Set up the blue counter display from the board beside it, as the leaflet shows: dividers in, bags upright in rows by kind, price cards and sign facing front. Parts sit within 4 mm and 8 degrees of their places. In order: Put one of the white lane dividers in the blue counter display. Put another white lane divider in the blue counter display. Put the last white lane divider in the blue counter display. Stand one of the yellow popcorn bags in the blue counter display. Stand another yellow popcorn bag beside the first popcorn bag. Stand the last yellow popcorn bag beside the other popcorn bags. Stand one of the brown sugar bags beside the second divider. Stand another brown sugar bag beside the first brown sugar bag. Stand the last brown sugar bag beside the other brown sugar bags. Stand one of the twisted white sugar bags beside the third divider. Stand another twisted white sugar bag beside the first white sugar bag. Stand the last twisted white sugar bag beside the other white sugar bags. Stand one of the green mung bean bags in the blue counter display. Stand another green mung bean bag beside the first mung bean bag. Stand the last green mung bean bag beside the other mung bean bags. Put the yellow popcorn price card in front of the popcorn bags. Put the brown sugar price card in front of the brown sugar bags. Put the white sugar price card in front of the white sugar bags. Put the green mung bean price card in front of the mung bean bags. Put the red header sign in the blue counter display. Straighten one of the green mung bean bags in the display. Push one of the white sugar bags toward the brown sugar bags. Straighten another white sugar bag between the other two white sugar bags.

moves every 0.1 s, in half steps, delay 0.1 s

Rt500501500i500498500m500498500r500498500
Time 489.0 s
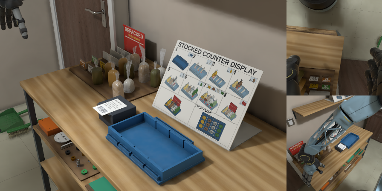C529 R353639665500600500439500579152t500408676i530590678m500590678r470590678e332493581

Rt500493496
Rt500509503i500482505m500482505r500482505
Rt500528509i500482505m500482505r500482505
Rt500528510i500482505m500482505r500482505
Rt500528507i500482503m500482503r500482503
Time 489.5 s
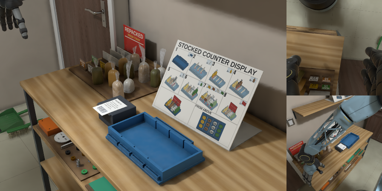C529 R353639665500600500439500579138t500415678i530576682m500576682r470576682e332493581

Rt500529504i500481502m500481502r500481502
Rt500523503i500481502m500481502r500481502
Rt500519501i500482501m500482501r500482501
Rt500514499i500483499m500483499r500483499
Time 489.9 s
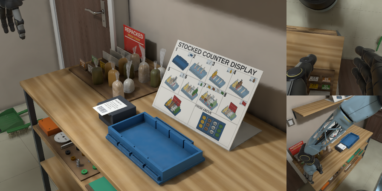C529 R353639665500600500439500579084t500448686i530555685m500555685r470555685e332493581

Rt500511498
Rt500511497i500492498m500492498r500492498
Rt500512497i500493498m500493498r500493498
Rt500512496i500493498m500493498r500493498
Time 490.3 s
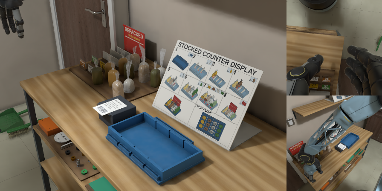C529 R353639665500600500439500579052t500463685i530538684m500538684r470538684e332493581

Rt500512496i500494498m500494498r500494498 B503500496
Rt500510495i500495498m500495498r500495498 B509500485
Rt500510494i500495497m500495497r500495497 B519500470
R506502499i500495497m500495497r500495497 B528499455
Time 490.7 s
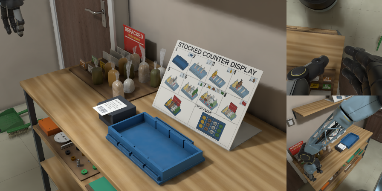C529 R355639664500600500440500580031t500476680i530531682m500531682r470531682e334493581

Ri500496497m500496497r500496497 B536498443
R506500497 B541498434
B544497431
B544497429
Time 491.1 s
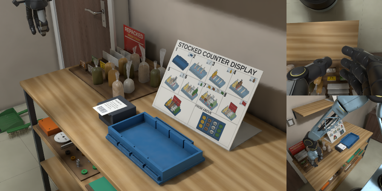C529 R387639658500600500453501588018t500483676i530525678m500525678r470525678e353493579

B543497432
B539498439
B533498448
B525499460
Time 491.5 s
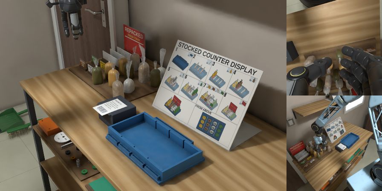C529 R426639643500600500470500595018t500483676i530525678m500525678r470525678e377493572

R496498500 B516499475
hold
R494500505
hold
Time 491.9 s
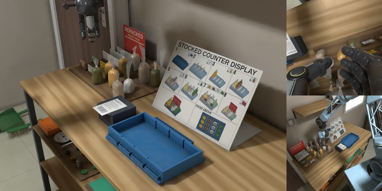C529 R441639635500600500478500598018t500483676i530525678m500525678r470525678e386493568

R500500500
hold
hold
hold
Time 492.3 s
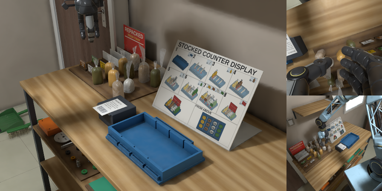C529 R440639635500600500478500598018t500483676i530525678m500525678r470525678e386493568

hold
hold
R500500500
R498502504
R499504508
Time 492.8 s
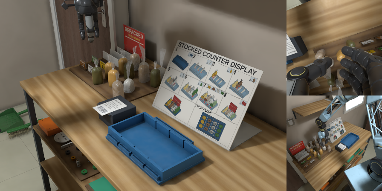C529 R440639635500600500478500598018t500483676i530525678m500525678r470525678e386493568

R497506512498502502500e513508505
R497508514e518512504
R498510518498504502500e521514506
R496512522498504502500e523516508
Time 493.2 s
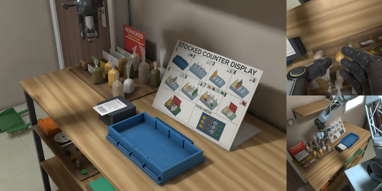C529 R439640638499600499479501598018t500483676i530525678m500525678r470525678e388494569

R495512527496504500500e525518512
R495514529496504500500e527520511
R493516533496506502500e529524513
R496518537496506502500e534528515
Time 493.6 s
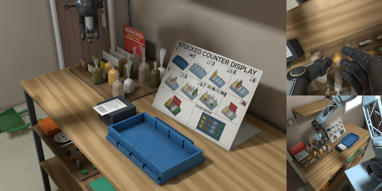C529 R438643643498600496482503598018t500483676i530525678m500525678r470525678e393498571

R494520539496506502500e536530515
R494518541498508500500e538530514
R492518543498510500500e538534514
R492518547498510500500e540538518
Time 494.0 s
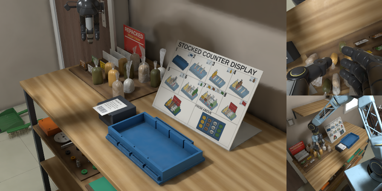C529 R437647651497600494488506599018t500483676i530525678m500525678r470525678e400504574

R493522549496510500500e540542518
R493520551498512498500e540544518
R493520551498514498500e540546518
R493518553500514498500e540548518
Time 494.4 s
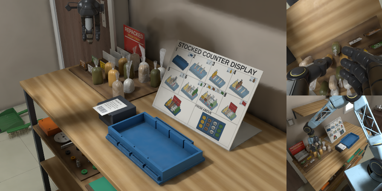C529 R436651662496600492496508600018t500483676i530525678m500525678r470525678e408512578

R495518555500516498500e542550518
R495518555500516498500e540552518
R497516555500518498500e538554518
R497516555502520498500e538556516
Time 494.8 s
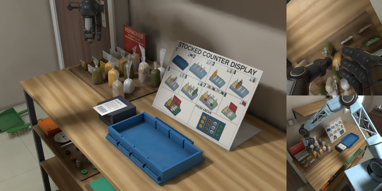C529 R435654673496600491507509599018t500483676i530525678m500525678r470525678e417523582

R499516552502520496500e536558515
R501514552502522496500e534558515
R503514552504522496500e532558515
R503512550504524498500e530558515
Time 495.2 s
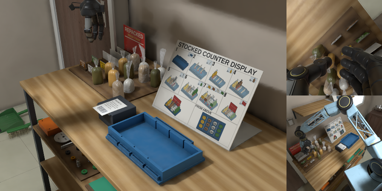C529 R435657684497600492523508597018t500483676i530525678m500525678r470525678e424535586

R504512546504524498500e529560513
R506512544504526496500e527560513
R510512541504526496500e525558512
R510512537504526498500e521556512
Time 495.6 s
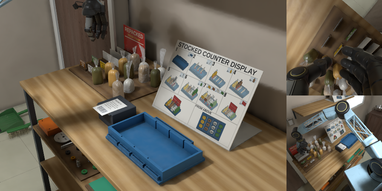C529 R436660693499600495540505592018t500483676i530525678m500525678r470525678e430547589

R511510535504526498500e519554510
R513510531504526498500e517552510
R513510529504526498500e517552508
R514512525504524498500e515550507
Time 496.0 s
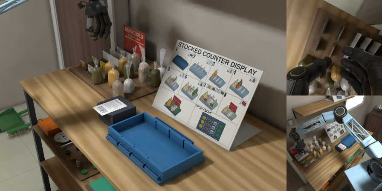C529 R439662701499600497556503583018t500483676i530525678m500525678r470525678e434558591

R514512523502524498500e513548507
R514510519502522498500e511544507
R514510519502522500500e509540505
R513510513502520500500e508538503
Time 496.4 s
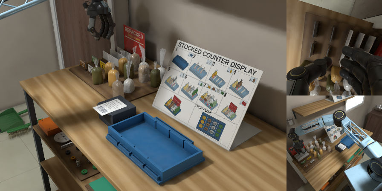C529 R442664705500600498569501572018t500483676i530525678m500525678r470525678e437568593

R513508511502518500500e506530503
R511508509502516498500e506528501
R509508507502514498500e504524504
R509508505500512500500e504524500
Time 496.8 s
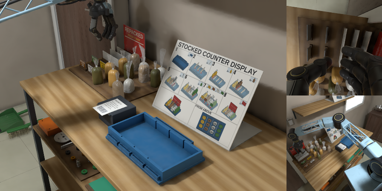C529 R444666708500600500578500563018t500483676i530525678m500525678r470525678e438575594

R509504505500510500500e502518502
R504504504500506500500e502514500
R502502502500504498500
hold
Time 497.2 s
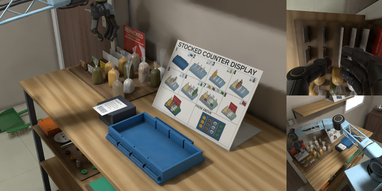C529 R445667709500600500582500558018t500483676i530525678m500525678r470525678e439579594

hold
hold
R500504500502500500500
R500516498509500489500
R500530496516500476500
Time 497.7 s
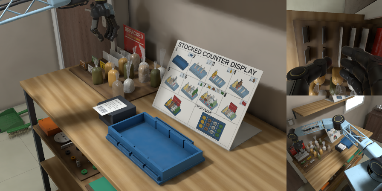C529 R446667709500600500582500557018t500483676i530525678m500525678r470525678e439579594

R497538494521500470500e512482461
R494540497523500470500e511486465
R496542496521500472500e508492475
R496538498518500478500
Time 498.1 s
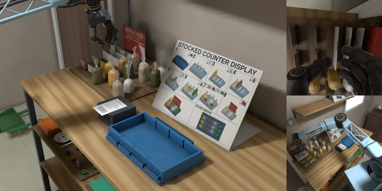C529 R446675708519597513580478556018t500483676i530525678m500525678r470525678e440576588

R496526498511500487500
hold
hold
hold
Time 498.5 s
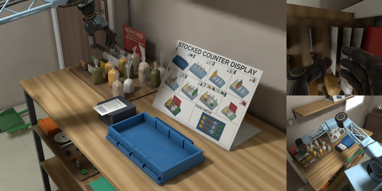C529 R445680708529593520577465553018t500483676i530525678m500525678r470525678e441575586

R510512503
R519528506
R519544510500500498500
R515550511e501538514
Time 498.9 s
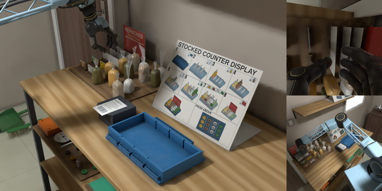C529 R447682709529594520577465553018t500483676i530525678m500525678r470525678e441577587

R507548507
R504542504
R500530500
R498522498
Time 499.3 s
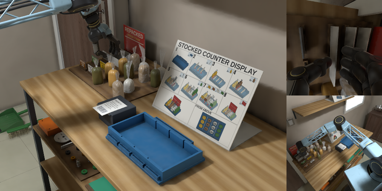C529 R449692711529593520577464553018t500483676i530525678m500525678r470525678e441584590

R500512500
hold
hold
R500498498
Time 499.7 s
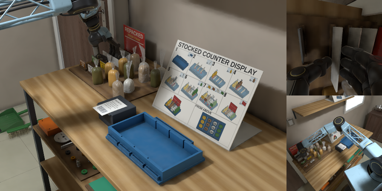C529 R449695711530593520577464553018t500483676i530525678m500525678r470525678e441585591

Rt500513496i500495501m500495501r500495501
Rt500515495
Ri500495501m500495501r500495501
Ri500494501m500494501r500494501
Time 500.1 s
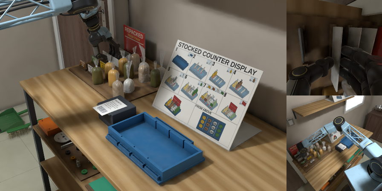C529 R449695711530593520577464553007t500491673i530522679m500522679r470522679e441585591

Rt500504498i500494500m500494500r500494500
Rt500504498i500493500m500493500r500494500
Ri500492499m500492499r500492499
Rt500505497
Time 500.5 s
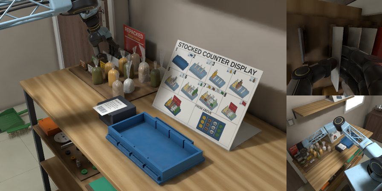C529 R449695711530593520577464553000t500495672i530518680m500518680r470518680e441585591

Rt500506496i500493498
Rt500508495m500494498
Rt500510495
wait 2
R500484500
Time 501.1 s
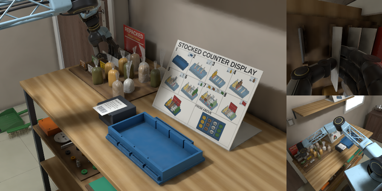C529 R449695711530593520577464553000t500494672i530515680m500516680r470516680e441585591

R500462500e501482490
R500428496500498500500e502464480
R499408486500496500500e501446472
R497398468500490500500e503432451
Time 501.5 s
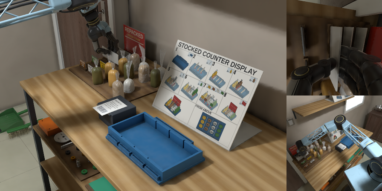C529 R449685710530593521576464554000t500494672i530515680m500516680r470516680e441581589

R495404446500484500500e507432429
R495418424500478502500e511440406
R495432408500474502500e511446388
R492450396498470502500e510458378
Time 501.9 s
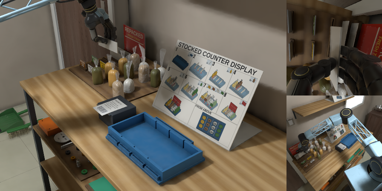C529 R448667698527593525569463563000t500494672i530515680m500516680r470516680e442568575

R491462390498466500500e508468373
R491474386500466502500e503478367
R493480386500466502500e497484366
R495486384498466502500e491490366
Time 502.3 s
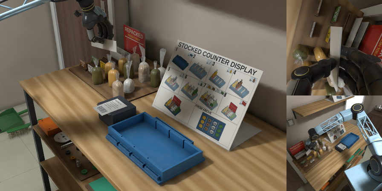C529 R446660676521593530553463577000t500494672i530515680m500516680r470516680e444560549

R497488384498466502500e487498365
R505492383498466502500e481502365
R511494382500468502500e475510368
R517500384500468502500e471520370
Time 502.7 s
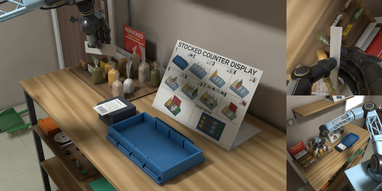C529 R446657653514593534533464587000t500494672i530515680m500516680r470516680e441558522

R521502385500470502500e468528375
R527504387498472502500e465532383
R533508388498472500500e461536389
R542512391500474500500e460540397
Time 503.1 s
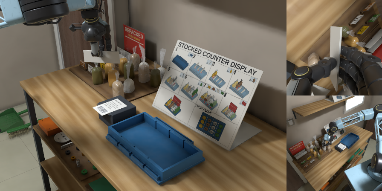C529 R450657630506593536515464592000t500494672i530515680m500516680r470516680e434563496

R548514393500476500500e461546409
R552516396498478502500e462544417
R553520400498478502500e465546429
R555520400498478500500e466544437
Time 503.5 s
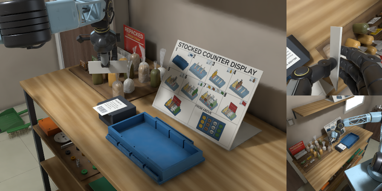C529 R460660608499593536499464593000t500494672i530515680m500516680r470516680e426572477

R554522398500478500500e467542445
R553524400500476500500e469544451
R553524400498476500500e474542460
R553526402498476498500e477540466
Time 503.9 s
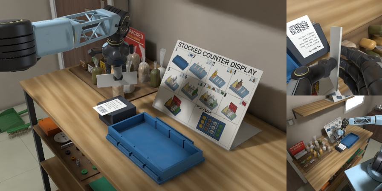C529 R470665587493593536483463591000t500494672i530515680m500516680r470516680e419581464

R551528401498474498500e479538472
R549530401498472500500e482536476
R549532401498472500500e486536481
R549534403498470500500e493530491
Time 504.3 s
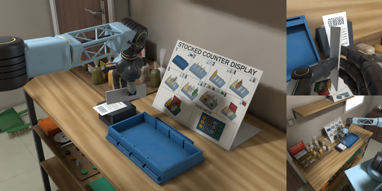C529 R480671567486593534466464587000t500494672i530515680m500516680r470516680e414590458

R547536405498470498500e498526496
R540532418498474498500e500526498
R534522432498478500500e504518500
R522520454498486500500
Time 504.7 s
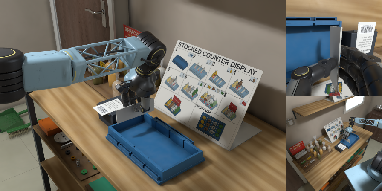C529 R489677548480593531450463578000t500494672i530515680m500516680r470516680e413597456

R513522473498492498500
R507510489498496498500
hold
hold
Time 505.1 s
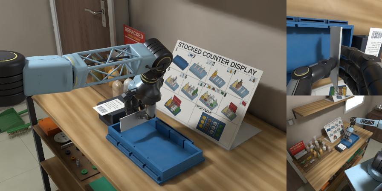C529 R492680543479593529445464575000t500494672i530515680m500516680r470516680e413599456

R500500500
hold
R500508500
R500514500
R500518498
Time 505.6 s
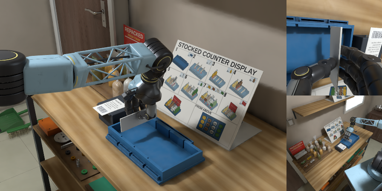C529 R492680543479593529445464576000t500494672i530515680m500516680r470516680e413599456

R500516498500502500500
R500514498
R500508500
R500508500
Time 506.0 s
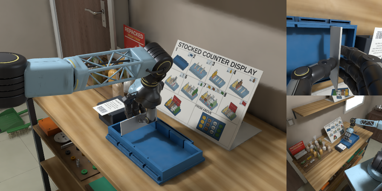C529 R492684543479593529446464576000t500494672i530515680m500516680r470516680e413600456

R498508500e498510498
R498508500
hold
hold
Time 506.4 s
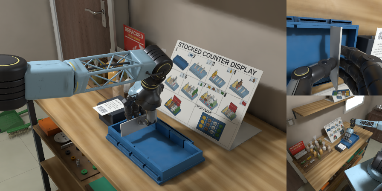C529 R492686543479593529446464576000t500494672i530515680m500516680r470516680e413602456

hold
R500512498
R500524498502500502500
R502532500
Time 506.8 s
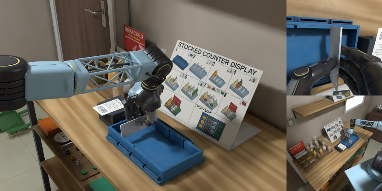C529 R492687542479593529446464576000t500494672i530515680m500516680r470516680e413602456

R502528500502500502500
R500522500502498500500e496522498
R500516498502500500500
R500510498
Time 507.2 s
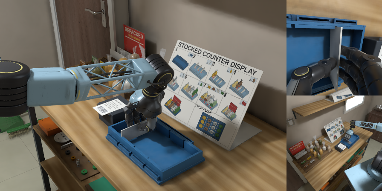C529 R492693542478593531446462575000t500494672i530515680m500516680r470516680e413606457

hold
hold
hold
Rt500490503i500506500m500506500r500506500
Rt500486504i500505499m500505499r500505499
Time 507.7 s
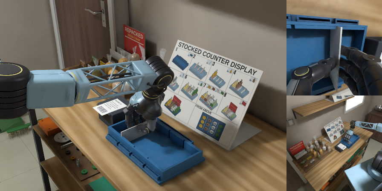C529 R492693542478592531446462575000t500494672i530516680m500516680r470516681e413608457

Rt500485504i500505499m500505499r500505499
Rt500488503i500506500m500506500r500506500
Rt500497501i500504500m500504500r500504500
Rt500502500i500503499m500503499r500502499
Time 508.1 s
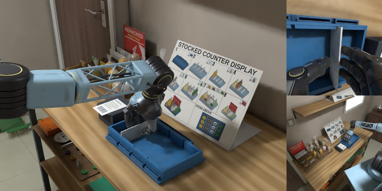C529 R492693542478592531446462575019t500480676i530522679m500523680r470523680e413608457

hold
hold
R500500500
Rt500501500
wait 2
R500472500r500501499
R498444504
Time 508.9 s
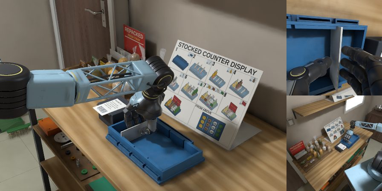C529 R492693542478592531446462575018t500483676i530524678m500524678r470524679e413608457

R494426525500504500500e500462498
R485430552500508500500e506466503
R478442581500514500500e513468513
R473448597500518500500e518466518
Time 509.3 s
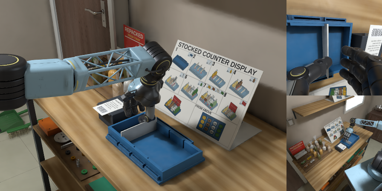C529 R491681547479593532448462577018t500483676i530524678m500524678r470525678e413600456

R470454607500520502500e522472524
R470462609500520502500e525472528
R469468612502520500500e525472530
R471470613502522500500e530472537
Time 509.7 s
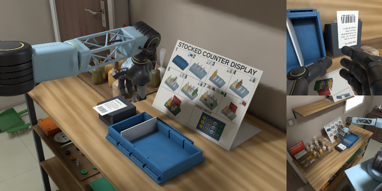C529 R485672568483593533459463583018t500483676i530524678m500524678r470525678e418594461

R471472613502524500500e530472539
R471476615502526500500e535468549
R471480615502526500500e535468553
R471480615500528500500e538466561
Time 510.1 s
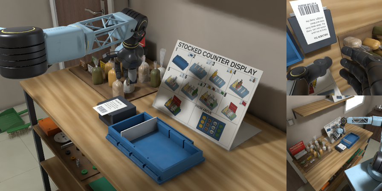C529 R479666591489593536474463589018t500483676i530524678m500524678r470525678e424587470

R473484617500528500500e539466567
R473484617502528500500e537462571
R471488617502530500500e538462583
R473490617500530498500e537460589
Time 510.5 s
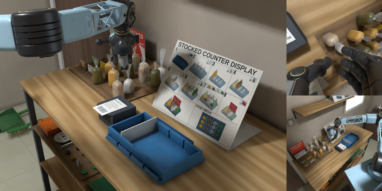C529 R474663615496593537492463593018t500483676i530524678m500524678r470525678e433579484

R475492617500530498500e536460597
R475496617500532500500e532462603
R475500617500534500500e531468612
R475506619502534500500e527476616
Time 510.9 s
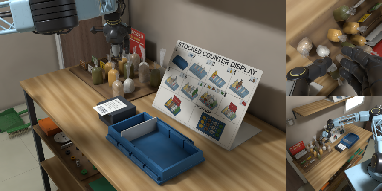C529 R468661639505593536512464592018t500483676i530524678m500524678r470525678e440571504

R479510619502532498500e522476622
R481518616500534498500e518486627
R483524618500534498500e515496633
R483530618500534500500e511506632
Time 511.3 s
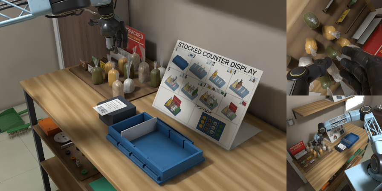C529 R464663663513593534534464587018t500483676i530524678m500524678r470525678e445567529

R485536614500536500500e505514634
R489540612500536498500e499522635
R491546611500536498500e493530635
R491550611500536498500e485534638
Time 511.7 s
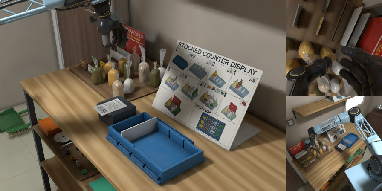C529 R461670687520594529555465576018t500483676i530524678m500524678r470525678e446569556

R490552607500536498500e479540633
R492548603500534498500e474544623
R494540583500528498500e474538601
R496528559500520498500e477526575
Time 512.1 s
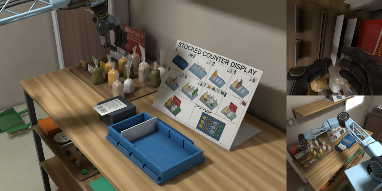C529 R459680709526594523572465560018t500483676i530524678m500524678r470525678e443578583

R499514528e488514537
R503504510
R504500500
hold
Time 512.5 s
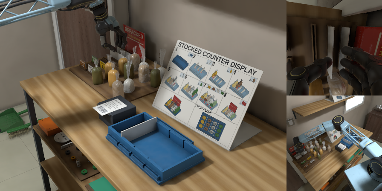C529 R458684717529594520577465554018t500483676i530524678m500524678r470525678e439581594

hold
hold
hold
R502498498
hold
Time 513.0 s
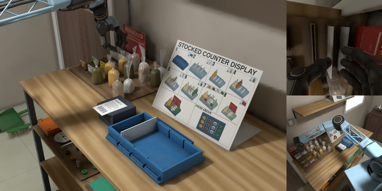C529 R459684717529594520576465554018t500483676i530524678m500524678r470525678e440581593

hold
hold
R498520502500502500500
R498540502
R498550500
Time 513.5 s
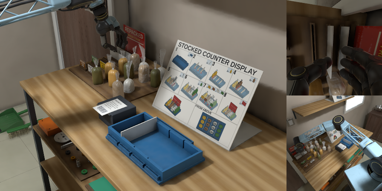C529 R459684717529593520577464553018t500483676i530524678m500524678r470525678e440582594

R500542498e501526508
R500530498e502524502
R500522500500500500500
R500512500
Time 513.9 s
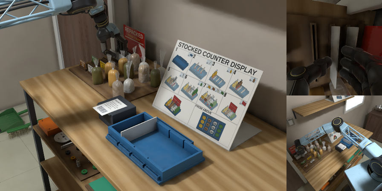C529 R459693717529594520577465553018t500483676i530524678m500524678r470525678e439587595

hold
hold
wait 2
Rt500514494i500495501m500495501r500495501
hold
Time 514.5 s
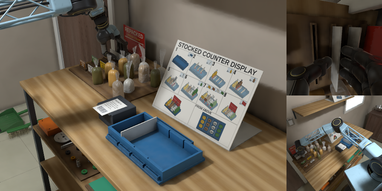C529 R459695717529594520577465553018t500483676i530524678m500524678r470525678e439588595

Rt500512495i500495501m500495501r500495501
Rt500506498i500493500m500493500r500494501
Ri500492499m500492499r500494500
Rt500504499i500492498m500492498r500493499
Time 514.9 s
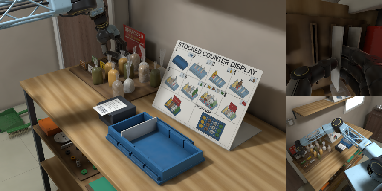C529 R459695717529594520577465553000t500496671i530519680m500519680r470520679e439588595

Rt500505500i500492498m500491498r500492499
Rt500507499
Rt500508499
Rt500509497
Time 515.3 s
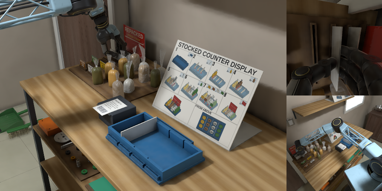C529 R459695717529594520577465553000t500495673i530516680m500516680r470517680e439587595

Rt500509495
hold
R500500500
R500484500
R500462498
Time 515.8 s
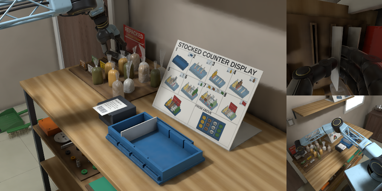C529 R459695717529594520577465553000t500496673i530517680m500517681r470517681e439587595

R503430490500498500500e504460480
R508408477500496500500e508448461
R520402454500490500500e514440438
R526410433500484502500e518440416
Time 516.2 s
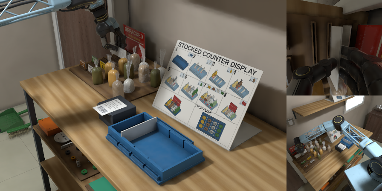C529 R459682715529593520576464554000t500496673i530517680m500517681r470517681e440580591

R534426414498480502500e520450398
R537436406500478500500e519458388
R538448398500478500500e517468382
R538452396500476502500e513474380
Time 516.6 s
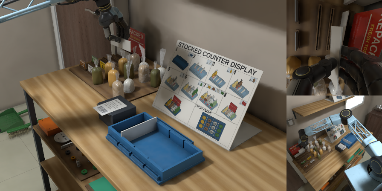C529 R465666699527593524569464563000t500496673i530517680m500517681r470517681e444569572

R540460392498474502500e508482379
R540466392498474502500e504490379
R535472388498472502500e500498377
R535474386500472502500e494500378
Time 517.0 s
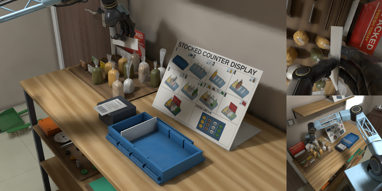C529 R473658678522593528556464575000t500496673i530517680m500517681r470517681e446564547

R533478386500470500500e490508378
R531484384500468500500e487516383
R529490385498468502500e483522385
R529494383498468502500e479526391
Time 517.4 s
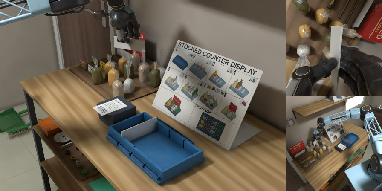C529 R479653655516593532539464585000t500496673i530517680m500517681r470517681e444565522

R525498383500466500500e476532394
R523502383500464500500e472536396
R523506381498464502500e471538406
R523508381498464502500e469540413
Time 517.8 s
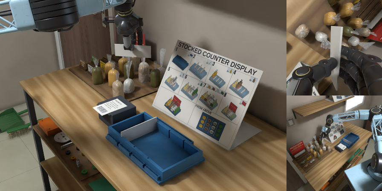C529 R484652631508593535518464592000t500496673i530517680m500517681r470517681e438571500

R521512383498466502500e468540419
R521514383500468500500e467540425
R521518385500468500500e467540433
R521522385498470500500e468536441
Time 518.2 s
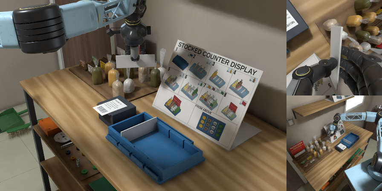C529 R488654607499594535495465593000t500496673i530517680m500517681r470517681e432579482

R523526385498472500500e469532447
R523528387498472502500e469534451
R523530387498474502500e472536457
R521534389498476500500e472532461
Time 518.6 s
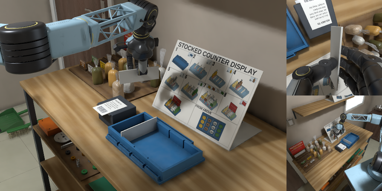C529 R492659584492594534476465590000t500496673i530517680m500517681r470517681e425587470

R521538389498478500500e475526466
R524540391498480500500e477530470
R526542391498482500500e477530474
R524546393498482500500e480528476
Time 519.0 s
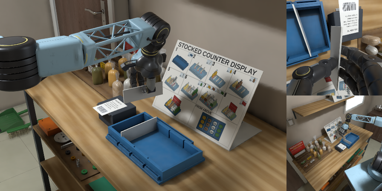C529 R497666561486593533461465585000t500496673i530517680m500517681r470517681e419594463

R522546393498482500500e482528478
R524540397498484498500e487520485
R519542408498486500500e489526489
R517532424498488500500
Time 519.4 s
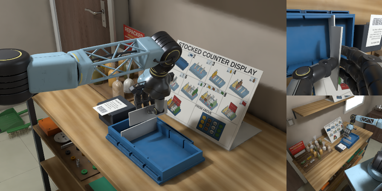C529 R501675539482594531451465580000t500496673i530516680m500517681r470517681e415600458

R511526447498490500500
R507520467498494498500
R505510485
hold
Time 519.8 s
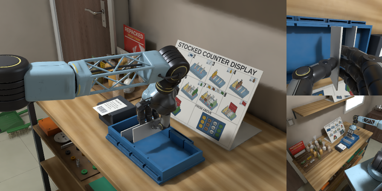C529 R504681527480594529445465576000t500496673i530516680m500517681r470517681e414603457

hold
hold
hold
hold
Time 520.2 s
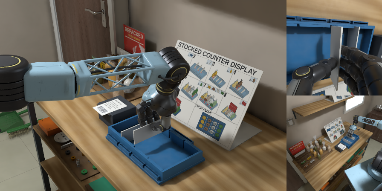C529 R504682526480594528445465576000t500496673i530516680m500517681r470517681e414603457

hold
R498500502
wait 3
R500506500
R498512500502500502500
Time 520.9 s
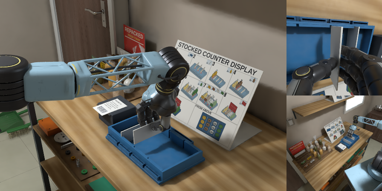C529 R504682527480594528445465576000t500496673i530516680m500517681r470517681e414603457

R498514500
R500510498
R500508500
R500510500e502510502
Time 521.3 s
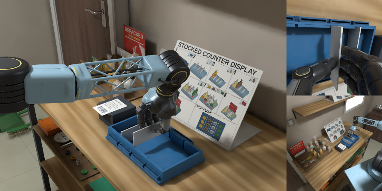C529 R504684527479593529445464576000t500496673i530516680m500517681r470517681e414604457

Re500508500
hold
hold
hold
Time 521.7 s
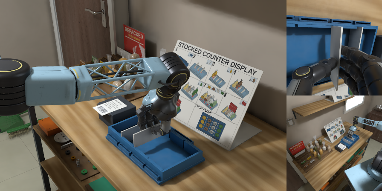C529 R504685527479593529445464576000t500496673i530516680m500517681r470517681e414605457

R500512500
R500526500
R500532500502500502500
R500528500e502524504
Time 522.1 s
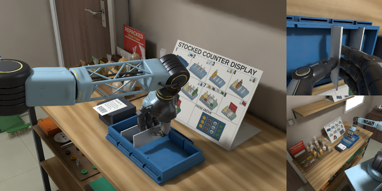C529 R504688526479593529445464576000t500496673i530516680m500517681r470517681e414606458

R500522500
R500516500502500500500
R500508500
hold
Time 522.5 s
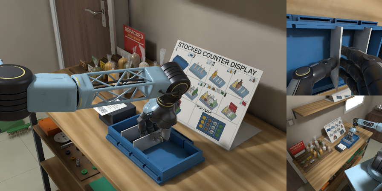C529 R504693526479593531446463575000t500496673i530516680m500517681r470517681e414610458

R500500500
hold
Rt500490503i500506500m500506500r500506500
Rt500486504i500505499m500505499
Rt500485504i500505499m500505499r500506500
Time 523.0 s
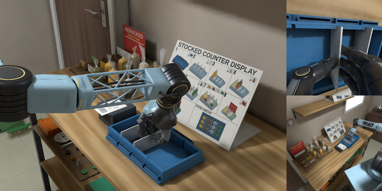C529 R504693526479593531446462575000t500495673i530517680m500517681r470518681e414610458

Rt500488503i500506500m500506500
Rt500497500i500504499m500504499r500502498
Rt500501500i500502499m500502499r500502499
Rr500502499
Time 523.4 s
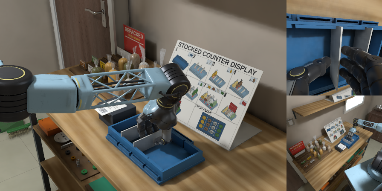C529 R504693526479593531446462575020t500480677i530524679m500524680r470523680e414610458

Rm500500499r500501498
Rr500500499
Rt500501499r500500499
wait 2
R500472500
R500444504e502470498
R496428524e500466498
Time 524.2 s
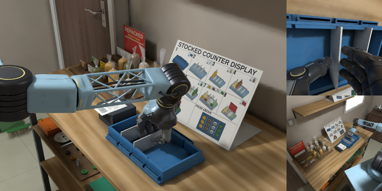C529 R504692526478593531446462575017t500484676i530524678m500524678r470524678e414609458

R491436553500504500500e504470504
R488448584500506502500e518472516
R486456602500508502500e520476522
R483468614500508500500
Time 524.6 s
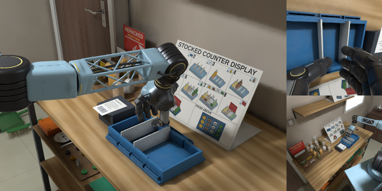C529 R503678536480593531448463577017t500484676i530524678m500524678r470524678e416602459

R483470614500508500500e527480530
R479478617500510500500e529492533
R481478616502512500500e530494535
R481476616502514500500
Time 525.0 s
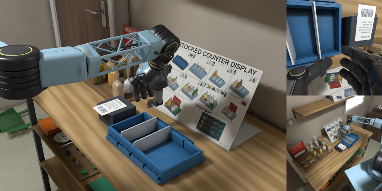C529 R499673559481593532453463580017t500484676i530524678m500524678r470524678e421599465

R481480616502516500500e532482543
R479480619502518500500e533486545
R479480617502520500500e531486545
R479478615500522500500e531478549
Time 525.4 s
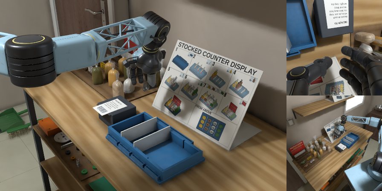C529 R495668583485593534462463585017t500484676i530524678m500524678r470524678e428595474

R479482615500524500500e531478553
R479480617500528500500e529470555
R477480617502530500500e530468561
R477482617502532500500e528466564
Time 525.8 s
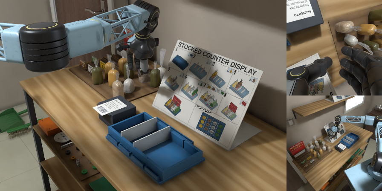C529 R491664607491593535477464590017t500484676i530524678m500524678r470524678e435590485

R479482617500532498500e529462574
R477484617500534498500e528462578
R477486617500536500500e526462586
R477492617500536500500e525466592
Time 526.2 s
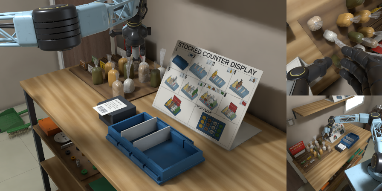C529 R487661631500593536498464593017t500484676i530524678m500524678r470524678e441582501

R477494617500536500500e522464598
R475500619500534498500e518468605
R477504617500534498500e515472611
R477512617500536498500e511480615
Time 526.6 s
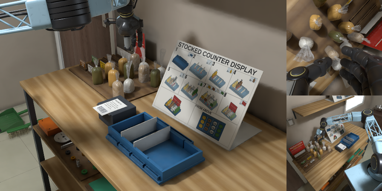C529 R482659655508594534522465591017t500484676i530524678m500524678r470524678e446575521

R477516617500536500500e508486620
R477522615500536500500e502492626
R477528615500536498500e498502625
R477534613500534498500e492510629
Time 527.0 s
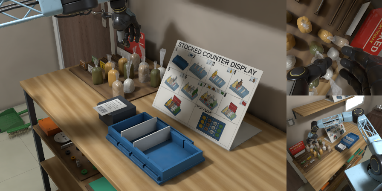C529 R477663679516594531544465583017t500484676i530524678m500524678r470524678e448572546

R477540613500534498500e486518630
R479544611500534498500e480526630
R478546609500534498500e475532631
R480548604500532498500e468534626
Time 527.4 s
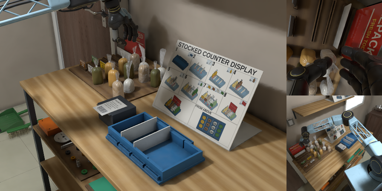C529 R473670702523594525563466570017t500484676i530524678m500524678r470524678e445576573

R481554596500530498500e465544616
R487552572500522498500
R492546545500514498500
R498526520
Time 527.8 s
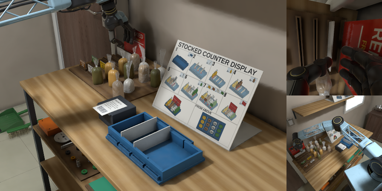C529 R469680722527594520576466556017t500484676i530524678m500524678r470524678e439584597

hold
hold
hold
hold
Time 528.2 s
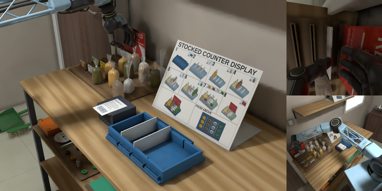C529 R468684724529594519577466554017t500484676i530524678m500524678r470524678e437586600

R500510496502502500500
R497518494
R497522494502500498500
R498522498502500498500
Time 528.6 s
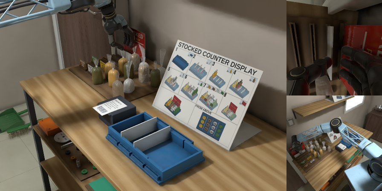C529 R468686724529594520577465553017t500484676i530524678m500524678r470524678e437587600

R498528498
R500534498e502526500
R500534500
R500528500
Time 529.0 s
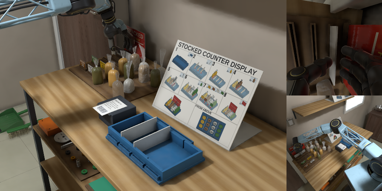C529 R468691723530593520577464553017t500484676i530524678m500524678r470524678e438589600

R498514500
hold
hold
hold
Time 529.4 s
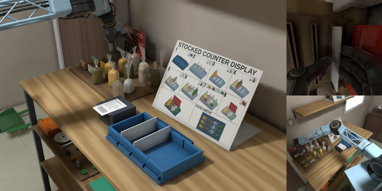C529 R468695723530593520577464553017t500484676i530524678m500524678r470524678e438592600

Rt500512496i500495501m500495501r500495501
Rt500514495
Ri500495501m500495501r500495501
Ri500493499m500494500r500494500
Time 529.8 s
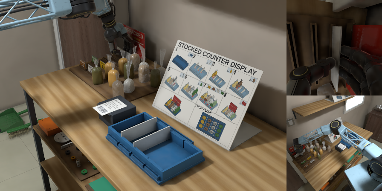C529 R468695723530593520577464553004t500493672i530520679m500520679r470521679e438592600

Rt500504498i500492499m500493499r500493499
Rt500505498i500492498m500493499r500493499
Rt500506498i500492498m500493499r500493499
Rt500507498i500491498m500492499r500493499
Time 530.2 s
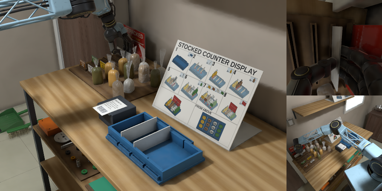C529 R468695723530593520577464553000t500495672i530516679m500517680r470517680e438592600

Rt500509497i500491497m500491498r500492498
Rt500511496i500490496m500489496r500490497
Rt500512495i500489496m500489496r500489496
hold
R500500500
R500484500t500504496i500494497m500494497r500493497
R500462500t500505495i500490496m500491496r500489496
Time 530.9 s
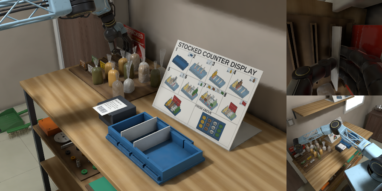C529 R468695723530593520577464553000t500495673i530515680m500515680r470516680e438592600

R502428496t500507494i500489496m500489496e503458486
R501406492500498500500t500510493i500489495m500489495r500489495e504448480
R504392483t500515492i500489495m500489495r500489495e507442465
R505390471500496502500t500514494e508436459
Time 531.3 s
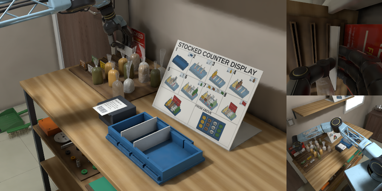C529 R468682723530593521577464553000t500492672i530513679m500513679r470513679e438584598

R509396453500492502500e512434441
R512404435500488500500e517438422
R514422416498486500500e519448406
R519440402498484502500e520456394
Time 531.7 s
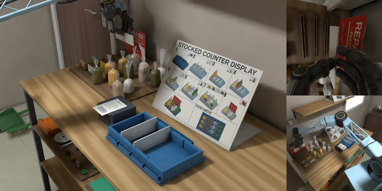C529 R469661714529593523574463557000t500492672i530513678m500513679r470513679e440571586

R520460392498484502500e519468384
R519474386500482502500e516476378
R519486384500482502500e512486378
R521494383500480502500e506488379
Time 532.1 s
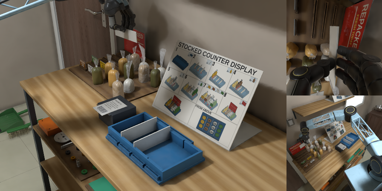C529 R472652693526593526567463565000t500492672i530513678m500513679r470513679e444563563

R523500383498480502500e502498379
R523502383498480502500e499504382
R523502383498482502500e495508382
R523502383500482500500e489508383
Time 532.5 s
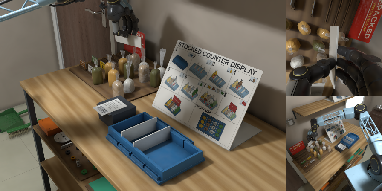C529 R477651670522593529557464574000t500492672i530513678m500513679r470513679e444562538

R523502383500480500500e485514387
R525502383500480502500e479516387
R525502385500480502500e476518394
R525504385498480502500e472520396
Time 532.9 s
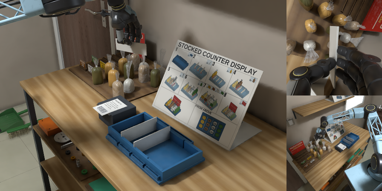C529 R481651646518593532546463581000t500492672i530513679m500513679r470513679e441564514

R525504387498480500500e470526402
R529504387500480500500e467528405
R529506387500480502500e465530411
R529506387500480502500e464532415
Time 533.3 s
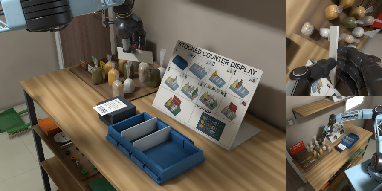C529 R486652623513593534534464587000t500492672i530513678m500513679r470513679e435569493

R529506387498480500500e464534423
R529510387498480500500e463536427
R529512389500478500500e464534435
R529516389500476500500e464538439
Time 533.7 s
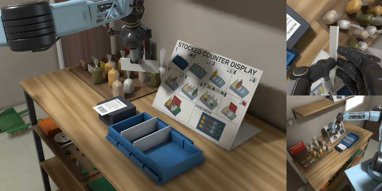C529 R492653600508593535521464591000t500492672i530513678m500513679r470513679e427576477

R529518389498474500500e469540449
R528522391498474500500e474542458
R530526393498474500500e474540462
R530528391500472500500e477536468
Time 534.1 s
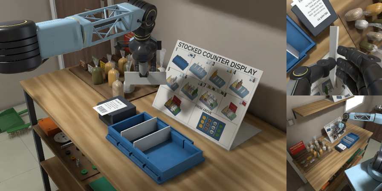C529 R498657577502593536505464593000t500492672i530513678m500513679r470513679e420584465

R530530391500472500500e481538474
R530532393498470500500e486536481
R530536395498470500500e491530489
R530540397498468500500e498530496
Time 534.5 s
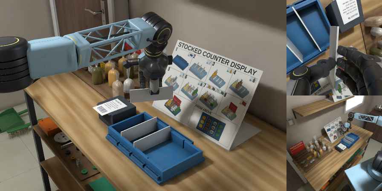C529 R504663554494593536486463592000t500492672i530513678m500513679r470513679e416592459

R530540397498468500500
R528538397498468500500e502526502
R528540397498468498500
R529542401498470498500
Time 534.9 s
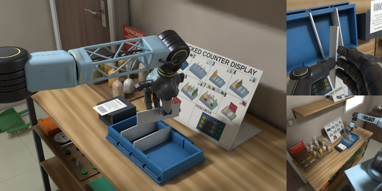C529 R509671533486593534465463586000t500492672i530513678m500513679r470513679e415599458

R526538413496474500500e515522513
R521532430496478500500e516522519
R515528452498484498500
R509522471498490498500
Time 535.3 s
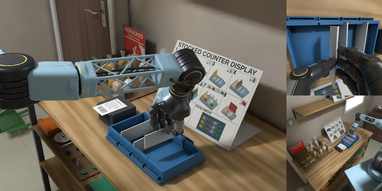C529 R514679514479593531450463578000t500492672i530513678m500513679r470513679e418604461

R503514490
R502504498
hold
hold
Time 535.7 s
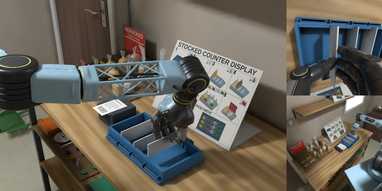C529 R516682511479593529446464576000t500492672i530513678m500513679r470513679e419605462

R498500502496500498500
R498500504494500497500
R498504504
R500508502
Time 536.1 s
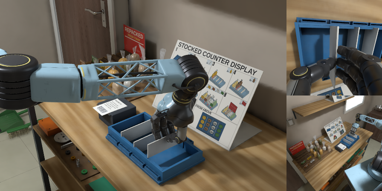C529 R515682511480594527446466577000t500492672i530513679m500513679r470513679e418604462

R500510500
hold
hold
hold
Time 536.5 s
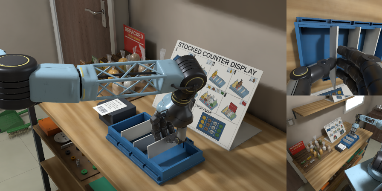C529 R515683511481594527445467577000t500493672i530513679m500513679r470513678e418604461

R500490500
R500480500
R500480500
hold
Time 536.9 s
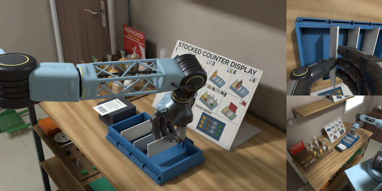C529 R515681511481594527445467577000t500492672i530513679m500513679r470513679e418603461

hold
hold
R498506502500498500500
R498510502
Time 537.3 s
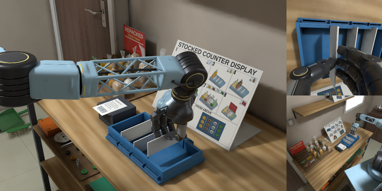C529 R515680511480594526445467577000t500492672i530513679m500513679r470513679e418602461

R500510502e498512500
R500506500
R500508500
R500510500
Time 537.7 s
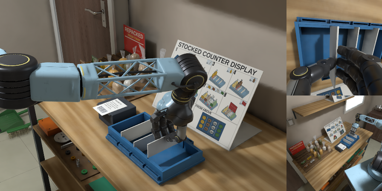C529 R515682511480594526445467576000t500492672i530513679m500513679r470513679e418604462

hold
hold
hold
R500512500500500498500
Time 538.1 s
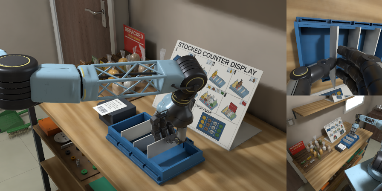C529 R515683511480594526445467576000t500492672i530513679m500513679r470513679e418604462

R500524500498500498500
R498532502
R498528502498500498500
R498524502498500498500
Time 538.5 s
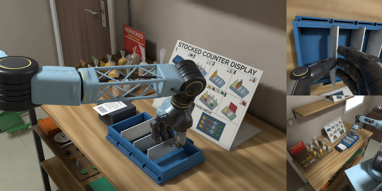C529 R515688511481595525444468577000t500492672i530513679m500513679r470513679e418606462

R498516500e498512498
R500508502
hold
hold
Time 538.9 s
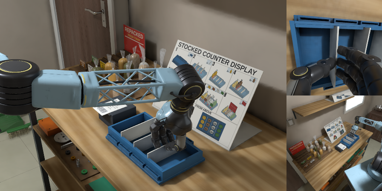C529 R515691511481595525444469577000t500492672i530513679m500513679r470513679e418608462

hold
Rt500494500i500505499m500505499r500505499
Rt500492499m500506500
Rt500493498i500505499m500507500r500505499
Rt500491500i500506500m500509502r500506500
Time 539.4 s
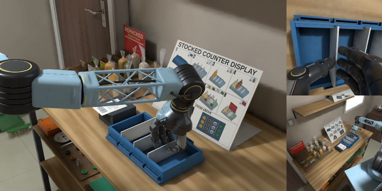C529 R515691511481595525444469577006t500488671i530517678m500517678r470517678e418608462

Rt500490503i500507500m500508501r500507500
Rt500492505i500508501m500508501r500508501
Ri500508501m500507500r500508501
Ri500508501m500507500r500508501
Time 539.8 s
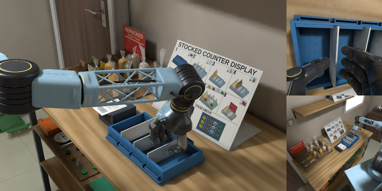C529 R515691511481595525444469577025t500478674i530525678m500527680r470525678e418608462

Ri500508500m500508500r500508500
Ri500508500m500508500r500508500
Ri500508500m500508500r500508500
Ri500508500m500508500r500508500
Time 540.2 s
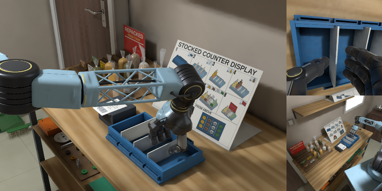C529 R515691511481595525444469577036t500477676i530534679m500536680r470534678e418608462

R500496500i500508500m500508500r500508500
R500476500i500508499m500508499r500508499
R496452504i500507500m500508499r500506500
R488442521498494498500m500508499e497470494
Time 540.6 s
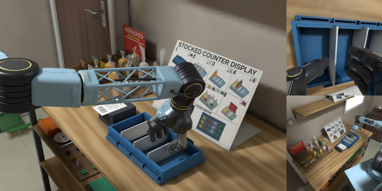C529 R515688511481595525444469577045t500477676i530543678m500545679r470544678e418607462

R476448545498488498500i500502500m500508499r500502500e495472494
R463458570496484498500e498470496
R452460589496482496500e500472498
R447464598496482496500
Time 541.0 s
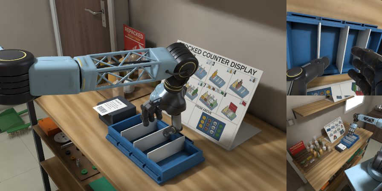C529 R509678522481596520437472573053t500477676i530546678m500554678r470546678e417600460

R447470600498484498500e507476509
R448478602498486498500e511482513
R448478604500486498500e516484519
R448476604500486498500e523480526
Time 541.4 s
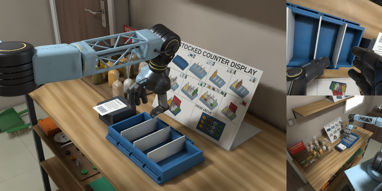C529 R499672542482597516429476566054t500477676i530546678m500554678r470546678e418595462

R446486602500488500500e523486528
R450480601500488500500e525484532
R448482602498488498500e528490536
R448482604498488498500e530486541
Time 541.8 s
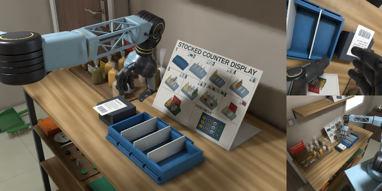C529 R488668563482598513423478560054t500477676i530546678m500554678r470546678e422591467

R448482604500488498500e530486543
R448484604500488498500e533488549
R450484603500488498500e536488557
R452486605500488498500e536488561
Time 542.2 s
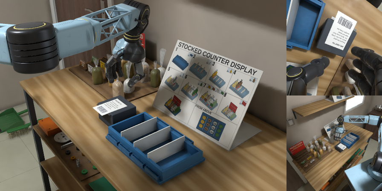C529 R477665584484598510418481553054t500477676i530546678m500554678r470546678e429588476

R452486607500488498500e539492571
R456488607500486498500e540490579
R458492609498484498500e538490581
R462496610498484496500e537492587
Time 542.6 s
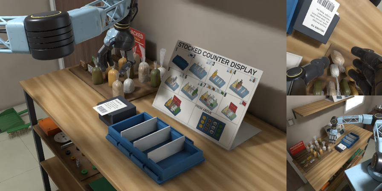C529 R468662606484599507413483545054t500477676i530546678m500554678r470546678e437585490

R466498610499482494500e535496593
R477506613499478494500e534500603
R487512612499476494500e533508611
R501522610499474492500e527510610
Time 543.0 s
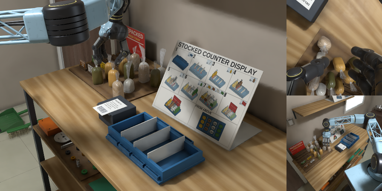C529 R462663628487599504407487533054t500477676i530546678m500554678r470546678e444584510

R508526604499472490500e520512607
R510524583499476492500e515516589
R508516560499482494500
R505508530
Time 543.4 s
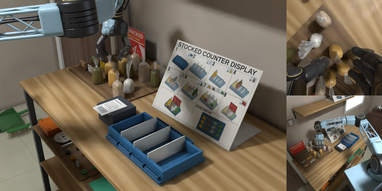C529 R464667648491600500402491516054t500477676i530546678m500554678r470547678e449587532

hold
hold
hold
hold
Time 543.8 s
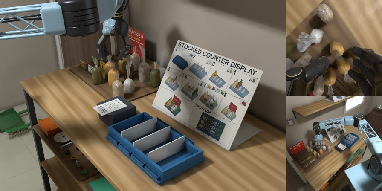C529 R464668650492600500401492514054t500477676i530546678m500554678r470547678e450587537

R500524502502498500500
R500548502502496500500e502532500
R500570502502496500500e502540500
R500574502e502544504
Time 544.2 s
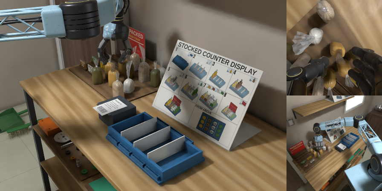C529 R464674651492600501401492512054t500477676i530546678m500554678r470547678e450590536

R500564500e504536500
R500550500e502528502
R500536498
R500524500
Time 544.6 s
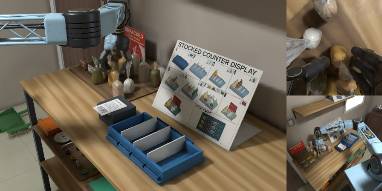C529 R464687651492600501401492511054t500477676i530546678m500554678r470547678e450597537

R500512498
R500504500
hold
hold
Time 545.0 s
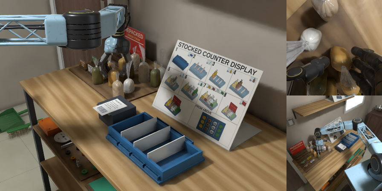C529 R464689651493600501401492511054t500477676i530546678m500554678r470547678e450599537

Rt500506501m500492500
R500498498
Rt500506500m500493500
Rt500508499m500494500
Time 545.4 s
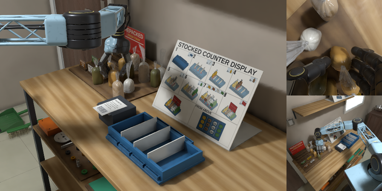C529 R464689651493600501401493511044t500481677i530546678m500549678r470547678e450598537

Rt500508498m500494500
Rm500494500
Rm500494500
Rm500493500
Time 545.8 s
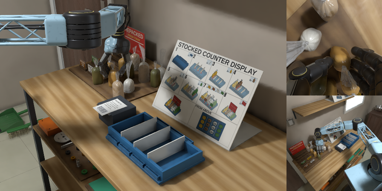C529 R464689651493600501401493511037t500486676i530546678m500547678r470547678e450598537

hold
Rm500493500
Rm500493500
hold
Rm500493499
Rm500493499
Rm500493499
hold
Rm500493499
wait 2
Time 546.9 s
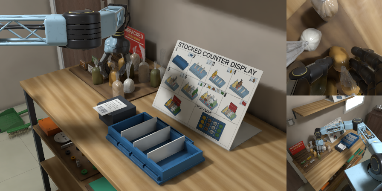C529 R464689651493600501401493511032t500486676i530546678m500542679r470547678e450598537

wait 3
R500482500m500493499
R500462500
R500432496e499466492
R501410490e496454482
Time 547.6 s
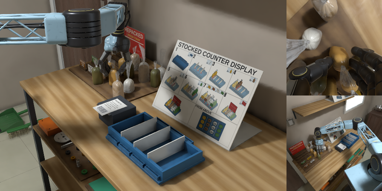C529 R464686651493600501401493511031t500486676i530546678m500541679r470547678e450596537

R504394482500502500500e496446478
R505394469500504500500e493444469
R509402451500508500500e489442451
R511420431500510502500e486456437
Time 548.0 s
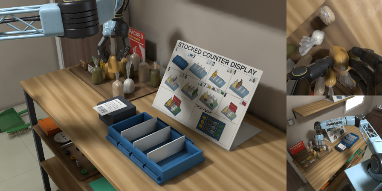C529 R465666647493600502401493513031t500486676i530546678m500541679r470547678e449586532

R516442412500512502500e482468419
R520466398498514502500e477478408
R523484389498516502500e472484402
R526494391500518502500e471494406
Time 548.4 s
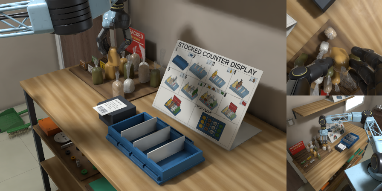C529 R468654630493600502402493521031t500486676i530546678m500541679r470547678e445578516

R530504393500520500500e469500409
R536512394498522500500e468504415
R542518397498526500500e469506425
R547524401498526502500e469510431
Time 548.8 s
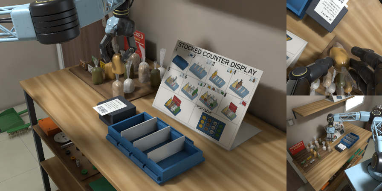C529 R474654608494600504406493534031t500486676i530546678m500541679r470547678e439578497

R549530403500524502500e472514440
R551530403500520500500e470516441
R547532403500516498500e471518445
R547530403500514498500e471518449
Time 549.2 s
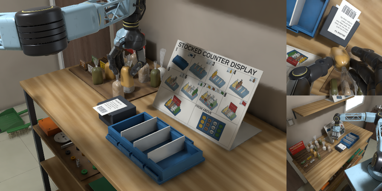C529 R484660588493600505414492550031t500486676i530546678m500541679r470547678e433581483

R547532403498512500500e473520454
R545530405498510500500e474518458
R538528416500508500500e476514464
R532522433500506498500e481514472
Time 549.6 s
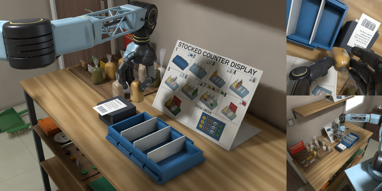C529 R493666568494600505418492557031t500486676i530546678m500541679r470547678e427585473

R522518454
R513516473498502498500
R507508487498502500500
R502502496
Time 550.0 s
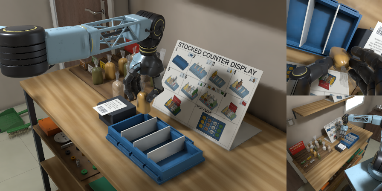C529 R498671558494600505420492559031t500486676i530546678m500541679r470547678e424587469

hold
hold
hold
hold
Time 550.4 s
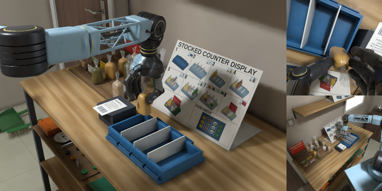C529 R499671557494600505420493560031t500486676i530546678m500541679r470547678e424587469

R498514498504510504500
R498534496507518507500
R499552494505516506500e500540496
R500558496e502542500
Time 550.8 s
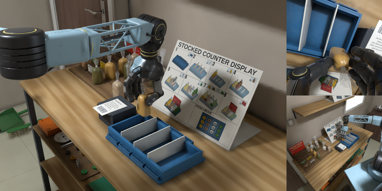C529 R498674557492599507424489565031t500486676i530546678m500541679r470547678e424589469

R498552500502502500500
R498538500
R500526500
R500518500
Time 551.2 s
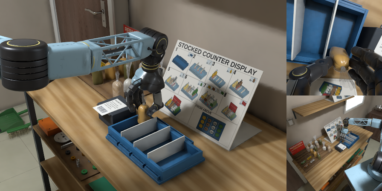C529 R498685556492599509427488567031t500486676i530546678m500541679r470547678e424596468

R500510500
hold
Rt500504499
Rt500507498
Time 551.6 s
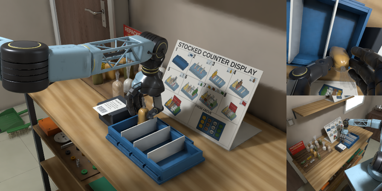C529 R498687556492599509427488567031t500487676i530546678m500541679r470547678e424597469

Rt500496499m500505500
hold
Rt500495500m500505500
Rt500493500m500503499
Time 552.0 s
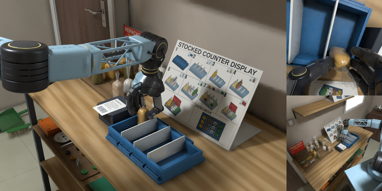C529 R498687556492599509427488567036t500486675i530546678m500545679r470547678e424597468

Rt500492501
Rt500491502
Rt500488504m500501500
Rt500488504
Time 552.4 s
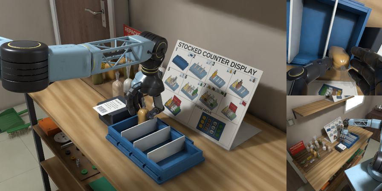C529 R498687556492599509427488567042t500483674i530546678m500548678r470547678e424597469

hold
hold
hold
R504480498
R506456501500502500500
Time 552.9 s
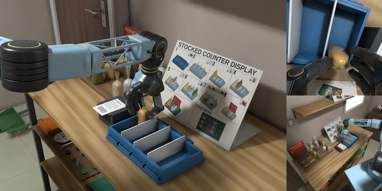C529 R498687557492599509427488567044t500481675i530546678m500548678r470547678e424597469

R516442519500514500500t500492503e512468517
R528442541500526500500t500503500e521476530
R539442554498534500500t500506499e531474545
R542438558498538500500t500507498e533464553
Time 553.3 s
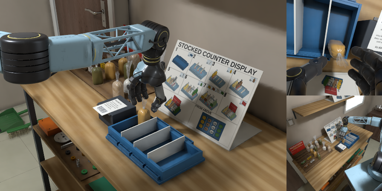C529 R501677560493599510433488573053t500472678i530546678m500548678r470547678e426592471

R536440561500540500500e529466549
R530444563500540500500e527468550
R518454565500538500500e522472544
R507462570500538500500e520474542
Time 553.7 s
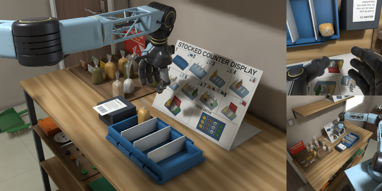C529 R509665572495599511456488589046t500478676i530546678m500548678r470547678e432585482

R495468571500538500500e516470539
R485476572500540500500e516474539
R477482575500538498500e514474537
R471486577500538498500e514478537
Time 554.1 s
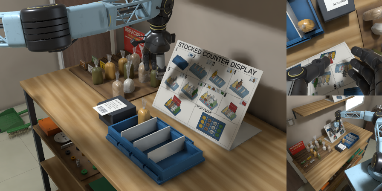C529 R508658587498599511482489598046t500479676i530546678m500548678r470547678e436579490

R466490580500538500500e514480539
R461492578500540500500e514476543
R455496579500540502500e512476543
R454496581500538500500e513478547
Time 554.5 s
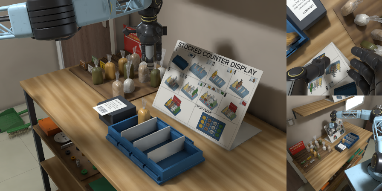C529 R502656603502599510510489599046t500479676i530546678m500548678r470547678e439574498

R452498583500538500500e513480551
R448500583500538500500e513480555
R446504582500538502500e511478555
R446504582500538502500e512480559
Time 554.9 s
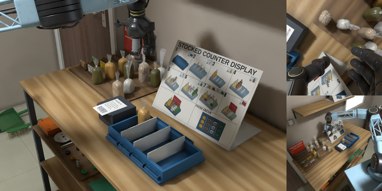C529 R492656620505599509537490592046t500479676i530546678m500548678r470547678e441570509

R445506580500540500500e510480561
R445506580500540500500e510486565
R447506575500538500500e508486565
R449506573500538502500e506486566
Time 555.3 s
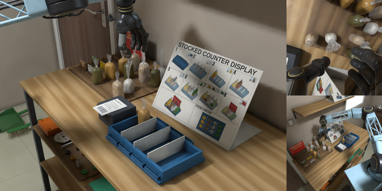C529 R481657636507600507561490578046t500479676i530546678m500548678r470547678e444565522

R450506569500538502500e504486566
R450506567500538502500e504492564
R452508563500538500500e502492564
R455510559500540500500e500490562
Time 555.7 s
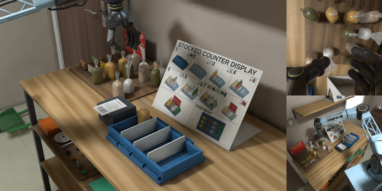C529 R471658650507600505580491559046t500479676i530546678m500548678r470547678e445563536

R457510554500540500500e498490559
R459510550500538500500e497494555
R462514544500538500500e497498551
R465514538502538502500
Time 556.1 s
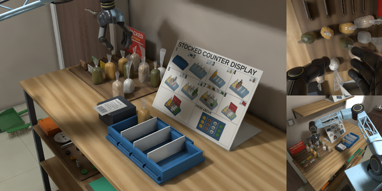C529 R462661662509600502594491534046t500479676i530546678m500548678r470547678e445561549

R469516529502538502500
R470518523500538500500
R470518521500538500500e497500534
R472516521500538500500e499506530
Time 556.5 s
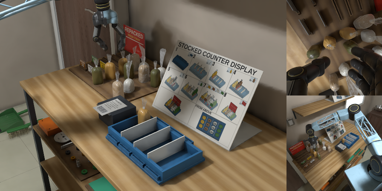C529 R455664668509600501599491507046t500479676i530546678m500548678r470547678e444560558

R475516516500538502500
R477516516500534502500
R485510511500520500500
hold
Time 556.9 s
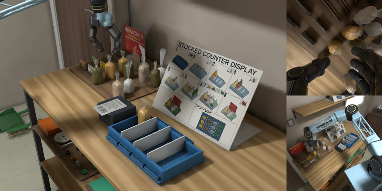C529 R450667672508600498598492481046t500479676i530546678m500548678r470547678e443561564

hold
hold
hold
Rt500498500m500506500
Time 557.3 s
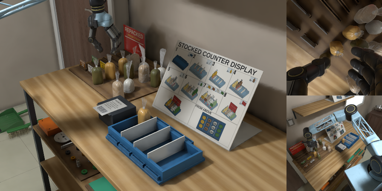C529 R449668673508600498597492478046t500479676i530546678m500548678r470547678e443560565

hold
hold
hold
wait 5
R498522500
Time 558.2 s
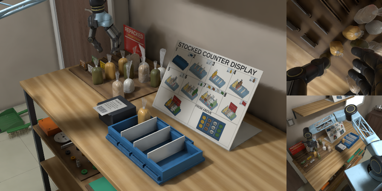C529 R449668673508600498597492478053t500477676i530546678m500554678r470547678e443560565

R498548500500498500500e509530505
R498570500500496500500e511544509
R500576500e511546509
R500564500e507534509
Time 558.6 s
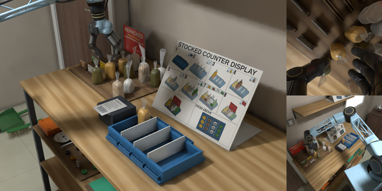C529 R449678673508600498598492480054t500477676i530546678m500554678r470547678e444566566

R498550498e505524508
R500534500e503516506
R500524498e502514504
R500510500e502508500
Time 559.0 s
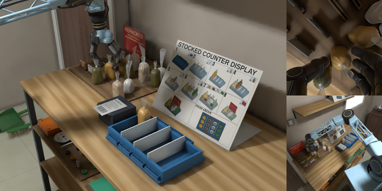C529 R449688673508600498598492480054t500477676i530546678m500554678r470547678e445572568

hold
hold
hold
Rt500507500m500492500
R500500500
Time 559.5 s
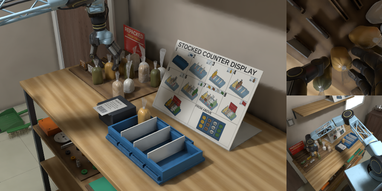C529 R449689673508600498598492480054t500477676i530546678m500554678r470547678e446573568

Rt500507500m500492500
Rt500508499m500493500
Rt500507498m500493500
Rm500493500
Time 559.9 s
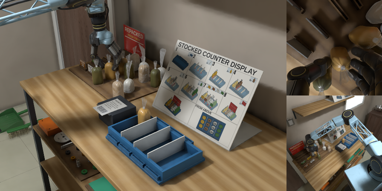C529 R449689673508600498598492480041t500483677i530546678m500547678r470547678e446573568

Rm500493500
Rm500493500
hold
Rm500493499
Rm500493499
hold
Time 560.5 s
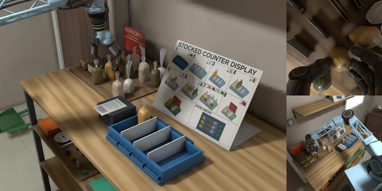C529 R449689673508600498598492480033t500486676i530546678m500543679r470547678e446573568

hold
Rm500493499
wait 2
R502482496500496500500m500494500
R505464489500490500500
R508442479500476500500m500494500e499468464
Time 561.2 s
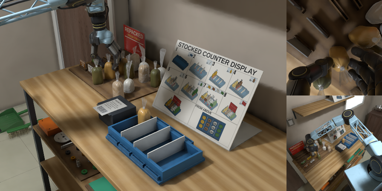C529 R449687672508600498598492482032t500486676i530546678m500542679r470547678e445572568

R511432469500466500500m500493499e499466450
R512424463500460500500e496460442
R514422462500460500500m500493499e494460442
R512422463500460502500m500493499e493464444
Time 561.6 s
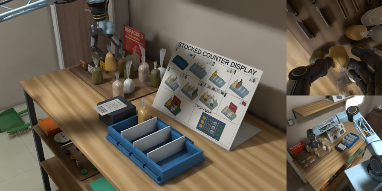C529 R452673666509600501599491505031t500486676i530546678m500541679r470547678e445564558

R514424462498460502500m500493499e493466444
R514428458498460500500m500493499e492470442
R516432456500460500500m500493499e492476440
R517438448500460502500e490478435
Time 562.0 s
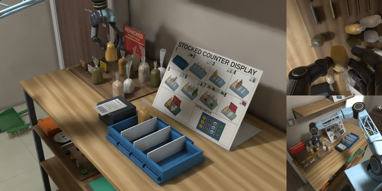C529 R454658658508600503594491533031t500486676i530546678m500540679r470547678e443557546

R520444442500460502500m500493499e489482431
R522450436498460500500e489486427
R523458429498460500500m500493499e489494425
R525464423500460500500e486498419
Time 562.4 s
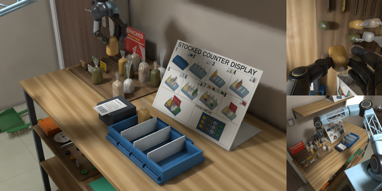C529 R458647646507600505580492559030t500486676i530546678m500540679r470547678e441553532

R526472415500460500500m500493499e484502413
R527478407498460500500e481506409
R529484403498462500500m500493499e479514410
R532492396498462502500e475518406
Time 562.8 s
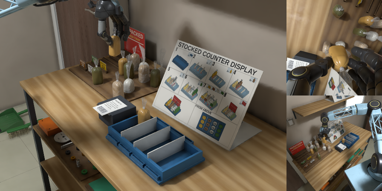C529 R464641628506600506560492579030t500486676i530546678m500539679r470547678e438554514

R532498390500460502500m500493499e471520404
R534504390500460500500e469524407
R532506392500460498500e470530415
R530514397498460500500m500493499e470532422
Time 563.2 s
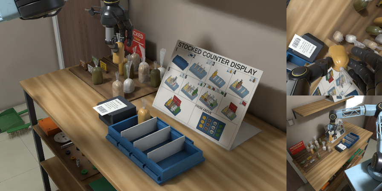C529 R470641606503600508536491593029t500486676i530546678m500539679r470547678e432558494

R528520399498460500500e469532427
R529524403498460500500e469534433
R527528405498460500500m500493499e472538440
R525536409498460500500e473538444
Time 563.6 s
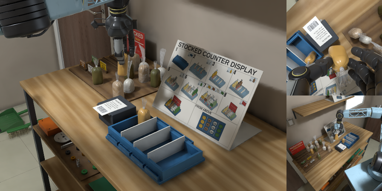C529 R476645586501600508507492599029t500486676i530546678m500539679r470547678e425565478

R526544413500460498500e473540448
R524550417500460498500m500493499e473540452
R522554419498460500500e478544460
R521556422498460500500e478546462
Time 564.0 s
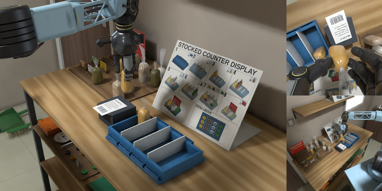C529 R481655568499600508479492597029t500486676i530546678m500539679r470547678e419574467

R521558426500460498500m500493499e479544466
R519554430500464498500e479536470
R516546440500470498500e484532477
R512534459498478500500e488526483
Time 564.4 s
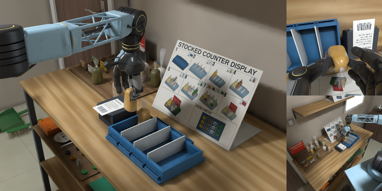C529 R485666553497600507453492588029t500486676i530546678m500538679r470547678e415583460

R505526473498486500500m500493499e495516492
R501514490
R500504496
hold
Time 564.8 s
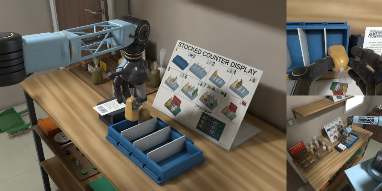C529 R487671548496600507446492584029t500486676i530546678m500538679r470547678e413587457

hold
hold
hold
hold
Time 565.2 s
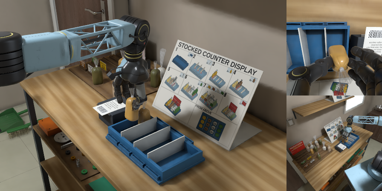C529 R487671548496600506446493584029t500486676i530546678m500538679r470547678e413587457

hold
R500500500
hold
hold
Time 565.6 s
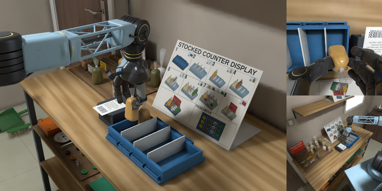C529 R487671548496600506446493584029t500486676i530546678m500538679r470547678e413587457

hold
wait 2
R502502502
R507516507504504502500
R513532511508508503500
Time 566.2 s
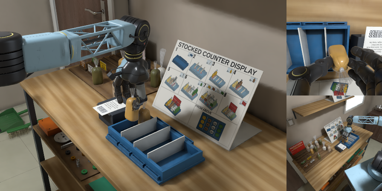C529 R487671548496600506446492584029t500486676i530546678m500538679r470547678e414587457

R513550507506508503500e509542505
R506558503e506542503
R500554502e502536500
R500538502
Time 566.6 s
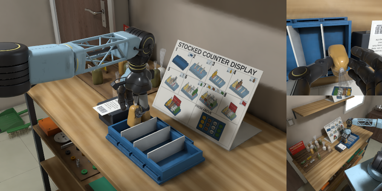C529 R489682550494599510450488586029t500486676i530546678m500538679r470547678e415594458

R498528500502500500500
R500520500
hold
Rm500493499
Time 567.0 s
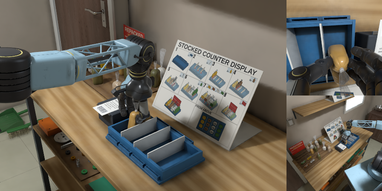C529 R489687550494599511450488586029t500486676i530546678m500538679r470547678e415598458

Rt500505499
R498500500t500504499
hold
R498494500t500503499
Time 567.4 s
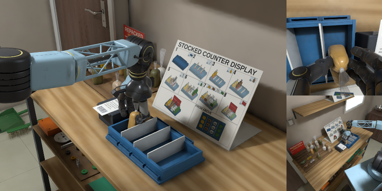C529 R489687550494599511450488586028t500486676i530546678m500538679r470547678e415598458

R498488500
R498494498498500500500
R500506498
hold
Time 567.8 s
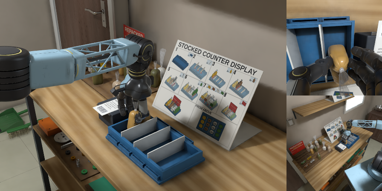C529 R488686549494599510450488586029t500486676i530546678m500538679r470547678e415597458

R500504500
Rt500504499
hold
Rt500503499
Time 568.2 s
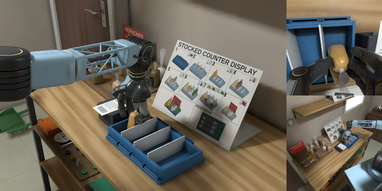C529 R488687549494599510450488586028t500486676i530546678m500538679r470547678e415597458

Rt500496499m500504499
hold
Rt500496499m500504499
Rt500496498m500504499
Rt500495499
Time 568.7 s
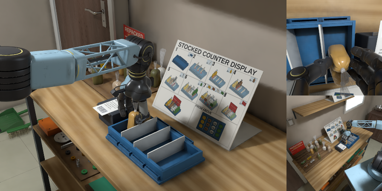C529 R488687550494599510450488586036t500484675i530546678m500543679r470547678e415597458

Rt500493501m500503500
Rt500489503
Rt500489504
hold
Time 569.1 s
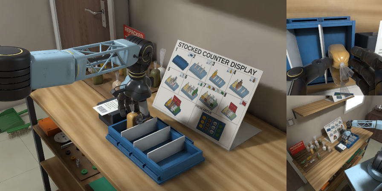C529 R488687550494599510450488586042t500481674i530546678m500546678r470547678e415597458

Rt500492503
R502502496t500493503
Rt500494503
Rt500495503
R502498498
R502476498t500493503e498494498
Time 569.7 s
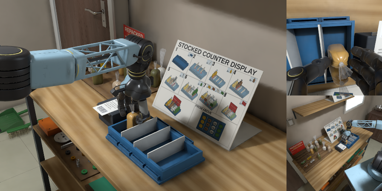C529 R488687550494599510450488586043t500480675i530546678m500546678r470547678e415597458

R500448502500502500500t500492503e496478496
R500418516500506500500t500496501e503456506
R498402536500512500500t500502499e512444517
R498408560500520502500t500504498e521448528
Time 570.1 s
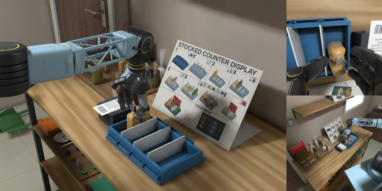C529 R488677550495599510451488587049t500474678i530546678m500546678r470547678e415592458

R496424581500528502500t500504498e532452543
R495450597498534500500t500503499e541466554
R494468609498538500500e546470564
R493482613500538500500e547476568
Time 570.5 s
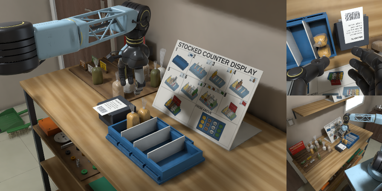C529 R488661566497599510468489594045t500478676i530546678m500546678r470547678e421582466

R493486613500538500500t500501500e545476570
R491490613500540500500e546480576
R489492614500540500500e544484578
R485494614500538500500e542488582
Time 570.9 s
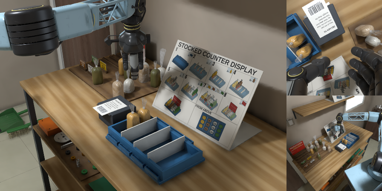C529 R486658589499599510496490599044t500479676i530546678m500546678r470547678e431577481

R483494614500538500500e538484585
R483496614500538500500e537484591
R483498614500538500500e533484593
R481500614500538500500e529486594
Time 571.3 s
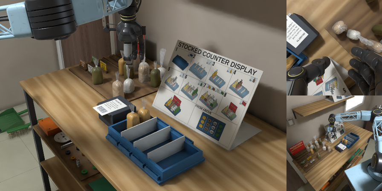C529 R483657612502600509523491597044t500479676i530546678m500546678r470547678e439574499

R479500615500538498500e528492600
R479504613500538498500e524494600
R475510611500540500500e520496603
R473512611500540500500e516500605
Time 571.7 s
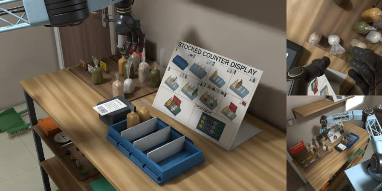C529 R479658636505600507549491587044t500479676i530546678m500546678r470547678e445572520

R471516611500538500500e512504607
R468522608500538500500e508508604
R466526606502538500500e504510604
R464528602502538498500e500512602
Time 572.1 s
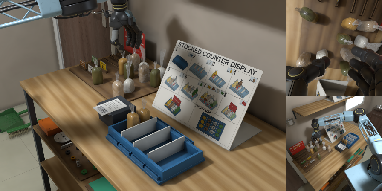C529 R474661658506600505571492570044t500479676i530546678m500546678r470547678e448572542

R465528596500536498500e495514597
R471522579500528500500
R479516554500520500500
R491508527502510500500
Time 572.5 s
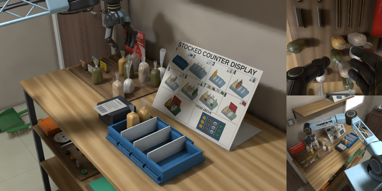C529 R467667678507600503586493550044t500479676i530546678m500546678r470547678e447575563

hold
hold
hold
Rt500498500m500507500
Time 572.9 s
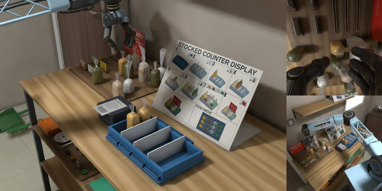C529 R466668681507600503588492546044t500479676i530546678m500546678r470547678e446575566

hold
Rm500507500
hold
hold
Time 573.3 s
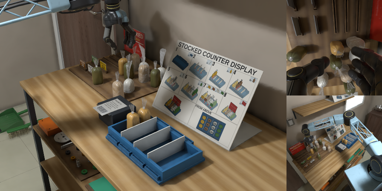C529 R466668681507600504588492546052t500477676i530546678m500553678r470547678e447575566

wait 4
R500522500500498498500
R500548500e505530506
R498572500498496500500e505540508
R500576500e505546510
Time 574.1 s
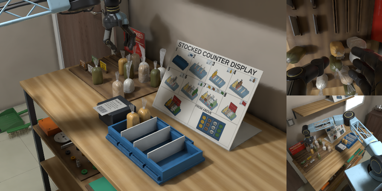C529 R466672681508600504588492547054t500477676i530546678m500554678r470547678e447578567

R500564500
R500550500
R500534498502500498500
R500524498
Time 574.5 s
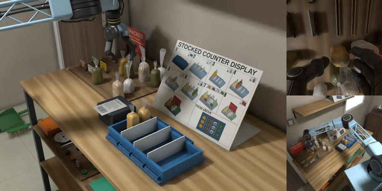C529 R466686681507600503587493548054t500477676i530546678m500554678r470547678e448585569

R500512498
R500504500
hold
hold
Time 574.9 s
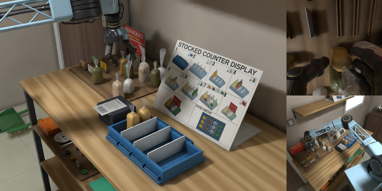C529 R465689681508600503587492548054t500477676i530546678m500554678r470547678e448587569

Rt500506500m500492500
hold
Rt500507500m500492500
Rt500507499m500493500
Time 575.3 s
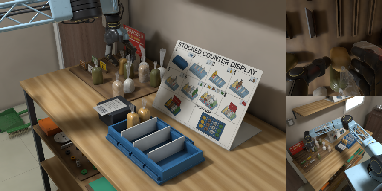C529 R465689681508600503587491548044t500481676i530546678m500549678r470547678e448586569

Rt500508499m500493500
Rm500493500
Rm500493500
Rm500493500
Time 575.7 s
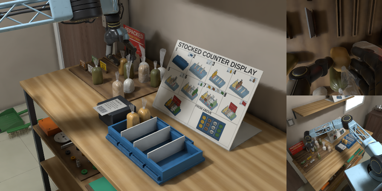C529 R466689681508600503587491548035t500487676i530546678m500546679r470547678e448586569

Rm500493500
Rm500493499
Rm500492499
hold
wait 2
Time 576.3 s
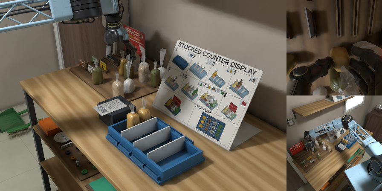C529 R466689681508600503587491548032t500487676i530546678m500543679r470547678e448586569

hold
R500482500m500493500e500494498
R500460498e499482494
R499430492500498500500m500493499e498464484
R494410482500494500500m500492499e497448474
R486402463500488500500e498440454
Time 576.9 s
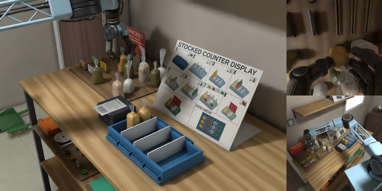C529 R466682681508600503587491549032t500487676i530546678m500542679r470547678e448583567

R480408444500480500500e499446432
R474430420498474502500m500492499e499454412
R471454404498468502500e498464400
R466480395498464502500e496476392
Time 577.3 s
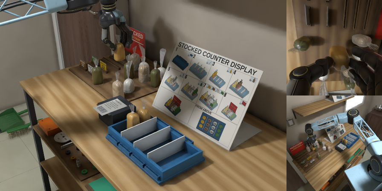C529 R462664670508600505580491559030t500487676i530546678m500540679r470547678e447571554

R465496391500462502500e493488388
R469506388498462502500e491498386
R475508386498462502500m500492499e485500389
R481508385498462502500e481504385
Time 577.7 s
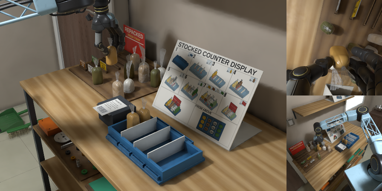C529 R455662648507600506562491578030t500487676i530546678m500540679r470547678e446568531

R487508385500462502500e475506384
R495506384500462502500e469506384
R501504383498462502500e463506387
R509500385498462502500e460510393
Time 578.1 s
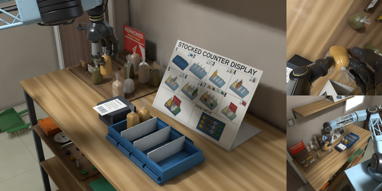C529 R452663625505600508539491592029t500487676i530546678m500539679r470547678e440568507

R515498386498464502500e454506394
R521498387498464500500m500492499e450506398
R525498389498464500500e449510405
R527498389498464500500e447514411
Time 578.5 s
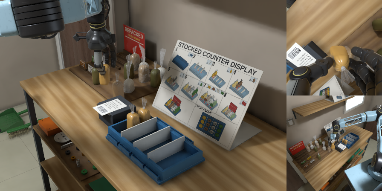C529 R455663602502600508513491599029t500487676i530546678m500539679r470547678e431570485

R531500388500464500500e444512417
R534504390500464500500e444516423
R536506392498464500500e447518431
R538510394498462500500e452522440
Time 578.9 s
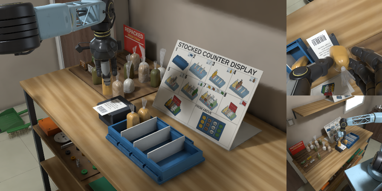C529 R461663579500600509487491599028t500486676i530546678m500538679r470547678e419573467

R540514394498462500500e455522446
R544520395498462500500e459524454
R547522401498464500500e464526459
R542520416500468498500e473520472
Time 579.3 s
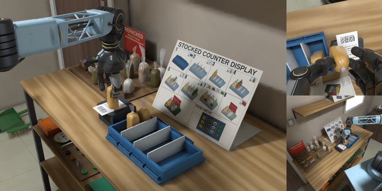C529 R469666557497600508461492592028t500486676i530546678m500538679r470547678e410578455

R534516432500474498500e480514480
R522514454498482498500e489508489
R513514473498490500500e495510494
R507508487
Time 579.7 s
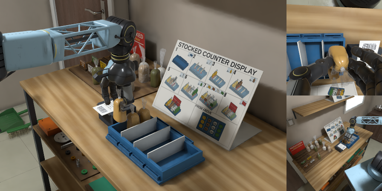C529 R476670543496600508444491583028t500486676i530546678m500538679r470547678e405582450

hold
hold
hold
R504518504506504503500
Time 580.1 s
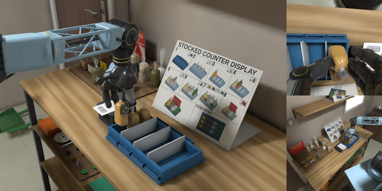C529 R477671541496600507443492582028t500486676i530546678m500538679r470547678e405583450

R509536505513506507500
R507554505511506507500e501554494
R502556502506504503500e504546500
R500552502e504536502
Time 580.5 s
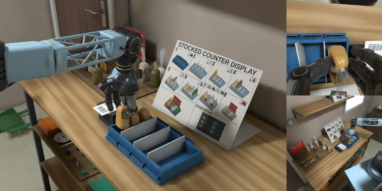C529 R478677542492599513446485583028t500486676i530546678m500538679r470547678e405589449

R500542500e500526498
R500526500
R498518500500500500500
R500512500
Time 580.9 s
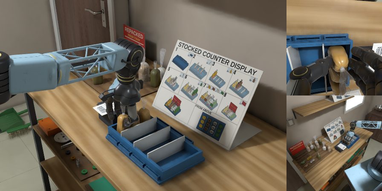C529 R478686542492599514447484583028t500486676i530546678m500538679r470547678e406595449

hold
Rt500504498
Rt500506496
Rt500508495
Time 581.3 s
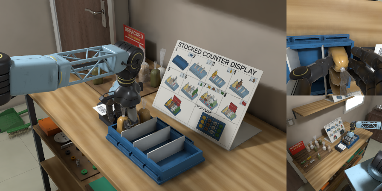C529 R478688542492599514447484583027t500487676i530546678m500538679r470547678e406596450

Rt500506497
Rt500502500
Rt500501501
Rt500501500
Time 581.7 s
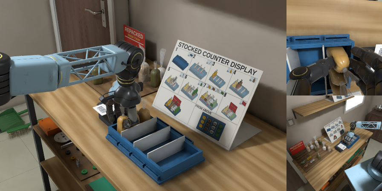C529 R478688542492599514447484583026t500489675i530546678m500538680r470547678e406596450

hold
hold
hold
R500494500
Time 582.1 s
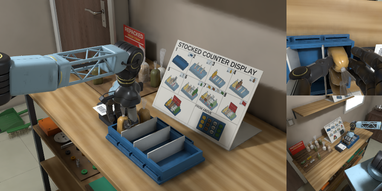C529 R478688542492599514447484583027t500487676i530546678m500538680r470547678e406596450

R500490500
R498492502
R494500505500502502500
R496506504
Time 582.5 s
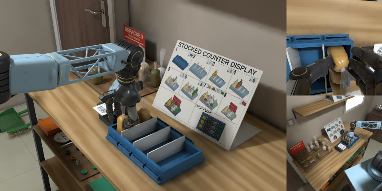C529 R478686542492599514447484583027t500487676i530546678m500538680r470547678e406595450

R498508502
hold
R500502500
hold
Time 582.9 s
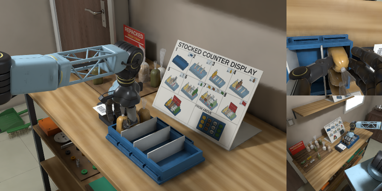C529 R478688543491599514448483584027t500487676i530546678m500537680r470547678e406596450

hold
Rt500495500m500504499
Rm500505500
Rm500505500
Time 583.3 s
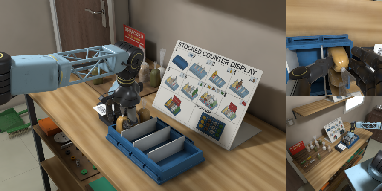C529 R478688543491599514448483584029t500486676i530546678m500538679r470547678e406596450

Rt500495500m500506500
R500500500t500493501
Rt500492501m500505499
Rt500491502m500505499
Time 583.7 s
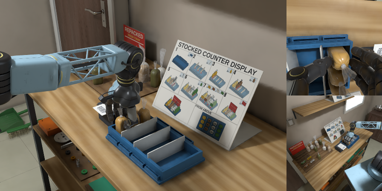C529 R478688543491599514448483584039t500483675i530546678m500545679r470547678e406596450

Rt500491503m500505499
Rt500493503m500506499
Rt500494503
Rt500496503m500503500
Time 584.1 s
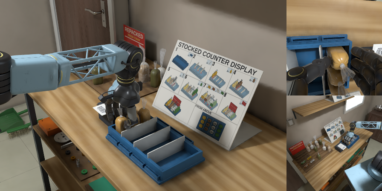C529 R477687543491599514448483583047t500481675i530546678m500551678r470547678e406595450

Rt500497503
R502498498t500497502
R502476498e496496496
R502446502t500496500e496476498
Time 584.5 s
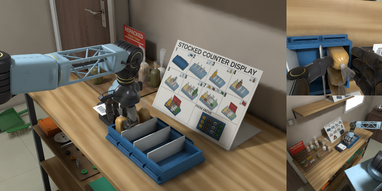C529 R478687543491599514448483584049t500482677i530546678m500554678r470547678e406595450

R505416512t500499499e503456506
R511400529t500501499e514446517
R523412554498498500500t500502499e534450535
R532436577498498498500t500502499e554464555
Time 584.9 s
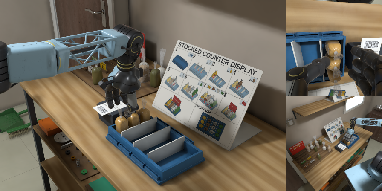C529 R479672545492599514448484584052t500479677i530546678m500554678r470547678e407588451

R528462600498498498500e563476566
R515480609496498498500e565482574
R497496613496498498500e561488574
R485506614498498496500e555496571
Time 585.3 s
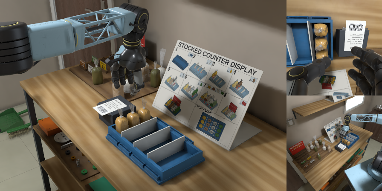C529 R484663563493599512446486583050t500481676i530546678m500554678r470547678e419582464

R473514613498498496500e549500566
R466516610498498496500e547498570
R462516610498498498500e545498572
R462514610498498498500e546500580
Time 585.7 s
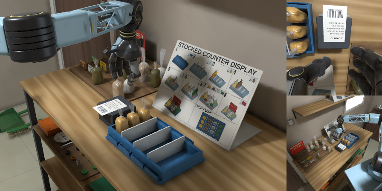C529 R479665586494599509445489583050t500481676i530546678m500554678r470547678e429581478

R462510608498498498500e542500578
R462510602498498496500e538500579
R468506583e528498566
R478504560500498498500e521500552
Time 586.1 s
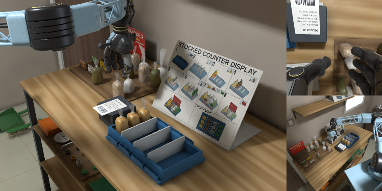C529 R472667608496600507444492582050t500481676i530546678m500554678r470547678e438580495

R489502531e511502527
hold
hold
R500498500
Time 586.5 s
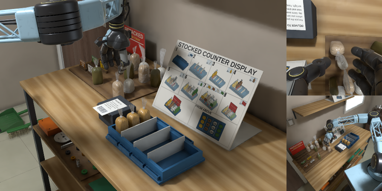C529 R469668617497600506443493582050t500481676i530546678m500554678r470547678e441580502

Rt500497500
hold
Rt500497500
hold
hold
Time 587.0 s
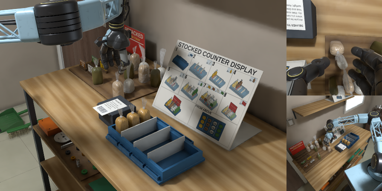C529 R469668617497600507443493582053t500478676i530546678m500554678r470547678e441580502

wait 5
R500524500500504500500
R502548500498506502500e507528507
R502570500498506502500e509542509
R500574500e506542503
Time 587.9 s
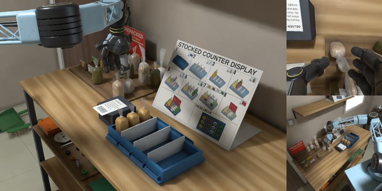C529 R469674617496600506445493583053t500478676i530546678m500554678r470547678e442583502

R498564498e504534504
R500548500e502524500
R500534500e502518502
R500524500e502514502
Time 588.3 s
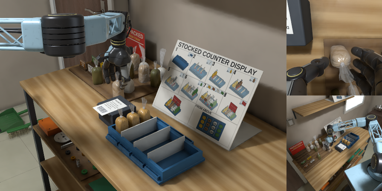C529 R469686617496600506446493584053t500478676i530546678m500554678r470547678e443590503

R500514500
hold
hold
hold
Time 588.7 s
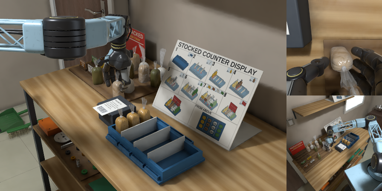C529 R469689617496600506446493584053t500478676i530546678m500554678r470547678e443592504

R500498500500502500500t500506500m500492500
hold
Rt500506500m500492500
Rt500507499m500493500
Rt500508499m500493500
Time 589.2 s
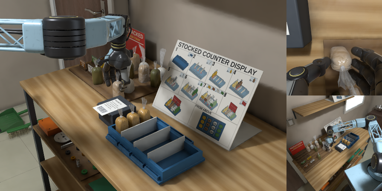C529 R469689617496600506447493584044t500482676i530546678m500549678r470547678e443592504

Rm500493500
Rt500505499m500493500
Rm500493500
Rm500493500
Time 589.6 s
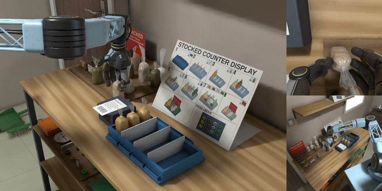C529 R469689617496600506447493584036t500486676i530546678m500546679r470547678e443592504

Rm500493500
Rm500493499
Rm500492499
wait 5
Rm500493499
hold
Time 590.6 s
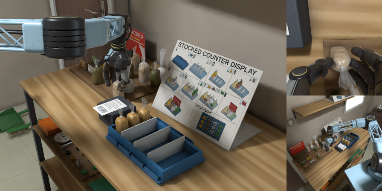C529 R469689617496600506447493584033t500486676i530546678m500543679r470547678e443592504

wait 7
R500482498
R503460494
R512432475e488464475
R520420454500498500500e477458454
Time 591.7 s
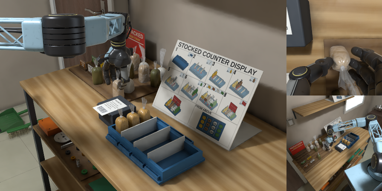C529 R469685616496600506447493584033t500486676i530546678m500543679r470547678e443589503

R529418431e470460439
R536426418e466460435
R541436410e463468433
R545444407500498500500e464474439
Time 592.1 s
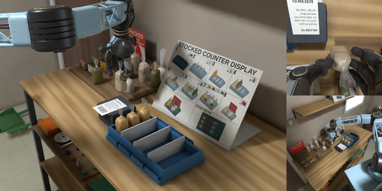C529 R475670604496600506446493584033t500486676i530546678m500543679r470547678e437581492

R549448405e464478443
R555454404e467482451
R557458404498498502500e470486457
R559462406e474488464
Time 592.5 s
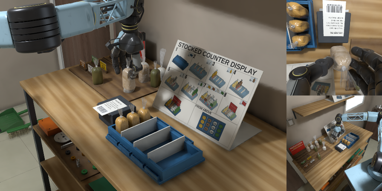C529 R484659585496600507445492583033t500486676i530546678m500543679r470547678e430577480

R561466406498498500500e477492468
R563474403500498498500e477496468
R561488400500496498500e479506470
R558504398e481512472
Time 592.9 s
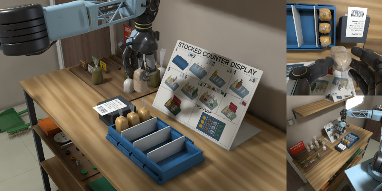C529 R497652565496600507444492582033t500486676i530546678m500543679r470547678e424575473

R549532405498498500500e486524475
R538556414498498500500e490530479
R524572439e494542482
R516572462498498498500e497540488
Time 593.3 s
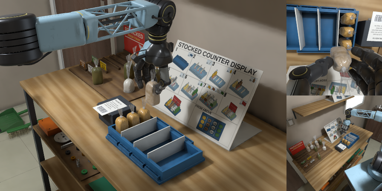C529 R507657545495600507442492581033t500486676i530546678m500543679r470547678e421580467

R506560483
R501542494
R500520498
R500508500
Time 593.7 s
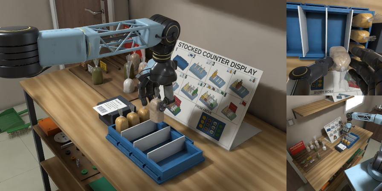C529 R509670540495600506441492581033t500486676i530546678m500543679r470547678e421586466

hold
hold
hold
hold
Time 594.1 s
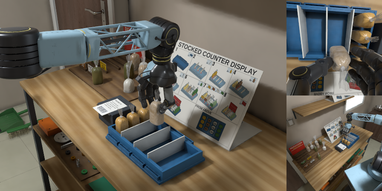C529 R509671540496600506441493581033t500486676i530546678m500543679r470547678e421587466

hold
R500516502504504502500
R500538504506508503500e502534498
R500556502504508504500e504544500
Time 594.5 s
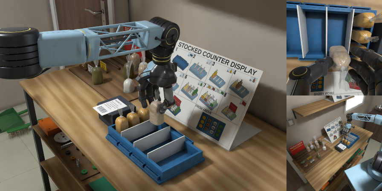C529 R509672540495600507442492581033t500486676i530546678m500543679r470547678e421587466

R500558500
R500550500
R500538500
R500526500
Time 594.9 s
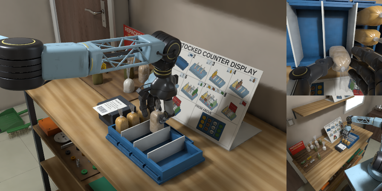C529 R509683540494599509445489583033t500486676i530546678m500543679r470547678e422595466

R498518500
R500510500
hold
Rt500504498
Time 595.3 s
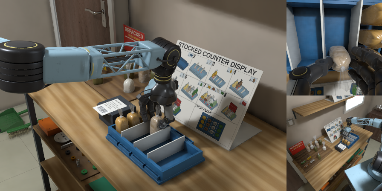C529 R509687540494599509445490583033t500486676i530546678m500543679r470547678e422596466

Rt500506497
Rt500508497
Rt500504499
Rt500502500
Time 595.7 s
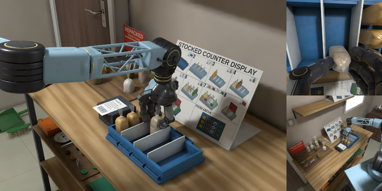C529 R510687540494599509445490583031t500488675i530546678m500543679r470547678e422596466

Rt500501500
hold
Rt500502499
Rt500494500m500507500
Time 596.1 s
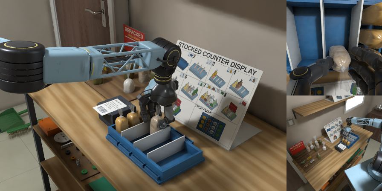C529 R510687540494599509445490583032t500487676i530546678m500543679r470547678e422596466

hold
Rt500495499m500506500
Rt500495499m500506499
Rt500494500m500506499
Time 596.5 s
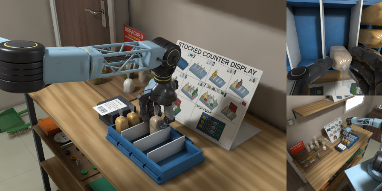C529 R510687541494599509445490583041t500484675i530546678m500549679r470547678e422596466

Rt500492501
Rt500491503m500502500
Rt500493503
Rt500496503
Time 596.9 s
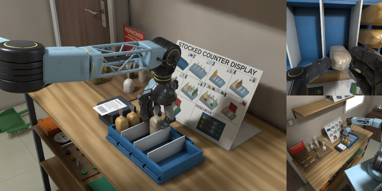C529 R509687541494599509445490583049t500481674i530546678m500554678r470547678e422596466

Rt500499502
Rt500501502
hold
Rt500499502
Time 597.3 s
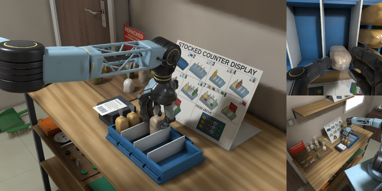C529 R510687541494599509445490583048t500483675i530546678m500555678r470547678e422596466

R498490502t500497502e500504496
R498464502t500494502e496490496
R499434508500504500500t500495501e498464500
R498408522500510500500t500499499e501448506
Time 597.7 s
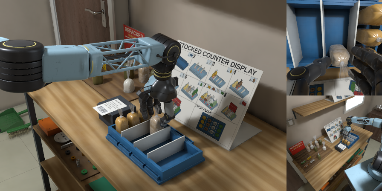C529 R509683541494599509445490583051t500480677i530546678m500554678r470547678e422596466

R500396542500518500500e508442515
R498412564500526502500t500502499e517450529
R498432583500534502500e524458538
R495456595500538500500e526470542
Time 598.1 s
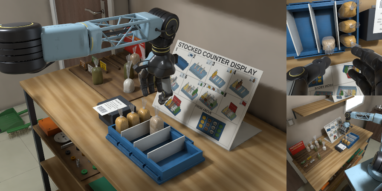C529 R509664551496599509458490590051t500481676i530546678m500554678r470547678e423585469

R493470597500540500500e529474547
R489482597500540500500e529476549
R488486602500540500500e529476553
R482490606500538500500e529480555
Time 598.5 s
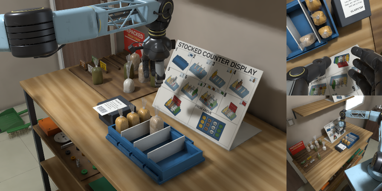C529 R508658570499600509485491598050t500481676i530546678m500554678r470547678e429579478

R480494606500538500500e530482559
R476496609500540500500e528482562
R475498611500540500500e529484568
R471502613500540500500e529486572
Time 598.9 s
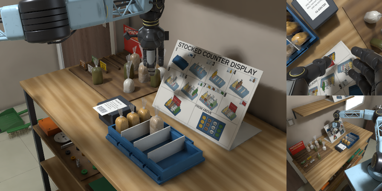C529 R504657592501600509513491599050t500481676i530546678m500554678r470547678e435574491

R471504615500540500500e527486576
R471508613500538500500e528490584
R473512613500538500500e527494588
R477516613500540500500e525500590
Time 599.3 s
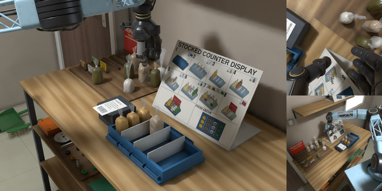C529 R498658616504600507540492591050t500481676i530546678m500554678r470547678e441572507

R479520615502540500500e523504596
R481526612500540500500e520506599
R481528610500538498500e516508601
R482528608500538498500e512510601
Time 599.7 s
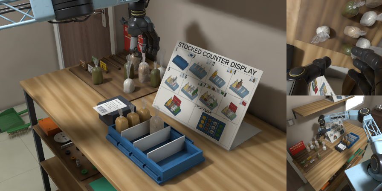C529 R494663639505600506565492576050t500481676i530546678m500554678r470547678e446572527

R485526596500534500500e507512590
R489520575502526500500e505512572
R492514547502518498500e502510544
R496504520
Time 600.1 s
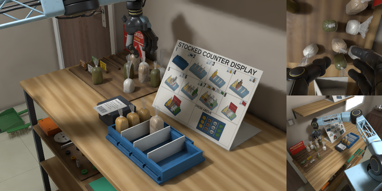C529 R491668657506600504580493560050t500481676i530546678m500554678r470547678e448574546

hold
hold
hold
Rt500496500
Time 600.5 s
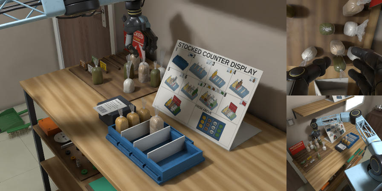C529 R491668658507600504581492558050t500481676i530546678m500554678r470547678e448575548

hold
R500500500
hold
hold
hold
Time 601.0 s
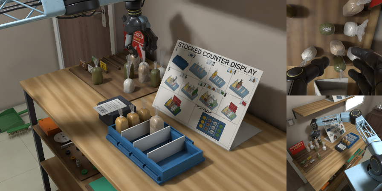C529 R491668658507600505581491558054t500477676i530546678m500554678r470547678e448575548

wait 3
R502522500500492502500
R502546500498484502500
R502570500498484500500e507542505
R502576500500490500500e506546503
R500568498e506544503
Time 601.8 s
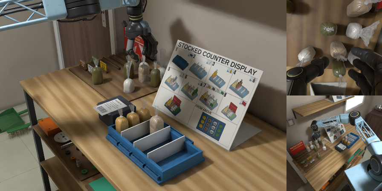C529 R491676659506600504576493565054t500477676i530546678m500554678r470547678e449580550

R500550500500498500500
R498534502
R500524500
R502514500
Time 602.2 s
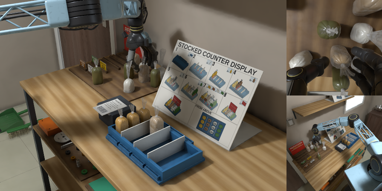C529 R491687659505600504574493566054t500477676i530546678m500554678r470547678e450586551

R500504500
hold
hold
Rt500507500m500492500
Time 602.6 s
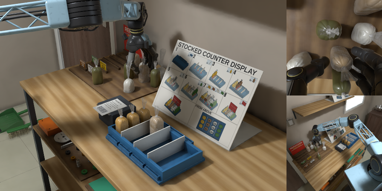C529 R491689659506600504574493566054t500477676i530546678m500554678r470547678e450587551

hold
Rt500507500m500492500
Rt500508498m500493500
Rt500507498m500493500
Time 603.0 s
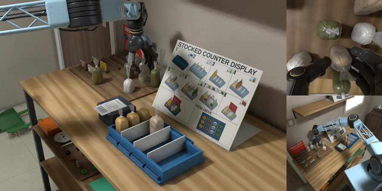C529 R491689659506600504575493566044t500482677i530546678m500549678r470547678e450587551

Rm500493500
Rm500493500
Rt500504499m500493500
Rm500493500
Rm500493499
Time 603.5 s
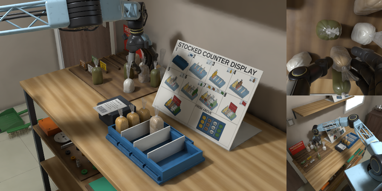C529 R491689659506600504575493566036t500486676i530546678m500546679r470547678e450587551

Rm500493499
Rm500493499
hold
hold
Rm500493500
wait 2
Rm500493499
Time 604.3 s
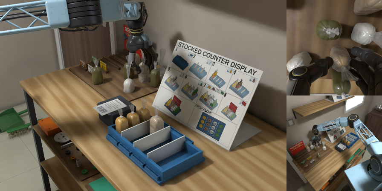C529 R491689659506600504575493566034t500486676i530546678m500543679r470547678e450587551

Rm500492499
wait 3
Rm500493499
hold
hold
R500480498m500493499
R500460496e499482492
R501430486500496500500e496464476
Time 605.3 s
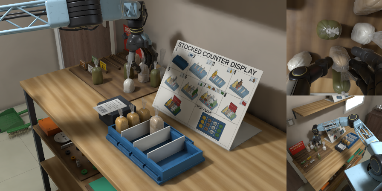C529 R491687659506600504574493566032t500486676i530546678m500542679r470547678e450587551

R501414472500488500500e494454462
R505410445500478500500m500493499e492448438
R505418425500470500500e490456421
R505442405500466502500e489470409
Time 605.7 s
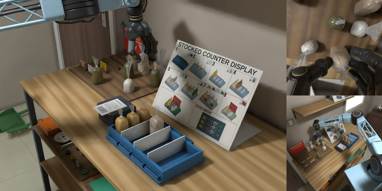C529 R492670651506600505567492574032t500486676i530546678m500542679r470547678e449578543

R504458399500462502500e487480405
R506468395500460502500m500493499e483484403
R506472393498460500500e479488404
R503472389498460500500e474490402
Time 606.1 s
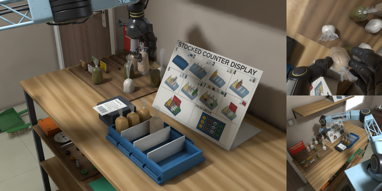C529 R493662631504600507545492589032t500486676i530546678m500541679r470547678e446572523

R503472389498460502500e473494406
R505472387500462502500e469494407
R503472387500462502500m500493499e465494409
R503472385498462500500e461494411
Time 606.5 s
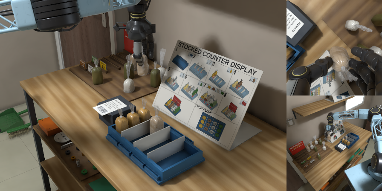C529 R493656608502600508518492598032t500486676i530546678m500541679r470547678e440571503

R503472387498462500500e460496417
R503478387498462502500e458498422
R503480387498460502500m500493499e456502424
R505486385498460500500e457506428
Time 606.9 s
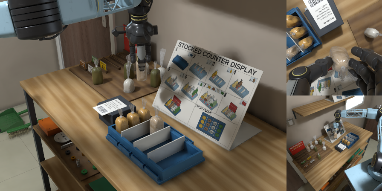C529 R494651585500600507491493599032t500486676i530546678m500541679r470547678e431570485

R507490387498460500500e457510432
R509498389500462500500e460516438
R509508391500462502500e460520442
R512518392498462500500m500493499e463522447
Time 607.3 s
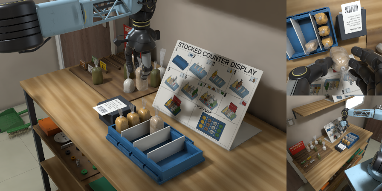C529 R495650562498600507463493593032t500486676i530546678m500541679r470547678e422572471

R514528396498460500500e467526455
R515544402498462500500e472532461
R513558410500466500500e474538464
R510566433498476500500m500493499e483544473
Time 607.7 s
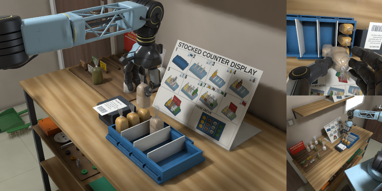C529 R498657541496600506439493579031t500486676i530546678m500541679r470547678e415578461

R506566459498484498500
R502556482
R499540494
R500520500500500500500m500493499
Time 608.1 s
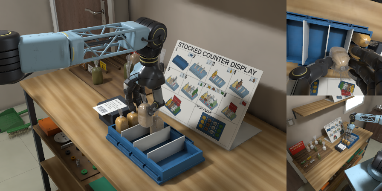C529 R499669533496600505432493573031t500486676i530546678m500541679r470547678e413586457

hold
R500500500
hold
hold
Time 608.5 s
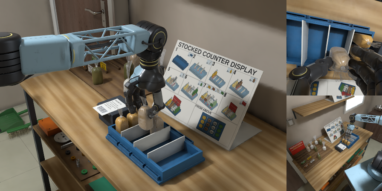C529 R499671533496600505431493573031t500486676i530546678m500540679r470547678e413587457

hold
R500516502502504502500e502518500
R500536502504508504500e502534498
R500554500504508504500e504540500
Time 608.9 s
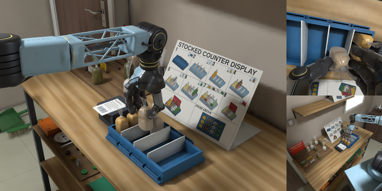C529 R499673533495600506433492574031t500486676i530546678m500540679r470547678e413588457

R500556500e504532502
R498550502500502500500m500493499e506528499
R500540500
R500526498
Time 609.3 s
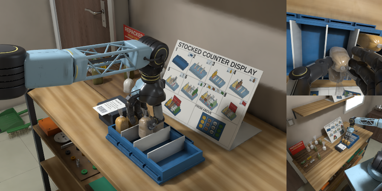C529 R499684533494600508435490576031t500486676i530546678m500540679r470547678e414595457

R500518498
hold
hold
Rt500506498
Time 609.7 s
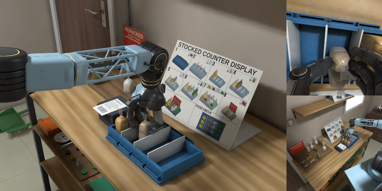C529 R499687533494600508435490576031t500486676i530546678m500540679r470547678e414597457

R500500500t500509497
Rt500510496
Rt500504498
Rt500501499
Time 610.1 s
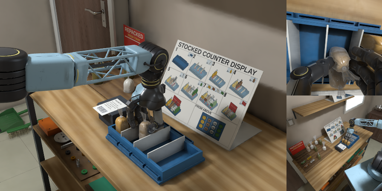C529 R499688533494600508435490576028t500490675i530546678m500541679r470547678e414597457

Rt500496501m500497499
Rt500493501m500504499
hold
Rt500495499m500505499
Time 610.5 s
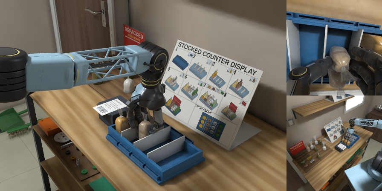C529 R499687533494600508435490576035t500485676i530546678m500544679r470547678e414597457

Rt500495500m500504500
Rt500494500m500503500
Rt500491502
Rt500490503
hold
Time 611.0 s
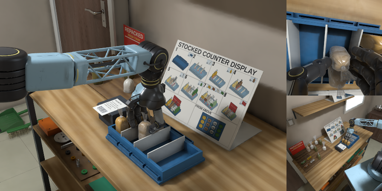C529 R499687533494600508435490576043t500482674i530546678m500548678r470547678e414597457

Rt500493503
Rt500495503
Rt500497503
Rt500498503
Rt500497503
R500486500t500496502
R500460504t500494502e498484498
R502430518500506500500t500495500e502470504
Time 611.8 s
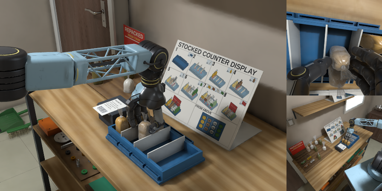C529 R499686533494600508435491576043t500482677i530546678m500548678r470547678e414596457

R504410538500512500500t500500499e511456515
R508414564500520500500t500502498e525450532
R510426587500528502500t500503499e537452547
R512450603500534502500t500502499e546466558
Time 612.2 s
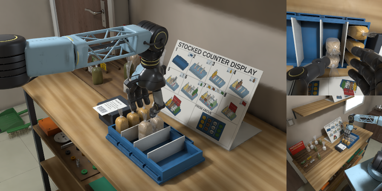C529 R500670540495600508441491581046t500479677i530546678m500548678r470547678e416588460

R513466611500536500500e548480562
R511480615500534500500e546484564
R509486616500534500500e547482570
R505488616500532500500e545484572
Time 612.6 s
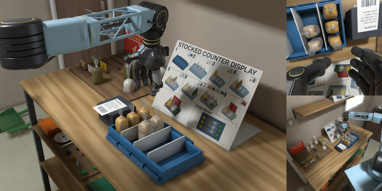C529 R503662562497600509463491592044t500481676i530546678m500548678r470547678e425582472

R501486616500530500500e543488574
R495486617500528500500e539486575
R491488617500524498500e538488577
R485490616500522498500e533490575
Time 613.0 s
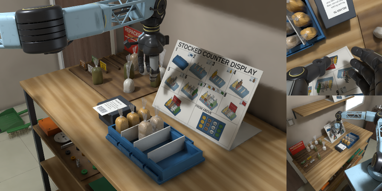C529 R503659586498600509484491598044t500481676i530546678m500548678r470547678e435579488

R481488614502518500500e532490577
R477490615502518500500e527490576
R475492615500520500500e526492580
R473496613500522500500e524492584
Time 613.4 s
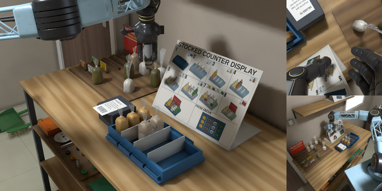C529 R500657609500600509499491600044t500481676i530546678m500548678r470547678e441577504

R473498613500524500500e520490584
R473502613502528498500e518494587
R475502615502530498500e517498593
R473504615500530500500e513500597
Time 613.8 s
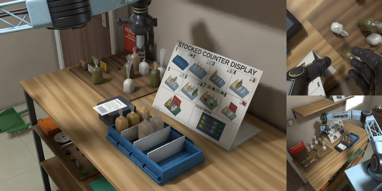C529 R494657633502600508516492598044t500481676i530546678m500548678r470547678e446575522

R473504613500532500500e510498600
R471508613500532500500e506502602
R473508613500534500500e500500602
R473510613500534500500e496504605
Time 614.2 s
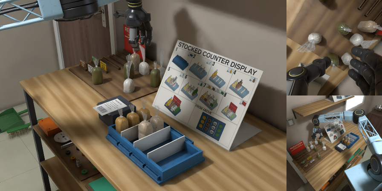C529 R489658656503600507538492592044t500481676i530546678m500548678r470547678e448575543

R473512613502534498500e494510605
R472518609502532498500e490512603
R474526607500532498500e484516604
R478532587500526498500e486524588
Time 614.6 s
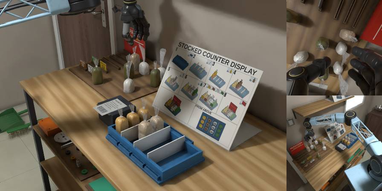C529 R483661679505600506559493580044t500481676i530546678m500548678r470547678e447577565

R486538560502518498500
R495528527502510500500
R499514508
hold
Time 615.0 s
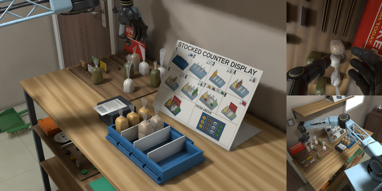C529 R480668693505600505570493571044t500481676i530546678m500548678r470547678e445581579

hold
hold
hold
Rt500496500m500506500
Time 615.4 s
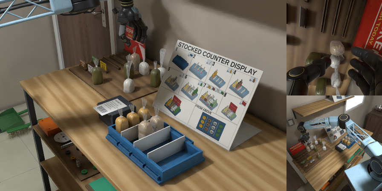C529 R480668693505600505571493570044t500481676i530546678m500548678r470547678e445581579

hold
hold
hold
hold
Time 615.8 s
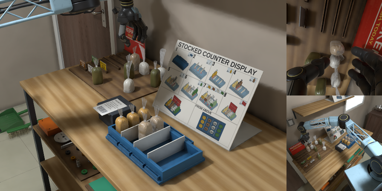C529 R480668693505600505570492571052t500477676i530546678m500553678r470547678e445581579

Rm500501500
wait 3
R500522498500496498500
R500546498500490498500
R500570498e504540500
R500574500500494500500e502542502
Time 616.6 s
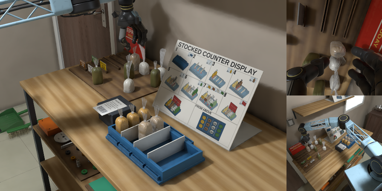C529 R480674693506600505567492573054t500477676i530546678m500554678r470547678e445583579

R500566498e502538502
R500548498e502530502
R500534498e502522498
R500526500e500514498
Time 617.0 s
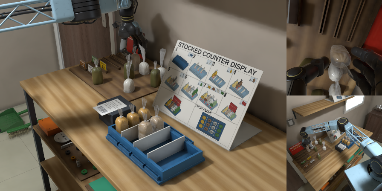C529 R480686693506600505566492575054t500477676i530546678m500554678r470547678e445591580

R500514500e500506498
hold
hold
hold
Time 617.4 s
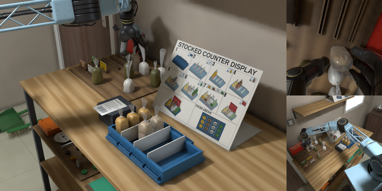C529 R480689693506600505566492575054t500477676i530546678m500554678r470547678e445593580

Rt500506500m500492500
hold
Rt500506500m500492500
Rt500507499m500493500
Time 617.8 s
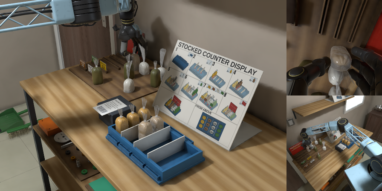C529 R480689693506600505566492575045t500481676i530546678m500549678r470547678e445593580

Rt500508499m500493500
Rm500493500
Rm500493500
Rm500493500
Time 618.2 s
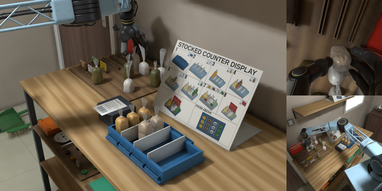C529 R480689693506600505566492575037t500486676i530546678m500547679r470547678e445593580

Rm500492499
hold
Rm500492499
hold
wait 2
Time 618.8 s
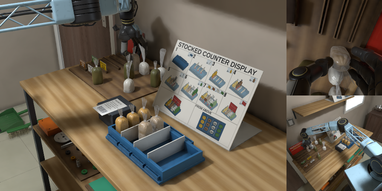C529 R480689693506600505566492575034t500486676i530546678m500544679r470547678e445593580

hold
Rm500493500
hold
hold
Rm500493499
Rm500492499
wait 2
R496482498
R491462493500498500500m500493499
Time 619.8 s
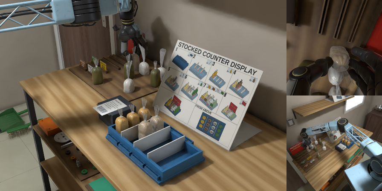C529 R480689693506600505566492575032t500486676i530546678m500541679r470547678e445593580

R472438477500492500500m500493499e506456461
R452428458500486500500e510448439
R436424446500480500500e511444425
R428426441500478502500m500493499e507440425
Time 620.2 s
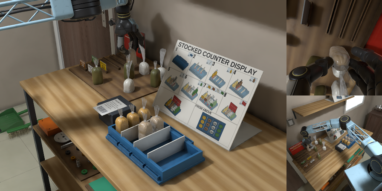C529 R475679688506600506562491578032t500486676i530546678m500541679r470547678e447585573

R422432437500478502500e503442427
R421434435498478502500e501450424
R423436431498476502500m500493499e499456424
R429442427498476504500e494454422
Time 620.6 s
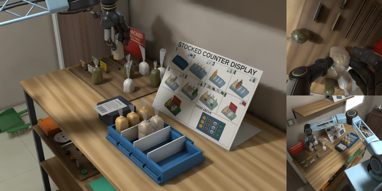C529 R460664676506600507550491586032t500486676i530546678m500541679r470547678e447573557

R438446416498476504500e492458414
R447448407498476502500m500493499e489462407
R460452397498478502500e486470397
R471458392498478502500e481474391
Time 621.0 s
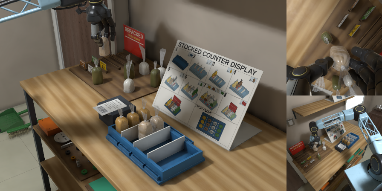C529 R447653659505600508534491594031t500486676i530546678m500541679r470547678e446564539

R483464387498480504500m500493499e477482384
R495470384498480502500e471484384
R505476383498482502500e467492383
R511478382498482502500e463498385
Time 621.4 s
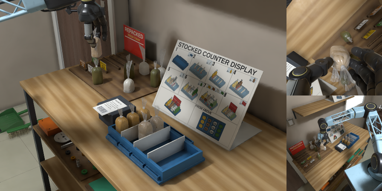C529 R443646636503600508520491597031t500486676i530546678m500540679r470547678e441559516

R517484382498484502500m500493499e459504385
R523486383498484502500e453504388
R529490385498484502500e449508392
R531490384498486500500e448516399
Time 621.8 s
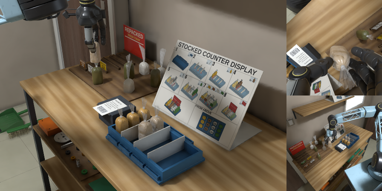C529 R446642613502600508509492599031t500486676i530546678m500540679r470547678e432560492

R533494384498486500500m500493499e444516403
R535496386500484500500e443516413
R537496388498484500500e442516415
R539498388498482500500e442520421
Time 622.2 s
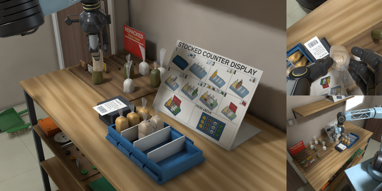C529 R453641589501600509497492600031t500486676i530546678m500540679r470547678e421563472

R541504387498480500500e445524431
R544506389498480500500m500493499e448524439
R546508393498478500500e453526446
R550512395498476500500e457530452
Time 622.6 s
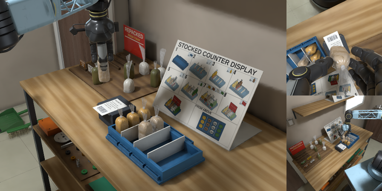C529 R461641566499600508484492598031t500486676i530546678m500540679r470547678e409568457

R556520398498470498500e468532465
R561528402498468498500e475536470
R566538411498464498500m500493499e488536483
R569548419500462498500e497540490
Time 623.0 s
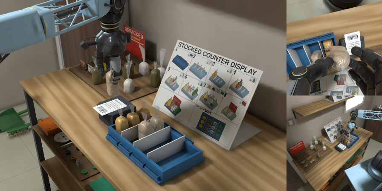C529 R472645545498600508464492593031t500486676i530546678m500540679r470547678e402576449

R567562427498464498500e506544497
R560572436498468498500e508548499
R544576454498476498500m500493499e510550501
R527574471498484498500e506544499
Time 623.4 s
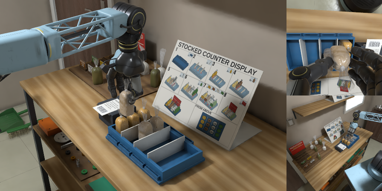C529 R485657529496600507442492581030t500486676i530546678m500540679r470547678e402585447

R513560489
R506546497
R502522502500500498500m500493499
hold
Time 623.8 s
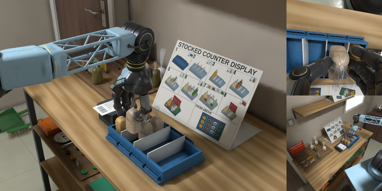C529 R489670525495600506436492577030t500486676i530546678m500539679r470547678e403592447

hold
hold
hold
hold
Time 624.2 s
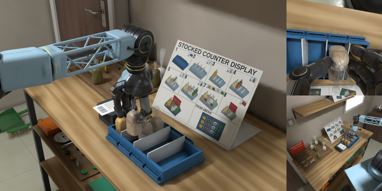C529 R489671525496600506436493577030t500486676i530546678m500539679r470547678e403593447

hold
hold
hold
hold
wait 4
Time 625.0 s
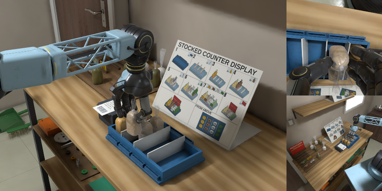C529 R489671525496600506436493577030t500486676i530546678m500539679r470547678e403593447

hold
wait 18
R502516504502504502500
R505536506504510504500e506532501
R502554504504508504500e504540502
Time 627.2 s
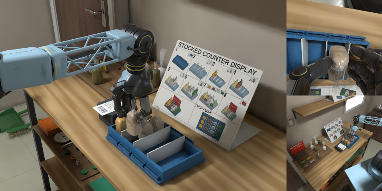C529 R489672525496600507437492577030t500486676i530546678m500539679r470547678e403593447

R502558502
R500548500
R500540502e500526502
R500526500
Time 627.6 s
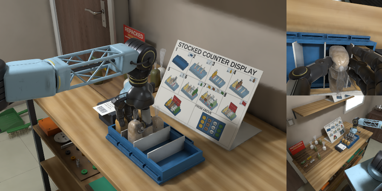C529 R490683526494599509440489579030t500486676i530546678m500539679r470547678e404600448

R498520500
R498512500500500500500
Rm500493499
Rt500506498
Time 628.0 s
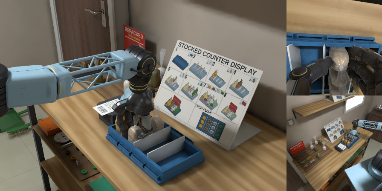C529 R490687526494599509440489579030t500486676i530546678m500539679r470547678e404603448

Rt500506497
Rt500504498
hold
hold
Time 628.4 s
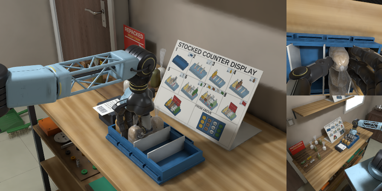C529 R490687526494599509440489579029t500487676i530546678m500539679r470547678e404603448

Rt500503499
Rt500495500m500505500
Rm500506500
Rt500495499m500506500
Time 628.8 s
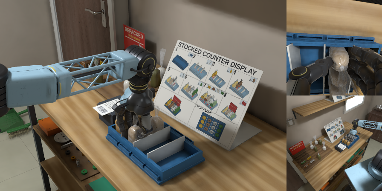C529 R490687526494599509440489579032t500485676i530546678m500541679r470547678e404603448

Rt500496499m500505500
Rt500496499m500505500
Rt500494499m500505499
Rt500492501m500505499
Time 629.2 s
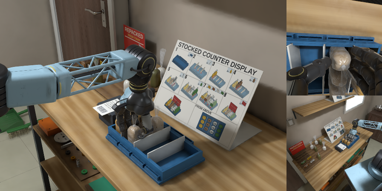C529 R490687526494599509440489579043t500482674i530546678m500548679r470547678e404603448

Rt500489503m500505499
hold
hold
Rt500493503
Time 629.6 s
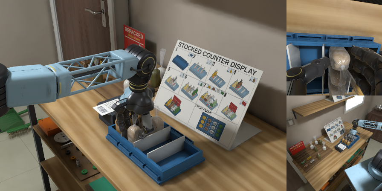C529 R489687526494599509440489579051t500479674i530546678m500553678r470547678e404603448

Rt500494503
Rt500495503
R504498498t500495503
R504474500500502500500
R505444506500504500500t500493503e502470500
R506416524500510500500t500496501e511458507
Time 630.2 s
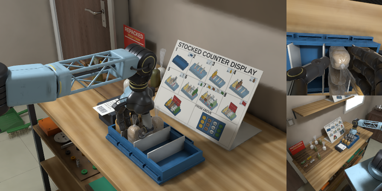C529 R490685526494599509440489579054t500477676i530546678m500554678r470547678e404601448

R509404547500518500500t500501499
R517412571500526500500t500503499e535450531
R523432588500534500500t500503499e549464546
R526454600500540502500t500502499e556474555
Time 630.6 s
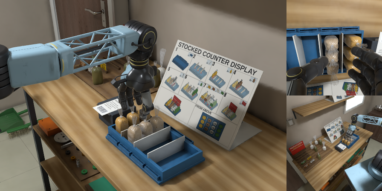C529 R492667535496599509450490586056t500475677i530546678m500554678r470547678e408592451

R526468604498540500500e561478564
R524474606498540500500e559478567
R523480608500540500500e557484569
R521484611500542500500e555482573
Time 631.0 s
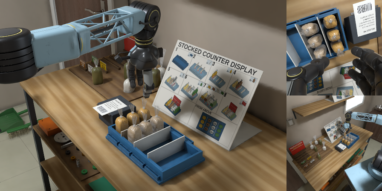C529 R497659556498600509476491597054t500477676i530546678m500554678r470547678e420586464

R519488613500540498500e551486573
R517488617500540498500e552486581
R517490617500540500500e550490586
R516494619500540500500e549490592
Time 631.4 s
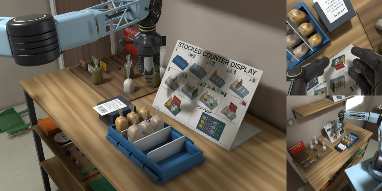C529 R501657579501600509505491599054t500477676i530546678m500554678r470547678e431583480

R514498619500540500500e545490594
R512500619500540498500e542490598
R512500619500538498500e538494601
R514504619500538498500e534502603
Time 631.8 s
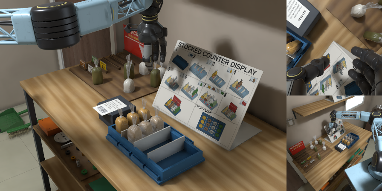C529 R504656603503600507534492594054t500477676i530546678m500554678r470547678e441581500

R516506619500540500500e531502610
R516510619500540500500e527506616
R516510619500540498500e522504618
R517514617500540498500e516508619
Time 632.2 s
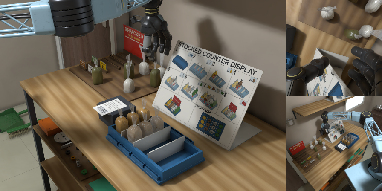C529 R508657627504600506559493581054t500477676i530546678m500554678r470547678e448581523

R519514617500540498500e510510626
R519516615500540500500e502512624
R517518609500538498500e498518623
R514516587500530498500
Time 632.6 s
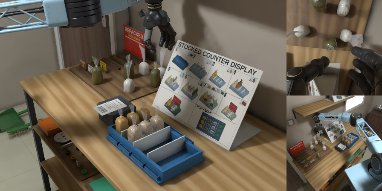C529 R511660651505600503579494561054t500477676i530546678m500554678r470547678e450583549

R510516561500522498500
R507508529502512498500
hold
hold
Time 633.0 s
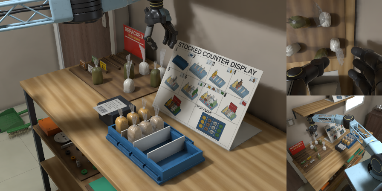C529 R513663665505600502589494546054t500477676i530546678m500554678r470547678e448586566

hold
Rt500498500i500508500m500492500r500508500
hold
Ri500508500m500492500r500508500
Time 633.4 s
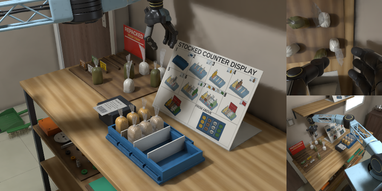C529 R514663665506600503588494546053t500477676i530548678m500553678r470548678e449586565

Ri500505500m500493500
Rm500493500r500503500
R500500500m500494500
Rm500496500r500501500
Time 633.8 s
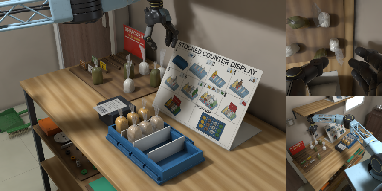C529 R514663665506600503588493546044t500475676i530556678m500543678r470556678e449586565

hold
hold
R500522500500498500500m500499500
R502546500
R502574500500496500500e502544504
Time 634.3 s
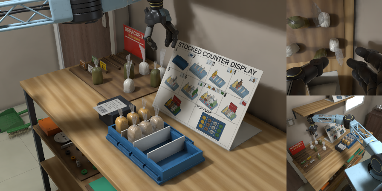C529 R514664665506600503588493547041t500475676i530556678m500539678r470556678e449586565

R500586498e502552500
R498588498
R500576500
R500558500e498532502
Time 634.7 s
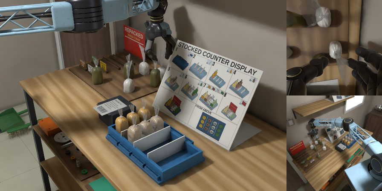C529 R514681665506600503587494548040t500475676i530556678m500539678r470556678e449595566

R500546500e498528502
R500532500e498518500
R498522500e498514502
R498510500e500508500
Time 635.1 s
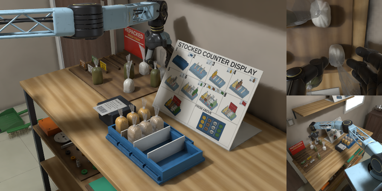C529 R514691665506600503587494548040t500475676i530556678m500539678r470556678e448601567

hold
hold
hold
hold
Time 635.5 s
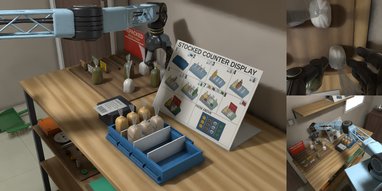C529 R514692665506600503587493548040t500475676i530556678m500539678r470556678e448602567

hold
Rt500505501m500496501
R500500500
Rt500505501m500496501
Rt500507500m500495500
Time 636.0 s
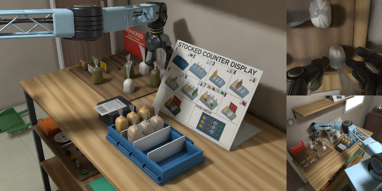C529 R514692665506600503587493548034t500478677i530556678m500536679r470556678e448602567

Rt500508499m500494500
Rm500494500
Rm500494499
Rm500493499
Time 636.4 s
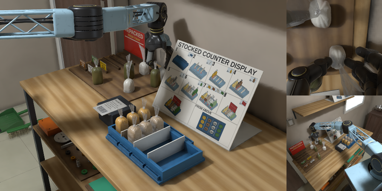C529 R514692665506600503587493548026t500484677i530556678m500533680r470556678e448602567

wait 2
Rm500494499
Rm500494499
R500490500m500494499
R500472500m500494499
R500444498m500494499
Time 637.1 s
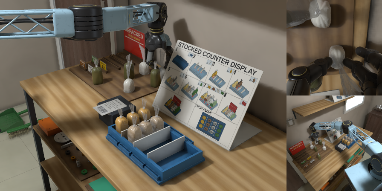C529 R514692665506600503587493548023t500484677i530556678m500530680r470556678e448602567

R497414494m500494499e504454483
R495394486m500494499
R492388477500498500500m500494499e504440461
R484394461m500493499e505440443
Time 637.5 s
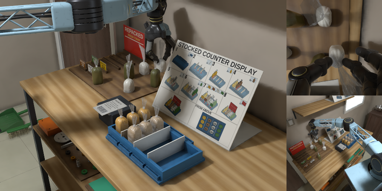C529 R513676664506600503587493548021t500484677i530556678m500528679r470556678e449593563

R476408444502498498500e502444421
R468436423502498498500e500454398
R461468405502498498500m500493498e496470380
R460492393502498498500e492480372
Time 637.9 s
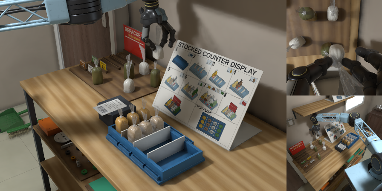C529 R509658653509600504586490550019t500484677i530556678m500527680r470556678e450581548

R463508387502498498500e488492375
R471510386502498500500e482496377
R479506384502496500500e476496382
R486504381e471496386
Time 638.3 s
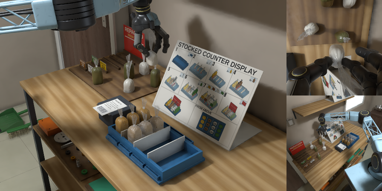C529 R501658632512599506585487551019t500484677i530556678m500526679r470556678e447578522

R495500382502498500500e465496391
R501496383e462494397
R503494381502498500500e458496402
R509488383e455494406
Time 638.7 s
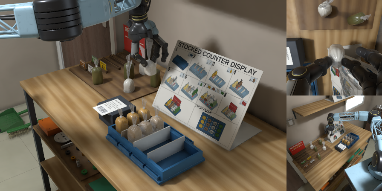C529 R500658608513599508584485552019t500484677i530556678m500526679r470556678e440577499

R511488382e453496412
R513488384500500500500e452496418
R515488384500500498500e450496422
R517488384500498498500e451498426
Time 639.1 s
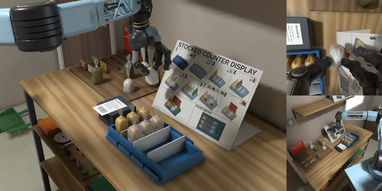C529 R502656584514599509583484553019t500484677i530556678m500526679r470556678e430576480

R517488386e449500431
R519492386502498498500e449504435
R519498384e448508437
R521502383502500498500e450510443
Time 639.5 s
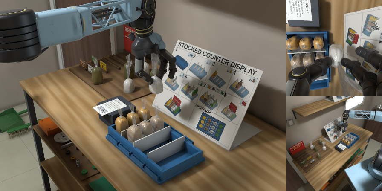C529 R505654560515598510582482554019t500484677i530556678m500526679r470556678e420577465

R523512387502498498500e453518448
R528528395502496496500e457530454
R531550403501496494500e466542461
R527566423501498494500e475548472
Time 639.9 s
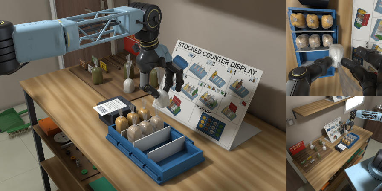C529 R510656537517598512581480555019t500484677i530556678m500526679r470556678e410581454

R519572452502498496500e484546483
R510566477e491542491
R505548491
R500532498
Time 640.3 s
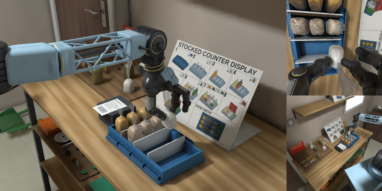C529 R515670526519597514580477556019t500484677i530556678m500526679r470556678e407590450

hold
hold
R498498500
hold
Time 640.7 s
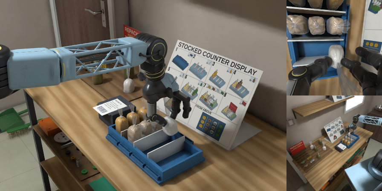C529 R515674525519597513580477556019t500484677i530556678m500526679r470556678e407592451

R500510498
R502526498502496498500
R502544496502494498500e493536495
R500554498502496498500
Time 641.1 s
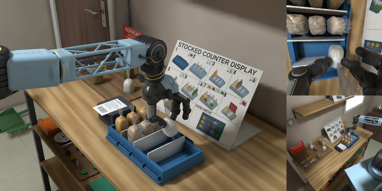C529 R515676525519597514579476557019t500484677i530556678m500526679r470556678e407593450

R500554500
R500540502
R498532500e500520502
R500522500e498518500
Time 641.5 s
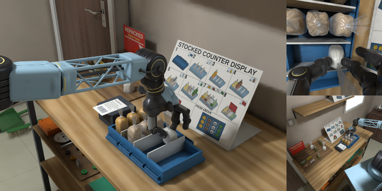C529 R515687525520597515578475558019t500484677i530556678m500526679r470556678e407599450

R500514500
hold
hold
hold
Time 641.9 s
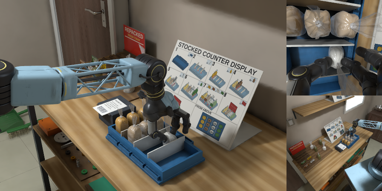C529 R515690525520597515578475558018t500484677i530556678m500526679r470556678e407602450

hold
hold
Rt500496499m500503499
hold
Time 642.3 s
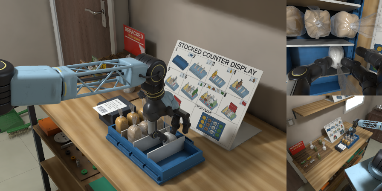C529 R515690525520597515578475558018t500484677i530556678m500526679r470556678e407602450

Rt500496499m500503499
Rt500495499m500503499
Rt500495500m500504500
Rt500496500m500504500
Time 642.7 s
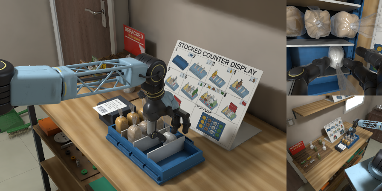C529 R515690525520597515578475558028t500479676i530556678m500530678r470556678e407602450

Rm500505500
Rm500505500
hold
hold
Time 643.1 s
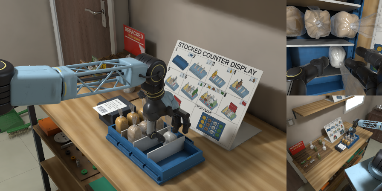C529 R515690525520597515578475558037t500476676i530556678m500536679r470556678e407602450

hold
R498474504
R495446511e500470498
R487422529e504458502
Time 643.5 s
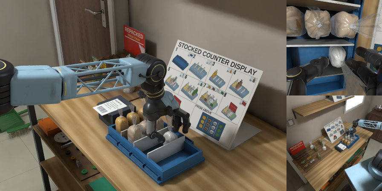C529 R515689525520597515578475558039t500475676i530556678m500538679r470556678e407601450

R477420552e509454507
R469426573498502502500
R462438586e522458522
R459454594e529470529
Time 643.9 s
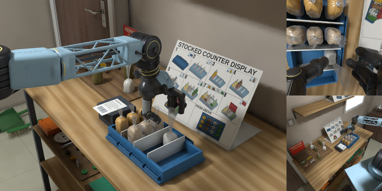C529 R511673534520597514578475557039t500475676i530556678m500538679r470556678e408591451

R461462598500500504500e529474529
R466464602498502504500e540470542
R468474606e545476550
R474478609498502504500e550478557
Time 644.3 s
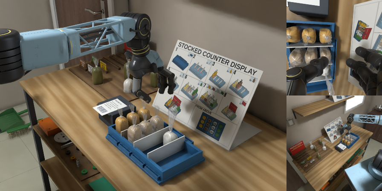C529 R503664554519597513579477557039t500475676i530556678m500538679r470556678e414584458

R481480610498502504500e555482565
R485486612498502504500e557488575
R491492613498502504500e556492581
R493492613498504504500e557492589
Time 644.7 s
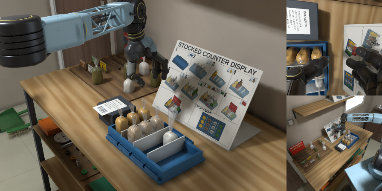C529 R498660576517598511581480556039t500475676i530556678m500538679r470556678e425580471

R497492613498504504500e555494591
R501496612498502502500e551496595
R501502612496502502500e548502600
R501500614496504502500e544502604
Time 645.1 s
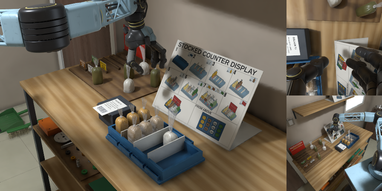C529 R498659599514599509583483554039t500475676i530556678m500538679r470556678e436579490

R501500614498504504500e540502605
R499502613498502504500e534504605
R497504613498502502500e530506606
R495502615498502502500e525508608
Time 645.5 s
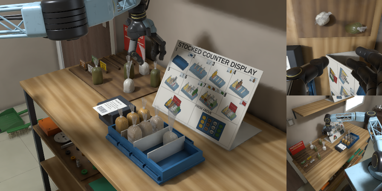C529 R498660622511599507584487552039t500475676i530556678m500538679r470556678e445580512

R495502613498504502500e519506609
R493506611e515510609
R491504613498502500500e509508610
R489506614498502502500e505510612
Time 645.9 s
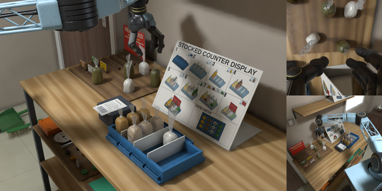C529 R497660646509600505586490551039t500475676i530556678m500538679r470556678e449581534

R487510612e499514611
R489508610500502502500e495514611
R486508604500502500500e490514605
R490502585500502500500e488506588
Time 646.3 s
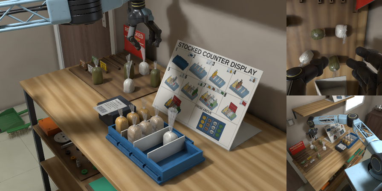C529 R494662669506600503587493550039t500475676i530556678m500538679r470556678e449584558

R492506559e488508563
R497502530e495504531
hold
R500496500
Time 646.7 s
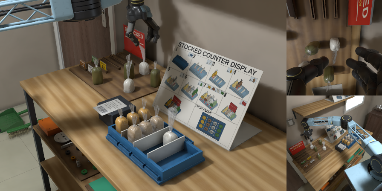C529 R492663682506600502587494549039t500475676i530556678m500538679r470556678e447586572

R500506496500500500500
hold
R500502500
R500520498500496500500
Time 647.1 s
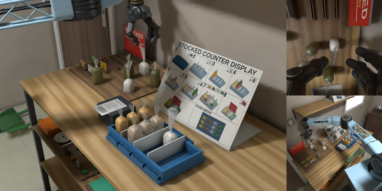C529 R493663682506600503587493549039t500475676i530556678m500538679r470556678e447586572

R502544500500490500500
R502572500500488500500e502542500
R502584500500490500500e502550502
R500586498500492500500e500550502
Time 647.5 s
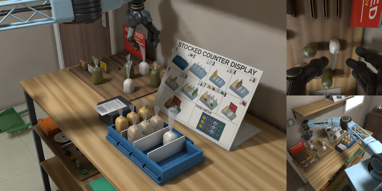C529 R493671682506600503584494553039t500475676i530556678m500538679r470556678e447590573

R500580500e498548504
R500558500
R498542500
R498532498
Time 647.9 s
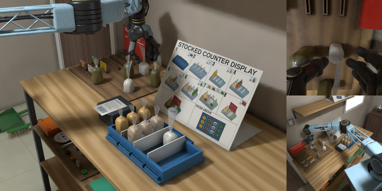C529 R493687682505600503582494556039t500475676i530556678m500538679r470556678e447599574

R498524500
R500510500
hold
hold
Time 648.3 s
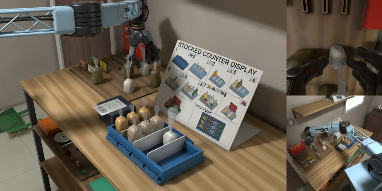C529 R493692682505600503582494556039t500475676i530556678m500538679r470556678e447601574

R500500500
Rt500505501m500495500
Rm500496501
Rt500505501m500496501
Rt500507500m500495500
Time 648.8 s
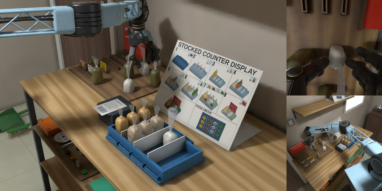C529 R493692682506600503582494556034t500478677i530556678m500535679r470556678e447601574

Rt500508499m500494500
hold
Rm500494500
Rm500493499
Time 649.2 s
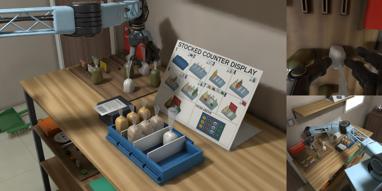C529 R493692682506600503582494556026t500483677i530556678m500533680r470556678e447601574

hold
Rm500493499
Rm500493499
hold
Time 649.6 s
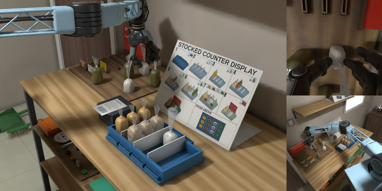C529 R493692682506600503582494556024t500484677i530556678m500531680r470556678e447601574

Rm500493499
hold
R500496498m500493498
R500482498m500493498
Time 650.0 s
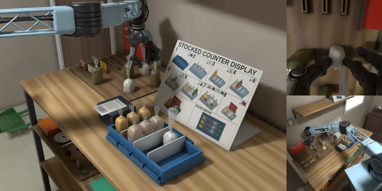C529 R493692682506600503582494556022t500484677i530556678m500530680r470556678e447601574

R500462496e503482490
R500434480e505468469
R502420460502500500500
R505416431502500498500e514446420
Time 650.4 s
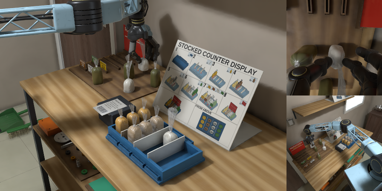C529 R493683680506600503582493556022t500484677i530556678m500529680r470556678e448598572

R501438409m500493499e513460402
R504452397500498500500e509466389
R503468387500498500500e503474385
R505472385502498500500m500493498e499476384
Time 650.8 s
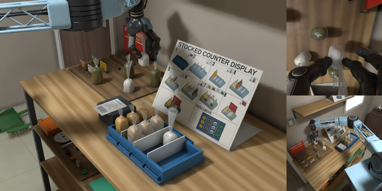C529 R493671662508600504582491557021t500484677i530556678m500528680r470556678e450589553

R503484383500500500500m500492498e493484384
R505478385502500498500e487480389
R505482385e484486393
R505482385500498500500e478486394
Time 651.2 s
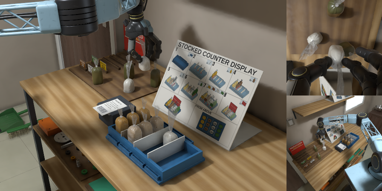C529 R494667638510599506581488557021t500484677i530556678m500528680r470556678e449584529

R507478385e474482398
R505482383500500500500e470486400
R507480385500500500500e466486403
R507480387e463486407
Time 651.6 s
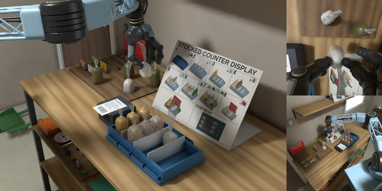C529 R495663615511599507581487558020t500484677i530556678m500528680r470556678e443581507

R507482387500500500500e459488410
R507480387e455488412
R507482385500500500500e453490414
R509484385500498500500e450492416
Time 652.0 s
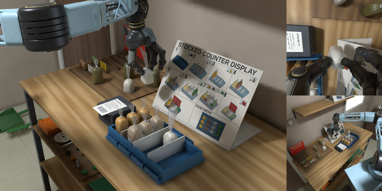C529 R497659591512599507580486558020t500484677i530556678m500527680r470556678e435578487

R509486387e448494421
R509486387502500498500e444498423
R509486387502500496500e440498423
R509490385502498496500e439502428
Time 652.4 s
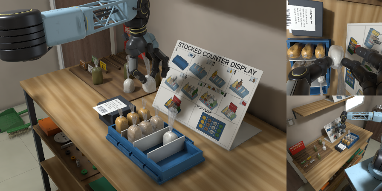C529 R499656568513599508580485558020t500484677i530556678m500527680r470556678e424577470

R511492384502498498500e439504432
R511496384502498496500e437508434
R511498384504498496500e438510438
R509506387504498496500e438516442
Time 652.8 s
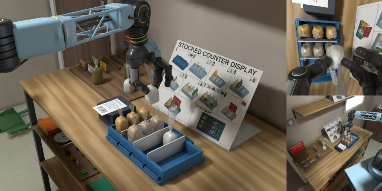C529 R501655544516598510578481560020t500484677i530556678m500527680r470556678e411578456

R512514394504498496500e443520449
R508526415502498496500e454526462
R506530437500498496500e467526473
R504528459
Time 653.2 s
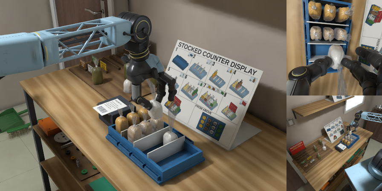C529 R503659524518597513577478560020t500484677i530556678m500527680r470556678e400583445

R503526470500500498500
R500534480
R500534484500500498500
R501534488e493524495
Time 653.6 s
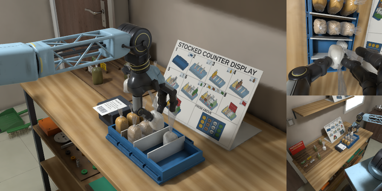C529 R503665519519597513576477561020t500484677i530556678m500527680r470556678e396587443

R501536492e493528495
R499536494
R500530498
R498520500
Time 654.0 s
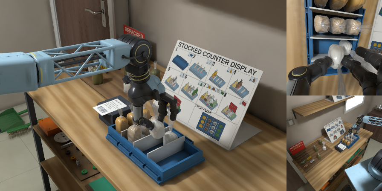C529 R504672517519597513576477561020t500484677i530556678m500527680r470556678e395591442

hold
hold
R500498500
hold
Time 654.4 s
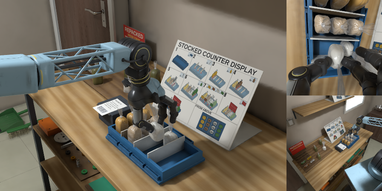C529 R503674517520597513576477561019t500484677i530556678m500527680r470556678e396592442

hold
hold
hold
hold
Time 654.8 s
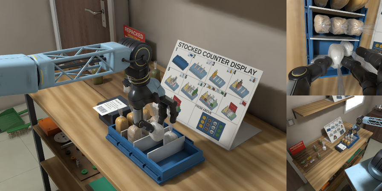C529 R504674517520597513576477561019t500484677i530556678m500527680r470556678e396592442

R506516497504492496500
R512534495507486493500
R512554495507488493500e491554495
R508558499504492496500e492552497
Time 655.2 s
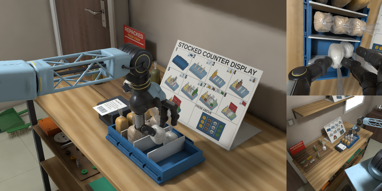C529 R505678516521596517571473564019t500484677i530556678m500527680r470556678e395595441

R502554502e498538502
R500540500e500522502
R498530500
R498520500
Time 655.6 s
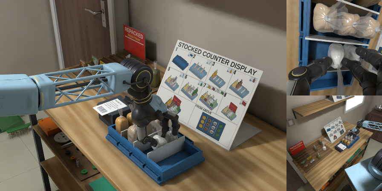C529 R506689516522596519570471566019t500484677i530556678m500527680r470556678e394603441

R500508500
hold
hold
hold
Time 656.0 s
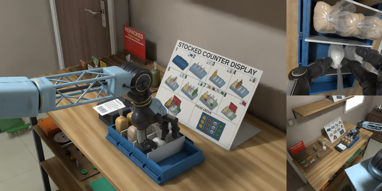C529 R506691516522596519570471566019t500484677i530556678m500526680r470556678e394605441

hold
hold
hold
hold
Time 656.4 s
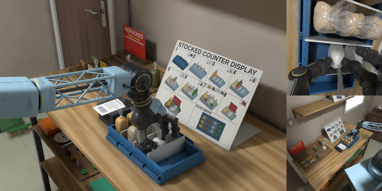C529 R506691516522596519570471566019t500484677i530556678m500526680r470556678e394605441

hold
hold
hold
hold
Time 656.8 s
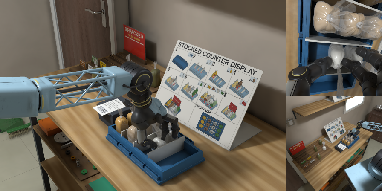C529 R506691516522596519570471566019t500484677i530556678m500526680r470556678e394605441

hold
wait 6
Rt500496499m500503499
hold
Rt500496499m500503499
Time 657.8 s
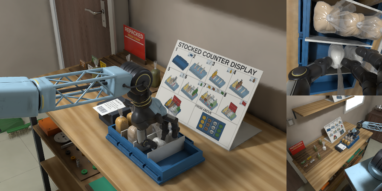C529 R506691516522596519570471566021t500483677i530556678m500527679r470556678e394605441

Rt500495499m500503499
Rt500495500m500504500
Rt500496500m500504500
Rm500505500
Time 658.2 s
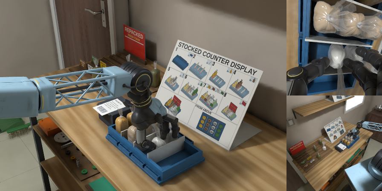C529 R506691516522596519570471566031t500477676i530556678m500532678r470556678e394605441

Rm500504500
Rm500504500
hold
hold
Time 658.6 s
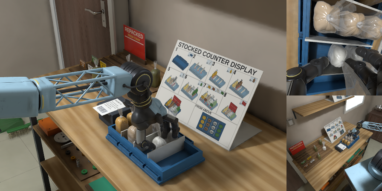C529 R506691516522596519570471566039t500475676i530556678m500537679r470556678e394605441

hold
R500472500
R500444500e496472496
R498426500e495464494
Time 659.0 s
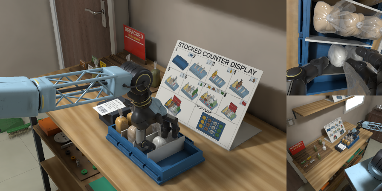C529 R506689516522596519570471566040t500475676i530556678m500539679r470556678e394604441

R494430501500498502500
R494434499500496502500
R496430496500494500500
R491438495500494500500e491476495
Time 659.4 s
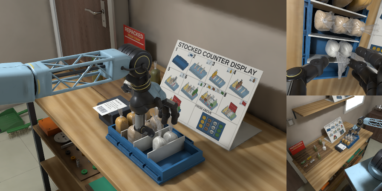C529 R505675516522596519569471567040t500475676i530556678m500539679r470556678e393595440

R489440495500492502500
R483442492500488502500e487478493
R477442490498484502500e481472490
R467452487498476502500e479482488
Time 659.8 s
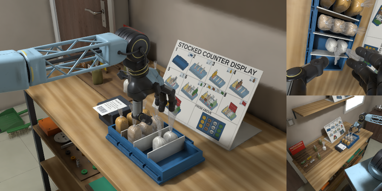C529 R503662515520596520565472571040t500475676i530556678m500539679r470556678e391589439

R458460486496470502500e477482486
R453472496496464504500e479488488
R451482517496462504500e489490495
R454490541496460504500e502494502
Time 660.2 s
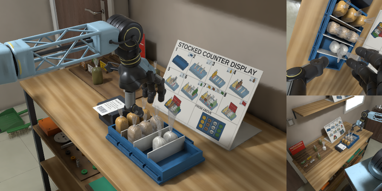C529 R494653513515597521549474583040t500475676i530556678m500539679r470556678e386585436

R455488557496460502500e515490509
R457492573496462502500e526492516
R460496584496462502500e536494523
R461496596494460503500e547494532
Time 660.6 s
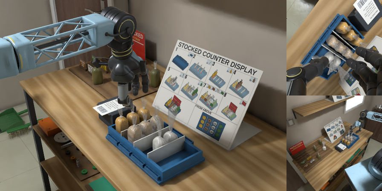C529 R485651523508597522525477594040t500475676i530556678m500539679r470556678e388584437

R464494604496460502500e556490539
R464500608496462502500e561496544
R468498610496462500500e565494548
R473504613496462500500e572498557
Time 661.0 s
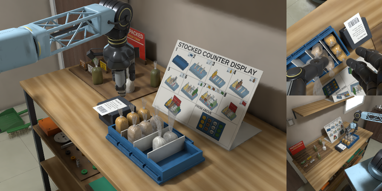C529 R477651543501598519498481598040t500475676i530556678m500539679r470556678e398582445

R479504615496460500500e575496565
R483510612496460500500e577504573
R487506612496460498500e576502577
R493508613498462498500e577502585
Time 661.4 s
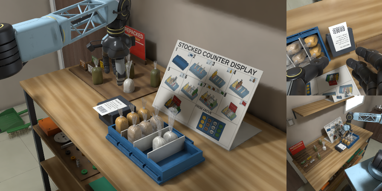C529 R472652566496599515471484594040t500475676i530556678m500539679r470556678e413582457

R499514615496462498500e573506591
R505516614496462498500e572508598
R507518612498462496500e566510600
R513516611498460496500e562508604
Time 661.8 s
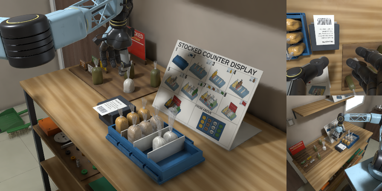C529 R472655589493599511446487583040t500475676i530556678m500539679r470556678e429583476

R517522611498460496500e557512609
R521520614498462496500e551512614
R519522613497462494500e545512614
R519518609497462494500e539512611
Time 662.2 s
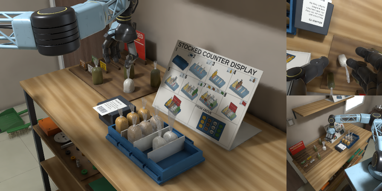C529 R475659612492599507425490565040t500475676i530556678m500539679r470556678e441585499

R518520603499464494500e530512606
R514518583500472496500e520510582
R510512559500480496500e512508559
R507500529
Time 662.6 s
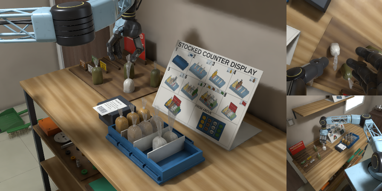C529 R479663633493600503411493545040t500475676i530556678m500539679r470556678e448588521

R503504510502496498500
hold
hold
R498522498500502500500
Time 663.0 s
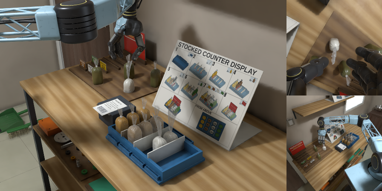C529 R480663637495600503409494540040t500475676i530556678m500539679r470556678e448588525

R498546498
R498572498500504500500e502540502
R500584498e502552500
R498588498e500550500
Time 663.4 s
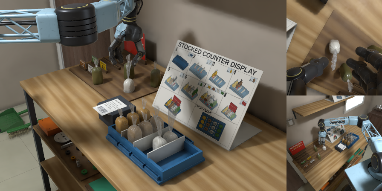C529 R479671637495600503409494542040t500475676i530556678m500539679r470556678e449591525

R500578500e500542504
R500558500e498532504
R500548500e498528502
R500530500e498514500
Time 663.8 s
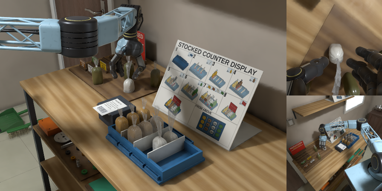C529 R479687637494600503409494542040t500475676i530556678m500539679r470556678e449601525

R498526498e500514500
Re500508498
hold
R500496500
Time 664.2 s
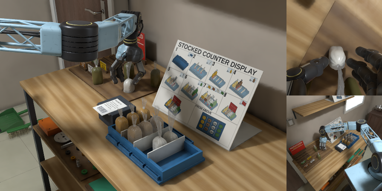C529 R479693637495600503410494542040t500475676i530556678m500539679r470556678e449604526

hold
hold
hold
Rt500505501m500496501
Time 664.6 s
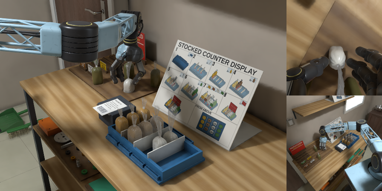C529 R479692637495600503410494542040t500475676i530556678m500539679r470556678e449604526

hold
Rt500506501m500495501
Rt500507500m500494500
Rt500508499m500494500
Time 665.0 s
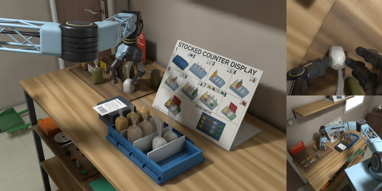C529 R479692637495600503410494542032t500480677i530556678m500535680r470556678e449604526

Rm500493499
R500500500m500493499
Rm500493499
Rm500493499
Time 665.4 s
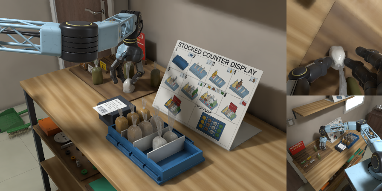C529 R479692637495600503410494542025t500484677i530556678m500532680r470556678e449604526

Rm500493499
Rm500493499
hold
Rm500493499
hold
Rm500493499
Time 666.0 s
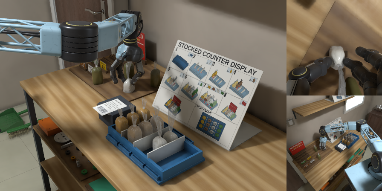C529 R479692637495600503410494542023t500484677i530556678m500530680r470556678e449604526

Rm500492498
hold
hold
hold
R501486492500504500500
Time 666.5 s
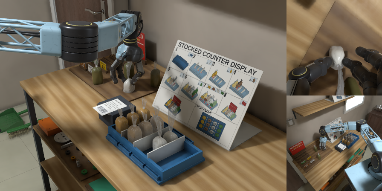C529 R479692637495600503410494542022t500484677i530556678m500529680r470556678e449604526

R500470482500510500500
R500452458500520502500
R498444436502530502500
R502438419502536504500
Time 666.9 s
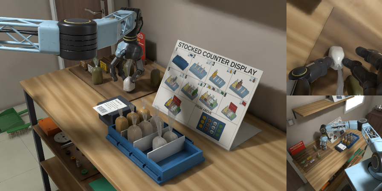C529 R479687633495600504413494548022t500484677i530556678m500529680r470556678e448600521

R500434416502538504500e475478410
R502434415502540504500
R500438414502540504500e467478413
R501438409502538504500e463468413
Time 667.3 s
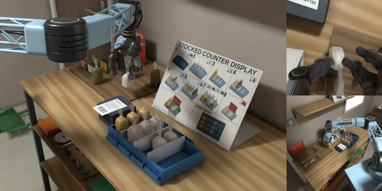C529 R479675616495600507429491570022t500484677i530556678m500529680r470556678e443594503

R499446408502538504500e459474414
R503448405502540504500e455472414
R501456403502540504500e452478414
R500458401502538504500e446478415
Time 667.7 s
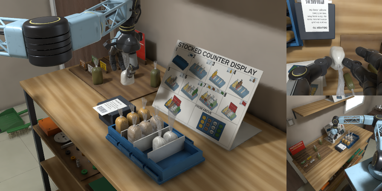C529 R479663598496599511451489586022t500484677i530556678m500529680r470556678e435588485

R500466398502538502500e440480415
R502472393502540502500e436482418
R502470391504540502500e432484418
R501478389504538502500e430490422
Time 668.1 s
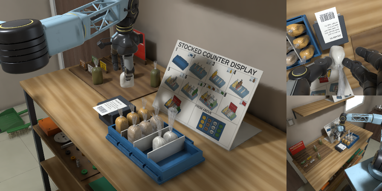C529 R480656577498599514477486596021t500484677i530556678m500529680r470556678e422584467

R504484391502538502500e429492429
R506488397502538502500e432492436
R509488405502538500500e436494444
R511490408504540500500e441494451
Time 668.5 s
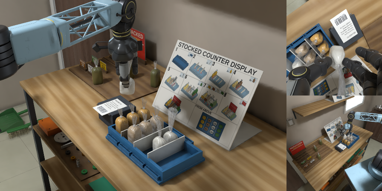C529 R480652555502599517504483599021t500484677i530556678m500528680r470556678e408582452

R514498414502540500500e444498457
R516500418502538500500e450500465
R517502426502538500500e455500470
R519504430504540498500e459496474
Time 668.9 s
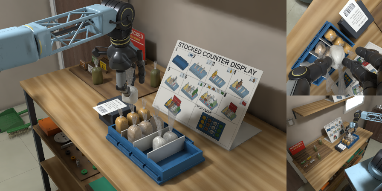C529 R483651537507598518531481593021t500484677i530556678m500528680r470556678e396582443

R522510434502540498500e466502477
R524512437502538498500e472504481
R522522442502538498500e474510484
R521532444502536498500e479516486
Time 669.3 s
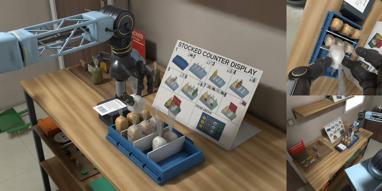C529 R488653523513598517555479580021t500484677i530556678m500528680r470556678e389582438

R519538450502532498500
R517538464502524498500
R510540475500516498500
R507534485500510498500e494520497
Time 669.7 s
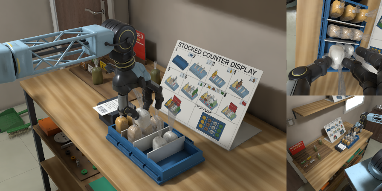C529 R492660513517597515572477565021t500484677i530556678m500528680r470556678e385585436

R503536488500508498500m500493499e498522498
R501538492500506498500e498524496
R501534494500504498500e500516498
R500540498m500493498e500520500
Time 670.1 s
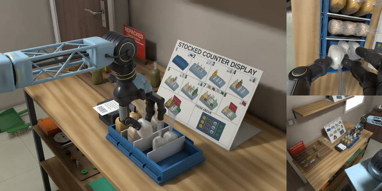C529 R493667510519597514576476561021t500484677i530556678m500528680r470556678e384589435

R500536500e502520500
R500520500
hold
hold
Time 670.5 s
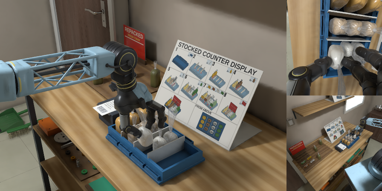C529 R493674510520597514576476560020t500484677i530556678m500527680r470556678e385593435

hold
hold
hold
hold
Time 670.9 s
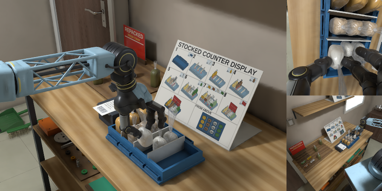C529 R493674510520597514576476560020t500484677i530556678m500527680r470556678e384593435

hold
hold
hold
hold
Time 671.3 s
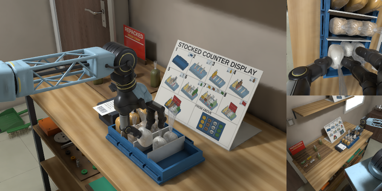C529 R493674510520597514576476560020t500484677i530556678m500527680r470556678e384593435

hold
R504516498
R506536495502498498500
R508552495504496496500e494540499
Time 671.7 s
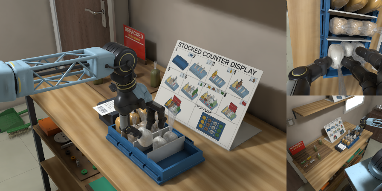C529 R494675509520597514576476560020t500484677i530556678m500527680r470556678e385593435

R506552497503496494500e492544497
R504546502504496496500e494536499
R502538504e496528500
R502520502502498498500e498516500
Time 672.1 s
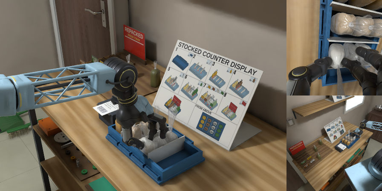C529 R495686509522596517574472562019t500484677i530556678m500526679r470556678e384601435

R498518500e498512500
R500510500e498508498
hold
hold
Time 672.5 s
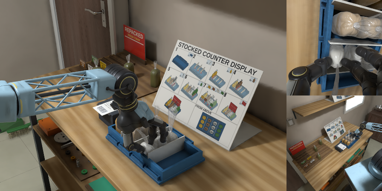C529 R495689509523596518573471562019t500484677i530557678m500526679r470556678e383603435

R500498500t500504498
hold
Rt500503499
hold
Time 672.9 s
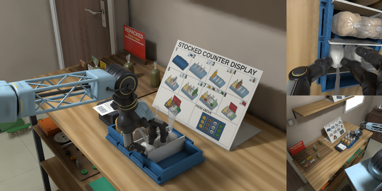C529 R495689509523596518573471562018t500485677i530557678m500526679r470556678e383604435

hold
hold
hold
hold
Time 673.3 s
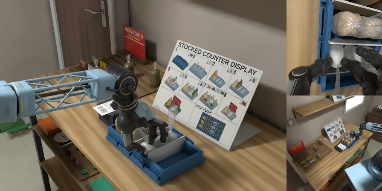C529 R495689509523596518573471562018t500484677i530557678m500526679r470556678e383604435

hold
hold
hold
hold
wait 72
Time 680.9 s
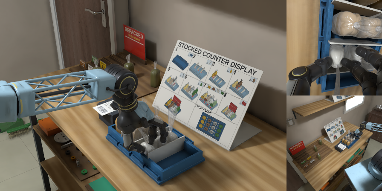C529 R495689509523596518573471562018t500484677i530557678m500526679r470556678e383604435

hold
hold
hold
hold
hold
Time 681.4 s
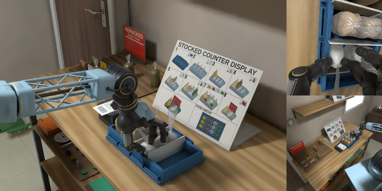C529 R495689509523596518573471562018t500484677i530557678m500526679r470556678e383604435

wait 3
Rt500496499m500503499
hold
Rt500496499m500503499
Rt500495499m500503499
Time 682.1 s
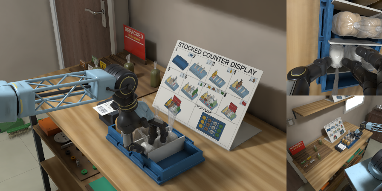C529 R495689509523596518573471562024t500482676i530557678m500529679r470556678e383604435

Rt500494500m500504500
Rm500505500
Rm500505500
Rt500498500m500505500
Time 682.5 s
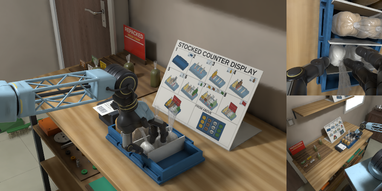C529 R495689509523596518573471562033t500476676i530557678m500533678r470556678e383604435

Rt500499500
hold
hold
hold
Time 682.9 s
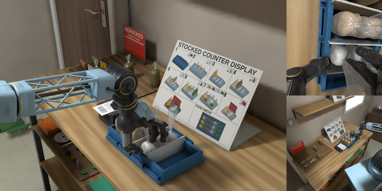C529 R495689509523596518573471562040t500475676i530557678m500538678r470556678e383604435

hold
R500472500
R500440500e498466496
R498406502
R494392505
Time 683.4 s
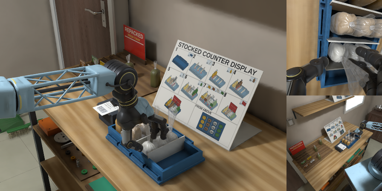C529 R495684509523596518573471562040t500475676i530557678m500538678r470556678e383600435

R493382507
R485384510498500502500e492446499
R475392516e494456501
R466406525498500504500e492454499
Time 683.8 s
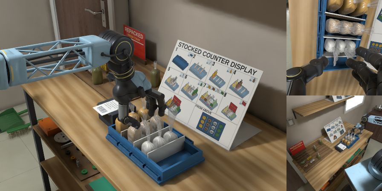C529 R493661510523596517573471562040t500475676i530557678m500538678r470556678e382586434

R452438539498500504500e494450501
R441480554497500506500e498470504
R443506576497500506500e517482514
R451516597497500506500e541486524
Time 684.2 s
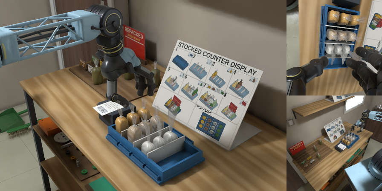C529 R484648518521597515574474563040t500475676i530557678m500538678r470556678e380577434

R461516612497500506500e560486534
R471520615e571492543
R479518615498500504500e577496551
R483514616498500504500e582496556
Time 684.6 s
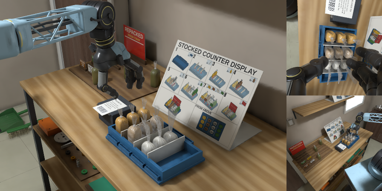C529 R476652539518598513575478563040t500475676i530557678m500538678r470556678e391575440

R485516618e585498564
R487518618498500502500e583500570
R491516617498498502500e582500576
R493512617e580502583
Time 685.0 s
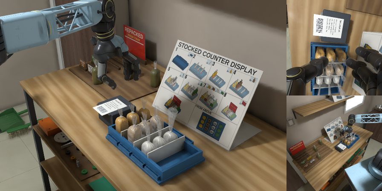C529 R473655563516598511575481563040t500475676i530557678m500538678r470556678e408574453

R493512617500500504500e579504587
R493512617498500504500e575506593
R495514619e572508598
R497512619498500502500e568506602
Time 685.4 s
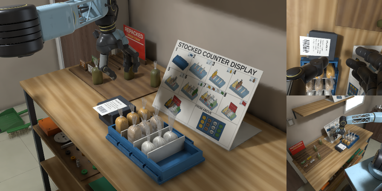C529 R471658586513599510576484563040t500475676i530557678m500538678r470556678e424574471

R499510617e562506604
R501510618498500502500e557510607
R501510618e551510610
R501508618498500502500e545510612
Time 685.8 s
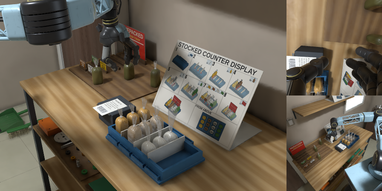C529 R471660611511599508576486563040t500475676i530557678m500538678r470556678e438576493

R503508616e539510615
R503508618498500502500e533514615
R505508618e528512618
R503512618498500502500e522516618
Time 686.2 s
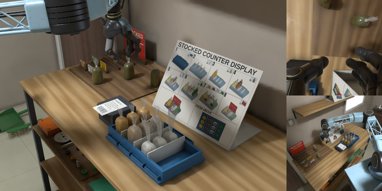C529 R472662635509599506576489564040t500475676i530557678m500538678r470556678e446578517

R505514616e515518615
R505516610500500502500e511520609
R504520586e504518586
R504524558500500500500e502516560
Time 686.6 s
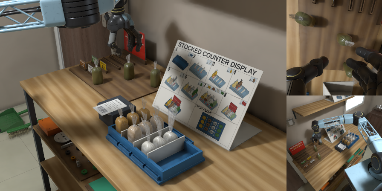C529 R473665659507600505577492564040t500475676i530557678m500538678r470556678e450582542

R503518526e501514528
hold
R500500498
hold
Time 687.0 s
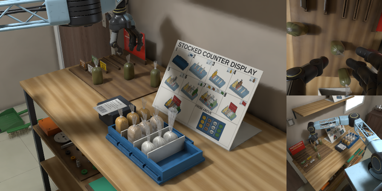C529 R473668667506600504577493564040t500475676i530557678m500538678r470556678e450584550

R500500500t500502500i500492500m500506500r500492500
Rm500507501
Rt500502500i500492500m500507501r500492500
Ri500495500m500507500
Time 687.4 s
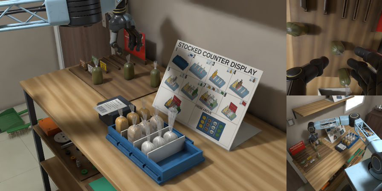C529 R473668667507600505577492564043t500476676i530551678m500542679r470551678e450584550

hold
Rm500505499
Rm500505499r500499500
Rm500506499
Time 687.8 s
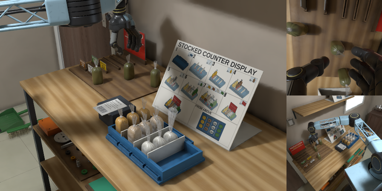C529 R473668667507600505577492564049t500477676i530547678m500549679r470548678e450584550

hold
hold
R500522500500498500500
R500548500500496500500
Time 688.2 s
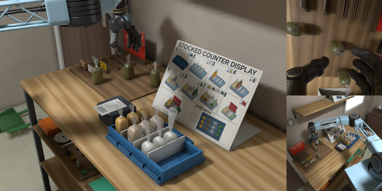C529 R473668667507600505577492564054t500477676i530547678m500554678r470547678e450584550

R500570500500496500500e502540504
R500574500e502546504
R500566500e500540504
R500552500e500528504
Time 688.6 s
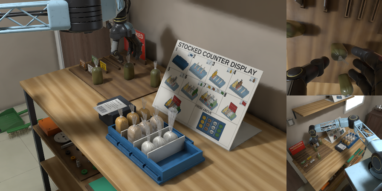C529 R473680667506600505575492565054t500477676i530547678m500555678r470547678e450590551

R498534500e500520502
R498520500
R500510500
R500504500
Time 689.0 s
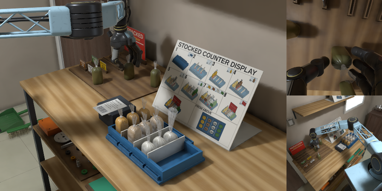C529 R473688667506600505575492565054t500477676i530547678m500555678r470547678e450595552

hold
hold
Rt500506500m500493500
hold
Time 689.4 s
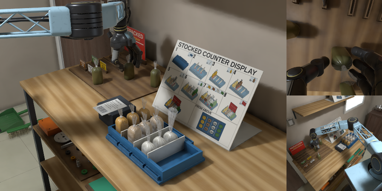C529 R473689667507600505575492565054t500477676i530547678m500555678r470547678e450595552

Rt500507500m500493500
Rt500507499m500494500
Rt500508499m500494500
Rm500494500
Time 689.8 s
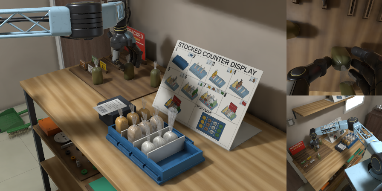C529 R473689667507600505575492565041t500484676i530547678m500549678r470547678e450595552

Rm500494500
Rm500494500
Rm500494500
Rm500494500
Rm500494500
Rm500493500
hold
Rm500493500
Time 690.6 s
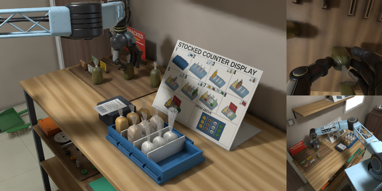C529 R473689667507600505575492565034t500487676i530547678m500544679r470547678e450595552

hold
Rm500493500
Rm500493499
Rm500492499
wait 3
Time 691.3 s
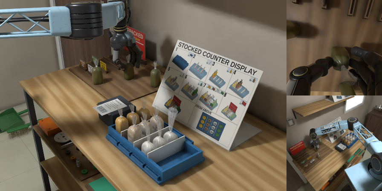C529 R473689667507600505575492565031t500487676i530547678m500542679r470547678e450595552

Rm500493499
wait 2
R500482498500498500500
R501462494
R506436475500494500500e501466472
R512422455500490500500e499460450
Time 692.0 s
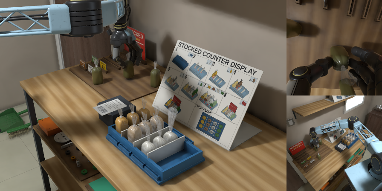C529 R473684666507600505575492566031t500487676i530547678m500541679r470547678e450593551

R519420430500484500500e497458426
R522432413500480502500e493462410
R527438403500478502500e491464404
R526448395498476500500m500493500e487472403
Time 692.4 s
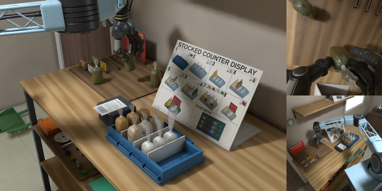C529 R477669651506600506566491575031t500487676i530547678m500541679r470547678e450585537

R526458393498476500500e483480403
R526462393498476502500m500493499e479482406
R528464393500476502500m500492499e477482406
R530468391500476500500e473486408
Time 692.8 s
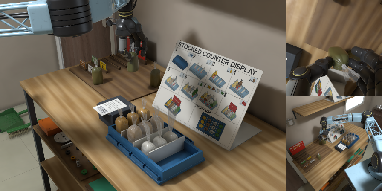C529 R482660630505600507552492585029t500487676i530547678m500540679r470547678e446580517

R530470391498476500500e469488413
R528472391498474500500m500492499e468492417
R530468393500474500500e466490421
R532470390500476500500e464492423
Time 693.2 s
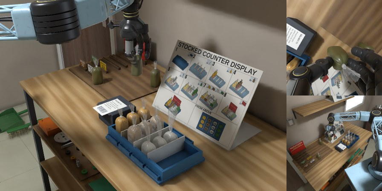C529 R488654607504600508536491593028t500487676i530547678m500538679r470547678e440578498

R532474390498476502500e463496429
R532474392498474502500e464496435
R534476392498474500500e464496439
R536474392500476500500e464496443
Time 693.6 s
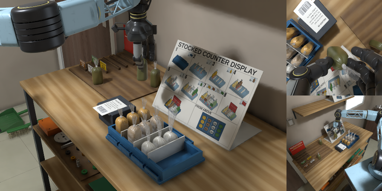C529 R495649585502600508518492598027t500487676i530547678m500537679r470547678e432577483

R538476394500476500500e467498451
R540480394498476500500e470500457
R544482395498474500500e474502464
R546484395498474500500e477502470
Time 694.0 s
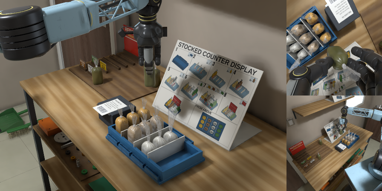C529 R502644563500600508501492600027t500487676i530547678m500537679r470547678e425577472

R550486397498472498500e482504476
R552488396498472498500e486504481
R554492398500468500500e491506489
R556498398500466500500e498508496
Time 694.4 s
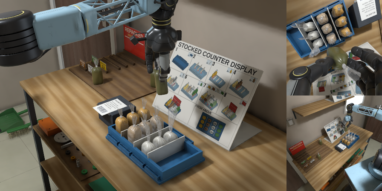C529 R513642542499600508481492598027t500487676i530547678m500537679r470547678e421578467

R559500400498464498500e502510502
R559504404498464498500e509510507
R556526410498466498500e511520511
R552552419498468498500e513528513
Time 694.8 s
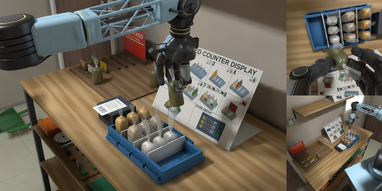C529 R524642521496600508456491589027t500487676i530547678m500537679r470547678e422580467

R540580436498474498500e513544511
R528592457498482498500e509548509
R516596476498490496500e504550504
R507584489e502546502
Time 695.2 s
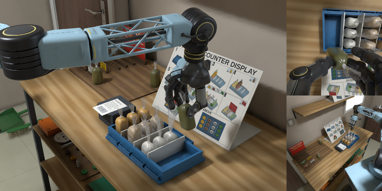C529 R532658509495600508442491581027t500487676i530546678m500537679r470547678e425588469

R504556498498498498500e500532500
R500538500e498522500
R500520502
R498514500
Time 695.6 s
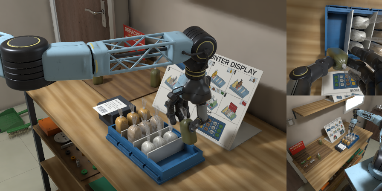C529 R533669508496600507441492580027t500487676i530546678m500537679r470547678e425595470

hold
hold
hold
hold
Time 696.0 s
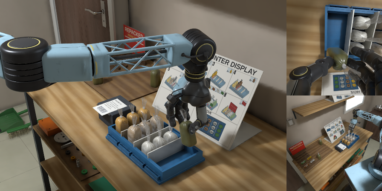C529 R533670508496600506441492580027t500487676i530546678m500537679r470547678e425596470

hold
hold
hold
R498502502
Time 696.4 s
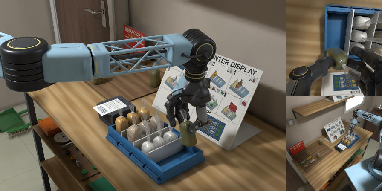C529 R533670508496600506441492580027t500487676i530546678m500537679r470547678e425596470

R492514503507502505500
R484532504513502509500
R486550503513500507500
R492558503506500503500
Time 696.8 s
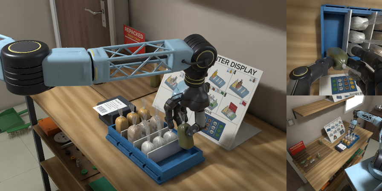C529 R531675509492599512442486580027t500487676i530546678m500537679r470547678e425599470

R496552502e501534506
R498542500e500528504
R498530500e500518502
R500520500500500500500e500512502
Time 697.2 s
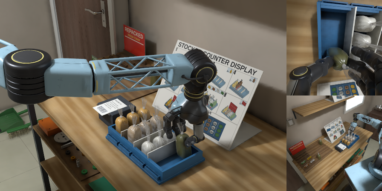C529 R530685509491599513442484580027t500487676i530546678m500537679r470547678e425605470

R500508502
hold
hold
hold
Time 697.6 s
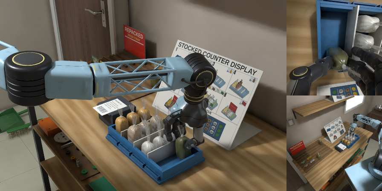C529 R530687509491599514442484580027t500486676i530546678m500537679r470547678e425607471

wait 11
R500496500
R500492500
R504492500
R506496501
R506502501
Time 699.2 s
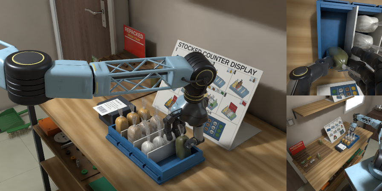C529 R530686509491599514442484580027t500486676i530546678m500537679r470547678e425606471

R502506500
R500506498
hold
hold
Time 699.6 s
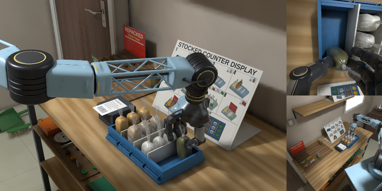C529 R531687509491599514442484580027t500486676i530546678m500537679r470547678e425606472

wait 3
Rt500496499m500506500
hold
Rt500495499m500506500
Rt500494500m500505500
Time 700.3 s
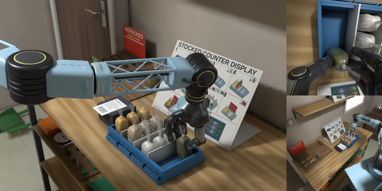C529 R531687509491599514442484580034t500484676i530546678m500541679r470547678e425606472

Rm500505500
Rm500505499
Rm500505499
Rt500499500m500505499
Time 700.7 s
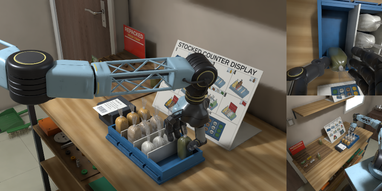C529 R531687509491599514442484580045t500478676i530546678m500547679r470547678e425606471

Rm500506500
Rm500505500
hold
hold
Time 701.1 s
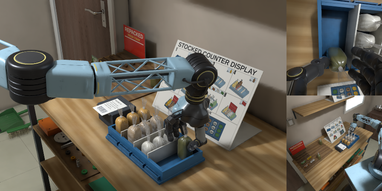C529 R531687509491599514442484580052t500477676i530546678m500553679r470547678e425606471

R496472496500502500500
R491446491500508500500e488474479
R484422479500514500500e479462466
R477420474500520500500e472460461
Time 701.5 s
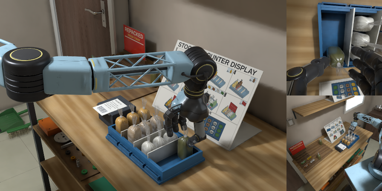C529 R530680508492599514445484582054t500477676i530546678m500554678r470547678e424603470

R473414472498524500500e466454457
R470414483498528500500e468452461
R468430517498528500500
R469434551500528500500e482462482
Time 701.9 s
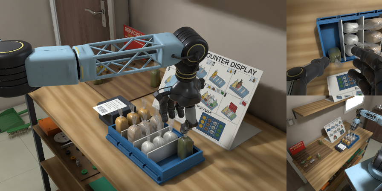C529 R524663504495599513460486591054t500477676i530546678m500555678r470547678e418595461

R466454586500526500500e495476494
R470464603498524500500e507480507
R475474615500520502500e518480520
R475486617500518502500e523488526
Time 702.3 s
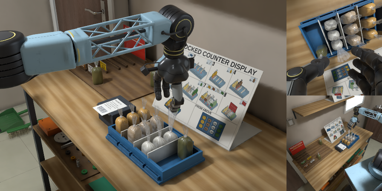C529 R518654521498599512477488597054t500477676i530546678m500555678r470547678e416588459

R479486617500516502500e527488532
R479488617500514500500e530488535
R481494616500514500500e532492541
R481498616500514500500e534494545
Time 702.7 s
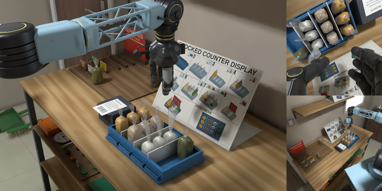C529 R513652545499599512489488599054t500477676i530546678m500555678r470547678e421585465

R481498618500514500500e537494549
R481498618500516500500e537492555
R481506618500516502500e538496559
R485506616500516500500e538498565
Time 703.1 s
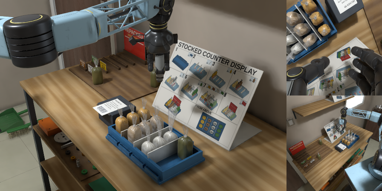C529 R510652569501599511500489599054t500477676i530546678m500555678r470547678e429583475

R487504618500518500500e539494569
R485510618500520500500e539500573
R489510620500522500500e538498577
R489518616500522500500e536502583
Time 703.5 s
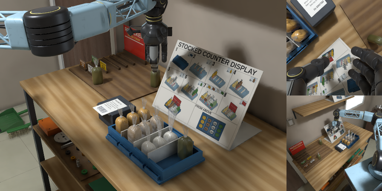C529 R507653593502599510513489599054t500477676i530546678m500555678r470547678e437582490

R491524615498524500500e535506587
R495528615498526500500e533508591
R497532615500528498500e529512596
R497540613500528498500e525518596
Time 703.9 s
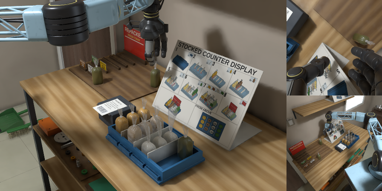C529 R506658617503600508531491595054t500477676i530546678m500555678r470547678e445583508

R498538609498528500500e522520598
R500532604498528500500e518514599
R498532585500524500500e512516581
R498524562500516498500e506512558
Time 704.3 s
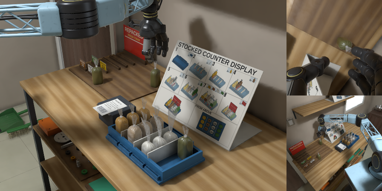C529 R506665639504600506549493587054t500477676i530546678m500555678r470547678e449586529

R501512530500508498500
hold
hold
R500498498502500500500
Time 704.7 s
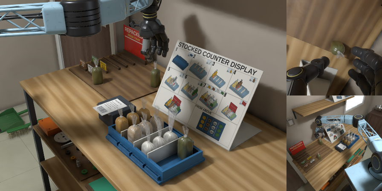C529 R506668645505600506554493584054t500477676i530546678m500555678r470547678e450588538

R498504500
R500524500
R500546500502498500500
R500566500502496500500e500540500
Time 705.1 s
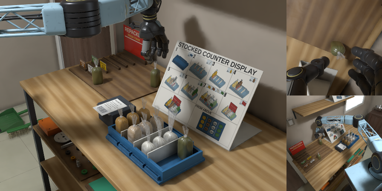C529 R506671645505600506554492584054t500477676i530546678m500555678r470547678e450589538

R500574500
R500564500
R502546500e498526502
R500534498e500524500
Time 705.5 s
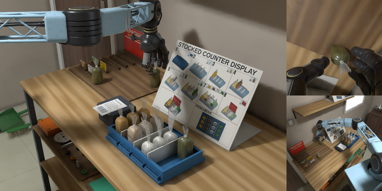C529 R506684645504600507552492585054t500477676i530546678m500555678r470547678e450596538

R500526500e498516500
R498516500
hold
hold
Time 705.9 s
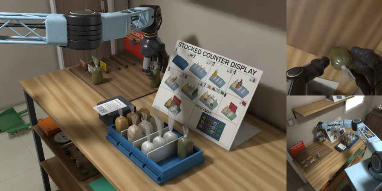C529 R506688645505600507553492585054t500477676i530546678m500555678r470547678e450599538

hold
Rt500506500m500492500
hold
Rt500507500m500492500
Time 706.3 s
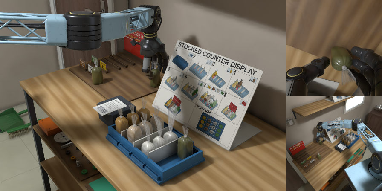C529 R506689645505600507552491585048t500479676i530546678m500551679r470547678e450600538

Rt500507499m500493500
Rt500508499m500493500
Rm500493500
Rm500493500
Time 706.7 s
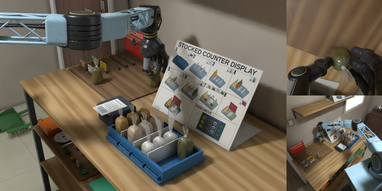C529 R506689645505600507552491585038t500486676i530546678m500547679r470547678e450600538

Rm500493500
Rm500492499
hold
Rm500492499
hold
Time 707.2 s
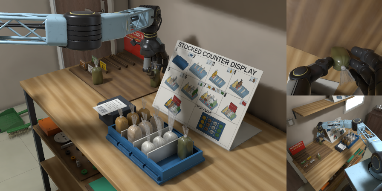C529 R506689645505600507552491585034t500487676i530546678m500544679r470547678e450600538

R500496500
R500482498
R499462494m500493500
R497436474500496500500
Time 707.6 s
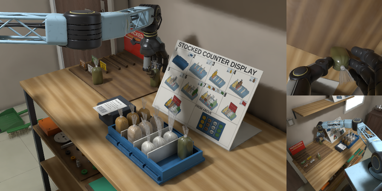C529 R506687645505600507552491585032t500487676i530546678m500543679r470547678e450599538

R493420452500492500500e495460446
R491418427500488500500m500492499e490462421
R488430413500486500500e485466411
R488436401500486502500e481462403
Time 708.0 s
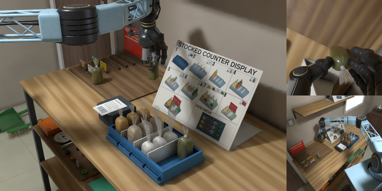C529 R504672634505600508547491588031t500487676i530546678m500541679r470547678e449591528

R486450395498484502500m500492499e477472404
R490450393500484502500e473470404
R487460391498484502500e469478405
R489462391498482502500m500492499e465482407
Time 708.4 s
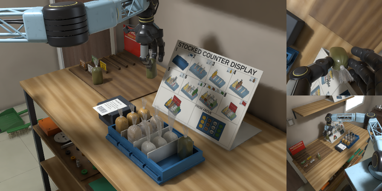C529 R501661613504600508537491592030t500487676i530546678m500540679r470547678e444584508

R493460390500482502500e461480411
R497466388500482502500e458486416
R503462387498480502500e458486422
R509466387498478502500m500492499e459488428
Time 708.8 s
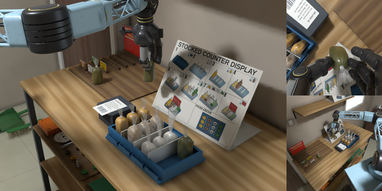C529 R500654590503600509525491596029t500487676i530546678m500539679r470547678e436580489

R515468388500478502500e459488434
R521472387500478500500e460494442
R528470391500476500500e465494451
R534474392498476500500e470496461
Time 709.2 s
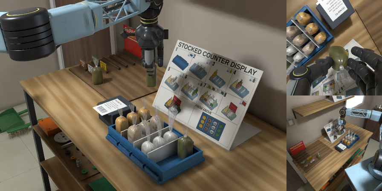C529 R504648568501600509509491599029t500486676i530546678m500539679r470547678e428579475

R540476394498476500500m500492499e477496468
R544480395498474500500e482500476
R546482395498474500500e486500481
R546490395498472500500e489504485
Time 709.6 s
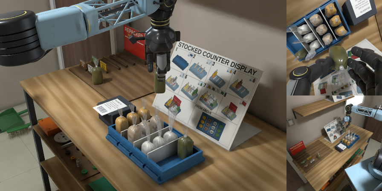C529 R512643546499600509491491599028t500486676i530546678m500538679r470547678e422578468

R546494393500470500500e491504487
R540502392500468500500e491508487
R534514392498466498500e489514487
R522532397498464498500e486522483
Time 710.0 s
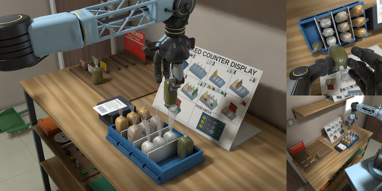C529 R520642524497600509469490595028t500486676i530546678m500538680r470547678e420580465

R511552405498464498500e484532479
R502570417498466498500e482538476
R496588434498470498500e486546479
R496586458498480500500e491544487
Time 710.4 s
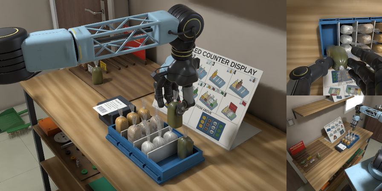C529 R522654505495600508447491584028t500486676i530546678m500538680r470547678e417586461

R498580476498488500500e495542492
R499556492e498528496
R498544498
R500518500
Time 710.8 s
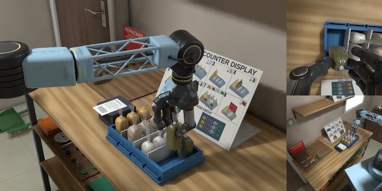C529 R522669500494600507440491580028t500486676i530546678m500538680r470547678e416595459

hold
hold
hold
hold
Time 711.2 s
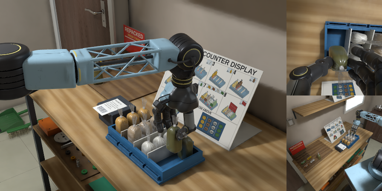C529 R522671500495600506440492580028t500486676i530546678m500538680r470547678e416596459

hold
hold
R505518506504502504500
R507538507509502505500
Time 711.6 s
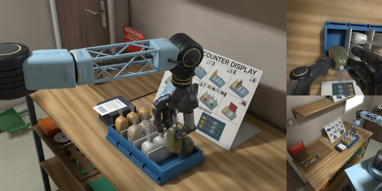C529 R522671500495600506440492580028t500486676i530546678m500538680r470547678e416596459

R507556507509502505500e511540513
R502560502e505540508
R500552502e503534506
R500538502
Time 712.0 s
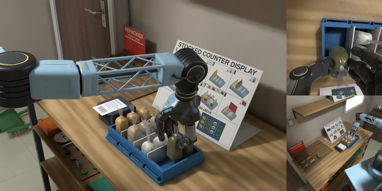C529 R523682502491599511442486580028t500486676i530546678m500538680r470547678e418603462

R500530500500500500500
R500520500
R500510500
hold
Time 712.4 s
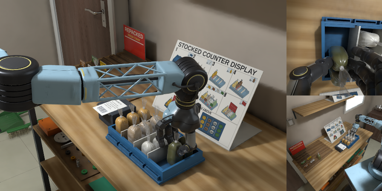C529 R523688502491599511442486580028t500486677i530546678m500538680r470547678e418606462

hold
hold
Rt500496499m500505500
hold
Rt500496499m500505500
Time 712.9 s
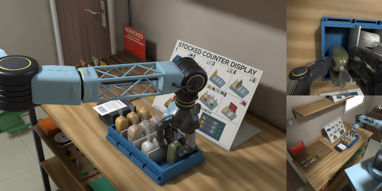C529 R523688502491599511442486580033t500485676i530546678m500541680r470547678e418606462

Rt500494500m500505499
Rt500494500m500505499
Rm500505499
Rt500498500m500506500
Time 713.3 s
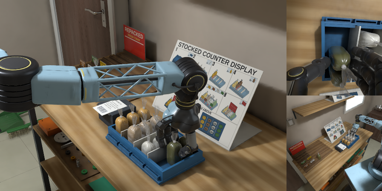C529 R523688502491599511442486580045t500479676i530546678m500547679r470547678e418606462

Rm500506500
Rm500506499
hold
hold
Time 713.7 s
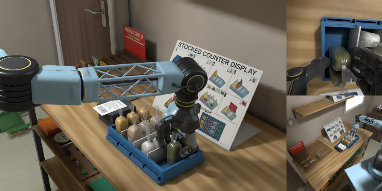C529 R523688502491599511442486580052t500478676i530546678m500553678r470547678e418606462

R500470500
R500440500e497470494
R500406500
R500392500e500446496
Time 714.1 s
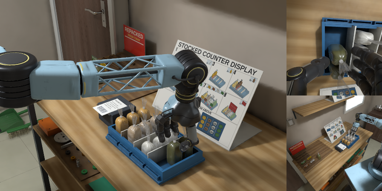C529 R523680502492599511442486580054t500478676i530546678m500555678r470547678e418603462

R500380502500498500500e500442498
R500382502e500442502
R500382502500496500500e503434506
R500384502500496502500e505440512
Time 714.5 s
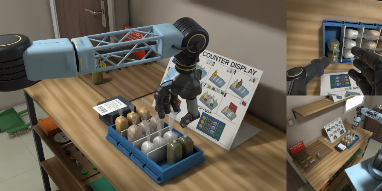C529 R523656502492599511441486579054t500478676i530546678m500555678r470547678e418591461

R502378502500494502500e508438515
R502384502500492500500e508442517
R502398504500486500500e508446519
R499418508500480500500e506442522
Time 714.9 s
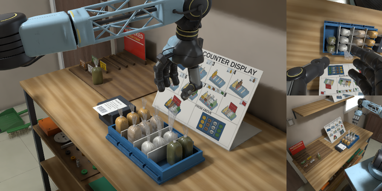C529 R523632502492599511437486576054t500478676i530546678m500555678r470547678e418578463

R489448527498474500500e500442516
R473478553498470498500
R456494581498470498500
R447498596500472500500e493492495
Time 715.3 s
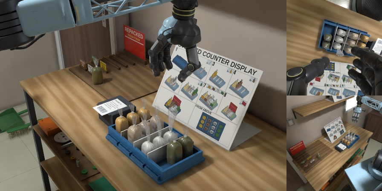C529 R520623510491599508423488563054t500478676i530546678m500555678r470547678e418568466

R442498602500474500500e498496498
R442500604500478500500e500498502
R440498604502480500500e503496506
R440498604502480502500e507496509
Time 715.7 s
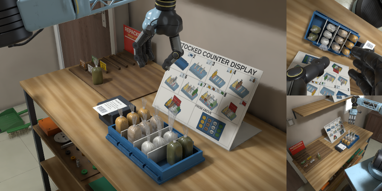C529 R508623530491599505413489549054t500478676i530546678m500555678r470547678e417566465

R440500602502482502500e511496515
R442500604500482500500e514494519
R440500604500482500500e518498522
R440498604502482500500e521496528
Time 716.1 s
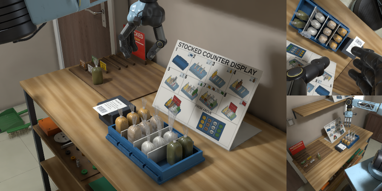C529 R496623551491599503408490537054t500478676i530546678m500555678r470547678e419565468

R442504602502484502500e523498532
R442506604502484502500e528498537
R442506606500482500500e530498543
R442508604500482500500e533500547
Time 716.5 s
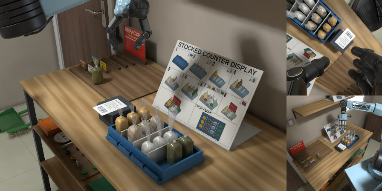C529 R484623572490599502404490525054t500478676i530546678m500555678r470547678e424563475

R444510604502482500500e533502553
R446512604502482500500e534502557
R446516604502482500500e536506563
R448518606502482500500e537506569
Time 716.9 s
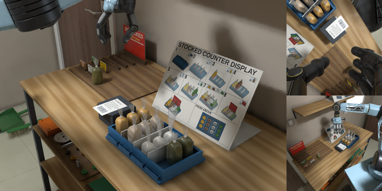C529 R472626593491600501401491513054t500478676i530546678m500555678r470547678e430563485

R450522603502482500500e537508573
R450526603500482500500e538512577
R452528603500482500500e536514583
R454534605502482500500e532518585
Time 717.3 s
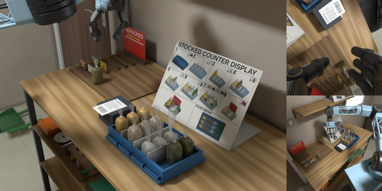C529 R462630615491600500400491500054t500478676i530546678m500555678r470547678e438564501

R458542603502482500500e531522587
R459546600502482498500e529526590
R461550598502482498500e527528590
R461556596502482498500e523532590
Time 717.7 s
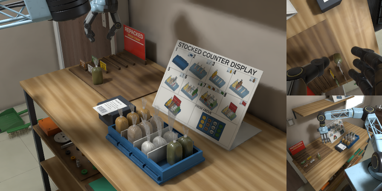C529 R453639636492600499401492487054t500478676i530546678m500555678r470547678e445568519

R465564592502484500500e519536589
R468572585502484500500e514542585
R471582575502486498500e511548573
R478586560502490498500e508550560
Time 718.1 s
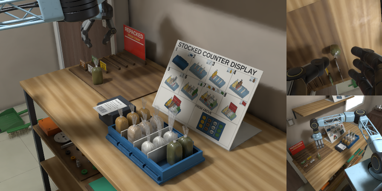C529 R446653654492600498403491475054t500478676i530546678m500555678r470547678e449575538

R486578538502494500500e506546538
R494562517502496500500e504534516
R498534502e500518502
Re500508498
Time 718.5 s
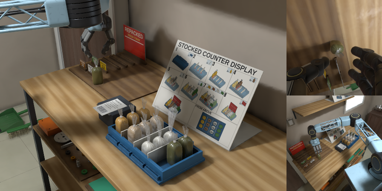C529 R444668661492600497405492471054t500478676i530546678m500555678r470547678e450584548

R500500500
hold
hold
hold
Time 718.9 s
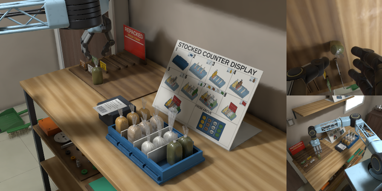C529 R444668661493600498405492471054t500478676i530546678m500555678r470547678e450585547

R500522500500506500500
R502546498500510498500e502524500
R502570498500508500500e502538502
R500574498500506500500e502542502
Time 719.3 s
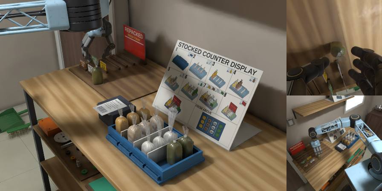C529 R444674661493600498403493475054t500478676i530546678m500555678r470547678e450587548

R498566500e500538504
R498550500e500526502
R498536498e500520500
R500522498
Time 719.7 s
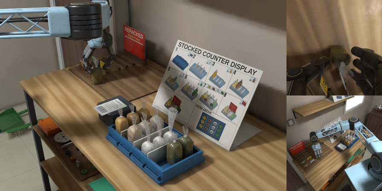C529 R444687661493600498403493477054t500478676i530546678m500555678r470547678e450595549

R500510498
R500504500
hold
hold
Rt500506500m500493500
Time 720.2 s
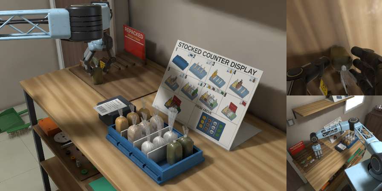C529 R444689661493600498403493477054t500478676i530546678m500555678r470547678e450596549

hold
Rt500506500m500493500
Rt500507499m500494500
Rt500507499m500494500
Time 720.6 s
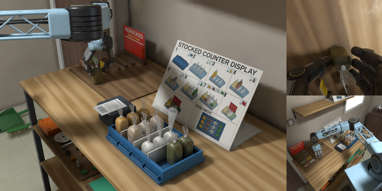C529 R444689661493600498403493477044t500482676i530546678m500550678r470547678e450596549

Rm500494500
Rm500494500
Rm500494500
Rt500503499m500494500
Rm500494500
Rm500494500
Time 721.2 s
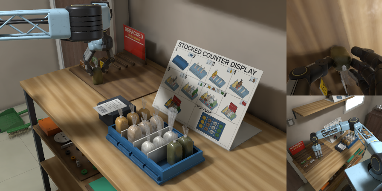C529 R444689661493600498403493477035t500487676i530546678m500545678r470547678e450596549

Rm500494500
Rm500493500
R500496500
R502482498m500493500
R503462492m500493499
R511440469500506500500m500493499e500470460
R522428442500510500500m500493499e498464434
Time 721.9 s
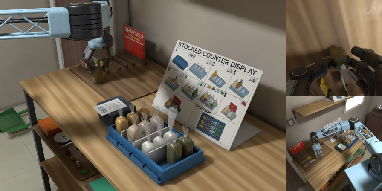C529 R444686660493600499403493477033t500486676i530546678m500543679r470547678e450594548

R534434416500514500500e495462410
R537446402500516500500m500493499e490466400
R540454396500518502500e486466395
R540466392498520502500e480476395
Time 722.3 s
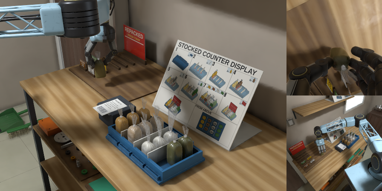C529 R450672645494600500401494486032t500486676i530546678m500542679r470547678e449586531

R544468391498520502500e476478400
R542470391498520500500e472480400
R544468391500520500500e468476403
R542474391500520500500m500493499e463480407
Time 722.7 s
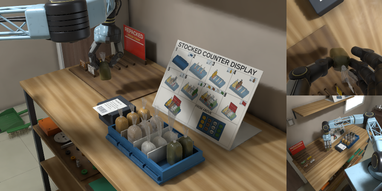C529 R459666623493600501400493500032t500486676i530546678m500542679r470547678e445582509

R544474393500520500500e461484413
R544474393498520502500e460484415
R546470391498522502500e458480422
R546474391498524500500e456482424
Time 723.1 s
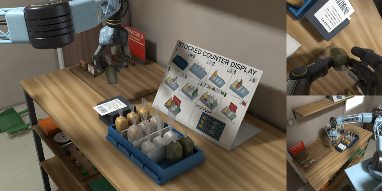C529 R467660601493600502401493514031t500486676i530546678m500541679r470547678e436578490

R546474393500524500500e455484428
R546474393500524500500e453484434
R546476391498524500500e454486440
R548472393498524500500e457486446
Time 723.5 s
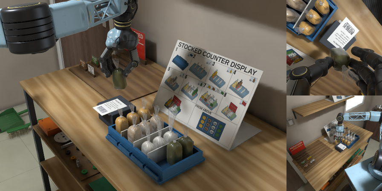C529 R477655579493600504405492531031t500486676i530546678m500541679r470547678e427575475

R548472393498524500500e459486450
R548476393500526500500e459488454
R548478391500526500500e460488458
R546478391498524500500e462490463
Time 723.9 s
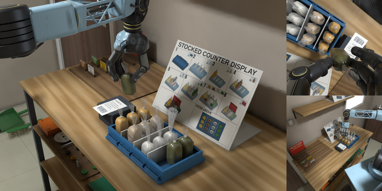C529 R486650557494600504412492547031t500486676i530546678m500541679r470547678e418573464

R546478391498524500500e467492467
R546478393498524498500e469492471
R546480391498524498500e471492475
R544484391498522500500e474496478
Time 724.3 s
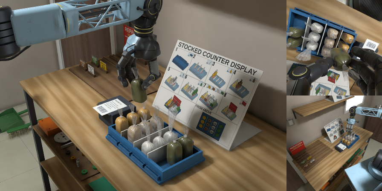C529 R496645535494600505421492561031t500486676i530546678m500541679r470547678e411571457

R544486389500522500500e478498480
R542492389500522498500e482502482
R540514394498520498500e487512485
R537540402498518498500e493526489
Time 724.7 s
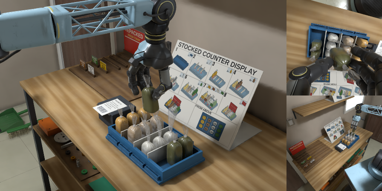C529 R505643512495600507432492573031t500486676i530546678m500541679r470547678e406571453

R531572423498516500500e499538492
R521592444498512500500e501550492
R513598469e503552494
R507588485500502498500e502546496
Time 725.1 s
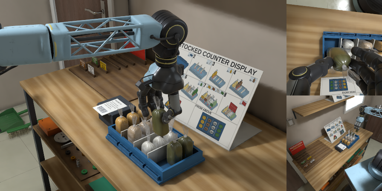C529 R511655495495600507441492580031t500486676i530546678m500541679r470547678e406579451

R502566498e502532498
R498546502e500524498
R500518502498500498500e500510498
Re500506500
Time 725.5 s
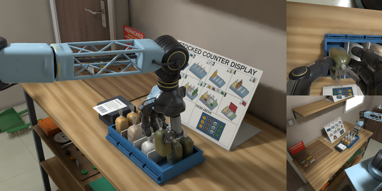C529 R512669493496600507442492581031t500486676i530546678m500541679r470547678e406586450

hold
hold
hold
hold
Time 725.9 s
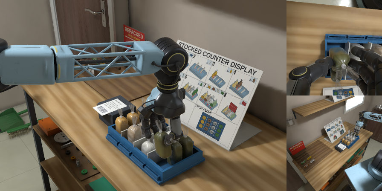C529 R512671493496600506442493581031t500486676i530546678m500541679r470547678e406587450

hold
hold
hold
hold
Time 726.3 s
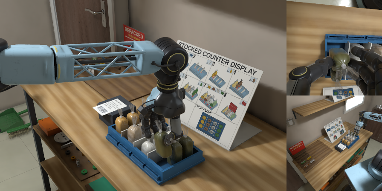C529 R512671493496600506442493581031t500486676i530546678m500541679r470547678e406587450

hold
R496512498506504503500
R494526497511508507500
R493544495511508507500
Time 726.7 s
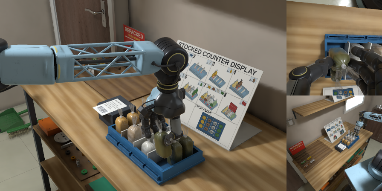C529 R512671493496600507443491581031t500486676i530546678m500541679r470547678e406588450

R496550496509506505500
R496550498
R500542500
R502532500
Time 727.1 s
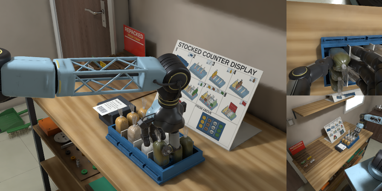C529 R511681493492599514447484583031t500486676i530546678m500541679r470547678e407594450

R500526500e502524502
R498520500e498524500
R498514500
hold
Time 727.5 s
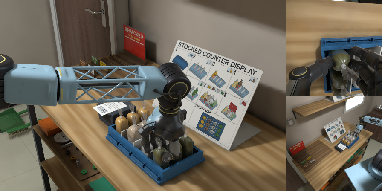C529 R511687492492599514447484583031t500486676i530546678m500541679r470547678e407598451

R500504500
hold
hold
hold
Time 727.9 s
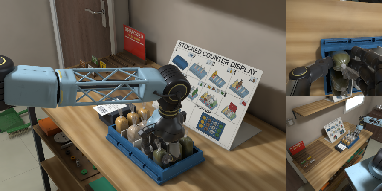C529 R511688492492599514447484583031t500486676i530546678m500541679r470547678e407599451

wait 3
Rt500495500m500507501
Rm500507501
Rt500494500m500506500
Rt500494500m500505499
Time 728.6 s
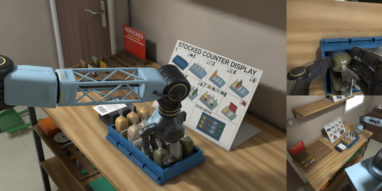C529 R511688492492599514447484583040t500483676i530546678m500547680r470547678e407599451

Rm500504499
Rm500505499
Rm500505499
hold
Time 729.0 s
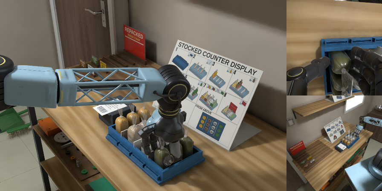C529 R511688492492599514447484583050t500478676i530546678m500552678r470547678e407599451

hold
hold
hold
R500470502t500498500i500498500m500498500r500498500
R500438502i500495500m500495500r500495500
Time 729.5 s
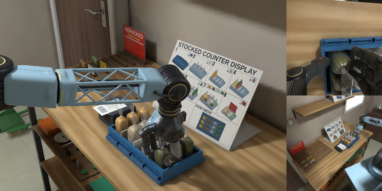C529 R511688492492599514447484583054t500478676i530546678m500555678r470547678e407599451

R498406500t500498500i500491500m500491500r500492500
R496392502500498502500i500489500m500489500r500489500e493448495
R496382502500496502500i500488500m500488500r500488500e494446497
R493382507500494502500i500489500m500489500r500488500e494442501
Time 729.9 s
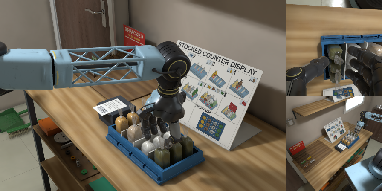C529 R510668493492599514446484583046t500476676i530537678m500545678r470538678e406589450

R485386511498490502500i500489500m500489500r500488500e492438501
R475386516496484502500i500494500m500488500r500494500e490436501
R464400522496476502500i500494500m500488500r500494500e488438499
R451428531494468503500t500501500i500499500m500501500r500499500e486452497
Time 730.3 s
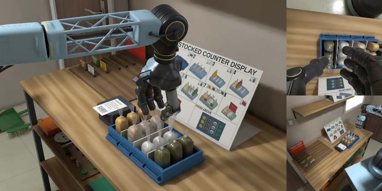C529 R507645495491599511439486578032t500475676i530526678m500531678r470526678e404576449

R443460550492464503500t500504499i500497499m500502500r500497499e488466497
R436486568492464503500t500499500i500498500m500495500r500498500e492478501
R438504586494468503500t500499500i500499500m500492500e501488506
R443506598496472502500e511490511
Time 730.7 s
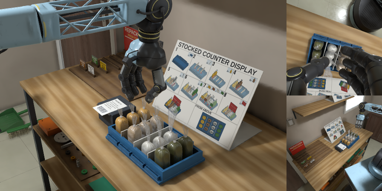C529 R495638506488599503422489562028t500476676i530523678m500528678r470523678e401569448

R448506608496478502500e522490518
R451510611498482502500e529494525
R455512613498484500500e533498531
R456510611498486500500e538498535
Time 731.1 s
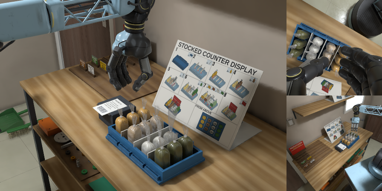C529 R484640527488599498414490549024t500476676i530523678m500523678r470522678e404566452

R459508613498488500500e542496540
R461510612500488502500e547498546
R461512612500490502500e549500551
R463510612500490500500e550500555
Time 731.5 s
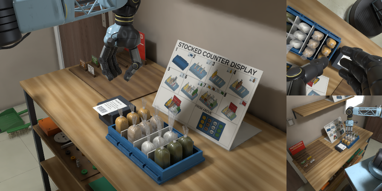C529 R476642550488599495409491541024t500476676i530523678m500523678r470522678e413565460

R463512614500492500500e552502561
R463512614500490500500e553502567
R465512612498490500500e553502573
R465512612498488500500e554504579
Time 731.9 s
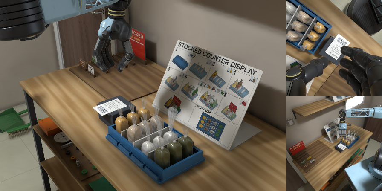C529 R468644573489599493407492535024t500476676i530523678m500523678r470522678e423565473

R465512614498488500500e552504583
R467514614500488500500e551506590
R467514614500486498500e547508594
R467514614498484498500e544508600
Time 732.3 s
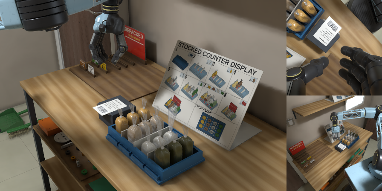C529 R461647596490599491404493528024t500476676i530523678m500523678r470522678e434566490

R467518614498482498500e542510606
R469518616498480498500e539510611
R471518613498478498500e533510613
R469520614498478498500e527512616
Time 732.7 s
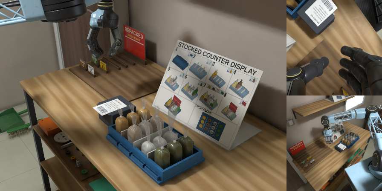C529 R455650620492599487401494515024t500476676i530523678m500523678r470522678e443567512

R473520613498476496500e522512618
R473520613498474496500e516514623
R473522613496470496500e508516624
R475522615495468494500e502514626
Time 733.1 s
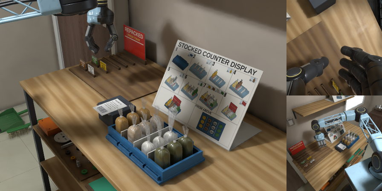C529 R449655643496598483400496497024t500476676i530523678m500523678r470522678e448570537

R475526615497466494500e496516625
R477528613497466494500e490516622
R477534611497464492500e486522620
R479536611497464492500e479522617
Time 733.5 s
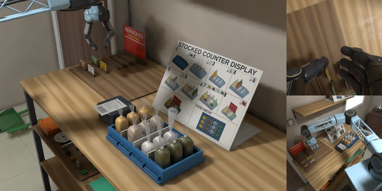C529 R445660666504598480404498474024t500475676i530523678m500523678r470522678e448573563

R478544607497466492500e475526611
R480556600499468492500e472534603
R483568590499470494500e473538591
R485576574499474494500e473544575
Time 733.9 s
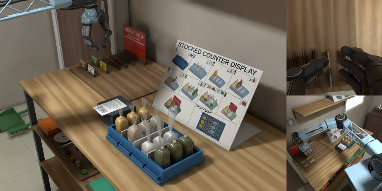C529 R441670688513597479412501452024t500475676i530523678m500523678r470522678e443579587

R491574547502484496500e483542548
R496562522502492496500e492536523
R503530506
hold
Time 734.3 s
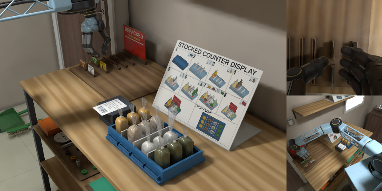C529 R439683697517596479418502443024t500475676i530523678m500523678r470522678e438587599

hold
R502500498502500500500
hold
Rt500504500i500502500m500497501r500502500
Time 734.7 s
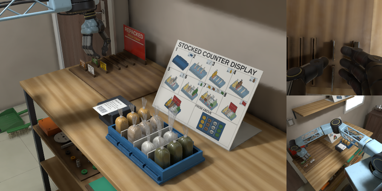C529 R439684697518596480418503443024t500475676i530523678m500523678r470522678e438588599

hold
Rm500496501
Rm500495500
Rm500495499
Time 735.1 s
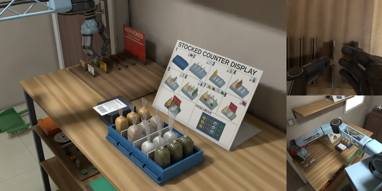C529 R439684697518597481418503443017t500479676i530524678m500520679r470524678e438588599

Rm500496499
hold
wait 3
R498510502487500493500
R496524504477500486500
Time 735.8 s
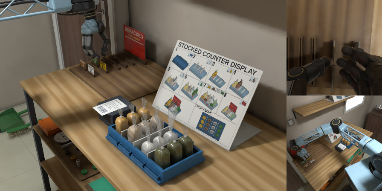C529 R439684697517597481418503443012t500479676i530525678m500515678r470524678e439588599

R493536507477498486500
R496540502485498489500e474524545
R500534498493500495500
R498526500
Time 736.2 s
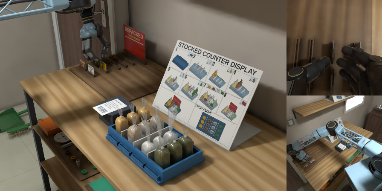C529 R439690697525591468419502442012t500479676i530525678m500515678r470524678e432590610

R498512502
hold
hold
hold
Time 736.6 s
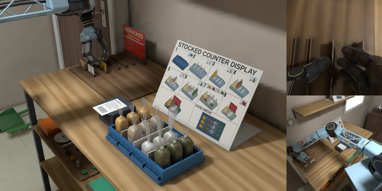C529 R439694697526591467418502442012t500479676i530525678m500515678r470524678e432593611

Rt500504500m500493497
hold
Rm500493497
Rm500494498
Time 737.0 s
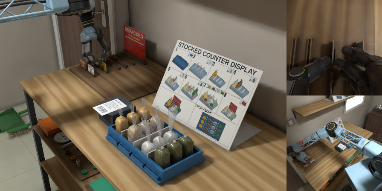C529 R439694697526591467418502442004t500482676i530525678m500509676r470524678e432593611

Rm500495498
Rm500495498
Rt500501500m500493497
Rt500502500
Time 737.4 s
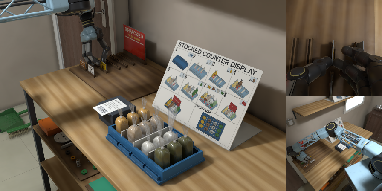C529 R439694697526591467418502442000t500483676i530525678m500506675r470524678e432593611

Rt500503500m500493497
Rt500504500
Rt500505499m500494497
hold
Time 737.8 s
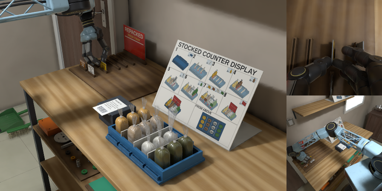C529 R439694697526591467418502442000t500483677i530525678m500505675r470524678e432593611

R500498500
R500484500
R500466496
R502458480
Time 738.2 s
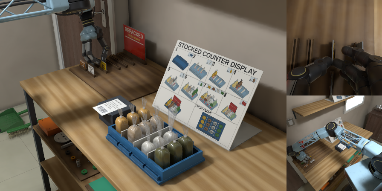C529 R439692697526591467418502442000t500483677i530525678m500505675r470524678e432592611

R504458459e522470460
R507462431e536470434
R509462407e542466414
R512462392e543456403
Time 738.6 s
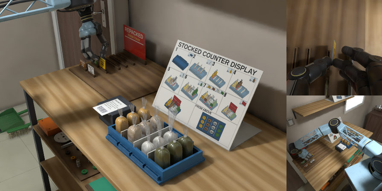C529 R440684687526591467419503442000t500483677i530525678m500505675r470524678e436586603

R511470388498500500500e539464400
R513466390e533460400
R509472389e526466399
R511470390e520462398
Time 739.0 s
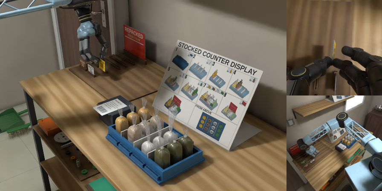C529 R442677665527591468419503442000t500483677i530525678m500505675r470524678e444577583

R511472390e516464396
R513474388e512464394
R513476386500500500500e508466393
R513482386e504468393
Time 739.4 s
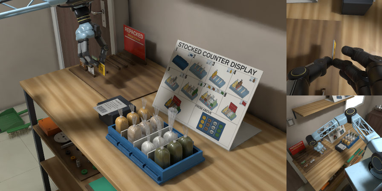C529 R444672643527591468419504442000t500483677i530525678m500505675r470524678e448569561

R513484388e498470394
R515488388e492472394
R513490388e488476393
R513494386e481476391
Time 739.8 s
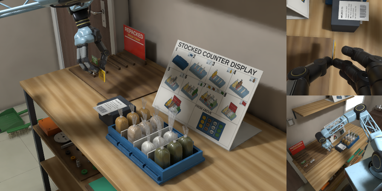C529 R447669620527591469419504441000t500483677i530525678m500505675r470524678e447563539

R515498386e477478392
R515502388500500500500e471480392
R515500388e467478393
R515502388e462480395
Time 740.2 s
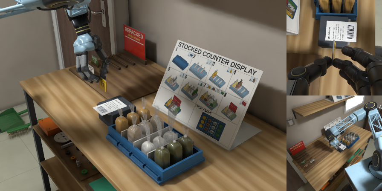C529 R450669596527591469419504441000t500483677i530525678m500505675r470524678e443558516

R519502388e458482396
R519506388e452484398
R519508388498500498500e448484401
R521510389e445486405
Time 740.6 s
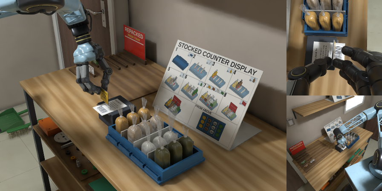C529 R454670573527591469419504441000t500483677i530525678m500505675r470524678e434555494

R524514391e443490409
R524528395500500500500e446500417
R521542404e455512428
R515554430e475526450
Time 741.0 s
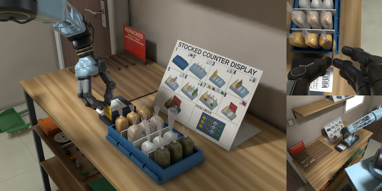C529 R458674551528591469419504441000t500483677i530525678m500505675r470524678e422553476

R510560457e493536471
R504554480e505536487
R501538492
R500520500
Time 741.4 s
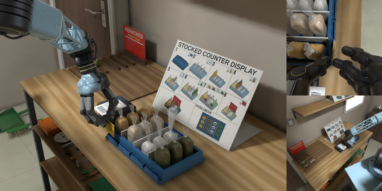C529 R460685543528591469419504441000t500483677i530525678m500505675r470524678e420560469

hold
hold
hold
R500502498504496496500
R502506498505494491500
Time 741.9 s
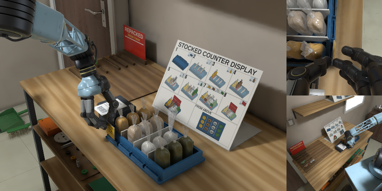C529 R460687543528591468419504441000t500483677i530525678m500505675r470524678e421562469

R502506498507494489500
R504506500507494491500
R502506500
R500504500502498498500
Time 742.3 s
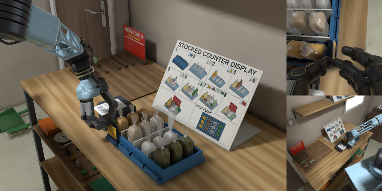C529 R461688543535590473422512438000t500483677i530525678m500505675r470524678e418563466

R500504502e500510496
R500504502
R498508500
R500510500
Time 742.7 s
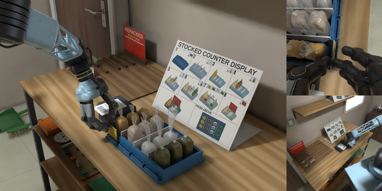C529 R461689543536590475423513438000t500483677i530525678m500505675r470524678e418564465

R500508500
hold
hold
hold
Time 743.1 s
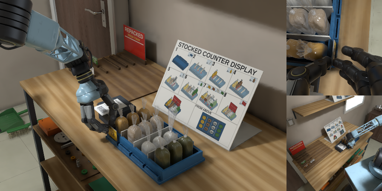C529 R461690543536590475423513438000t500483677i530525678m500505675r470524678e418565465

R498502500500500498500
R496504500499500494500
hold
hold
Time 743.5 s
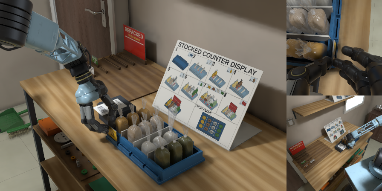C529 R461691543538589474423515437000t500483677i530525678m500505675r470524678e418566465

hold
Rt500495499m500507503
Rt500496499
Rt500496499m500507503
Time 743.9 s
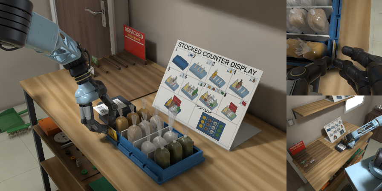C529 R461691543538589474423515438003t500481676i530525678m500508676r470524678e418566465

Rt500496500m500506502
Rt500498500
Rt500500501m500502500
Rt500501500
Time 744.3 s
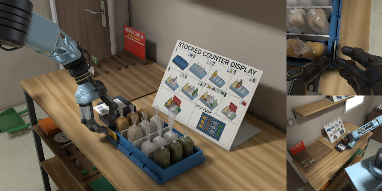C529 R461691543538589474423515438013t500478676i530525678m500514678r470524678e418566465

hold
hold
R500478500e492486497
R498456504e488468497
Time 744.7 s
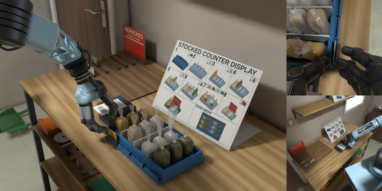C529 R461691543538589474423515438012t500479676i530525678m500514678r470524678e418566465

R487450529504500502500e497470506
R476460561508500501500e514484519
R466466586510500503500e525496532
R463464598512500503500e532500539
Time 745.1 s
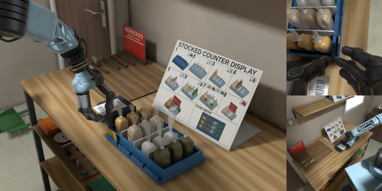C529 R458682551538590478423517438012t500479676i530525678m500514678r470524678e418561466

R460464604512498503500e537504547
R462470606512498503500e544508556
R460480610510498503500e549516566
R462484610510500501500e549520574
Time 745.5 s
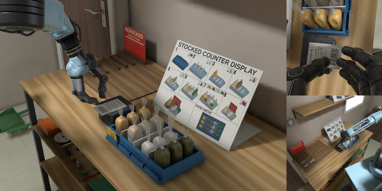C529 R450675572536592486423520439012t500479676i530525678m500514678r470524678e425562476

R463488612510500501500e550524580
R465490612510498501500e550524586
R467496612508498503500e549526592
R467500614508498501500e546528598
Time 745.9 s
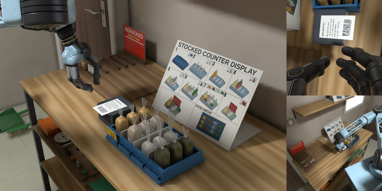C529 R442673595536593492424524440012t500479676i530525678m500514678r470524678e436566492

R467500614508500501500e542530600
R465500612508500501500e536530601
R467502612508498501500e532530603
R467506612508498501500e526532604
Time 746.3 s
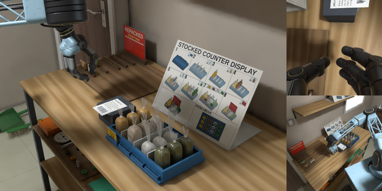C529 R435673618535594497423526441012t500479676i530525678m500514678r470524678e445571513

R469506614510498501500e520528605
R467510612510498501500e514532601
R467508612510498501500e510530602
R467510612510500501500e506532600
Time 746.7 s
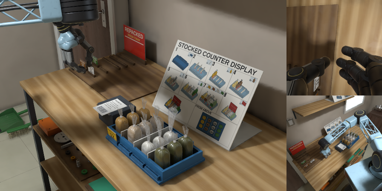C529 R429674642534594502424529442012t500479676i530525678m500514678r470524678e449577535

R467510612510500501500e501532598
R465516612510498501500e497534595
R467516612512498501500e493534591
R466520610512498501500e489536590
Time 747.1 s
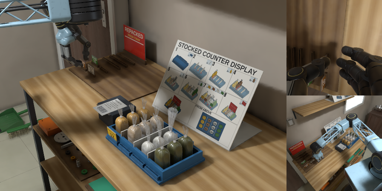C529 R421677665533594508424532444012t500479676i530525678m500514678r470524678e450584556

R468520610512498501500e486534586
R466522608512498501500e482536584
R468524608512498501500e482538582
R468526602512498501500e477536577
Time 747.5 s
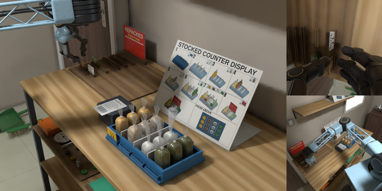C529 R415682688532594515424535446012t500479676i530525678m500514678r470524678e447591575

R476522583512498501500e480526560
R481524556e484524540
R493518527506500499500
R499504508
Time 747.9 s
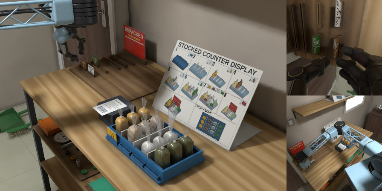C529 R410686703531593521424537447012t500479676i530525678m500514678r470524678e443597589

hold
hold
hold
hold
Rt500494500m500493497
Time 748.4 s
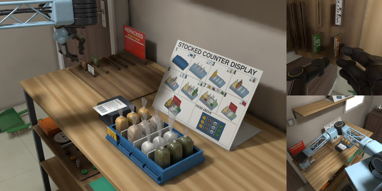C529 R410686704531592522424538448012t500479676i530525678m500514678r470524678e442598589

hold
Rt500494500m500493497
Rt500494500m500494498
hold
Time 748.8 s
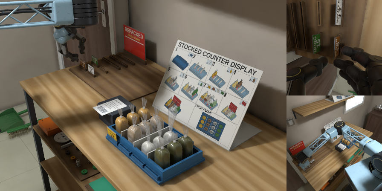C529 R410686704531592522424538448011t500473676i530525678m500507675r470524678e442598589

hold
hold
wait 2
R500518500
R502534502
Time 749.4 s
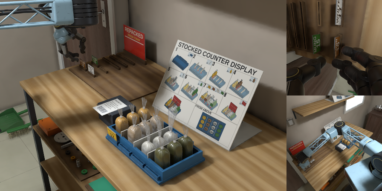C529 R410687704531592522424538448011t500469676i530525678m500504674r470524678e442598589

R500540502e498526502
R500534500500498500500e498524500
R500528498e498520498
R500518500
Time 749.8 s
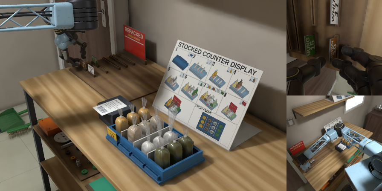C529 R410694704531592522424538447011t500469676i530525678m500504674r470524678e442602590

R498512498
R500504500
hold
hold
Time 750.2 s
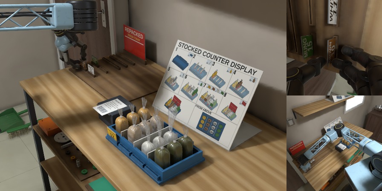C529 R410696704531592522424538447011t500469676i530525678m500504674r470524678e441604590

Rt500506500m500495497
hold
Rm500495497
Rm500497498
Rm500497498
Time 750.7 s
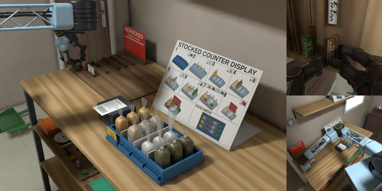C529 R410696704531592522424538447002t500474676i530525678m500499671r470524678e441603590

Rm500497498
Rt500502499m500496497
Rt500503499m500496497
Rm500495497
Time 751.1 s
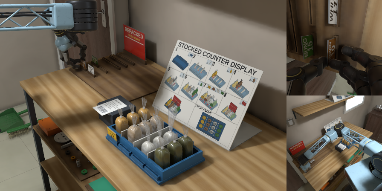C529 R410696704531592522424538447000t500475676i530525678m500498669r470524678e441603590

Rt500503499m500495497
hold
Rt500504499
R500496500
R500480500
R502460496e505478493
R504438483e510466479
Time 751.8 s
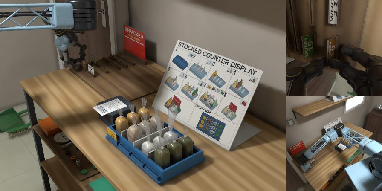C529 R410695704531592522424538447000t500475676i530525678m500497669r470524678e442602590

R509426467e516458462
R520428438e524452435
R528446411e529462409
R534460394
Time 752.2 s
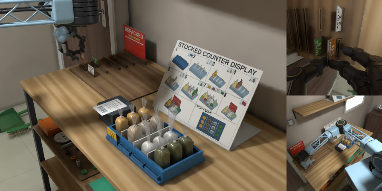C529 R412682697531592522424538447000t500476676i530525678m500497669r470524678e445595582

R533472388e523474385
R533478386500500500500e520480379
R535486384e512484374
R535490384e506480375
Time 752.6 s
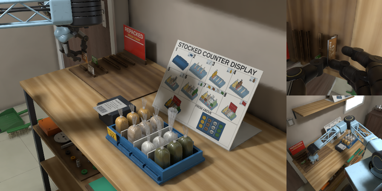C529 R418675675531592523425539447000t500476676i530525678m500497669r470524678e450588559

R535486386e500476373
R533490386e492478372
R533496384e483482369
R533496384e475482368
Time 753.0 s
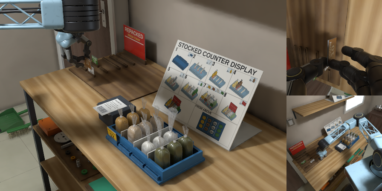C529 R426672652532592523425539447000t500476676i530525678m500497669r470524678e450584532

R535488386e467474367
R533492386500500500500e461474367
R533498384e451478366
R533496386e443474369
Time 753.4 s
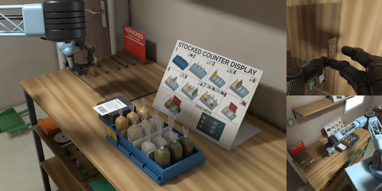C529 R432671628532592523425539447000t500476676i530525678m500497669r470524678e443580505

R533498384e433478372
R533494386e426472377
R533498384e418474381
R533498386500500498500e413472388
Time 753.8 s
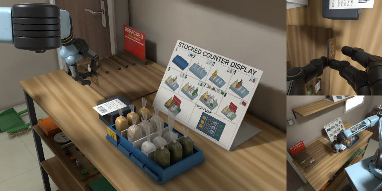C529 R439671605532592523425539447000t500476676i530525678m500497669r470524678e430576478

R535500386e407472394
R535500386e404470403
R537500386e403470413
R537502386500500500500e404470423
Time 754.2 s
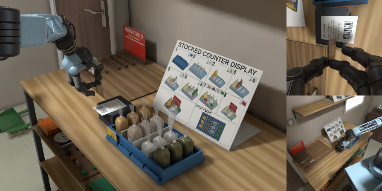C529 R446671582532592523425540447000t500476676i530525678m500497669r470524678e411570456

R539504388e405470433
R541504387e410472444
R544506389500500498500e417476452
R548510391e428480461
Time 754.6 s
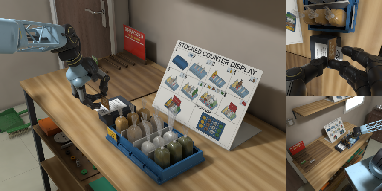C529 R454671558532592524425540447000t500476676i530525678m500497669r470524678e392564442

R550518393e441490470
R552528398500500500500e455502474
R551540407e468516479
R541554426500500498500e484532483
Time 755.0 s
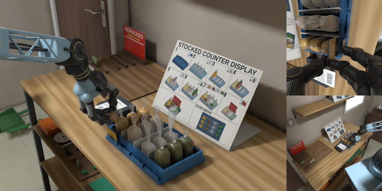C529 R464675537532592524426540447000t500476676i530525678m500497669r470524678e379562436

R527562451e495542488
R514552475e501538494
R505542489e504532496
R500520498
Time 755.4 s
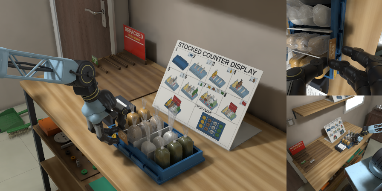C529 R470686525533591524426541446000t500476676i530525678m500497669r470524678e377569433

hold
R498502502500500500500
R500500500
hold
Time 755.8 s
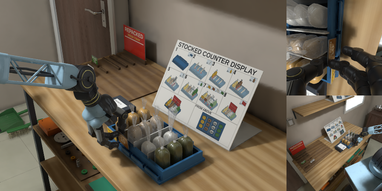C529 R470689525533591524426541446000t500476676i530525678m500497669r470524678e378571433

R500500500498500500500
R502504502492498501500
R506510503486498499500
R506510503
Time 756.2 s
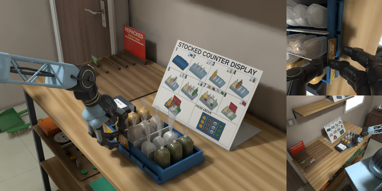C529 R470689525533592523426540445000t500476676i530525678m500497669r470524678e379571434

R502508502494500501500
R498504498
R500504500
R500508500e498512496
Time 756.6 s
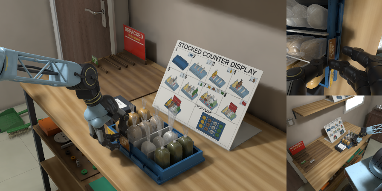C529 R471691525533593518427537443000t500476676i530525678m500497669r470524678e383570436

R500510500
hold
hold
hold
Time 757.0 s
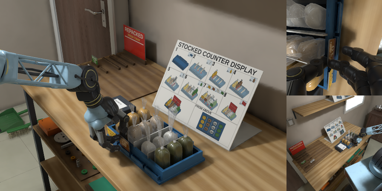C529 R471693525533593518427537443000t500476676i530525678m500497669r470524678e383572435

R500504502496500500500
R500506504494500501500
R500506504494500501500
R500502500
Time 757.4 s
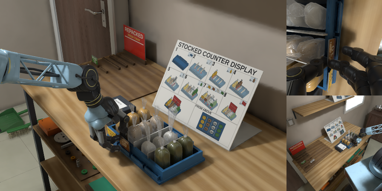C529 R471693525532593516427535442000t500476676i530525678m500497669r470524678e384572436

hold
hold
hold
Rt500497500m500504503
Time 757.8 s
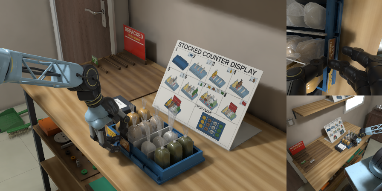C529 R471694525532594515426535442000t500476676i530525678m500497669r470524678e385572437

Rt500495500m500506504
Rt500494500m500507504
Rt500497500m500505503
Rt500501500
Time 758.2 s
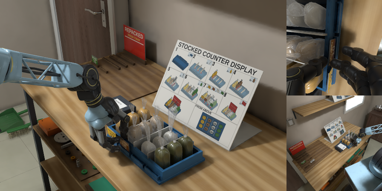C529 R471694525532594515426535442007t500472676i530525678m500502672r470524678e385572437

Rm500501501
hold
hold
Rt500501500
hold
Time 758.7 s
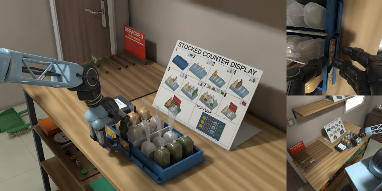C529 R471694525532593515426535442008t500473676i530525678m500504674r470524678e385572437

hold
R500472500e494480501
R500444502e490456503
R495414511e487432507
R488404525e491424513
R479408550498500500500e504428522
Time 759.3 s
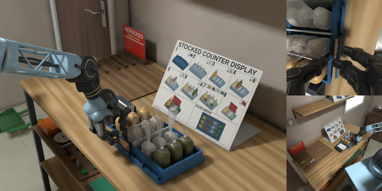C529 R471684526533593515427535442008t500473676i530525678m500504674r470524678e383564437

R471424573496500500500e523442532
R463450592494502501500e544464540
R458470601494502501500e561478546
R454488605494500503500e573492553
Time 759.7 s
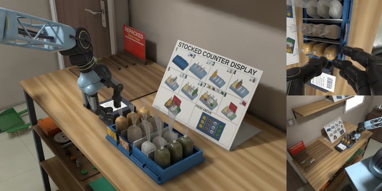C529 R465668539533594512426533441008t500473676i530525678m500504674r470524678e387552443

R456496607494500501500e582502560
R458500609494502501500e589508568
R460502610e592510577
R462502610496500500500e593512585
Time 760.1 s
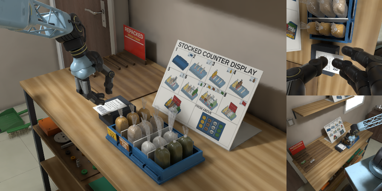C529 R456666560533594508426531441008t500473676i530525678m500504674r470524678e403552455

R464502610496500500500e591514594
R467502612496500500500e588516602
R469504612496500500500e583516611
R471504611e577518615
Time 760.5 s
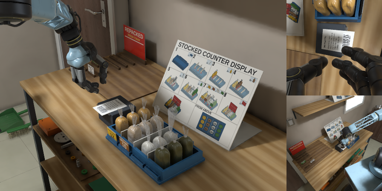C529 R449667583533594505425529440008t500473676i530525678m500504674r470524678e422554474

R473504611498502500500e572518618
R473506611498502500500e564520622
R475508611e556522625
R475508611498500500500e548522626
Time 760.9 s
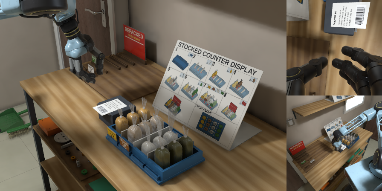C529 R443668605533594503425528441008t500473676i530525678m500504674r470524678e437558498

R475510611496500500500e541522629
R473514611e533526629
R473514611498500500500e526526628
R472518609498502500500e521528629
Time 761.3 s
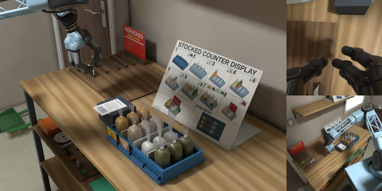C529 R438670628533595500424526440008t500473676i530525678m500504674r470524678e446563524

R472524609496500500500e513532629
R472526609496500498500e504532628
R472526607496500498500e498534625
R472528607496502498500e492534621
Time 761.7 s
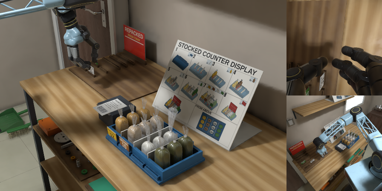C529 R433675651532595497424524440008t500473676i530525678m500504674r470524678e449569551

R472532605496502500500e486536620
R472534603496500500500e481536614
R473530599498500498500e476534607
R478526581498500498500e476530587
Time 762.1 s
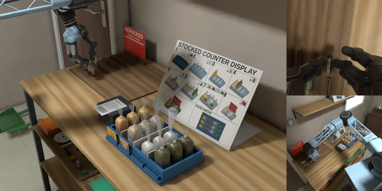C529 R427681672532594493423522440008t500473676i530525678m500504674r470524678e446576576

R484518558e482520560
R493508529500500500500e491510529
hold
hold
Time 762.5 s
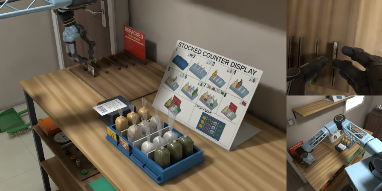C529 R424685685532594491423521440008t500473676i530525678m500504674r470524678e442581590

hold
R500498500
hold
Rm500503502
hold
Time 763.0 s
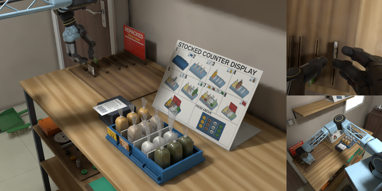C529 R424685685532594492423521440008t500473676i530525678m500504674r470524678e442581590

hold
Rm500502502
hold
Rm500501501
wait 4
R500518500
R500534500
R500542500e500528504
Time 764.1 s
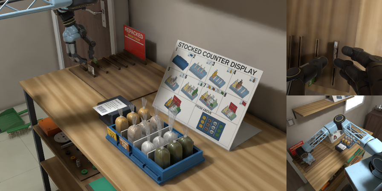C529 R424686685532594492423521440012t500473676i530525678m500508677r470524678e442581590

R500536498
R500528498
R498522498
R500510500
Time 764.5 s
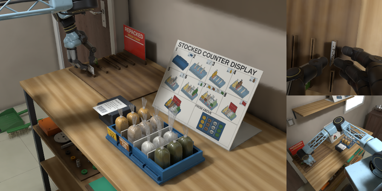C529 R424694685532594492423521440012t500473676i530525678m500508677r470524678e442586591

R500504498
hold
hold
Rt500504500m500495497
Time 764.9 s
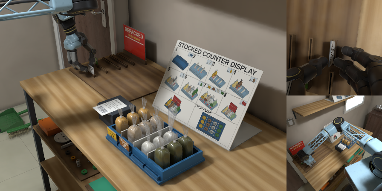C529 R424695685532594492423521440012t500473676i530525678m500508677r470524678e442586591

hold
Rm500495497
Rm500496498
Rm500497498
Rm500497498
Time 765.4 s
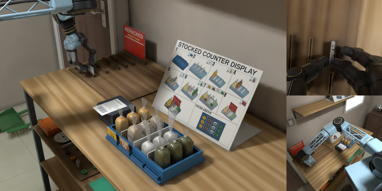C529 R424695685532594492423521440003t500477676i530525678m500503674r470524678e442586591

Rm500498498
Rt500501500m500498498
Rm500497498
Rt500502500m500497498
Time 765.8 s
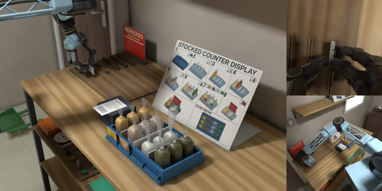C529 R424695685532594492423521440001t500477676i530525678m500501672r470524678e442586591

Rm500496497
Rt500503500m500496497
R500496500m500495497
R500480500t500503499m500495497
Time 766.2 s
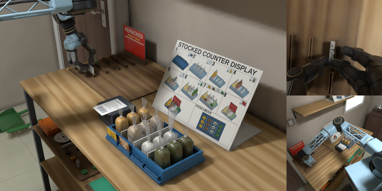C529 R424695685532594492423521440000t500477676i530525678m500500670r470524678e442586591

R500464496
R504456480e509472473
R512458455e517472450
R523460425e523468423
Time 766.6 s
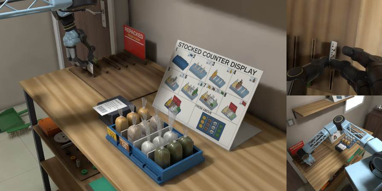C529 R424689684533594492423522440000t500477676i530525678m500499670r470524678e442582589

R529462403e525460405
R530468391e524462393
R529466389e519458390
R529472389e513464386
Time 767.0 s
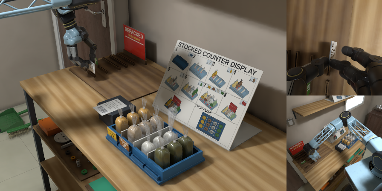C529 R429682666533594493423522440000t500477676i530525678m500499670r470524678e447575571

R529472389e507462385
R531472388e501462383
R529472389500500500500e495460382
R529476389e488462381
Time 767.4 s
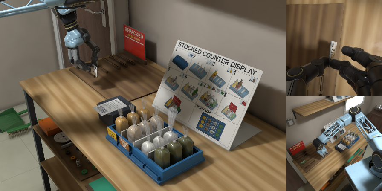C529 R435676643533594493423522440000t500477676i530525678m500499670r470524678e449567547

R527476387e482464381
R527478387e476464382
R527478387e468464380
R527482387e460466381
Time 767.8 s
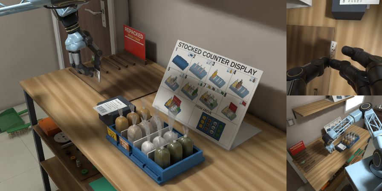C529 R441671620533594493423522440000t500477676i530525678m500499670r470524678e445560522

R525482385e452468380
R523486385500500500500e446468383
R525486385e441468385
R525490383e435472388
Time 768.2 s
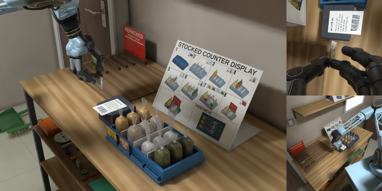C529 R446667597533594493424522440000t500477676i530525678m500499670r470524678e436553497

R527494385500500498500e427476393
R531496386e424478399
R535498388e421480407
R539498388e421480415
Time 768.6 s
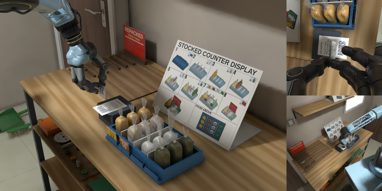C529 R451666573534594494424523439000t500477676i530525678m500499670r470524678e421548475

R542504389e424486423
R548504391500498498500e427488431
R550508393e432492438
R554508394e437496448
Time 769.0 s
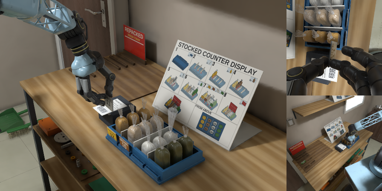C529 R460667551534594494424523439000t500477676i530525678m500499670r470524678e406545459

R554512396e445502455
R556516398e452508460
R557524400e461514466
R553540402500500498500e473528468
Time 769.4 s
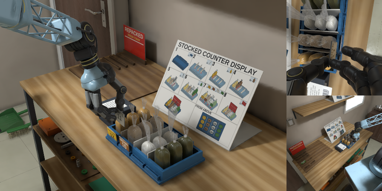C529 R471669529534594494425523438000t500477676i530525678m500499670r470524678e394545450

R548552413e483538471
R536562432e494546478
R524566457e503552486
R512556481e507544491
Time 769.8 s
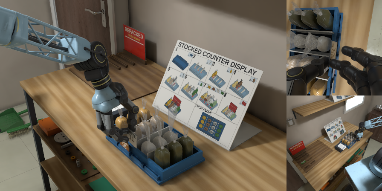C529 R481679511534594494425524438000t500477676i530525678m500499670r470524678e390552444

R505540493e510532495
R500522500
hold
hold
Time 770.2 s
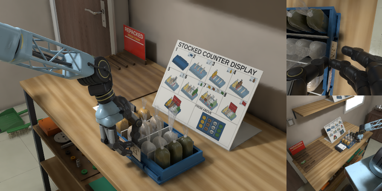C529 R483688508535594494425524438000t500477676i530525678m500499670r470524678e392559443

hold
R502502500502498496500
R504506502503498494500
R504508502503496494500
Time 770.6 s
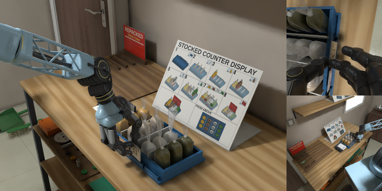C529 R483688509536593494425525438000t500477676i530525678m500499670r470524678e392559443

R506508503503496492500
R504506502
R500506500
R500504500
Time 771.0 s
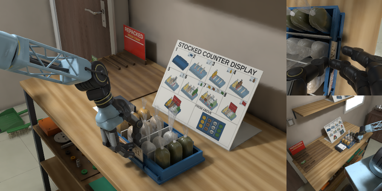C529 R484690509540592497428529437000t500477676i530525678m500499670r470524678e390562441

R500506500
R500508500
R500510500
hold
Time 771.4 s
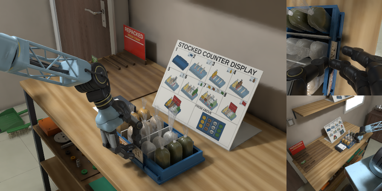C529 R484691509540592497428530437000t500477676i530525678m500499670r470524678e390563441

R500502500
Re498506498
hold
hold
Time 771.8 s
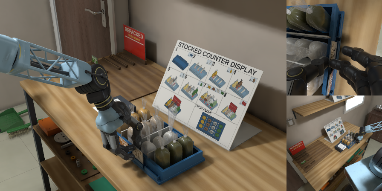C529 R484692509540592497428530437000t500477676i530525678m500499670r470524678e390564441

R498502500500500498500
R496506500500500496500
R498506500500500496500
R500502500
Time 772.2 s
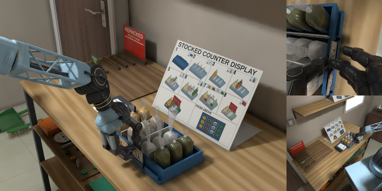C529 R484692509541591497428530437000t500477676i530525678m500499670r470524678e390566440

hold
hold
Rt500493500m500506504
Rt500494500m500507504
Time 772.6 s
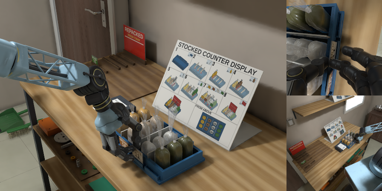C529 R484693509542591497429531437000t500477676i530525678m500499670r470524678e389566440

Rt500494499
Rt500498500m500505503
Rt500501500m500502502
hold
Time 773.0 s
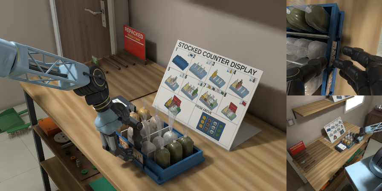C529 R484693509542591497429531437012t500471676i530525678m500507675r470524678e389566440

Rm500501502
Rm500501501
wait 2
R500476500
R494456503e488466501
R474450521500502500500e488466499
R450464543500502502500e492476501
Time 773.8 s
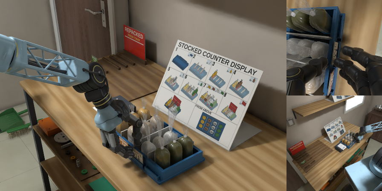C529 R484688509542591497429531437012t500473676i530525678m500508676r470524678e388562440

R434466563e501476506
R425470576498500504500e509482511
R430470589e526488520
R439480598498502504500e545500530
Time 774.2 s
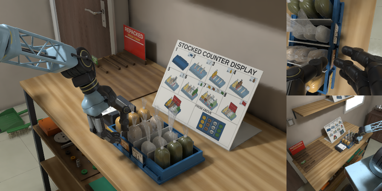C529 R471681520541591496428530438012t500473676i530525678m500508676r470524678e388558441

R450484607e562506540
R454486611e573512549
R459488613e582516556
R461492612500500502500e585518566
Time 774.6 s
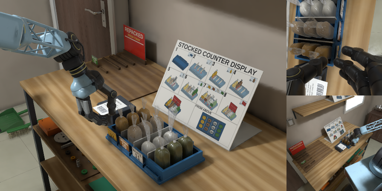C529 R460677541540591495427529438012t500473676i530525678m500508676r470524678e399559448

R465494614e588520576
R465494614498500504500e589522584
R467492616e587522594
R469494614e584522600
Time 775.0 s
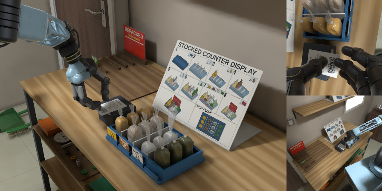C529 R452675564539592495427528438012t500473676i530525678m500508676r470524678e416563463

R471496615e581524607
R471494615e575522611
R471498615500500502500e568524616
R471496615e560522621
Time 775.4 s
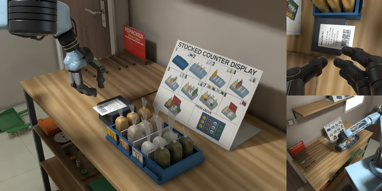C529 R446674588538592495426527438012t500473676i530525678m500508676r470524678e433568484

R471498615500502502500e554524623
R473498615e546522626
R475500615e538522625
R473500615e530522626
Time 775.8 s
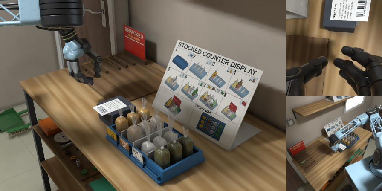C529 R441674611537593494425526439012t500473676i530525678m500508676r470524678e444572510

R475500617500500502500e522522624
R475502617e516522623
R477504615e510522622
R479504615500500500500e504520620
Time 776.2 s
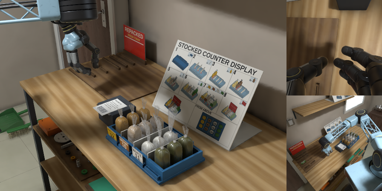C529 R435674635536593494425525439012t500473676i530525678m500508676r470524678e450577536

R479508617e497522619
R481510616500500502500e491524615
R481508616e487520612
R483512616e480522608
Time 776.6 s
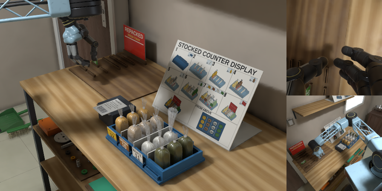C529 R431675659535593493424524439012t500473676i530525678m500508676r470524678e449581560

R485514616502500500500e476522607
R487518616500500502500e472526603
R489512616e466522602
R489518616e461526600
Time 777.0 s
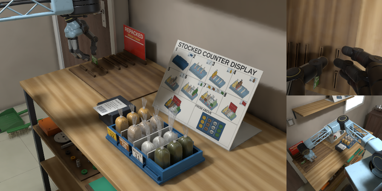C529 R428678683534594492424523440012t500473676i530525678m500508676r470524678e445585583

R487520614502500500500e457526599
R488518608502500502500e455522593
R490520585e461520574
R496522561502500500500e475532549
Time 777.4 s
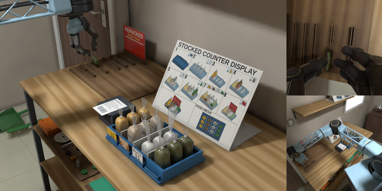C529 R425682706533594491423521440012t500473676i530525678m500508676r470524678e436591604

R499512530e484510526
R501506508e495496507
hold
hold
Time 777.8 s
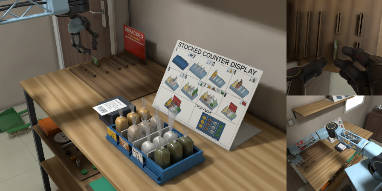C529 R424685715532594491423521440012t500473676i530525678m500508676r470524678e432593611

R500520498
R500532498502500498500
R500540498e500524500
R500536500e500524498
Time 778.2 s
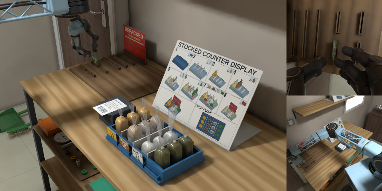C529 R424689714533594492423522440012t500473676i530525678m500508676r470524678e432595611

R500528498
R500518500
hold
R500504500
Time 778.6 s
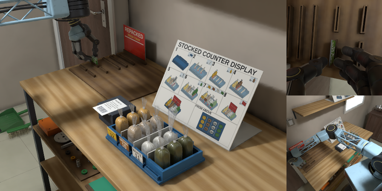C529 R424695714533594492423523440012t500473676i530525678m500508676r470524678e431598612

hold
hold
hold
Rt500504500m500494497
hold
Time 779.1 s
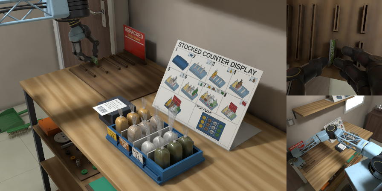C529 R425695714533594493423523440012t500473676i530525678m500508676r470524678e431599612

hold
Rm500497498
Rm500498498
Rm500498498
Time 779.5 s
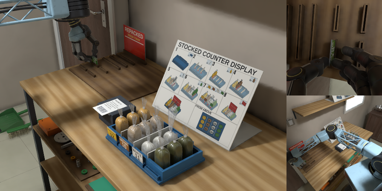C529 R425695714533594493423523440002t500477676i530525678m500503674r470524678e431599612

Rm500498498
Rt500501500m500497498
Rt500502500m500496498
Rm500496497
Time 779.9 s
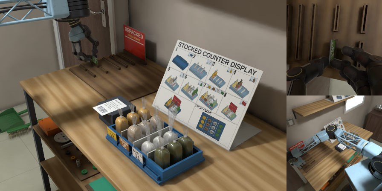C529 R425695714533594493423523440001t500477676i530525678m500501672r470524678e431599612

Rt500503499m500496497
Rm500496497
R500496500t500504499m500496497
R500482500m500495497
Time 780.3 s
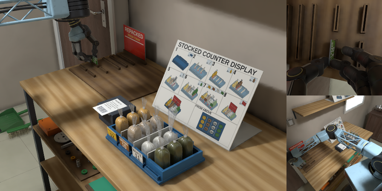C529 R425695714533594493423523440000t500477676i530525678m500499670r470524678e431599612

R502464496
R504458476e517478472
R507464451
R514468420e541474426
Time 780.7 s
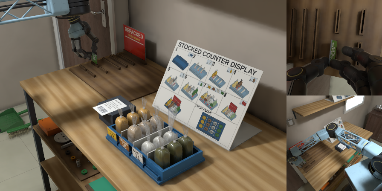C529 R425690713534594493423523440000t500478676i530525678m500499670r470524678e433595610

R518464400500500500500
R519464388e546466395
R519464386e542468393
R519466386e536472392
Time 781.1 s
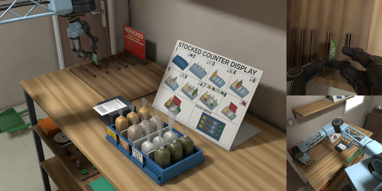C529 R428683694534594494424524440000t500478676i530525678m500499670r470524678e441588593

R519460388e530462393
R519468386e524468391
R521466385e519464388
R521472383498500500500e513470386
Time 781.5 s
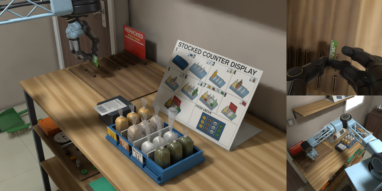C529 R432675671534594494424524440000t500478676i530525678m500499670r470524678e448581570

R521474383e509470383
R523480383e503472381
R525480385e496472380
R525486383e490476378
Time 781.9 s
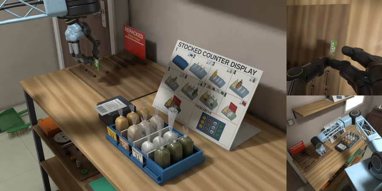C529 R436670647534594494424524440000t500478676i530525678m500499670r470524678e449575546

R525486383e482476375
R525490383e476476374
R525492383e470480374
R527492385500500500500e464478375
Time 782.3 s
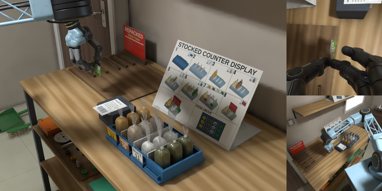C529 R441668623534594494424524440000t500478676i530525678m500499670r470524678e446571520

R525496383e456482376
R527500383e448484376
R527502383e440486381
R527502385e432486384
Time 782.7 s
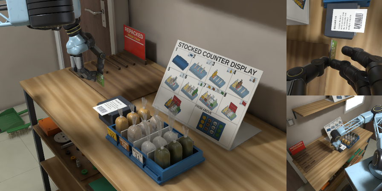C529 R446667600534594494424524439000t500477676i530525678m500499670r470524678e437567494

R529502385e427486389
R529504385e421488393
R531504384e418488399
R531504384e415488406
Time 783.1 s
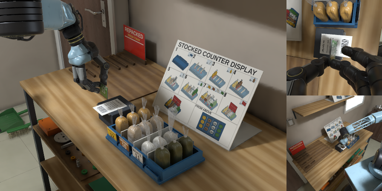C529 R452667576534594494424524439000t500477676i530525678m500499670r470524678e422564471

R533502384e413486414
R535504386e412488422
R537504388500500498500e413490430
R539502388e418490438
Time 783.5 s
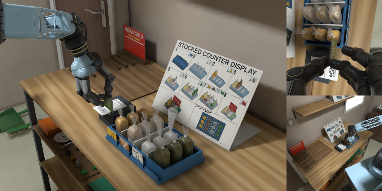C529 R459668552534594494424523439000t500477676i530525678m500499670r470524678e404562453

R543500387e422490445
R548500391e429494455
R552498394e436496464
R558494398e449496471
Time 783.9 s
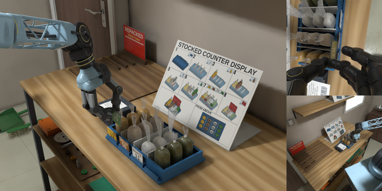C529 R468669530534594494424524439000t500477676i530525678m500499670r470524678e388561442

R565494399500500498500e462500478
R571500403e474506484
R572512409e487518489
R569536419e501536492
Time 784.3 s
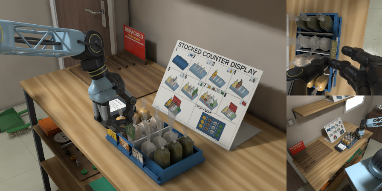C529 R481668509534594494424524439000t500477676i530525678m500499670r470524678e380561437

R560558432500500498500e509548493
R540574452e514556495
R522576474e514554495
R509562491e512542497
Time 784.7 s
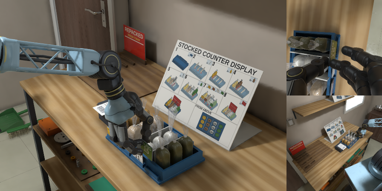C529 R493678494534594495424524439000t500477676i530525678m500499670r470524678e381570436

R504544498e508530499
R498524502
hold
hold
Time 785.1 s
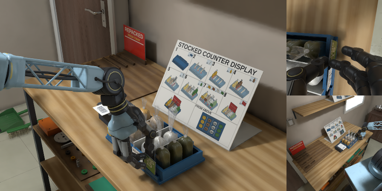C529 R494688493535594495425525439000t500477676i530525678m500499670r470524678e383576435

hold
R502502502500498496500
R506506503499496494500
R506508503499496492500e498502498
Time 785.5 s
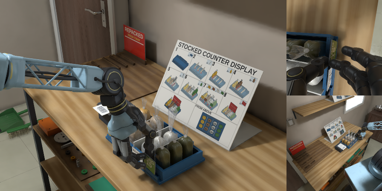C529 R494688493536593495425525439000t500477676i530525678m500499670r470524678e383576435

R506508503501496492500e502490502
R504506502e507480505
R502504500e509480509
R500504500e507488505
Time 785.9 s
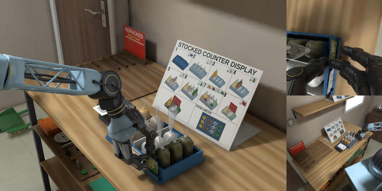C529 R495690494540591496428529437000t500477676i530525678m500499670r470524678e383575436

R498504500e502498502
R500506500
R500512500
R500506500
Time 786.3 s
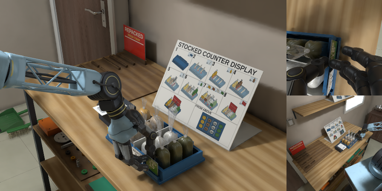C529 R495691494540591496428529437000t500477676i530525678m500499670r470524678e384574436

hold
hold
hold
R498504500498500498500
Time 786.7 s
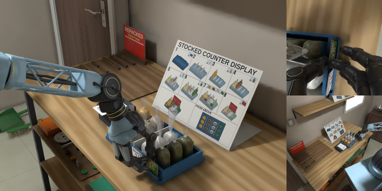C529 R495692494540591496428529437000t500477676i530525678m500499670r470524678e384574436

R498506500
R498506502500502498500
hold
hold
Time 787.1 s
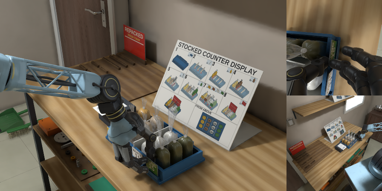C529 R495693494541591495428529437000t500477676i530525678m500499670r470524678e385575436

hold
Rt500496500m500506503
Rt500494500m500507504
Rt500493500
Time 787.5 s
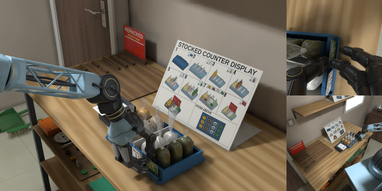C529 R495693494541591495428530437002t500476676i530525678m500501671r470524678e384575436

Rt500498500m500504503
Rt500502500
hold
Rm500501502
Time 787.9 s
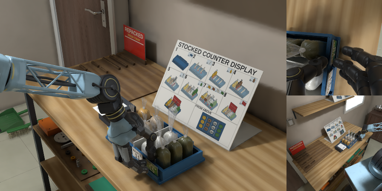C529 R495693494541591495428530437010t500473676i530525678m500507675r470524678e384575436

hold
Rm500501501
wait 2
R500476500e494486499
R496454500e490470499
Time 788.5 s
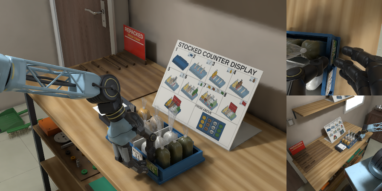C529 R495693494541591495428530437010t500475676i530525678m500508676r470524678e384575436

R473446509498512502500e488460501
R446456521499524506500e490460503
R425458531499534508500e490460505
R419454534499538510500e495456509
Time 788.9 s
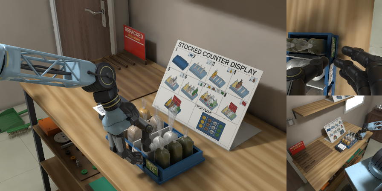C529 R490684495540591491423528443010t500475676i530525678m500508676r470524678e382569436

R420458544501540510500e507462513
R431464555501540510500e524468522
R442474570501540512500e545478532
R454480581501540512500e562490540
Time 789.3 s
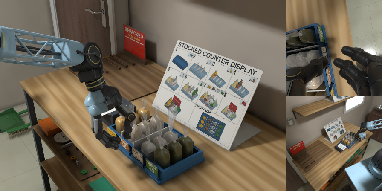C529 R474675504531593482409524467010t500475676i530525678m500508676r470524678e382561438

R462484588501540512500e573496545
R467488594501540510500e577502551
R469492599503540510500e580508557
R472494603503540510500e580512559
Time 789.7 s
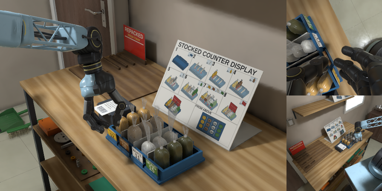C529 R465672520519595477402518494010t500475676i530525678m500508676r470524678e395560447

R476494605505540510500e580516563
R478498607505540510500e579522565
R480500608505540510500e575524567
R483500610507538507500e569526568
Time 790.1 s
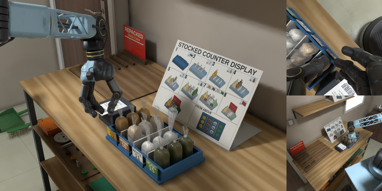C529 R460671541507597476403513522010t500475676i530525678m500508676r470524678e411562459

R485500612507538507500e563526568
R485502612507540507500e559528569
R485504614509540505500e557530569
R487502614509538505500e551528565
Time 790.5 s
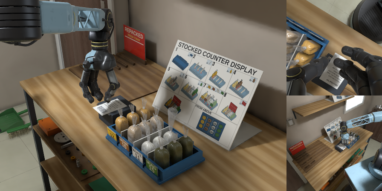C529 R456671564496598480413507548010t500475676i530525678m500508676r470524678e424568473

R489502612509538505500e547528566
R491502611508540503500e543528566
R493498613510540501500e538522565
R493500611510538501500e534524563
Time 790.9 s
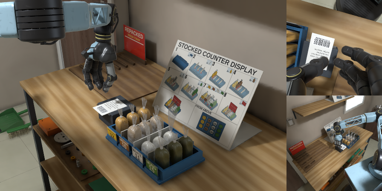C529 R454671587489598487429501571010t500475676i530525678m500508676r470524678e435573487

R497500611510538501500e530524563
R499498611510540501500e528520564
R501496610510540501500e526518562
R502496608510538499500e524514562
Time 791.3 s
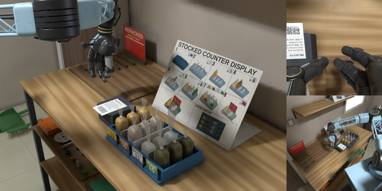C529 R453671610485599497452496588010t500475676i530525678m500508676r470524678e442577502

R504496608510538499500e520512562
R506494608512540497500e518510565
R510492607512540497500e516508565
R514488607510538497500e515502567
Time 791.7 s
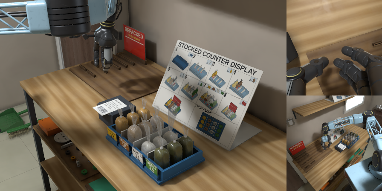C529 R453670633486599507478490597010t500475676i530525678m500508676r470524678e446580516

R516490607510538495500e511502571
R519488609510540495500e509500571
R520486607509540493500e507496574
R526484606509540493500e506490578
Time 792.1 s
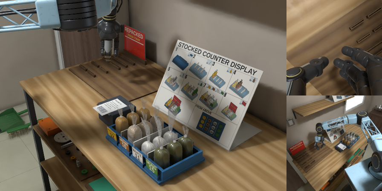C529 R456668656491598515505485599010t500475676i530525678m500508676r470524678e449580531

R530486604509538493500e502490580
R534482605509538493500e500488582
R536480603507540491500e496488587
R536478605507540489500e491486593
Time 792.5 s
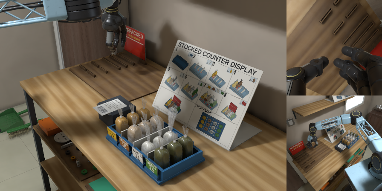C529 R462665677500598522532479593010t500475676i530525678m500508676r470524678e450578549

R538482605507540489500e487490596
R540478605507538489500e482488600
R540476605505538489500e476486607
R538480605505540489500e471492611
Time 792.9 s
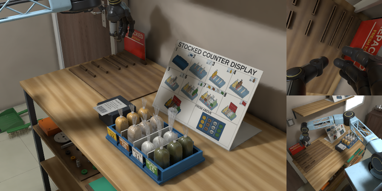C529 R470660699511596524555474579010t500475676i530525678m500508676r470524678e447576569

R540478605503540488500e465492614
R538480597503536488500e459500613
R530482579503530490500
R522490556501522492500
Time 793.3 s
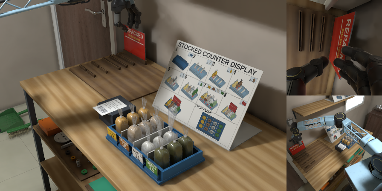C529 R477656720523595521573469561010t500475676i530525678m500508676r470524678e440575593

R515490529501512494500
hold
hold
hold
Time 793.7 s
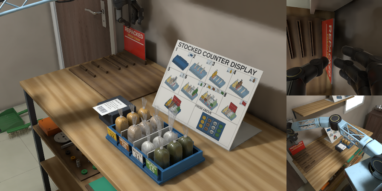C529 R480655728528594519578466553010t500475676i530525678m500508676r470524678e435576603

hold
hold
R502500498
R502500498
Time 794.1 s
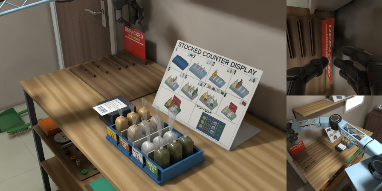C529 R480655728528594519577466553010t500475676i530525678m500508676r470524678e436576602

hold
hold
Rt500506500m500503500
hold
Rt500507500m500503500
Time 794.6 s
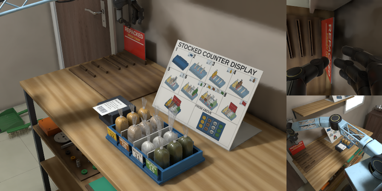C529 R481655728528594519577466553009t500477676i530525678m500509676r470524678e436576602

Rt500505500m500504500
Rm500504500
Rm500505501
Rm500505501
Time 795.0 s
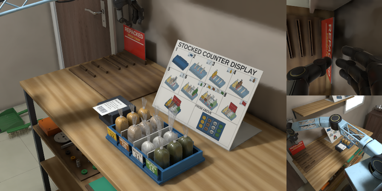C529 R481655728528594519577466553008t500483676i530525678m500514676r470524678e436576602

Rm500505501
Rm500505501
Rm500505501
Rm500505501
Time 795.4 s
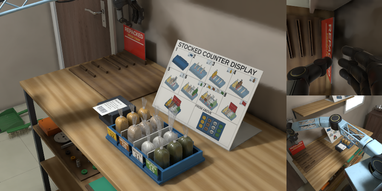C529 R481655728528594519577466553013t500483676i530525678m500519678r470524678e436576602

Rm500504500
R500502500m500503500
R500520500
R500542500
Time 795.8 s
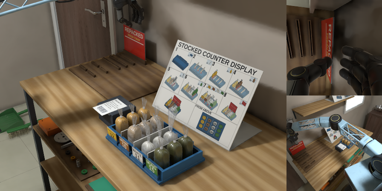C529 R481655728528594519577466553017t500483676i530525678m500524678r470524678e436576602

R500552498e502530502
R500546500500498500500e502530502
R500532500e502522502
R500522500e500512502
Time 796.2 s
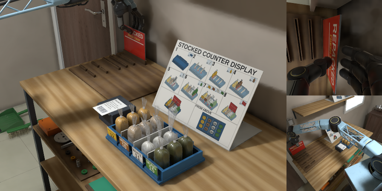C529 R481665728528594519577466554018t500483676i530525678m500524678r470524678e436581603

Re500508500
hold
R500496500
hold
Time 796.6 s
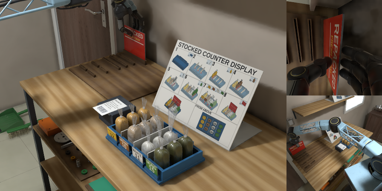C529 R481667728528594519577466554018t500483676i530525678m500524678r470524678e436583603

hold
hold
Rt500514494i500495501m500495501r500495501
hold
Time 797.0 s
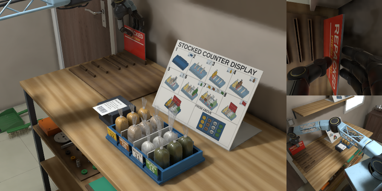C529 R481667728528594519577466554017t500484676i530525678m500524678r470524678e436583603

Rt500512495i500495501m500495501r500495501
Ri500494500m500494500r500493500
Rt500503499i500493499m500493499r500492499
Rt500504499i500492499m500493499r500492498
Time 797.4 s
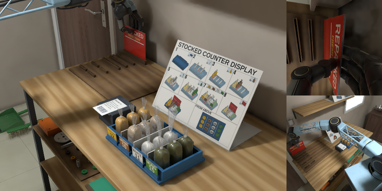C529 R481667728528594519577466554000t500495671i530519679m500519679r470518680e436583603

Rt500505499i500492499m500493499r500492498
Rt500507499i500492499m500493499
Rt500508498i500491497m500492498
Rt500509497i500489496m500490497
Rt500510496m500489496
hold
R500500500
R500486500
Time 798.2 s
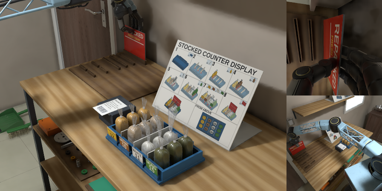C529 R481667728528594519577466554000t500495673i530516680m500516680r470517680e436583603

R500466500
R500438498
R497424492e501462488
R493434469e512460461
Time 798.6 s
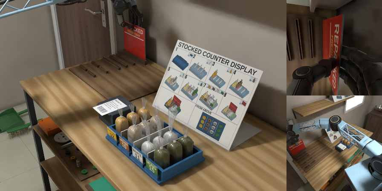C529 R481659728528594519577466554000t500495673i530515680m500516680r470517680e436579603

R488458437e525462431
R485474407e533458404
R479482391500500500500e534458390
R477488386e529460385
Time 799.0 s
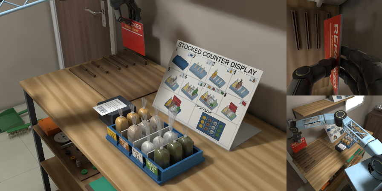C529 R478650714529594520577465554000t500495673i530515680m500516680r470517680e440570590

R479490386e523464387
R483492385e517468388
R491490384e511470388
R499492382e507476387
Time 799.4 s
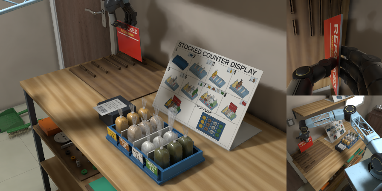C529 R474648691530593520576464554000t500495673i530515680m500516680r470517680e445562567

R509492381e501478387
R515492382e497480390
R519490386e491484390
R525490387e488486393
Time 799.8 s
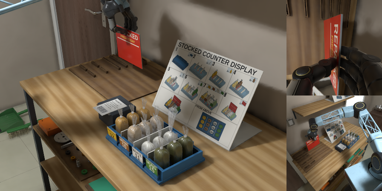C529 R475647667529594520577465554000t500495673i530515680m500516680r470517680e445557543

R531492386e484488395
R535492386e480490397
R535492388500500500500e478492400
R540490392e475496404
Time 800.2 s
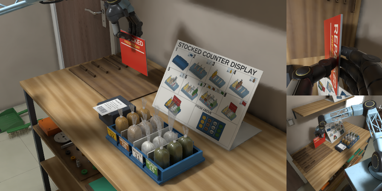C529 R482645644529594520577465554000t500495673i530515680m500516680r470517680e442555522

R542490391e471498408
R544492391e469502413
R544492393e468500417
R544492393e466502421
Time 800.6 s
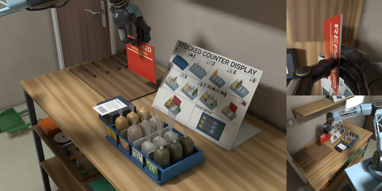C529 R490643622529593520576465554000t500495673i530515680m500516680r470517680e436554502

R544496393e464506423
R544496391e465510425
R542498391e463512429
R542500391e463512433
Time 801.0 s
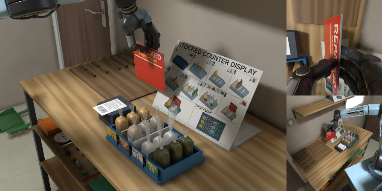C529 R499642600529594520576465554000t500495673i530515680m500516680r470517680e429556486

R542502391e464514437
R542506391e464516439
R540512392500500500500e464522443
R538516392e465524445
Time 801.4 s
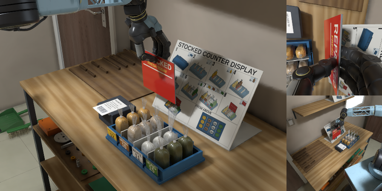C529 R508643578529594520576465554000t500495673i530515680m500516680r470517680e421559473

R536520392e465528447
R534528392500500498500e465530451
R532532394e467532455
R527528407500498498500e472530463
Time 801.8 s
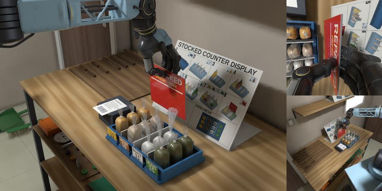C529 R515648556529593521576464554000t500495673i530515680m500516680r470517680e414565462

R521524426e479524472
R515522448e486518481
R509516469
R505510485
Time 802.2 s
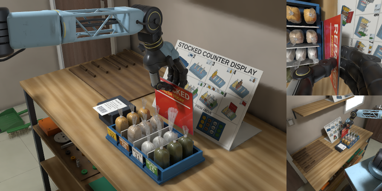C529 R519653542529593521575464555000t500495673i530515680m500516680r470517680e410570456

hold
hold
R498498500
hold
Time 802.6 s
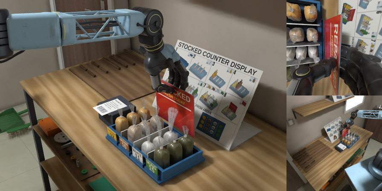C529 R520654541529593521575464555000t500495673i530515680m500516680r470517680e409571455

R498500500502500502500
R498504502
R496504502504502502500
R494504503504502502500
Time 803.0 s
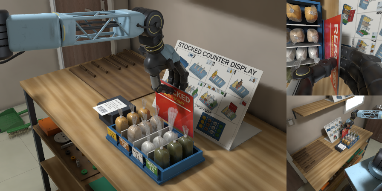C529 R519654541529593522576464554000t500495673i530515680m500516680r470517680e409571455

R496504500
R498504500
R500504500
R500504500
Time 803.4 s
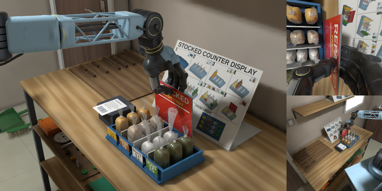C529 R519655541528593523576464553000t500495673i530515680m500516680r470517680e409572454

R500508500
R500510502
hold
hold
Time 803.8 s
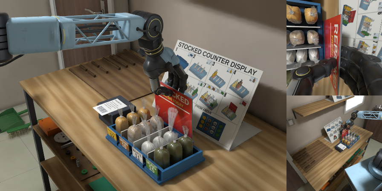C529 R519657541528593523576463553000t500495673i530515680m500516680r470517680e409573454

R500504500500500502500
hold
hold
R500494500e498504498
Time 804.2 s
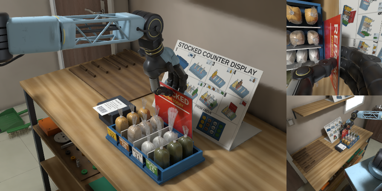C529 R519657541528593523576464553000t500495673i530515680m500516680r470517680e409573455

R500484498
R500484500
hold
hold
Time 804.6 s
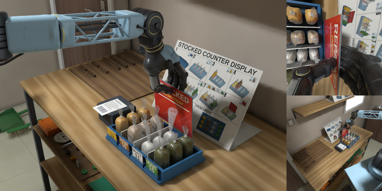C529 R518654541528593523577464553000t500495673i530515680m500516680r470517680e409572455

hold
R500502500
R502506502
R502508504
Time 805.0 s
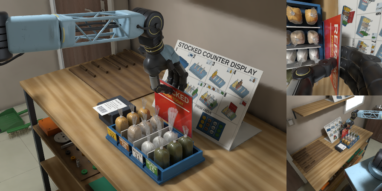C529 R519655541528593523577464553000t500495673i530515680m500516680r470517680e409572455

R500506502
R500508500
R500510498
R500508500
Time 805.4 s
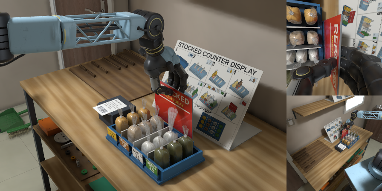C529 R519656541528593523577464553000t500495673i530515680m500516680r470517680e410573455

hold
hold
hold
R500492500
R500484500
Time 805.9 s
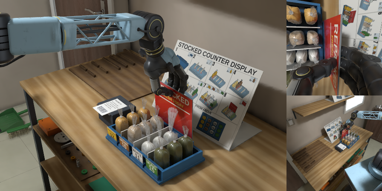C529 R519657541528593523577464553000t500495673i530515680m500516680r470517680e410573455

R500484500
Re498506496
hold
hold
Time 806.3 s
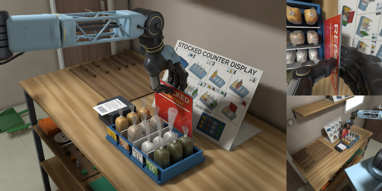C529 R519655541528593523577464553000t500495673i530515680m500516680r470517680e409572455

R499500494
R497502490
R499504490
R500504498502502500500
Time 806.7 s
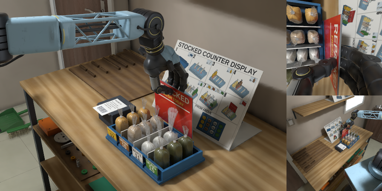C529 R519655540528593523577464553000t500495673i530515680m500516680r470517680e409573454

hold
R498504500500500500500
R500506500
R500510500
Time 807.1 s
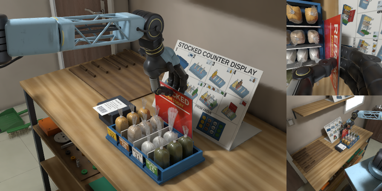C529 R519656540528593524577464552000t500495673i530515680m500516680r470517680e408574454

hold
hold
R500496500
R500490500
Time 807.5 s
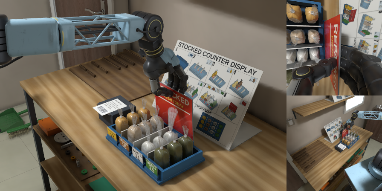C529 R519657540528593523577464553000t500495673i530515680m500516680r470517680e409574454

R500488500
hold
hold
hold
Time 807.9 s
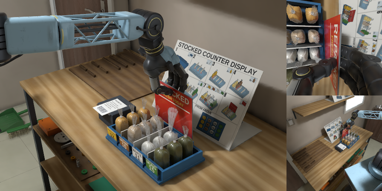C529 R519655540528593523577464553000t500495673i530515680m500516680r470517680e408573454

R498500500498502502500
R498498502496502504500
R500500502
R500502500
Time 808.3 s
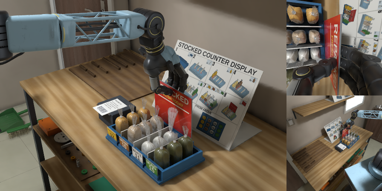C529 R519655540526594522578466553000t500495673i530515680m500516680r470517680e409572455

R498504498
R498504500
R500508502
R500510500
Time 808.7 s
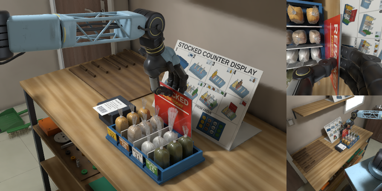C529 R518656540526594522578466553000t500495673i530515680m500516680r470517680e409572455

hold
hold
hold
hold
R500488500e498500498
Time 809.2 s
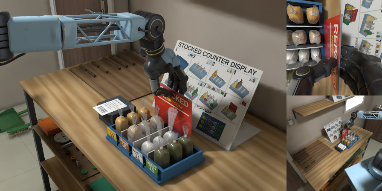C529 R518657540526594522578466553000t500495673i530515680m500516680r470517680e410572455

R500478500e498494498
R500482500e498492500
Re498496500
hold
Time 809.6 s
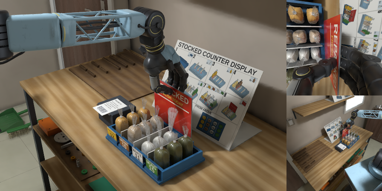C529 R518654540526594522578466553000t500495673i530515680m500516680r470517680e409571455

hold
R498498500
hold
hold
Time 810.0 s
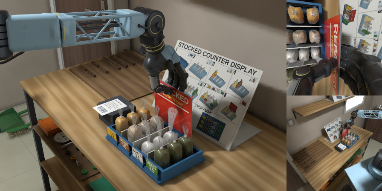C529 R518654540526594522578466553000t500495673i530515680m500516680r470517680e409572455

R498498500
hold
hold
hold
R502502500498502500500
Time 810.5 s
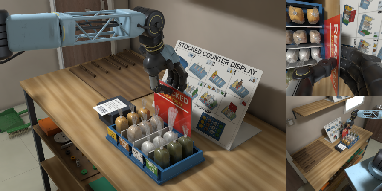C529 R518654540526594522578466553000t500495673i530515680m500516680r470517680e409571455

R502506500
R502506500
R500506498
hold
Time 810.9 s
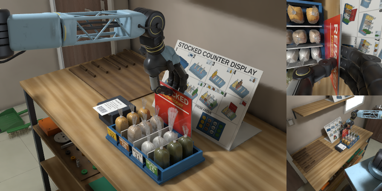C529 R519655540526594521579467552000t500495673i530515680m500516680r470517680e410571456

R500504500
R500506500
R500510500
hold
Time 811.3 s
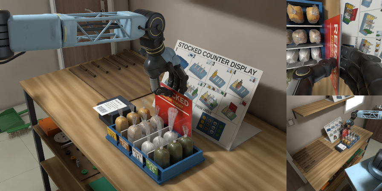C529 R519657539526594521579467552000t500495673i530515680m500516680r470517680e410572456

hold
hold
R500512502498500500500
R500526504496500500500e511512507
R503532508e513516509
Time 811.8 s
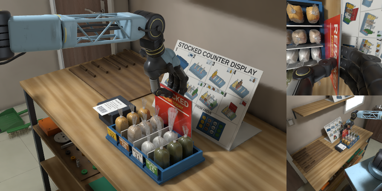C529 R519658539526594520579467552000t500495673i530515680m500516680r470517680e410572456

R501528506496500502500e513514509
R500522504
R500516504
R500510502
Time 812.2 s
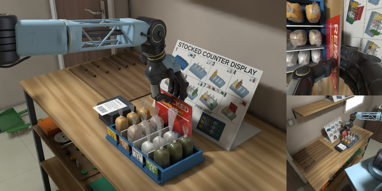C529 R519664541525595518579469553000t500495673i530515680m500516680r470517680e413575458

hold
hold
hold
Rt500490501i500506500m500506500r500506500
Rt500492499i500505499m500508501r500507500
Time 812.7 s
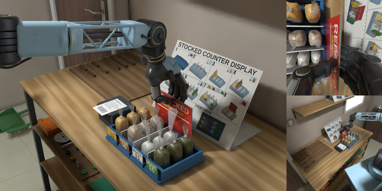C529 R519665541525595518579469553000t500495673i530515680m500516680r470517680e413575458

Rt500493498i500505499m500509501
Rt500490501i500505500m500508501r500506500
Rt500490503i500506500m500506500r500505499
Rt500491503i500506499m500505499r500505499
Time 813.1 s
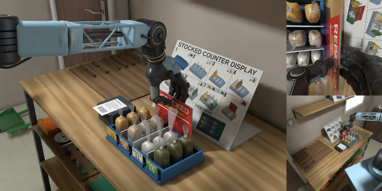C529 R519665541525595518579469553014t500487672i530520679m500525681r470524680e413575458

Ri500506499m500505499r500505499
Rt500497501i500506500m500506499r500506499
Ri500508500m500507499r500506499
Ri500508500m500507499r500507499
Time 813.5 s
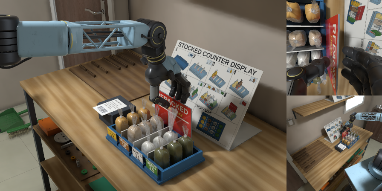C529 R519665541525595518579469553029t500479675i530527678m500531680r470530679e413575458

Ri500508500m500508500r500508500
Ri500508500m500509500r500508500
R500496500i500508500m500509500r500508500
R500472500i500508499m500508499r500508499
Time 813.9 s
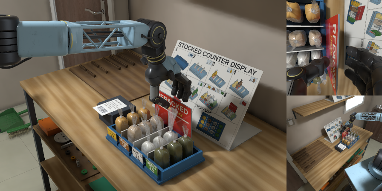C529 R519665541525595518579469553039t500478676i530537679m500540679r470539679e413575458

R500446500498498500500i500507499m500508499
R500440500498488502500i500505500m500508499r500503500e496476502
R500454500498478502500m500507499e500494502
R502472496498468504500e504508502
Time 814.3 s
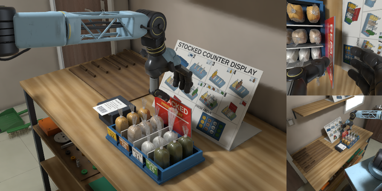C529 R519657541524595518577470556049t500478676i530545678m500550679r470546678e412570458

R504478496496462504500e509510507
R502486496494460505500m500501500e511512509
R501490492494460505500e511512509
R498492480494460503500e506510503
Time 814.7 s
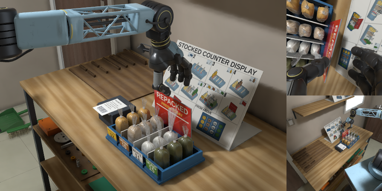C529 R519652540517596521561473574053t500478676i530547678m500554678r470547678e413572459

R495496468494460503500e502512498
R493502452494462503500e495514492
R492506438494462503500e491514487
R488512419494460503500e482516478
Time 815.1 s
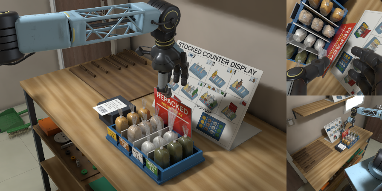C529 R518651534509597521538477590053t500478676i530547678m500554678r470547678e414575459

R485514405494460503500e475514474
R484522397494462501500e473518472
R484522399494462501500e473516474
R487516409492460501500e480510480
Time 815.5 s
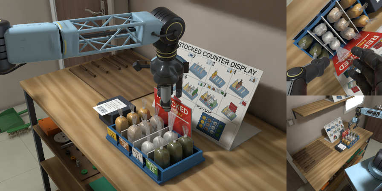C529 R515654516502598519512481597053t500478676i530547678m500554678r470547678e409579453

R487518425492460501500e487510487
R491514445492460499500e493506493
R492514459494460499500e496506496
R497506470494460499500
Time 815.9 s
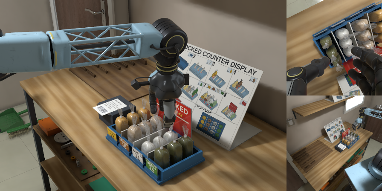C529 R512658499498599515484485598053t500478676i530547678m500554678r470547678e405581450

R498512480494462499500
R499512490494462497500e504506504
R497518492494462497500e502512502
R497530494494468497500e504516500
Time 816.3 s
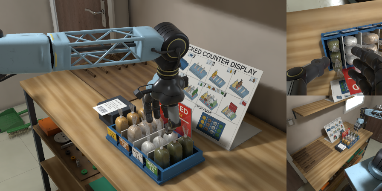C529 R512660495496599510457489590053t500478676i530547678m500554678r470547678e406581450

R500536496496476498500e504516500
R500530498
R498514500500496500500
R500500500
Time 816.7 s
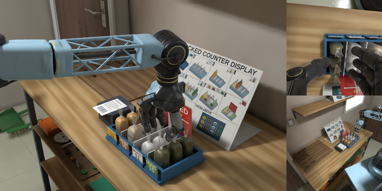C529 R512666493495600507442492581053t500478676i530547678m500554678r470547678e406585450

hold
R500504500
R500522502
R500546502498500498500
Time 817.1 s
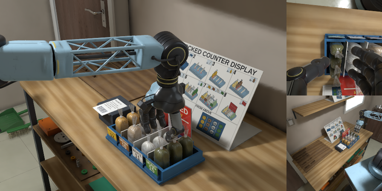C529 R512667493496600507441492581053t500478676i530547678m500554678r470547678e406585450

R500566500e502536502
R498574500e502544502
R498566500e504542502
R500546502e502526502
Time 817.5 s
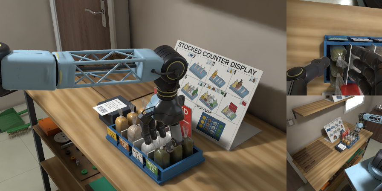C529 R512679493496600506441493581053t500478676i530547678m500554678r470547678e407591450

R500532500
R498528500
R500508500
hold
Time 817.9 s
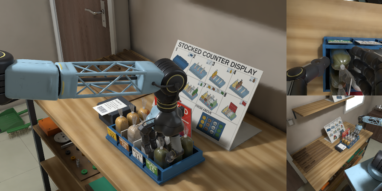C529 R512687493496600506441493581053t500478676i530547678m500554678r470547678e407595451

hold
hold
R500500500t500506501m500492500
hold
Rt500506500m500493500
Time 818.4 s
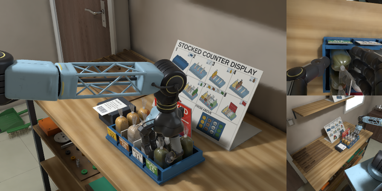C529 R512687493496600506441493581051t500479676i530547678m500553678r470547678e407596451

Rt500508499m500494500
Rm500494500
Rt500505499m500494500
Rm500494500
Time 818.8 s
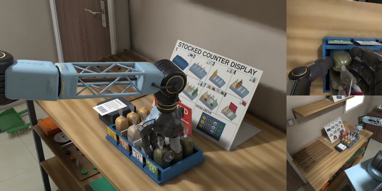C529 R512687493496600506441493581036t500486676i530547678m500545678r470547678e407596451

Rm500494500
Rm500494500
Rm500494500
Rm500494500
Rm500493500
R500498500
R500486500m500493499
R500470500m500493499
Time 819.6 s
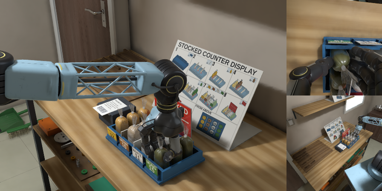C529 R512687493496600506441493581032t500487676i530547678m500542679r470547678e407596451

R500450500m500493499
R500438502m500493499e496470498
R504440502m500493499e500472502
R504454502e502478504
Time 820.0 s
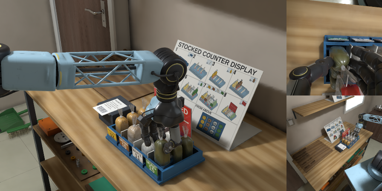C529 R512677494497600506441493581031t500487676i530547678m500541679r470547678e407590450

R504474502m500493499e507488505
hold
hold
Rm500493499
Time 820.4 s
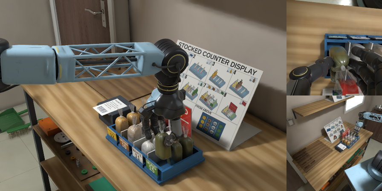C529 R512672494496600506441493581030t500487676i530547678m500540679r470547678e407587451

hold
R498500500500502500500
R498514500504510504500m500493499
R498530500509516505500
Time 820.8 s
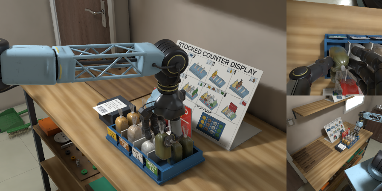C529 R512673494496600506442493581030t500487676i530547678m500540679r470547678e407587451

R500548500509514505500e502536500
R500554500e502540500
R498550500m500493499
R498538500
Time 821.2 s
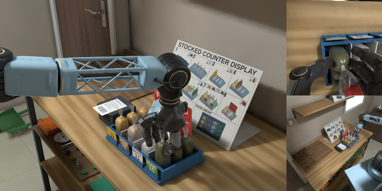C529 R512682494494599511449487585029t500487676i530547678m500540679r470547678e408594451

R498526498
R500516500
R500508500m500493499
hold
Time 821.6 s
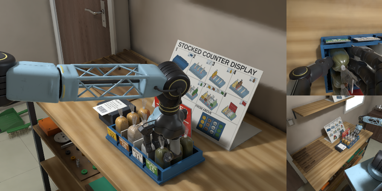C529 R512687494494599511449488585030t500486676i530547678m500539679r470547678e408597451

hold
hold
Rt500495499m500506500
hold
Rt500495499m500506500
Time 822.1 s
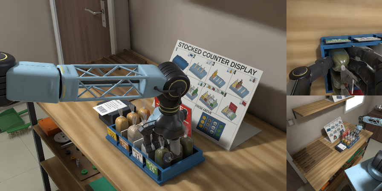C529 R512688494494599511449488585032t500485676i530547678m500541679r470547678e408597451

Rt500494500m500506500
Rm500506500
Rm500505500
Rm500505499
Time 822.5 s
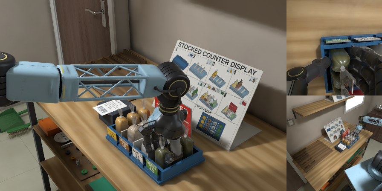C529 R512687494494599511449488585046t500479676i530547678m500548679r470547678e408597451

Rm500505499
hold
hold
hold
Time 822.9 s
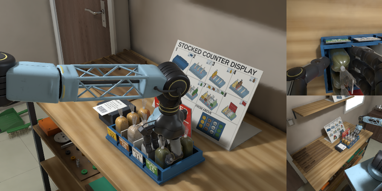C529 R512687494494599511449488585053t500477676i530547678m500554678r470547678e408597451

R500478500
R500452500e498478498
R500416500e491462495
R498396502e496450498
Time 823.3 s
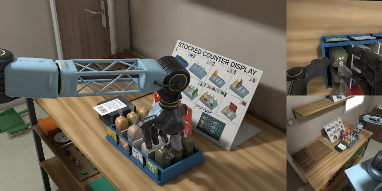C529 R512681494494599511449488585054t500477676i530547678m500555678r470547678e407594451

R499382508e494436501
R496386518e494436505
R494388537e501438510
R489398553e506444516
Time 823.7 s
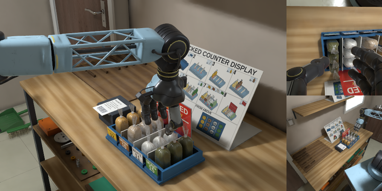C529 R511658496495599511449488585054t500477676i530547678m500555678r470547678e406583451

R493410573e514454523
R498424579
R505444572
R509464553
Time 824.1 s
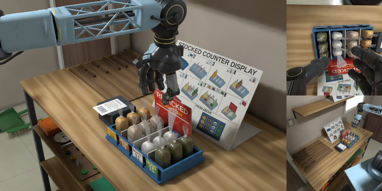C529 R510640510495599510449488585054t500477676i530547678m500555678r470547678e408572455

R507482529
R503494510
hold
hold
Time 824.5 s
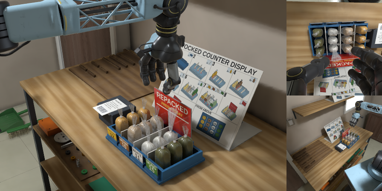C529 R511637516494599510449488585054t500477676i530547678m500555678r470547678e411569459

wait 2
Rt500498500i500508500m500492500r500508500
hold
Ri500508500m500492500r500508500
Ri500508500m500493500r500508500
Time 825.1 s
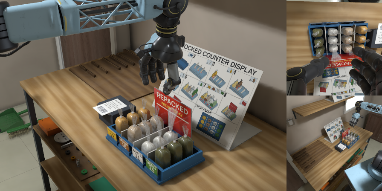C529 R511637516494599511449488585050t500476676i530552678m500549678r470552678e411569458

Ri500508500m500494500r500508500
Ri500508500m500495500r500508500
Ri500508499r500508499
Ri500508499r500507499
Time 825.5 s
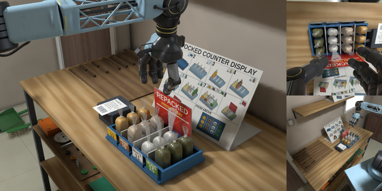C529 R511637516494599511449488585043t500475676i530561679m500542678r470561679e411569458

Ri500508499r500506500
Ri500508499r500504500
Ri500507499r500503500
Ri500506499
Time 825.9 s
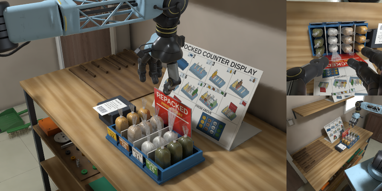C529 R511637516494599511449488585042t500475676i530570677m500541678r470569678e411569459

R500500502500504500500i500504499
R500500502500520502500i500503500e500504498
R500500500498538504500i500503500
R500500498497562506500
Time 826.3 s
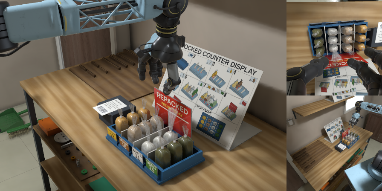C529 R511637516494599511454488588042t500476676i530576677m500541678r470570678e411569458

R500498500495578509500i500502500e499476506
R500498502495586511500i500502500
R500500500495588511500i500502500e499476508
R498500498495588511500i500502500
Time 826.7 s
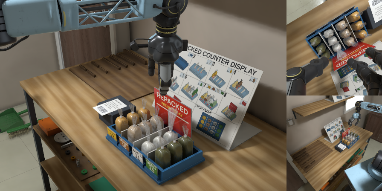C529 R512637516494599511503489599042t500476676i530579677m500541678r470570678e410565460

R498498500497588510500i500502500e495474507
R500498500497588510500i500502500
R500500500495588511500i500502500e497474508
R500498500495588511500i500502500
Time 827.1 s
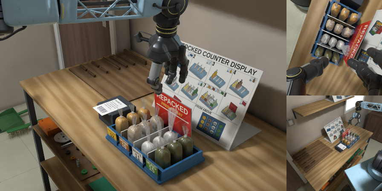C529 R511637516494599512562495578042t500476676i530582677m500541678r470570678e410559461

R500500500495590511500i500502500e495472511
R500498500495592509500i500502500
R500500500495592511500i500503500e495470513
R500498500495590511500
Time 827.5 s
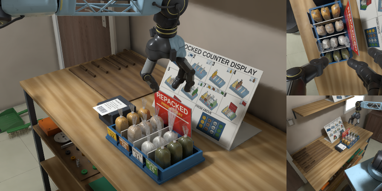C529 R511637516494599511597503525042t500476676i530585676m500541678r470570678e409552464

R500500500495590511500i500503499e498470516
R500498502495590509500i500503499
R498498500497592510500e496468518
R500498498497590510500
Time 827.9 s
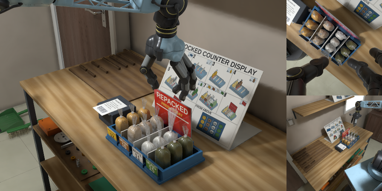C529 R511637516495599511592509462042t500476676i530588676m500541678r470570678e409546468

R500500498495582509500i500502500e498472518
R500500502495572507500
R496504502498556502500i500502500
R492512499500542500500i500502500
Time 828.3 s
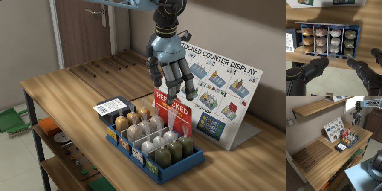C529 R511637516495599511554512417042t500476676i530591675m500541678r470570678e409539472

R484522500498534496500i500502499e482482496
R478530500497532494500i500503499
R474536503495532494500
R470540503495534494500
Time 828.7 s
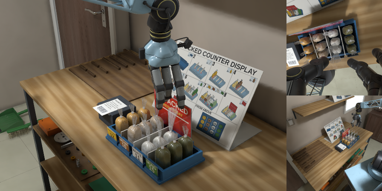C529 R509642516500599511530510405042t500476676i530593675m500541678r470570678e405535472

R468544505495534494500i500502500
R468546503493534493500e487472511
R470546501493534493500i500502499
R470544503493532495500i500503499
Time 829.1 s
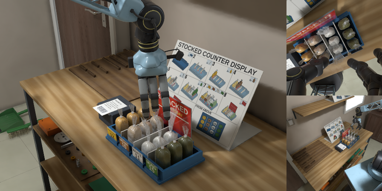C529 R503650516506600506506506400042t500476676i530597674m500541678r470570678e402529474

R474538503494530497500
R478530502496528496500
R484522502496524498500i500502499
R488516501496516498500i500503499
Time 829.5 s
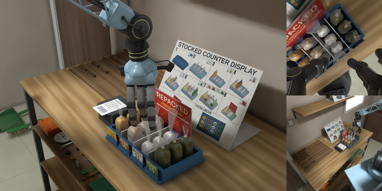C529 R498659517510599501484502401042t500476676i530600673m500541678r470570678e403524480

R496506500498508498500
R498502500i500502499
Ri500503499
hold
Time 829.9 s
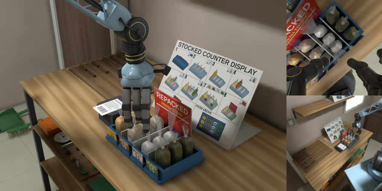C529 R496661517511599498476501403042t500476676i530603672m500541678r470570678e403522483

Ri500503499
Ri500502499
R500510500e506510495
R502530502500502502500e516520496
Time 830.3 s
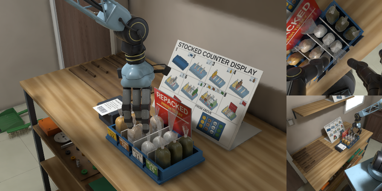C529 R496661517511599498477501403042t500476676i530607671m500541678r470570678e403522483

R502548502e526528497
R504556500e528530501
R504558500498500500500e526532499
R504556500
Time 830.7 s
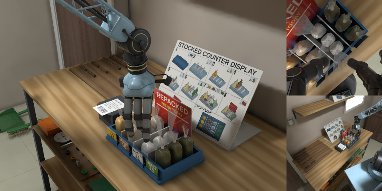C529 R497671517510599498476501403042t500475676i530607670m500541678r470570678e407527482

R506558499
R506556497
R504554500e524534500
R504548502
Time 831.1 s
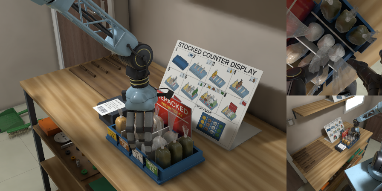C529 R498682516510600498476500403042t500475676i530607670m500541678r470570678e413534483

R502540500
R502528500
R502516500
R500508500
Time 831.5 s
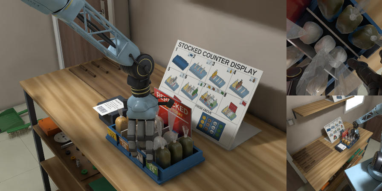C529 R499689517510599498476500403042t500476676i530607670m500541678r470570678e417539483

hold
hold
hold
R500502498
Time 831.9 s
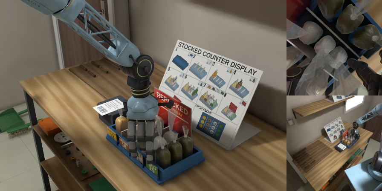C529 R499690517510599498476500403042t500476676i530607670m500541678r470570678e417540483

hold
hold
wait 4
Rt500503502m500496501
Rm500497501
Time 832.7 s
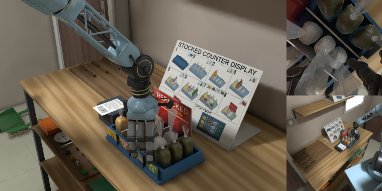C529 R499690517510599498476500403042t500475676i530607670m500541678r470570678e417540483

Rt500504501m500496501
Rt500506500m500495500
Rt500507499m500495500
Rt500507499m500495500
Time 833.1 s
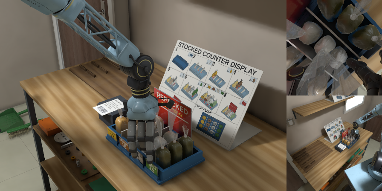C529 R499690517510599498476500403037t500478677i530607670m500539679r470570678e417540483

Rt500507499m500495500
Rt500506499
Rm500494499
hold
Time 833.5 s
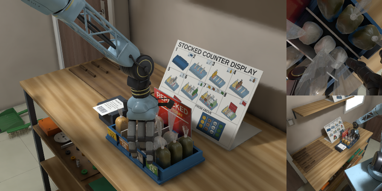C529 R499690517510599498476500403031t500484677i530607670m500538680r470570678e417540483

hold
hold
hold
hold
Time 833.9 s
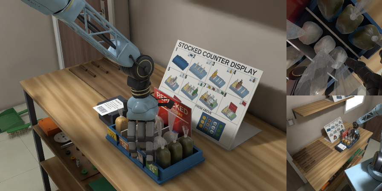C529 R499690516510599498476500403029t500485677i530607670m500537679r470570678e417540483

hold
hold
hold
hold
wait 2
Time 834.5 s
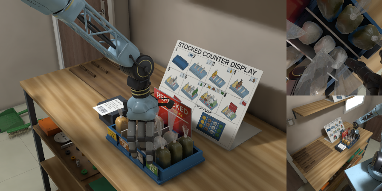C529 R499690516510599498476500403029t500485677i530607670m500537679r470570678e417540483

hold
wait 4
R500500500
R500496500
R500496500500498500500
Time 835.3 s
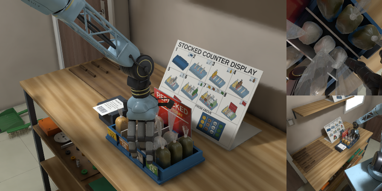C529 R499690516510599498476500403028t500485677i530607670m500537679r470570678e417540483

R498496500500496500500
R498498498500492500500
R498498496500488500500
R496502496500486500500e492508483
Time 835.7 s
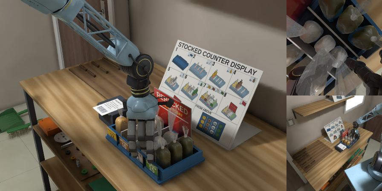C529 R498689516510599498480500402029t500484677i530607670m500537679r470570678e417539483

R496502498500488500500
R498504498502492500500
R500504500m500495500
R500506500
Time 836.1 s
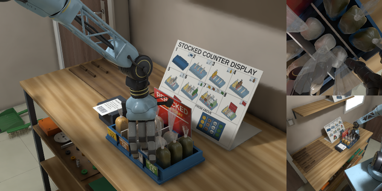C529 R498689516510599499487501401029t500484677i530607670m500536679r470570678e415541480

R500504500m500495500
R500504500m500494499
hold
hold
hold
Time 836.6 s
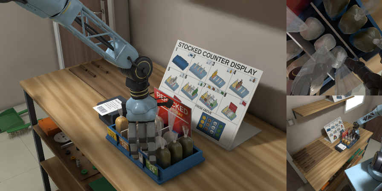C529 R498690516510599499487501401027t500485677i530607670m500535679r470570678e416541480

Rt500497499m500503499
hold
Rt500497499m500503499
Rt500496499m500504500
Rt500495500m500504500
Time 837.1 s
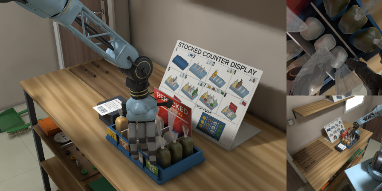C529 R498690516510599499487501401034t500481676i530607670m500539678r470570678e416541480

Rt500495500
Rt500496500
Rt500497500
Rt500496500
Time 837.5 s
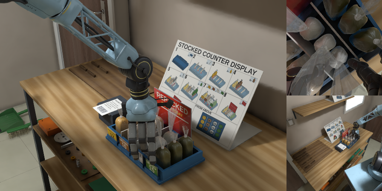C529 R498690516510599499487501401042t500477676i530607670m500542678r470570678e416541480

Rt500495500
Rt500495501
Rt500495501
Rt500496502
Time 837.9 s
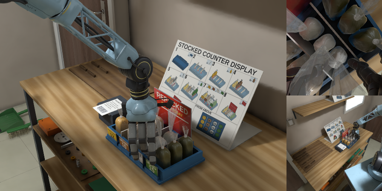C529 R498690515510599499487501401044t500475675i530607670m500542678r470570678e416541479

Rt500497502
R498498502t500500501
R498484502t500502500
R496464502t500503499
R494438503t500503499e474460501
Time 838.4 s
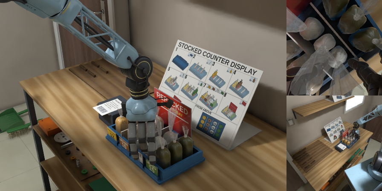C529 R498689516510599500487501401044t500475676i530607670m500542678r470570678e415540480

R492424501t500501499e468454497
R494418499t500499500e463452496
R494420501500502500500e464456499
R498432504498514502500e475460512
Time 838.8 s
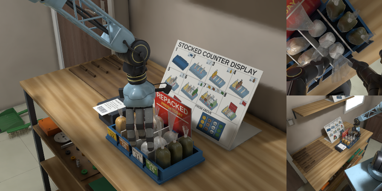C529 R496675516511599499487501401042t500477675i530607670m500542678r470570678e409531480

R505444506498528504500t500499500
R511462507498536504500
R515476507499540506500
R519484506497540506500e521498534
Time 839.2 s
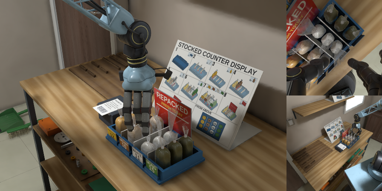C529 R497663517509600497471499404043t500476675i530607670m500542678r470570678e406524484

R521488508497540506500e525504530
R521492510497540506500
R521494508499540508500
R523498508499540508500
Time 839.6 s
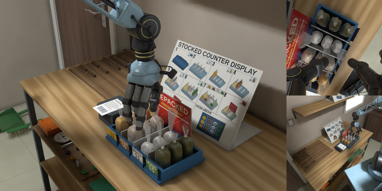C529 R501660518503600493445496417043t500476675i530607670m500542678r470570678e410524490

R523500508499540508500
R523502510499540506500e530512539
R523506510501538506500e531506553
R521510508501534506500e530504557
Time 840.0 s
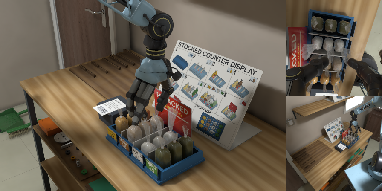C529 R505660520495600493423492436043t500476675i530607670m500542678r470570678e416527497

R517510504501526506500e527506548
R508508503500516504500
hold
R500500500
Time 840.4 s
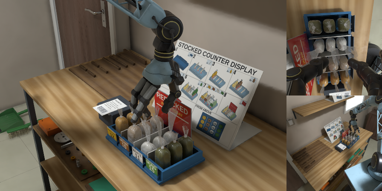C529 R508662521490599495413489452043t500476675i530607670m500542678r470570678e422528506

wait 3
Rt500502501m500498500
hold
hold
Rt500503500m500498500
Rt500503500m500498501
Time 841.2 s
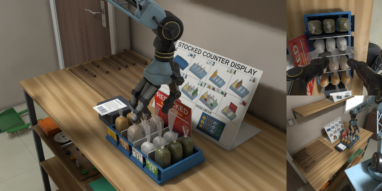C529 R508662521490599495413489452040t500477676i530607670m500541678r470570678e422528506

Rt500504499m500498500
Rm500497500
Rt500502500m500497500
Rm500497500
Rm500497500
Rm500497500
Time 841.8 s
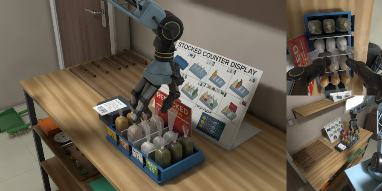C529 R508662521490599495413489452032t500481676i530607670m500536679r470570678e422528506

Rm500497500
Rm500497500
Rm500497500
Rm500497500
Rm500497500
Rm500497500
Rm500497500
Rm500497500
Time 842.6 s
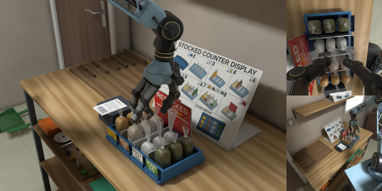C529 R508662521490599495413489452025t500481676i530607670m500529678r470570678e422528506

hold
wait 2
R500506500
R500514500500500498500e504498516
R500520502e506498522
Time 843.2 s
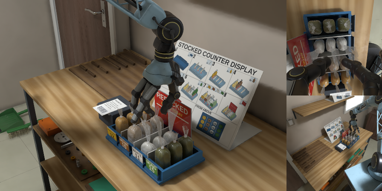C529 R508663521490599495413489452022t500481676i530607670m500527678r470570678e422528506

R498522502e508500521
R498524500e510504517
R500524498e510506515
R500520500e508504515
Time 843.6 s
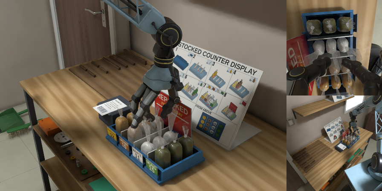C529 R508668521491599495413490452022t500481676i530607670m500527678r470570678e424528510

R500514502e508502517
R500508500e504498518
R500504500e504498516
R500502500
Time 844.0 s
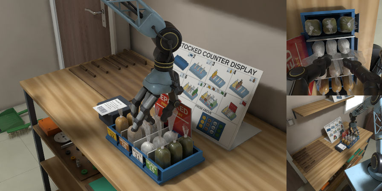C529 R508671521491599495413490452022t500481676i530607670m500527678r470570678e425529513

hold
hold
hold
Rt500507498m500497501
Rt500509497
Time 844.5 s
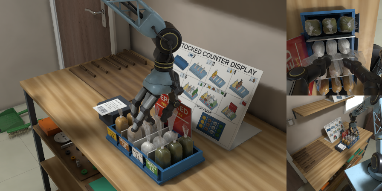C529 R508671521491599495413490452022t500481676i530607670m500527678r470570678e426529514

Rm500497500
Rt500508497m500496499
Rt500507498m500495499
Rt500507498
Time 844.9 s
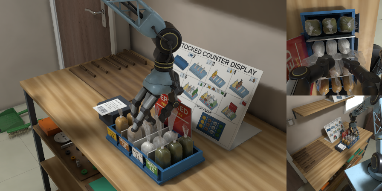C529 R508671521491599495413490452008t500491673i530607670m500523679r470570678e426529514

Rt500505498m500496500
Rm500498500
Rt500502499
hold
hold
Rt500503499m500497500
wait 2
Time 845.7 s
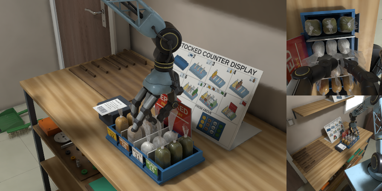C529 R508671521491599495413490452000t500497671i530607670m500520679r470570678e426529514

Rm500497499
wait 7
R500500500500494500500
R500500500500488500500
R498498500500484500500
R498498500500482500500
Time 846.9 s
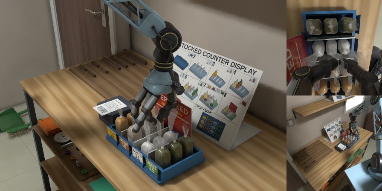C529 R508671521491599494415490448000t500497671i530607670m500519679r470570678e425529514

R500498500500482498500
R500500500500486500500
R500500500500492500500
hold
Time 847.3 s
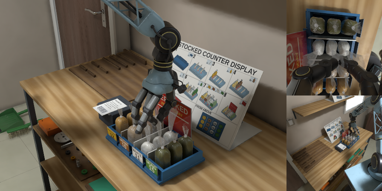C529 R508671521492599494422490439000t500497671i530607670m500519679r470570678e425528514

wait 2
R498498502
R498496500500502500500
R500494500
R500496500500504500500
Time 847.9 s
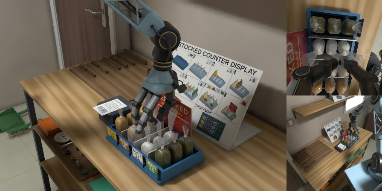C529 R508670521492600494422490439000t500497671i530607670m500520679r470570678e425528514

R500496500
hold
hold
hold
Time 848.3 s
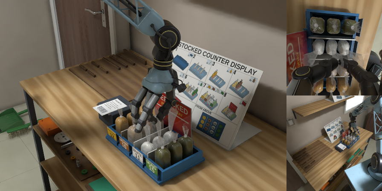C529 R508670521492600494421490440000t500497671i530607670m500520679r470570678e425528514

hold
hold
hold
hold
hold
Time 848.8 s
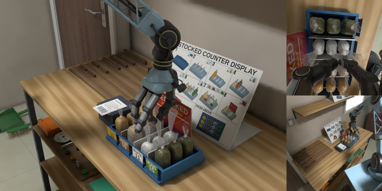C529 R508670521492600494421490440000t500497671i530607670m500520679r470570678e425528514

hold
hold
hold
hold
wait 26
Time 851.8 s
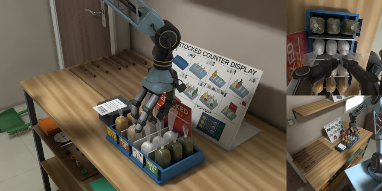C529 R508670521492600494421490440000t500497671i530607670m500520679r470570678e425528514

hold
hold
hold
hold
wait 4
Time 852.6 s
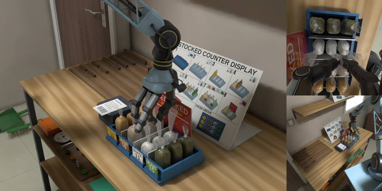C529 R508670521492600494421490440000t500497671i530607670m500520679r470570678e425528514

hold
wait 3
Rt500491504m500502500
Rt500492503
hold
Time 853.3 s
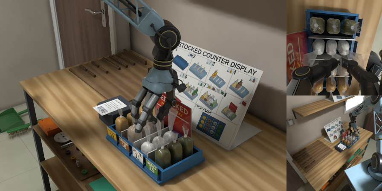C529 R508670521492599494421490440002t500494673i530607670m500520679r470570678e425528514

Rt500494502m500502500
Rt500494501m500502499
Rt500494501m500502499
Rt500494501m500502499
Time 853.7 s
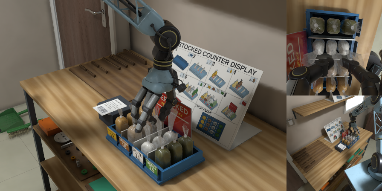C529 R508670521492600494421490440012t500487675i530607670m500523679r470570678e425528514

Rt500495501m500503500
Rm500503500
Rm500503500
Rm500503500
hold
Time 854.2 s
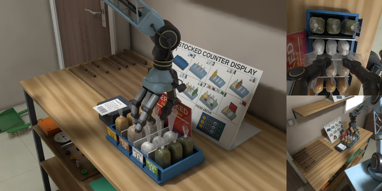C529 R508670521492600494421490440022t500482676i530607670m500527678r470570678e425528514

R500496500
R500482500
R500464500e486482497
R498444500e478472498
R496430500e472464501
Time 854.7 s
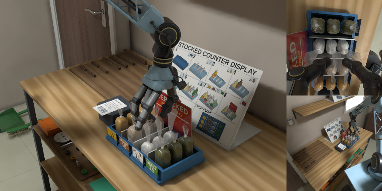C529 R508666521492600494421490440023t500482676i530607670m500528678r470570678e423526514

R492420499e468458503
R488420499e464456501
R482424498e462456502
R478430496e462458502
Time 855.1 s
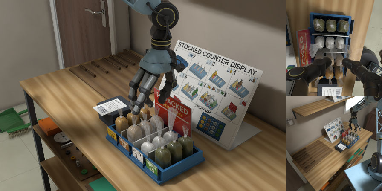C529 R507651521493600494421490440023t500481676i530607670m500528678r470570678e417517514

R478444496e466464501
R480460498e474474501
R488480499e486488499
Re496496500
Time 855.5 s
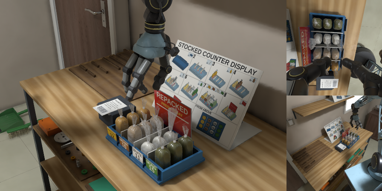C529 R502639520493600494421490440023t500481676i530607670m500528678r470570678e409510515

R500500500
hold
hold
hold
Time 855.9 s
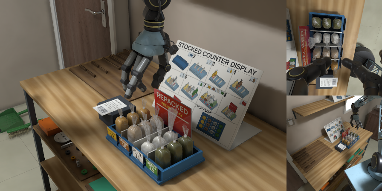C529 R502638520492599494421490440023t500481676i530607670m500528678r470570678e409509515

hold
hold
hold
hold
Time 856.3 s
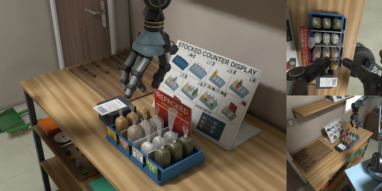C529 R502638520492599494421490440023t500481676i530607670m500528678r470570678e409509515

hold
hold
hold
hold
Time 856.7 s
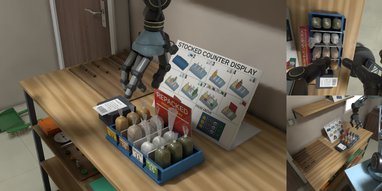C529 R502638520492599494421490440023t500481676i530607670m500528678r470570678e409509515

done
